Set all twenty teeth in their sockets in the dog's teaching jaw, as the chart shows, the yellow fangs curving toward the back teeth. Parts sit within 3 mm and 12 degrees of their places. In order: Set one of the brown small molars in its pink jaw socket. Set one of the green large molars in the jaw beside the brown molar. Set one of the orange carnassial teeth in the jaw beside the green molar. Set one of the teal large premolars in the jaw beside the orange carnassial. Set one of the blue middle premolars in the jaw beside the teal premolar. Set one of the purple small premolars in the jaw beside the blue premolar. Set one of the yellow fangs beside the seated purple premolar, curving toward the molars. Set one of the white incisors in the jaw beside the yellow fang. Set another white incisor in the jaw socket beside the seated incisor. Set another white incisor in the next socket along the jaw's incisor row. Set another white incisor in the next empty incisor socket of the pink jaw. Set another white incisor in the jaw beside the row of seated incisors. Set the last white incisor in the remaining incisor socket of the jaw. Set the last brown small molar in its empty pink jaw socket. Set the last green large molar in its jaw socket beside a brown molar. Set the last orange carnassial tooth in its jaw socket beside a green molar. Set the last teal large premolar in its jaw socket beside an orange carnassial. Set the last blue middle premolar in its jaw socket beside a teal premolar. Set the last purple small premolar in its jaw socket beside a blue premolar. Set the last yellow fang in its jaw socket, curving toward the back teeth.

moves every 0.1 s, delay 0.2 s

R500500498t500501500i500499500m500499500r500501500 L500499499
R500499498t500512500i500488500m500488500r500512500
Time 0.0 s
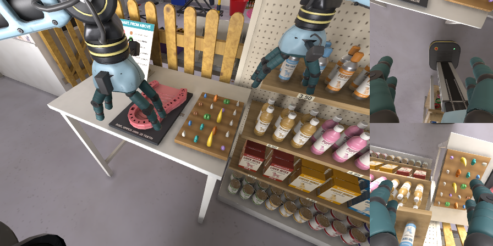C547 R564565343500600500402500522112t519434631i519566631m481566631r481434631e592523272 L471568316500600500598500479111t519566631i519434631m481434631r481566631e400527292 E512547

R500498499
Rt500511499i500489499m500489499r500511499
R500498499t500511499i500490499m500490499r500510499
Rt500512500i500489500m500489500r500511500
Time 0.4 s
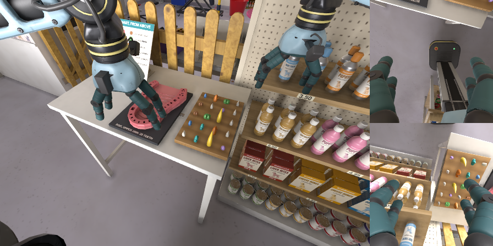C547 R564565343500600500402500522094t519445631i519555632m481555632r481445632e592523272 L471568316500600500598500478111t519566631i519434631m481434631r481566631e400527292 E512547

Rt500513500i500488500m500488500r500512500
Rt500513500i500488500m500488500r500512500
Rt500512500i500488500m500488500r500512500
Rt500512500i500488500m500488500r500512500
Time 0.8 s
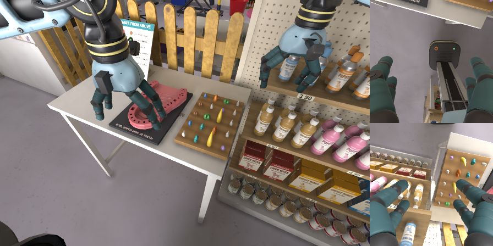C547 R564565343500600500402500522066t519460631i519543631m481543631r481457631e591523272 L471568316500600500598500478111t519566631i519434631m481434631r481566631e400527292 E512547

Rt500511500i500488500m500488500r500512500
R501499497t500505500i500488500m500488500r500512500
Rt500504500i500495500m500495500r500505500
Rt500501500
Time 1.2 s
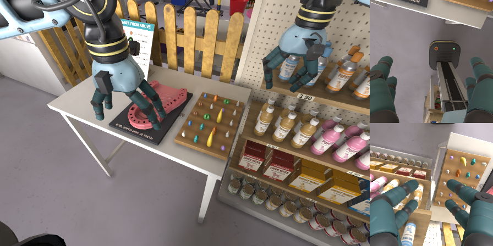C547 R564565343500600500402500522038t519475631i519529631m481529631r481471631e591523272 L471568316500600500598500478111t519566631i519434631m481434631r481566631e400527292 E512547

Rt500508498i500490497m500490497r500510497
Rt500501499i500497499m500497499r500503499
Rt500507498i500489497m500489497r500511497
Rt500497501i500502501m500502501r500498501
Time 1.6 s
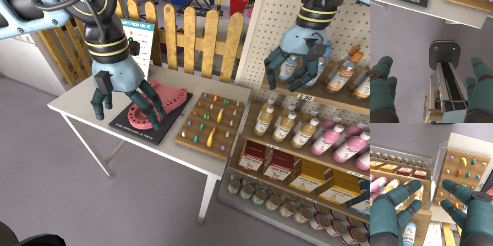C547 R564564342500600500402500522025t519480630i519521630m481521630r481479630e592523272 L471568316500600500598500478111t519566631i519434631m481434631r481566631e400527292 E512547

R500499498
R500495498e499496501 L500496498e501496501
R500489498e499490501 L500489498e501489501
R500480498e499482501 L500480498e501481501
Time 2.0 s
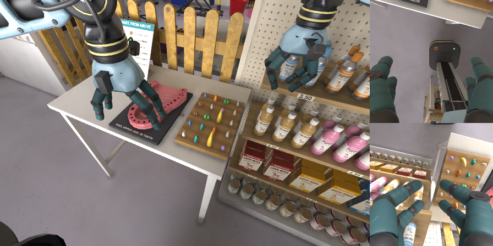C547 R564564342500600500402500522026t519478631i519521630m481521630r481479630e592523272 L471568316500600500598500478111t519566631i519434631m481434631r481566631e400527292 E512547

R500473498e498476501 L501472498e502475501
R500468498e497473501 L501467499e502472501
R500469499e497473502 L500469499e502472501
R501470499e498473502 L500471499e501472501
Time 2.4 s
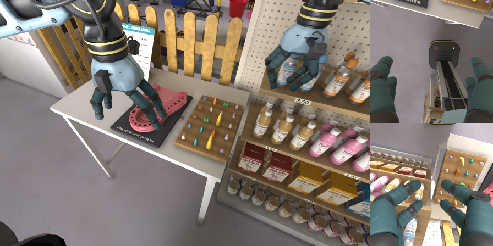C547 R564564342500600500402500522028t519477631i519522631m481522631r481478631e592524272 L471567316500600500598500478111t519566631i519434631m481434631r481566631e400528291 E512547

R501471499e498473502 L500472499e501472501
R501472498e499473501 L500472499e501473501
R500474498e499474501 L500474499e501474501
R500473498e499475501 L500473498e501474501
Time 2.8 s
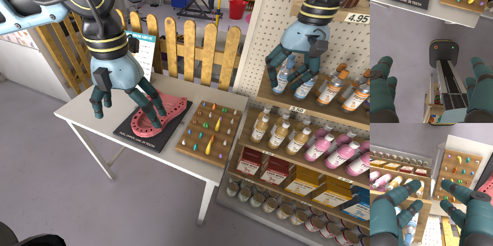C547 R564563342500600500402500522028t519477631i519522631m481522631r481478631e591523272 L471566316500600500598500478111t519566631i519434631m481434631r481566631e400528291 E512547

R500473498e499475502 L500473498e501473501
R500473498e499474502 L500473498e501473501
R500477499e500475501 L500477499e500474501
R500484499e501480501 L500483499e500479501
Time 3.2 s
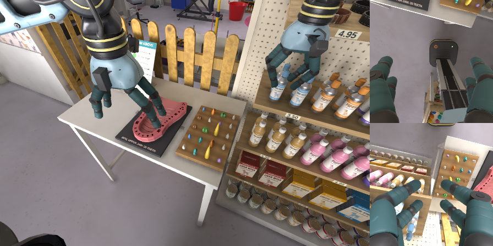C547 R564563342500600500402500522028t519477631i519522631m481522631r481478631e591523272 L471566316500600500598500478111t519566631i519434631m481434631r481566631e400528291 E512547

hold
R501497498
L501499498
hold
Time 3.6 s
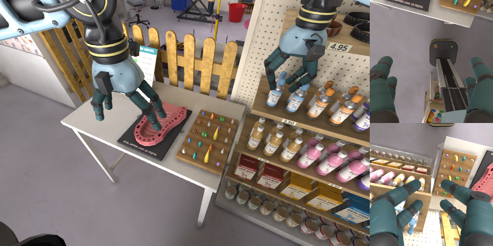C547 R564565342500600500402500522028t519477631i519522631m481522631r481478631e592523272 L471568316500600500598500479111t519566631i519434631m481434631r481566631e400527292 E512547

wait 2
B501501500
B503504501
B508510502
B514518503
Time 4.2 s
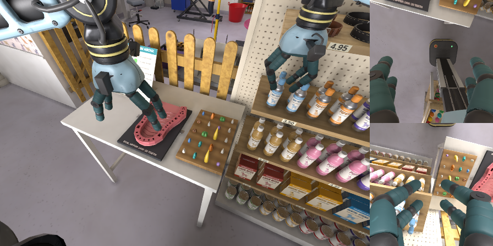C547 R564565342500600500402500522028t519477631i519522631m481522631r481478631e592523272 L471568316500600500598500478111t519566631i519434631m481434631r481566631e400527292 E512547

R496500502 B519525504
B523531505
B528536506
B532541506
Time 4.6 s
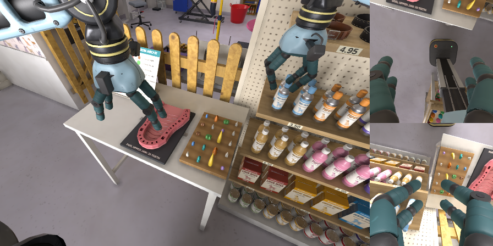C546 R564565343500600500402500522028t519477631i519522631m481522631r481478631e590523274 L471568317500600500598500478111t519566631i519434631m481434631r481566631e399527293 E512547

B535546507
B538550508
B541553509
B542555509
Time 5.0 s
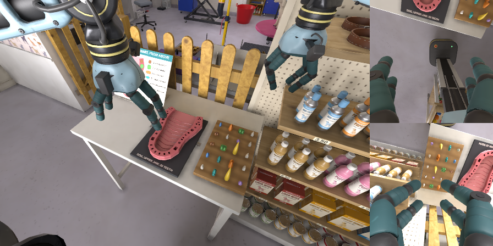C547 R564565342500600500402500522028t519477631i519522631m481522631r481478631e591523272 L471568316500600500598500478111t519566631i519434631m481434631r481566631e400527292 E512547

B543557509
B544557510
B544557510
B543556509
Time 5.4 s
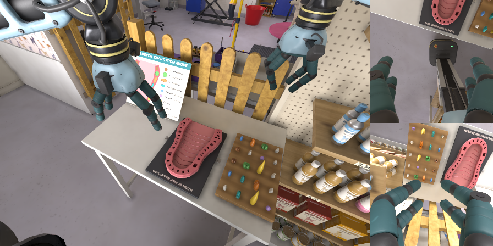C547 R564565342500600500402500522028t519477631i519522631m481522631r481478631e592523272 L471568316500600500598500478111t519566631i519434631m481434631r481566631e400527291 E512547

B542555508
B540552508
B537548508
B534544508
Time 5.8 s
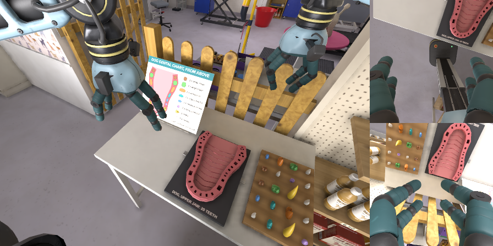C547 R564565342500600500402500522028t519477631i519522631m481522631r481478631e592523271 L471568316500600500598500478111t519566631i519434631m481434631r481566631e400527291 E512547

B530540507
B526534506
B522528504
B517522503
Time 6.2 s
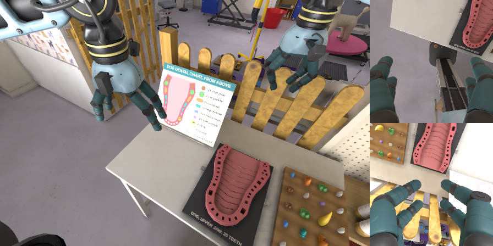C547 R564565342500600500402500522028t519477631i519522631m481522631r481478631e593523271 L471568316500600500598500478111t519566631i519434631m481434631r481566631e401527291 E512547

B512516502
B506509502
hold
hold
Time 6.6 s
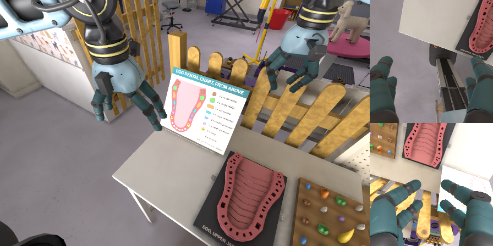C547 R564565342500600500402500522028t519477631i519522631m481522631r481478631e593523270 L472568315500600500598500478111t519566631i519434631m481434631r481566631e401527290 E512547

hold
hold
hold
hold
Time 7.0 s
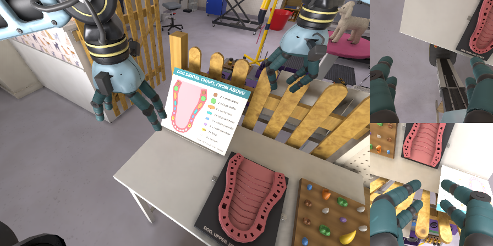C547 R564564342500600500402500522028t519477631i519522631m481522631r481478631e592523272 L471568316500600500598500478111t519566631i519434631m481434631r481566631e400527292 E512547

hold
hold
hold
L501499498
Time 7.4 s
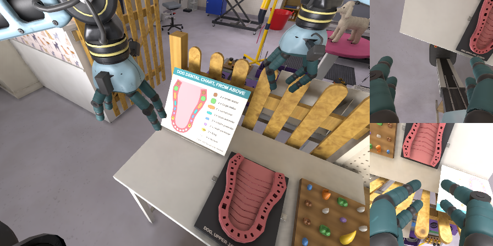C547 R564565342500600500402500522028t519477631i519522631m481522631r481478631e592523271 L471568316500600500598500479111t519566631i519434631m481434631r481566631e400527291 E512547

hold
hold
E499500
E486502
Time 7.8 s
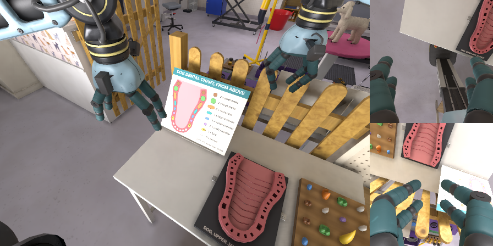C547 R564565342500600500402500522028t519477631i519522631m481522631r481478631e592523272 L471568316500600500598500478111t519566631i519434631m481434631r481566631e400527292 E512547

E459507
E425512
E393517
E370521
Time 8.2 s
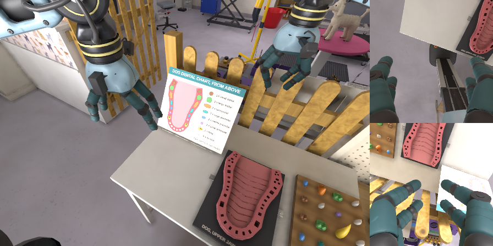C547 R558564345500600500401500517028t519477631i519522631m481522631r481478631e590523276 L467568315500600500599500484111t519566631i519434631m481434631r481566631e397527286 E509548

E359522
E363522
E380519
E410514
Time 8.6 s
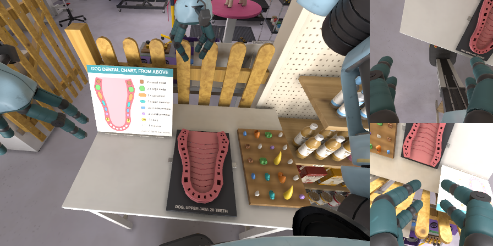C552 R496563360500600500405500468028t519477631i519522631m481522631r481478631e557521314 L430566289500600500595500533111t519566631i519434631m481434631r481566631e383525231 E481552

E446508
hold
hold
hold
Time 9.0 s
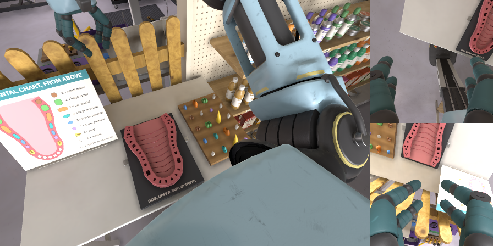C556 R442562347500600500428500431028t519477631i519522631m481522631r481478631e516520331 L412565255500600500572500569111t519566631i519434631m481434631r481566631e394524182 E456556

hold
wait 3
R502502499499498500500
R501508497498495500500
R501517495496490500500e498514507
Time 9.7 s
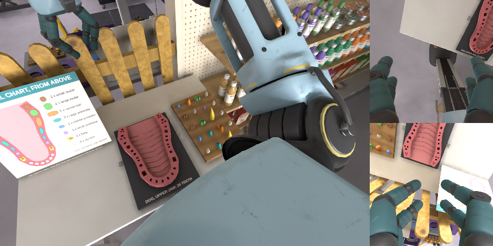C556 R438562345500600500430500429028t519477631i519522631m481522631r481478631e513520331 L412565252500600500570500572111t519566631i519434631m481434631r481566631e395524179 E454557

R501526493494484500500e499521510
R502535491491478501500e500530514
R503542488489473502500e501538516
R506548486487469504500e506543517
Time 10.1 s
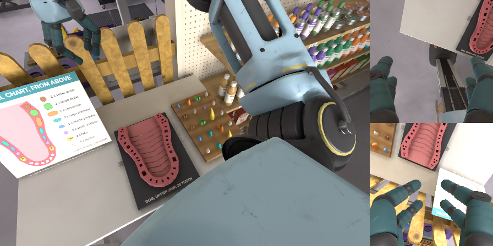C556 R438566343500600496438497422028t519477631i519522631m481522631r481478631e513523334 L411565252500600500570500572111t519566631i519434631m481434631r481566631e395524179 E454557

R509552485486465507500e509549517
R512555484485462510500e514555516
R516557485485461514500e519561514 Le500499502
R521557488486461517500e526562511
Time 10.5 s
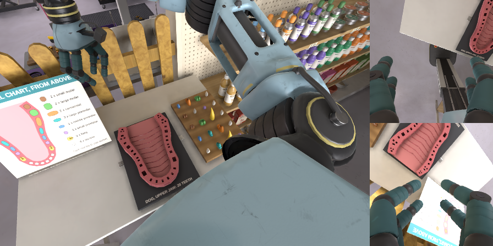C556 R439582339500598482469483406028t519477631i519522631m481522631r481478631e515537339 L412565252500600500570500572111t519566631i519434631m481434631r481566631e395524179 E454557

R526556491488461520500e532564506
R532555495491462522500e538562501
R538553499494463523500e544559495
R544552504498464524500e550553490
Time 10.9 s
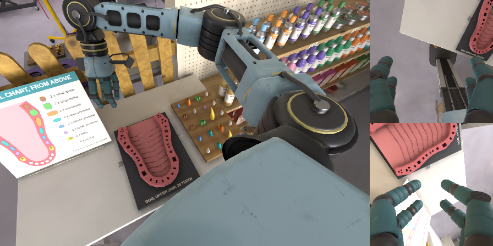C556 R445601334495594465518466408028t519477631i519522631m481522631r481478631e523557343 L412564252500600500570500572111t519566631i519434631m481434631r481566631e395524179 E454557

R550549509503465523500e554545486
R555546512507466522500e557537482
R560541515511467519500e558527480
R563536516515466516500e556517479
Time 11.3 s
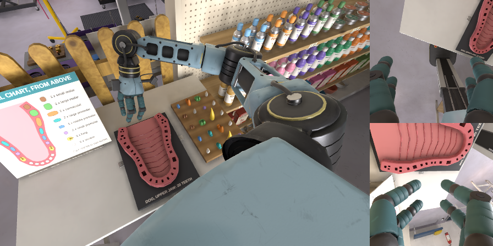C556 R458619335486589457564475427028t519477631i519522631m481522631r481478631e540577341 L411565252500600500570500572111t519566631i519434631m481434631r481566631e395524178 E454557

R564530516517465512500e553508479
R563524516519464508500e549501480
R560518515519464505500e543494483
R555512513519464502500e538489485
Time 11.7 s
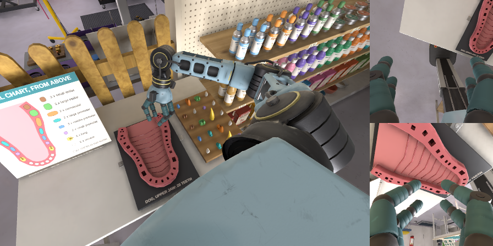C556 R478633341483592465590500456028t519477631i519522631m481522631r481478631e560584334 L411565252500600500570500572111t519566631i519434631m481434631r481566631e395524179 E454557

R549506511517464499500e532485488
R542502509516465498500e526484490
R535500507513468497500e519485493
R528499505511471496500e515486495
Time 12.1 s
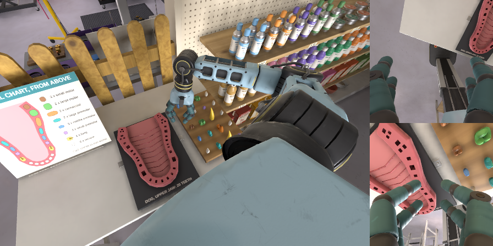C556 R498638346490598481599510499028t519477631i519522631m481522631r481478631e574580328 L411565252500600500570500572111t519566631i519434631m481434631r481566631e395524179 E454557

R522497504509476496500e510488497
R516497503507481496500e508490498
R511497501505486497500e504494499
R507498500
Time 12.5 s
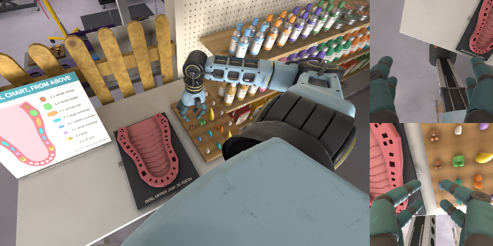C556 R508638349498600493594504535028t519477631i519522631m481522631r481478631e581574326 L411565252500600500570500572111t519566631i519434631m481434631r481566631e395524179 E454557

R504499499501496499500
hold
hold
hold
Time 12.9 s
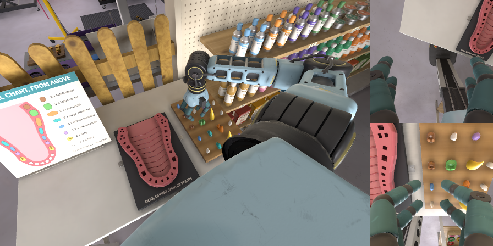C556 R511637350501600498589500546028t519477631i519522631m481522631r481478631e582572326 L411565252500600500570500572111t519566631i519434631m481434631r481566631e395524179 E454557

hold
hold
R500499498
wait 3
R500508499
R500518499
R500528499
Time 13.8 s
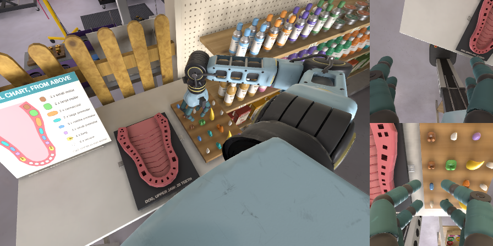C556 R511637350501600497588500547028t519477631i519522631m481522631r481478631e582572326 L411565252500600500570500572111t519566631i519434631m481434631r481566631e395524179 E454557

R501533499
R501536498
R501536499501500501500
R500534499
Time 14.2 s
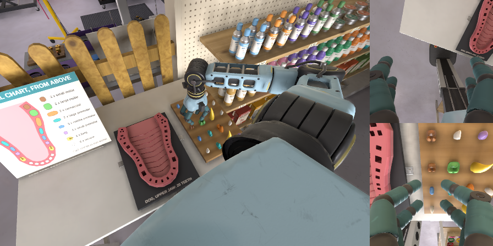C556 R511645350502600497588500547028t519477631i519522631m481522631r481478631e581577325 L411565252500600500570500572111t519566631i519434631m481434631r481566631e395524179 E454557

R500529499
R500518498
hold
hold
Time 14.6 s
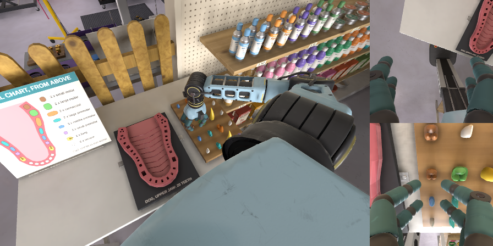C556 R511657350501600497588500547028t519477631i519522631m481522631r481478631e579583322 L411565252500600500570500572111t519566631i519434631m481434631r481566631e395524179 E454557

R501500499
hold
hold
R501505499500501500500
R501511500
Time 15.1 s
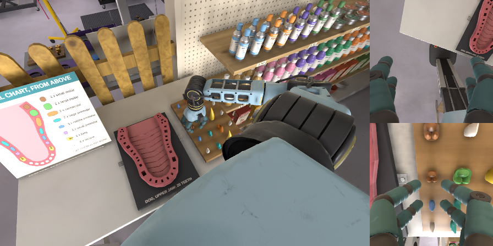C556 R511659350501600498588500547028t519477631i519522631m481522631r481478631e579584322 L411565252500600500570500572111t519566631i519434631m481434631r481566631e395524179 E454557

R501516500
R500516500
R500514499
R500510499t500505500i500496500m500496500r500504500
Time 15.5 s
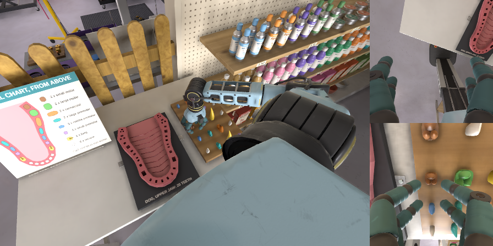C556 R511662350501600498589500546028t519477631i519522631m481522631r481478631e578586321 L411565252500600500570500572111t519566631i519434631m481434631r481566631e395524179 E454557

R500505499501501500500t500509500
R501502499t500505500i500496500m500496500r500504500
Rt500505500i500496500m500496500r500504500
R501500499t500499500i500501500m500496500r500504500
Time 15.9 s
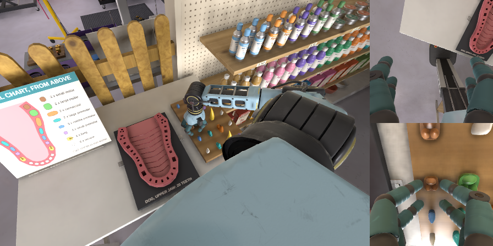C556 R511667350501600498589500546022t519482631i519520631m481520631r481480631e577588321 L411565252500600500570500572111t519566631i519434631m481434631r481566631e395524179 E454557

Ri500501500m500496500r500504500
Rt500504499i500494499m500497499r500503499
Rt500508498i500489497m500493497r500507497
Rt500508497i500488496m500492496r500508496
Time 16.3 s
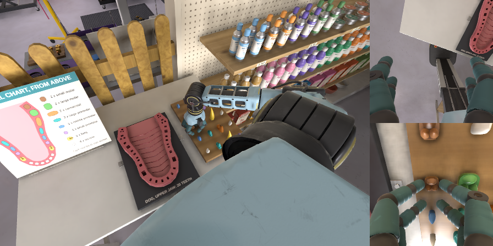C556 R511667350501600498589500545021t519483631i519519631m481515631r481485631e577588321 L411565252500600500570500572111t519566631i519434631m481434631r481566631e395524179 E454557

Rt500508497m500493497r500507497
Rm500496499r500504499
Ri500489496
Rm500499500r500501500
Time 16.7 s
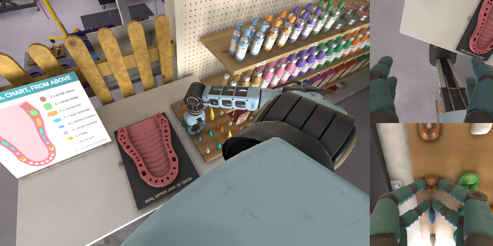C556 R511667350501600498589500545017t519484631i519517631m481508628r481492628e577588321 L411565252500600500570500572111t519566631i519434631m481434631r481566631e395524179 E454557

R501499499
R501496499
R501490499e501499500
R500483499
R498478499
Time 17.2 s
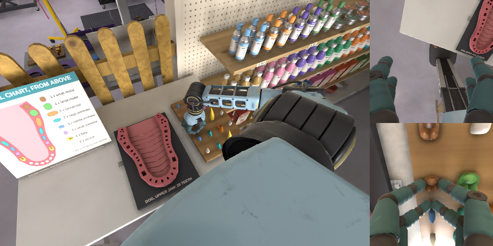C556 R511666350501600498589500545017t519484631i519517631m481507628r481493628e577588321 L411565252500600500570500572111t519566631i519434631m481434631r481566631e395524179 E454557

R493477498
R481478497500502500500
R465480495500504500500
R451483494500506500500
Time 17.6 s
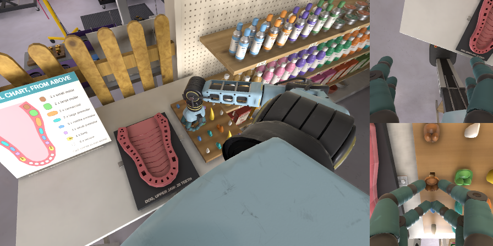C556 R510659350501600498589500545017t519484631i519518631m481507628r481493628e578586321 L411564252500600500570500572111t519566631i519434631m481434631r481566631e395524179 E454557

R442487493500507500500
R437490492500508500500
R436493492500508500500
R436495492500508500500
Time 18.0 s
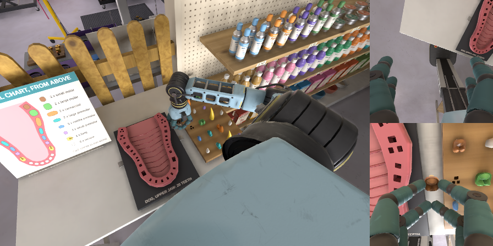C556 R494654348501600498592500539017t519484631i519518631m481507628r481493628e567594323 L411565252500600500570500572111t519566631i519434631m481434631r481566631e395524179 E454557

R436497492501507501500e436516497
R436499492501507501500e437507499
R436500492501507501500e438499500
R436501492501508501500e438494499
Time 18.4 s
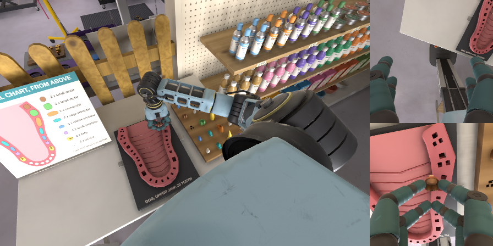C556 R472653346501600498595499530017t519484631i519518631m481507628r481493628e547601324 L411565252500600500570500572111t519566631i519434631m481434631r481566631e395524179 E454557

R436502492501508501500e437492494
R438502493501508501500
R442502493501507501500
R452502494501506501500
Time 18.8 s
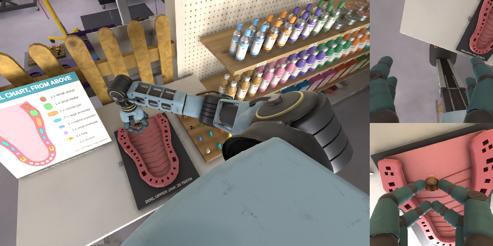C556 R449653344501600498598499521017t519484631i519518631m481507628r481493628e525600323 L411565252500600500570500572111t519566631i519434631m481434631r481566631e395524179 E454557

R466503495500505501500
R480502497
hold
hold
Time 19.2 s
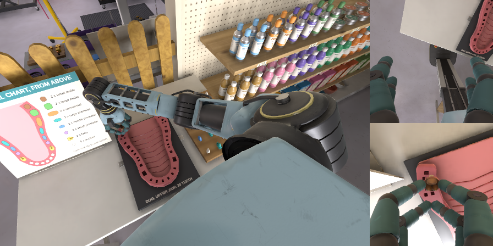C556 R434654342502600498599499514017t519484631i519518631m481507628r481493628e507595320 L412565252500600500570500572111t519566631i519434631m481434631r481566631e396524179 E454557

hold
hold
hold
hold
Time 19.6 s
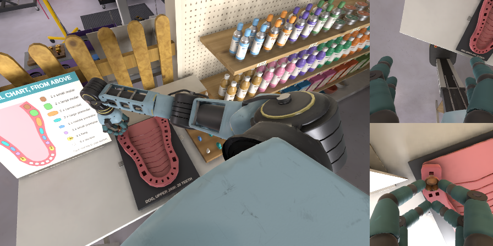C556 R432654342501600498599500514017t519484631i519518631m481507628r481493628e504594319 L412565252500600500570500572111t519566631i519434631m481434631r481566631e395524179 E454557

hold
R502500500
R502500501
hold
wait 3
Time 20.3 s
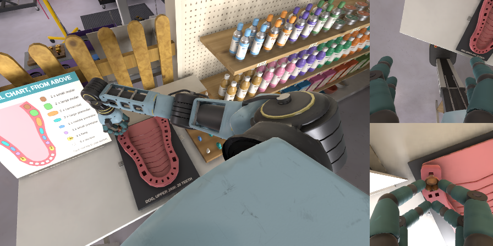C556 R432655342501600498599500513017t519484631i519518631m481507628r481493628e504594319 L412565252500600500570500572111t519566631i519434631m481434631r481566631e395524179 E454557

R501501499501500499500
R500503498501500497500
R500505498501500497500
R501506499
R502506500e496496501
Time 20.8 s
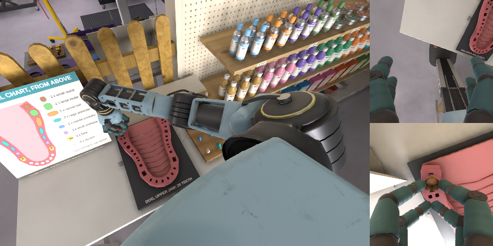C556 R432655342503600499599498513017t519484631i519518631m481507628r481493628e504594318 L411565252500600500570500572111t519566631i519434631m481434631r481566631e395524179 E454557

R502506500e497497501
R502506500e497497501
R502506500
R501506499
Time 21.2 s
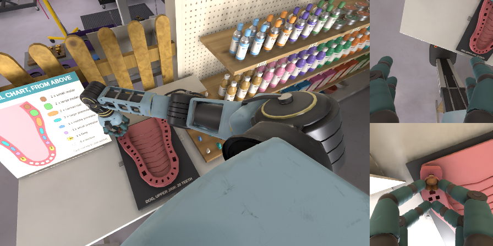C556 R432658342504600499599496514017t519484631i519518631m481507628r481493628e502593318 L412565252500600500570500572111t519566631i519434631m481434631r481566631e395524179 E454557

R501506499
R501506499
hold
hold
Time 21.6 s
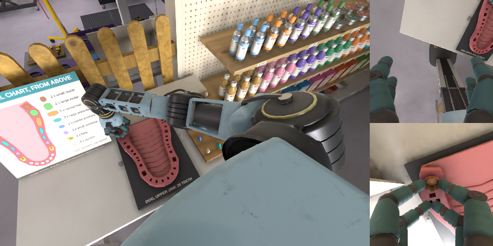C556 R432660342504600499599496513017t519484631i519518631m481507628r481493628e502592318 L412565252500600500570500572111t519566631i519434631m481434631r481566631e395524179 E454557

hold
Rt500505499i500490497
R502499500t500502500i500496499
Rt500499500i500501500m500501500r500499500
R502498500t500497500i500503500m500503500r500497500
R501493499t500495500i500505500m500505501r500495501
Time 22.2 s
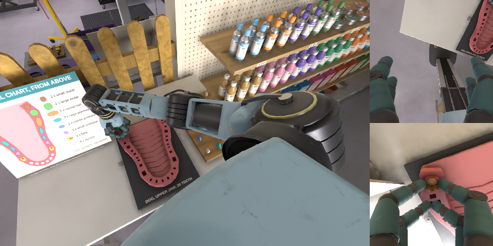C556 R432661342504600499599497513018t519484631i519519631m481507628r481493628e501592318 L411565252500600500570500572111t519566631i519434631m481434631r481566631e395524179 E454557

R502488500t500494500i500505500m500510502r500490502
R506484502t500496500i500502500m500511502r500489502
R513484506500499500500t500496500i500503500m500512502r500488502
R526486514500498500500t500496500i500503499m500510501r500490501
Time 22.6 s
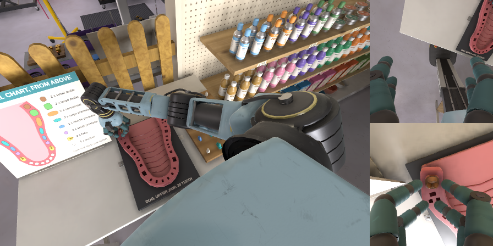C556 R432658342504600499599497514029t519478631i519523631m481514629r481486629e502592318 L412565252500600500570500572111t519566631i519434631m481434631r481566631e395524179 E454557

R538489522500496500500i500503500m500507501r500493501
R549492528499495500500
R554495531499494500500t500499500
R557497532499494500500e548503516
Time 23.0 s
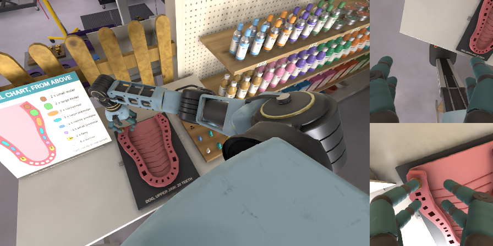C556 R441654347503600499599497516036t519474631i519526631m481525631r481475631e510594323 L412565252500600500570500572111t519566631i519434631m481434631r481566631e396524179 E454557

R557499532500493500500e547501513
R557499533500494500500e545498511
R557500533500494500500e544494510
R557500533499494500500e542492508
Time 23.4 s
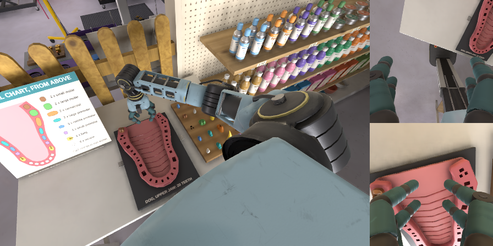C556 R459653358503600499597498524037t519474631i519527631m481526631r481474631e527595329 L411565252500600500570500572111t519566631i519434631m481434631r481566631e395524179 E454557

R557499532499493500500
R557499532499493500500
R557499532500494500500
R556499532500494501500
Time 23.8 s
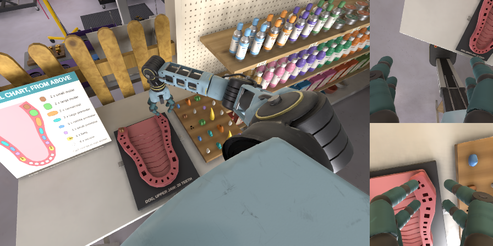C556 R479653369502600498595498531037t519474631i519527631m481526631r481474631e542593332 L411564252500600500570500572111t519566631i519434631m481434631r481566631e395524179 E454557

R556499532500494501500
R556501532500494500500
R556502532500494500500
R553505531500494500500
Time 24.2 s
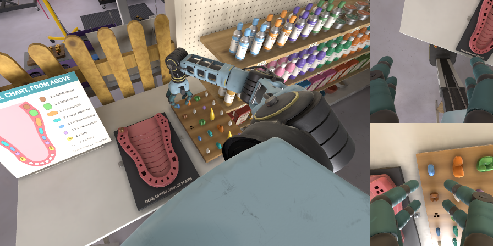C556 R498653381501600498592500538037t519474631i519527631m481526631r481474631e555587333 L411564252500600500570500572111t519566631i519434631m481434631r481566631e395524179 E454557

R549509528500494500500
R538514520
R526516513500497500500
R513512506
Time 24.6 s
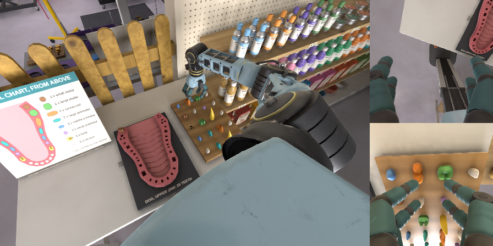C556 R515655391501600498589500545037t519474631i519527631m481526631r481474631e561583334 L411564252500600500570500572111t519566631i519434631m481434631r481566631e395524179 E454557

hold
hold
R500499499501500500500
hold
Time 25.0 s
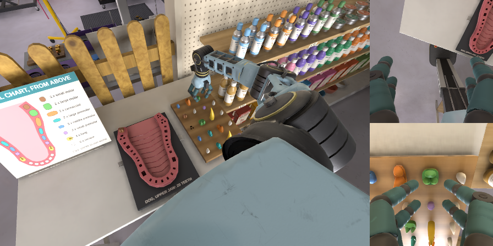C556 R520659394501600497589500547037t519474631i519527631m481526631r481474631e561584333 L411564252500600500570500572111t519566631i519434631m481434631r481566631e395524179 E454557

hold
R500505498
R500511498
R500515497
R500516498
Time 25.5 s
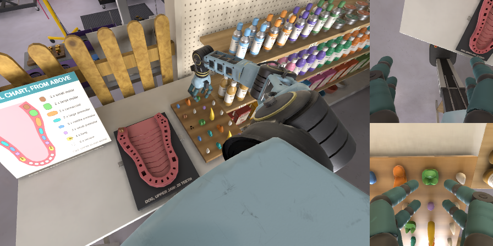C556 R520660394501600498589500546037t519474631i519527631m481526631r481474631e561584333 L411564252500600500570500572111t519566631i519434631m481434631r481566631e395524179 E454557

R500513498
R500509499t500505500i500495500m500495500r500505500
R500505499t500510500
R500502499t500505500i500494500
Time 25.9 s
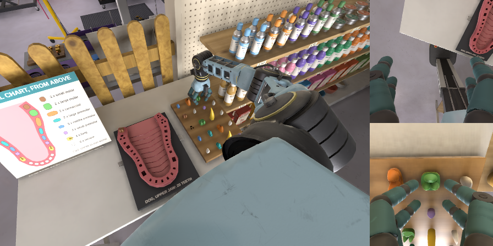C556 R520665394501600498589500546037t519474631i519527631m481526631r481474631e558586333 L411564252500600500570500572111t519566631i519434631m481434631r481566631e395524179 E454557

Rt500499500i500494500m500495500r500505500
Rt500499500i500497500m500495500r500505500
Rt500503500i500497499m500499500r500501500
Rt500507498i500493497m500495498r500505498
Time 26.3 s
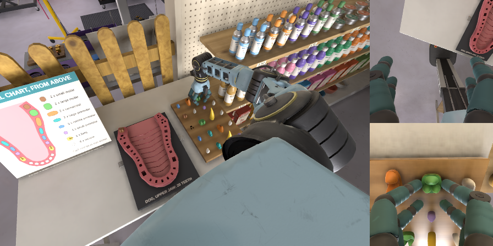C556 R520666394501600498589500547028t519478631i519522632m481521631r481479631e558586333 L411564252500600500570500572111t519566631i519434631m481434631r481566631e395524179 E454557

Rt500509497i500489496m500492497r500508497
hold
Rt500508498i500488497
hold
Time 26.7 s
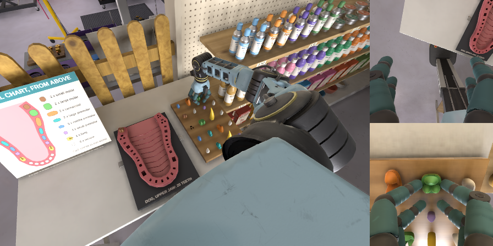C556 R520667394501600498589500546025t519479631i519521631m481515629r481485629e557587333 L411564252500600500570500572111t519566631i519434631m481434631r481566631e395524179 E454557

hold
R501496498
R500491498
R500486499
R500483499e504497500
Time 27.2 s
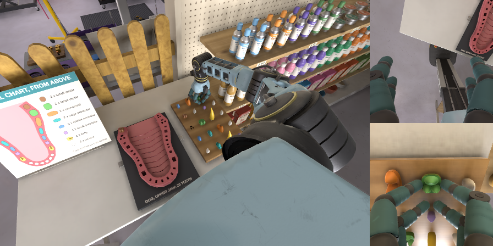C556 R520666394501600498589500547025t519480631i519521631m481511628r481489628e558586333 L411564252500600500570500572111t519566631i519434631m481434631r481566631e395524179 E454557

R500486500
R499491502
R497496504
R497500505
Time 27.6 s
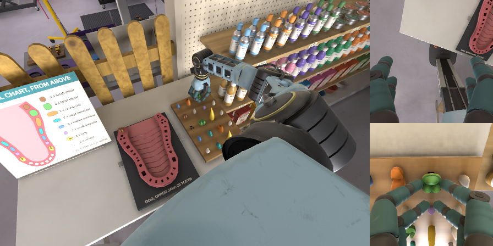C556 R520662394501600498589500547025t519480631i519521631m481511628r481489628e560585333 L411564252500600500570500572111t519566631i519434631m481434631r481566631e395524179 E454557

R498504503
R499508501
R500508499
R500508498
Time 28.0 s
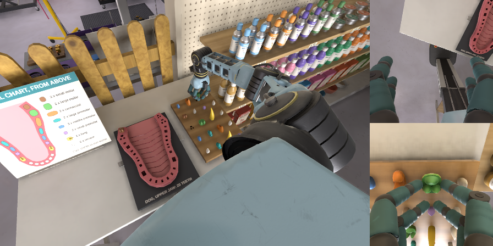C556 R519662395501600498589500547025t519480631i519521631m481511628r481489628e557586334 L411565252500600500570500572111t519566631i519434631m481434631r481566631e395524179 E454557

hold
R501505498
R501496499
R500486498
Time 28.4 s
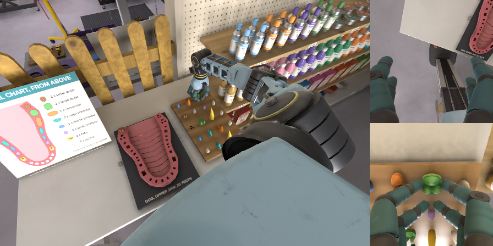C556 R519664396501600499589500546025t519480631i519521631m481511628r481489628e556586334 L411565252500600500570500572111t519566631i519434631m481434631r481566631e395524179 E454557

R496476495
R490468490
R478468481500501500500
R466473473
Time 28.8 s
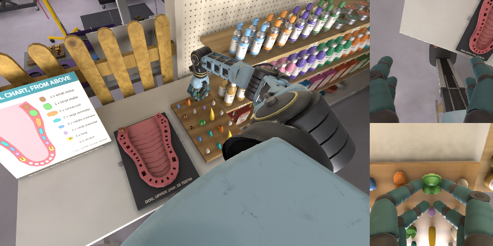C556 R519660395501600498589500546025t519480631i519521631m481511628r481489628e558585333 L411565252500600500570500572111t519566631i519434631m481434631r481566631e395524178 E454557

R456482465500502500500
R450489461500502500500
R448495460500502500500
R447498459499502500500e476517497
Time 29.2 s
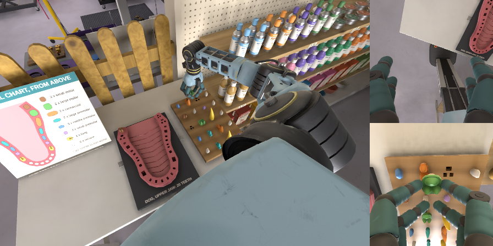C556 R508651388501600499589500545025t519480631i519521631m481511628r481489628e560583334 L411564252500600500570500572111t519566631i519434631m481434631r481566631e395524179 E454557

R448500459499502500500e472519496
R447501459500502501500
R447502459500502501500
R447503459500502501500
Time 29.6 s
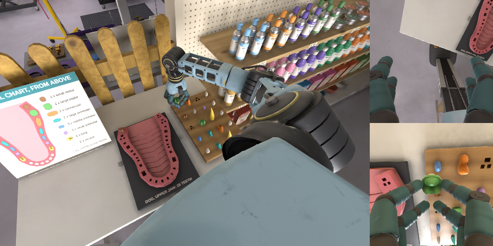C556 R491650375502600498590499543025t519480631i519521631m481511628r481489628e554588333 L411565252500600500570500572111t519566631i519434631m481434631r481566631e395524179 E454557

R448504459500502500500
R448504459500502500500
R448504459500502501500
R448504459500502501500e455511486
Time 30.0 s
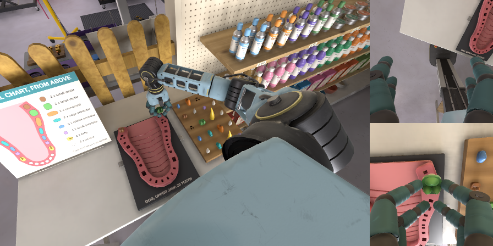C556 R472651361501600498591500541025t519480631i519521631m481511628r481489628e542593332 L411564252500600500570500572111t519566631i519434631m481434631r481566631e395524179 E454557

R448504459500502501500e453509483
R448504460500502500500
R450504462500502501500
R455503465500502501500
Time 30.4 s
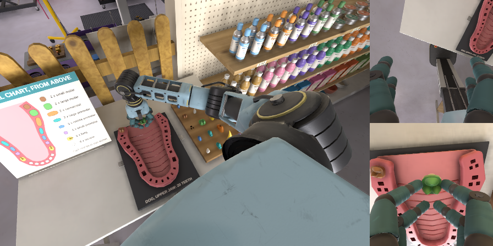C556 R454653347501600498592500539025t519480631i519521631m481511628r481489628e527597327 L411565252500600500570500572111t519566631i519434631m481434631r481566631e395524179 E454557

R466503473
R478502481
R490501490
R497500496
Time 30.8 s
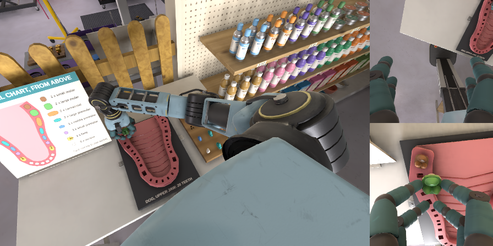C556 R438655336501600498593500537025t519480631i519521631m481511628r481489628e513597322 L412565252500600500570500572111t519566631i519434631m481434631r481566631e395524179 E454557

hold
hold
hold
hold
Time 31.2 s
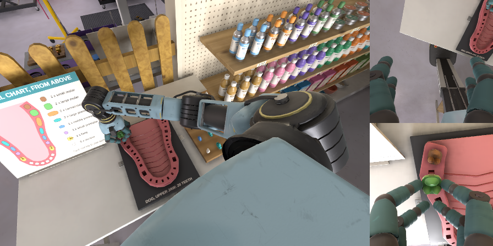C556 R435655333501600498593500536025t519480631i519521631m481511628r481489628e510597321 L412565252500600500570500572111t519566631i519434631m481434631r481566631e395524179 E454557

R501500501500501499500
R500502501499501498500
R500504501
R501505500
R501506500
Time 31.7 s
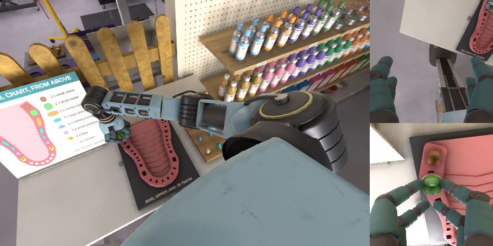C556 R435656334502600497593499536025t519480631i519521631m481511628r481489628e509596320 L411565252500600500570500572111t519566631i519434631m481434631r481566631e395524179 E454557

R501506500
R501506500
R501506500
R501506499
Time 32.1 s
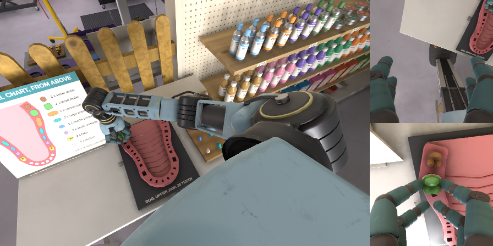C556 R435658334503600497593499536025t519480631i519521631m481511628r481489628e508596320 L412565252500600500570500572111t519566631i519434631m481434631r481566631e395524179 E454557

R502507499
R502506500
hold
hold
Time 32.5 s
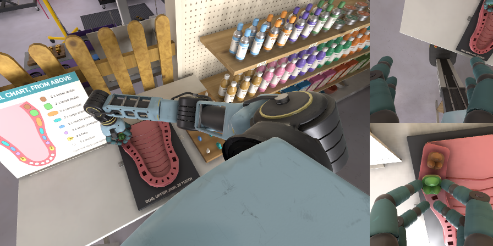C556 R435660334502600497593499536025t519480631i519521631m481511628r481489628e508596319 L411565252500600500570500572111t519566631i519434631m481434631r481566631e395524179 E454557

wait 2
Rt500504499i500493498
R501499500t500501500i500499500
Rt500498500i500502500m500502500r500498500
R501497499t500496500i500504500m500504500r500496500
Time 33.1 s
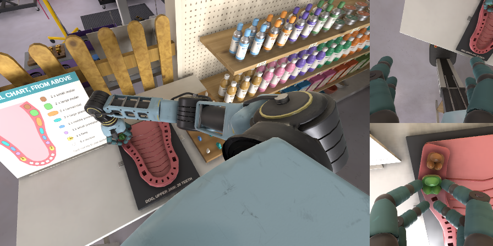C556 R435661334502600497593499536025t519480631i519522631m481511628r481489628e508597319 L411565252500600500570500572111t519566631i519434631m481434631r481566631e395524179 E454557

R502491499t500493500i500506499m500510501r500490501
R503483499t500495500i500504499m500512502r500488502
R507478501t500498500i500501500m500510502r500490502
R513477502t500505500i500495500m500501502r500499502e512501507
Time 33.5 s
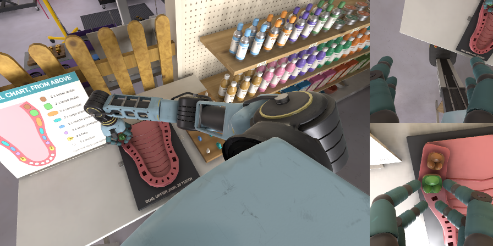C556 R435660334502600497593499536034t519476631i519526631m481515628r481485628e508596319 L411565252500600500570500572111t519566631i519434631m481434631r481566631e395524179 E454557

R527481504500499500500t500505500i500495500e526506510
R541487506t500505500i500495500e539509512
R553493509500498500500t500501500i500498500m500499500r500501500e550508513
R560497510500498500500t500504499i500493498m500494498r500506498
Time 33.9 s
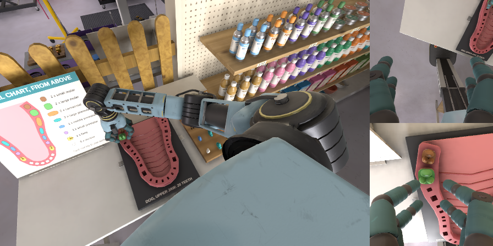C556 R439653334502600498593499536031t519477631i519524631m481521631r481479631e513597322 L412565252500600500570500572111t519566631i519434631m481434631r481566631e395524179 E454557

R563499510500498500500t500501500i500498500m500498500r500502500
R564500510500498500500t500504499i500494498m500494498r500506498
R563500510500498500500t500499501i500501501m500503501r500497501
R563500510500498499500
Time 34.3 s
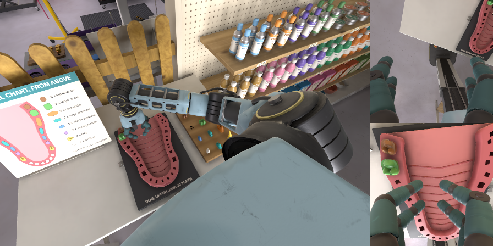C556 R457651337501600498593500538022t519481630i519519630m481517630r481483630e532599326 L411565252500600500570500572111t519566631i519434631m481434631r481566631e395524179 E454557

R563500510500498499500
R563500510500498499500e558477501
R563500510500498500500e557471499
R563500510500498500500
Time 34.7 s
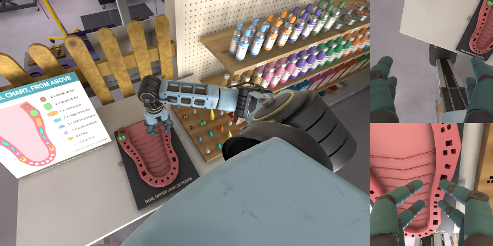C556 R478651341501600499592500540023t519480631i519520631m481519631r481481631e553595328 L411565252500600500570500572111t519566631i519434631m481434631r481566631e395524179 E454557

R563500510500498500500
R563500510500498499500
R562501510500498499500
R562502510500498500500
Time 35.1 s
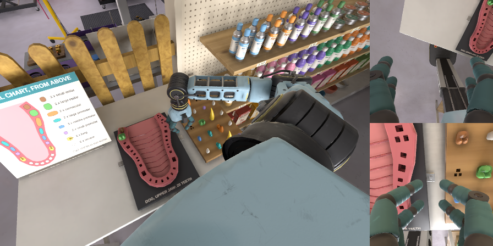C556 R499651345500600499591500542024t519480631i519520631m481520631r481480631e573583328 L411565252500600500570500572111t519566631i519434631m481434631r481566631e395524179 E454557

R561504509500497500500
R561505509
R558508509501498500500
R554511509
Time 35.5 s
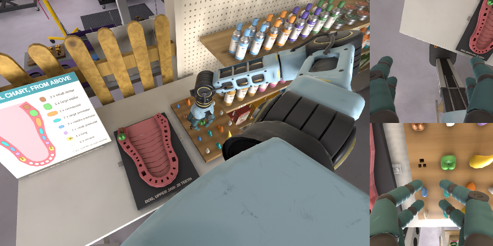C556 R520652348500600499590500544024t519480631i519520631m481520631r481480631e582556330 L411565252500600500570500572111t519566631i519434631m481434631r481566631e395524179 E454557

R542515507501499500500
R529516505
R515512502
hold
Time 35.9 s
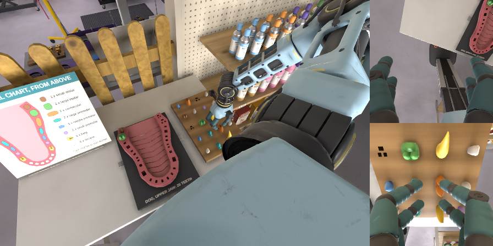C556 R539656351500600500589500546024t519480631i519520631m481520631r481480631e579539331 L411565252500600500570500572111t519566631i519434631m481434631r481566631e395524179 E454557

R502502499
hold
hold
hold
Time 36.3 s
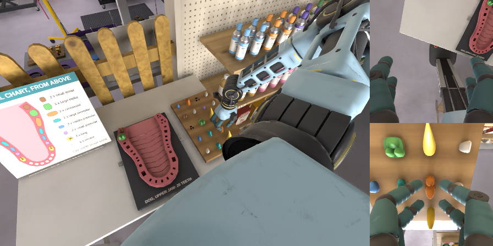C556 R542659352500600500589500546024t519480631i519520631m481520631r481480631e580541330 L411565252500600500570500572111t519566631i519434631m481434631r481566631e395524179 E454557

hold
hold
R499499498
R498499498
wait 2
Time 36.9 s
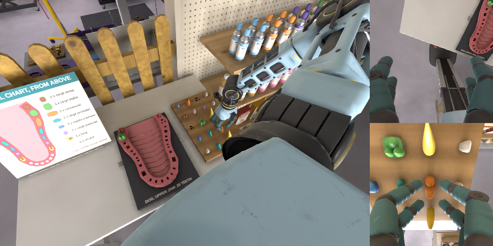C556 R542660352500600500589500546024t519480631i519520631m481520631r481480631e580541330 L411565252500600500570500572111t519566631i519434631m481434631r481566631e395524179 E454557

hold
R500505498
R500511498500501500500
R501516498
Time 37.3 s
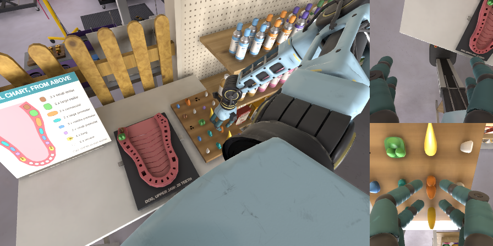C556 R542660352500600500589500546024t519480631i519520631m481520631r481480631e580541331 L411565252500600500570500572111t519566631i519434631m481434631r481566631e395524179 E454557

R501517499
R501513499
R500509499t500506500i500495500m500495500r500505500
R500505499
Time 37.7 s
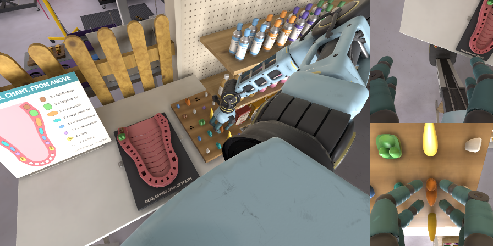C556 R542665351500600500589500546024t519480631i519520631m481520631r481480631e581547330 L411565252500600500570500572111t519566631i519434631m481434631r481566631e395524179 E454557

R500503499t500506500i500495500
Rt500505500i500495500m500495500r500505500
Rt500502499i500498499m500498499r500502499
R501501499t500505498i500493498m500494498r500506498
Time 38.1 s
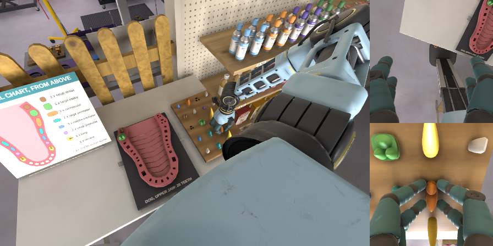C556 R542667352500600500589500546013t519485631i519515631m481516631r481485631e582550330 L411565252500600500570500572111t519566631i519434631m481434631r481566631e395524179 E454557

R501501499500500500500t500507497i500489496m500489496r500509496
Ri500490496m500490496
hold
hold
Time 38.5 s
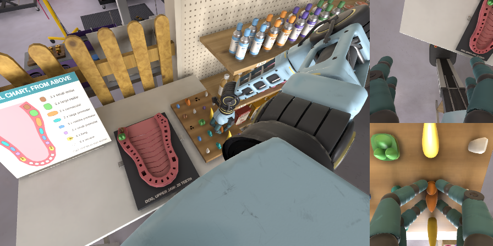C556 R542667352500600500589500546010t519487631i519514631m481514631r481486630e582550330 L411565252500600500570500572111t519566631i519434631m481434631r481566631e395524179 E454557

R501496499
R501491499
R500485499
R500483498
R498486497
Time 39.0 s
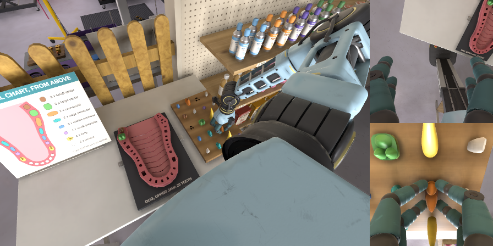C556 R542666352500600500589500546009t519487631i519513631m481514630r481486630e581549330 L411565252500600500570500572111t519566631i519434631m481434631r481566631e395524179 E454557

R496492496
R493497496
R493500496
R495504496
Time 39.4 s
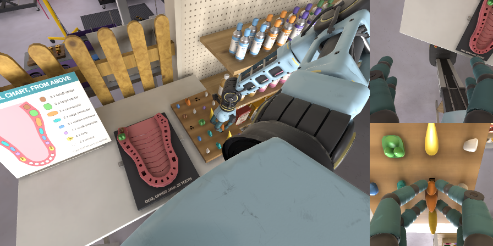C556 R541662351500600500589500546009t519487631i519513631m481514630r481486630e580544331 L411565252500600500570500572111t519566631i519434631m481434631r481566631e395524179 E454557

R497509497
R499511498
R500510499
R501509499
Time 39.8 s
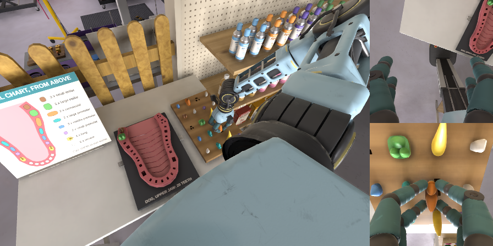C556 R539663350500600500589500546009t519487631i519513631m481514630r481486630e581547330 L411565252500600500570500572111t519566631i519434631m481434631r481566631e395524179 E454557

R501507499
R501498499
R500489499
R495479498
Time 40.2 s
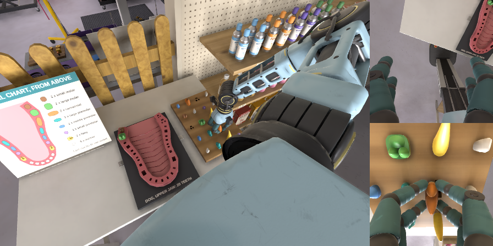C556 R539664351500600501589500546009t519488630i519513630m481513630r481487630e581549331 L411565253500600500570500572111t519566631i519434631m481434631r481566631e395524180 E454557

R488471496500499500500
R474471492500497500500
R459476488500496500500
R447485486500495500500
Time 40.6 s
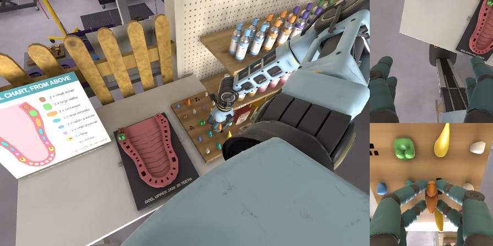C556 R538659350500600500589500546009t519488630i519513630m481514630r481487630e580543330 L411565252500600500570500572111t519566631i519434631m481434631r481566631e395524178 E454557

R441492486500495500500
R439496487500495501500
R438498486500496501500
R437499485500495500500
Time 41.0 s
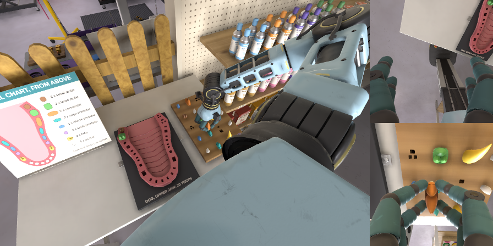C556 R522653346501600500586500551009t519488630i519513630m481514630r481487630e582553330 L411565252500600500570500572111t519566631i519434631m481434631r481566631e395524179 E454557

R436500484501495500500
R435501483501494500500
R435501483501494500500
R436502483500494501500
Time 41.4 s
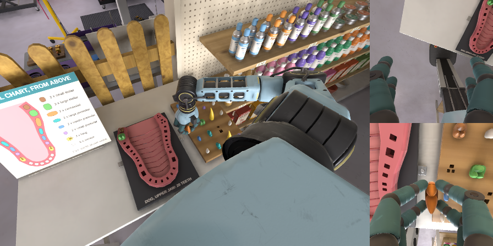C556 R500653342500600500583500555009t519488630i519513630m481514630r481487630e574584326 L411565252500600500570500572111t519566631i519434631m481434631r481566631e394524179 E454557

R436502484500494501500
R437502484500495501500
R437502484501495501500
R438502484501495501500
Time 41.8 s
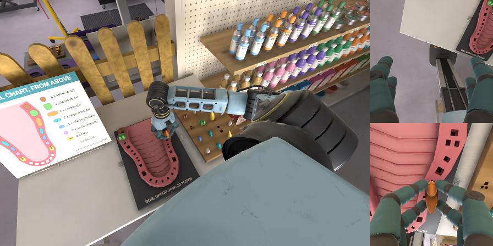C556 R478653337500600500579500561009t519488630i519513630m481514630r481487630e554598326 L411565252500600500570500572111t519566631i519434631m481434631r481566631e395524179 E454557

R438502485501495501500
R441502486500495501500
R446501487500495501500
R460501490
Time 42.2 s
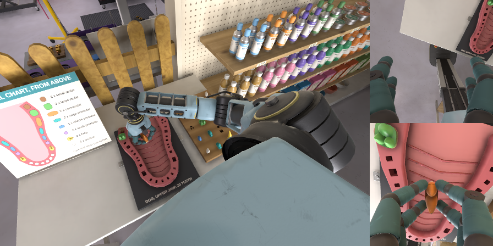C556 R457654332501600500575499566009t519488630i519513630m481514630r481487630e533601324 L411565252500600500570500572111t519566631i519434631m481434631r481566631e395524179 E454557

R474501493500498501500
R488501496500499501500
hold
hold
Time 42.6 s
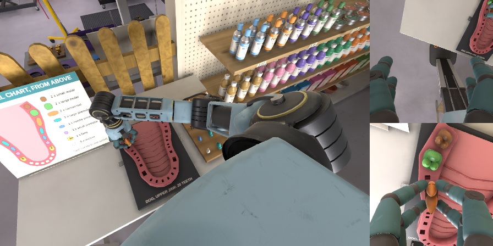C556 R441655328501600500572499569009t519488630i519513630m481514630r481487630e517600321 L412565252500600500570500572111t519566631i519434631m481434631r481566631e396524179 E454557

R501500500
hold
hold
R501501500
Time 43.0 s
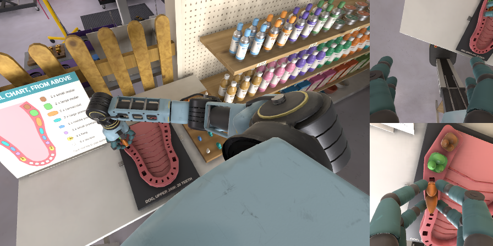C556 R439655328500600500572500570009t519488630i519513630m481514630r481487630e516599321 L411565252500600500570500572111t519566631i519434631m481434631r481566631e395524179 E454557

R502503500500498500500e499503497
R502505501
R502506500
R501507501
R501507500
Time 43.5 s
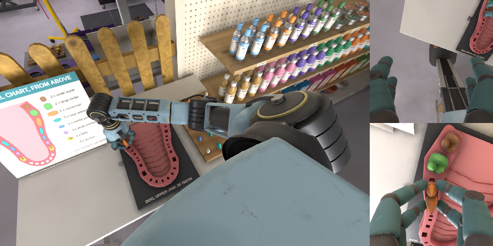C556 R439656328500600500571500571009t519488630i519513630m481514630r481487630e516600320 L411565252500600500570500572111t519566631i519434631m481434631r481566631e395524179 E454557

R502507500
R502506499
R501506499
R501507499
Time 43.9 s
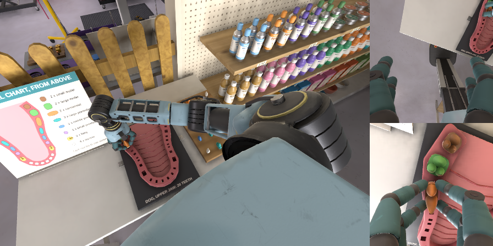C556 R439658328500600500571500571009t519488630i519513630m481514630r481487630e516600320 L411565252500600500570500572111t519566631i519434631m481434631r481566631e395524179 E454557

R501507500
R501505500
hold
hold
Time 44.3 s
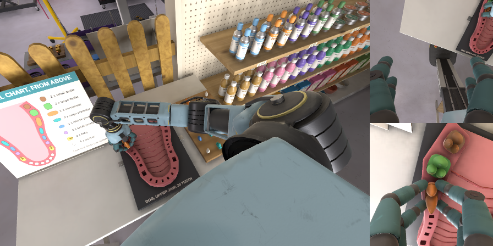C556 R439661328500600500571500571009t519488630i519513630m481514630r481487630e515601319 L411565252500600500570500572111t519566631i519434631m481434631r481566631e395524179 E454557

hold
Rt500503499i500494498m500494498r500505498
Rt500501500i500499500m500499500r500501500
R501501500t500498500i500502500m500502500r500498500
R501500500t500496500i500504500m500504500r500497500
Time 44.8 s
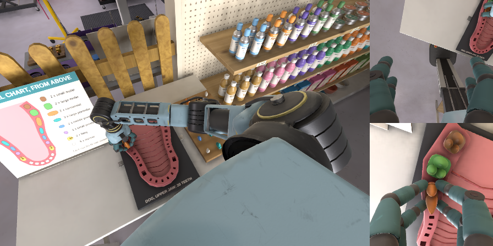C556 R439661329500600500571500571009t519488630i519513630m481514630r481487630e515601319 L411565252500600500570500572111t519566631i519434631m481434631r481566631e395524179 E454557

R501495500t500496500i500504500m500504500r500496500
R502489500
R502481499t500497500m500501500r500499500
R503478499
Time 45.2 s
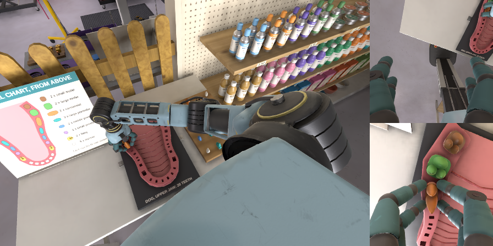C556 R439661329500600500571500571015t519485630i519516630m481517630r481484630e515601319 L411565252500600500570500572111t519566631i519434631m481434631r481566631e395524179 E454557

R507477500t500498501m500500501r500499501
R514478502500501500500m500501501
R528481504500502500500i500501501
R543485506500504500500e540497516
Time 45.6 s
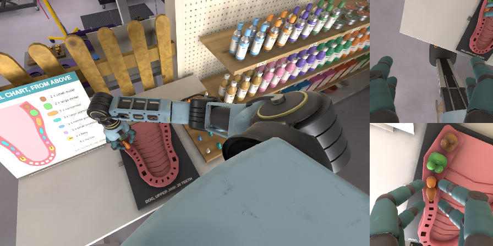C556 R440654328500600500571500571020t519482631i519518630m481518630r481482630e517600321 L411564252500600500570500572111t519566631i519434631m481434631r481566631e395524179 E454557

R557491508499505499500e552496517
R564495508499506499500
R567499509499506499500
R567502509499506499500
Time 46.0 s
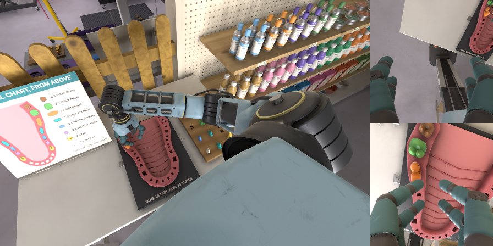C556 R452649330499600501573500568022t519481631i519519631m481519631r481481631e529599326 L411565252500600500570500572111t519566631i519434631m481434631r481566631e395524179 E454557

R567505509499506499500
R567507508499507499500
R568509508499507499500
R568509509499506499500
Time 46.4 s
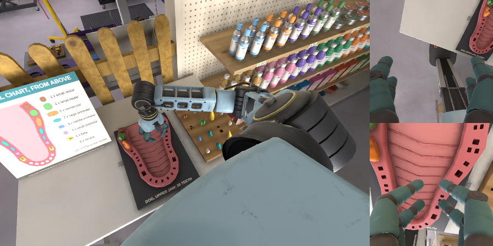C556 R474649333500600500578500563022t519481631i519519631m481519631r481481631e551596328 L411565252500600500570500572111t519566631i519434631m481434631r481566631e395524179 E454557

R568510509499506499500
R567510508499506499500
R566511508499506499500
R565510508499506499500
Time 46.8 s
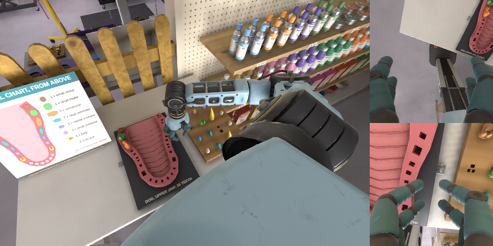C556 R497652336500600499582501557022t519481631i519519631m481519631r481481631e572583328 L411565252500600500570500572111t519566631i519434631m481434631r481566631e395524179 E454557

R562510508500506499500
R557509507500505499500
R544509506500504499500
R530508504
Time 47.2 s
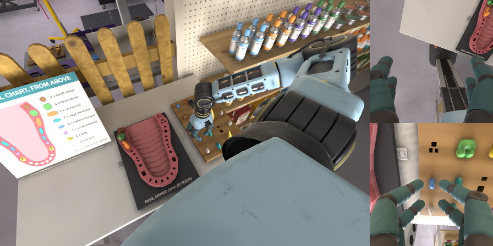C556 R519656339500600498586501550022t519481631i519519631m481519631r481481631e582559329 L411565252500600500570500572111t519566631i519434631m481434631r481566631e395524179 E454557

R516505501
R507502500500501500500
R502500499
hold
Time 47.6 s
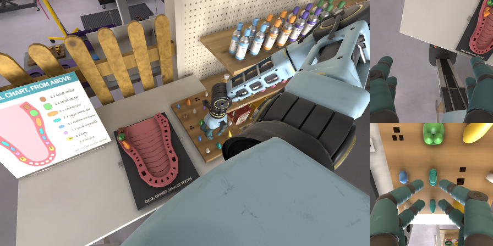C556 R532659341501600498588500547022t519481631i519519631m481519631r481481631e582548330 L411565252500600500570500572111t519566631i519434631m481434631r481566631e395524179 E454557

hold
R500505498
R500511498
R500516499
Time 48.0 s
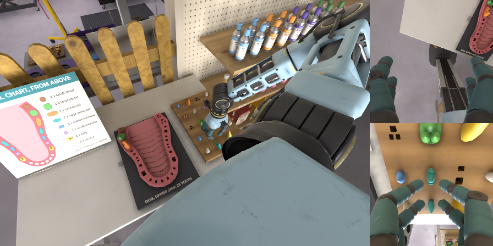C556 R532659341501600498588500547022t519481631i519519631m481519631r481481631e582548330 L411565252500600500570500572111t519566631i519434631m481434631r481566631e395524179 E454557

R500517499
R500514499
R500510499t500506500i500494500m500495500r500505500
hold
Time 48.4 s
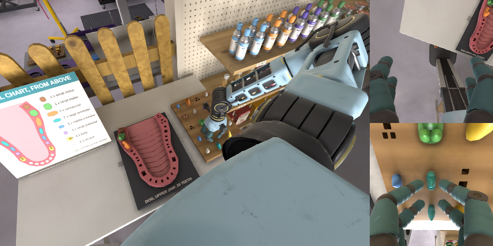C556 R532665341501600498588500547022t519481631i519519631m481519631r481481631e582553329 L411565252500600500570500572111t519566631i519434631m481434631r481566631e395524179 E454557

R500502499t500506500i500494500m500495500r500505500
Rt500506500i500494500m500495500r500505500
Rt500501500i500499500m500495500r500505500
Rt500500499i500499499m500495500r500505500
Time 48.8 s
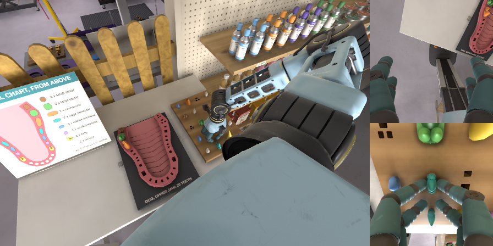C556 R532667341501600498588500547012t519487632i519515632m481514631r481486631e583556329 L411565252500600500570500572111t519566631i519434631m481434631r481566631e395524179 E454557

Rm500495500r500505500
R501501499m500495500r500505500
Rt500502499i500497499m500499499r500501499
Rt500505498i500493497m500495497r500505497
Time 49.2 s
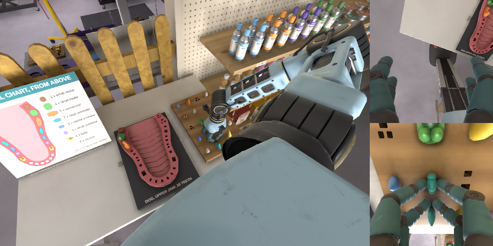C556 R532667341501600498588500547013t519486631i519515631m481508631r481492631e583556329 L411565252500600500570500572111t519566631i519434631m481434631r481566631e395524179 E454557

Rt500508497i500488496m500491495r500509495
hold
hold
R500497499
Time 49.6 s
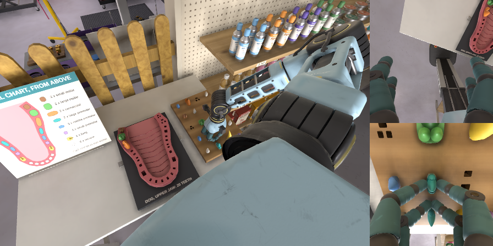C556 R532667341501600498588500547010t519488631i519514631m481506630r481494630e583556329 L411565252500600500570500572111t519566631i519434631m481434631r481566631e395524179 E454557

R500493499
R500486499
R499480498
R495477497
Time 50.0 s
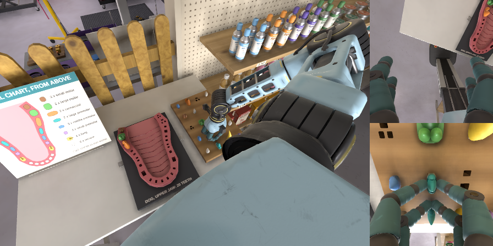C556 R532666341501600498588500547010t519488630i519514631m481506630r481494630e583556329 L411565252500600500570500572111t519566631i519434631m481434631r481566631e395524179 E454557

R487476495500499500500
R473478490499497500500
R458481486500495499500
R446485482500494500500
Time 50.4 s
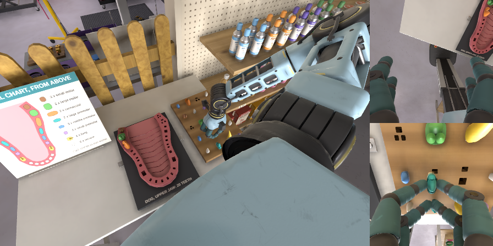C556 R529658340501600498588500547010t519488630i519514631m481506630r481494630e582549330 L411565252500600500570500572111t519566631i519434631m481434631r481566631e395524179 E454557

R439488481500494500500
R436492480500494500500
R435495479500494500500
R434498479501493500500
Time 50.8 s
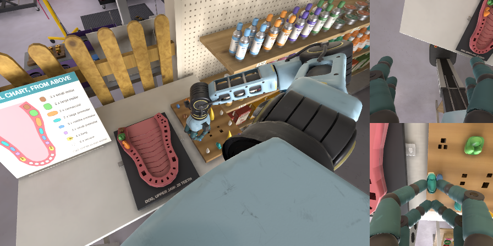C556 R511653335501600498585500553010t519488630i519514631m481506630r481494630e581565329 L411565252500600500570500572111t519566631i519434631m481434631r481566631e395524179 E454557

R434499478501493501500
R434500478501493501500
R434501478500493501500
R435501478500493501500
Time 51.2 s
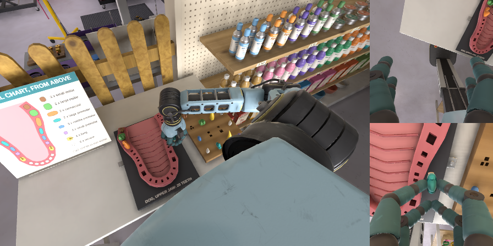C556 R489653328502600498580500560010t519488630i519514631m481506630r481494630e567591326 L411565252500600500570500572111t519566631i519434631m481434631r481566631e395524179 E454557

R436502478500493501500
R439502479500494501500
R444502482501494501500e443510488
R457502486
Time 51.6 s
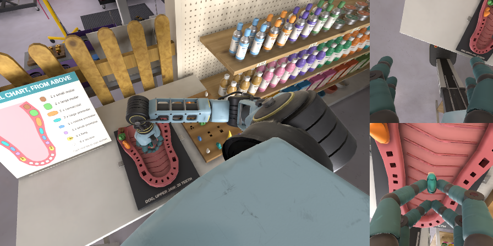C556 R466653321502600498575500566010t519488630i519514631m481506630r481494630e544601324 L411565252500600500570500572111t519566631i519434631m481434631r481566631e395524179 E454557

R472502490500497501500
R487501495
R496501498500499501500
hold
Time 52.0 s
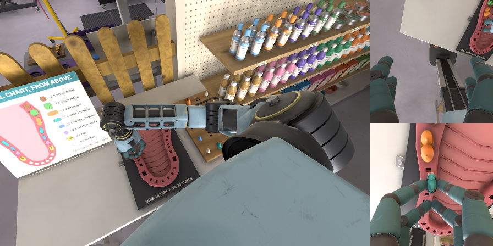C556 R452654317502600499572499570010t519488630i519514631m481506630r481494630e528603321 L411565252500600500570500572111t519566631i519434631m481434631r481566631e396524179 E454557

hold
hold
hold
hold
hold
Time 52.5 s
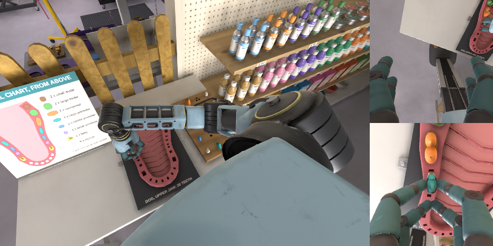C556 R451654317502600499571500570010t519488630i519514631m481506630r481494630e527603321 L411564252500600500570500572111t519566631i519434631m481434631r481566631e395524179 E454557

R502500500
hold
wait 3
R501501499502501499500
R500503499503501497500e493496501
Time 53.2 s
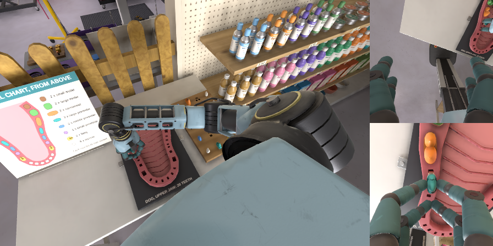C556 R451654317502600499571500570010t519488630i519514631m481506630r481494630e527604321 L411564252500600500570500572111t519566631i519434631m481434631r481566631e395524179 E454557

R500505499
R500506499
R501507499e498498502
R501507499e499498503
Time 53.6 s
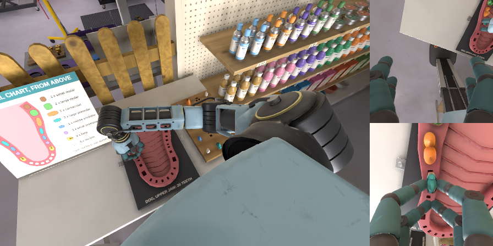C556 R451656317504600501572496569010t519488630i519514631m481506630r481494630e525603321 L411565252500600500570500572111t519566631i519434631m481434631r481566631e395524179 E454557

R502507500
R502506500
R501506500
R501507500
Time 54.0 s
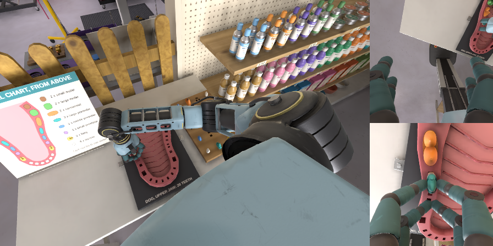C556 R451658316504600501572496569010t519488630i519514631m481506630r481494630e525602322 L411565252500600500570500572111t519566631i519434631m481434631r481566631e395524179 E454557

R501506500
hold
hold
hold
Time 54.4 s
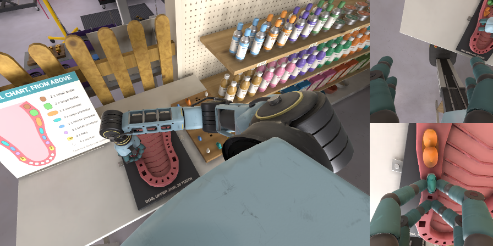C556 R451661317504600501572496569010t519488630i519514631m481506630r481494630e525603321 L411565252500600500570500572111t519566631i519434631m481434631r481566631e395524179 E454557

Rt500503499i500493498m500496498r500504498
R501499500t500501500i500499500m500499500r500501500
Rt500498500i500502500m500502500r500498500
R501497500t500496500i500504500m500504500r500496500
R501489499t500493500i500506499m500510500r500490500
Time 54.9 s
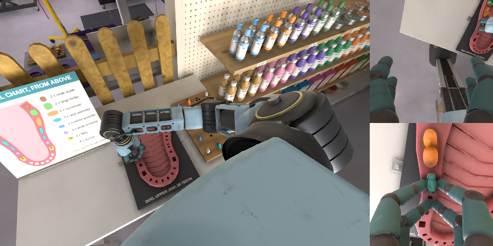C556 R451661317504600501572496569012t519487631i519515632m481507630r481493630e525603321 L411565252500600500570500572111t519566631i519434631m481434631r481566631e395524179 E454557

R502480500i500504499r500490500
R506474501501501500500t500498501i500501500m500508501r500492501
R512475503t500501500i500499500m500504501
R525481505500503500500t500501500
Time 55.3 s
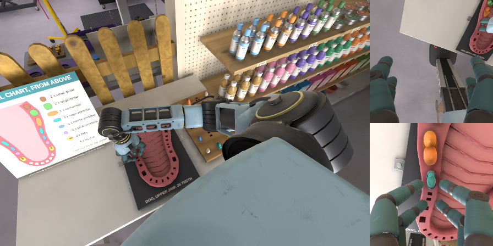C556 R451656317504600501572496569023t519480631i519520631m481515630r481484630e525602322 L411565252500600500570500572111t519566631i519434631m481434631r481566631e395524179 E454557

R537488509499504500500
R548495512499506500500
R554499514499506500500
R556503515499506500500e556489505
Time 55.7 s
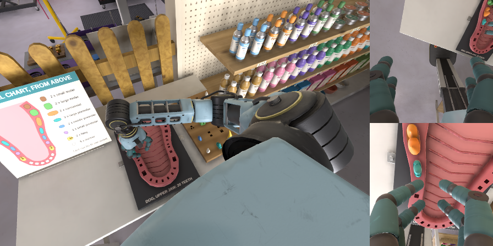C556 R460650319504600501575496567021t519481631i519519631m481518631r481482631e532600325 L411565252500600500570500572111t519566631i519434631m481434631r481566631e395524179 E454557

R557505515499506500500e557485503
R557507514499507500500
R556509514499507500500
R556509514499507500500
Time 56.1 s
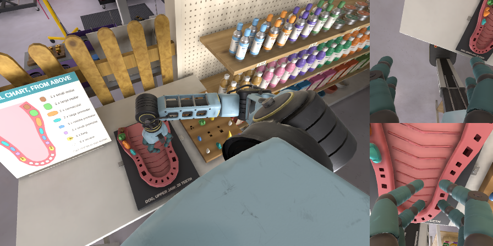C556 R478651324503600500579498561021t519481631i519519631m481518631r481482631e551597327 L411565252500600500570500572111t519566631i519434631m481434631r481566631e395524179 E454557

R556510514499506500500
R556510514499506500500
R556510514499506500500
R553509513500506500500
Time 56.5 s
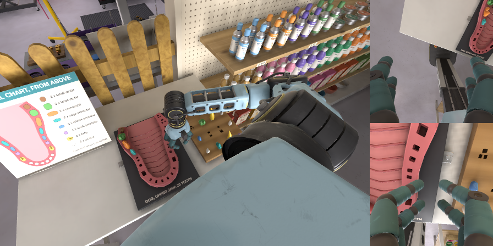C556 R497655329502600499584499554021t519481631i519519631m481518631r481482631e569586328 L411565252500600500570500572111t519566631i519434631m481434631r481566631e395524179 E454557

R549508512500506500500
R537506509500505500500
R525505506
R513503503
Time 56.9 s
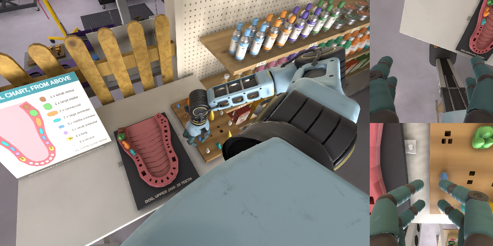C556 R515658333501600498588500548021t519481631i519519631m481518631r481482631e580568329 L411565252500600500570500572111t519566631i519434631m481434631r481566631e395524179 E454557

R506501501
R502500499500500500500
hold
hold
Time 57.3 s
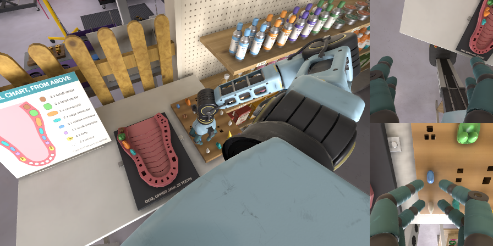C556 R520659335501600498588500547021t519481631i519519631m481518631r481482631e582561329 L411565252500600500570500572111t519566631i519434631m481434631r481566631e395524179 E454557

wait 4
R500500498
hold
hold
R500499499
hold
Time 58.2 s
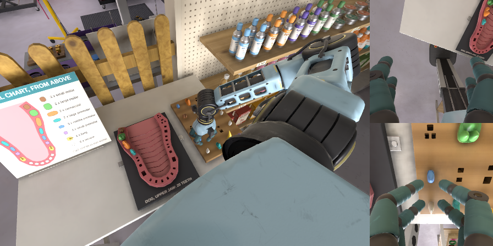C556 R520660334501600498588500547021t519481631i519519631m481518631r481482631e582562329 L411565252500600500570500572111t519566631i519434631m481434631r481566631e395524179 E454557

hold
R500505499
R500511499
R500516499
R501517499
R501514499
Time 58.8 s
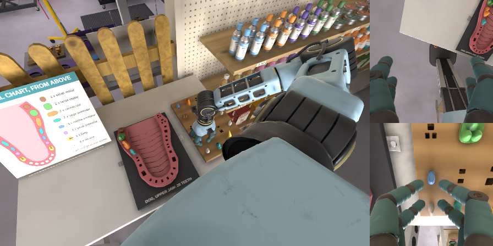C556 R520662334501600498588500547021t519481631i519519631m481518631r481482631e582563329 L411565252500600500570500572111t519566631i519434631m481434631r481566631e395524179 E454557

R500510499t500505500i500495500m500495500r500505500
R500505499
Rt500505500m500495500r500505500
Rt500505500i500495500m500495500r500505500
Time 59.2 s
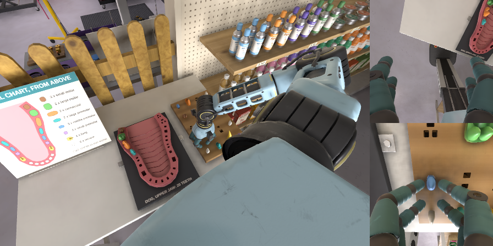C556 R520666334501600498588500547017t519484631i519517631m481516631r481484631e582568328 L411565252500600500570500572111t519566631i519434631m481434631r481566631e395524179 E454557

Rt500505500m500495500r500505500
Rt499500500i500501500m500495500r500505500
Rt500499500m500495500r500505500
Rm500495500r500505500
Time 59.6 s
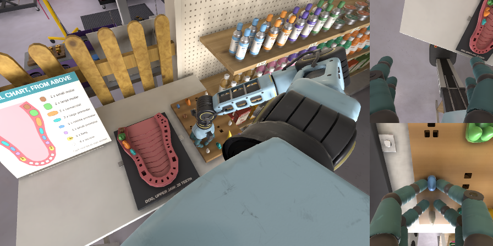C556 R519667334501600498588500547010t519488632i519514632m481510631r481490631e582568328 L411565252500600500570500572111t519566631i519434631m481434631r481566631e395524179 E454557

R501501499t500503499i500496499m500498499r500502499
Rt500506498i500491497m500494497r500506497
Rt500509497i500487496m500490495r500509495
Rm500491495
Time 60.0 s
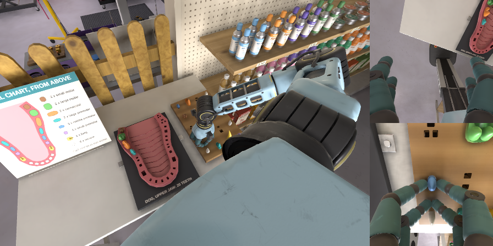C556 R519667334501600498588500547011t519487631i519515631m481507631r481493631e582568328 L411565252500600500570500572111t519566631i519434631m481434631r481566631e395524179 E454557

hold
R500499499
R500496499
R500490499
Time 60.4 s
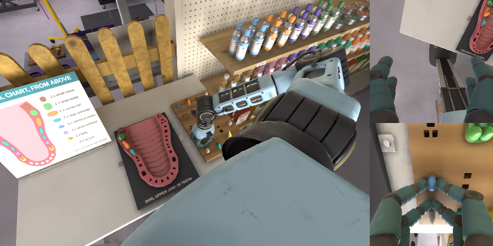C556 R520667334501600498588500547009t519489631i519513631m481506630r481494630e582568328 L411565252500600500570500572111t519566631i519434631m481434631r481566631e395524179 E454557

R501483499
R498478498
R493477496
R482479492
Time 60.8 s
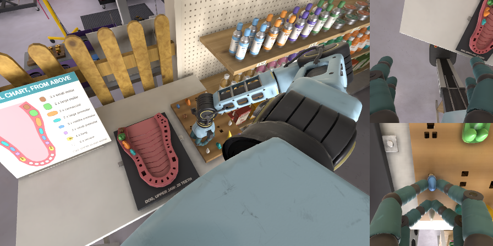C556 R519663334501600498588500547009t519489631i519514631m481506630r481494630e582566328 L411565252500600500570500572111t519566631i519434631m481434631r481566631e395524179 E454557

R468482486500499500500
R455485481500498500500
R447488477
R442490475500498500500
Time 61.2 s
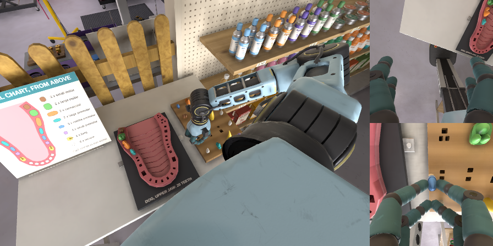C556 R512656331501600498588500547009t519489631i519514631m481506630r481494630e581566329 L411565252500600500570500572111t519566631i519434631m481434631r481566631e395524179 E454557

R440493475500498501500
R440496475500497501500
R441498474
R441500474501498500500
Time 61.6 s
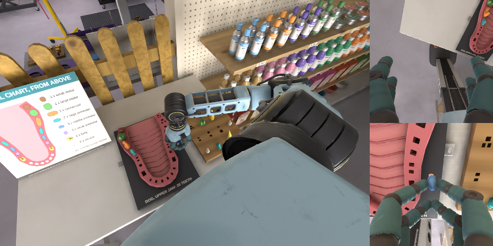C556 R493653324502600498587500549009t519489631i519514631m481506630r481494630e570587327 L411565252500600500570500572111t519566631i519434631m481434631r481566631e395524179 E454557

R441501474501498500500
R442501475501498501500
R445501477500498501500
R455501480500498501500
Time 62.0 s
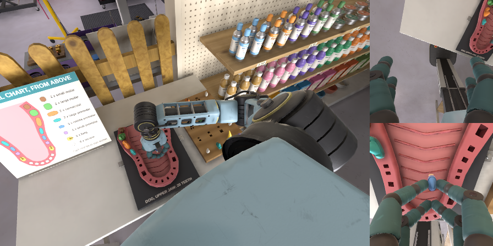C556 R472654315502600498586499551009t519489631i519514631m481506630r481494630e550600325 L411565252500600500570500572111t519566631i519434631m481434631r481566631e395524179 E454557

R468501485
R482501491
hold
Rt500506498i500487495
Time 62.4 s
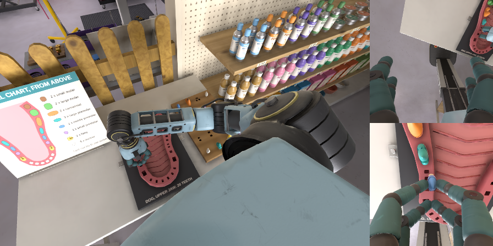C556 R458654309502600498585499553009t519489631i519514631m481506630r481494630e533604321 L411565252500600500570500572111t519566631i519434631m481434631r481566631e395524179 E454557

hold
hold
hold
hold
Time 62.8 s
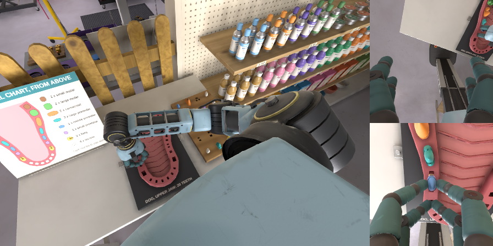C556 R456654309501600498585500553009t519489631i519513631m481506630r481494630e531604321 L411565252500600500570500572111t519566631i519434631m481434631r481566631e395524179 E454557

hold
R502500500
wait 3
R501500500
R500502500502500498500e493497503
R500504499503501496500e489495503
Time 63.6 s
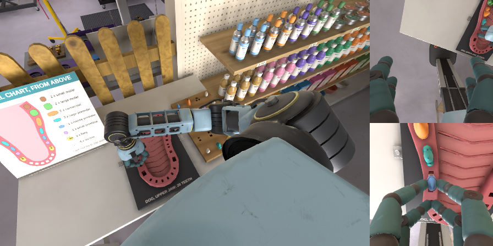C556 R456654309501600498585500553009t519489631i519513631m481506630r481494630e531604321 L411565252500600500570500572111t519566631i519434631m481434631r481566631e395524179 E454557

R500505499503501496500e489495503
R500506499e493497502
R501506499e497498502
R501506500e498498502
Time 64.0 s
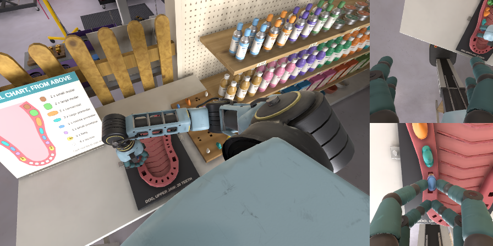C556 R456656309505600501585496553009t519489631i519513631m481506630r481494630e529603322 L411565252500600500570500572111t519566631i519434631m481434631r481566631e395524179 E454557

R502506500
R502507500
R501507499
R501507499
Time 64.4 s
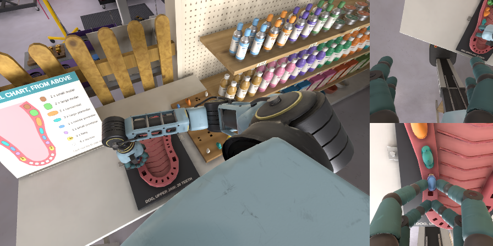C556 R456658309506600501585495552009t519489631i519513631m481506630r481494630e528603322 L411565252500600500570500572111t519566631i519434631m481434631r481566631e395524179 E454557

R501506500
hold
hold
hold
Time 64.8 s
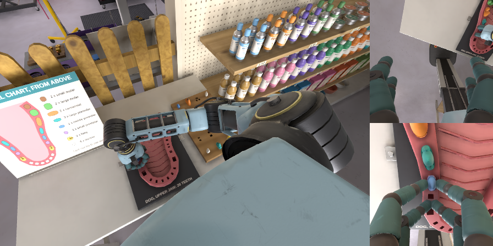C556 R456660309506600501585495552009t519488631i519513631m481506630r481494630e528603322 L411565252500600500570500572111t519566631i519434631m481434631r481566631e395524179 E454557

hold
R501500500t500504499i500493497m500495498r500504498
Rt500501500i500499500m500499500r500501500
R501499500t500498500i500502500m500502500r500498500
R501498500t500496500i500504500m500504500r500496500
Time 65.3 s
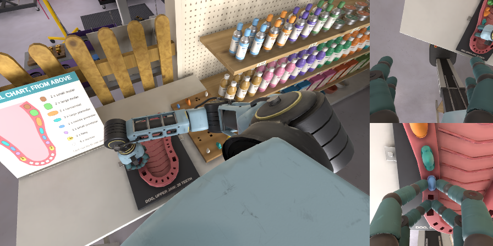C556 R456661309505600501585495552009t519489631i519514631m481506630r481494630e528603322 L411565252500600500570500572111t519566631i519434631m481434631r481566631e395524179 E454557

R501491500t500492500i500507499m500510500r500490500
R502483500i500505499m500510500
R506477503t500497500i500501500r500493501
R512475509t500499500i500499500m500505501r500495501
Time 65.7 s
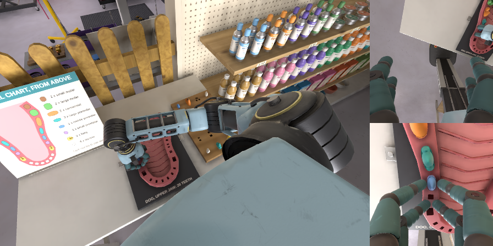C556 R456660309506600501585495552017t519484631i519518632m481510631r481489630e528603322 L411565252500600500570500572111t519566631i519434631m481434631r481566631e395524179 E454557

R523478521i500499500r500497500
R534482532499501500500m500502500
R543487542m500501500r500499500
R549490547499501500500
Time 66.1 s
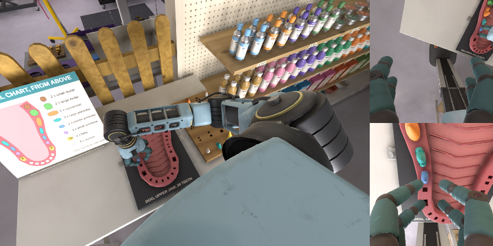C556 R459652312505600501585495552022t519481631i519519631m481518631r481482631e532600325 L411565252500600500570500572111t519566631i519434631m481434631r481566631e395524179 E454557

R552494549499501500500e554476512
R552496549500502501500
R552498549
R552498549500502501500
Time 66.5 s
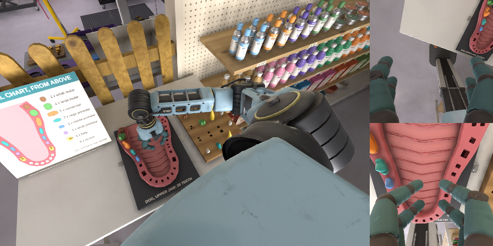C556 R475648327504600500586496551022t519480631i519519631m481519631r481481631e549593331 L411565252500600500570500572111t519566631i519434631m481434631r481566631e395524179 E454557

R552499549
R552499549
R552499549500501500500
R552499549499502501500
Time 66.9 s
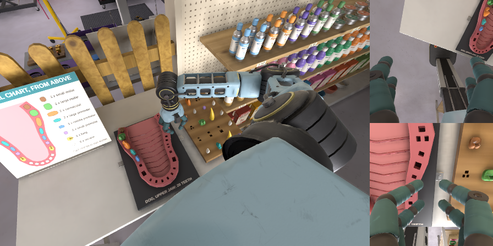C556 R492648344503600499587498550022t519480631i519519631m481519631r481481631e566582333 L411565252500600500570500572111t519566631i519434631m481434631r481566631e395524179 E454557

R552500549
R551501549
R549503546500501500500
R545504542
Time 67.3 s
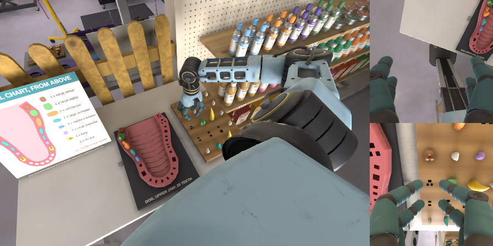C556 R510648361502600498588499548022t519480631i519519631m481519631r481481631e575569332 L411565252500600500570500572111t519566631i519434631m481434631r481566631e395524179 E454557

R535506532501501500500
R523508521
R512509510501501500500
R505509503
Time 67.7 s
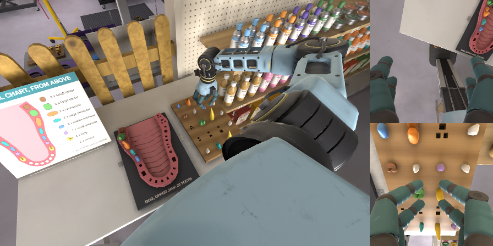C556 R525650376501600497588500547022t519480631i519519631m481519631r481481631e578564331 L411565252500600500570500572111t519566631i519434631m481434631r481566631e395524179 E454557

R501506499
R500503498500500500500
hold
hold
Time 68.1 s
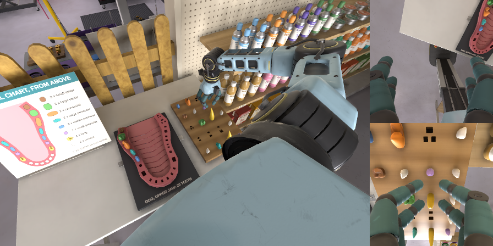C556 R528653378501600498589500546022t519480631i519519631m481519631r481481631e578566331 L411565252500600500570500572111t519566631i519434631m481434631r481566631e395524179 E454557

hold
hold
hold
R499498498
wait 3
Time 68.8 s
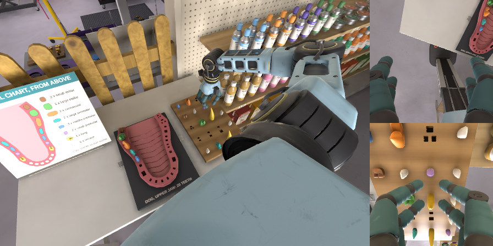C556 R528653378501600497589500547022t519480631i519519631m481519631r481481631e578566331 L411565252500600500570500572111t519566631i519434631m481434631r481566631e395524179 E454557

R500504498
R500510498
R500518498
R500524499
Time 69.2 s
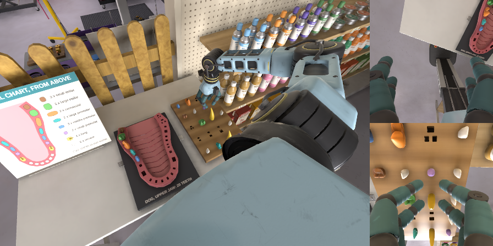C556 R528654378501600497589500547022t519480631i519519631m481519631r481481631e578566331 L411565252500600500570500572111t519566631i519434631m481434631r481566631e395524179 E454557

R500526498
R500525498
R500520499
R500514499t500506500i500495500m500495500r500505500
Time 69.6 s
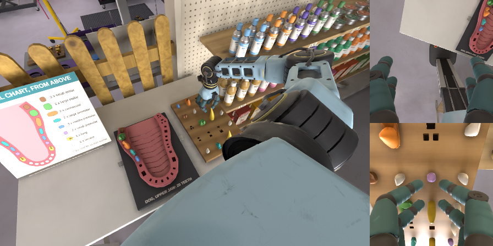C556 R528662378501600497589500547022t519480631i519519631m481519631r481481631e576571331 L411565252500600500570500572111t519566631i519434631m481434631r481566631e395524179 E454557

R500508498
Rt500506500i500495500m500495500r500505500
Rt500506500i500495500m500495500r500505500
Rt500501500i500500499m500495500r500505500
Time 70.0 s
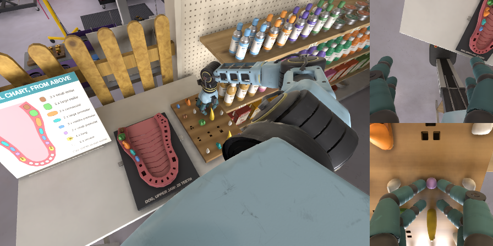C556 R528667378501600497589500546014t519485631i519516631m481515631r481485631e574575331 L411565252500600500570500572111t519566631i519434631m481434631r481566631e395524179 E454557

Ri500500499m500495500r500505500
Rm500495500r500505500
Ri500499500m500495500r500505500
Rm500495500r500505500
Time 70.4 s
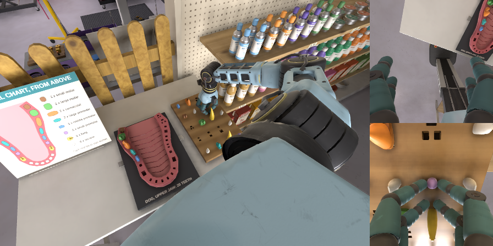C556 R528667378501600498589500547014t519486632i519517631m481510631r481490631e574575331 L411565252500600500570500572111t519566631i519434631m481434631r481566631e395524179 E454557

Rt500505498i500495498m500496498r500504498
Rt500508497i500490496m500492495r500508495
Rt500508497i500489496m500491495r500509495
Ri500489496
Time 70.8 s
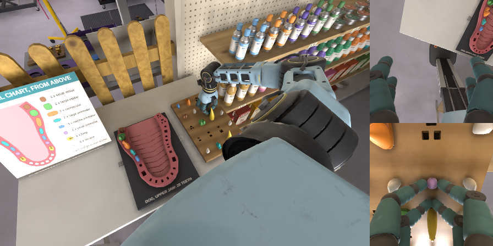C556 R528667378501600498589500547012t519487631i519516631m481507631r481493631e574575331 L411565252500600500570500572111t519566631i519434631m481434631r481566631e395524179 E454557

R501498499
R501495499
R500490499
R500484499
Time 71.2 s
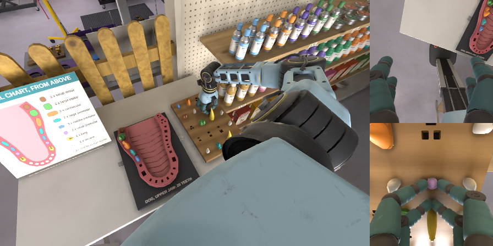C556 R528667378501600498588500547011t519488631i519515631m481506630r481494630e574575331 L411565252500600500570500572111t519566631i519434631m481434631r481566631e395524179 E454557

R500479499
R500474499
R500471499
R500471499
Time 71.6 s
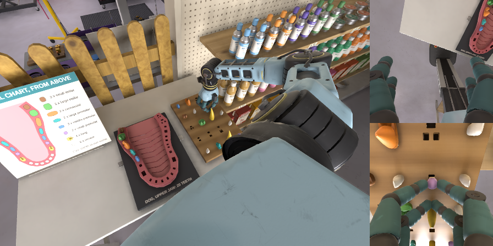C556 R528661378501600498589500547011t519488631i519515631m481506630r481494630e575572331 L411565252500600500570500572111t519566631i519434631m481434631r481566631e395524179 E454557

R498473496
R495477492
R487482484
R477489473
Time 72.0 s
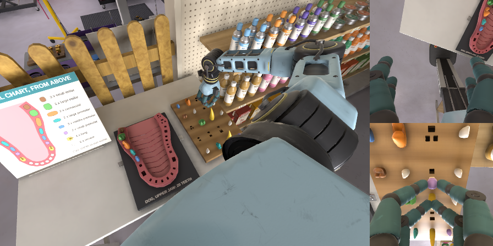C556 R528652378501600498589500547011t519488631i519515631m481506630r481494630e578566331 L411565252500600500570500572111t519566631i519434631m481434631r481566631e395524179 E454557

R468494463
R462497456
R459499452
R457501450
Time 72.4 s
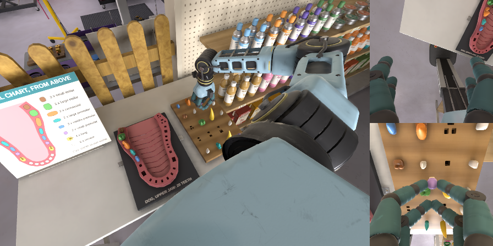C556 R519649369501600498589500547011t519488631i519515631m481506630r481494630e578564331 L411565252500600500570500572111t519566631i519434631m481434631r481566631e395524179 E454557

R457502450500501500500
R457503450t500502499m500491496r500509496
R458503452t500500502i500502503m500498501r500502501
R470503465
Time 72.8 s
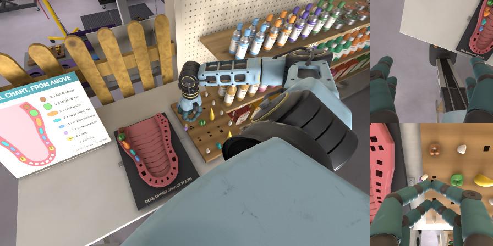C556 R505649352502600498589499546000t519493629i519507628m481506630r481494630e575571332 L411565252500600500570500572111t519566631i519434631m481434631r481566631e395524179 E454557

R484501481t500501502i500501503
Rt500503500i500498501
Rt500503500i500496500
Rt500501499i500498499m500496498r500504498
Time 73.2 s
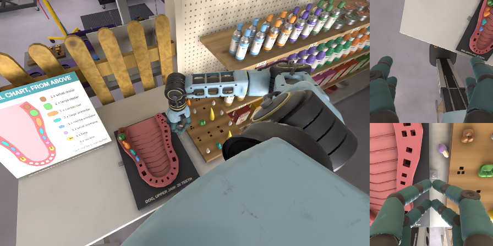C556 R495650342502600498589499546000t519494631i519509631m481507632r481493632e569580332 L411565252500600500570500572111t519566631i519434631m481434631r481566631e395524179 E454557

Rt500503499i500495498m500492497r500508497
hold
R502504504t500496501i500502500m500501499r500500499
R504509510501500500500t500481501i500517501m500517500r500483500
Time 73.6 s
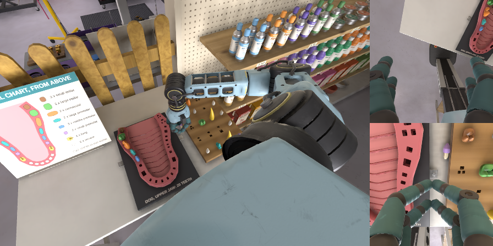C556 R495650342501600498589500546000t519495631i519508631m481506632r481494632e569580332 L411565252500600500570500572111t519566631i519434631m481434631r481566631e395524179 E454557

R508514520501501501500t500476500i500527500m500529499r500471499
R510517528502501501500t500474499i500525499m500527499r500473499
R511517528502501501500t500484499i500516499
R509516522502501501500r500492499
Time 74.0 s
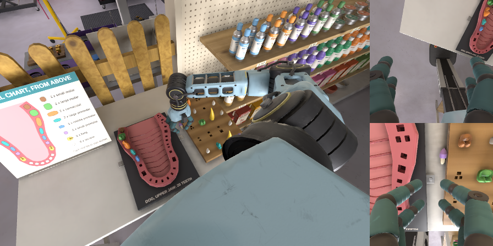C556 R497653346501600498589500545035t519475632i519526632m481525632r481475632e569580332 L411565252500600500570500572111t519566631i519434631m481434631r481566631e395524179 E454557

R505510513
hold
hold
hold
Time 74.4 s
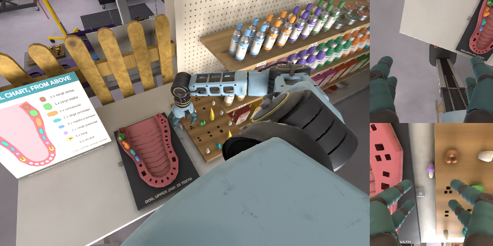C556 R499658353500600500590500544057t519463631i519536631m481537631r481464631e569581331 L411565252500600500570500572111t519566631i519434631m481434631r481566631e395524179 E454557

hold
R500499495t500505500i500495500m500495500r500505500
R500499490500499500500
R499500483t500505500i500495500m500495500r500505500
R498501478500498500500t500505500i500495500m500495500r500505500
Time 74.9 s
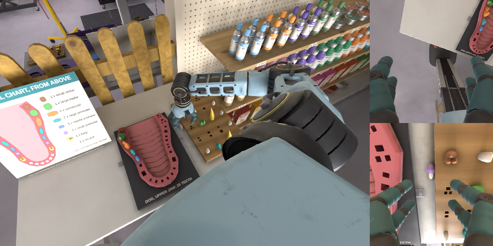C556 R499658353500600500590500544053t519466631i519535631m481535631r481465631e569581331 L411565252500600500570500572111t519566631i519434631m481434631r481566631e395524179 E454557

R498505478t500505500i500495500m500495500r500505500
R498507482t500505500i500495500m500495500r500505500
R499506489500499501500t500505500i500495500m500495500r500505500
Rt500505500i500495500m500495500r500505500
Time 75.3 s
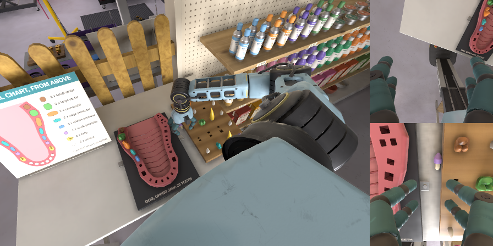C556 R498659347500600500589500546041t519472631i519529631m481529631r481471631e570581331 L411565252500600500570500572111t519566631i519434631m481434631r481566631e395524179 E454557

Rt500505500i500495500m500495500r500505500
Rt500505500i500495500m500495500r500505500
Rt500505500i500495500m500495500r500505500
Rt500505500i500495500m500495500r500505500
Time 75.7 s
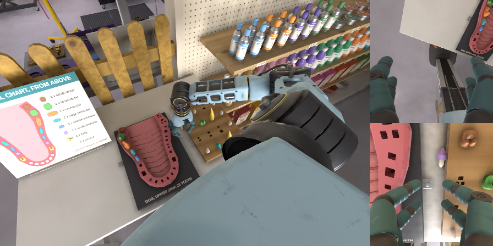C556 R498661345499600500588500547029t519478631i519523631m481524631r481476631e570582330 L411565252500600500570500572111t519566631i519434631m481434631r481566631e395524179 E454557

Rt500505500i500495500m500495500r500505500
Rt500505500i500495500m500495500r500505500
Rt500505500i500495500m500495500r500505500
Rt500505500i500495500m500495500r500505500
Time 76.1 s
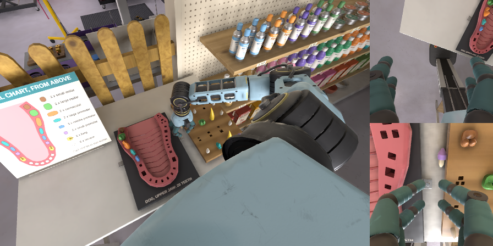C556 R498661345499600500588500547017t519484631i519518631m481518631r481482631e570582330 L411565252500600500570500572111t519566631i519434631m481434631r481566631e395524179 E454557

Rt500505500i500495500m500495500r500505500
Rt500505500i500495500m500495500r500505500
Rt500505500i500495500m500495500r500505500
Rt500505500i500495500m500495500r500505500
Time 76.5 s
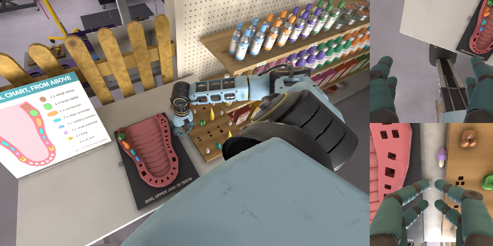C556 R498661345499600500588500547005t519490631i519512631m481512631r481488631e570582330 L411565252500600500570500572111t519566631i519434631m481434631r481566631e395524179 E454557

Ri500495500m500495500r500505500
Rt500501500i500499500m500499500r500501500
Rt500505498i500494497m500495498r500505498
R501500499i500493497r500506498
Rm500495498
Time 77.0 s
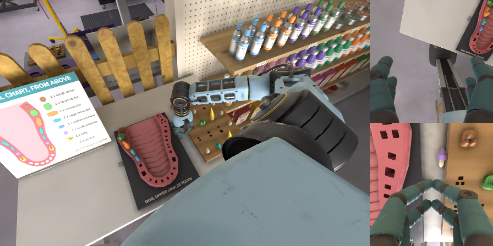C556 R498661345499600500588500547000t519495631i519508631m481507631r481493631e570582330 L411565252500600500570500572111t519566631i519434631m481434631r481566631e395524179 E454557

R501500500r500505498
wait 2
Rt500503498i500494498
Ri500495498r500504498
R500503499
R500511498
R500518498
R501522498t500503499
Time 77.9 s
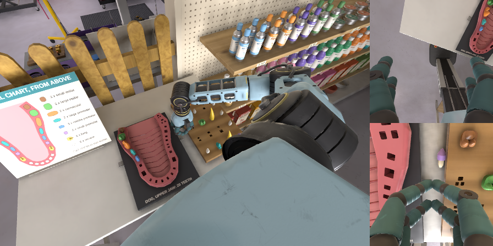C556 R498661345499600500588500547000t519495631i519508631m481507631r481494631e570582330 L411565252500600500570500572111t519566631i519434631m481434631r481566631e395524179 E454557

R501520499500500500500m500496498
hold
R500505499r500504498
hold
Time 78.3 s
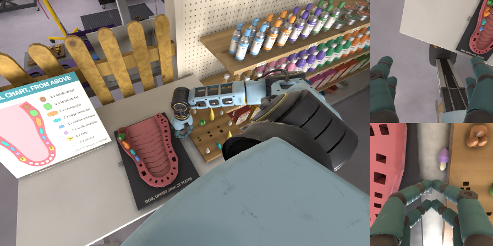C556 R498668345500600500588500547000t519495631i519508631m481507631r481494631e568585329 L411565252500600500570500572111t519566631i519434631m481434631r481566631e395524179 E454557

Rt500503498
hold
Ri500496497
R501501499t500502499i500496498
R501504499r500503498
R501506499
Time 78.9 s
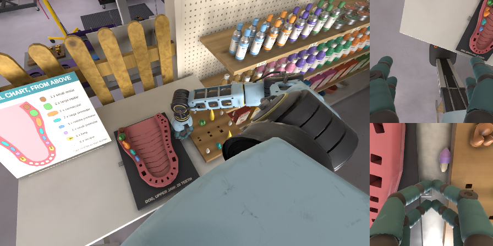C556 R498669345500600500588500547000t519495631i519507631m481507631r481494631e568586329 L411565252500600500570500572111t519566631i519434631m481434631r481566631e395524179 E454557

R502505500
R504503501i500496498
R505500502
R506499503
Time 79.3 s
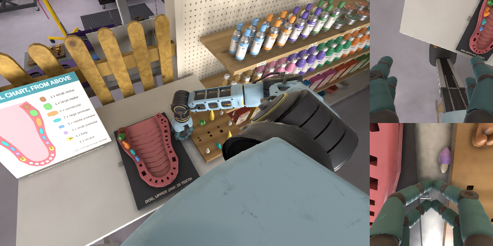C556 R498671345500600500588500547000t519495631i519508631m481506631r481493630e567586329 L411565252500600500570500572111t519566631i519434631m481434631r481566631e395524179 E454557

R507499503
R508500503t500502499i500497499
R509500503i500498499m500497499
R509501504i500499499m500498499
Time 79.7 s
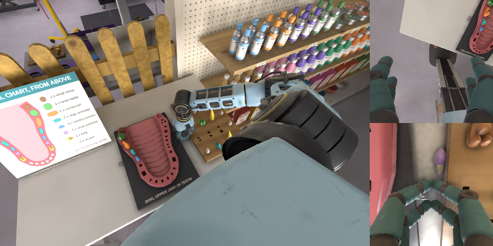C556 R500671346499600500588501547000t519494631i519506630m481506630r481493630e568585329 L411565252500600500570500572111t519566631i519434631m481434631r481566631e395524179 E454557

R510501504
R510501504t500502499
R510501504
R509501503
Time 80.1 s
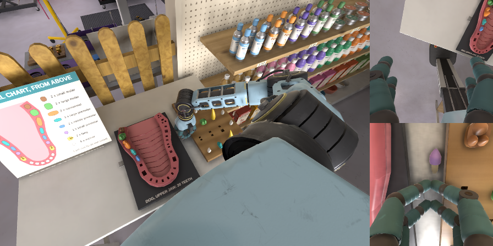C556 R502671347499600500588500547000t519493631i519506630m481505630r481493631e570584329 L411565252500600500570500572111t519566631i519434631m481434631r481566631e395524179 E454557

R509501503
R509501504m500499499
R509501504i500500499
R508501503t500502499r500504498
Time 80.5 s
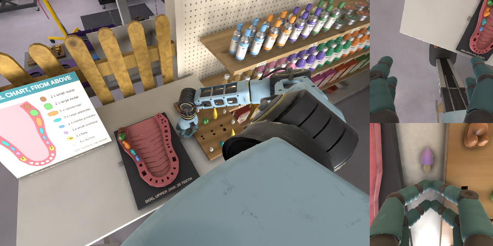C556 R504671348499600500588500547000t519493631i519506629m481505630r481493631e571583329 L411565252500600500570500572111t519566631i519434631m481434631r481566631e395524179 E454557

hold
hold
R503501500r500503499
hold
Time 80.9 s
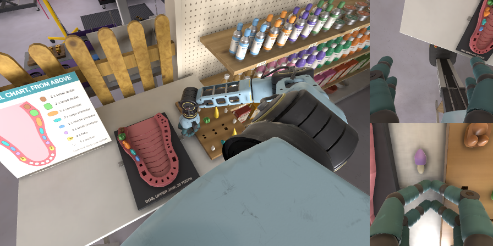C556 R506671349499600500588500547000t519493631i519506629m481506630r481493630e572582329 L411565252500600500570500572111t519566631i519434631m481434631r481566631e395524179 E454557

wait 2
R499495498
R496489498t500501499
R493486501500501500500t500497500i500504501m500503500r500499500
R491486507t500488501i500511502m500510501r500490501
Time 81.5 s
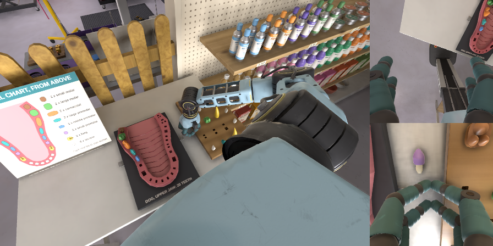C556 R506671350500600500588500547000t519493630i519507629m481506630r481493630e572581329 L411565252500600500570500572111t519566631i519434631m481434631r481566631e395524179 E454557

R485489517500502500500t500484501i500516502m500515501r500485501
R480491526500503500500i500513501
R477494530500503500500i500507500r500493500
R478496530t500499500i500502500m500503500
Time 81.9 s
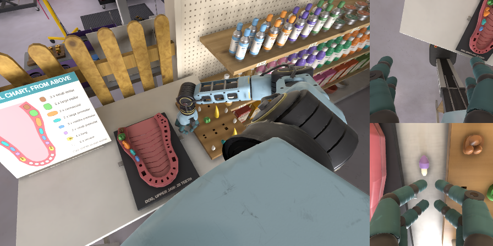C556 R503666352500600500589500546016t519483631i519516631m481514631r481485631e570581330 L411565252500600500570500572111t519566631i519434631m481434631r481566631e395524179 E454557

R483498523500501500500
R489499515t500501500i500499500m500499500
Rt500501500r500501500
hold
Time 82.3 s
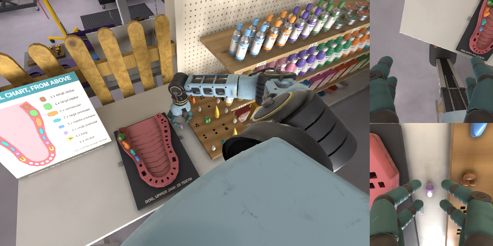C556 R496665362500600499590500543029t519478631i519523631m481522631r481479631e562586331 L411565252500600500570500572111t519566631i519434631m481434631r481566631e395524179 E454557

Ri500499500
Ri500499500
Rt500501500i500498500
Ri500499500
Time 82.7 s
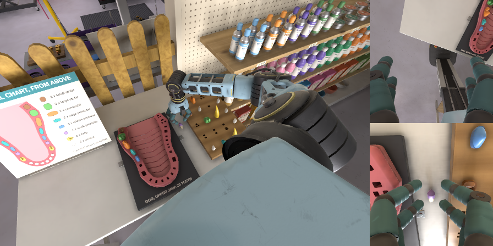C556 R494665364500600500590500543027t519479631i519522631m481521631r481479631e560587332 L411565252500600500570500572111t519566631i519434631m481434631r481566631e395524179 E454557

R500503499
R499509499
R499514498
R499516498
R499515498501501500500
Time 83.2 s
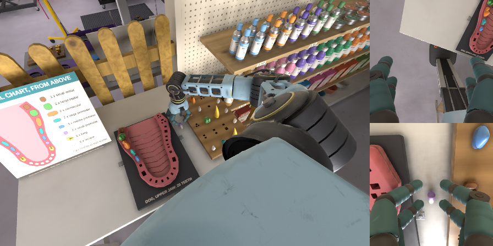C556 R494667364500600500590500543025t519480631i519521631m481521631r481479631e560587332 L411565252500600500570500572111t519566631i519434631m481434631r481566631e395524179 E454557

R500511499
R500506499t500505500i500496500m500495500r500505500
R500503499
R501501499t500505500i500496500m500495500r500505500
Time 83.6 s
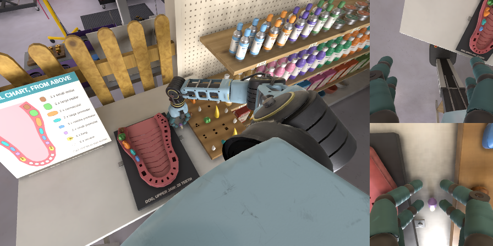C556 R494672364500600500591500542024t519480631i519520631m481520631r481480631e558590331 L411565252500600500570500572111t519566631i519434631m481434631r481566631e395524179 E454557

R502500500t500504500i500496500m500496500r500504500
R502500500t500502499i500498499m500498499r500503499
Rt500504498i500493497m500493497r500507497
Rt500506498i500491497m500490496r500511496
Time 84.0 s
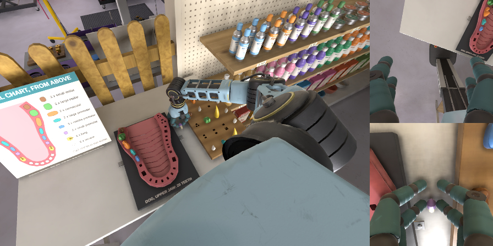C556 R494672364500600500591500542013t519486631i519516631m481515631r481485631e558590331 L411565252500600500570500572111t519566631i519434631m481434631r481566631e395524179 E454557

hold
hold
hold
Rt500495502i500506503m500499501r500500501
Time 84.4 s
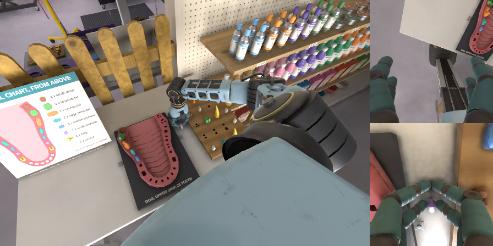C556 R494672364500600500591500542000t519492629i519508628m481514630r481487631e558590331 L411565252500600500570500572111t519566631i519434631m481434631r481566631e395524179 E454557

hold
Rm500498501
Rm500497500r500502500
Rm500496500
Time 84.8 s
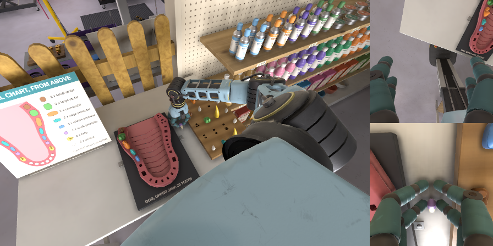C556 R494672364500600500591500542007t519488631i519512630m481515632r481486631e558590331 L411565252500600500570500572111t519566631i519434631m481434631r481566631e395524179 E454557

R500498499
R500495499m500496499r500503499
R500490499
R501485499m500496498
R501478499r500504498
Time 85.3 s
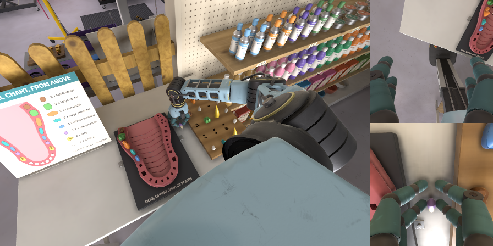C556 R494672364500600500591500542009t519487631i519513631m481514632r481485632e558590331 L411565252500600500570500572111t519566631i519434631m481434631r481566631e395524179 E454557

R501473499m500495498
R500478499r500505498
hold
R501496499m500495498
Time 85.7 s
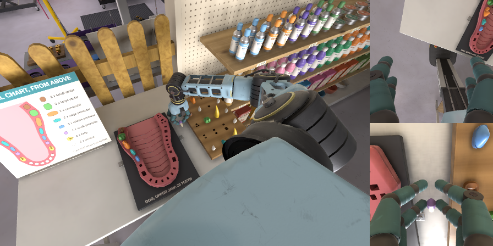C556 R494665364500600501591500542009t519487631i519513631m481514632r481485631e560587332 L411565252500600500570500572111t519566631i519434631m481434631r481566631e395524179 E454557

hold
Rr500506498
hold
R502499500500501500500
R504498501500504500500m500494497r500507498
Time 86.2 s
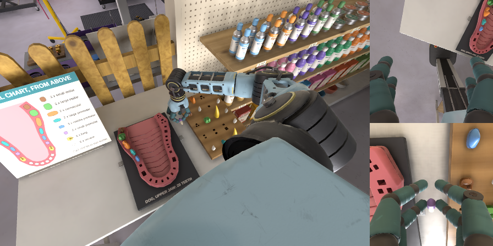C556 R494662364500600500591500542009t519487631i519513631m481514631r481485631e561586332 L411565252500600500570500572111t519566631i519434631m481434631r481566631e395524179 E454557

R510496505500511500500
R518495509500519500500
R525494513500527500500r500507498
R530494516500532500500m500493498
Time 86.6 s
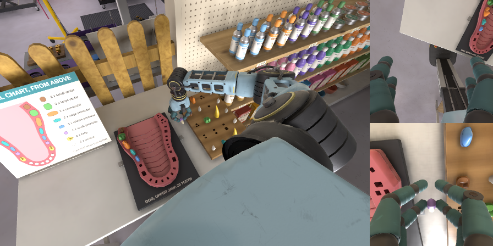C556 R496662365500600500593500536009t519487631i519513631m481514631r481486631e562585332 L411565252500600500570500572111t519566631i519434631m481434631r481566631e395524179 E454557

R532494517500534500500
R533494518500535500500
R532493518500536500500r500508497
R533494517500536500500
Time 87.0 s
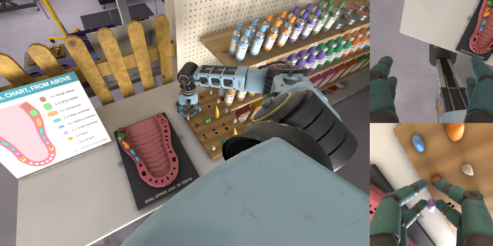C556 R506660371500600500600500499009t519487631i519513631m481514631r481486631e567581332 L411565252500600500570500572111t519566631i519434631m481434631r481566631e395524179 E454557

R532494518500536500500
R533495518500535500500m500492497
R533495518500535499500
R533495518500535499500
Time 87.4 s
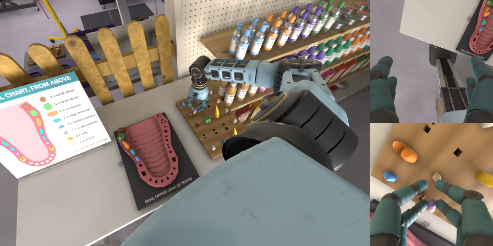C556 R517658377500600500590500457009t519487631i519513631m481514631r481486631e572577331 L411565252500600500570500572111t519566631i519434631m481434631r481566631e395524179 E454557

R532496516500535499500m500491497r500508497
R530497516500533500500
R525497513500528500500
R518497509501520500500r500509497
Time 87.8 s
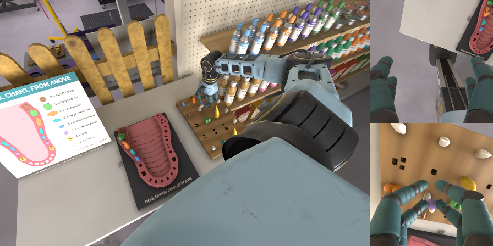C556 R528657383500600499565499424009t519487631i519513631m481514631r481486631e575573331 L411565252500600500570500572111t519566631i519434631m481434631r481566631e395524179 E454557

R511498505501512500500m500491497
hold
R508496500m500490497
hold
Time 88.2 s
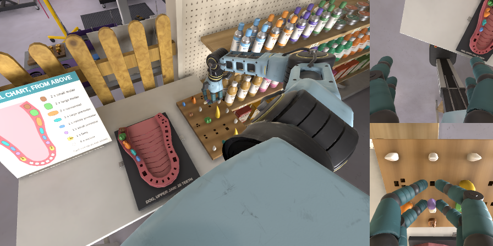C556 R534657386502600500547499412009t519487631i519513631m481514631r481486631e578571330 L412565252500600500570500572111t519566631i519434631m481434631r481566631e396524178 E454557

hold
hold
R506495500501502504500
R504495500r500510496
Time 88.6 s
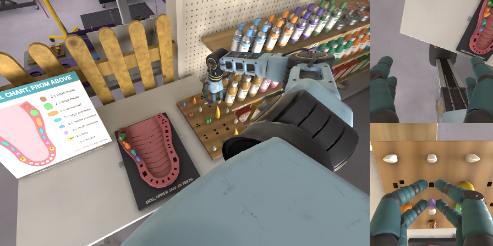C556 R534657386503600499547497412009t519487631i519513631m481514632r481486631e577572330 L412565252500600500570500572111t519566631i519434631m481434631r481566631e396524177 E454557

R499495498m500490496
R494495496
R489495494
R487496493m500489496
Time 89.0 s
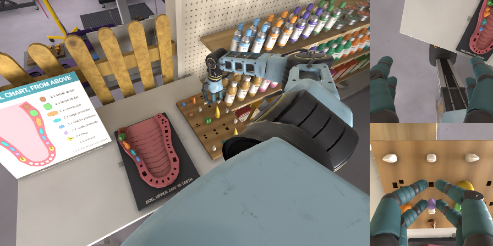C556 R533657385503600498547497412009t519487631i519513631m481514632r481486631e576572330 L412565252500600500570500572111t519566631i519434631m481434631r481566631e396524177 E454557

hold
hold
Rr500511496
hold
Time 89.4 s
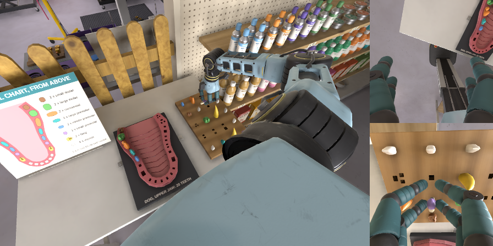C556 R529656385500600499546499411009t519487631i519513631m481514631r481486631e575573331 L411565252500600500570500572111t519566631i519434631m481434631r481566631e394524179 E454557

hold
hold
hold
hold
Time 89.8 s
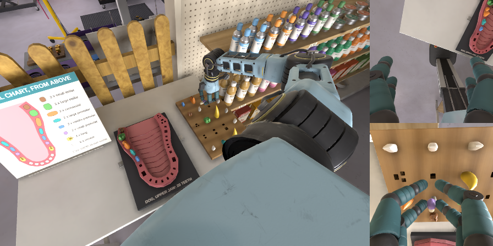C556 R529656385500600500546500411009t519487631i519513631m481514631r481486631e575573331 L411565252500600500570500572111t519566631i519434631m481434631r481566631e395524179 E454557

R499499498m500488495r500511495
hold
hold
Rr500512495
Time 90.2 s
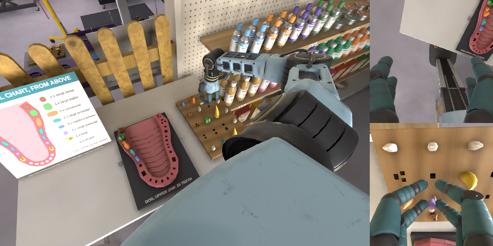C556 R529656385500600500546500411009t519487631i519513631m481514631r481486631e575573331 L411565252500600500570500572111t519566631i519434631m481434631r481566631e395524179 E454557

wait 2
R501500499502500497500
R501501499504500493500
R502502499508500485500
R503502499512500477500m500488495
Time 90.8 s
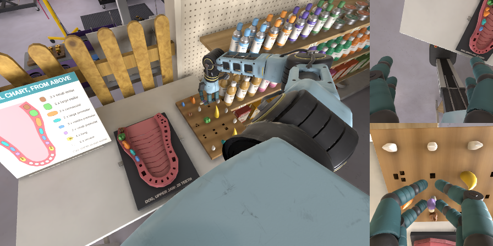C556 R529656385500600500545500411009t519487631i519513631m481513631r481486631e575573331 L411565252500600500570500572111t519566631i519434631m481434631r481566631e395524179 E454557

R504502500516500470500
R504502500518500467500r500513495
R504503501519500465500
R505504501519500465500
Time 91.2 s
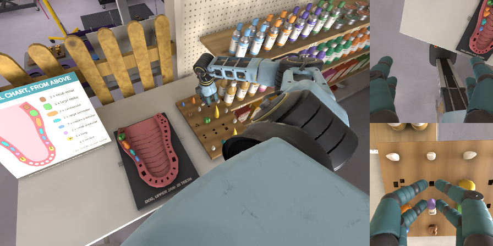C556 R530658385523597511546499411009t519487631i519513631m481513631r481486631e571577332 L411565252500600500570500572111t519566631i519434631m481434631r481566631e395524179 E454557

R505504500519499466500
R504503500517499468500e459521501
R503502500514499475500e465513502
R502501500510500483500
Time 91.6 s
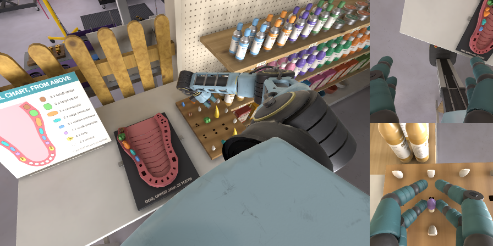C556 R533659386558575530545500411009t519487631i519513631m481513631r481486631e560586332 L411565252500600500570500572111t519566631i519434631m481434631r481566631e395524179 E454557

Rm500487494r500514495
R501500499502500496500
hold
Rr500514495
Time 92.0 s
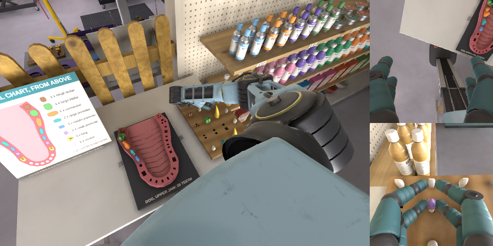C556 R534659387574555539546501411009t519487631i519513631m481513631r481486631e551590332 L411565252500600500570500572111t519566631i519434631m481434631r481566631e395524179 E454557

hold
hold
hold
hold
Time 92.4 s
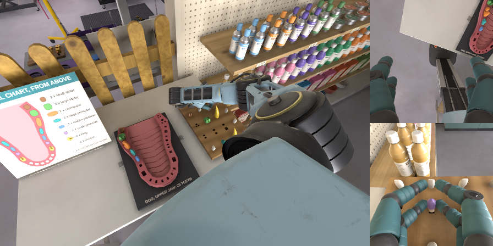C556 R534659387575554539546500411009t519487631i519513631m481513631r481486631e550590332 L411565252500600500570500572111t519566631i519434631m481434631r481566631e395524179 E454557

R500501498
R500504498501501499500e493501501
R500506498501501498500e490501501
R500506499e490501501
R500506499r500515494e493501500
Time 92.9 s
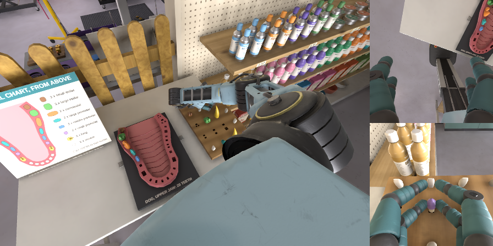C556 R534660386575553539546500411009t519487631i519513631m481513631r481487631e550590332 L411565252500600500570500572111t519566631i519434631m481434631r481566631e395524179 E454557

R500505499e494501501
R500503498e495499502
R499502498m500486495e496498502
Re496498502
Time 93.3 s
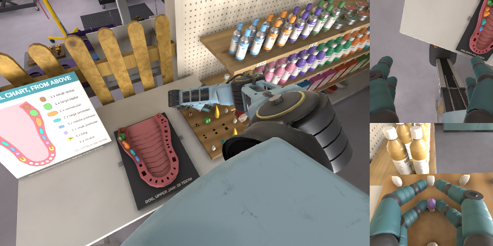C556 R534662386576552539545500411009t519487631i519513631m481514631r481487631e547591333 L411565252500600500570500572111t519566631i519434631m481434631r481566631e395524179 E454557

R498501498
Re495497502
R499501498
Rm500485494
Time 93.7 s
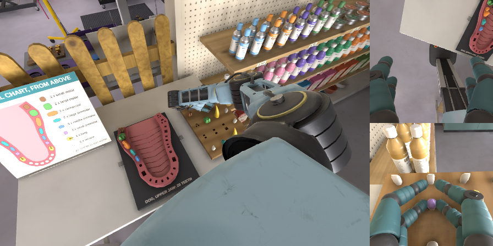C556 R534663386576552539545500411009t519487631i519513631m481514631r481487631e546590333 L411565252500600500570500572111t519566631i519434631m481434631r481566631e395524179 E454557

hold
hold
Rt500493500i500507500m500493495r500507495
Rm500494495r500505495
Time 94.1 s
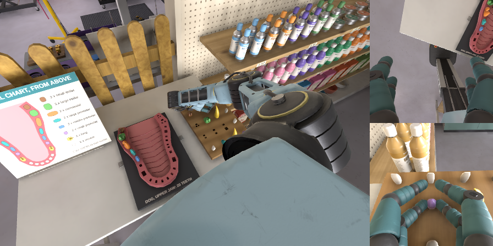C556 R533664386576552539545500411009t519487631i519513631m481514632r481487631e545590334 L411565252500600500570500572111t519566631i519434631m481434631r481566631e395524179 E454557

Rt500494500i500506500m500495495r500504495
Rm500496496r500503496
Rm500497497r500502497
Rm500498499r500501499
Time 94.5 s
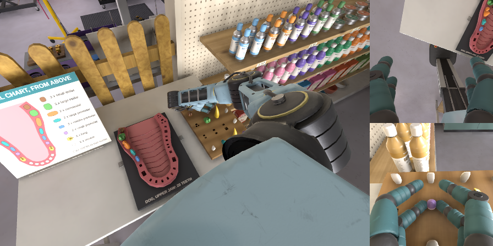C556 R533664386576552539545500411023t519480631i519519631m481514629r481486629e545590334 L411565252500600500570500572111t519566631i519434631m481434631r481566631e395524179 E454557

Rm500499500r500501500
Rm500500501r500499501
Rm500501501r500499501
Rm500502501r500498502
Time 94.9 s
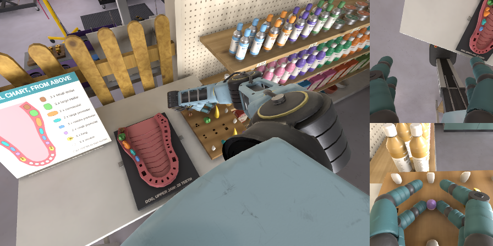C556 R533664386576553539545500411024t519480631i519520631m481515629r481485628e545589334 L411565252500600500570500572111t519566631i519434631m481434631r481566631e395524179 E454557

Rm500503501r500497502
Rm500504502r500496502
hold
hold
hold
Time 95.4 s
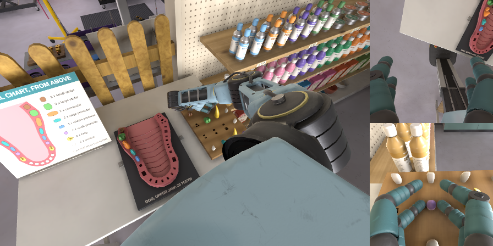C556 R533663386576553539545500411024t519480631i519520631m481518630r481481631e545589334 L411565252500600500570500572111t519566631i519434631m481434631r481566631e395524179 E454557

Rm500501500
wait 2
R500495500
R500490500e502493504
R501486499e504489506
R501485499e505488507
R501484499e505488506
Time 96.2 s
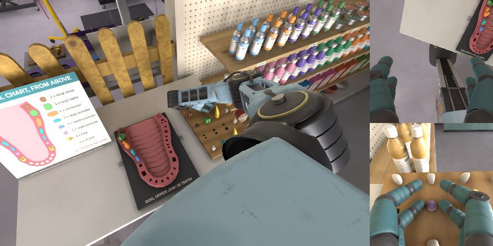C556 R533662386576552539545500411024t519480631i519520631m481520631r481480631e546589334 L411565252500600500570500572111t519566631i519434631m481434631r481566631e395524179 E454557

R501485499e504490505
R500489499e502493503
Re500497501
hold
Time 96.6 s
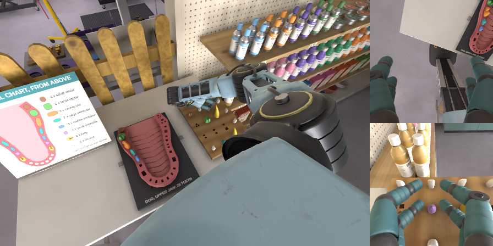C556 R533657386576553539545500411024t519480631i519520631m481520631r481480631e548584337 L411565252500600500570500572111t519566631i519434631m481434631r481566631e395524179 E454557

hold
hold
R504492502498500505500t500501500i500499500m500499500r500501500
R509486504495500510500
R516481504492500516500
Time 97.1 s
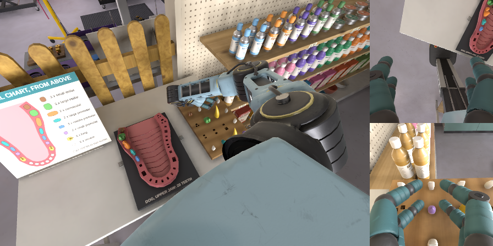C556 R533656386576553539545500411024t519480631i519520631m481520631r481480631e548584337 L411565252500600500570500572111t519566631i519434631m481434631r481566631e395524179 E454557

R523482501490500518500
R530487495490500520500
R535494490489500520500
R539501486489500521500
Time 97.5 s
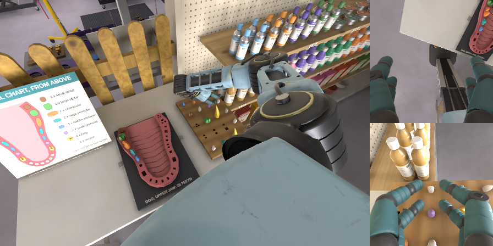C556 R537651387567566534545500411023t519480631i519519631m481519631r481481631e559576337 L411565252500600500570500572111t519566631i519434631m481434631r481566631e395524179 E454557

R542508484489499521500
R543514484489500521500
R543518485488500522500
R540522489488500522500
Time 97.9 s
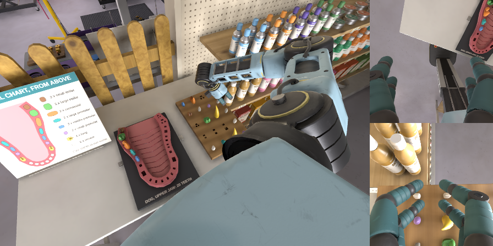C556 R549652384548584525546500411022t519481631i519519631m481519631r481481631e576564333 L411565252500600500570500572111t519566631i519434631m481434631r481566631e395524179 E454557

R536524493488500522500
R530525499489500521500
R524525503490500520500
R516523505492500517500
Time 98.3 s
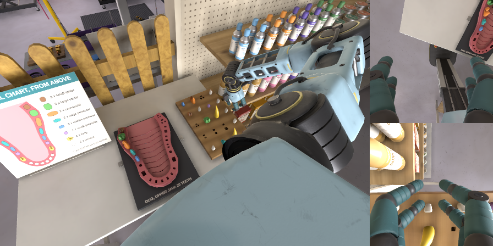C556 R562660379525596512546499411022t519481631i519519631m481519631r481481631e583555328 L411565252500600500570500572111t519566631i519434631m481434631r481566631e394524179 E454557

R508521504494500514500
R502514502497500509500
hold
hold
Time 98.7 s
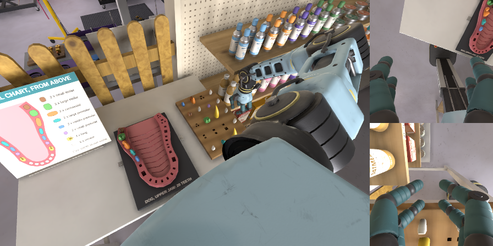C556 R568668380504600501547499411022t519481631i519519631m481519631r481481631e582558329 L411565252500600500570500572111t519566631i519434631m481434631r481566631e394524179 E454557

hold
hold
hold
R499500498
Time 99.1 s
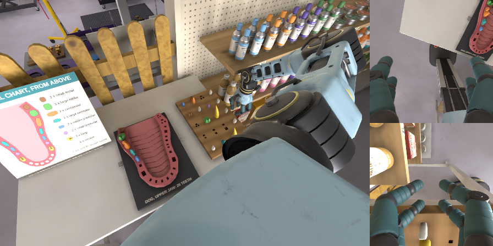C556 R568670381500600500546500411022t519481631i519519631m481519631r481481631e582559329 L411565252500600500570500572111t519566631i519434631m481434631r481566631e395524179 E454557

R498502497
R497503496
R495502495
R494501495
R494499495
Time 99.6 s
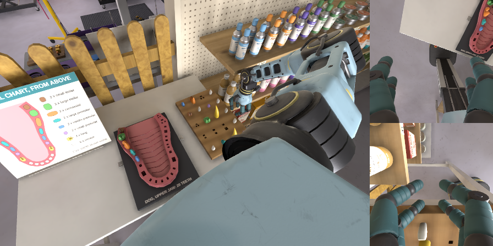C556 R568671380500600500547500411022t519481631i519519631m481519631r481481631e582560329 L411565252500600500570500572111t519566631i519434631m481434631r481566631e395524179 E454557

R494499495
R493499495
R492499495
R491499495m500501500
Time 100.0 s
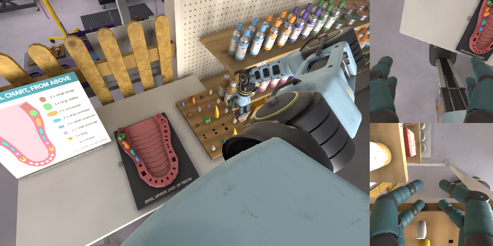C556 R566671379501600500546500411022t519481631i519519631m481519631r481481631e582560329 L411565252500600500570500572111t519566631i519434631m481434631r481566631e394524179 E454557

R491499494r500499500
R491499494
R492499495
R492499495
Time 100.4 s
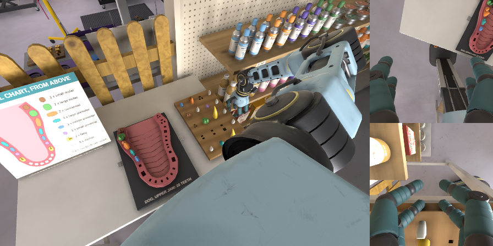C556 R564671378500600500547500412022t519481631i519519631m481520631r481481631e581559329 L411565252500600500570500572111t519566631i519434631m481434631r481566631e394524179 E454557

R492499495
R491499494
R491499494
R491499495
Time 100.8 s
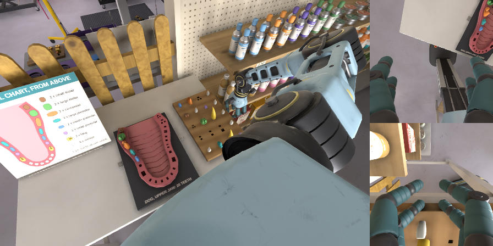C556 R562671377501600500546500411022t519481631i519519631m481520631r481481631e581559329 L411565252500600500570500572111t519566631i519434631m481434631r481566631e394524179 E454557

hold
hold
R498499498
hold
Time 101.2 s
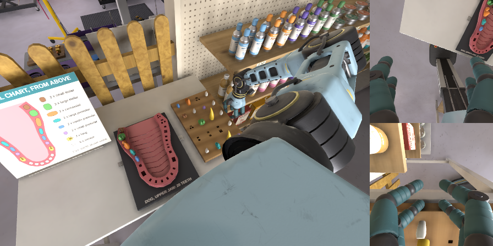C556 R560671376501600500546500411022t519481631i519519631m481520631r481481631e582559329 L411565252500600500570500572111t519566631i519434631m481434631r481566631e394524179 E454557

hold
R501492499
R503485500r500498500
R501477498500498500500
R496473495500495500500r500500501
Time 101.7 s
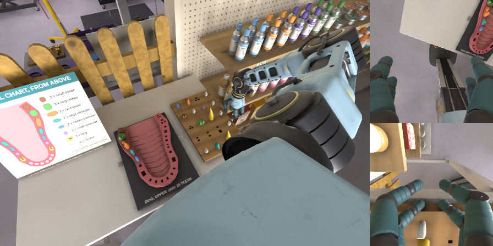C556 R559671376500600500546500411022t519481631i519519631m481520631r481481631e582559329 L411565252500600500570500572111t519566631i519434631m481434631r481566631e394524179 E454557

R487471492500492500500r500501500
R481470489499488500500
R474471487499484500500
R470473487499480501500
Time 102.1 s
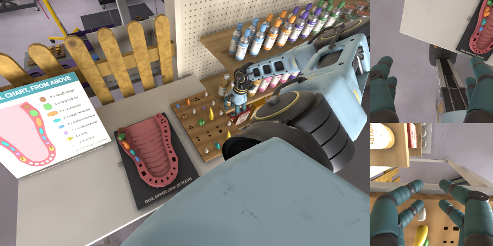C556 R558663375500600500551500414022t519481631i519519631m481520631r481480631e585553327 L411565252500600500570500572111t519566631i519434631m481434631r481566631e394524179 E454557

R467476489499476501500
R465480492499471501500
R465484497499467500500
R467489503499463500500
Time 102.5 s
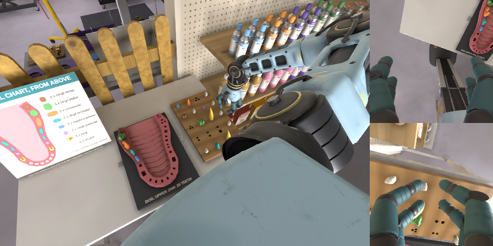C556 R549653371500600500568500427022t519481631i519519631m481520631r481480631e586549326 L411565252500600500570500572111t519566631i519434631m481434631r481566631e395524179 E454557

R470495509499460500500
R474500513499458501500
R478506515499457501500
R482510514500457501500
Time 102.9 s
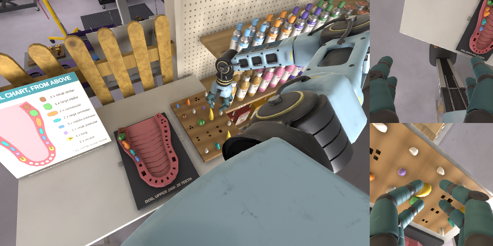C556 R537649372501600499592499461022t519481631i519519631m481520631r481480631e584553328 L411565252500600500570500572111t519566631i519434631m481434631r481566631e395524179 E454557

R486515511500458501500
R489519507500461501500
R491521503500467500500
R493519500500474500500e487513506
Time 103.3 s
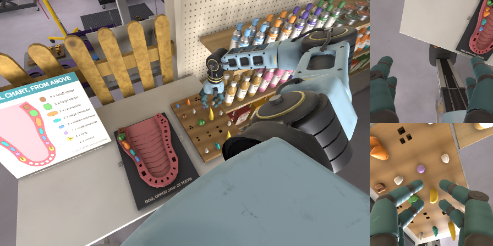C556 R531652377501600497599500511022t519481631i519519631m481520631r481480631e579560332 L411565252500600500570500572111t519566631i519434631m481434631r481566631e395524179 E454557

R495512499500483500500e491507504
hold
hold
hold
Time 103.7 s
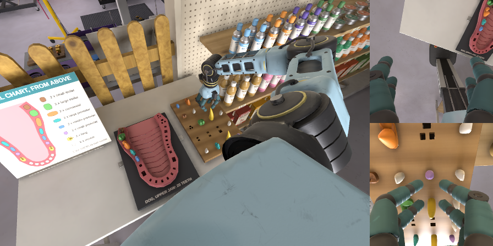C556 R528659378501600497590500544022t519481631i519519631m481520631r481480631e574565334 L411565252500600500570500572111t519566631i519434631m481434631r481566631e395524179 E454557

R500499498
hold
R500503499
R500508499
R499513499501500500500
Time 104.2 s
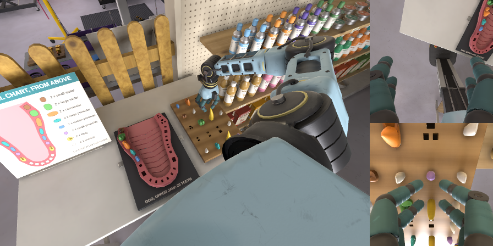C556 R528660378501600497589500546022t519481631i519519631m481520631r481480631e574565334 L411565252500600500570500572111t519566631i519434631m481434631r481566631e395524179 E454557

R499516499
R500515499
R500512498
R501507499t500505500i500495500m500495500r500505500
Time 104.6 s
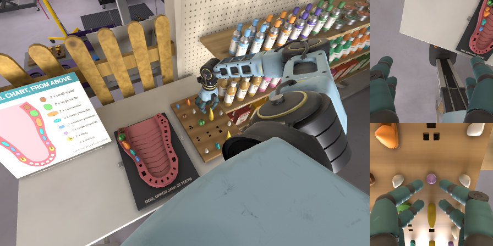C556 R527664378501600498589500546022t519481631i519519631m481520631r481480631e573567334 L411565252500600500570500572111t519566631i519434631m481434631r481566631e395524179 E454557

R500504499
Rt500505500i500495500m500495500r500505500
Rt500505500i500495500m500495500r500505500
Rt500503500i500498500m500495500r500505500
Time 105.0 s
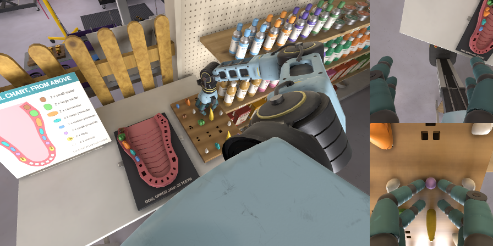C556 R527667378501600498589500546016t519484631i519516631m481517631r481483631e572569334 L411565252500600500570500572111t519566631i519434631m481434631r481566631e395524179 E454557

Rt500499500i500500499m500495500r500505500
Rm500495500r500505500
Rm500495500r500505500
Rm500495500r500505500
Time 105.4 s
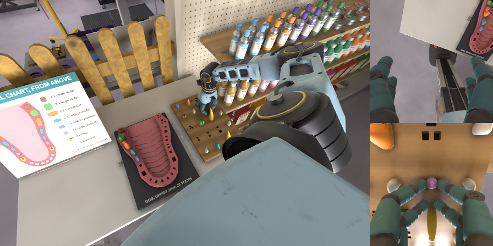C556 R527667379501600498589500546013t519486631i519516631m481511631r481489631e572569335 L411565252500600500570500572111t519566631i519434631m481434631r481566631e395524179 E454557

Rt500501500m500499499r500501499
Rt500504499i500494498m500495497r500505497
Rt500507498i500489497m500491495r500510495
hold
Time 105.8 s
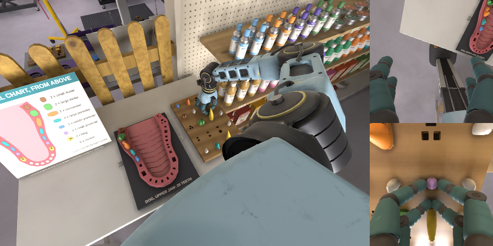C556 R527667378501600498589500546014t519486631i519516631m481507631r481493631e572569335 L411565252500600500570500572111t519566631i519434631m481434631r481566631e395524179 E454557

R501497499m500491496
R501494499
R501487499
R500482499
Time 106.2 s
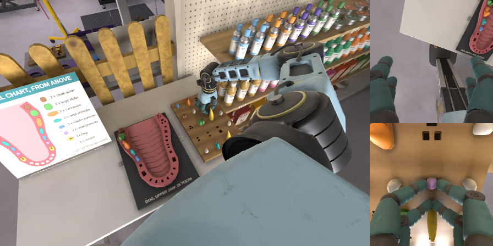C556 R527667378501600498589500546011t519487631i519514631m481506630r481494630e572569334 L411565252500600500570500572111t519566631i519434631m481434631r481566631e395524179 E454557

R500476499
R500472498
R501470498
R500471498
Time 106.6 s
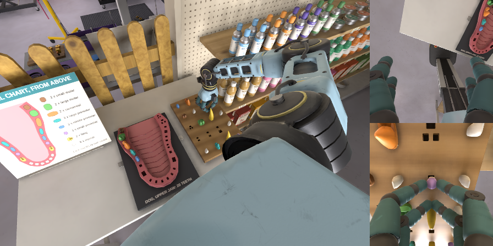C556 R527662378501600498589500546011t519487631i519515631m481506630r481494630e573566334 L411565252500600500570500572111t519566631i519434631m481434631r481566631e395524179 E454557

R497475495
R492480490
R481486478
R472491467
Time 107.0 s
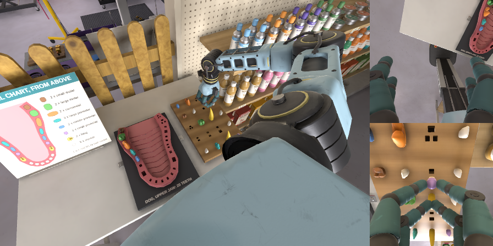C556 R527652378501600498589500546011t519487631i519515631m481506630r481494630e577562333 L411565252500600500570500572111t519566631i519434631m481434631r481566631e395524179 E454557

R464496458
R460499453
R458501451
R457502450
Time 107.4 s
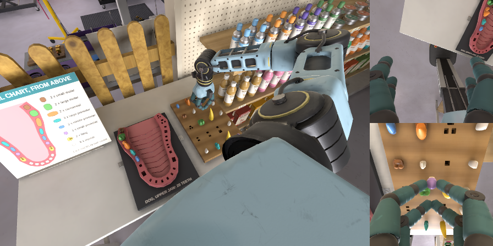C556 R519649369501600498589500546011t519487631i519515631m481506630r481494630e577561333 L411565252500600500570500572111t519566631i519434631m481434631r481566631e395524179 E454557

R458502450
R458503450500501501500e476520508
R457504450e472520509
R457504450e468523508
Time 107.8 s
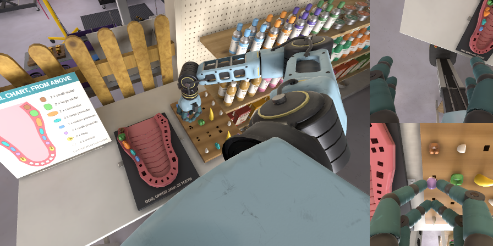C556 R504650352502600498589499546011t519487631i519515631m481506630r481494630e572566335 L411565252500600500570500572111t519566631i519434631m481434631r481566631e395524179 E454557

R457504450
R458504450499500500500
R458505450
R458505451
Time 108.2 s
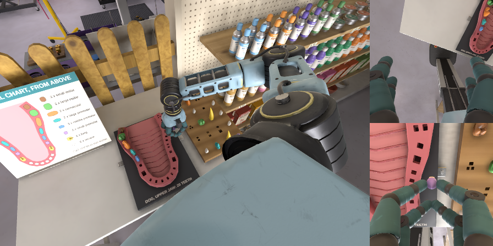C556 R489651336501600499589500545011t519487631i519515631m481506630r481494630e562574338 L411565252500600500570500572111t519566631i519434631m481434631r481566631e395524179 E454557

R458504451
R458504451
R460504452
R464504457
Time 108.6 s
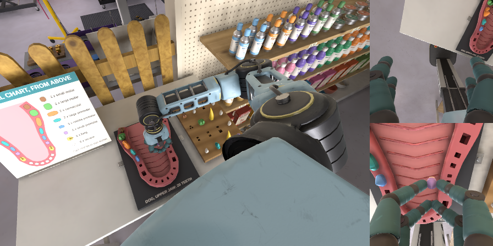C556 R475653319502600498589500545011t519487631i519515631m481506630r481494630e547583337 L411565252500600500570500572111t519566631i519434631m481434631r481566631e395524179 E454557

R473503467
R482502477500501501500
hold
R497500495
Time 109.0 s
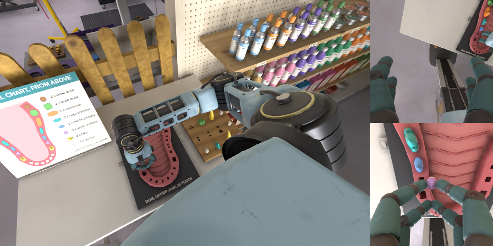C556 R462654305502600498589499545011t519487631i519515631m481506630r481494630e532591333 L411565252500600500570500572111t519566631i519434631m481434631r481566631e395524179 E454557

hold
hold
hold
hold
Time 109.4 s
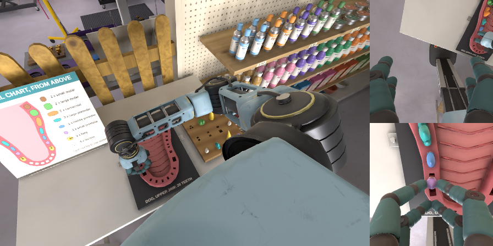C556 R459655302501600498590500544011t519487631i519515631m481506630r481494630e529592332 L411565252500600500570500572111t519566631i519434631m481434631r481566631e395524179 E454557

hold
R502500500
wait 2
R501500500
hold
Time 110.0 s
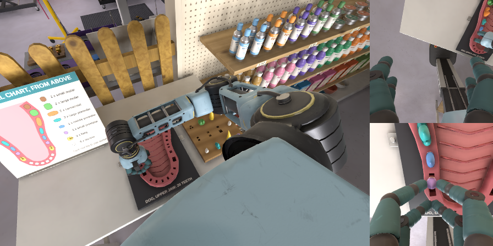C556 R460655302501600498590500544011t519487631i519515631m481506630r481494630e529592332 L411565252500600500570500572111t519566631i519434631m481434631r481566631e395524179 E454557

hold
R501500500
R501502500
R501504500
R501506500
R501506500
R501507500
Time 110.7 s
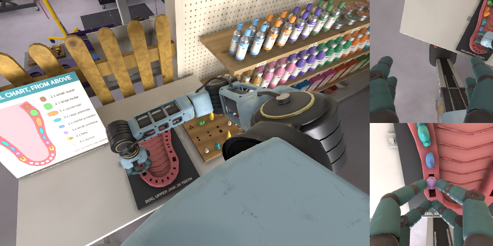C556 R459655302501600498590500544011t519487631i519515631m481506630r481494630e529592332 L411565252500600500570500572111t519566631i519434631m481434631r481566631e395524179 E454557

R501507499
R501507499
R501507499
R501506500
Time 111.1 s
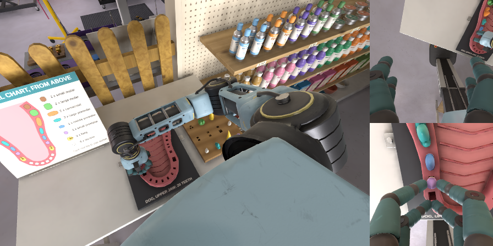C556 R459658302501600498590500544011t519487631i519515631m481506630r481494630e529593332 L411565252500600500570500572111t519566631i519434631m481434631r481566631e395524179 E454557

R501506500
R501504500
hold
hold
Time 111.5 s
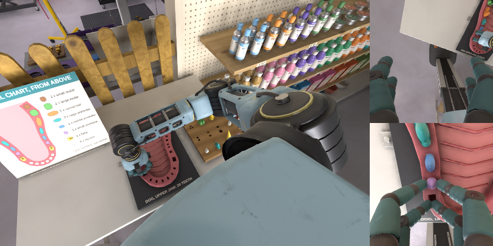C556 R459660302501600498590500544011t519487631i519515631m481506630r481494630e529593331 L411565252500600500570500572111t519566631i519434631m481434631r481566631e395524179 E454557

Rt500505498i500492497m500493497r500507497
R501499500499500500500t500502499i500497499m500497499r500503499
Rt500499500i500501500m500501500r500499500
R501497500t500497500i500503500m500503500r500497500
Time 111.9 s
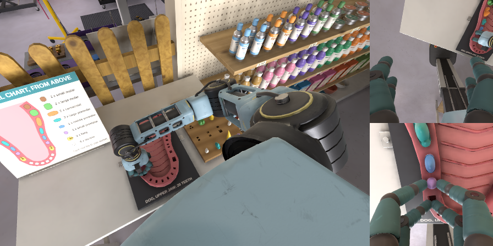C556 R459661302501600498590500544011t519487631i519515631m481506630r481494630e529593331 L411565252500600500570500572111t519566631i519434631m481434631r481566631e395524179 E454557

R501492500t500495500i500505500m500505500r500495500
R501486500t500493500i500506500m500510500r500489500
R505481503t500497500i500502500m500510500
R512479508t500498500i500501500m500509500r500491500
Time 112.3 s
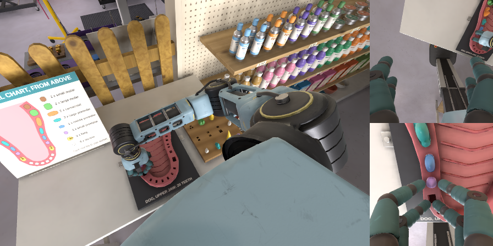C556 R460659302501600497590500544020t519483631i519519631m481510630r481490630e530593331 L411565252500600500570500572111t519566631i519434631m481434631r481566631e395524179 E454557

R524481518
R536485528
R546490536
R552493540
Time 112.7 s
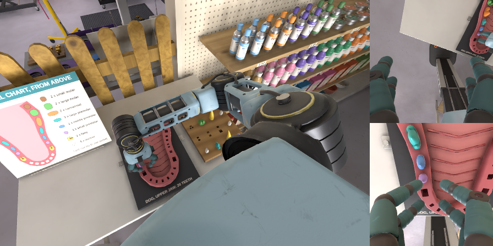C556 R464653306501600497590501544025t519480631i519521631m481520630r481480631e534590334 L411565252500600500570500572111t519566631i519434631m481434631r481566631e395524179 E454557

R554496542
R555498543501499499500
R555499543
R555500543
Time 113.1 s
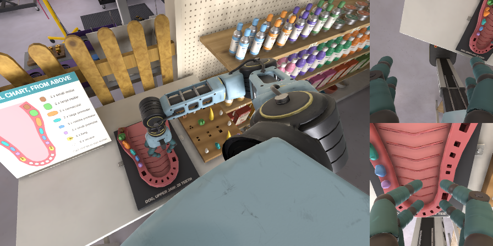C556 R481650319500600497590501544025t519479631i519521631m481521630r481480631e552582337 L411565252500600500570500572111t519566631i519434631m481434631r481566631e395524179 E454557

R554500543
R554500543
R554499543
R554499543
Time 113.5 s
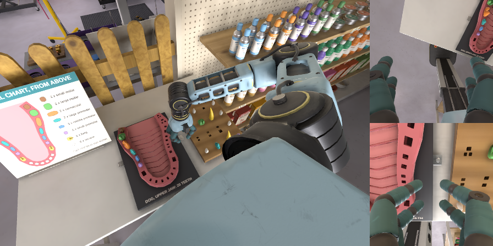C556 R500651334501600498589500545025t519479631i519521631m481521630r481480631e569570336 L411565252500600500570500572111t519566631i519434631m481434631r481566631e395524179 E454557

R555500543
R554501543
R552503541
R547504537
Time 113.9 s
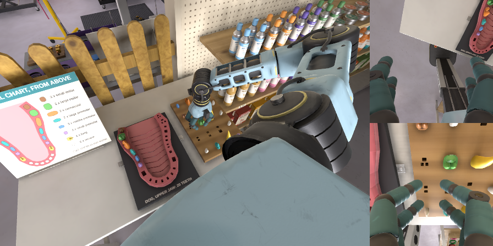C556 R518651350501600497589500545025t519479631i519521631m481521630r481480631e580558331 L411565252500600500570500572111t519566631i519434631m481434631r481566631e395524179 E454557

R536506528
R525508518501499500500
R513509509
R505509503
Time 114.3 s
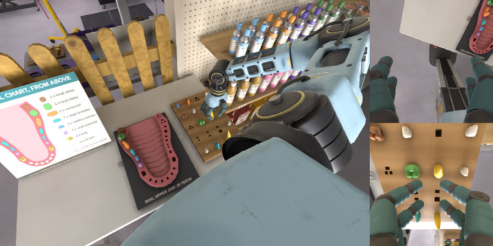C556 R533653362501600497589500545025t519479631i519521631m481521630r481480631e584553328 L411565252500600500570500572111t519566631i519434631m481434631r481566631e395524179 E454557

R501506500
R500503498500500499500
hold
hold
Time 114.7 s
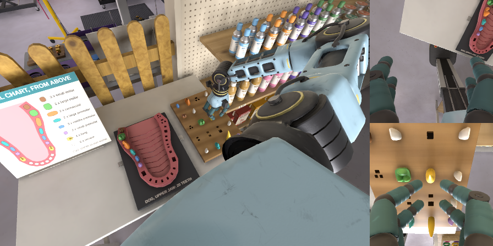C556 R535655363501600498589500546025t519479631i519521631m481521630r481480631e584553328 L411565252500600500570500572111t519566631i519434631m481434631r481566631e395524179 E454557

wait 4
R499499498
hold
hold
hold
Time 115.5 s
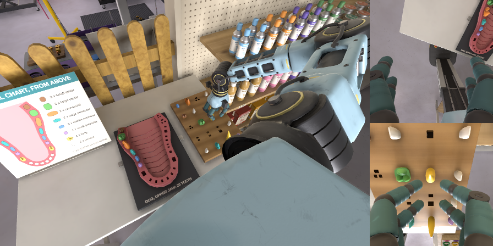C556 R535656363502600498589500546025t519479631i519521631m481521630r481480631e584554328 L411565252500600500570500572111t519566631i519434631m481434631r481566631e395524179 E454557

R500502499
R500507499
R500513498
R500518498
R500519498
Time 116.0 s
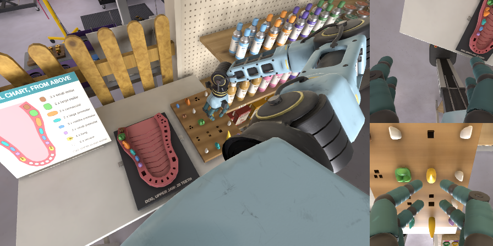C556 R535656363501600498589500546025t519479631i519521631m481521630r481480631e583554329 L411565252500600500570500572111t519566631i519434631m481434631r481566631e395524179 E454557

R500518499
R500514499
R501510499t500504500i500495500m500496500r500504500
hold
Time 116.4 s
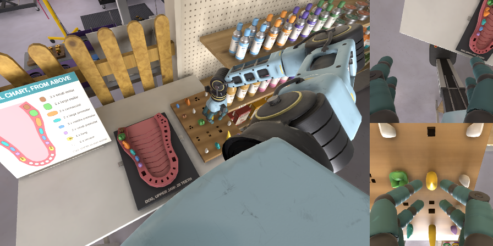C556 R535663363502600497589500546025t519479631i519521631m481521630r481480631e581558330 L411565252500600500570500572111t519566631i519434631m481434631r481566631e395524179 E454557

R500502499t500504500i500495500
R500501499t500504500i500495500m500497500r500504500
Rt500499500i500499500m500497501
Rt500499500m500497501r500504501
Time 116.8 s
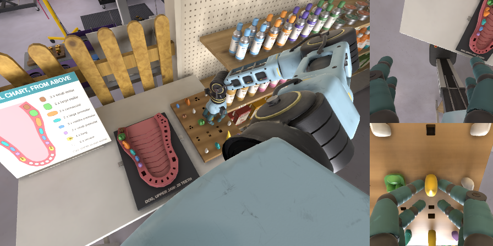C556 R535666363502600498589500546017t519483631i519517631m481517630r481483631e581560330 L411565252500600500570500572111t519566631i519434631m481434631r481566631e395524179 E454557

Rm500496501r500504501
Rm500495500r500504500
Rm500494500r500505500
Rm500494500r500505500
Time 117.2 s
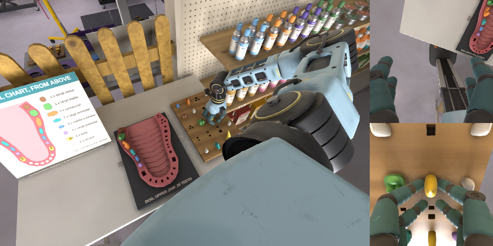C556 R535666363502600498589500546017t519482631i519516631m481514631r481487631e581560330 L411565252500600500570500572111t519566631i519434631m481434631r481566631e395524179 E454557

Rm500494500r500505500
Ri500498500m500499500r500501500
Rt500504499i500493498m500495498r500505498
Rt500507498i500488496m500491495r500509495
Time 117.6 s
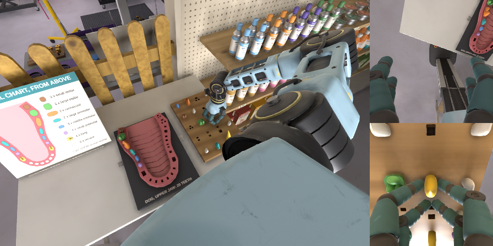C556 R535666363502600498589500546017t519482631i519516631m481507631r481492631e580560330 L411565252500600500570500572111t519566631i519434631m481434631r481566631e395524179 E454557

Rr500509495
R500497498t500508497i500489495m500490495r500509495
R500494498i500489496m500491496r500509496
R500490499
R500484499t500507498
R498480497
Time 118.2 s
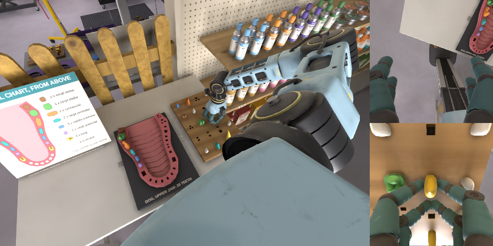C556 R535665363502600498589500546014t519484631i519514631m481506630r481494630e581559330 L411565252500600500570500572111t519566631i519434631m481434631r481566631e395524179 E454557

R494476493500499500500
R485476484
R473478472500498500500
R462482462
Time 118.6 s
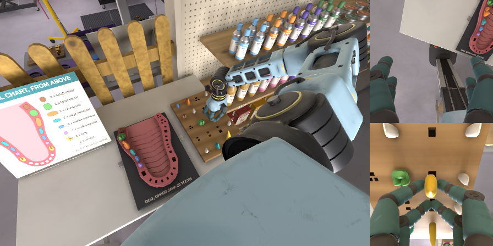C556 R534659362502600498589500546014t519484631i519515631m481506630r481494630e582556329 L411565252500600500570500572111t519566631i519434631m481434631r481566631e395524179 E454557

R454486455500498500500
R451490451500498500500
R450494450500497501500
R450497450e475527513
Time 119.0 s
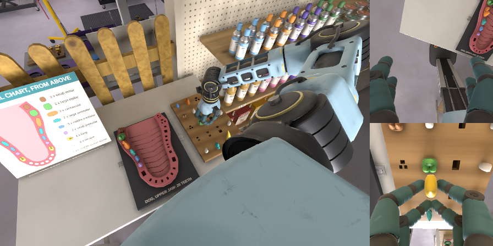C556 R523653352502600498588499548014t519484631i519515631m481506630r481494630e582556330 L411565252500600500570500572111t519566631i519434631m481434631r481566631e395524179 E454557

R450499450499498501500e470532513
R450499451499498500500e463535513
R450501450499497500500e458538511
R450501450500497500500
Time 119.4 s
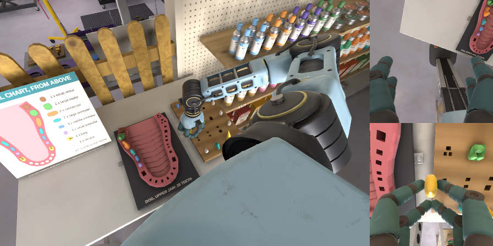C556 R506652335501600498587500550014t519484631i519515631m481506630r481494630e575565334 L411565252500600500570500572111t519566631i519434631m481434631r481566631e395524179 E454557

R450501450500497500500
R450501450
R450502450500498501500
R452502451500498501500
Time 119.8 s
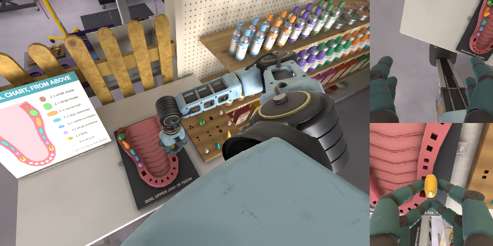C556 R489652318502600498585499553014t519484631i519515631m481506630r481494630e559578337 L411564252500600500570500572111t519566631i519434631m481434631r481566631e395524179 E454557

R455502453500497501500
R462501461
R473501472
R485501483
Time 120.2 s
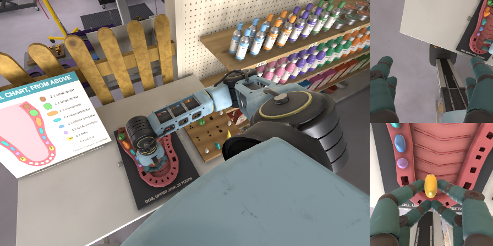C556 R472653302502600498584499555014t519484631i519515631m481506630r481494630e540589334 L411564252500600500570500572111t519566631i519434631m481434631r481566631e395524179 E454557

R494500492
hold
hold
hold
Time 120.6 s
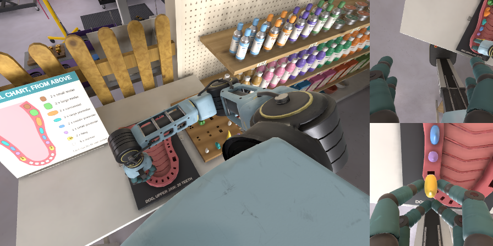C556 R464653294502600498583499556014t519484631i519515631m481506630r481494630e531593331 L411565252500600500570500572111t519566631i519434631m481434631r481566631e395524179 E454557

hold
hold
hold
R502500500
R502501501
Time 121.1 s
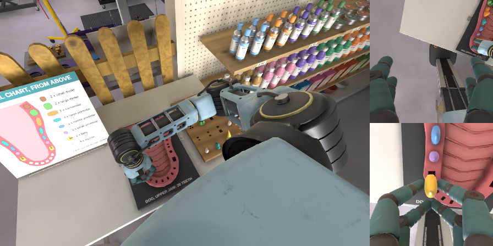C556 R464653294501600498583500556014t519484631i519515631m481506630r481494630e531593331 L411564252500600500570500572111t519566631i519434631m481434631r481566631e395524179 E454557

hold
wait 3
R501501500
R502503500
R502505500
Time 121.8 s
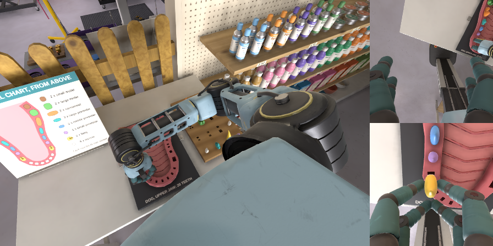C556 R464654295501600498583500556014t519484631i519515631m481506630r481494630e531593331 L411564252500600500570500572111t519566631i519434631m481434631r481566631e395524179 E454557

R501506500
R501506500
R501507499
R501507499
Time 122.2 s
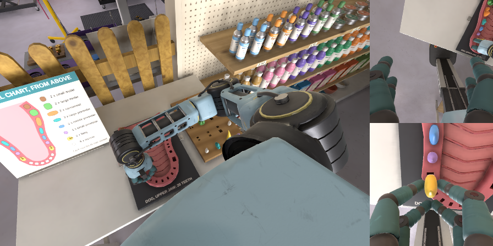C556 R464655295502600498583500556014t519484631i519515631m481506630r481494630e531593331 L411564252500600500570500572111t519566631i519434631m481434631r481566631e395524179 E454557

R501507499
R501506500
R501506500
R501506500
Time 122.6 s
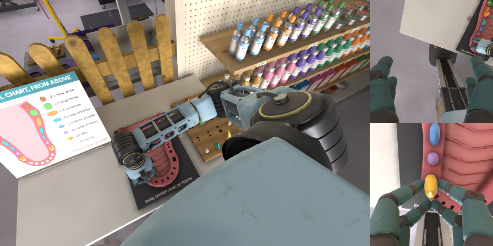C556 R464658295502600498583500556014t519484631i519515631m481506630r481494630e531594331 L411564252500600500570500572111t519566631i519434631m481434631r481566631e395524179 E454557

hold
hold
hold
R501499499t500505499i500490497m500493497r500507497
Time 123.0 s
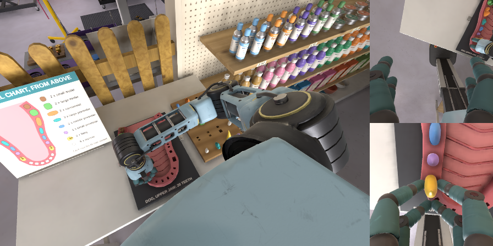C556 R464660295502600498583500556014t519484631i519515631m481506630r481494630e531595330 L411564252500600500570500572111t519566631i519434631m481434631r481566631e395524179 E454557

Rt500502500i500496499m500497499r500503499
R501498499t500499500i500501500m500501500r500499500
R501496500t500497500i500503500m500503500r500497500
R501489500t500495500i500505500m500505500r500495500
R501480500t500493499i500507499m500513500r500488500
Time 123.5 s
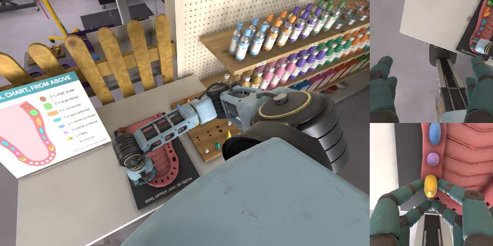C556 R464660295501600498583500556017t519483631i519516632m481507631r481493631e531595330 L411564252500600500570500572111t519566631i519434631m481434631r481566631e395524179 E454557

R501471500t500497499i500504499r500489500
R502466500t500503500i500499500m500506500r500494500
R504467504m500502500
R507470509500500499500
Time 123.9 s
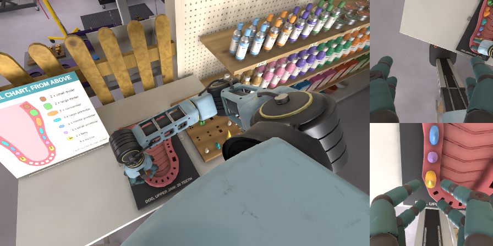C556 R464653295501600498583500556028t519477630i519521631m481518631r481482631e531593331 L411564252500600500570500572111t519566631i519434631m481434631r481566631e395524179 E454557

R514478520
R521485531500501499500
R528493541500502500500
R532498546
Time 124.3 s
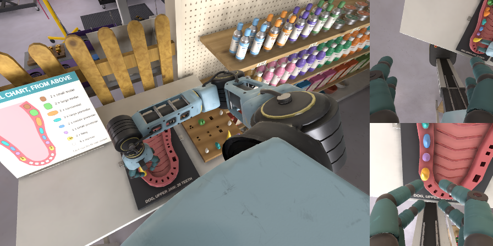C556 R467643299502600498583500556021t519481631i519519631m481518631r481482631e533589335 L411565252500600500570500572111t519566631i519434631m481434631r481566631e395524179 E454557

R533503548500502500500
R533506549501502500500
R533508549501503500500
R533510548
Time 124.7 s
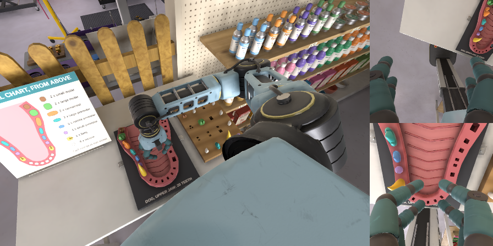C556 R477643315501600498584500554021t519481631i519519631m481518631r481482631e548582338 L411564252500600500570500572111t519566631i519434631m481434631r481566631e395524179 E454557

R533512548500502499500
R532513548500502500500
R532514549500503500500
R533514548
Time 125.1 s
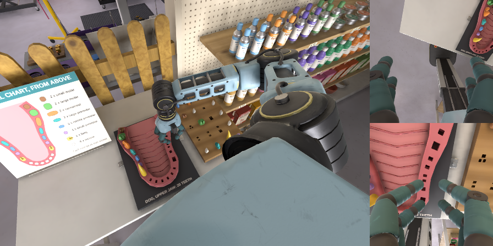C556 R488646331501600498586500552021t519481631i519519631m481518631r481482631e561575338 L411564252500600500570500572111t519566631i519434631m481434631r481566631e395524179 E454557

R533514548501502500500
R533514548501502500500
R533514548501503500500
R532513548
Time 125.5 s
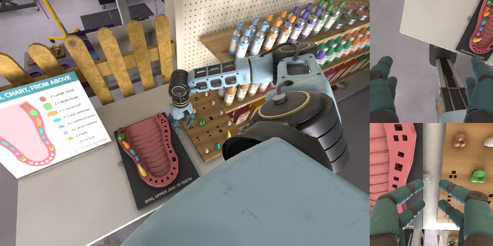C556 R499651348501600497587500549021t519481631i519519631m481518631r481482631e568570336 L411564252500600500570500572111t519566631i519434631m481434631r481566631e395524179 E454557

R531512546501502500500
R528511541501502500500
R522509531
R515507520
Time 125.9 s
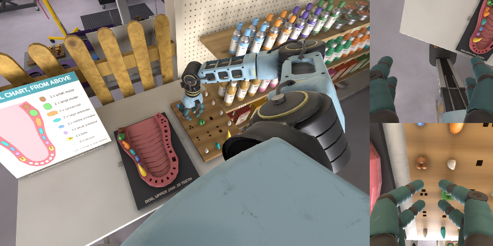C556 R510656365501600497588500547021t519481631i519519631m481518631r481482631e571568335 L411564252500600500570500572111t519566631i519434631m481434631r481566631e395524179 E454557

R507504510
hold
hold
hold
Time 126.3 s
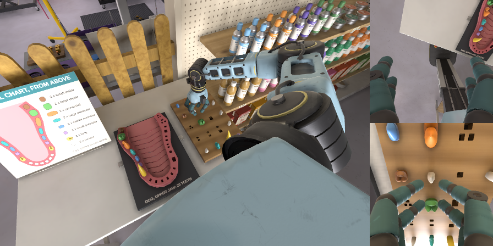C556 R515659372501600498589500546021t519481631i519519631m481518631r481482631e571568335 L411564252500600500570500572111t519566631i519434631m481434631r481566631e395524179 E454557

hold
hold
R500499498
hold
hold
R500499498
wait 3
R500505499
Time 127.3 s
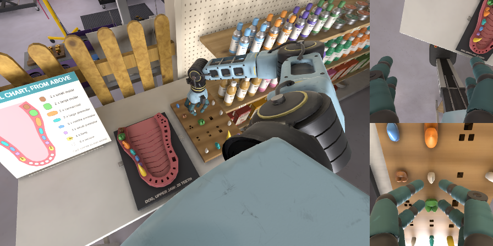C556 R515659372501600498589500546021t519481631i519519631m481518631r481482631e571568335 L411564252500600500570500572111t519566631i519434631m481434631r481566631e395524179 E454557

R500511499
R500516499
R500516499
R500513499500500500500
R500509499t500505500i500494500m500495500r500504500
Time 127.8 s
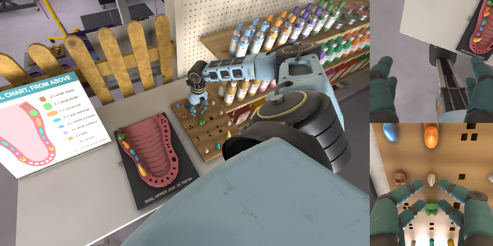C556 R515662372501600498589500546021t519481631i519519631m481518631r481482631e570570335 L411564252500600500570500572111t519566631i519434631m481434631r481566631e395524179 E454557

R501505499
Rt500505500i500494500
Rt500505500i500494500m500495500r500504501
R500500499t500505500i500494499r500504500
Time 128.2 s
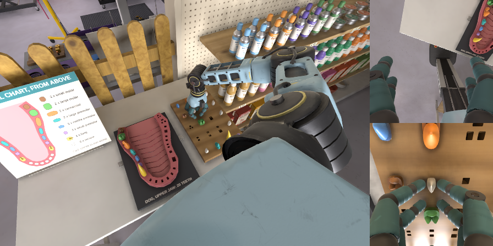C556 R515666372501600498589500546014t519485631i519515631m481515631r481484631e569572335 L411564252500600500570500572111t519566631i519434631m481434631r481566631e395524179 E454557

Rt500499500i500499499m500495500r500504500
Rt500499499m500495500r500505500
Rm500495500r500505500
Rm500495500r500505500
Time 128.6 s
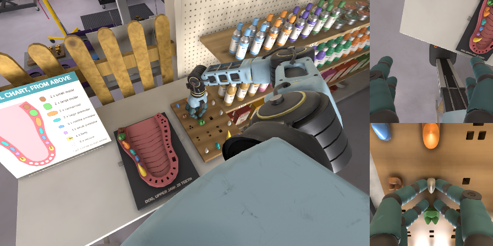C556 R515666372501600498589500546009t519487632i519513632m481511631r481488631e568572335 L411564252500600500570500572111t519566631i519434631m481434631r481566631e395524179 E454557

Rm500498500r500503500
Rt500503499i500494498m500496498r500504498
hold
Rt500503499
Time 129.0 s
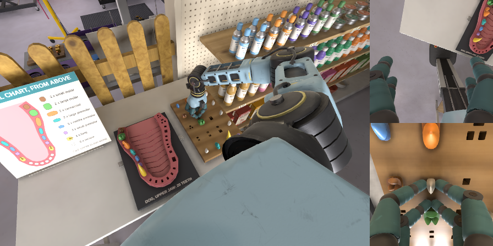C556 R515666372501600498589500546010t519486631i519513631m481507631r481492631e568572335 L411564252500600500570500572111t519566631i519434631m481434631r481566631e395524179 E454557

Rt500503499
Rr500504498
R500497498m500496498
R500495498t500504499
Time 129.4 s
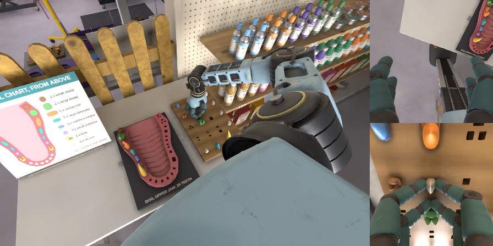C556 R515666372501600498589500546009t519487631i519512631m481506631r481493631e568572335 L411564252500600500570500572111t519566631i519434631m481434631r481566631e395524179 E454557

R500489499
R500483499i500494498r500505498
R499480496m500495498
R497479491500498500500
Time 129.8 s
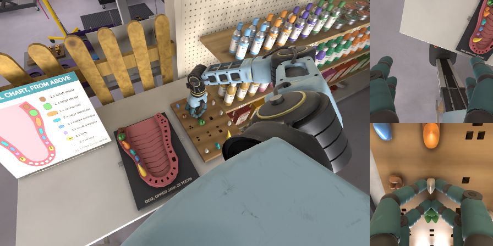C556 R515665372501600498589500546008t519487631i519512631m481506630r481493630e569572335 L411564252500600500570500572111t519566631i519434631m481434631r481566631e395524179 E454557

R491482481500496500500
R485484468500493500500i500493498
R478488455500490500500t500504498i500493497m500494497r500506497
R474490446499488500500t500505498i500492497m500493497r500507497
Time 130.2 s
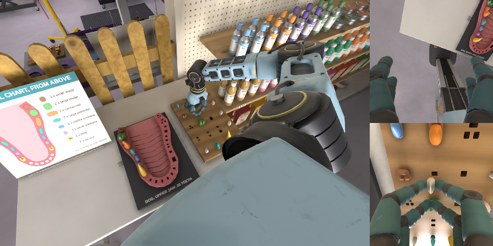C556 R514658369501600498588500547008t519487631i519512631m481506630r481493630e571568335 L411564252500600500570500572111t519566631i519434631m481434631r481566631e395524179 E454557

R472492442499488500500t500506498i500491496m500492496r500508496
R471494441499487500500i500490496m500491496r500509496
R471496441499487500500t500506498e485512504
R471497440499487500500e480514505
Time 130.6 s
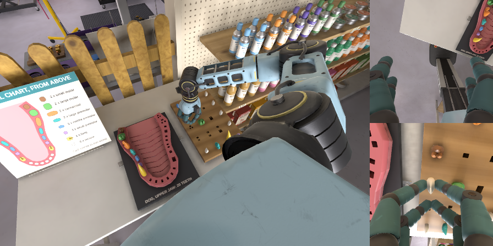C556 R505655353501600498581500558008t519487630i519511631m481506630r481493630e572568335 L411564252500600500570500572111t519566631i519434631m481434631r481566631e395524179 E454557

R470497440500487500500e478519504
R471498440500487500500e473523503
R471499441500487500500
R471499441499487500500
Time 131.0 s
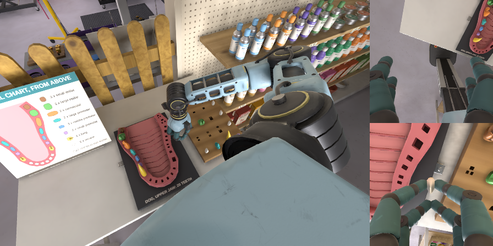C556 R495654333502600498571500570007t519487631i519511631m481505630r481494630e566573336 L411565252500600500570500572111t519566631i519434631m481434631r481566631e395524179 E454557

R470500441499487500500
R471500441499487500500
R472500443500488501500
R474500445500488501500
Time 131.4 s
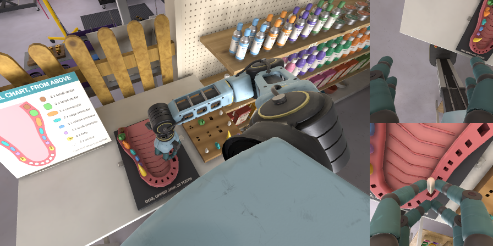C556 R485654313503600499559500580007t519487631i519511631m481505630r481494630e555582336 L411565252500600500570500572111t519566631i519434631m481434631r481566631e395524179 E454557

R478500454500490501500
R484500467500493500500
R491500480500496500500
hold
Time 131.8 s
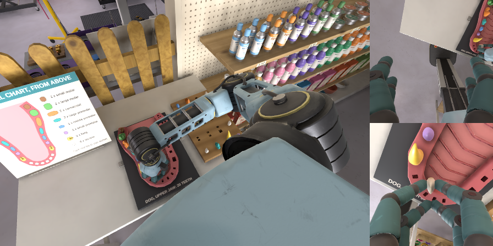C556 R475654295502600499547500588007t519487631i519511631m481505630r481494630e540592333 L411565252500600500570500572111t519566631i519434631m481434631r481566631e395524179 E454557

R500500496499499501500
hold
hold
hold
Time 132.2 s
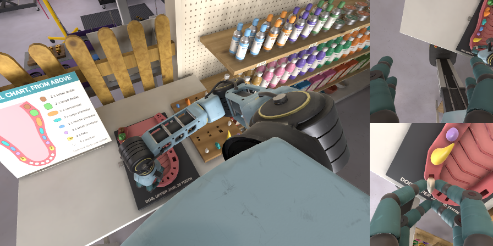C556 R473654290503600499544499590007t519487631i519511631m481505630r481494630e536594332 L411565252500600500570500572111t519566631i519434631m481434631r481566631e395524179 E454557

hold
hold
R501500501
R502500501
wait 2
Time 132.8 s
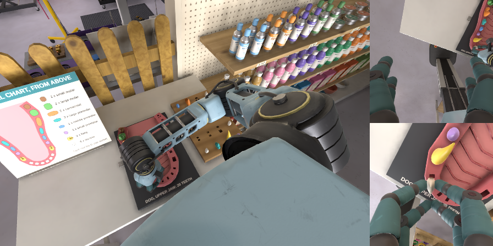C556 R473654290502600499544500590007t519487631i519511631m481505630r481494630e536594332 L411565252500600500570500572111t519566631i519434631m481434631r481566631e395524179 E454557

hold
hold
R501502500
R501504500
R501506500
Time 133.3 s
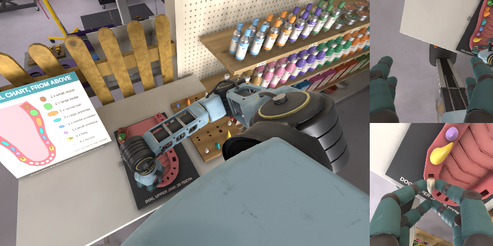C556 R473654290502600499544500590007t519487631i519511631m481505630r481494630e536593332 L411565252500600500570500572111t519566631i519434631m481434631r481566631e395524179 E454557

R501506500
R501507500
R501507499500500500500
R501507499
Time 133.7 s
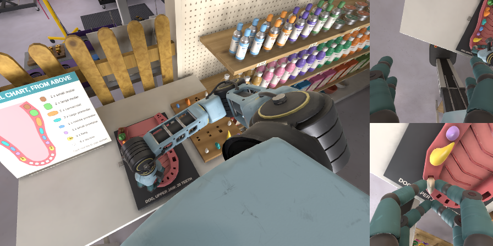C556 R473656290502600499544500590007t519487631i519511631m481505630r481494630e536594331 L411565252500600500570500572111t519566631i519434631m481434631r481566631e395524179 E454557

R501507499
R501507500
R501507500
R501505500
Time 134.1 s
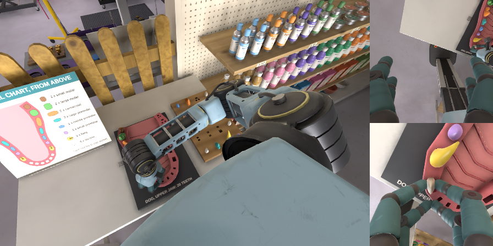C556 R473659290502600499544500590007t519487631i519511631m481505630r481494630e536595331 L411565252500600500570500572111t519566631i519434631m481434631r481566631e395524179 E454557

R501503499
hold
hold
Rt500505498i500492497m500493497r500507497
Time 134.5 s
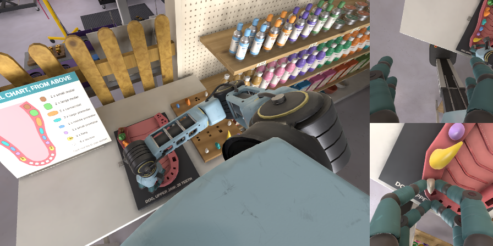C556 R473661290502600499544500590007t519488631i519511631m481505630r481494630e537595330 L411565252500600500570500572111t519566631i519434631m481434631r481566631e395524179 E454557

R501499500t500502499i500497499m500497499r500503499
Rt500499500i500501500m500501500r500499500
R501498500t500497500i500503500m500503500r500497500
R501494499t500495500i500505500m500505500r500495500
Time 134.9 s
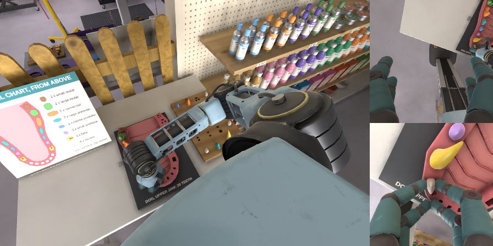C556 R473660290502600499544500590009t519487631i519512631m481506630r481493630e537595330 L411565252500600500570500572111t519566631i519434631m481434631r481566631e395524179 E454557

R501489499t500494500i500506500m500510500r500491500
R501484499t500497500i500504500m500510500r500492500
R502482501r500494500
R504481505500501500500
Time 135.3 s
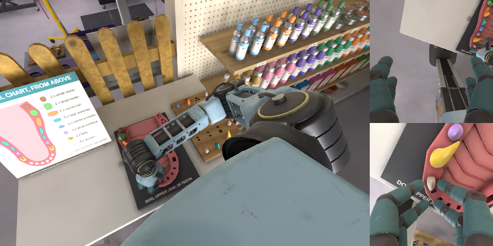C556 R473658290502600499544500590020t519481631i519517631m481513631r481486631e537595331 L411565252500600500570500572111t519566631i519434631m481434631r481566631e395524179 E454557

R508483511500502500500
R517486522500504499500
R526490535500507499500
R533494545500509500500
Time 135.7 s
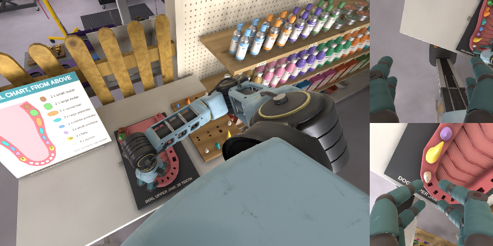C556 R475652293502600499545500589021t519481631i519518631m481518631r481482631e538592333 L411565252500600500570500572111t519566631i519434631m481434631r481566631e395524179 E454557

R537497550500510500500
R539500553500510500500
R539501553500510500500
R538503554501511500500
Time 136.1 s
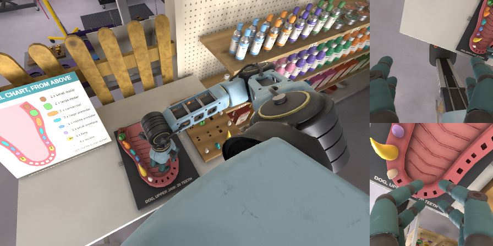C556 R485650307502600498554501584021t519481631i519518631m481518631r481482631e552584336 L411565252500600500570500572111t519566631i519434631m481434631r481566631e395524179 E454557

R538504554501511499500
R538504554501511499500
R539504553500510500500
R539505553500510500500
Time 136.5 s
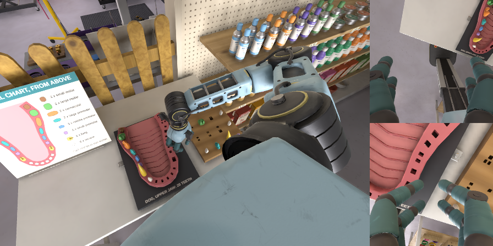C556 R498651326502600498565500576021t519481631i519518631m481518631r481482631e568572336 L411565252500600500570500572111t519566631i519434631m481434631r481566631e395524179 E454557

R539505553501510500500
R538506553501511500500
R538506553501511500500
R538506553501511500500
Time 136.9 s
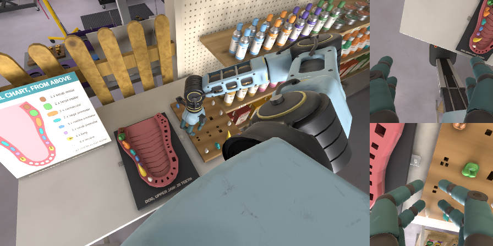C556 R511653344502600497573501568021t519481631i519518631m481518631r481482631e576563333 L411565252500600500570500572111t519566631i519434631m481434631r481566631e395524179 E454557

R539506553501510499500
R539506553501510499500
R538506553501510500500
R536506550501510500500
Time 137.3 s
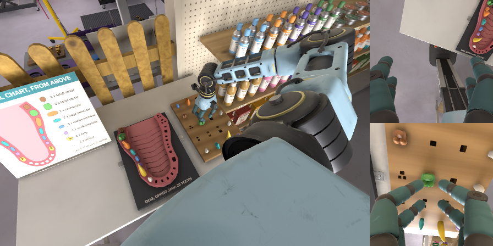C556 R525656363502600497581500558021t519481631i519518631m481518631r481482631e579560331 L411565252500600500570500572111t519566631i519434631m481434631r481566631e395524179 E454557

R533505546501509500500
R525505534501507499500
R517504522501505499500
R509503510
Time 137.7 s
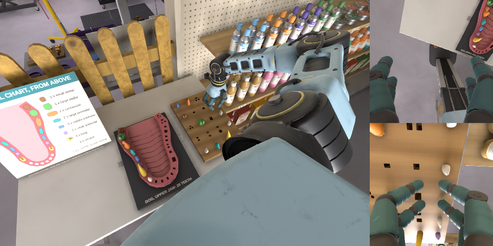C556 R537658380501600497588501548021t519481631i519518631m481518631r481482631e578561332 L411565252500600500570500572111t519566631i519434631m481434631r481566631e395524179 E454557

R503501503
hold
hold
hold
R500499499
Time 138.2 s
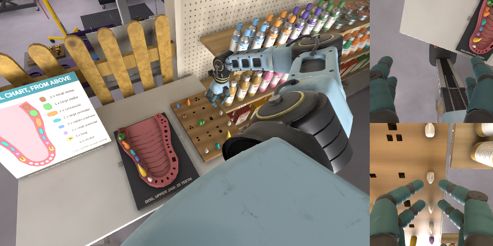C556 R540659385502600498589500545021t519481631i519518631m481518631r481482631e577563333 L411565252500600500570500572111t519566631i519434631m481434631r481566631e395524179 E454557

R500502499
R500508499
R500513498
R500516498
R499515498
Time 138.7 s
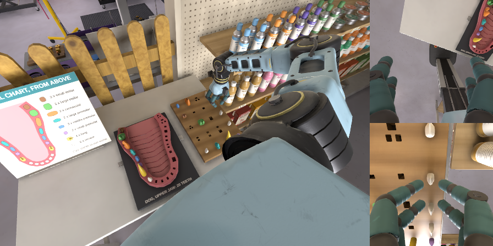C556 R540661385502600498589500545021t519481631i519518631m481518631r481482631e576564333 L411565252500600500570500572111t519566631i519434631m481434631r481566631e395524179 E454557

R500511499
R500507499t500504500i500495500m500496500r500504500
R500503499
Rt500504501i500495500m500496501
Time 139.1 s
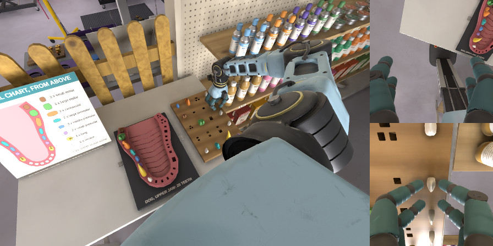C556 R540666385502600497589500545020t519481631i519518631m481518631r481482631e574567333 L411565252500600500570500572111t519566631i519434631m481434631r481566631e395524179 E454557

R500500498t500504501i500495500m500496501r500504501
R500500499500500501500t500504500i500495500m500496500
Rt500501500i500499500m500495500r500504500
Rm500495500r500505500
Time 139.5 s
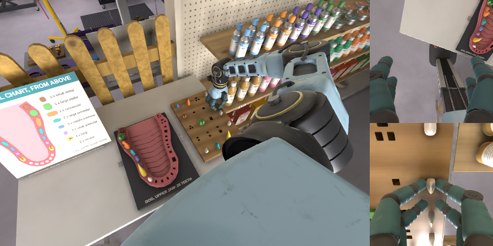C556 R540667385502600498589500545010t519486632i519513631m481513631r481487631e574568333 L411565252500600500570500572111t519566631i519434631m481434631r481566631e395524179 E454557

Rm500495500r500506500
Rm500495500r500505500
Rt500503499i500497499m500498499r500502499
Rt500506498i500492497m500494497r500505497
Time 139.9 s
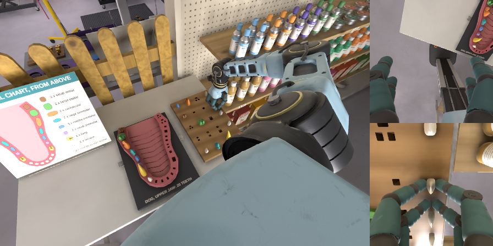C556 R540667385501600498589500545010t519486632i519513631m481508631r481492631e574568333 L411565252500600500570500572111t519566631i519434631m481434631r481566631e395524179 E454557

Rt500509497i500488495m500490495r500509495
R500499498
Ri500488495r500509496
hold
Rt500504498i500493497m500496498r500504498
R500496499t500503499i500494498m500497499r500503499
R500492499
R500486499
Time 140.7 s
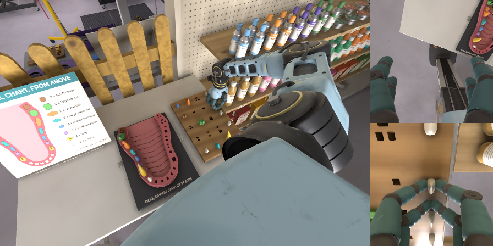C556 R540667385501600497589500545008t519488631i519512631m481506630r481494630e574568333 L411565252500600500570500572111t519566631i519434631m481434631r481566631e395524179 E454557

R500482498
R497480493500499500500
R493481486500497500500
R484484473500492500500
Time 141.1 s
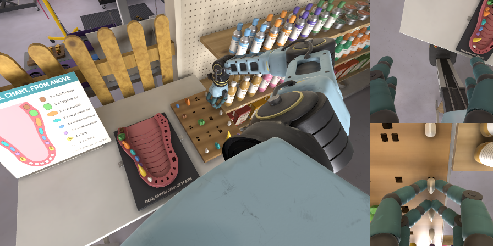C556 R540663385501600498589500545008t519488631i519512631m481506631r481493631e575565333 L411565252500600500570500572111t519566631i519434631m481434631r481566631e395524179 E454557

R476486460500488500500
R468489449500485500500i500493498m500496498r500505498
R464491442499483500500t500505498i500492497m500494497
R462494439499482500500t500506498i500490497m500493497r500507497
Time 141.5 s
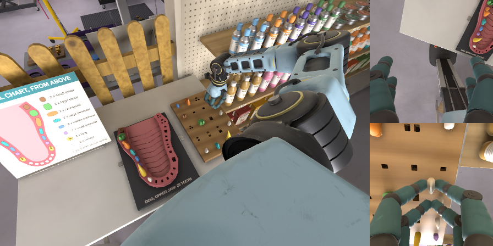C556 R535657377501600498585500552008t519488631i519512631m481506631r481493631e579561331 L411565252500600500570500572111t519566631i519434631m481434631r481566631e395524179 E454557

R461495438499481500500i500490496m500493497
R461496438499481500500t500507497i500489495m500492496r500509496
R461497438499481500500t500508497i500488495m500491496
R462498438499482500500e485516508
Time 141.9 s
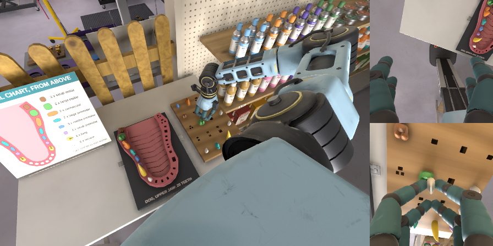C556 R523655358502600499573500568008t519488631i519512631m481506630r481494631e580559331 L411565252500600500570500572111t519566631i519434631m481434631r481566631e395524179 E454557

R462498438499482500500e481520509
R462498440500482501500t500505498i500492497m500495497r500506497e476526508
R462499439500481501500t500503499i500495498m500497499r500503499e472532507
R462499439500481501500e466536506
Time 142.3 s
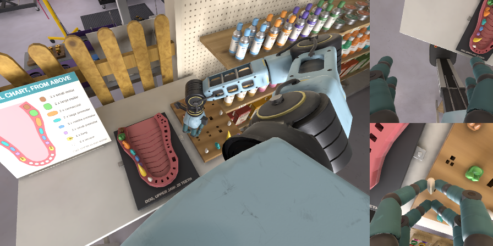C556 R509654337503600499556500583007t519488631i519511631m481506630r481494630e576564333 L411565252500600500570500572111t519566631i519434631m481434631r481566631e395524179 E454557

R462499439499481500500i500494498e460538505
R462499439499482500500e454539502
R462500439499482500500
R464500442500483501500
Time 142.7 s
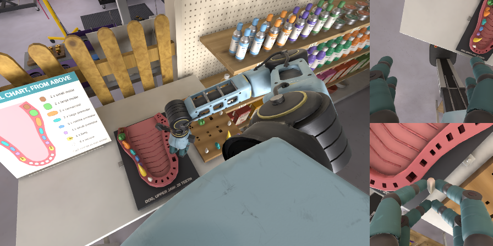C556 R496654317503600499536500593008t519488631i519512631m481506631r481493631e565576336 L411564252500600500570500572111t519566631i519434631m481434631r481566631e395524179 E454557

R467500447500484501500
R475500460500488501500
R484500472499492500500
R492500486
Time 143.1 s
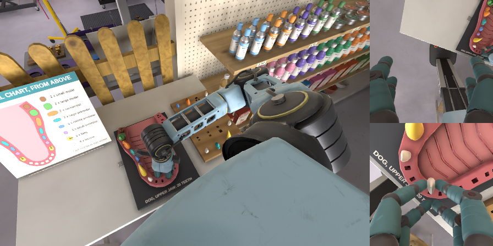C556 R483654297503600500516500599008t519488631i519512631m481506631r481493631e548589334 L411564252500600500570500572111t519566631i519434631m481434631r481566631e395524179 E454557

R498500494499498500500
hold
hold
hold
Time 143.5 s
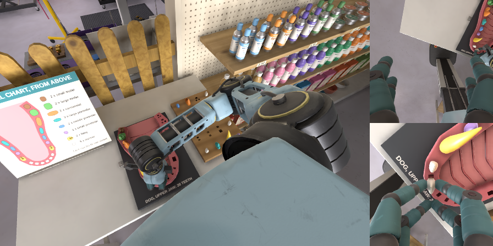C556 R479654290503600499509501600008t519488631i519512631m481506631r481493631e541592333 L411565252500600500570500572111t519566631i519434631m481434631r481566631e395524179 E454557

hold
R501501499501500500500
R501503499
R501504499502500500500
R501506500
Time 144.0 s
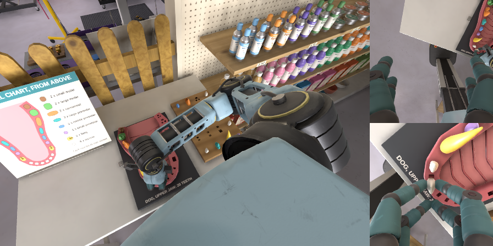C556 R479654290503600499509501600008t519488631i519512631m481506631r481493631e541592333 L411565252500600500570500572111t519566631i519434631m481434631r481566631e395524179 E454557

R501506500
R501507500
R501507500
R501507499
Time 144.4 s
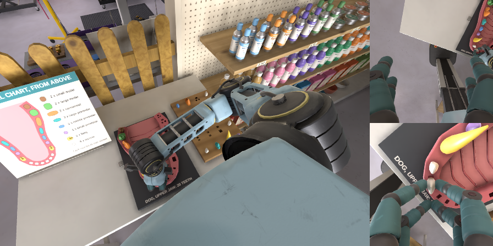C556 R479656290503600501509499600008t519488631i519512631m481506631r481493631e540593332 L411565252500600500570500572111t519566631i519434631m481434631r481566631e395524179 E454557

R501507499
R501507499
R501507500
hold
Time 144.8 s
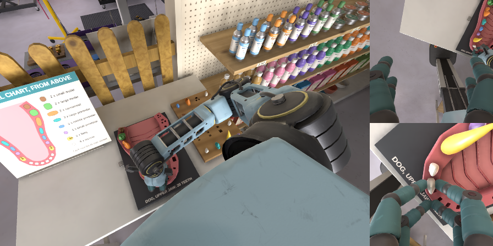C556 R479659290503600501509499600008t519488631i519512631m481506631r481493631e540594331 L411565252500600500570500572111t519566631i519434631m481434631r481566631e395524179 E454557

R501502500500500501500
hold
Rt500504499i500492497m500496498r500504498
Rt500505498m500494497r500506497
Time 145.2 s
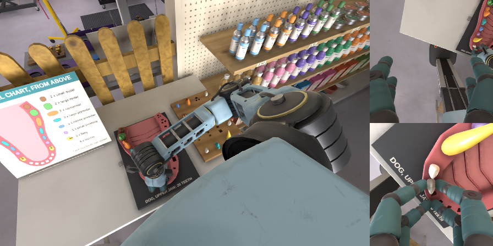C556 R479660290503600501509499600008t519488631i519512631m481506631r481493631e541594331 L411565252500600500570500572111t519566631i519434631m481434631r481566631e395524179 E454557

Rt500506498i500490496m500493497r500507497
Rt500503499i500495498m500497499r500503499
R501499499t500501500i500499500m500500501r500500501
Rt500498500i500502500m500502500r500498500
Rt500496500i500504500m500504500r500496500
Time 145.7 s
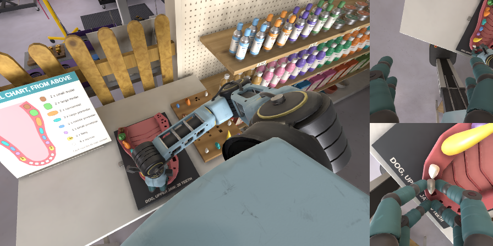C556 R479661290502600501509499600008t519488631i519512631m481506631r481494631e541594331 L411565252500600500570500572111t519566631i519434631m481434631r481566631e395524179 E454557

R501496500t500492500i500507500m500510500r500490500
R501491500t500494500m500510500r500490500
R501486500t500498500i500503500
R501483500
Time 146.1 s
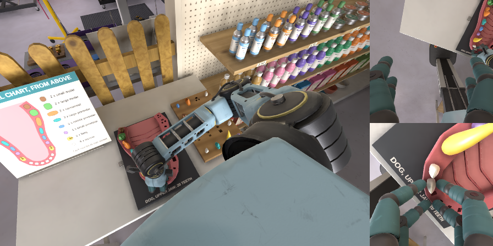C556 R479660290502600501509499600016t519483631i519516631m481511631r481489631e541594331 L411565252500600500570500572111t519566631i519434631m481434631r481566631e395524179 E454557

R502481502m500502500
R504482507500502500500
R509484517500505500500
R516488532500509500500
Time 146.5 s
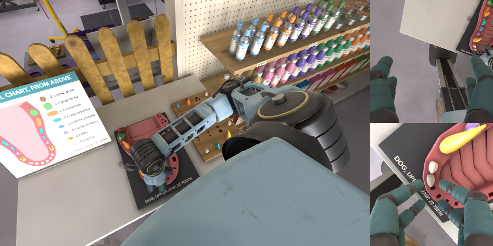C556 R479655291502600501509499600022t519481631i519519632m481518631r481482631e541592332 L411565252500600500570500572111t519566631i519434631m481434631r481566631e395524179 E454557

R523492545500512500500
R528496555500514499500
R530498560500516499500
R531501562500516500500
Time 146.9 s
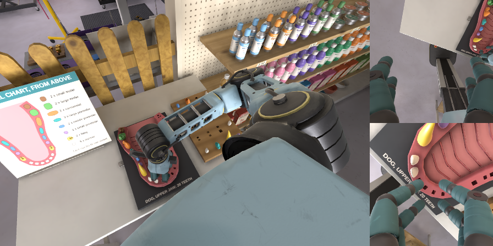C556 R483650300502600500517499598022t519481631i519519632m481518631r481482631e549586336 L411565252500600500570500572111t519566631i519434631m481434631r481566631e395524179 E454557

R531502563500517500500
R531503563500517500500
R531504562501517500500
R531505562501516500500
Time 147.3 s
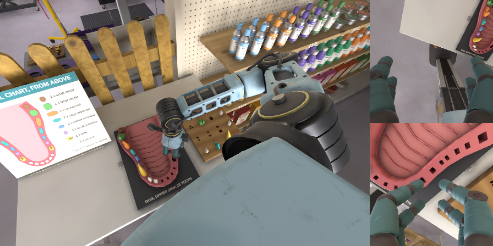C556 R493650321502600499536500593022t519481631i519519631m481518631r481482631e564575336 L411564252500600500570500572111t519566631i519434631m481434631r481566631e395524179 E454557

R531506562501516500500
R531506563501516500500
R531506562501517500500
R531506562501517500500
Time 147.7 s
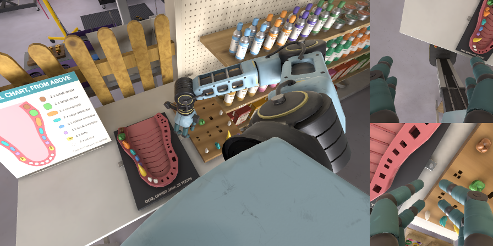C556 R504652342502600499553500585022t519481631i519519631m481519631r481482631e572567335 L411564252500600500570500572111t519566631i519434631m481434631r481566631e395524179 E454557

R530506562500517500500
R530506562500516500500
R530506562501516500500
R530506561501516500500
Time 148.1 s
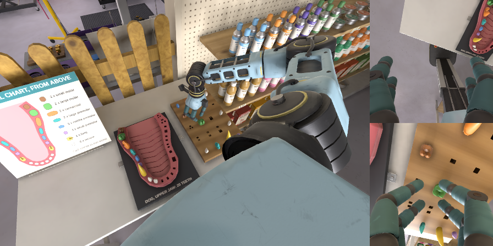C556 R514655364502600498569500572022t519481631i519519632m481519631r481482631e574565334 L411564252500600500570500572111t519566631i519434631m481434631r481566631e395524179 E454557

R529505560501516500500
R528505557501515499500
R524505548501513499500
R517505534501510499500
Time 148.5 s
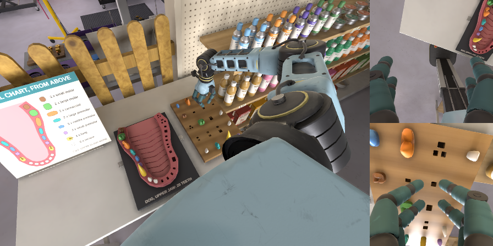C556 R525657385501600497582501557022t519481631i519519632m481519631r481482631e570568335 L411564252500600500570500572111t519566631i519434631m481434631r481566631e395524179 E454557

R510504519501506499500
R504501508
hold
R500499499501500500500
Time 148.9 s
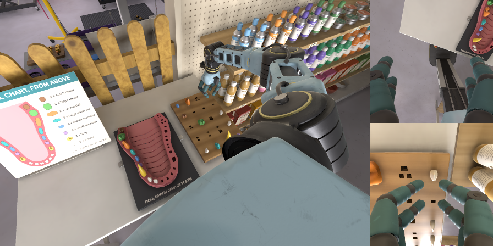C556 R532659399501600497589501546022t519481631i519519632m481519631r481482631e562573337 L411564252500600500570500572111t519566631i519434631m481434631r481566631e395524178 E454557

hold
hold
hold
hold
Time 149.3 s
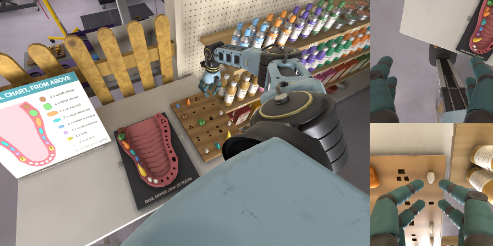C556 R532659400501600497589500545022t519481631i519519631m481519631r481482631e561574338 L411564252500600500570500572111t519566631i519434631m481434631r481566631e395524179 E454557

hold
R499498497
hold
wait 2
R501505499
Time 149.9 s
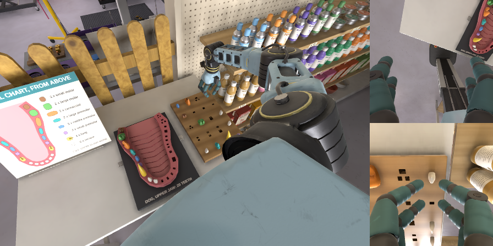C556 R532659400501600498589500546022t519481631i519519631m481519631r481482631e562573338 L411564252500600500570500572111t519566631i519434631m481434631r481566631e395524179 E454557

R501511499
R501516499
R500516499
R500513499
R500509499t500505500i500494500m500495500r500505500
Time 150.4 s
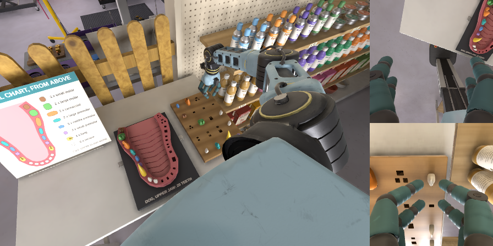C556 R532662400501600497589500545022t519481631i519519631m481519631r481482631e560575338 L411564252500600500570500572111t519566631i519434631m481434631r481566631e395524179 E454557

R500505498
R500502498t500506500i500494500m500495500r500505500
Rt500506500i500494500m500495500r500505500
Rt500506500i500494500m500495500r500505500
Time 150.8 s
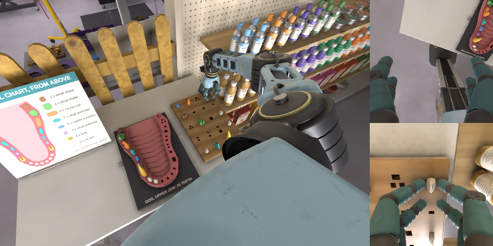C556 R532666400501600497589500545014t519485631i519515632m481515631r481485631e558577337 L411564252500600500570500572111t519566631i519434631m481434631r481566631e395524179 E454557

Rt500500499i500499499m500495500r500505500
Rt500499499m500495500r500505500
Rm500495500r500505500
Rt500503499i500496498m500499499r500501499
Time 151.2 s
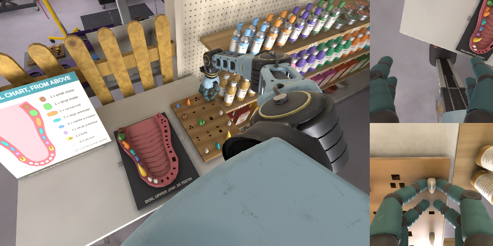C556 R532666400501600498589500545009t519488632i519513632m481510631r481490631e558577338 L411564252500600500570500572111t519566631i519434631m481434631r481566631e395524179 E454557

Rt500506498i500492497m500495497r500505497
Rt500505499i500493498m500497498r500503498
hold
hold
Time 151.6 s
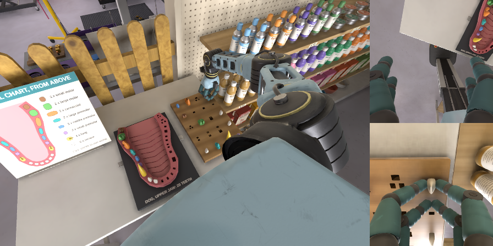C556 R532666400501600497589500545008t519488631i519513631m481507630r481493630e557577337 L411564252500600500570500572111t519566631i519434631m481434631r481566631e395524179 E454557

R500496499i500493498m500497499r500503499
R500492499t500504498
R500486499m500496498r500504498
R500481497i500492497
R498479493500498500500
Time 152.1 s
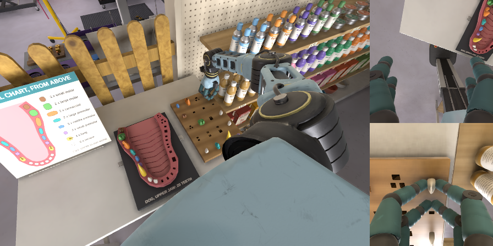C556 R532666400501600497589500545008t519488631i519513631m481507630r481493630e558577337 L411564252500600500570500572111t519566631i519434631m481434631r481566631e395524179 E454557

R495480486500496500500t500505498
R489483472500490500500m500496498r500504498
R483486459500485500500i500491497m500495498r500505498
R478489446500481500500t500506498i500490496m500494497r500506497
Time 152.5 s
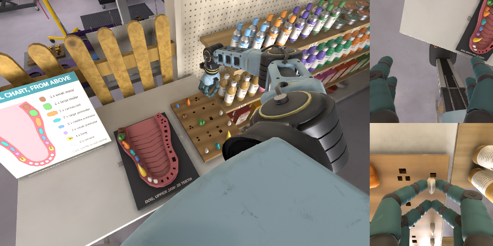C556 R531659399501600498588500547008t519488631i519512631m481507630r481494630e563573337 L411564252500600500570500572111t519566631i519434631m481434631r481566631e395524179 E454557

R475491440499479500500i500489496m500493497r500507497
R474494436499478500500t500507497i500488495m500492496r500508496
R473495436499477500500
R473497436499477501500
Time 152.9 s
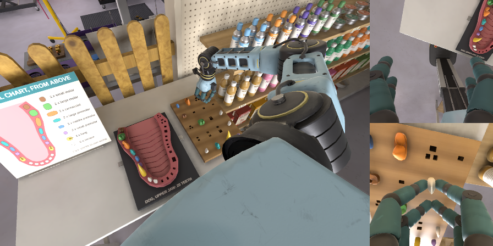C556 R524655383502600499577499564008t519488631i519512631m481506630r481494630e572567335 L411564252500600500570500572111t519566631i519434631m481434631r481566631e395524179 E454557

R472497436499477501500
R473498436499477500500
R473499435499477500500
R473499436498477500500e490509504
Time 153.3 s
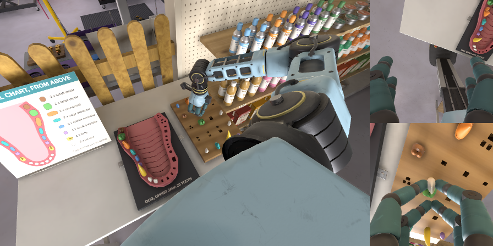C556 R515654362502600500558499582007t519488631i519512631m481506630r481494630e576564333 L411564252500600500570500572111t519566631i519434631m481434631r481566631e395524179 E454557

R473499437499478500500
R473499437499478500500
R473499437499478500500
R473499437499477500500
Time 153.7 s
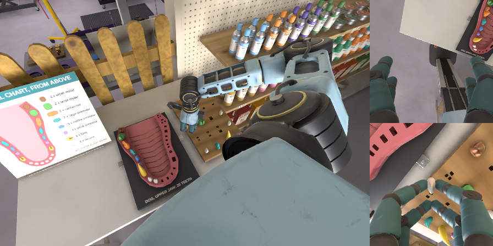C556 R506654341503600500533499594007t519488631i519512631m481506630r481494630e573567334 L411564252500600500570500572111t519566631i519434631m481434631r481566631e395524179 E454557

R474500437499477500500
R474500437499477501500
R474500438499478501500
R475500441500479500500
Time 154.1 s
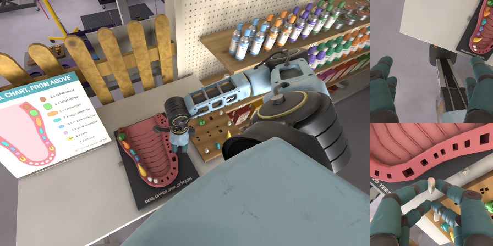C556 R496654320503600500507500600007t519488631i519512631m481506630r481494630e565575336 L411565252500600500570500572111t519566631i519434631m481434631r481566631e395524179 E454557

R477500446500481500500
R483500458500485500500
R489500471500490500500
R495500485
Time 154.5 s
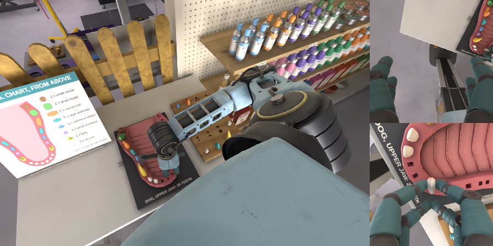C556 R487654300503600501482500598007t519488631i519512631m481506630r481494630e552587335 L411565252500600500570500572111t519566631i519434631m481434631r481566631e395524179 E454557

R498500494499498501500
hold
hold
hold
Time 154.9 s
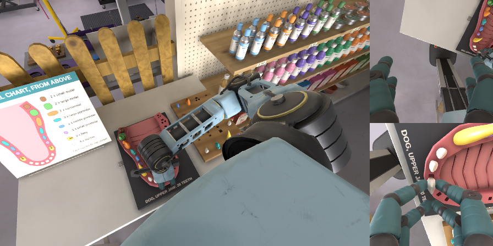C556 R484654292503600501473500596007t519488631i519512631m481506630r481494630e546591333 L411565252500600500570500572111t519566631i519434631m481434631r481566631e395524179 E454557

R501500499
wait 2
R502500500
R502501500
hold
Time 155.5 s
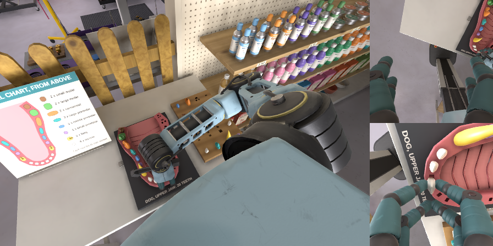C556 R484654292502600500473500596007t519488631i519512631m481506630r481494630e547590333 L411565252500600500570500572111t519566631i519434631m481434631r481566631e395524179 E454557

hold
hold
R501500499501500500500
R501501499502500500500
R500503499504500500500
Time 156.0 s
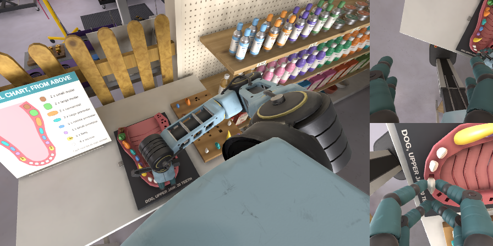C556 R484654292502600500473500596007t519488631i519512631m481506630r481494630e547590333 L411565252500600500570500572111t519566631i519434631m481434631r481566631e395524179 E454557

R500505499
R501506499
R501507499
R501507499
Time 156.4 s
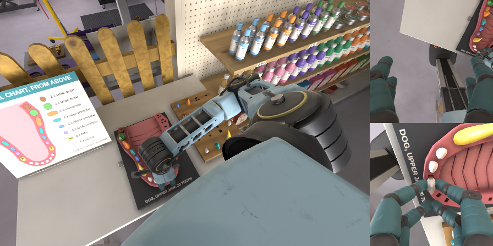C556 R484655292502600504473497596007t519488631i519512631m481506630r481494630e546591333 L411565252500600500570500572111t519566631i519434631m481434631r481566631e395524179 E454557

R501507500
R501507500
R501507499
R501506499
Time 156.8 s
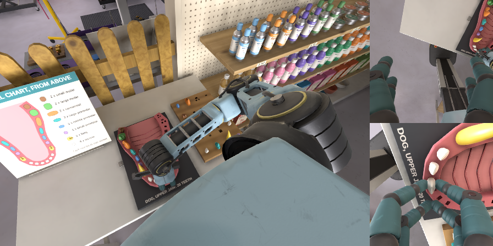C556 R484658292503600504473497596007t519488631i519512631m481506630r481494630e546592332 L411565252500600500570500572111t519566631i519434631m481434631r481566631e395524179 E454557

R501505499
R501503500
hold
hold
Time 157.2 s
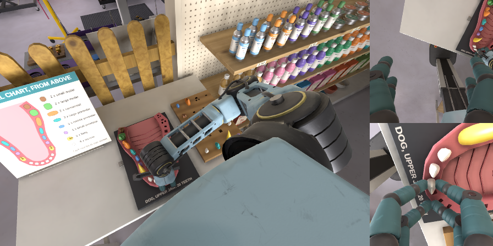C556 R484660292502600504473497596007t519488631i519512631m481506630r481494630e546593332 L411565252500600500570500572111t519566631i519434631m481434631r481566631e395524179 E454557

hold
hold
R501500500
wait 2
R501499500t500504499i500493498m500496499r500504499
Rt500501500i500499500m500499500r500501500
Rt500498500i500502500m500502500r500498500
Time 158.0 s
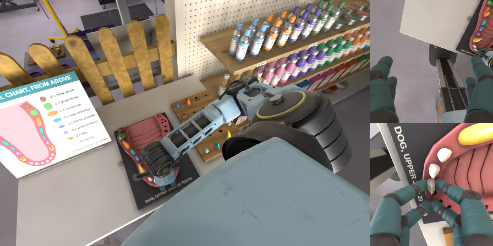C556 R484660292502600504473497596007t519488631i519512631m481506630r481494630e546593332 L411565252500600500570500572111t519566631i519434631m481434631r481566631e395524179 E454557

R501497500t500496500i500504500m500504500r500496500
R501490500t500493500i500506499m500509500r500491500
R501483500m500509500r500491500
R503478502500503501500t500498500m500507501r500493501
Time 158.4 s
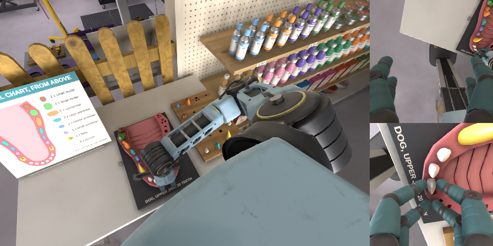C556 R484660292502600504473497596012t519486631i519514632m481508630r481492630e546593332 L411565252500600500570500572111t519566631i519434631m481434631r481566631e395524179 E454557

R508477506500507501500i500501500m500504501r500496501
R516482513500516501500r500497501
R524489521500524500500m500502500r500498500
R531496527499531500500
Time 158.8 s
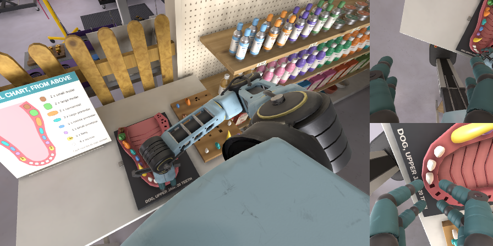C556 R485654293502600504476497597021t519481631i519519631m481517631r481483631e548590333 L411565252500600500570500572111t519566631i519434631m481434631r481566631e395524179 E454557

R534500531499534501500
R536503532500536501500
R536506533500537501500
R537508533500537501500
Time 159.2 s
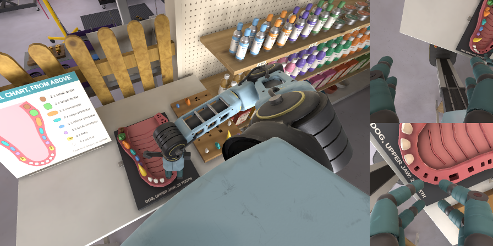C556 R494651301502600502508498600021t519482631i519519631m481518631r481482631e560583334 L411565252500600500570500572111t519566631i519434631m481434631r481566631e395524179 E454557

R537509533500537501500
R537510533500537501500
R536510532500537501500
R534510531500535501500
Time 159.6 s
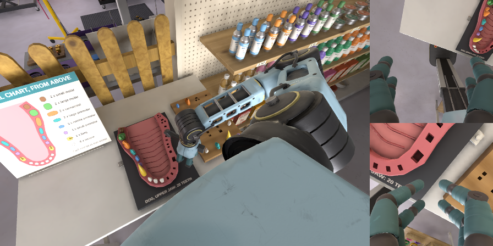C556 R506654313501600501550498587021t519482631i519519631m481519631r481481631e574571333 L411565252500600500570500572111t519566631i519434631m481434631r481566631e395524179 E454557

R531509528500532501500
R524507522500524500500
R517506514500516500500
R509504506500509500500
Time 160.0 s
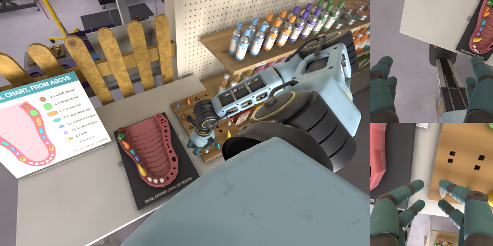C556 R518657324500600500581500558021t519482631i519519631m481519631r481481631e581560330 L411565252500600500570500572111t519566631i519434631m481434631r481566631e395524179 E454557

R504502502
hold
hold
hold
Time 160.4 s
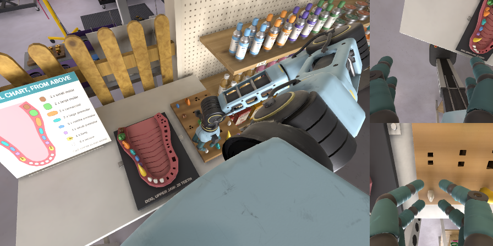C556 R522659328500600500589500545021t519482631i519519631m481519631r481481631e583557329 L411565252500600500570500572111t519566631i519434631m481434631r481566631e395524179 E454557

hold
hold
R499499498
hold
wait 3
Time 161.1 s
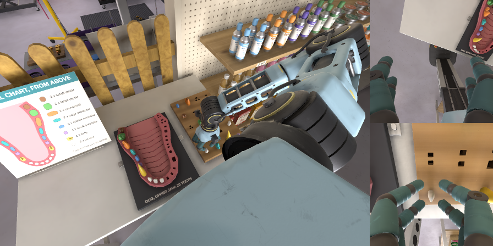C556 R522659328500600500589500545021t519482631i519519631m481519631r481481631e583557329 L411565252500600500570500572111t519566631i519434631m481434631r481566631e395524179 E454557

R500506498
R501512498
R501516498500499500500
R501516499
R500513499
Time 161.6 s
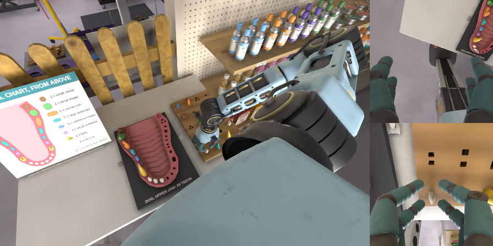C556 R522661327500600500589500545021t519482631i519519631m481519631r481481631e582559329 L411565252500600500570500572111t519566631i519434631m481434631r481566631e395524179 E454557

R500510499t500505500i500495500m500495500r500505500
hold
R500503499t500505500i500495500
Rt500505500i500495500m500495500r500505500
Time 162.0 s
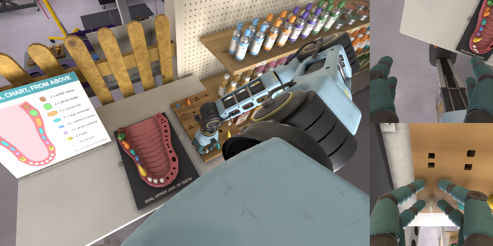C556 R522666327500600500589500546016t519484631i519517631m481517631r481484631e581562330 L411565252500600500570500572111t519566631i519434631m481434631r481566631e395524179 E454557

Rt500505500i500495500m500495500r500505500
Rt500505500i500495500m500498500r500502500
Rt500505500i500495500m500501500r500499500
Rt500505500i500495500
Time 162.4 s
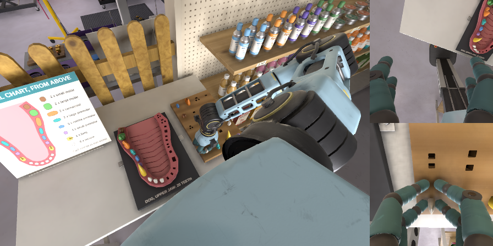C556 R522667327500600500589500546004t519490631i519511631m481513631r481487631e581563330 L411565252500600500570500572111t519566631i519434631m481434631r481566631e395524179 E454557

Rt500500499i500499499m500498499r500502499
Rt500502498i500495497m500492497r500508497
Rt500505497i500490495m500488495r500513495
Rm500488496
Rt500502500i500497499m500495499r500505499
Rr500505498
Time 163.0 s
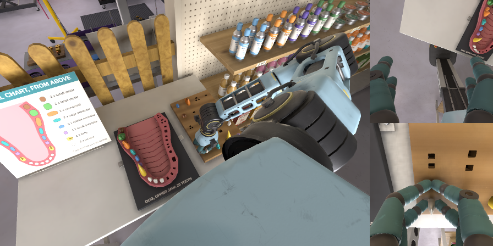C556 R522667327500600500589500546000t519494630i519507630m481512631r481488631e581563330 L411565252500600500570500572111t519566631i519434631m481434631r481566631e395524179 E454557

Rm500495498r500505498
R501498499t500501499i500498499
R501495499
R501490499
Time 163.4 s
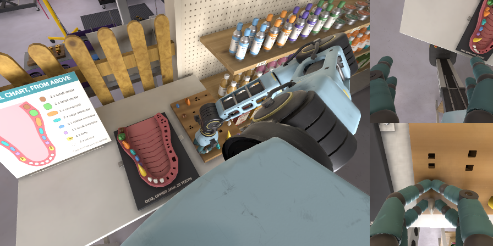C556 R522667327500600500589500546000t519494631i519507630m481512631r481488631e581563330 L411565252500600500570500572111t519566631i519434631m481434631r481566631e395524179 E454557

R500484499t500502499i500497498
R498481497500502500500
R496479495500505500500i500497499
R491481490500512500500
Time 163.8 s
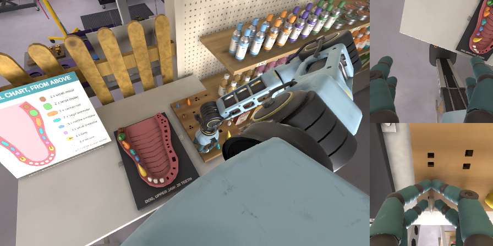C556 R522664327500600500589500546000t519494630i519507630m481512631r481488631e582561330 L411565252500600500570500572111t519566631i519434631m481434631r481566631e395524179 E454557

R484483484500520500500
R477486478500528500500
R472488473500533500500
R469491471500536500500
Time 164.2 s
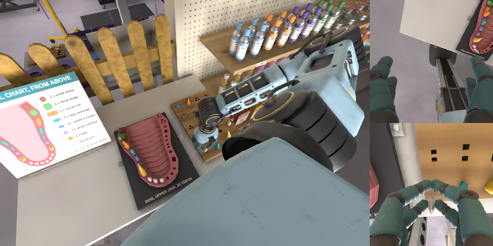C556 R519657325500600500594500535000t519494630i519507630m481512631r481488631e582559330 L411565252500600500570500572111t519566631i519434631m481434631r481566631e395524179 E454557

R469493470500538500500
R469496470500538500500e474534506
R469498469500538500500
R469499470500538500500
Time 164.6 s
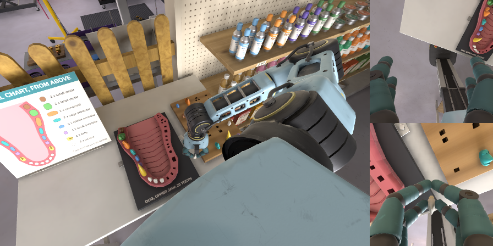C556 R509654316500600500600500495000t519494630i519507630m481512631r481488631e577568332 L411565252500600500570500572111t519566631i519434631m481434631r481566631e395524179 E454557

R469500470500538500500
R470501471500537501500
R472501472500535501500
R477501476500530500500
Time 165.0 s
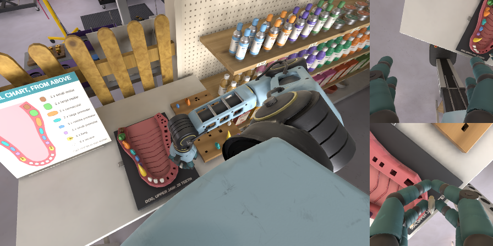C556 R498654306501600500588500452000t519494630i519507630m481512631r481488631e567580332 L411565252500600500570500572111t519566631i519434631m481434631r481566631e395524179 E454557

R483501483500522500500
R490501489500513500500
R496501495
hold
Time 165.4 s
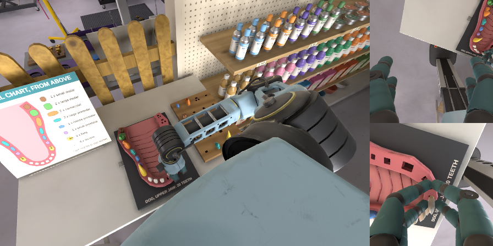C556 R490654298501600500565500424000t519494630i519507630m481512631r481488631e558591330 L411565252500600500570500572111t519566631i519434631m481434631r481566631e395524179 E454557

hold
hold
hold
hold
R501500500
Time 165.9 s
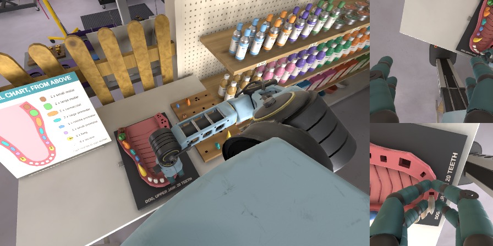C556 R488654297500600500561500420000t519494630i519507630m481512631r481488631e557593329 L411565252500600500570500572111t519566631i519434631m481434631r481566631e395524179 E454557

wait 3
R502501499
R502503499500501500500
R502505499
R501506499
R500507499
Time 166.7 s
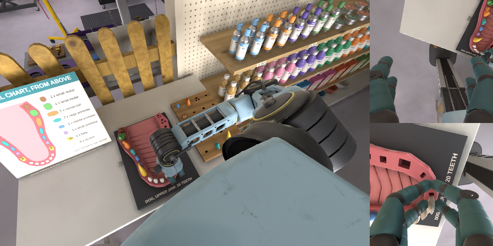C556 R489655297500600500560500420000t519494630i519507630m481512631r481488631e557593329 L411565252500600500570500572111t519566631i519434631m481434631r481566631e395524179 E454557

R500507499
R501507500
R501506500
R501506499
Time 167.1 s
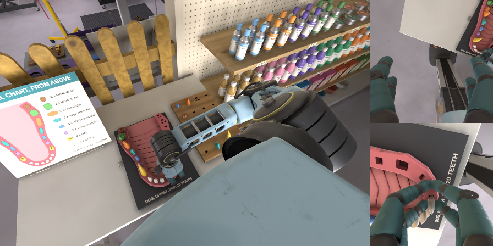C556 R489657297500600500560500420000t519494630i519507630m481512631r481488631e557593329 L411565252500600500570500572111t519566631i519434631m481434631r481566631e395524179 E454557

R501507499
R501506499
R501504499
hold
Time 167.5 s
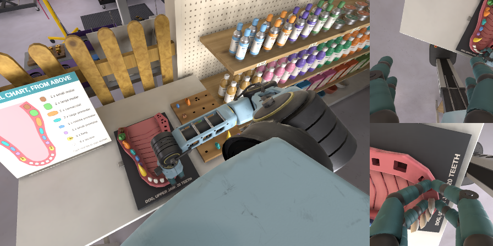C556 R489660297500600500560500420000t519494630i519507630m481512631r481488631e557594328 L411565252500600500570500572111t519566631i519434631m481434631r481566631e395524179 E454557

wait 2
R500499500t500500499i500499499m500496499r500504499
Rt500494500i500505500m500501499r500499499
R501497500t500489501i500510501m500505500r500495500
R505490503500497500500t500490501i500511501m500506500r500494500
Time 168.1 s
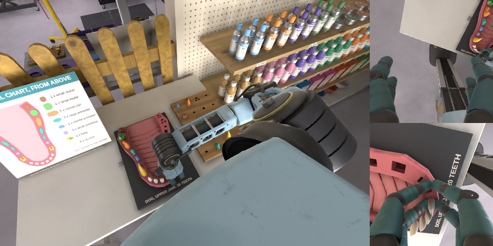C556 R489661297500600500560500420000t519493630i519507630m481512631r481488631e557594328 L411565252500600500570500572111t519566631i519434631m481434631r481566631e395524179 E454557

R510482509500494500500
R520479519500488500500t500497500
R529481530500482500500
R538487538500476500500
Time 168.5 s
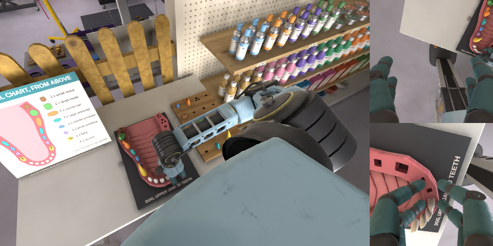C556 R490658298500600500562500422018t519483631i519517631m481518631r481482631e559592329 L411565252500600500570500572111t519566631i519434631m481434631r481566631e395524179 E454557

R542492544500473500500
R544496546500472500500
R545498546500472500500
R545499546500472500500
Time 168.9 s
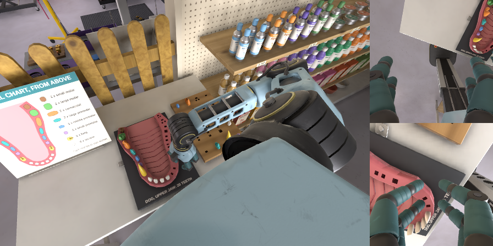C556 R501653309500600500580500440021t519481631i519519631m481519631r481481631e571577332 L411565252500600500570500572111t519566631i519434631m481434631r481566631e395524179 E454557

R545500546500471500500
R545501546501471500500
R545502546501471500500
R545503546501471500500
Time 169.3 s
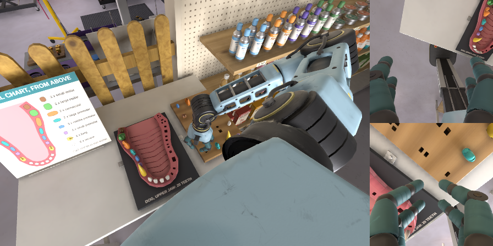C556 R516653325500600499595500469021t519481631i519519631m481519631r481481631e582558330 L411565252500600500570500572111t519566631i519434631m481434631r481566631e395524179 E454557

R545504546500471500500
R545506546500471500500
R545507546501471500500
R543509544501472500500
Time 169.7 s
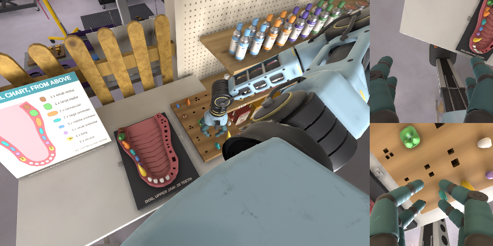C556 R532654341500600499600500503021t519481631i519519631m481519631r481481631e586547326 L411565252500600500570500572111t519566631i519434631m481434631r481566631e395524179 E454557

R539509540501475500500
R530509530501481500500
R520508520501487500500
R510505509501492499500
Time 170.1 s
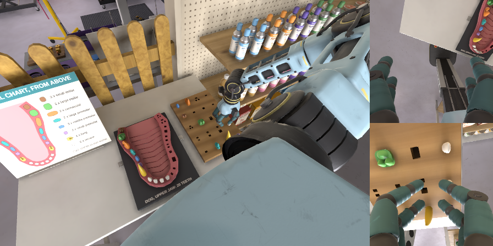C556 R546657357500600499594501534021t519481631i519519631m481519631r481481631e586545325 L411565252500600500570500572111t519566631i519434631m481434631r481566631e395524179 E454557

R504502503
hold
hold
hold
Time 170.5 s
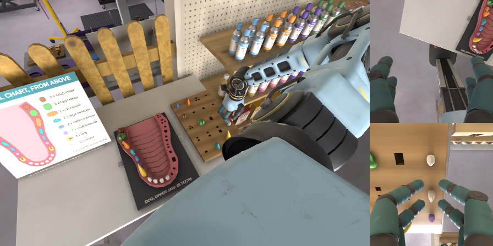C556 R551659362500600500589500546021t519481631i519519631m481519631r481481631e586546326 L411565252500600500570500572111t519566631i519434631m481434631r481566631e394524179 E454557

hold
hold
R500499498
hold
R499499498
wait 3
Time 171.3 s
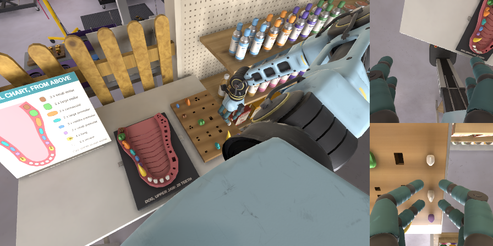C556 R551659362500600500589500546021t519481631i519519631m481519631r481481631e586546326 L411565252500600500570500572111t519566631i519434631m481434631r481566631e395524179 E454557

R500505498
R501511498
R501515498
R500516499
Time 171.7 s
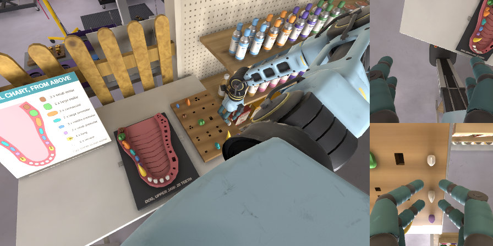C556 R551660362500600500589500546021t519481631i519519631m481519631r481481631e586546326 L411565252500600500570500572111t519566631i519434631m481434631r481566631e395524179 E454557

R500513499
R500510498t500504500i500495500m500495500r500505500
hold
R500502499t500505500i500495500m500495500r500505500
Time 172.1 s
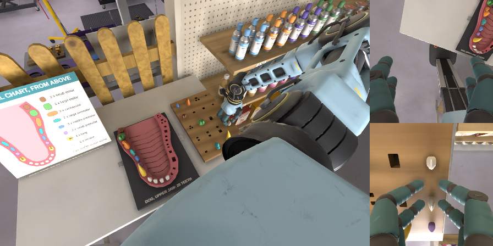C556 R551665362500600500589500546021t519481631i519519631m481519631r481481631e585550327 L411565252500600500570500572111t519566631i519434631m481434631r481566631e395524179 E454557

R500500499t500505500i500495500m500495500r500505500
R500500499t500505500i500495500m500495500r500505500
Rt500505500i500495500m500499500r500501500
Rt500505500i500495500
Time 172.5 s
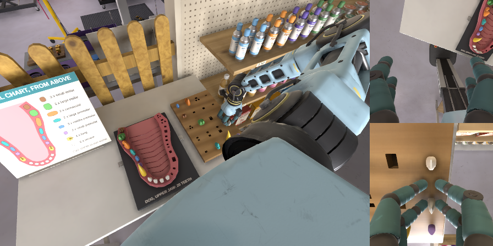C556 R551666362500600500589500546008t519488631i519512631m481513631r481487631e585552328 L411565252500600500570500572111t519566631i519434631m481434631r481566631e395524179 E454557

Rt500505500i500495500m500500499r500500499
Rt500501500i500499499m500497499r500503499
Rt500502498i500495497m500492497r500508497
Rt500505497i500490495m500487495r500513495
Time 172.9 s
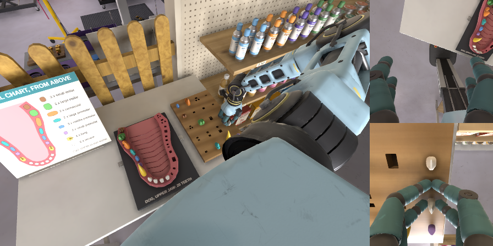C556 R551667362500600500589500546000t519493631i519507631m481513631r481488631e585552328 L411565252500600500570500572111t519566631i519434631m481434631r481566631e395524179 E454557

hold
Rt500501500i500497499m500494498r500506498
Ri500498499
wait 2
R500499499
R500496499
R500493499
R500486499
R500481498r500506498
R497479494500502500500
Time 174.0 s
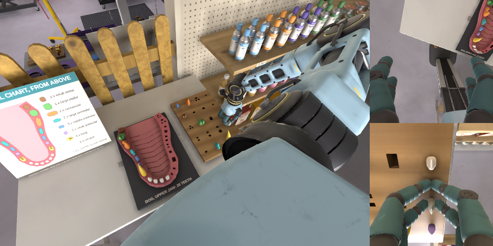C556 R551666362500600500589500546000t519493631i519506630m481512631r481488631e585551327 L411565252500600500570500572111t519566631i519434631m481434631r481566631e395524179 E454557

R491480489500505500500
R479483478500510500500e503492496
R468486468500516500500e503497497
R459489458499520500500
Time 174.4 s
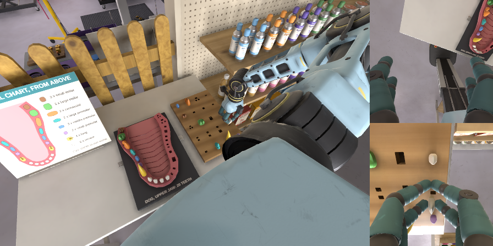C556 R550659361500600500590500544000t519493631i519506630m481512631r481488631e586546326 L411565252500600500570500572111t519566631i519434631m481434631r481566631e395524179 E454557

R455492453499523501500
R452494450500524501500
R451495450500524500500
R451496450500524500500
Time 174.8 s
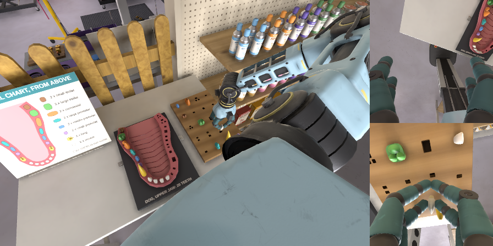C556 R538656349501600500597500524000t519493631i519506630m481512631r481488631e586546326 L411565252500600500570500572111t519566631i519434631m481434631r481566631e395524179 E454557

R452497450500525500500
R452498450500525500500
R452499450500525500500
R452499450500524501500
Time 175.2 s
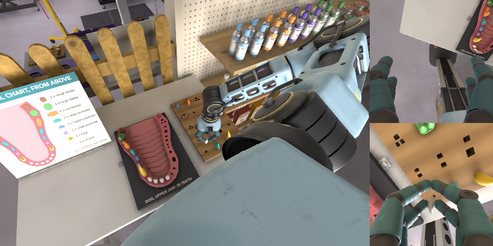C556 R521654332501600500600499496000t519493631i519506630m481512631r481488631e583555329 L411565252500600500570500572111t519566631i519434631m481434631r481566631e395524179 E454557

R452499450500524501500
R454499452500523501500e460553502
R458500456499522500500
R468500467500517500500
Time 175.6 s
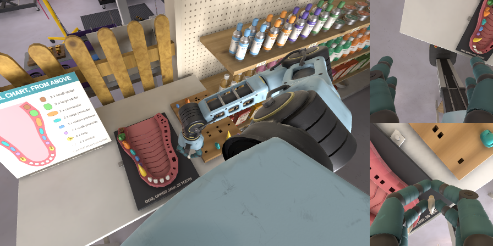C556 R504654315500600500595500468000t519493631i519506630m481512631r481488631e574573332 L411565252500600500570500572111t519566631i519434631m481434631r481566631e395524179 E454557

R479501477500511500500
R489500488
hold
hold
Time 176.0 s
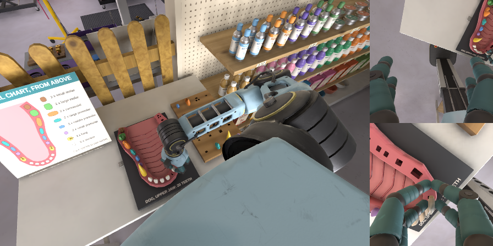C556 R492654303501600500586499448000t519493631i519506630m481512631r481488631e562587331 L411565252500600500570500572111t519566631i519434631m481434631r481566631e395524179 E454557

hold
hold
R501500499
R501501499
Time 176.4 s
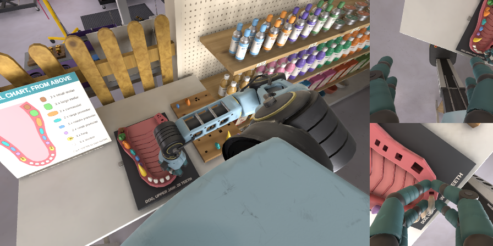C556 R491654302500600500585500447000t519493631i519506630m481512631r481488631e560588331 L411565252500600500570500572111t519566631i519434631m481434631r481566631e395524179 E454557

R502502499500501501500
R502504499
R501506499
R501507499
R501507499
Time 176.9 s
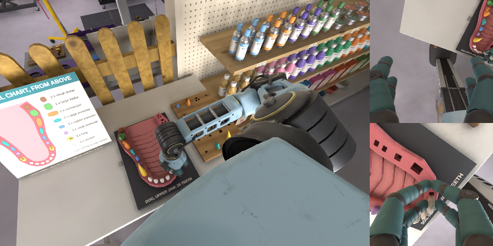C556 R491655302500600500585500447000t519493631i519506630m481512631r481488631e561588331 L411565252500600500570500572111t519566631i519434631m481434631r481566631e395524179 E454557

R501507499
R501507499
R500507500
R501507500
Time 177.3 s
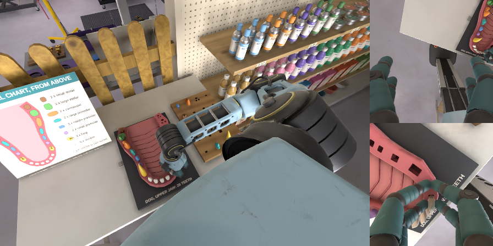C556 R491658302500600500584500446000t519493631i519506630m481512631r481488631e561589330 L411565252500600500570500572111t519566631i519434631m481434631r481566631e395524179 E454557

R501506499
R501504499
hold
hold
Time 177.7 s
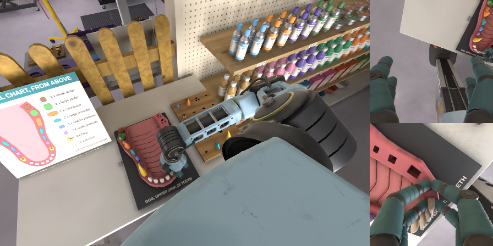C556 R491660302500600500584500446000t519493631i519506630m481512631r481488631e561590330 L411565252500600500570500572111t519566631i519434631m481434631r481566631e395524179 E454557

hold
hold
hold
R501500500
hold
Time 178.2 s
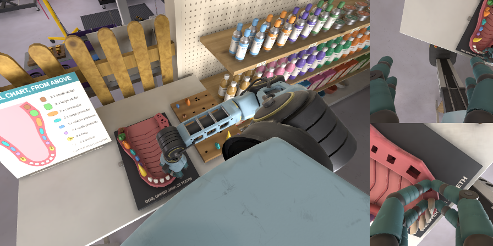C556 R491661302500600500584500446000t519493631i519506630m481512631r481488631e561590330 L411565252500600500570500572111t519566631i519434631m481434631r481566631e395524179 E454557

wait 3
Rt500500499i500498499m500495498r500505498
Rt500495500i500504500m500500499r500500499
R500499499t500490501i500510501m500505500r500495500
R500498499t500490501i500512501m500506500r500494500
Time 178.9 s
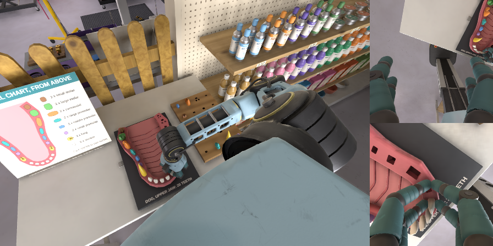C556 R491661302500600500584500446000t519493630i519506630m481512631r481488631e561590330 L411565252500600500570500572111t519566631i519434631m481434631r481566631e395524179 E454557

R500494499
R501490500
R504487504501498500500
R508487510500496500500
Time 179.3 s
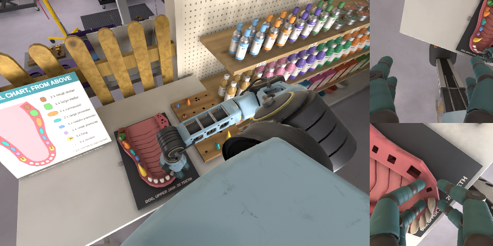C556 R491660302500600500584500446018t519482631i519517631m481517631r481483631e561590330 L411565252500600500570500572111t519566631i519434631m481434631r481566631e395524179 E454557

R517489523500491500500
R525492535500486500500
R532495545500482500500
R535497550500480500500
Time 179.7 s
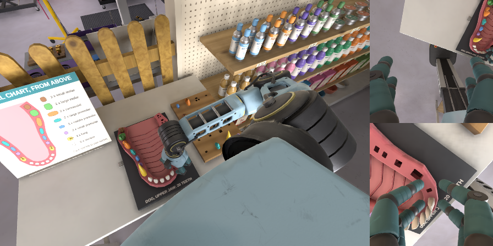C556 R494656305499600500587500450021t519482631i519519631m481518631r481482631e564586331 L411565252500600500570500572111t519566631i519434631m481434631r481566631e395524179 E454557

R537498552500479500500
R537499553500479500500
R537500554501479500500
R538501554501479500500
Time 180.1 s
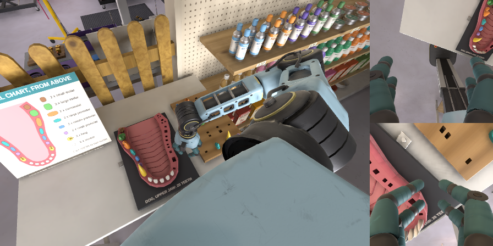C556 R505655321499600500596500471021t519482631i519519631m481519631r481482631e575571332 L411565252500600500570500572111t519566631i519434631m481434631r481566631e395524179 E454557

R538502553501479500500
R538502553500479500500
R538503553500479500500
R537503553501479500500
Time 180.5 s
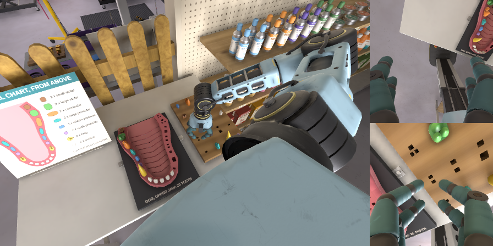C556 R517655340499600500600501495021t519482631i519519631m481519631r481482631e581559330 L411565252500600500570500572111t519566631i519434631m481434631r481566631e395524179 E454557

R537504553501478500500
R537504553501478499500
R535504550501479499500
R532504545501481499500
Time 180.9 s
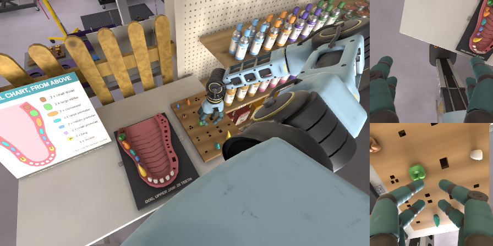C556 R530657358499600499598501520021t519482631i519519631m481519631r481482631e583554329 L411565252500600500570500572111t519566631i519434631m481434631r481566631e395524179 E454557

R525504534501486500500
R517504523501490500500
R508503511
hold
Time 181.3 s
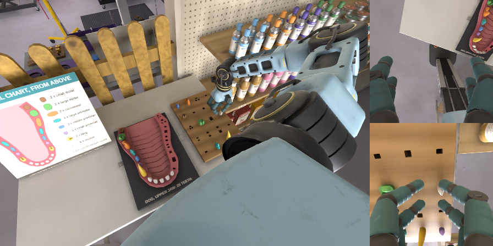C556 R541659374500600499591500541021t519482631i519519631m481519631r481482631e582557329 L411565252500600500570500572111t519566631i519434631m481434631r481566631e395524179 E454557

hold
hold
hold
hold
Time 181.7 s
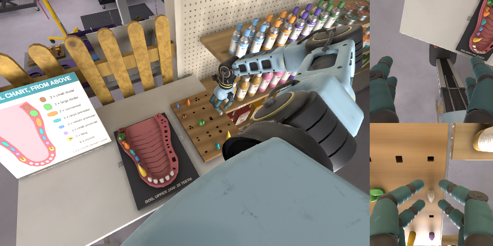C556 R543660378500600500589500545021t519482631i519519631m481519631r481482631e581558330 L411565252500600500570500572111t519566631i519434631m481434631r481566631e395524179 E454557

hold
R500498498
hold
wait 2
R500505499
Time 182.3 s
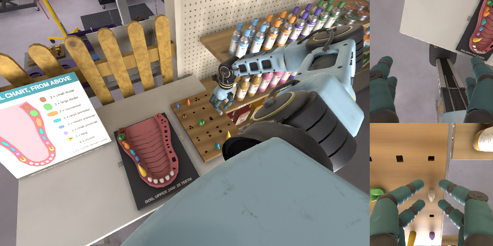C556 R543659377500600500589500545021t519482631i519519631m481519631r481482631e581558330 L411565252500600500570500572111t519566631i519434631m481434631r481566631e395524179 E454557

R500511499500499500500
R500516498
R500517498
R500514498
R500510499t500506500i500495500m500495500r500505500
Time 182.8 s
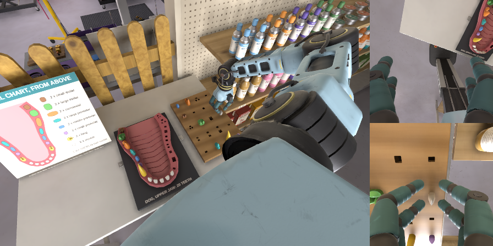C556 R543662377500600500589500546021t519482631i519519631m481519631r481482631e581560330 L411565252500600500570500572111t519566631i519434631m481434631r481566631e395524179 E454557

R501505499
Rt500506500i500495500m500495500r500505500
Rt500506500i500495500m500495500r500505500
Rt500506500i500495500m500495500r500505500
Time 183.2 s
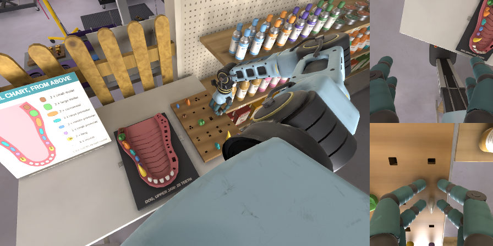C556 R543667377500600500589500546014t519486631i519516631m481515631r481485631e579563331 L411565252500600500570500572111t519566631i519434631m481434631r481566631e395524179 E454557

Rt500506500i500495500m500499500r500501500
Rt500505500i500495500
Ri500495500m500500499
Rt500502499i500498499m500497499r500504499
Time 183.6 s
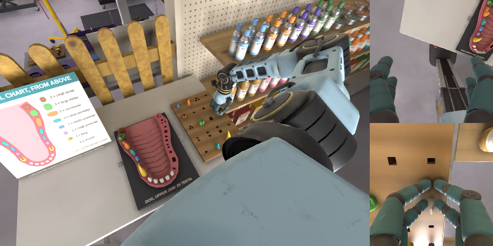C556 R543667377500600500589500546001t519493631i519510631m481513632r481487632e579563331 L411565252500600500570500572111t519566631i519434631m481434631r481566631e395524179 E454557

Rt500504498i500494497m500491497r500509497
Ri500495497m500493498r500507497
hold
hold
R500497499r500506498
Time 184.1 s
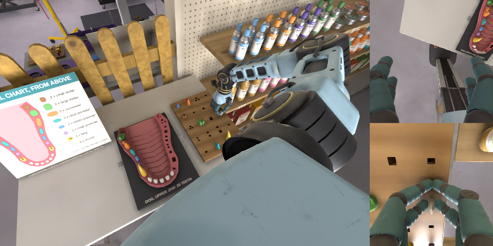C556 R543667377500600500589500546000t519495631i519508631m481512631r481488631e579563331 L411565252500600500570500572111t519566631i519434631m481434631r481566631e395524179 E454557

R500493499
R500486499
R499481497t500502499i500496499
R496478493500501500500i500496499
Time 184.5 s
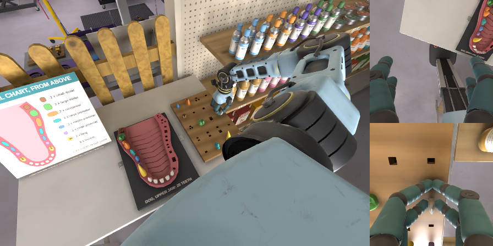C556 R544666377500600500589500546000t519496631i519508631m481512631r481488631e580562331 L411565252500600500570500572111t519566631i519434631m481434631r481566631e395524179 E454557

R491479487500503500500i500496498
R483482475500507500500
R473486463500510500500
R465490452500513500500
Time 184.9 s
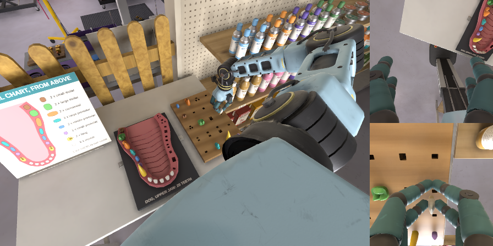C556 R542659375500600500590500544000t519495631i519508631m481512631r481488631e582557330 L411565252500600500570500572111t519566631i519434631m481434631r481566631e395524179 E454557

R461492446500515500500
R459494442499516501500
R459495441499516501500
R459496441499516501500
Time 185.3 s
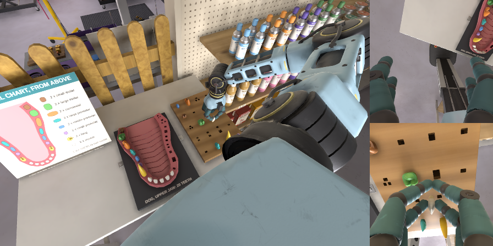C556 R530656360500600501595499530000t519495631i519508631m481512631r481488631e583554329 L411565252500600500570500572111t519566631i519434631m481434631r481566631e395524179 E454557

R459497442499516500500
R458498442499516500500
R458499442499516500500e480535508
R459499443500516500500e475538508
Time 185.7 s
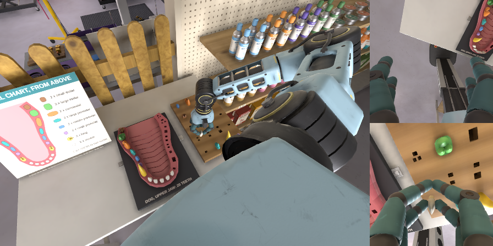C556 R516655340500600500599500512000t519495631i519508631m481512631r481488631e581559330 L411565252500600500570500572111t519566631i519434631m481434631r481566631e395524179 E454557

R459499443500516500500
R461499445500515500500i500497499
R464500450500514501500
R473500461500510501500
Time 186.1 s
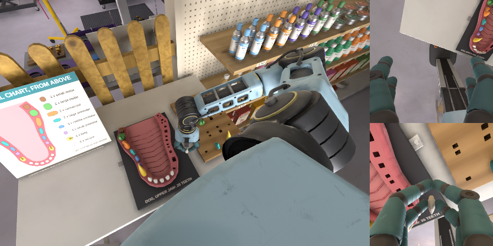C556 R501654321500600500600500493000t519495631i519508631m481512631r481488631e573571333 L411565252500600500570500572111t519566631i519434631m481434631r481566631e395524179 E454557

R482500473500507501500
R491500486i500497498
R497500494
R500500498
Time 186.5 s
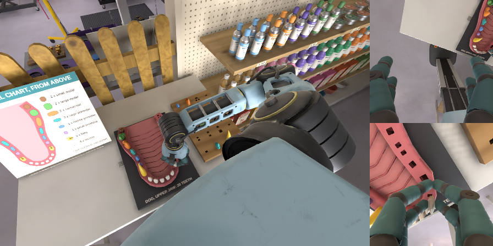C556 R492654308500600500598500481000t519495631i519509631m481512631r481488631e564583333 L411565252500600500570500572111t519566631i519434631m481434631r481566631e395524179 E454557

R501500499499500500500t500501499
hold
hold
Rt500502499
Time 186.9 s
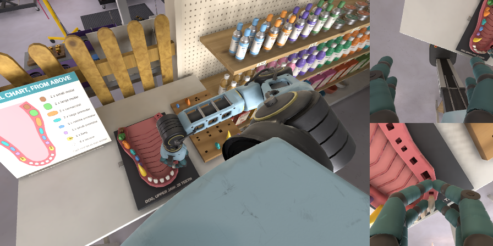C556 R492654307500600499598500481000t519495631i519509630m481512631r481488631e563585332 L411565252500600500570500572111t519566631i519434631m481434631r481566631e395524179 E454557

hold
hold
R501500500i500496499
hold
R501500500
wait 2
R501501499
R500502499500500499500
R500504499
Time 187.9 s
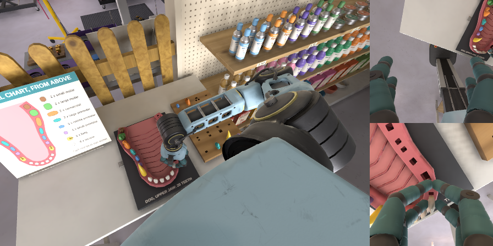C556 R492654308500600499598500481000t519495630i519508630m481512631r481488631e563584332 L411565252500600500570500572111t519566631i519434631m481434631r481566631e395524179 E454557

R500506500
R501507500501500499500
R501507500
R501507499
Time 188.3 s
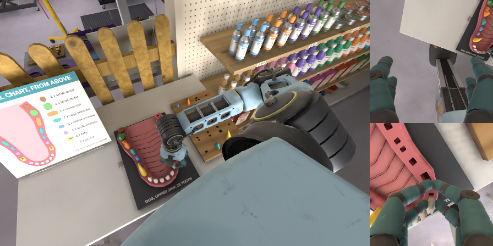C556 R492656308501600499598499481000t519495630i519508630m481512631r481488631e562585332 L411565252500600500570500572111t519566631i519434631m481434631r481566631e395524179 E454557

R501507499
R501507499
R500506499
R500506499
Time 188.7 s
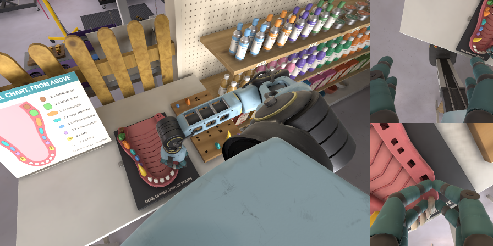C556 R492658308501600500598499481000t519495630i519508630m481512631r481488631e562586332 L411565252500600500570500572111t519566631i519434631m481434631r481566631e395524179 E454557

R501504499
Ri500497499
hold
hold
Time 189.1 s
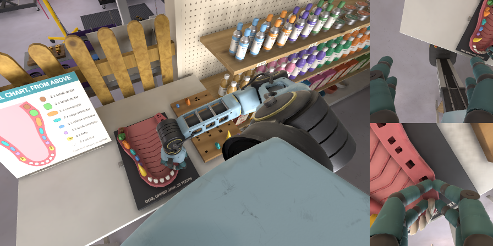C556 R492661308501600500598499481000t519495630i519508630m481512631r481488631e561587331 L411565252500600500570500572111t519566631i519434631m481434631r481566631e395524179 E454557

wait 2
Rt500498500i500500499m500496498r500504498
R500499499t500491500i500506500m500502499r500498499
R500498500t500487501i500510501m500506500r500494500
R501494505500498500500t500488501i500510501m500506500r500494500
R503491513500496500500
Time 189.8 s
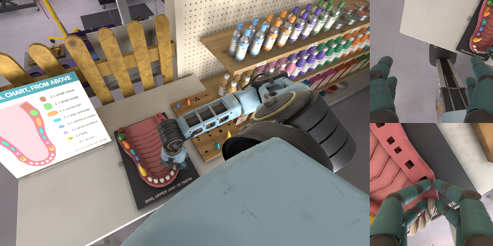C556 R492661308501600500598499481005t519490631i519511630m481513631r481487631e562587331 L411565252500600500570500572111t519566631i519434631m481434631r481566631e395524179 E454557

R506491527499491500500t500498500i500503500
R509493541499486500500t500496500i500504500m500505500r500495500
R511495554499482501500r500496500
R512497560499480501500i500503500
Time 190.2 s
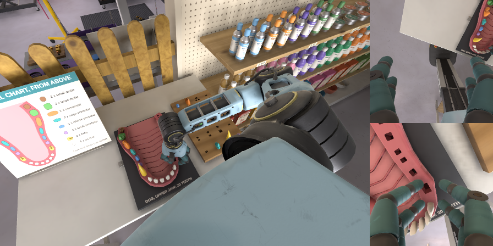C556 R493658314502600499599498487022t519481631i519519631m481519631r481481631e563584332 L411565252500600500570500572111t519566631i519434631m481434631r481566631e395524179 E454557

R512499563500479501500
R512500564500479501500
R513502564500479500500
R513502564500479500500
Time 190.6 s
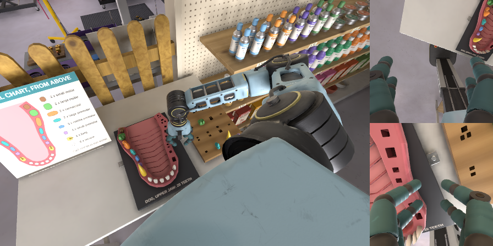C556 R497657334501600498599499511029t519477632i519522631m481523631r481478631e567576334 L411565252500600500570500572111t519566631i519434631m481434631r481566631e395524179 E454557

R512503561500479500500
R511503556500481501500
R508503542500485501500
R506502527501490500500
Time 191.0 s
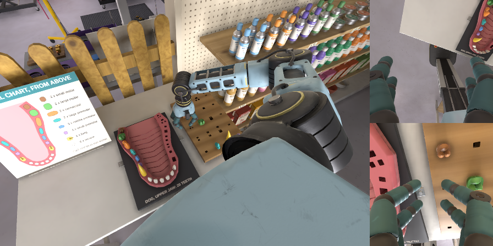C556 R501659356501600497594500535029t519477632i519523631m481523631r481478631e568574335 L411565252500600500570500572111t519566631i519434631m481434631r481566631e395524179 E454557

R503501513501495500500
hold
hold
hold
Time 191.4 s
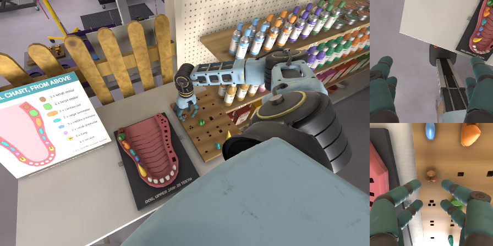C556 R503659365501600497589500545029t519477632i519523631m481523631r481478631e566574336 L411565252500600500570500572111t519566631i519434631m481434631r481566631e395524179 E454557

hold
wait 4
R500505499500499500500
R500511499
R500516499
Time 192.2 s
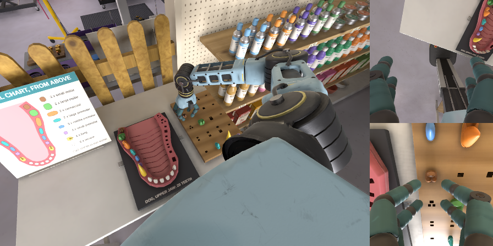C556 R503659365501600498589500545029t519477632i519523631m481523631r481478631e566574336 L411565252500600500570500572111t519566631i519434631m481434631r481566631e395524179 E454557

R500516499500499500500
R500514499
R500510498t500506500i500494500m500495500r500505500
R501505499
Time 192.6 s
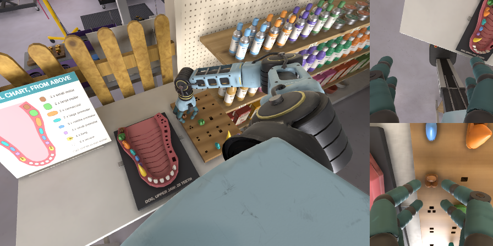C556 R502665365501600497589500546029t519477632i519523631m481523631r481478631e564577336 L411565252500600500570500572111t519566631i519434631m481434631r481566631e395524179 E454557

R501502499t500506500m500495500r500505500
R501501499t500506500i500494500m500495500r500505500
Rt500502500i500498500m500497500r500502500
Rt500504498i500493497m500495498r500505498
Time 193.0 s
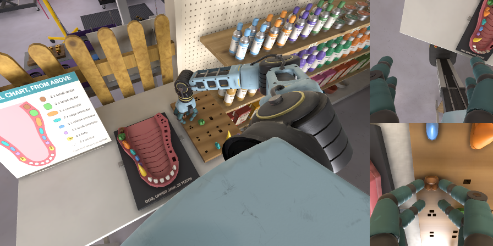C556 R502667366501600497589500546020t519482632i519518632m481518631r481483631e563578336 L411565252500600500570500572111t519566631i519434631m481434631r481566631e395524179 E454557

Rt500507496i500488495m500492496r500509496
Rt500508496i500488495m500492496
Ri500488496m500494498r500506498
Rt500508498
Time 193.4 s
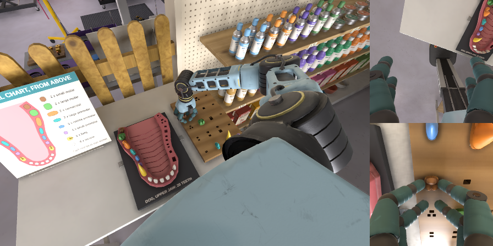C556 R502667366501600498589500546017t519484631i519517631m481511629r481489629e563578336 L411565252500600500570500572111t519566631i519434631m481434631r481566631e395524179 E454557

R500500499500500500500
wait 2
R500498499
R500494499
R500487499
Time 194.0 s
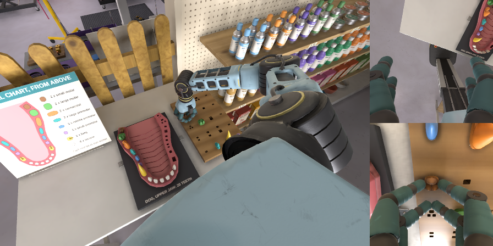C556 R502667366501600498589500546017t519484631i519517631m481508628r481493628e563578336 L411565252500600500570500572111t519566631i519434631m481434631r481566631e395524179 E454557

R500480499
R497476498500499500500
R490476497500497500500
R478479496500493500500
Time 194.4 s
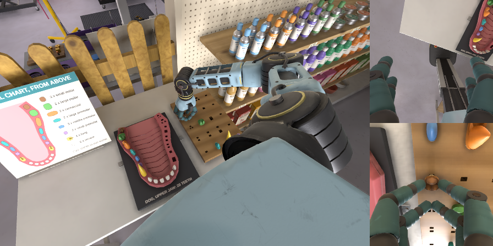C556 R502662365501600498589500546017t519484631i519517631m481508628r481493628e564576335 L411565252500600500570500572111t519566631i519434631m481434631r481566631e395524179 E454557

R466482495500490500500
R456487494500487500500
R451490494500486500500
R451494493500486500500
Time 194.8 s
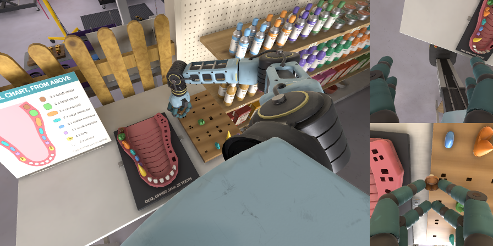C556 R494655365501600498584500554017t519484631i519517631m481508628r481493628e562576337 L411565252500600500570500572111t519566631i519434631m481434631r481566631e395524179 E454557

R455497493501487500500
R466500494501490500500
R477502496501493500500
R489502497500496500500
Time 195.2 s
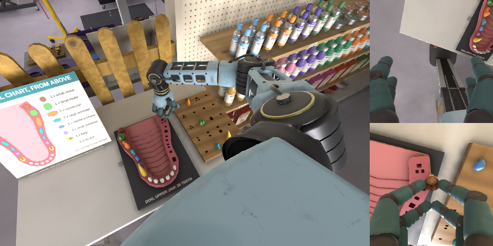C556 R478654363502600498575500567017t519484631i519517631m481508628r481493628e549580338 L411565252500600500570500572111t519566631i519434631m481434631r481566631e395524179 E454557

hold
hold
R500499499500500501500
hold
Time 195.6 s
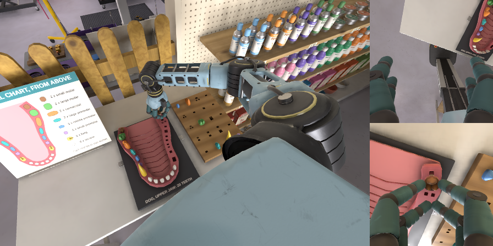C556 R474655362503600498571500570017t519484631i519517631m481508628r481493628e543582338 L411565252500600500570500572111t519566631i519434631m481434631r481566631e395524179 E454557

hold
R501500499501500500500
R501502499502500499500
R501504499
R500506499
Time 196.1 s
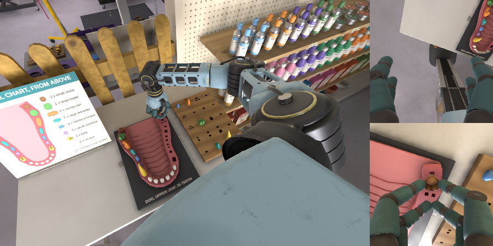C556 R474655362502600498571500570017t519484631i519517631m481508628r481493628e543582338 L411565252500600500570500572111t519566631i519434631m481434631r481566631e395524179 E454557

R500506499
R500507499
R501506499
R501507499
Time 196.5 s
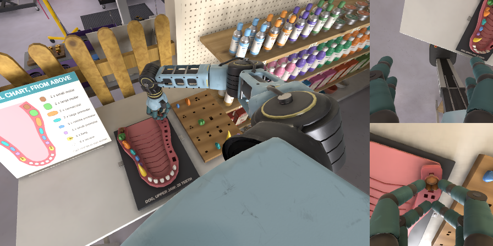C556 R474656362503600500571498570017t519484631i519517631m481508628r481493628e542583338 L411565252500600500570500572111t519566631i519434631m481434631r481566631e395524179 E454557

R501507499
R501507499
R501506499
R501504499
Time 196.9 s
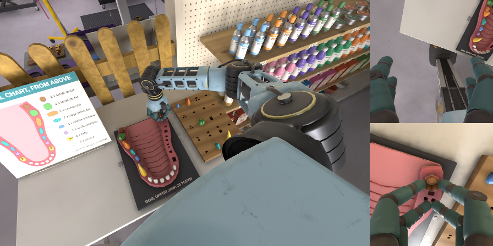C556 R473659362503600500571498570017t519484631i519517631m481508628r481493628e542584338 L411565252500600500570500572111t519566631i519434631m481434631r481566631e395524179 E454557

hold
hold
Rt500505499i500490497
R500499499t500502500i500496499
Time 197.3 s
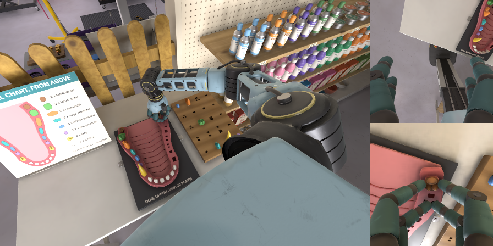C556 R474661362503600500571498570017t519484631i519517631m481508628r481493628e542584337 L411565252500600500570500572111t519566631i519434631m481434631r481566631e395524179 E454557

Rt500499500i500501500m500501500r500499500
R501497499t500497500i500503500m500503500r500497500
R505488499t500495499i500504499m500505500r500495500
R512479498500502500500t500494500i500505500m500510502r500490502
R525479497500504500500t500496500i500502500m500510503r500489503
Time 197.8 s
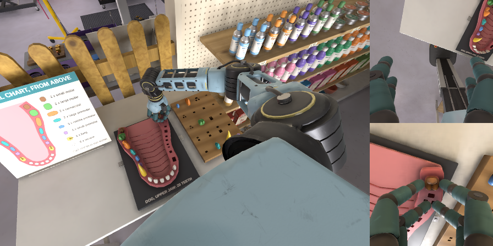C556 R474660362503600500571498570022t519482631i519520631m481509628r481491628e542584337 L411565252500600500570500572111t519566631i519434631m481434631r481566631e395524179 E454557

R537485495500507500500t500495500i500504500m500512502r500487502
R547493494500508500500t500496500i500504500m500510501r500490501
R553498494499509500500i500503500m500507501r500493501
R555502493499510500500
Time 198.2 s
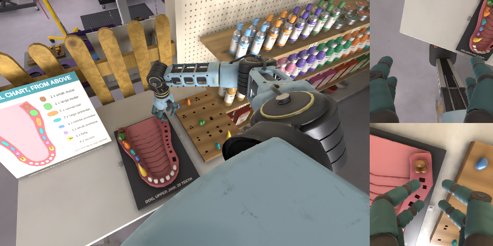C556 R482654361502600500575498566032t519476631i519524631m481521630r481479630e550580338 L411565252500600500570500572111t519566631i519434631m481434631r481566631e395524179 E454557

R556505493499510500500
R556507493499510500500m500501500
R556508493499510500500
R553508493499509500500
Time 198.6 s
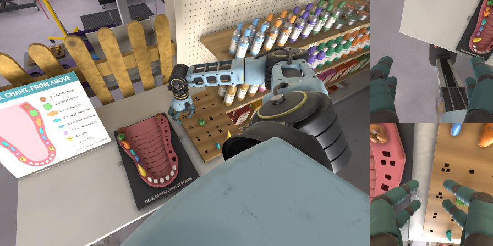C556 R501655359502600499582499557036t519474631i519526631m481526631r481474631e565574336 L411565252500600500570500572111t519566631i519434631m481434631r481566631e395524179 E454557

R548507494499509500500
R537507495499507500500
R525506496
R513504498500502500500
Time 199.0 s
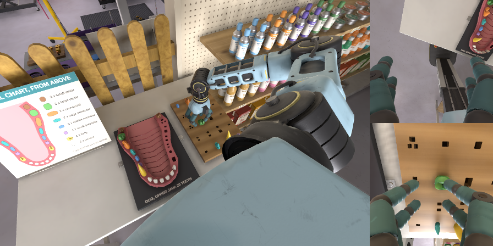C556 R518658357501600498588500548036t519474631i519526631m481526631r481474631e577564332 L411565252500600500570500572111t519566631i519434631m481434631r481566631e395524179 E454557

R506501498
hold
hold
hold
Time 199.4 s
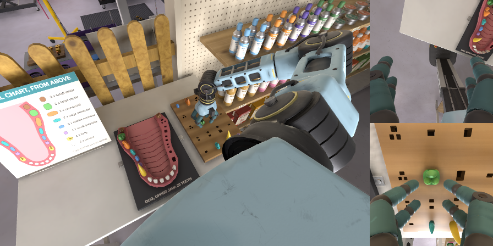C556 R523659356501600498589500546036t519474631i519526631m481526631r481474631e580561331 L411565252500600500570500572111t519566631i519434631m481434631r481566631e395524179 E454557

R500505499
R500511499
R500516499
R500517498
R501514499
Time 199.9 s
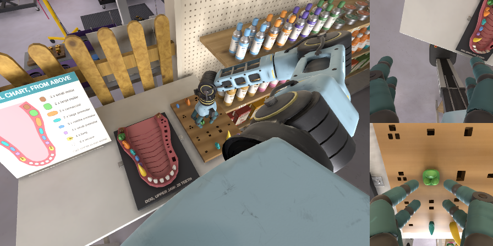C556 R523661357501600498589500545036t519474631i519526631m481526631r481474631e579562331 L411565252500600500570500572111t519566631i519434631m481434631r481566631e395524179 E454557

R500510498t500505500i500495500m500495500r500505500
R500505499
R500502499t500505500i500495500r500505500
Rt500505500i500495500m500495500r500505500
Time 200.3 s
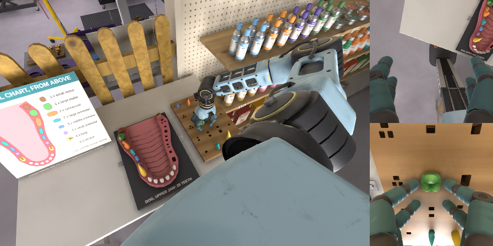C556 R523666356501600498589500546034t519475631i519525631m481525631r481475631e578565331 L411565252500600500570500572111t519566631i519434631m481434631r481566631e395524179 E454557

Rt500499500i500499500r500505500
Rt500501500i500498500m500499500r500501500
Rt500504499i500493498m500496499r500505498
Rt500508497i500488496m500491497r500509496
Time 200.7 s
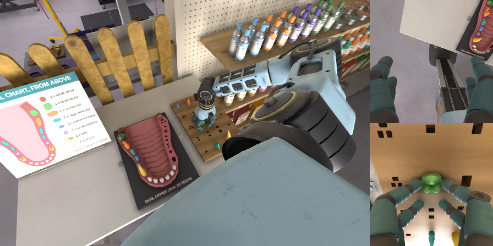C556 R523667357501600498589500546028t519479631i519523632m481519631r481481631e578565332 L411565252500600500570500572111t519566631i519434631m481434631r481566631e395524179 E454557

Ri500488496
Rt500508498i500488497m500493498r500507498
Rm500497499
Rr500501500
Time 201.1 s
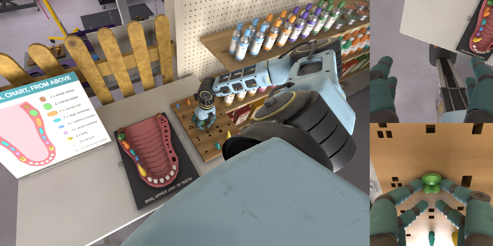C556 R523667357501600498589500545025t519480630i519521631m481513629r481488628e578565332 L411565252500600500570500572111t519566631i519434631m481434631r481566631e395524179 E454557

hold
R500498499
R501494499
R501489499
R501484499
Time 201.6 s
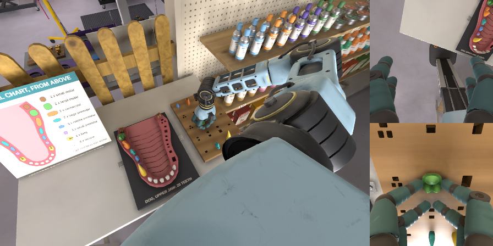C556 R523666356501600498589500546025t519480631i519522631m481510628r481491628e578565332 L411565252500600500570500572111t519566631i519434631m481434631r481566631e395524179 E454557

R500485499
R499489501
R498495503
R497498505
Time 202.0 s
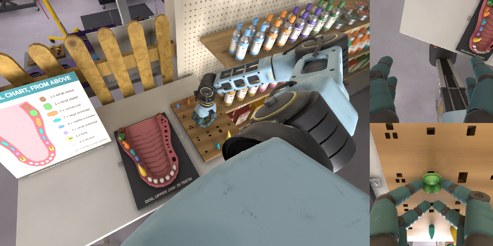C556 R523662356501600498589500546025t519480631i519522631m481510628r481491628e579563331 L411565252500600500570500572111t519566631i519434631m481434631r481566631e395524179 E454557

R497502504
R498506503
R499508500
R500509499
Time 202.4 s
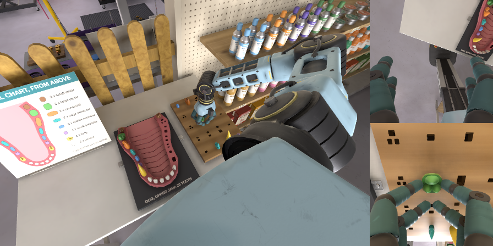C556 R522662358501600498589500546025t519480631i519522631m481510628r481491628e578563331 L411565252500600500570500572111t519566631i519434631m481434631r481566631e395524179 E454557

R501507498
hold
R501502499
R501496499
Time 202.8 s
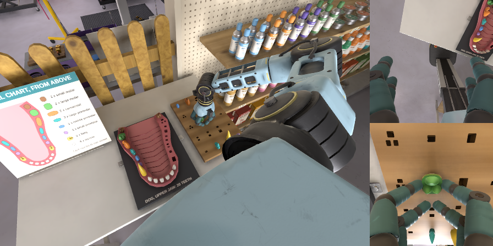C556 R522664359501600499589500545025t519481631i519522631m481510628r481491628e577565332 L411565252500600500570500572111t519566631i519434631m481434631r481566631e395524180 E454557

R498490499
R493486498
R482483497500499500500
R468484496500498500500
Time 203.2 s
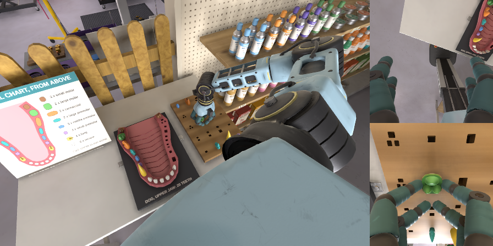C556 R521662358501600498589500546025t519480631i519522631m481510628r481491628e578564331 L411565252500600500570500572111t519566631i519434631m481434631r481566631e395524179 E454557

R455486495500497500500e477518510
R446488495
R441489495500497500500
R440491494500497500500
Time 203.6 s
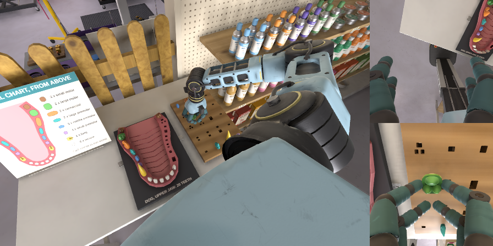C556 R510657358501600498588500547025t519480631i519522631m481510628r481491628e574567333 L411564252500600500570500572111t519566631i519434631m481434631r481566631e395524179 E454557

R441494494
R444497494501498500500
R453499495501498501500
R467500495
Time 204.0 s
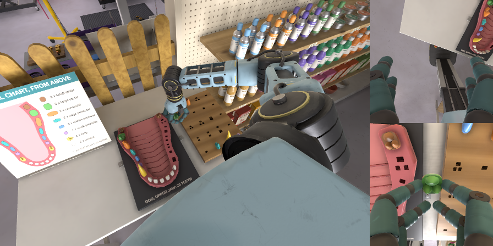C556 R490655356502600497587500550025t519480631i519522631m481510628r481491628e561576337 L411565252500600500570500572111t519566631i519434631m481434631r481566631e395524179 E454557

R481501497
R492500498i500487496
hold
hold
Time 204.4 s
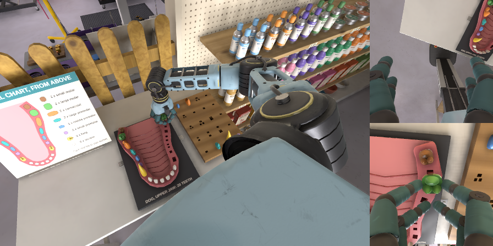C556 R479655355501600498586500551025t519480631i519522631m481510628r481491628e551581338 L411565252500600500570500572111t519566631i519434631m481434631r481566631e395524179 E454557

R501500499500499500500
hold
hold
hold
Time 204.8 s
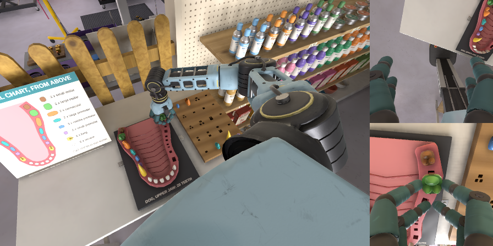C556 R478655355501600498586500552025t519480631i519522631m481510628r481491628e550581338 L411565252500600500570500572111t519566631i519434631m481434631r481566631e395524179 E454557

R500501499
R500503498500499501500
R500505498
R501506498
R501506499
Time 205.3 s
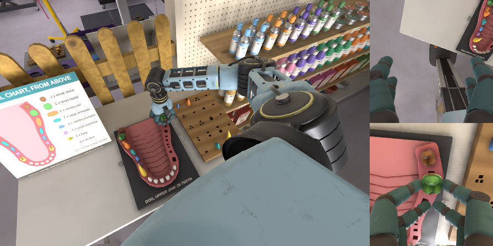C556 R478656355501600498585500552025t519480631i519522631m481510628r481491628e550581338 L411565252500600500570500572111t519566631i519434631m481434631r481566631e395524179 E454557

R501506499
R501506499
R501507499
R500507499
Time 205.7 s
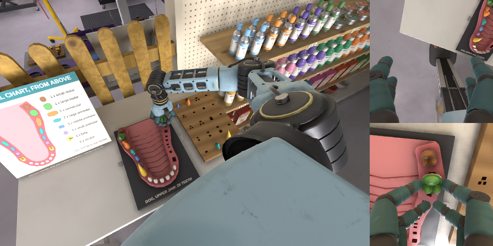C556 R478658355500600498585501553025t519480631i519522631m481510628r481491628e550582338 L411565252500600500570500572111t519566631i519434631m481434631r481566631e395524179 E454557

R500507499
R500505499
R501503499
R501499499
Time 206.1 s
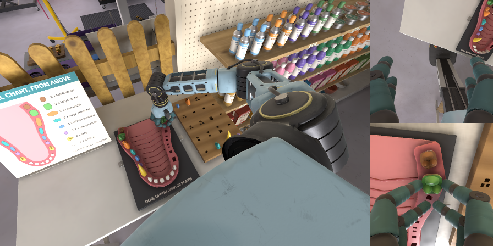C556 R478660355500600498585501553025t519480631i519522631m481510628r481491628e549583337 L411565252500600500570500572111t519566631i519434631m481434631r481566631e395524179 E454557

hold
hold
hold
hold
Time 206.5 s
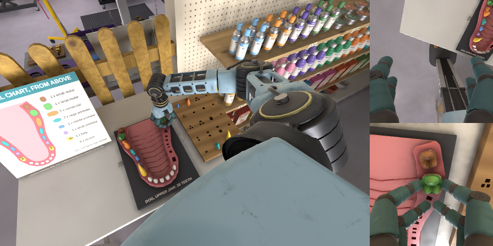C556 R478661355500600498585500553025t519480631i519521631m481510628r481491628e549583337 L411565252500600500570500572111t519566631i519434631m481434631r481566631e395524179 E454557

hold
Rt500504499i500492498
Rt500501500i500498500
R500498499t500498500i500502500m500502500r500498500
R500497499t500497500i500504500m500504500r500496500
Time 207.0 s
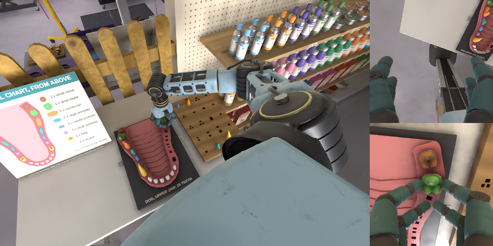C556 R478661355500600498585501553025t519480631i519522631m481510628r481491628e549583337 L411565252500600500570500572111t519566631i519434631m481434631r481566631e395524179 E454557

R500492499t500494500i500506500m500510501r500490501
R501487500m500512502r500488502
R504484504t500497500i500501500m500511503r500488503
R508483510t500505500i500494500m500502503r500497503
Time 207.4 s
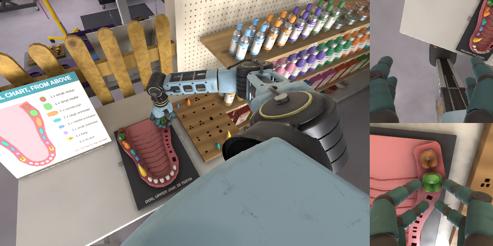C556 R478660355500600498585501553033t519476631i519525632m481514628r481487628e549583337 L411565252500600500570500572111t519566631i519434631m481434631r481566631e395524179 E454557

R516486521500501500500m500499502
R524490532501502500500t500505500i500494500
R531496542501503500500t500503499i500494498m500494498r500505498
R536500547501504500500t500501500i500498500m500499500r500501500
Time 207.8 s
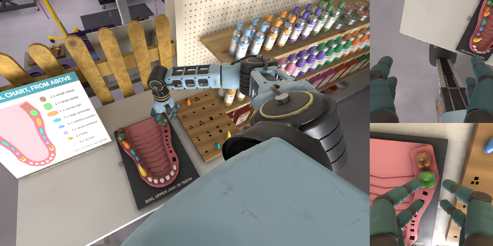C556 R481655358500600498585501553030t519477631i519523632m481521631r481479631e552580338 L411565252500600500570500572111t519566631i519434631m481434631r481566631e395524179 E454557

R538504550501504500500
R537507549501503500500m500502500
R536510548501503500500r500499500
R532511543502503500500
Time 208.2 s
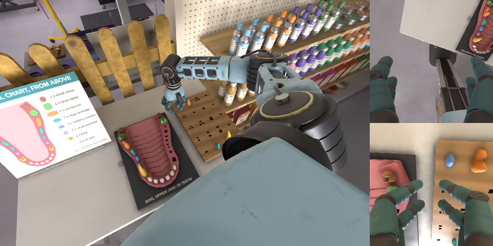C556 R491654373500600499587501549024t519480631i519520631m481519631r481481631e556577338 L411565252500600500570500572111t519566631i519434631m481434631r481566631e395524179 E454557

R525511533
R517509521
R509506510501501500500
hold
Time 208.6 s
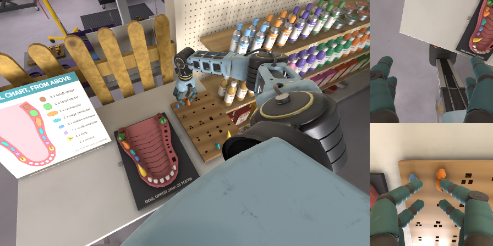C556 R503658389500600499589501546024t519480631i519520631m481520631r481480631e555577338 L411565252500600500570500572111t519566631i519434631m481434631r481566631e395524179 E454557

R501500500
hold
hold
R500505499
R500511499
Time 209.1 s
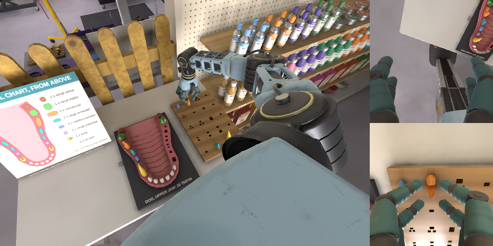C556 R505660392500600500589500545024t519480631i519520631m481520631r481480631e554578338 L411565252500600500570500572111t519566631i519434631m481434631r481566631e395524179 E454557

R500516498
R500516498
R500513498
R500509499t500505500i500494500m500496500r500505500
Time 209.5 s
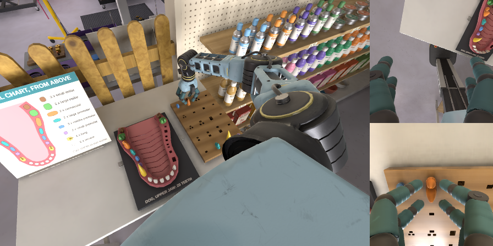C556 R505663392500600500589500545024t519480631i519520631m481520631r481480631e552579338 L411565252500600500570500572111t519566631i519434631m481434631r481566631e395524179 E454557

R501505499
R501503499t500505500i500494500m500496500r500505500
Rt500505500i500495500m500496500r500505500
Rm500496500r500504500
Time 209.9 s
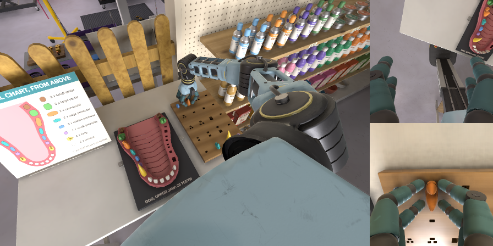C556 R505667392500600500589500545017t519483631i519516631m481518631r481483631e550581338 L411565252500600500570500572111t519566631i519434631m481434631r481566631e395524179 E454557

Rt500501500i500498499m500499500r500501500
Rt500504498i500492497m500495498r500506498
Rt500507497i500487495m500490496r500511496
Rr500510496
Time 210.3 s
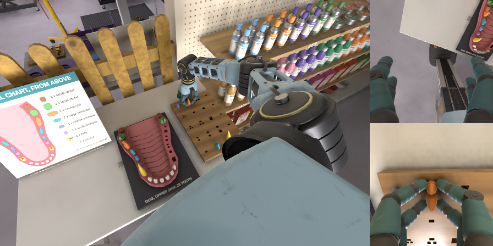C556 R505667392500600500589500545012t519487631i519515632m481515631r481486631e550581338 L411565252500600500570500572111t519566631i519434631m481434631r481566631e395524179 E454557

Ri500489496
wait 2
R501496499
R501491499
R501486499
R500483498
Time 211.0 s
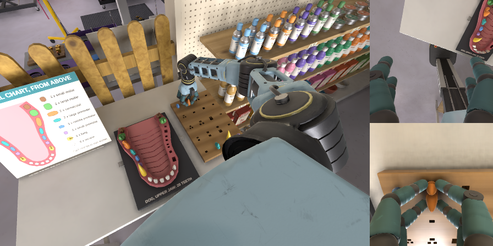C556 R505667392500600500589500545009t519487631i519513631m481514631r481487631e550581338 L411565252500600500570500572111t519566631i519434631m481434631r481566631e395524179 E454557

R498486497
R496491496
R494496495
R493500495
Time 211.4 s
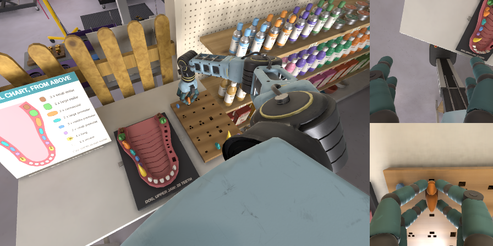C556 R505662392500600500589500545009t519487631i519513631m481514631r481487631e553579338 L411565252500600500570500572111t519566631i519434631m481434631r481566631e395524179 E454557

R494505496
R497509497
R500511498
R501510498
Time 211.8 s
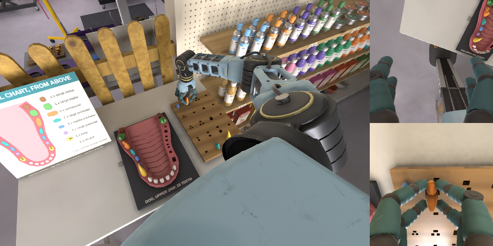C556 R503662390500600500589500545009t519487631i519513631m481514631r481487631e552579338 L411565252500600500570500572111t519566631i519434631m481434631r481566631e395524179 E454557

R501510499
R501508499
R501500499
R500492498
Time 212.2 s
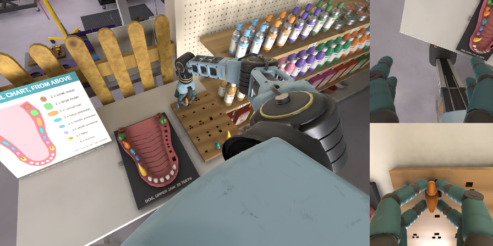C556 R502664391500600501589500545009t519488630i519513631m481514630r481488630e550581339 L411565252500600500570500572111t519566631i519434631m481434631r481566631e395524180 E454557

R498485494500501500500
R495479487500502500500
R488477473500506500500
R481479460500509500500
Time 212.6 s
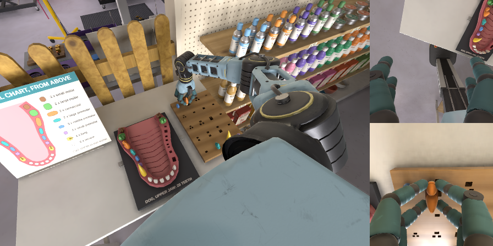C556 R502662390500600500589500545009t519488631i519513631m481514630r481487631e552579338 L411565252500600500570500572111t519566631i519434631m481434631r481566631e395524178 E454557

R474482449500511500500
R471486444500512500500
R469490441499513500500
R469493441499513500500
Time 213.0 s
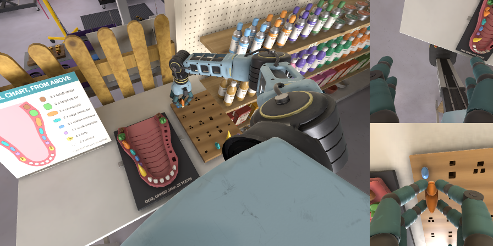C556 R496655379500600501593500537009t519488631i519513631m481514630r481487631e557576338 L411565252500600500570500572111t519566631i519434631m481434631r481566631e395524179 E454557

R471497443499512500500
R473501447499511500500
R480506459499509500500
R486508472499506500500
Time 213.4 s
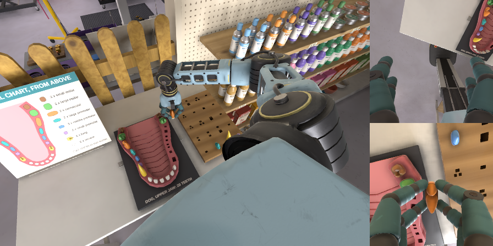C556 R486652360500600501597500523009t519488631i519513631m481514630r481487631e557578338 L411565252500600500570500572111t519566631i519434631m481434631r481566631e395524179 E454557

R493507485
hold
hold
R501500499
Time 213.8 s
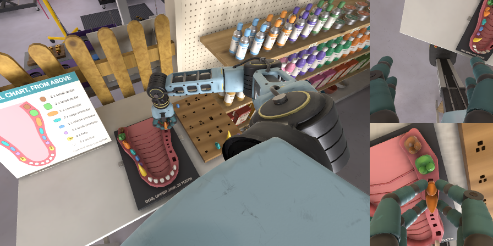C556 R480655349501600500599499515009t519488631i519513631m481514630r481487631e553582337 L411565252500600500570500572111t519566631i519434631m481434631r481566631e395524179 E454557

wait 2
R501500499
R501503499500501501500
R501505499
R500506499
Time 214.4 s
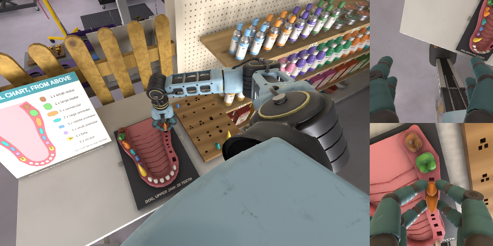C556 R480655348500600500599500515009t519488631i519513631m481514630r481487631e553582337 L411565252500600500570500572111t519566631i519434631m481434631r481566631e395524179 E454557

R500506499
R500506499
R501506499
R501507499
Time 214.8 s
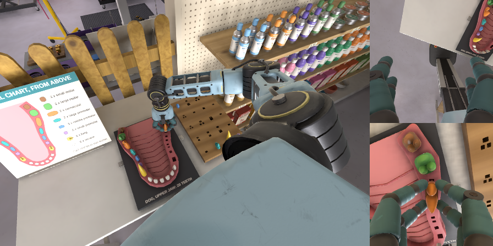C556 R480657348500600500599500514009t519488631i519513631m481514630r481487631e553582337 L411565252500600500570500572111t519566631i519434631m481434631r481566631e395524179 E454557

R501507499
R500507499
R500506499
R501504499
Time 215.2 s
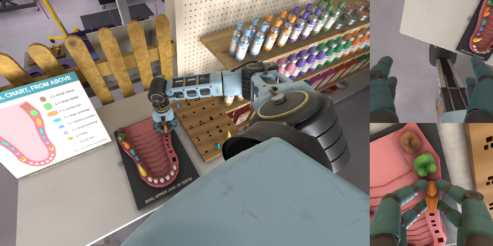C556 R480660348500600500599500514009t519488631i519513631m481514630r481487631e553583336 L411565252500600500570500572111t519566631i519434631m481434631r481566631e395524179 E454557

R501499499
hold
hold
hold
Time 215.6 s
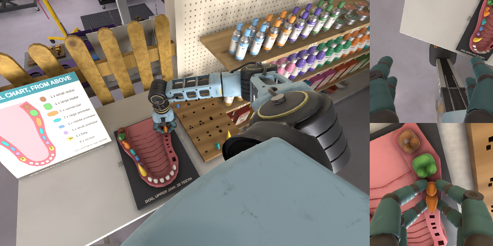C556 R479661348500600500599500514009t519488631i519513631m481514630r481487631e552584336 L411565252500600500570500572111t519566631i519434631m481434631r481566631e395524179 E454557

hold
hold
Rt499505498i501491497r501508497
Rt500502499i500496499m500497499r500503499
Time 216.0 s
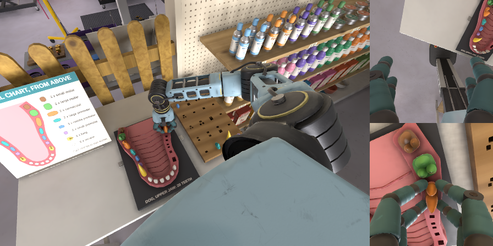C556 R480661348500600500599500514009t519488631i519513631m481514630r481487631e552584336 L411565252500600500570500572111t519566631i519434631m481434631r481566631e395524179 E454557

R500498499t500499500i500501500m500501500r500499500
R500496499t500497500i500503500m500503500r500497500
R500490499t500496500i500505500m500505500r500496500
R502483499t500494500i500506500m500506500r500494500
R506477498i500504500m500503500r500496500
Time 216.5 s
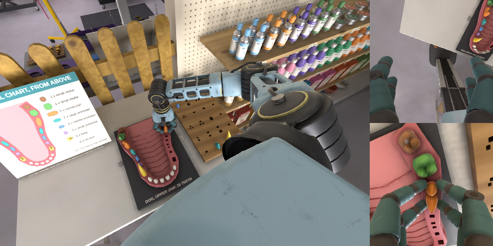C556 R480660348500600500599500514013t519486631i519515631m481516631r481485631e552584336 L411565252500600500570500572111t519566631i519434631m481434631r481566631e395524179 E454557

R512474495500499500500t500498500i500501500m500500501r500498500
R524476490500498500500m500499500
R536481485500496500500m500499500
R547488481500495499500
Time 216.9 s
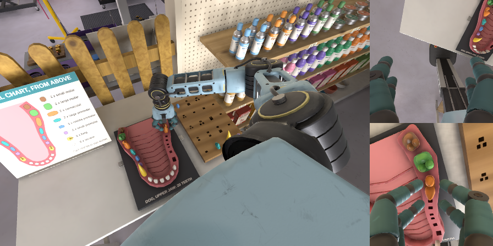C556 R481654348499600500599501514023t519480631i519520631m481520631r481481631e555581337 L411565252500600500570500572111t519566631i519434631m481434631r481566631e395524179 E454557

R553495479500495499500
R556501478499495499500
R556506477499495500500
R556510477499495500500
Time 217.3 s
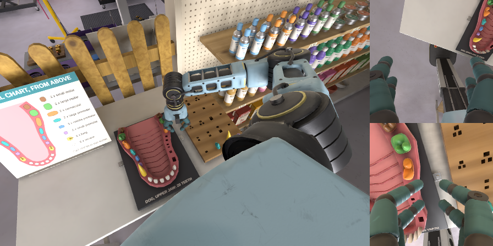C556 R495649342499600501598500519023t519480631i519519631m481519631r481481631e568572335 L411565252500600500570500572111t519566631i519434631m481434631r481566631e395524179 E454557

R556512477500495499500
R556514478500495499500
R555515477500495499500
R553514478499495500500
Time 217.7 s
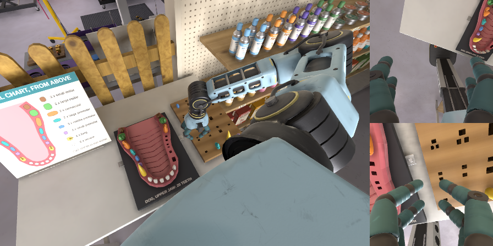C556 R514652335499600501597501525023t519480631i519519631m481519631r481481631e581559331 L411565252500600500570500572111t519566631i519434631m481434631r481566631e395524179 E454557

R549513480499495500500
R538512485
R525510489
R513506494500499499500
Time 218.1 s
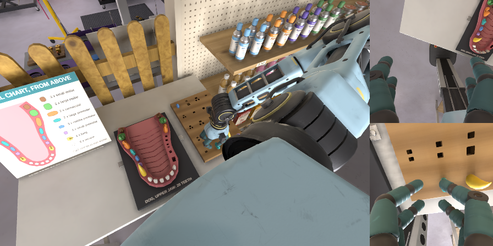C556 R532657328499600500595500530022t519480631i519519631m481519631r481481631e586548326 L411565252500600500570500572111t519566631i519434631m481434631r481566631e395524179 E454557

hold
hold
hold
hold
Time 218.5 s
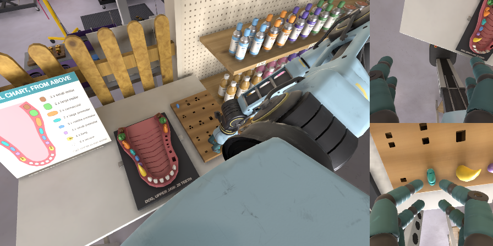C556 R538659325500600500595500532022t519480631i519519631m481519631r481481631e587545325 L411565252500600500570500572111t519566631i519434631m481434631r481566631e395524179 E454557

R500506499
R500512499
R500517499
R500517499
R500513499
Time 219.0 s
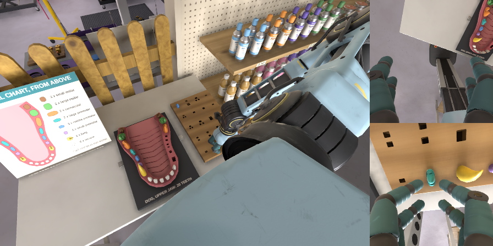C556 R538661325500600500595500532022t519480631i519519631m481519631r481481631e586547326 L411565252500600500570500572111t519566631i519434631m481434631r481566631e395524179 E454557

R500509499t500504500i500495500m500495500r500505500
R500505499
R500503498t500504500i500495500
Rt500504500i500495500m500495500r500505500
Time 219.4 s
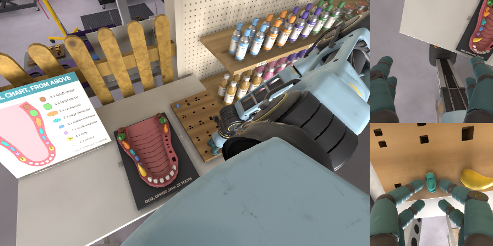C556 R538666325500600500595500532021t519481631i519518631m481518631r481482631e585551327 L411565252500600500570500572111t519566631i519434631m481434631r481566631e395524179 E454557

R500501498500499501500t500504500i500495500
Rt499500500i500497500m500495500r500505500
Ri500499499m500495500r500505500
Rt500499500m500495500r500505500
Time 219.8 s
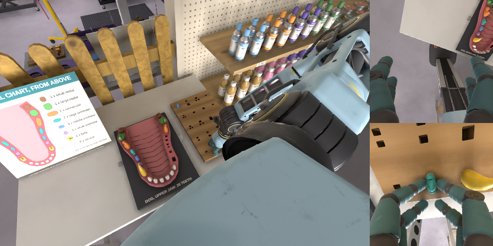C556 R538667325500600501595499533013t519486631i519515632m481513631r481488631e585552327 L411565252500600500570500572111t519566631i519434631m481434631r481566631e395524179 E454557

Rm500495500r500505500
R500501499t500501500m500499500r500501500
Rt500504499i500494498m500496498r500504498
Rt500507497i500489496m500491495r500509495
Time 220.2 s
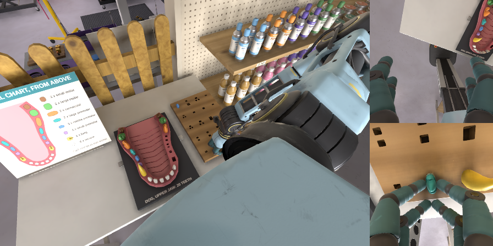C556 R538667325500600500594500533014t519485631i519515631m481507631r481493631e585552327 L411565252500600500570500572111t519566631i519434631m481434631r481566631e395524179 E454557

Rt500507497
R501499499i500490496m500491496
R500496499
R500490499
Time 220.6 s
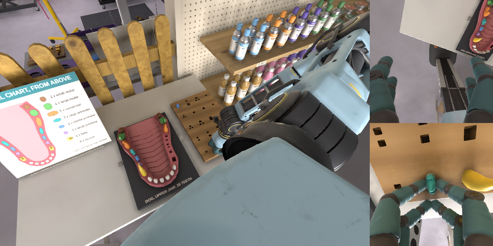C556 R538667325500600500594500533010t519487630i519513630m481506630r481494630e585552327 L411565252500600500570500572111t519566631i519434631m481434631r481566631e395524179 E454557

R500482499
R498478499500501500500
R492478499
R481481501500503500500
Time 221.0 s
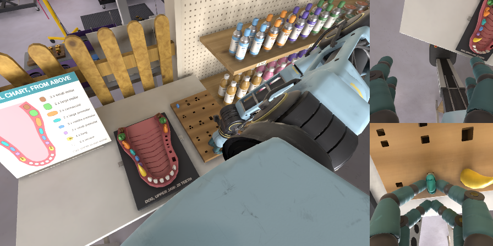C556 R538664325500600500594500533010t519487630i519513630m481506630r481494630e586549326 L411565252500600500570500572111t519566631i519434631m481434631r481566631e395524179 E454557

R466484503500506500500
R452488505500508500500
R443491506500510500500
R438493506500510500500
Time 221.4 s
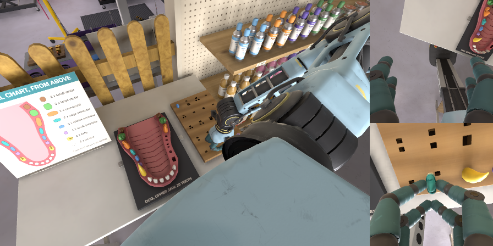C556 R532658326500600500595500530010t519487630i519513630m481506630r481494630e586548326 L411565252500600500570500572111t519566631i519434631m481434631r481566631e394524179 E454557

R436494506500510500500
R436496506501510500500e463549515
R436497506501511501500
R438498505501510501500
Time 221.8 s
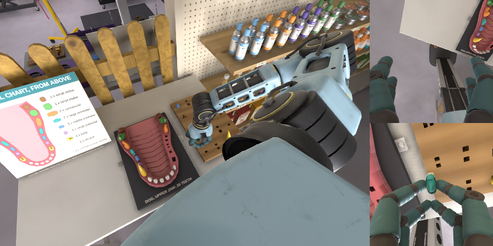C556 R512655328500600500598500519010t519487630i519513630m481506630r481494630e579563331 L411565252500600500570500572111t519566631i519434631m481434631r481566631e395524179 E454557

R441499505501510501500
R451500504501508501500
R465500503501506501500
R480500501
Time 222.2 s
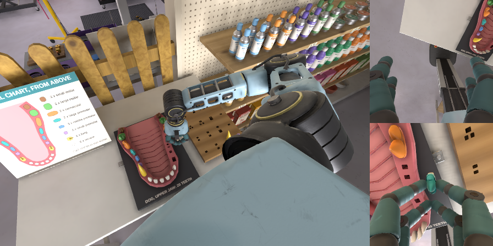C556 R491655331500600500600500506010t519487630i519513630m481506630r481494630e564578335 L411565252500600500570500572111t519566631i519434631m481434631r481566631e395524179 E454557

hold
R498499499
hold
R500500499500500500500
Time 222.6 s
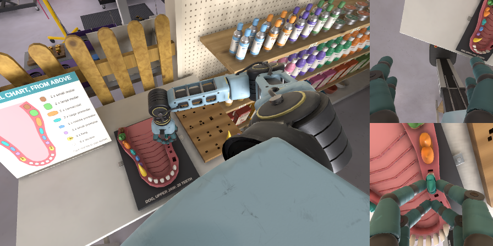C556 R482655332500600501600500501010t519487630i519513630m481506630r481494630e557583335 L411565252500600500570500572111t519566631i519434631m481434631r481566631e395524179 E454557

hold
hold
hold
R502501500500499502500
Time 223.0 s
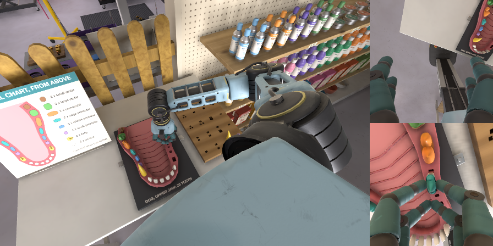C556 R481655332500600501600500501010t519487630i519513630m481506630r481494630e556583335 L411565252500600500570500572111t519566631i519434631m481434631r481566631e395524179 E454557

R502503500500497503500
R502505500
R502506500
R501507500
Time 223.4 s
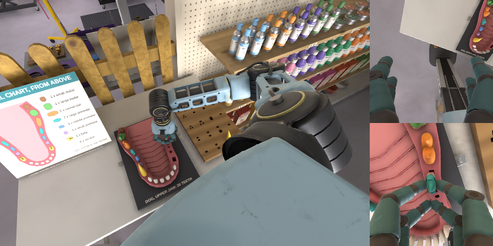C556 R481655332498600501600502503010t519487630i519513630m481506630r481494630e557583335 L411565252500600500570500572111t519566631i519434631m481434631r481566631e395524179 E454557

R501507499
R501507499
R501506499
R501506499
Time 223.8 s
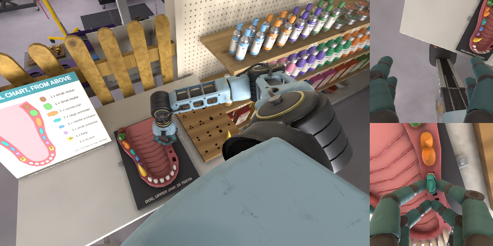C556 R482658332497600500600503504010t519487630i519513630m481506630r481494630e557583335 L411565252500600500570500572111t519566631i519434631m481434631r481566631e395524179 E454557

R500506499
R500506499
hold
hold
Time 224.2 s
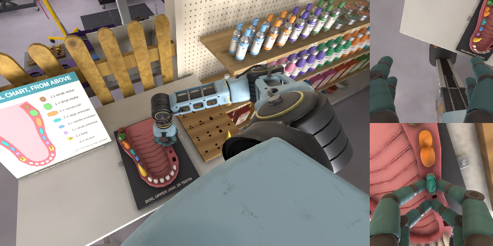C556 R481660332497600500600503504010t519487630i519513630m481506630r481494630e557584335 L411565252500600500570500572111t519566631i519434631m481434631r481566631e395524179 E454557

hold
Rt500503499i500494498m500495498r500505498
R501499499t500501500i500499500m500499500r500501500
Rt500498500i500502500m500502500r500498500
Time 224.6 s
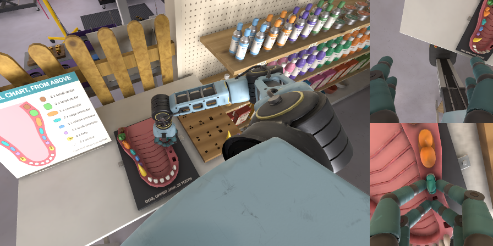C556 R481661332497600501600503504010t519487630i519513630m481506630r481494630e557585335 L411565252500600500570500572111t519566631i519434631m481434631r481566631e395524179 E454557

R501497500t500496500i500504500m500504500r500496500
R501491500t500494500i500506500m500510500r500490500
R501484500m500510500r500490500
R501478504500499500500t500499500i500502500
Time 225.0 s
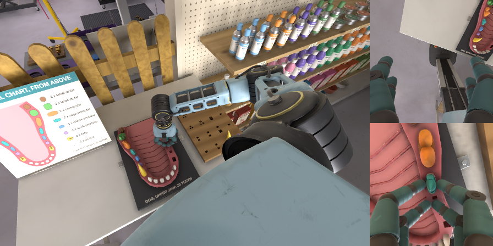C556 R482660332497600501600503504017t519483631i519516631m481509630r481491630e557585334 L411565252500600500570500572111t519566631i519434631m481434631r481566631e395524179 E454557

R503475510500497500500t500501500
R507475523500494499500i500499500
R510478535499491499500m500501501r500499501
R513485546499488499500
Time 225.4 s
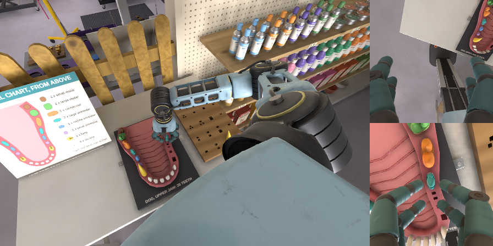C556 R482653334497600501600503506022t519481631i519519631m481518630r481482630e558582336 L411565252500600500570500572111t519566631i519434631m481434631r481566631e395524179 E454557

R514493551499487499500
R514501554499486499500
R515507555500486499500
R515512555500486499500
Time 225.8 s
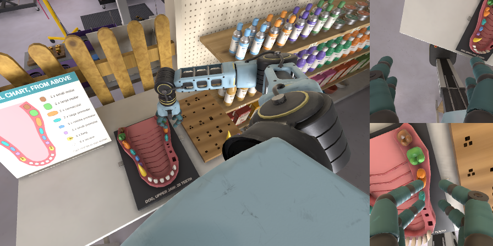C556 R486649350498600499598502519021t519481631i519519631m481518631r481481631e561577337 L411565252500600500570500572111t519566631i519434631m481434631r481566631e395524179 E454557

R515516554500486499500
R514518551500487499500
R513518547501488499500
R510516536501491500500
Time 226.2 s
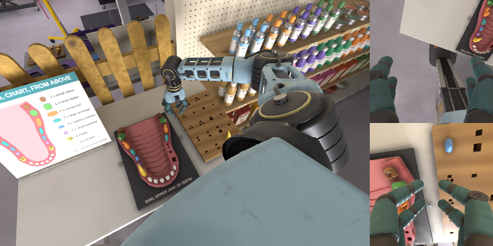C556 R491653368500600497594501535021t519481631i519519631m481519631r481481631e558577338 L411565252500600500570500572111t519566631i519434631m481434631r481566631e395524179 E454557

R507514523501494500500
R504509511
hold
hold
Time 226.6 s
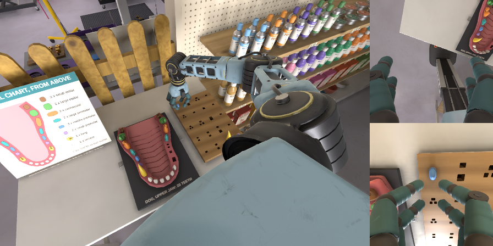C556 R495659380501600497589501545021t519481631i519519631m481519631r481481631e553579338 L411565252500600500570500572111t519566631i519434631m481434631r481566631e395524178 E454557

hold
hold
R500505499
R500511499500499499500
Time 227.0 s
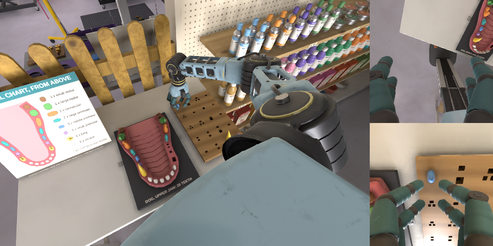C556 R495660381501600497589501545021t519481631i519519631m481518631r481481631e552580338 L411565252500600500570500572111t519566631i519434631m481434631r481566631e395524179 E454557

R500516499
R500517499
R501514499
R501510499t500504501i500496501m500494500r500506500
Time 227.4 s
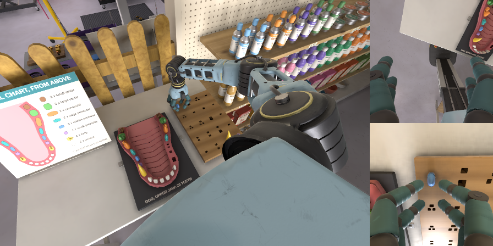C556 R495663381502600497589500546021t519481631i519519631m481519631r481481631e550581338 L411565252500600500570500572111t519566631i519434631m481434631r481566631e395524179 E454557

R501505498
Rt500505500i500496500m500494500r500506500
Rt500506500i500494500m500494500r500506500
Rt500506500i500494500m500494500r500506500
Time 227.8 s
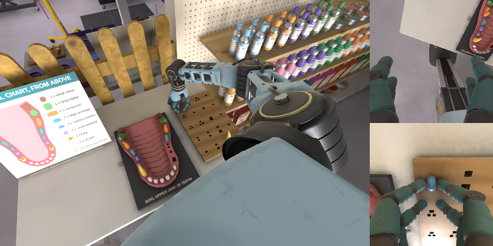C556 R495667381501600497589500546015t519484632i519516631m481514631r481486631e549583337 L411565252500600500570500572111t519566631i519434631m481434631r481566631e395524179 E454557

R501501500t500501500i500499500m500494500r500506500
Rm500494500r500506500
R501502500500500500500t500505498i500493497m500496498r500504498
Rt500509497i500488496m500492496r500508496
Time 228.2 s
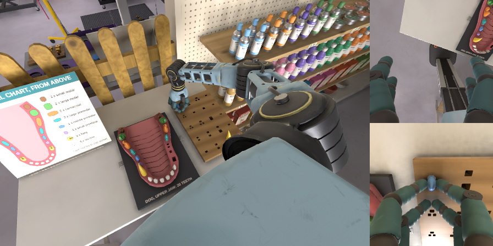C556 R494667381501600498589500546011t519487632i519514632m481507632r481492631e549583338 L411565252500600500570500572111t519566631i519434631m481434631r481566631e395524179 E454557

Rt500510496i500487495m500491494r500509494
Rt500509497m500491495
Rr500508496
hold
R501500499
R501497499
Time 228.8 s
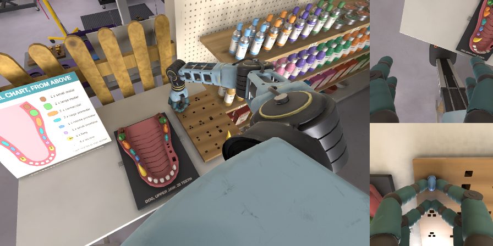C556 R494667381501600498589500546008t519488631i519513631m481506630r481494630e549583338 L411565252500600500570500572111t519566631i519434631m481434631r481566631e395524179 E454557

R501491499
R501483499
R501477496
R500474492500501500500
R498474482
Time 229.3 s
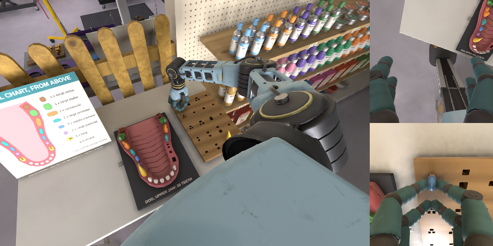C556 R495663381501600498589500546008t519488631i519513631m481506630r481494630e550581337 L411565252500600500570500572111t519566631i519434631m481434631r481566631e395524178 E454557

R495475470500502500500
R493478458500502500500
R493480450500503500500
R493482446499503500500
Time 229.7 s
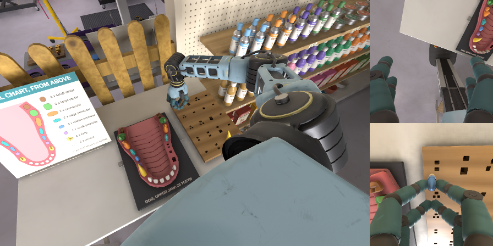C556 R493655375501600498590500545008t519488631i519513631m481506630r481494630e555578338 L411565252500600500570500572111t519566631i519434631m481434631r481566631e395524179 E454557

R492484444499503500500
R492486444499503500500
R492490444499503500500
R492494444499503500500
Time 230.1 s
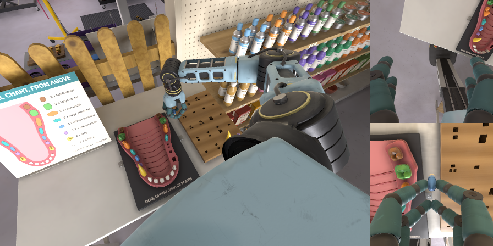C556 R491649357501600499591500542008t519488631i519513631m481506630r481494630e561575337 L411565252500600500570500572111t519566631i519434631m481434631r481566631e395524179 E454557

R492499444499503500500
R492504445499503500500
R492510448499503500500
R493515456499503500500
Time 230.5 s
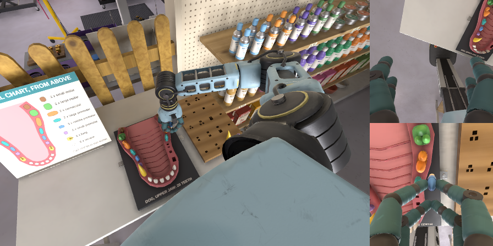C556 R488647338501600499592500538008t519488631i519513631m481506630r481494630e562576337 L411565252500600500570500572111t519566631i519434631m481434631r481566631e395524179 E454557

R496520468
R498517481
R500511491
hold
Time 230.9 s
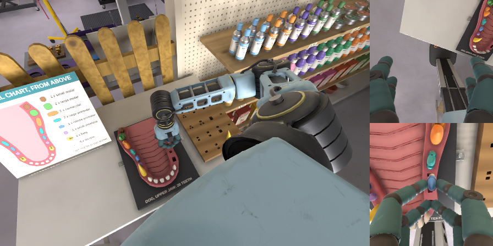C556 R485653325501600498594500535008t519488631i519513631m481506630r481494630e559581336 L411565252500600500570500572111t519566631i519434631m481434631r481566631e395524179 E454557

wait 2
R500500499
R500501499500500501500
R500503498500500502500
R500504499
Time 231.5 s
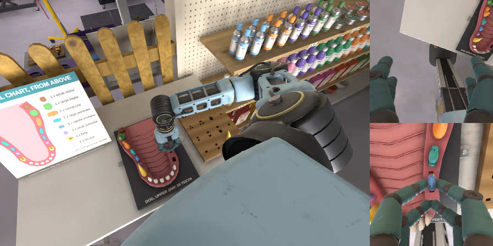C556 R485654323501600498594500535008t519488631i519513631m481506630r481494630e559583335 L411565252500600500570500572111t519566631i519434631m481434631r481566631e395524179 E454557

R501505499
R501506499
R501507499
R501507499
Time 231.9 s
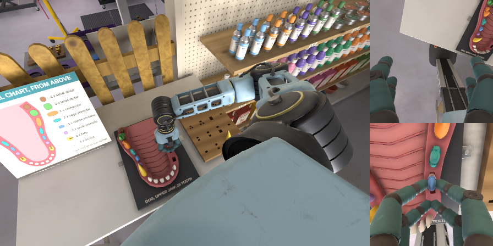C556 R485656323499600497594502535008t519488631i519513631m481506630r481494630e559583335 L411565252500600500570500572111t519566631i519434631m481434631r481566631e395524179 E454557

R500507499
R500507499
R500507499
R501506499
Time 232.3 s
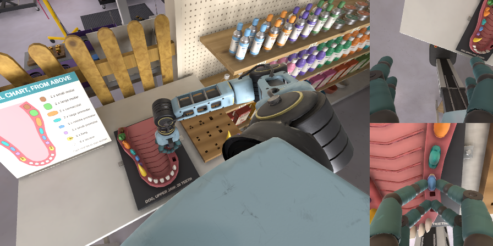C556 R485658323499600497594502535008t519488631i519513631m481506630r481494630e559584334 L411565252500600500570500572111t519566631i519434631m481434631r481566631e395524179 E454557

hold
hold
hold
R501499500t500505498i500493497m500495498r500505498
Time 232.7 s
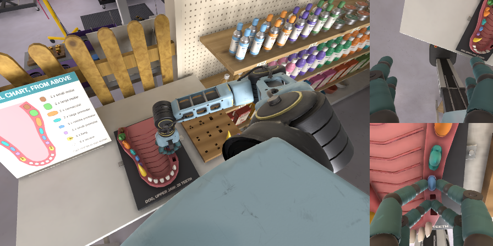C556 R485661323499600497594502535008t519488631i519513631m481506630r481494630e558585334 L411565252500600500570500572111t519566631i519434631m481434631r481566631e395524179 E454557

Rt500501500i500499500m500499500r500501500
R500498500t500498500i500502500m500502500r500498500
R500497499t500496500i500504500m500504500r500496500
R500492499t500492500i500507500m500510500r500490500
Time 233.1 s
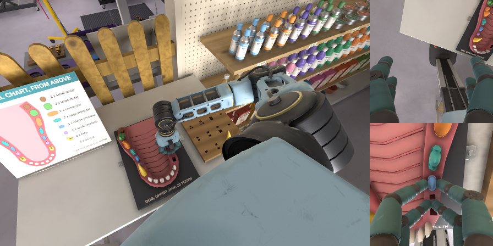C556 R485660323499600498594502535010t519488632i519514632m481506631r481493631e559584334 L411565252500600500570500572111t519566631i519434631m481434631r481566631e395524179 E454557

R502486499t500494499i500505499m500510500
R506480500500499500500t500497499i500501499r500493500
R513478502i500500499m500505500r500495500
R528479505500497500500
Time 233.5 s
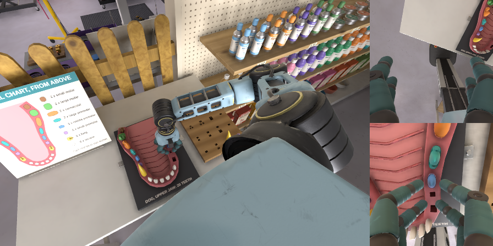C556 R485657323499600498594502535023t519481631i519520631m481515631r481484631e559584334 L411565252500600500570500572111t519566631i519434631m481434631r481566631e395524179 E454557

R542481508500496500500
R555485509500495500500
R561489511501495499500
R564492511501495499500
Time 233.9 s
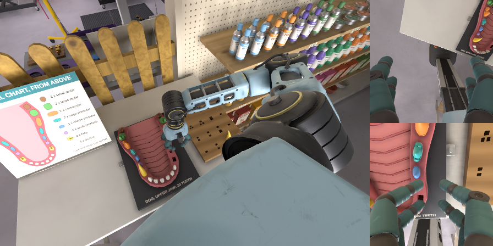C556 R495650325499600498592502539022t519481631i519520631m481519631r481481631e567576335 L411565252500600500570500572111t519566631i519434631m481434631r481566631e395524179 E454557

R564494511500494499500
R564496511500494499500
R564497512500494499500
R565498512501494500500e520449473
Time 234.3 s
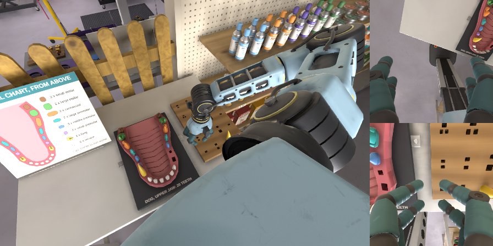C556 R516648329499600499590501545022t519481631i519520631m481519631r481481631e582557330 L411565252500600500570500572111t519566631i519434631m481434631r481566631e395524179 E454557

R565499512501494500500e514454474
R565502512501494500500e509461477
R564505512501495499500e504469482
R561510511501495499500
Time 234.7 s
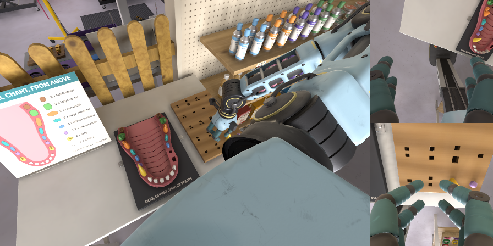C556 R538648333499600499586501551023t519481631i519520631m481519631r481481631e589539321 L411565252500600500570500572111t519566631i519434631m481434631r481566631e395524179 E454557

R556515510501495499500
R543519507
R530520505500497499500
R516514501
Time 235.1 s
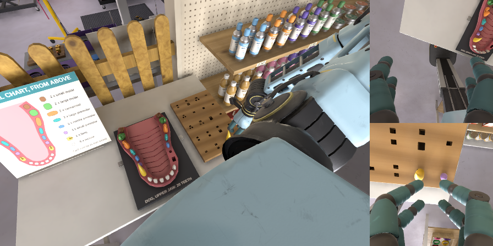C556 R559651337499600500583500556023t519481631i519520631m481519631r481481631e590530316 L411564252500600500570500572111t519566631i519434631m481434631r481566631e395524179 E454557

R507507500
hold
hold
hold
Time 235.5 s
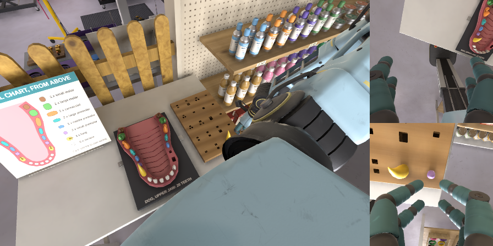C556 R564656338500600500582500558023t519481631i519520631m481519631r481481631e589532318 L411564252500600500570500572111t519566631i519434631m481434631r481566631e394524179 E454557

R499503499
R499507499
R500514499
R500518499
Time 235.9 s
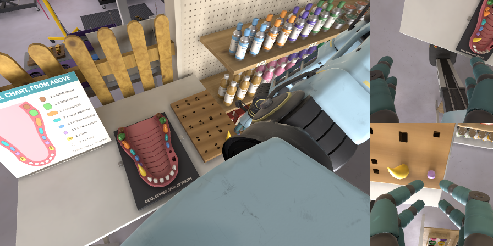C556 R564657338500600500582500558023t519481631i519520631m481519631r481481631e589532318 L411564252500600500570500572111t519566631i519434631m481434631r481566631e395524179 E454557

R500520499
R500520499
R500516499
R501511499t500504500i500496500m500496500r500504500
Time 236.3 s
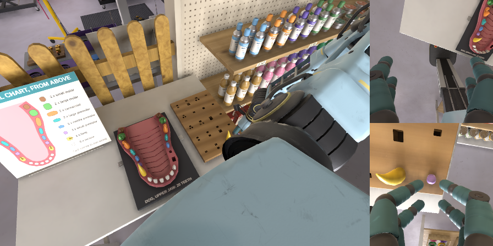C556 R564663338500600500582500558023t519481631i519520631m481519631r481481631e589537321 L411564252500600500570500572111t519566631i519434631m481434631r481566631e395524179 E454557

R501505499
R500502498t500504500m500496500r500504500
Rt500504500i500496500m500496500r500504500
Rt500504500m500496500r500504500
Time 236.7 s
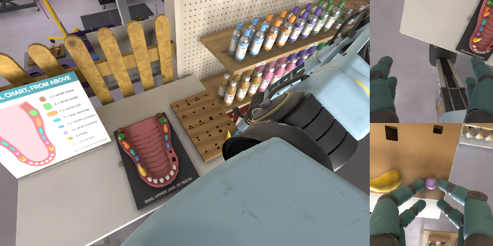C556 R564667338500600500582500558016t519484631i519517631m481516631r481484631e589541322 L411564252500600500570500572111t519566631i519434631m481434631r481566631e395524179 E454557

Rt500499500i500501500m500496500r500504500
Ri500501500m500496500r500504500
Rm500496500r500504500
Rm500496500r500504500
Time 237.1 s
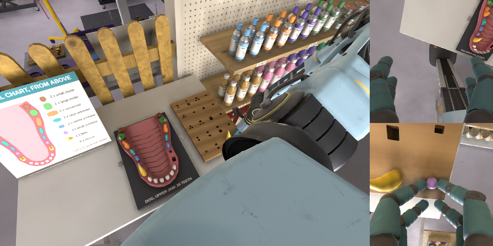C556 R564667338500600500582500558014t519486631i519516631m481512631r481488631e589541322 L411564252500600500570500572111t519566631i519434631m481434631r481566631e395524179 E454557

Rm500496500r500504500
Rm500496500r500504500
Rm500498500r500502500
Rt500503499i500495499m500496498r500504498
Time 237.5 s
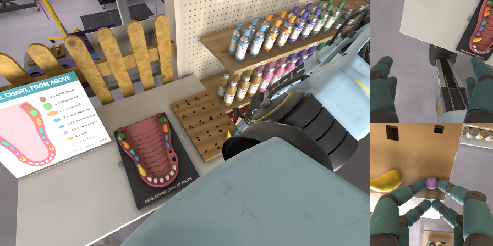C556 R564667338500600500582500558015t519485631i519516631m481507631r481493631e589541322 L411564252500600500570500572111t519566631i519434631m481434631r481566631e395524179 E454557

Rt500506498i500490497m500491496r500509496
Rt500507498i500489496m500490495r500510495
hold
R500500499
Ri500491497
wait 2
R500497499
R500494499
R500487499
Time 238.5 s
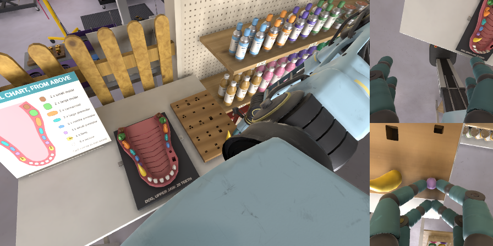C556 R564667338500600500582500558011t519486630i519514630m481506630r481494630e589541322 L411564252500600500570500572111t519566631i519434631m481434631r481566631e395524179 E454557

R500480499
R501473499
R500469498
R495466497
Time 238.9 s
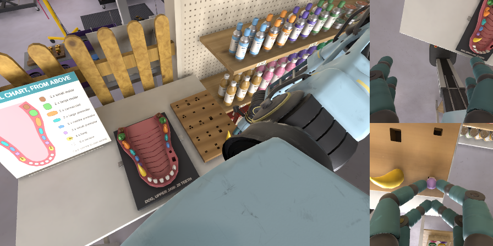C556 R564663338500600500582500558011t519486630i519514630m481506630r481494630e589538321 L411564252500600500570500572111t519566631i519434631m481434631r481566631e395524179 E454557

R488466495
R474468491
R461472487e503492492
R449479484e503505500
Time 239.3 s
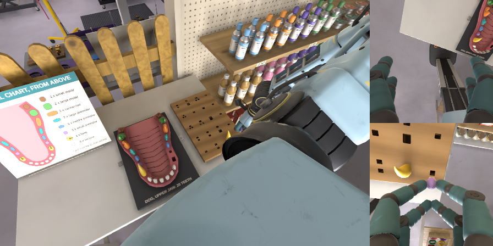C556 R563652338500600500582500558011t519486630i519514630m481506630r481494630e589529317 L411564252500600500570500572111t519566631i519434631m481434631r481566631e394524179 E454557

R443486482e502517508
R440493482e499529517
R440499481
R439504482500501501500
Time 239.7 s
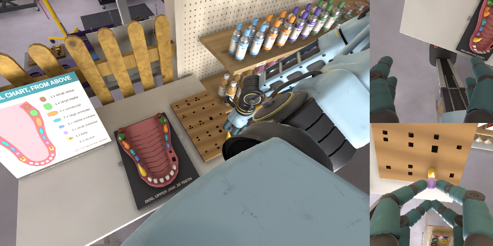C556 R547645334501600500582500558011t519486630i519514630m481506630r481494630e590529316 L411565252500600500570500572111t519566631i519434631m481434631r481566631e395524179 E454557

R439508481
R439510481
R439512481
R439513481
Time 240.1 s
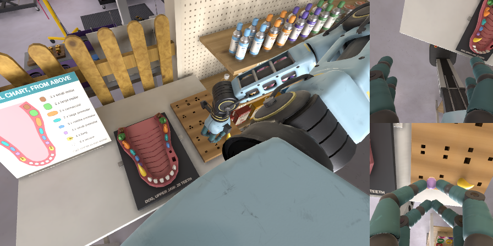C556 R526645328501600500582500557011t519486630i519514630m481506630r481494630e587544325 L411565252500600500570500572111t519566631i519434631m481434631r481566631e395524179 E454557

R440513481
R443513481501501500500
R448512483
R460511486
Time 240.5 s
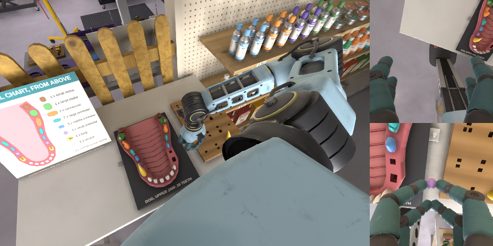C556 R506650322500600499582500557011t519486630i519514630m481506630r481494630e576567332 L411565252500600500570500572111t519566631i519434631m481434631r481566631e395524179 E454557

R473509490
R486505494
R495502497
hold
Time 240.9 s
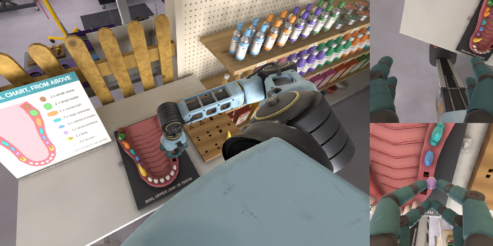C556 R491654317501600500583499556011t519486630i519514630m481506630r481494630e563582333 L411565252500600500570500572111t519566631i519434631m481434631r481566631e395524179 E454557

hold
hold
hold
R500501499
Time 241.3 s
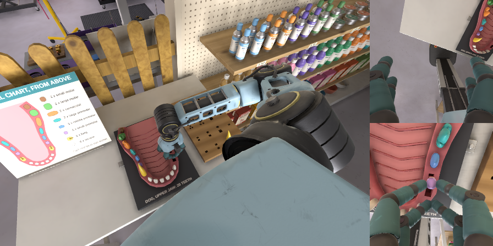C556 R489655317501600500583499556011t519486630i519514630m481506630r481494630e561584333 L411565252500600500570500572111t519566631i519434631m481434631r481566631e395524179 E454557

R500502499
R501504499499500500500
R501506500
R501507500
R501507499
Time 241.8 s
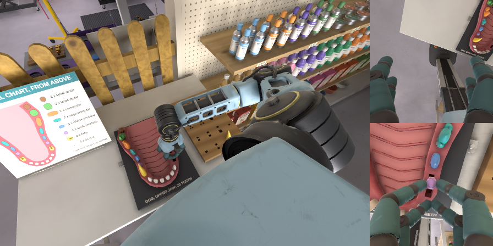C556 R489655317501600500583500556011t519486630i519514630m481506630r481494630e561584333 L411565252500600500570500572111t519566631i519434631m481434631r481566631e395524179 E454557

R501506499
R501506499
R500507499
R500507499
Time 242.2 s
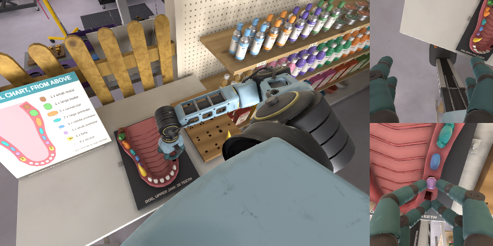C556 R489658317501600499583500556011t519486630i519514630m481506630r481494630e561585333 L411565252500600500570500572111t519566631i519434631m481434631r481566631e395524179 E454557

R501507499
hold
hold
hold
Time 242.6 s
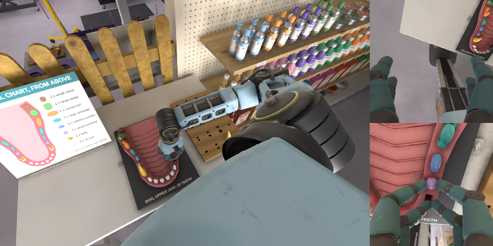C556 R489660317501600499583500556011t519486630i519514630m481506630r481494630e561586333 L411565252500600500570500572111t519566631i519434631m481434631r481566631e395524179 E454557

hold
Rt500503499i500495498m500495498r500505498
R500499499t500501500i500499500m500499500r500501500
R500498500t500498500i500502500m500502500r500498500
R500497499t500496500i500504500m500504500r500496500
R501493499t500494500i500506500m500510500r500490500
R502487499m500511500r500490500
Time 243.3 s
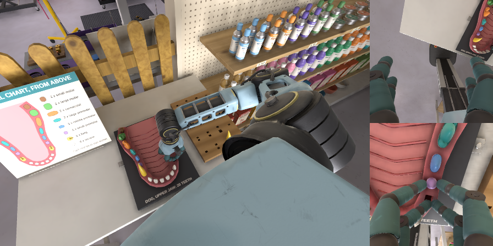C556 R489661317501600499583500556014t519485631i519516631m481507631r481493631e561586332 L411565252500600500570500572111t519566631i519434631m481434631r481566631e395524179 E454557

R505482501501500500500t500498500i500501500r500492500
R511480504t500499500i500501500m500506500r500494500
R523481509502500501500
R536482514504500502500r500497500
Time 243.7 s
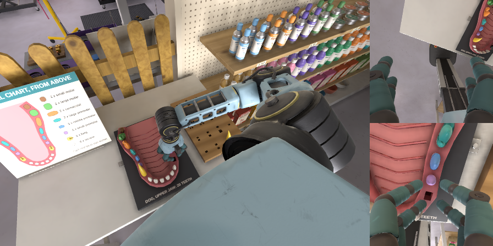C556 R489657317501600500583500556024t519480631i519521631m481517631r481483631e562584333 L411565252500600500570500572111t519566631i519434631m481434631r481566631e395524179 E454557

R547485517505500503500
R553488519505500503500m500501500
R555491520505501504500
R555493521505501503500
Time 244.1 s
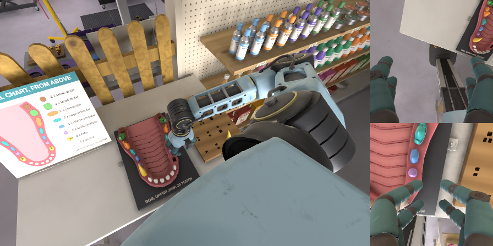C556 R500651321498600504583499556025t519480631i519521631m481520631r481479631e572573333 L411565252500600500570500572111t519566631i519434631m481434631r481566631e395524179 E454557

R554495520505501503500
R555496520505500503500
R555497520505500503500e516446476
R555498520505500503500
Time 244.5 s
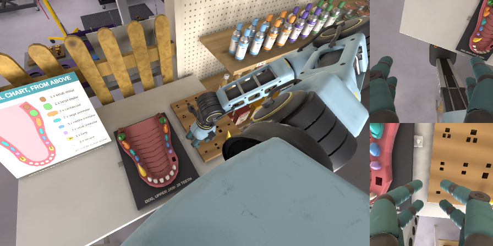C556 R518649328494599510583500555025t519479631i519521631m481521631r481479631e584551328 L411565252500600500570500572111t519566631i519434631m481434631r481566631e395524179 E454557

R552501519505501503500
R548504518505500503500
R537511513
R525517508502500502500
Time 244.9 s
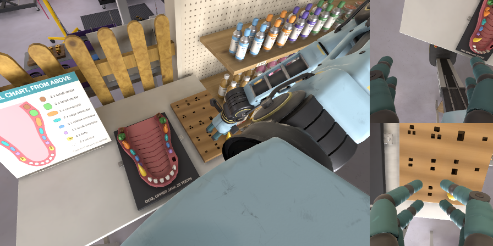C556 R536648336490598516583500555025t519479631i519521631m481521631r481479631e589534320 L411565252500600500570500572111t519566631i519434631m481434631r481566631e395524179 E454557

R513515504
hold
hold
hold
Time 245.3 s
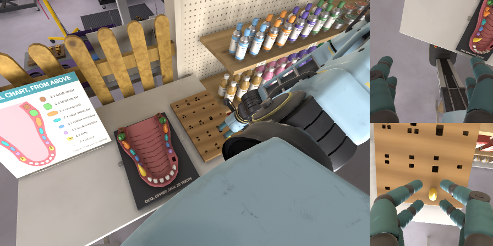C556 R546653340487597518583501555025t519479631i519521631m481521631r481479631e590533318 L411565253500600500570500572111t519566631i519434631m481434631r481566631e394524179 E454557

hold
R500503498
R500508499
R500515499
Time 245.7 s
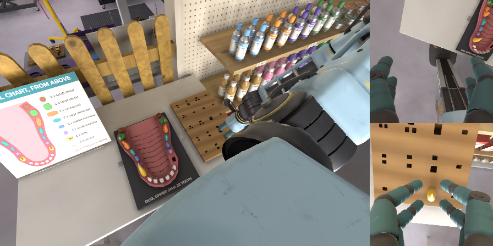C556 R547653340487597519583500555025t519479631i519521631m481521631r481479631e590533318 L411565252500600500570500572111t519566631i519434631m481434631r481566631e395524179 E454557

R500519499
R500521499
R500520499
R500516499
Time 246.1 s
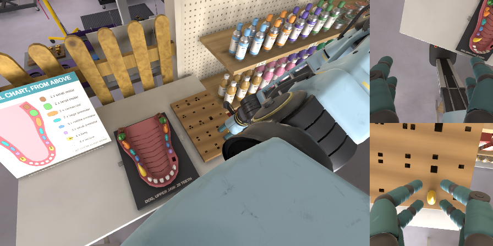C556 R547658340487597518583501555025t519479631i519521631m481521631r481479631e590537320 L411565252500600500570500572111t519566631i519434631m481434631r481566631e395524179 E454557

R500511499t500504500i500495500m500496500r500504500
R500506499
Rt500504500m500496500r500504500
Rt500504500i500496500m500496500r500504500
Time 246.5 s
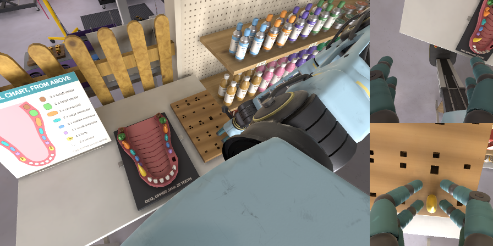C556 R547664340487597518583501555023t519480631i519520631m481520631r481480631e589543322 L411565252500600500570500572111t519566631i519434631m481434631r481566631e395524179 E454557

R500500498t500501499i500497499m500497499r500503499
Rt500504499i500492498m500492498r500507498
Rt500505498i500491496m500490496r500510496
Ri500492497
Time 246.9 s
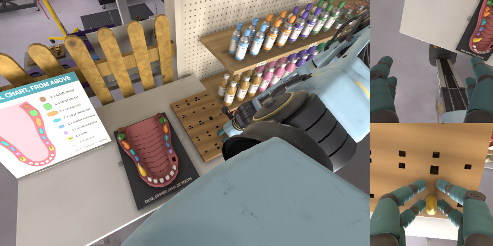C556 R547664340487597519583500555013t519485630i519515631m481516631r481483631e589543322 L411565252500600500570500572111t519566631i519434631m481434631r481566631e395524179 E454557

Rt500503499m500490497r500510497
hold
hold
hold
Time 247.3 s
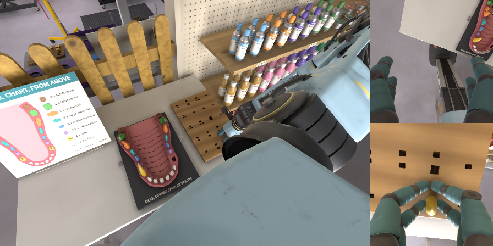C556 R547665340487597519583500555000t519490629i519506627m481515631r481484630e589544322 L411565252500600500570500572111t519566631i519434631m481434631r481566631e395524179 E454557

R500497499
R500493499
R500486499
R500481499t500495502i500508503m500499500r500501500
R495479497r500502500
R488480493501501500500i500507503
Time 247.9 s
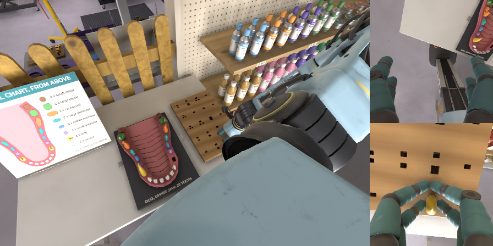C556 R546663340487597519583500555000t519490629i519506627m481515631r481484631e589542322 L411565252500600500570500572111t519566631i519434631m481434631r481566631e395524179 E454557

R472483487500502500500t500499501m500497500r500503500
R458486482500504500500r500504500
R445489477500504500500
R438492474500505500500m500496499r500504499
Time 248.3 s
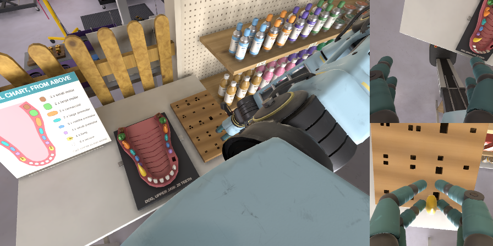C556 R543656338488597519584500554011t519486631i519513631m481516632r481484631e590538320 L411565252500600500570500572111t519566631i519434631m481434631r481566631e394524179 E454557

R436493473500505500500r500505498
R435495473500505500500m500495498
R435496472500505500500
R435497473500505501500m500494498
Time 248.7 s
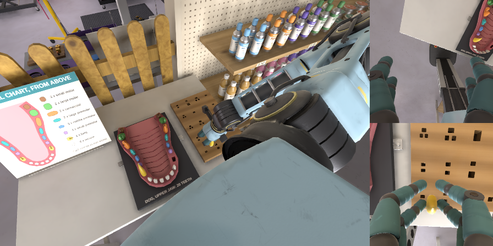C556 R523653330489597520587500549011t519486631i519514631m481516632r481484632e586550326 L411565252500600500570500572111t519566631i519434631m481434631r481566631e395524179 E454557

R438498474500505501500m500494498r500505498
R443499476500504501500e450551511
R457500480500503500500r500506498e457537507
R471500486m500493497
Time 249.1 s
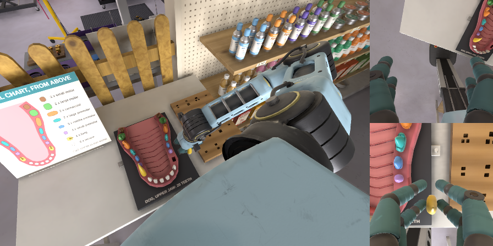C556 R501652322490597520590500544011t519486631i519514631m481516632r481484632e574571333 L411565252500600500570500572111t519566631i519434631m481434631r481566631e395524179 E454557

R486499492
Rm500493497
R499499499m500493497r500507498
hold
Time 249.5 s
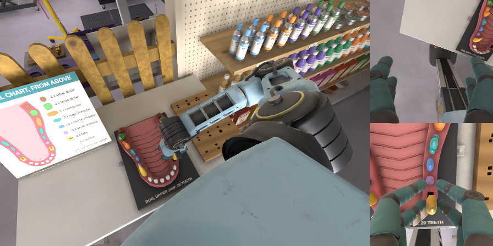C556 R489652316491598520591500541011t519486631i519514631m481516631r481484632e562581335 L411565252500600500570500572111t519566631i519434631m481434631r481566631e395524179 E454557

Rm500492497
Rr500508497
hold
R501500499
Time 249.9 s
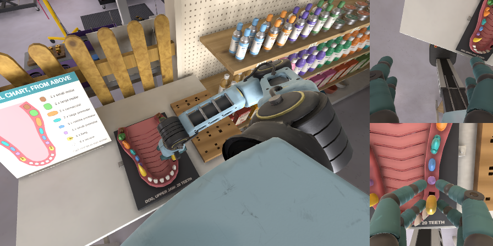C556 R488652316491598520591500542011t519486631i519514631m481515631r481484632e561581335 L411565252500600500570500572111t519566631i519434631m481434631r481566631e395524179 E454557

R502500500m500492498r500509497
Rm500491498
hold
hold
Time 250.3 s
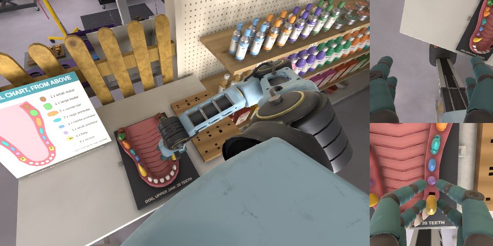C556 R488652316491598520591500542011t519486631i519514631m481515631r481485631e562581335 L411565252500600500570500572111t519566631i519434631m481434631r481566631e395524179 E454557

Rm500491497
R501500499501501501500r500510496
R501502499502502501500m500490496
R501504498
R501505498501501501500
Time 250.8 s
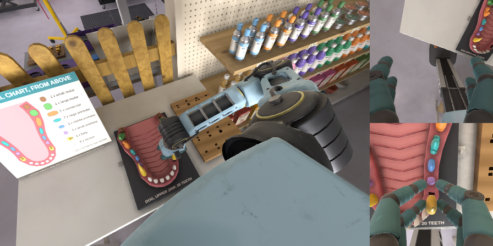C556 R488652317491597520591500541011t519486631i519514631m481515632r481485631e562581335 L411565252500600500570500572111t519566631i519434631m481434631r481566631e395524179 E454557

R501506499r500510496
R501507499r500511496
R502507499
R501507499m500489496
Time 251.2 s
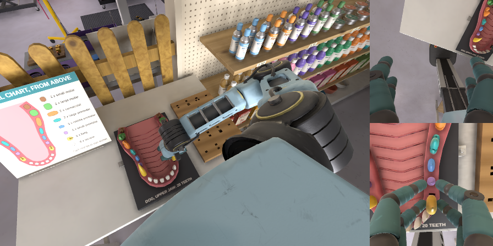C556 R488654316490597522592501540011t519486631i519514631m481515632r481485631e562582334 L411565252500600500570500572111t519566631i519434631m481434631r481566631e395524179 E454557

R501507500
R500507499
R501506499m500489495r500512496
R501504499
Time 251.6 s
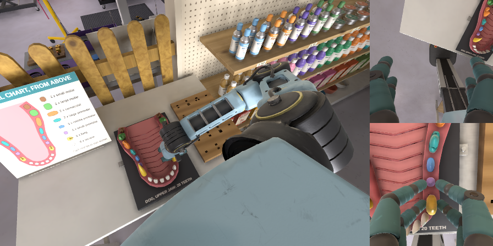C556 R489657316490597522592501540011t519486631i519514631m481515632r481485631e562583334 L411565252500600500570500572111t519566631i519434631m481434631r481566631e395524179 E454557

hold
R501501499m500488495
hold
hold
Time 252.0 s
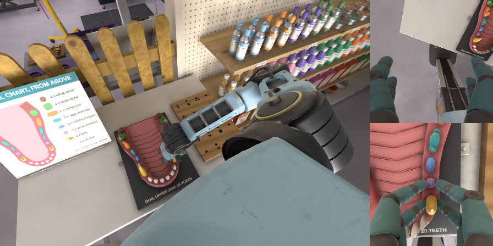C556 R489658316490597522592501540011t519486631i519514631m481515631r481485631e562583333 L411565252500600500570500572111t519566631i519434631m481434631r481566631e395524179 E454557

Rt500497500i500503500m500491496r500510496
Rt500493500i500507500m500496496r500505496
Rm500497497r500504496
Rm500497497r500503497
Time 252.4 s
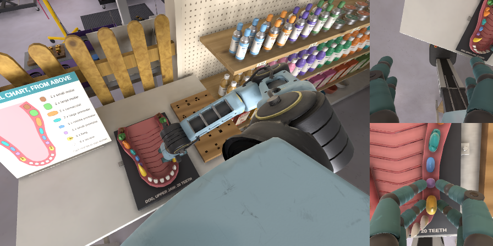C556 R489658316490597522592501540013t519485631i519514631m481515631r481485631e562583333 L411565252500600500570500572111t519566631i519434631m481434631r481566631e395524179 E454557

Rm500498498r500502498
Rm500499499r500501499
Rm500499500r500500499
Rm500501501r500499500
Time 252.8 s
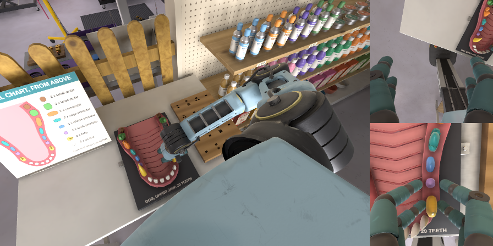C556 R489659316490597522592501540025t519479631i519520631m481516629r481484629e562583333 L411565252500600500570500572111t519566631i519434631m481434631r481566631e395524179 E454557

Rr500499501
Rm500502501r500499501
Rm500503501r500497502
Rm500503501
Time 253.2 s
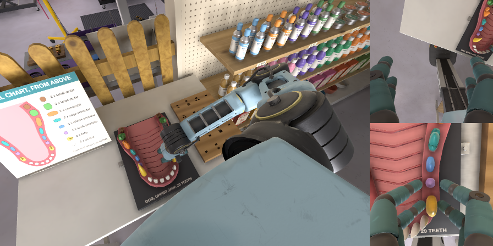C556 R489659316490597522592501540025t519479631i519521631m481517630r481483629e562583333 L411565252500600500570500572111t519566631i519434631m481434631r481566631e395524179 E454557

Rr500497501
R500497499
R500491499
R500483500
R501475500
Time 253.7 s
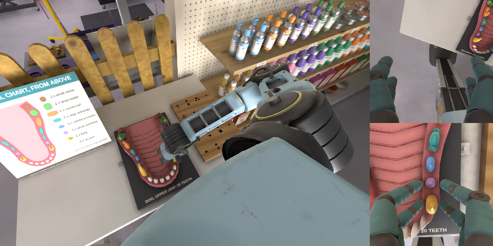C556 R489658316490597522592501540025t519479631i519521631m481520631r481479631e562583333 L411565252500600500570500572111t519566631i519434631m481434631r481566631e395524179 E454557

R502471500
R505469503
R510470509
R519472518
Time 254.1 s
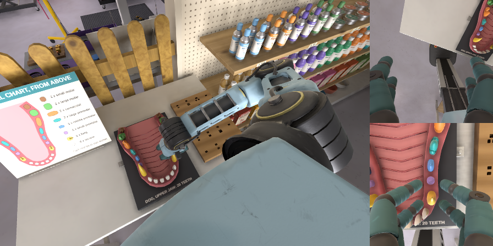C556 R489650317489597522592501540025t519479631i519521631m481520631r481479631e563581334 L411565252500600500570500572111t519566631i519434631m481434631r481566631e395524179 E454557

R528476527
R535480533
R539484537t500491500i500509500m500509500r500492500
R540487538t500480500i500521500m500521500r500480500
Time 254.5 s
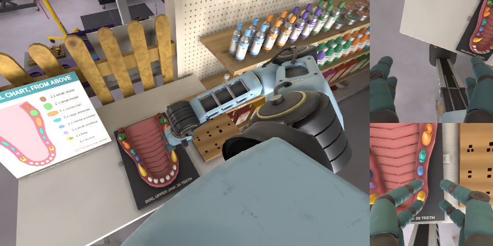C556 R495641323489597522592501540025t519479631i519521631m481520631r481479631e570571335 L411565252500600500570500572111t519566631i519434631m481434631r481566631e395524179 E454557

R540490537t500480500i500520500m500521500r500480500
R538492536i500514500
R533494532m500507500
R525495524
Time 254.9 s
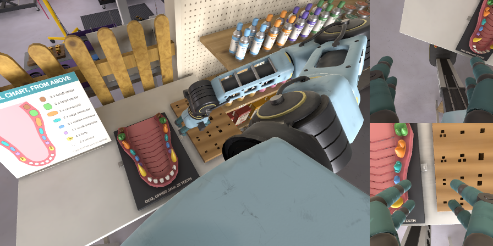C556 R509637336489597522592501540062t519460631i519538631m481538631r481462631e583554329 L411565252500600500570500572111t519566631i519434631m481434631r481566631e395524179 E454557

R516497515
R509498507
hold
hold
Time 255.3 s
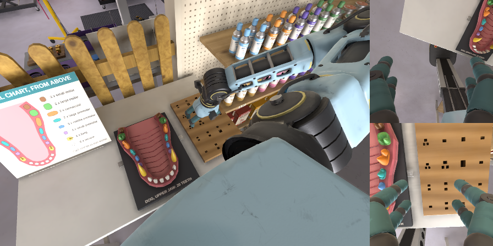C556 R517635344489597522592501540069t519457631i519542631m481542631r481458631e588544323 L411565252500600500570500572111t519566631i519434631m481434631r481566631e395524179 E454557

hold
hold
hold
hold
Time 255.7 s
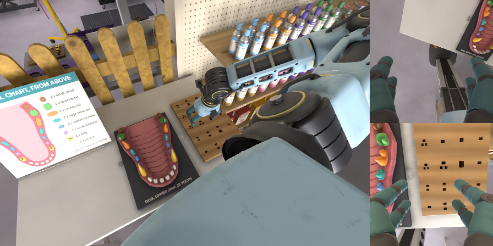C556 R517635345490597522592501540069t519457631i519542631m481543631r481458631e589543323 L411565252500600500570500572111t519566631i519434631m481434631r481566631e395524179 E454557

R500500498
hold
hold
hold
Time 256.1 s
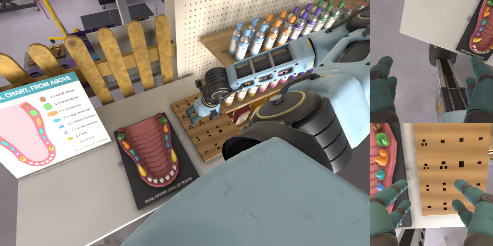C556 R517635345490597522592501540069t519457631i519542631m481543631r481458631e589543323 L411565252500600500570500572111t519566631i519434631m481434631r481566631e395524179 E454557

hold
R500499499
done
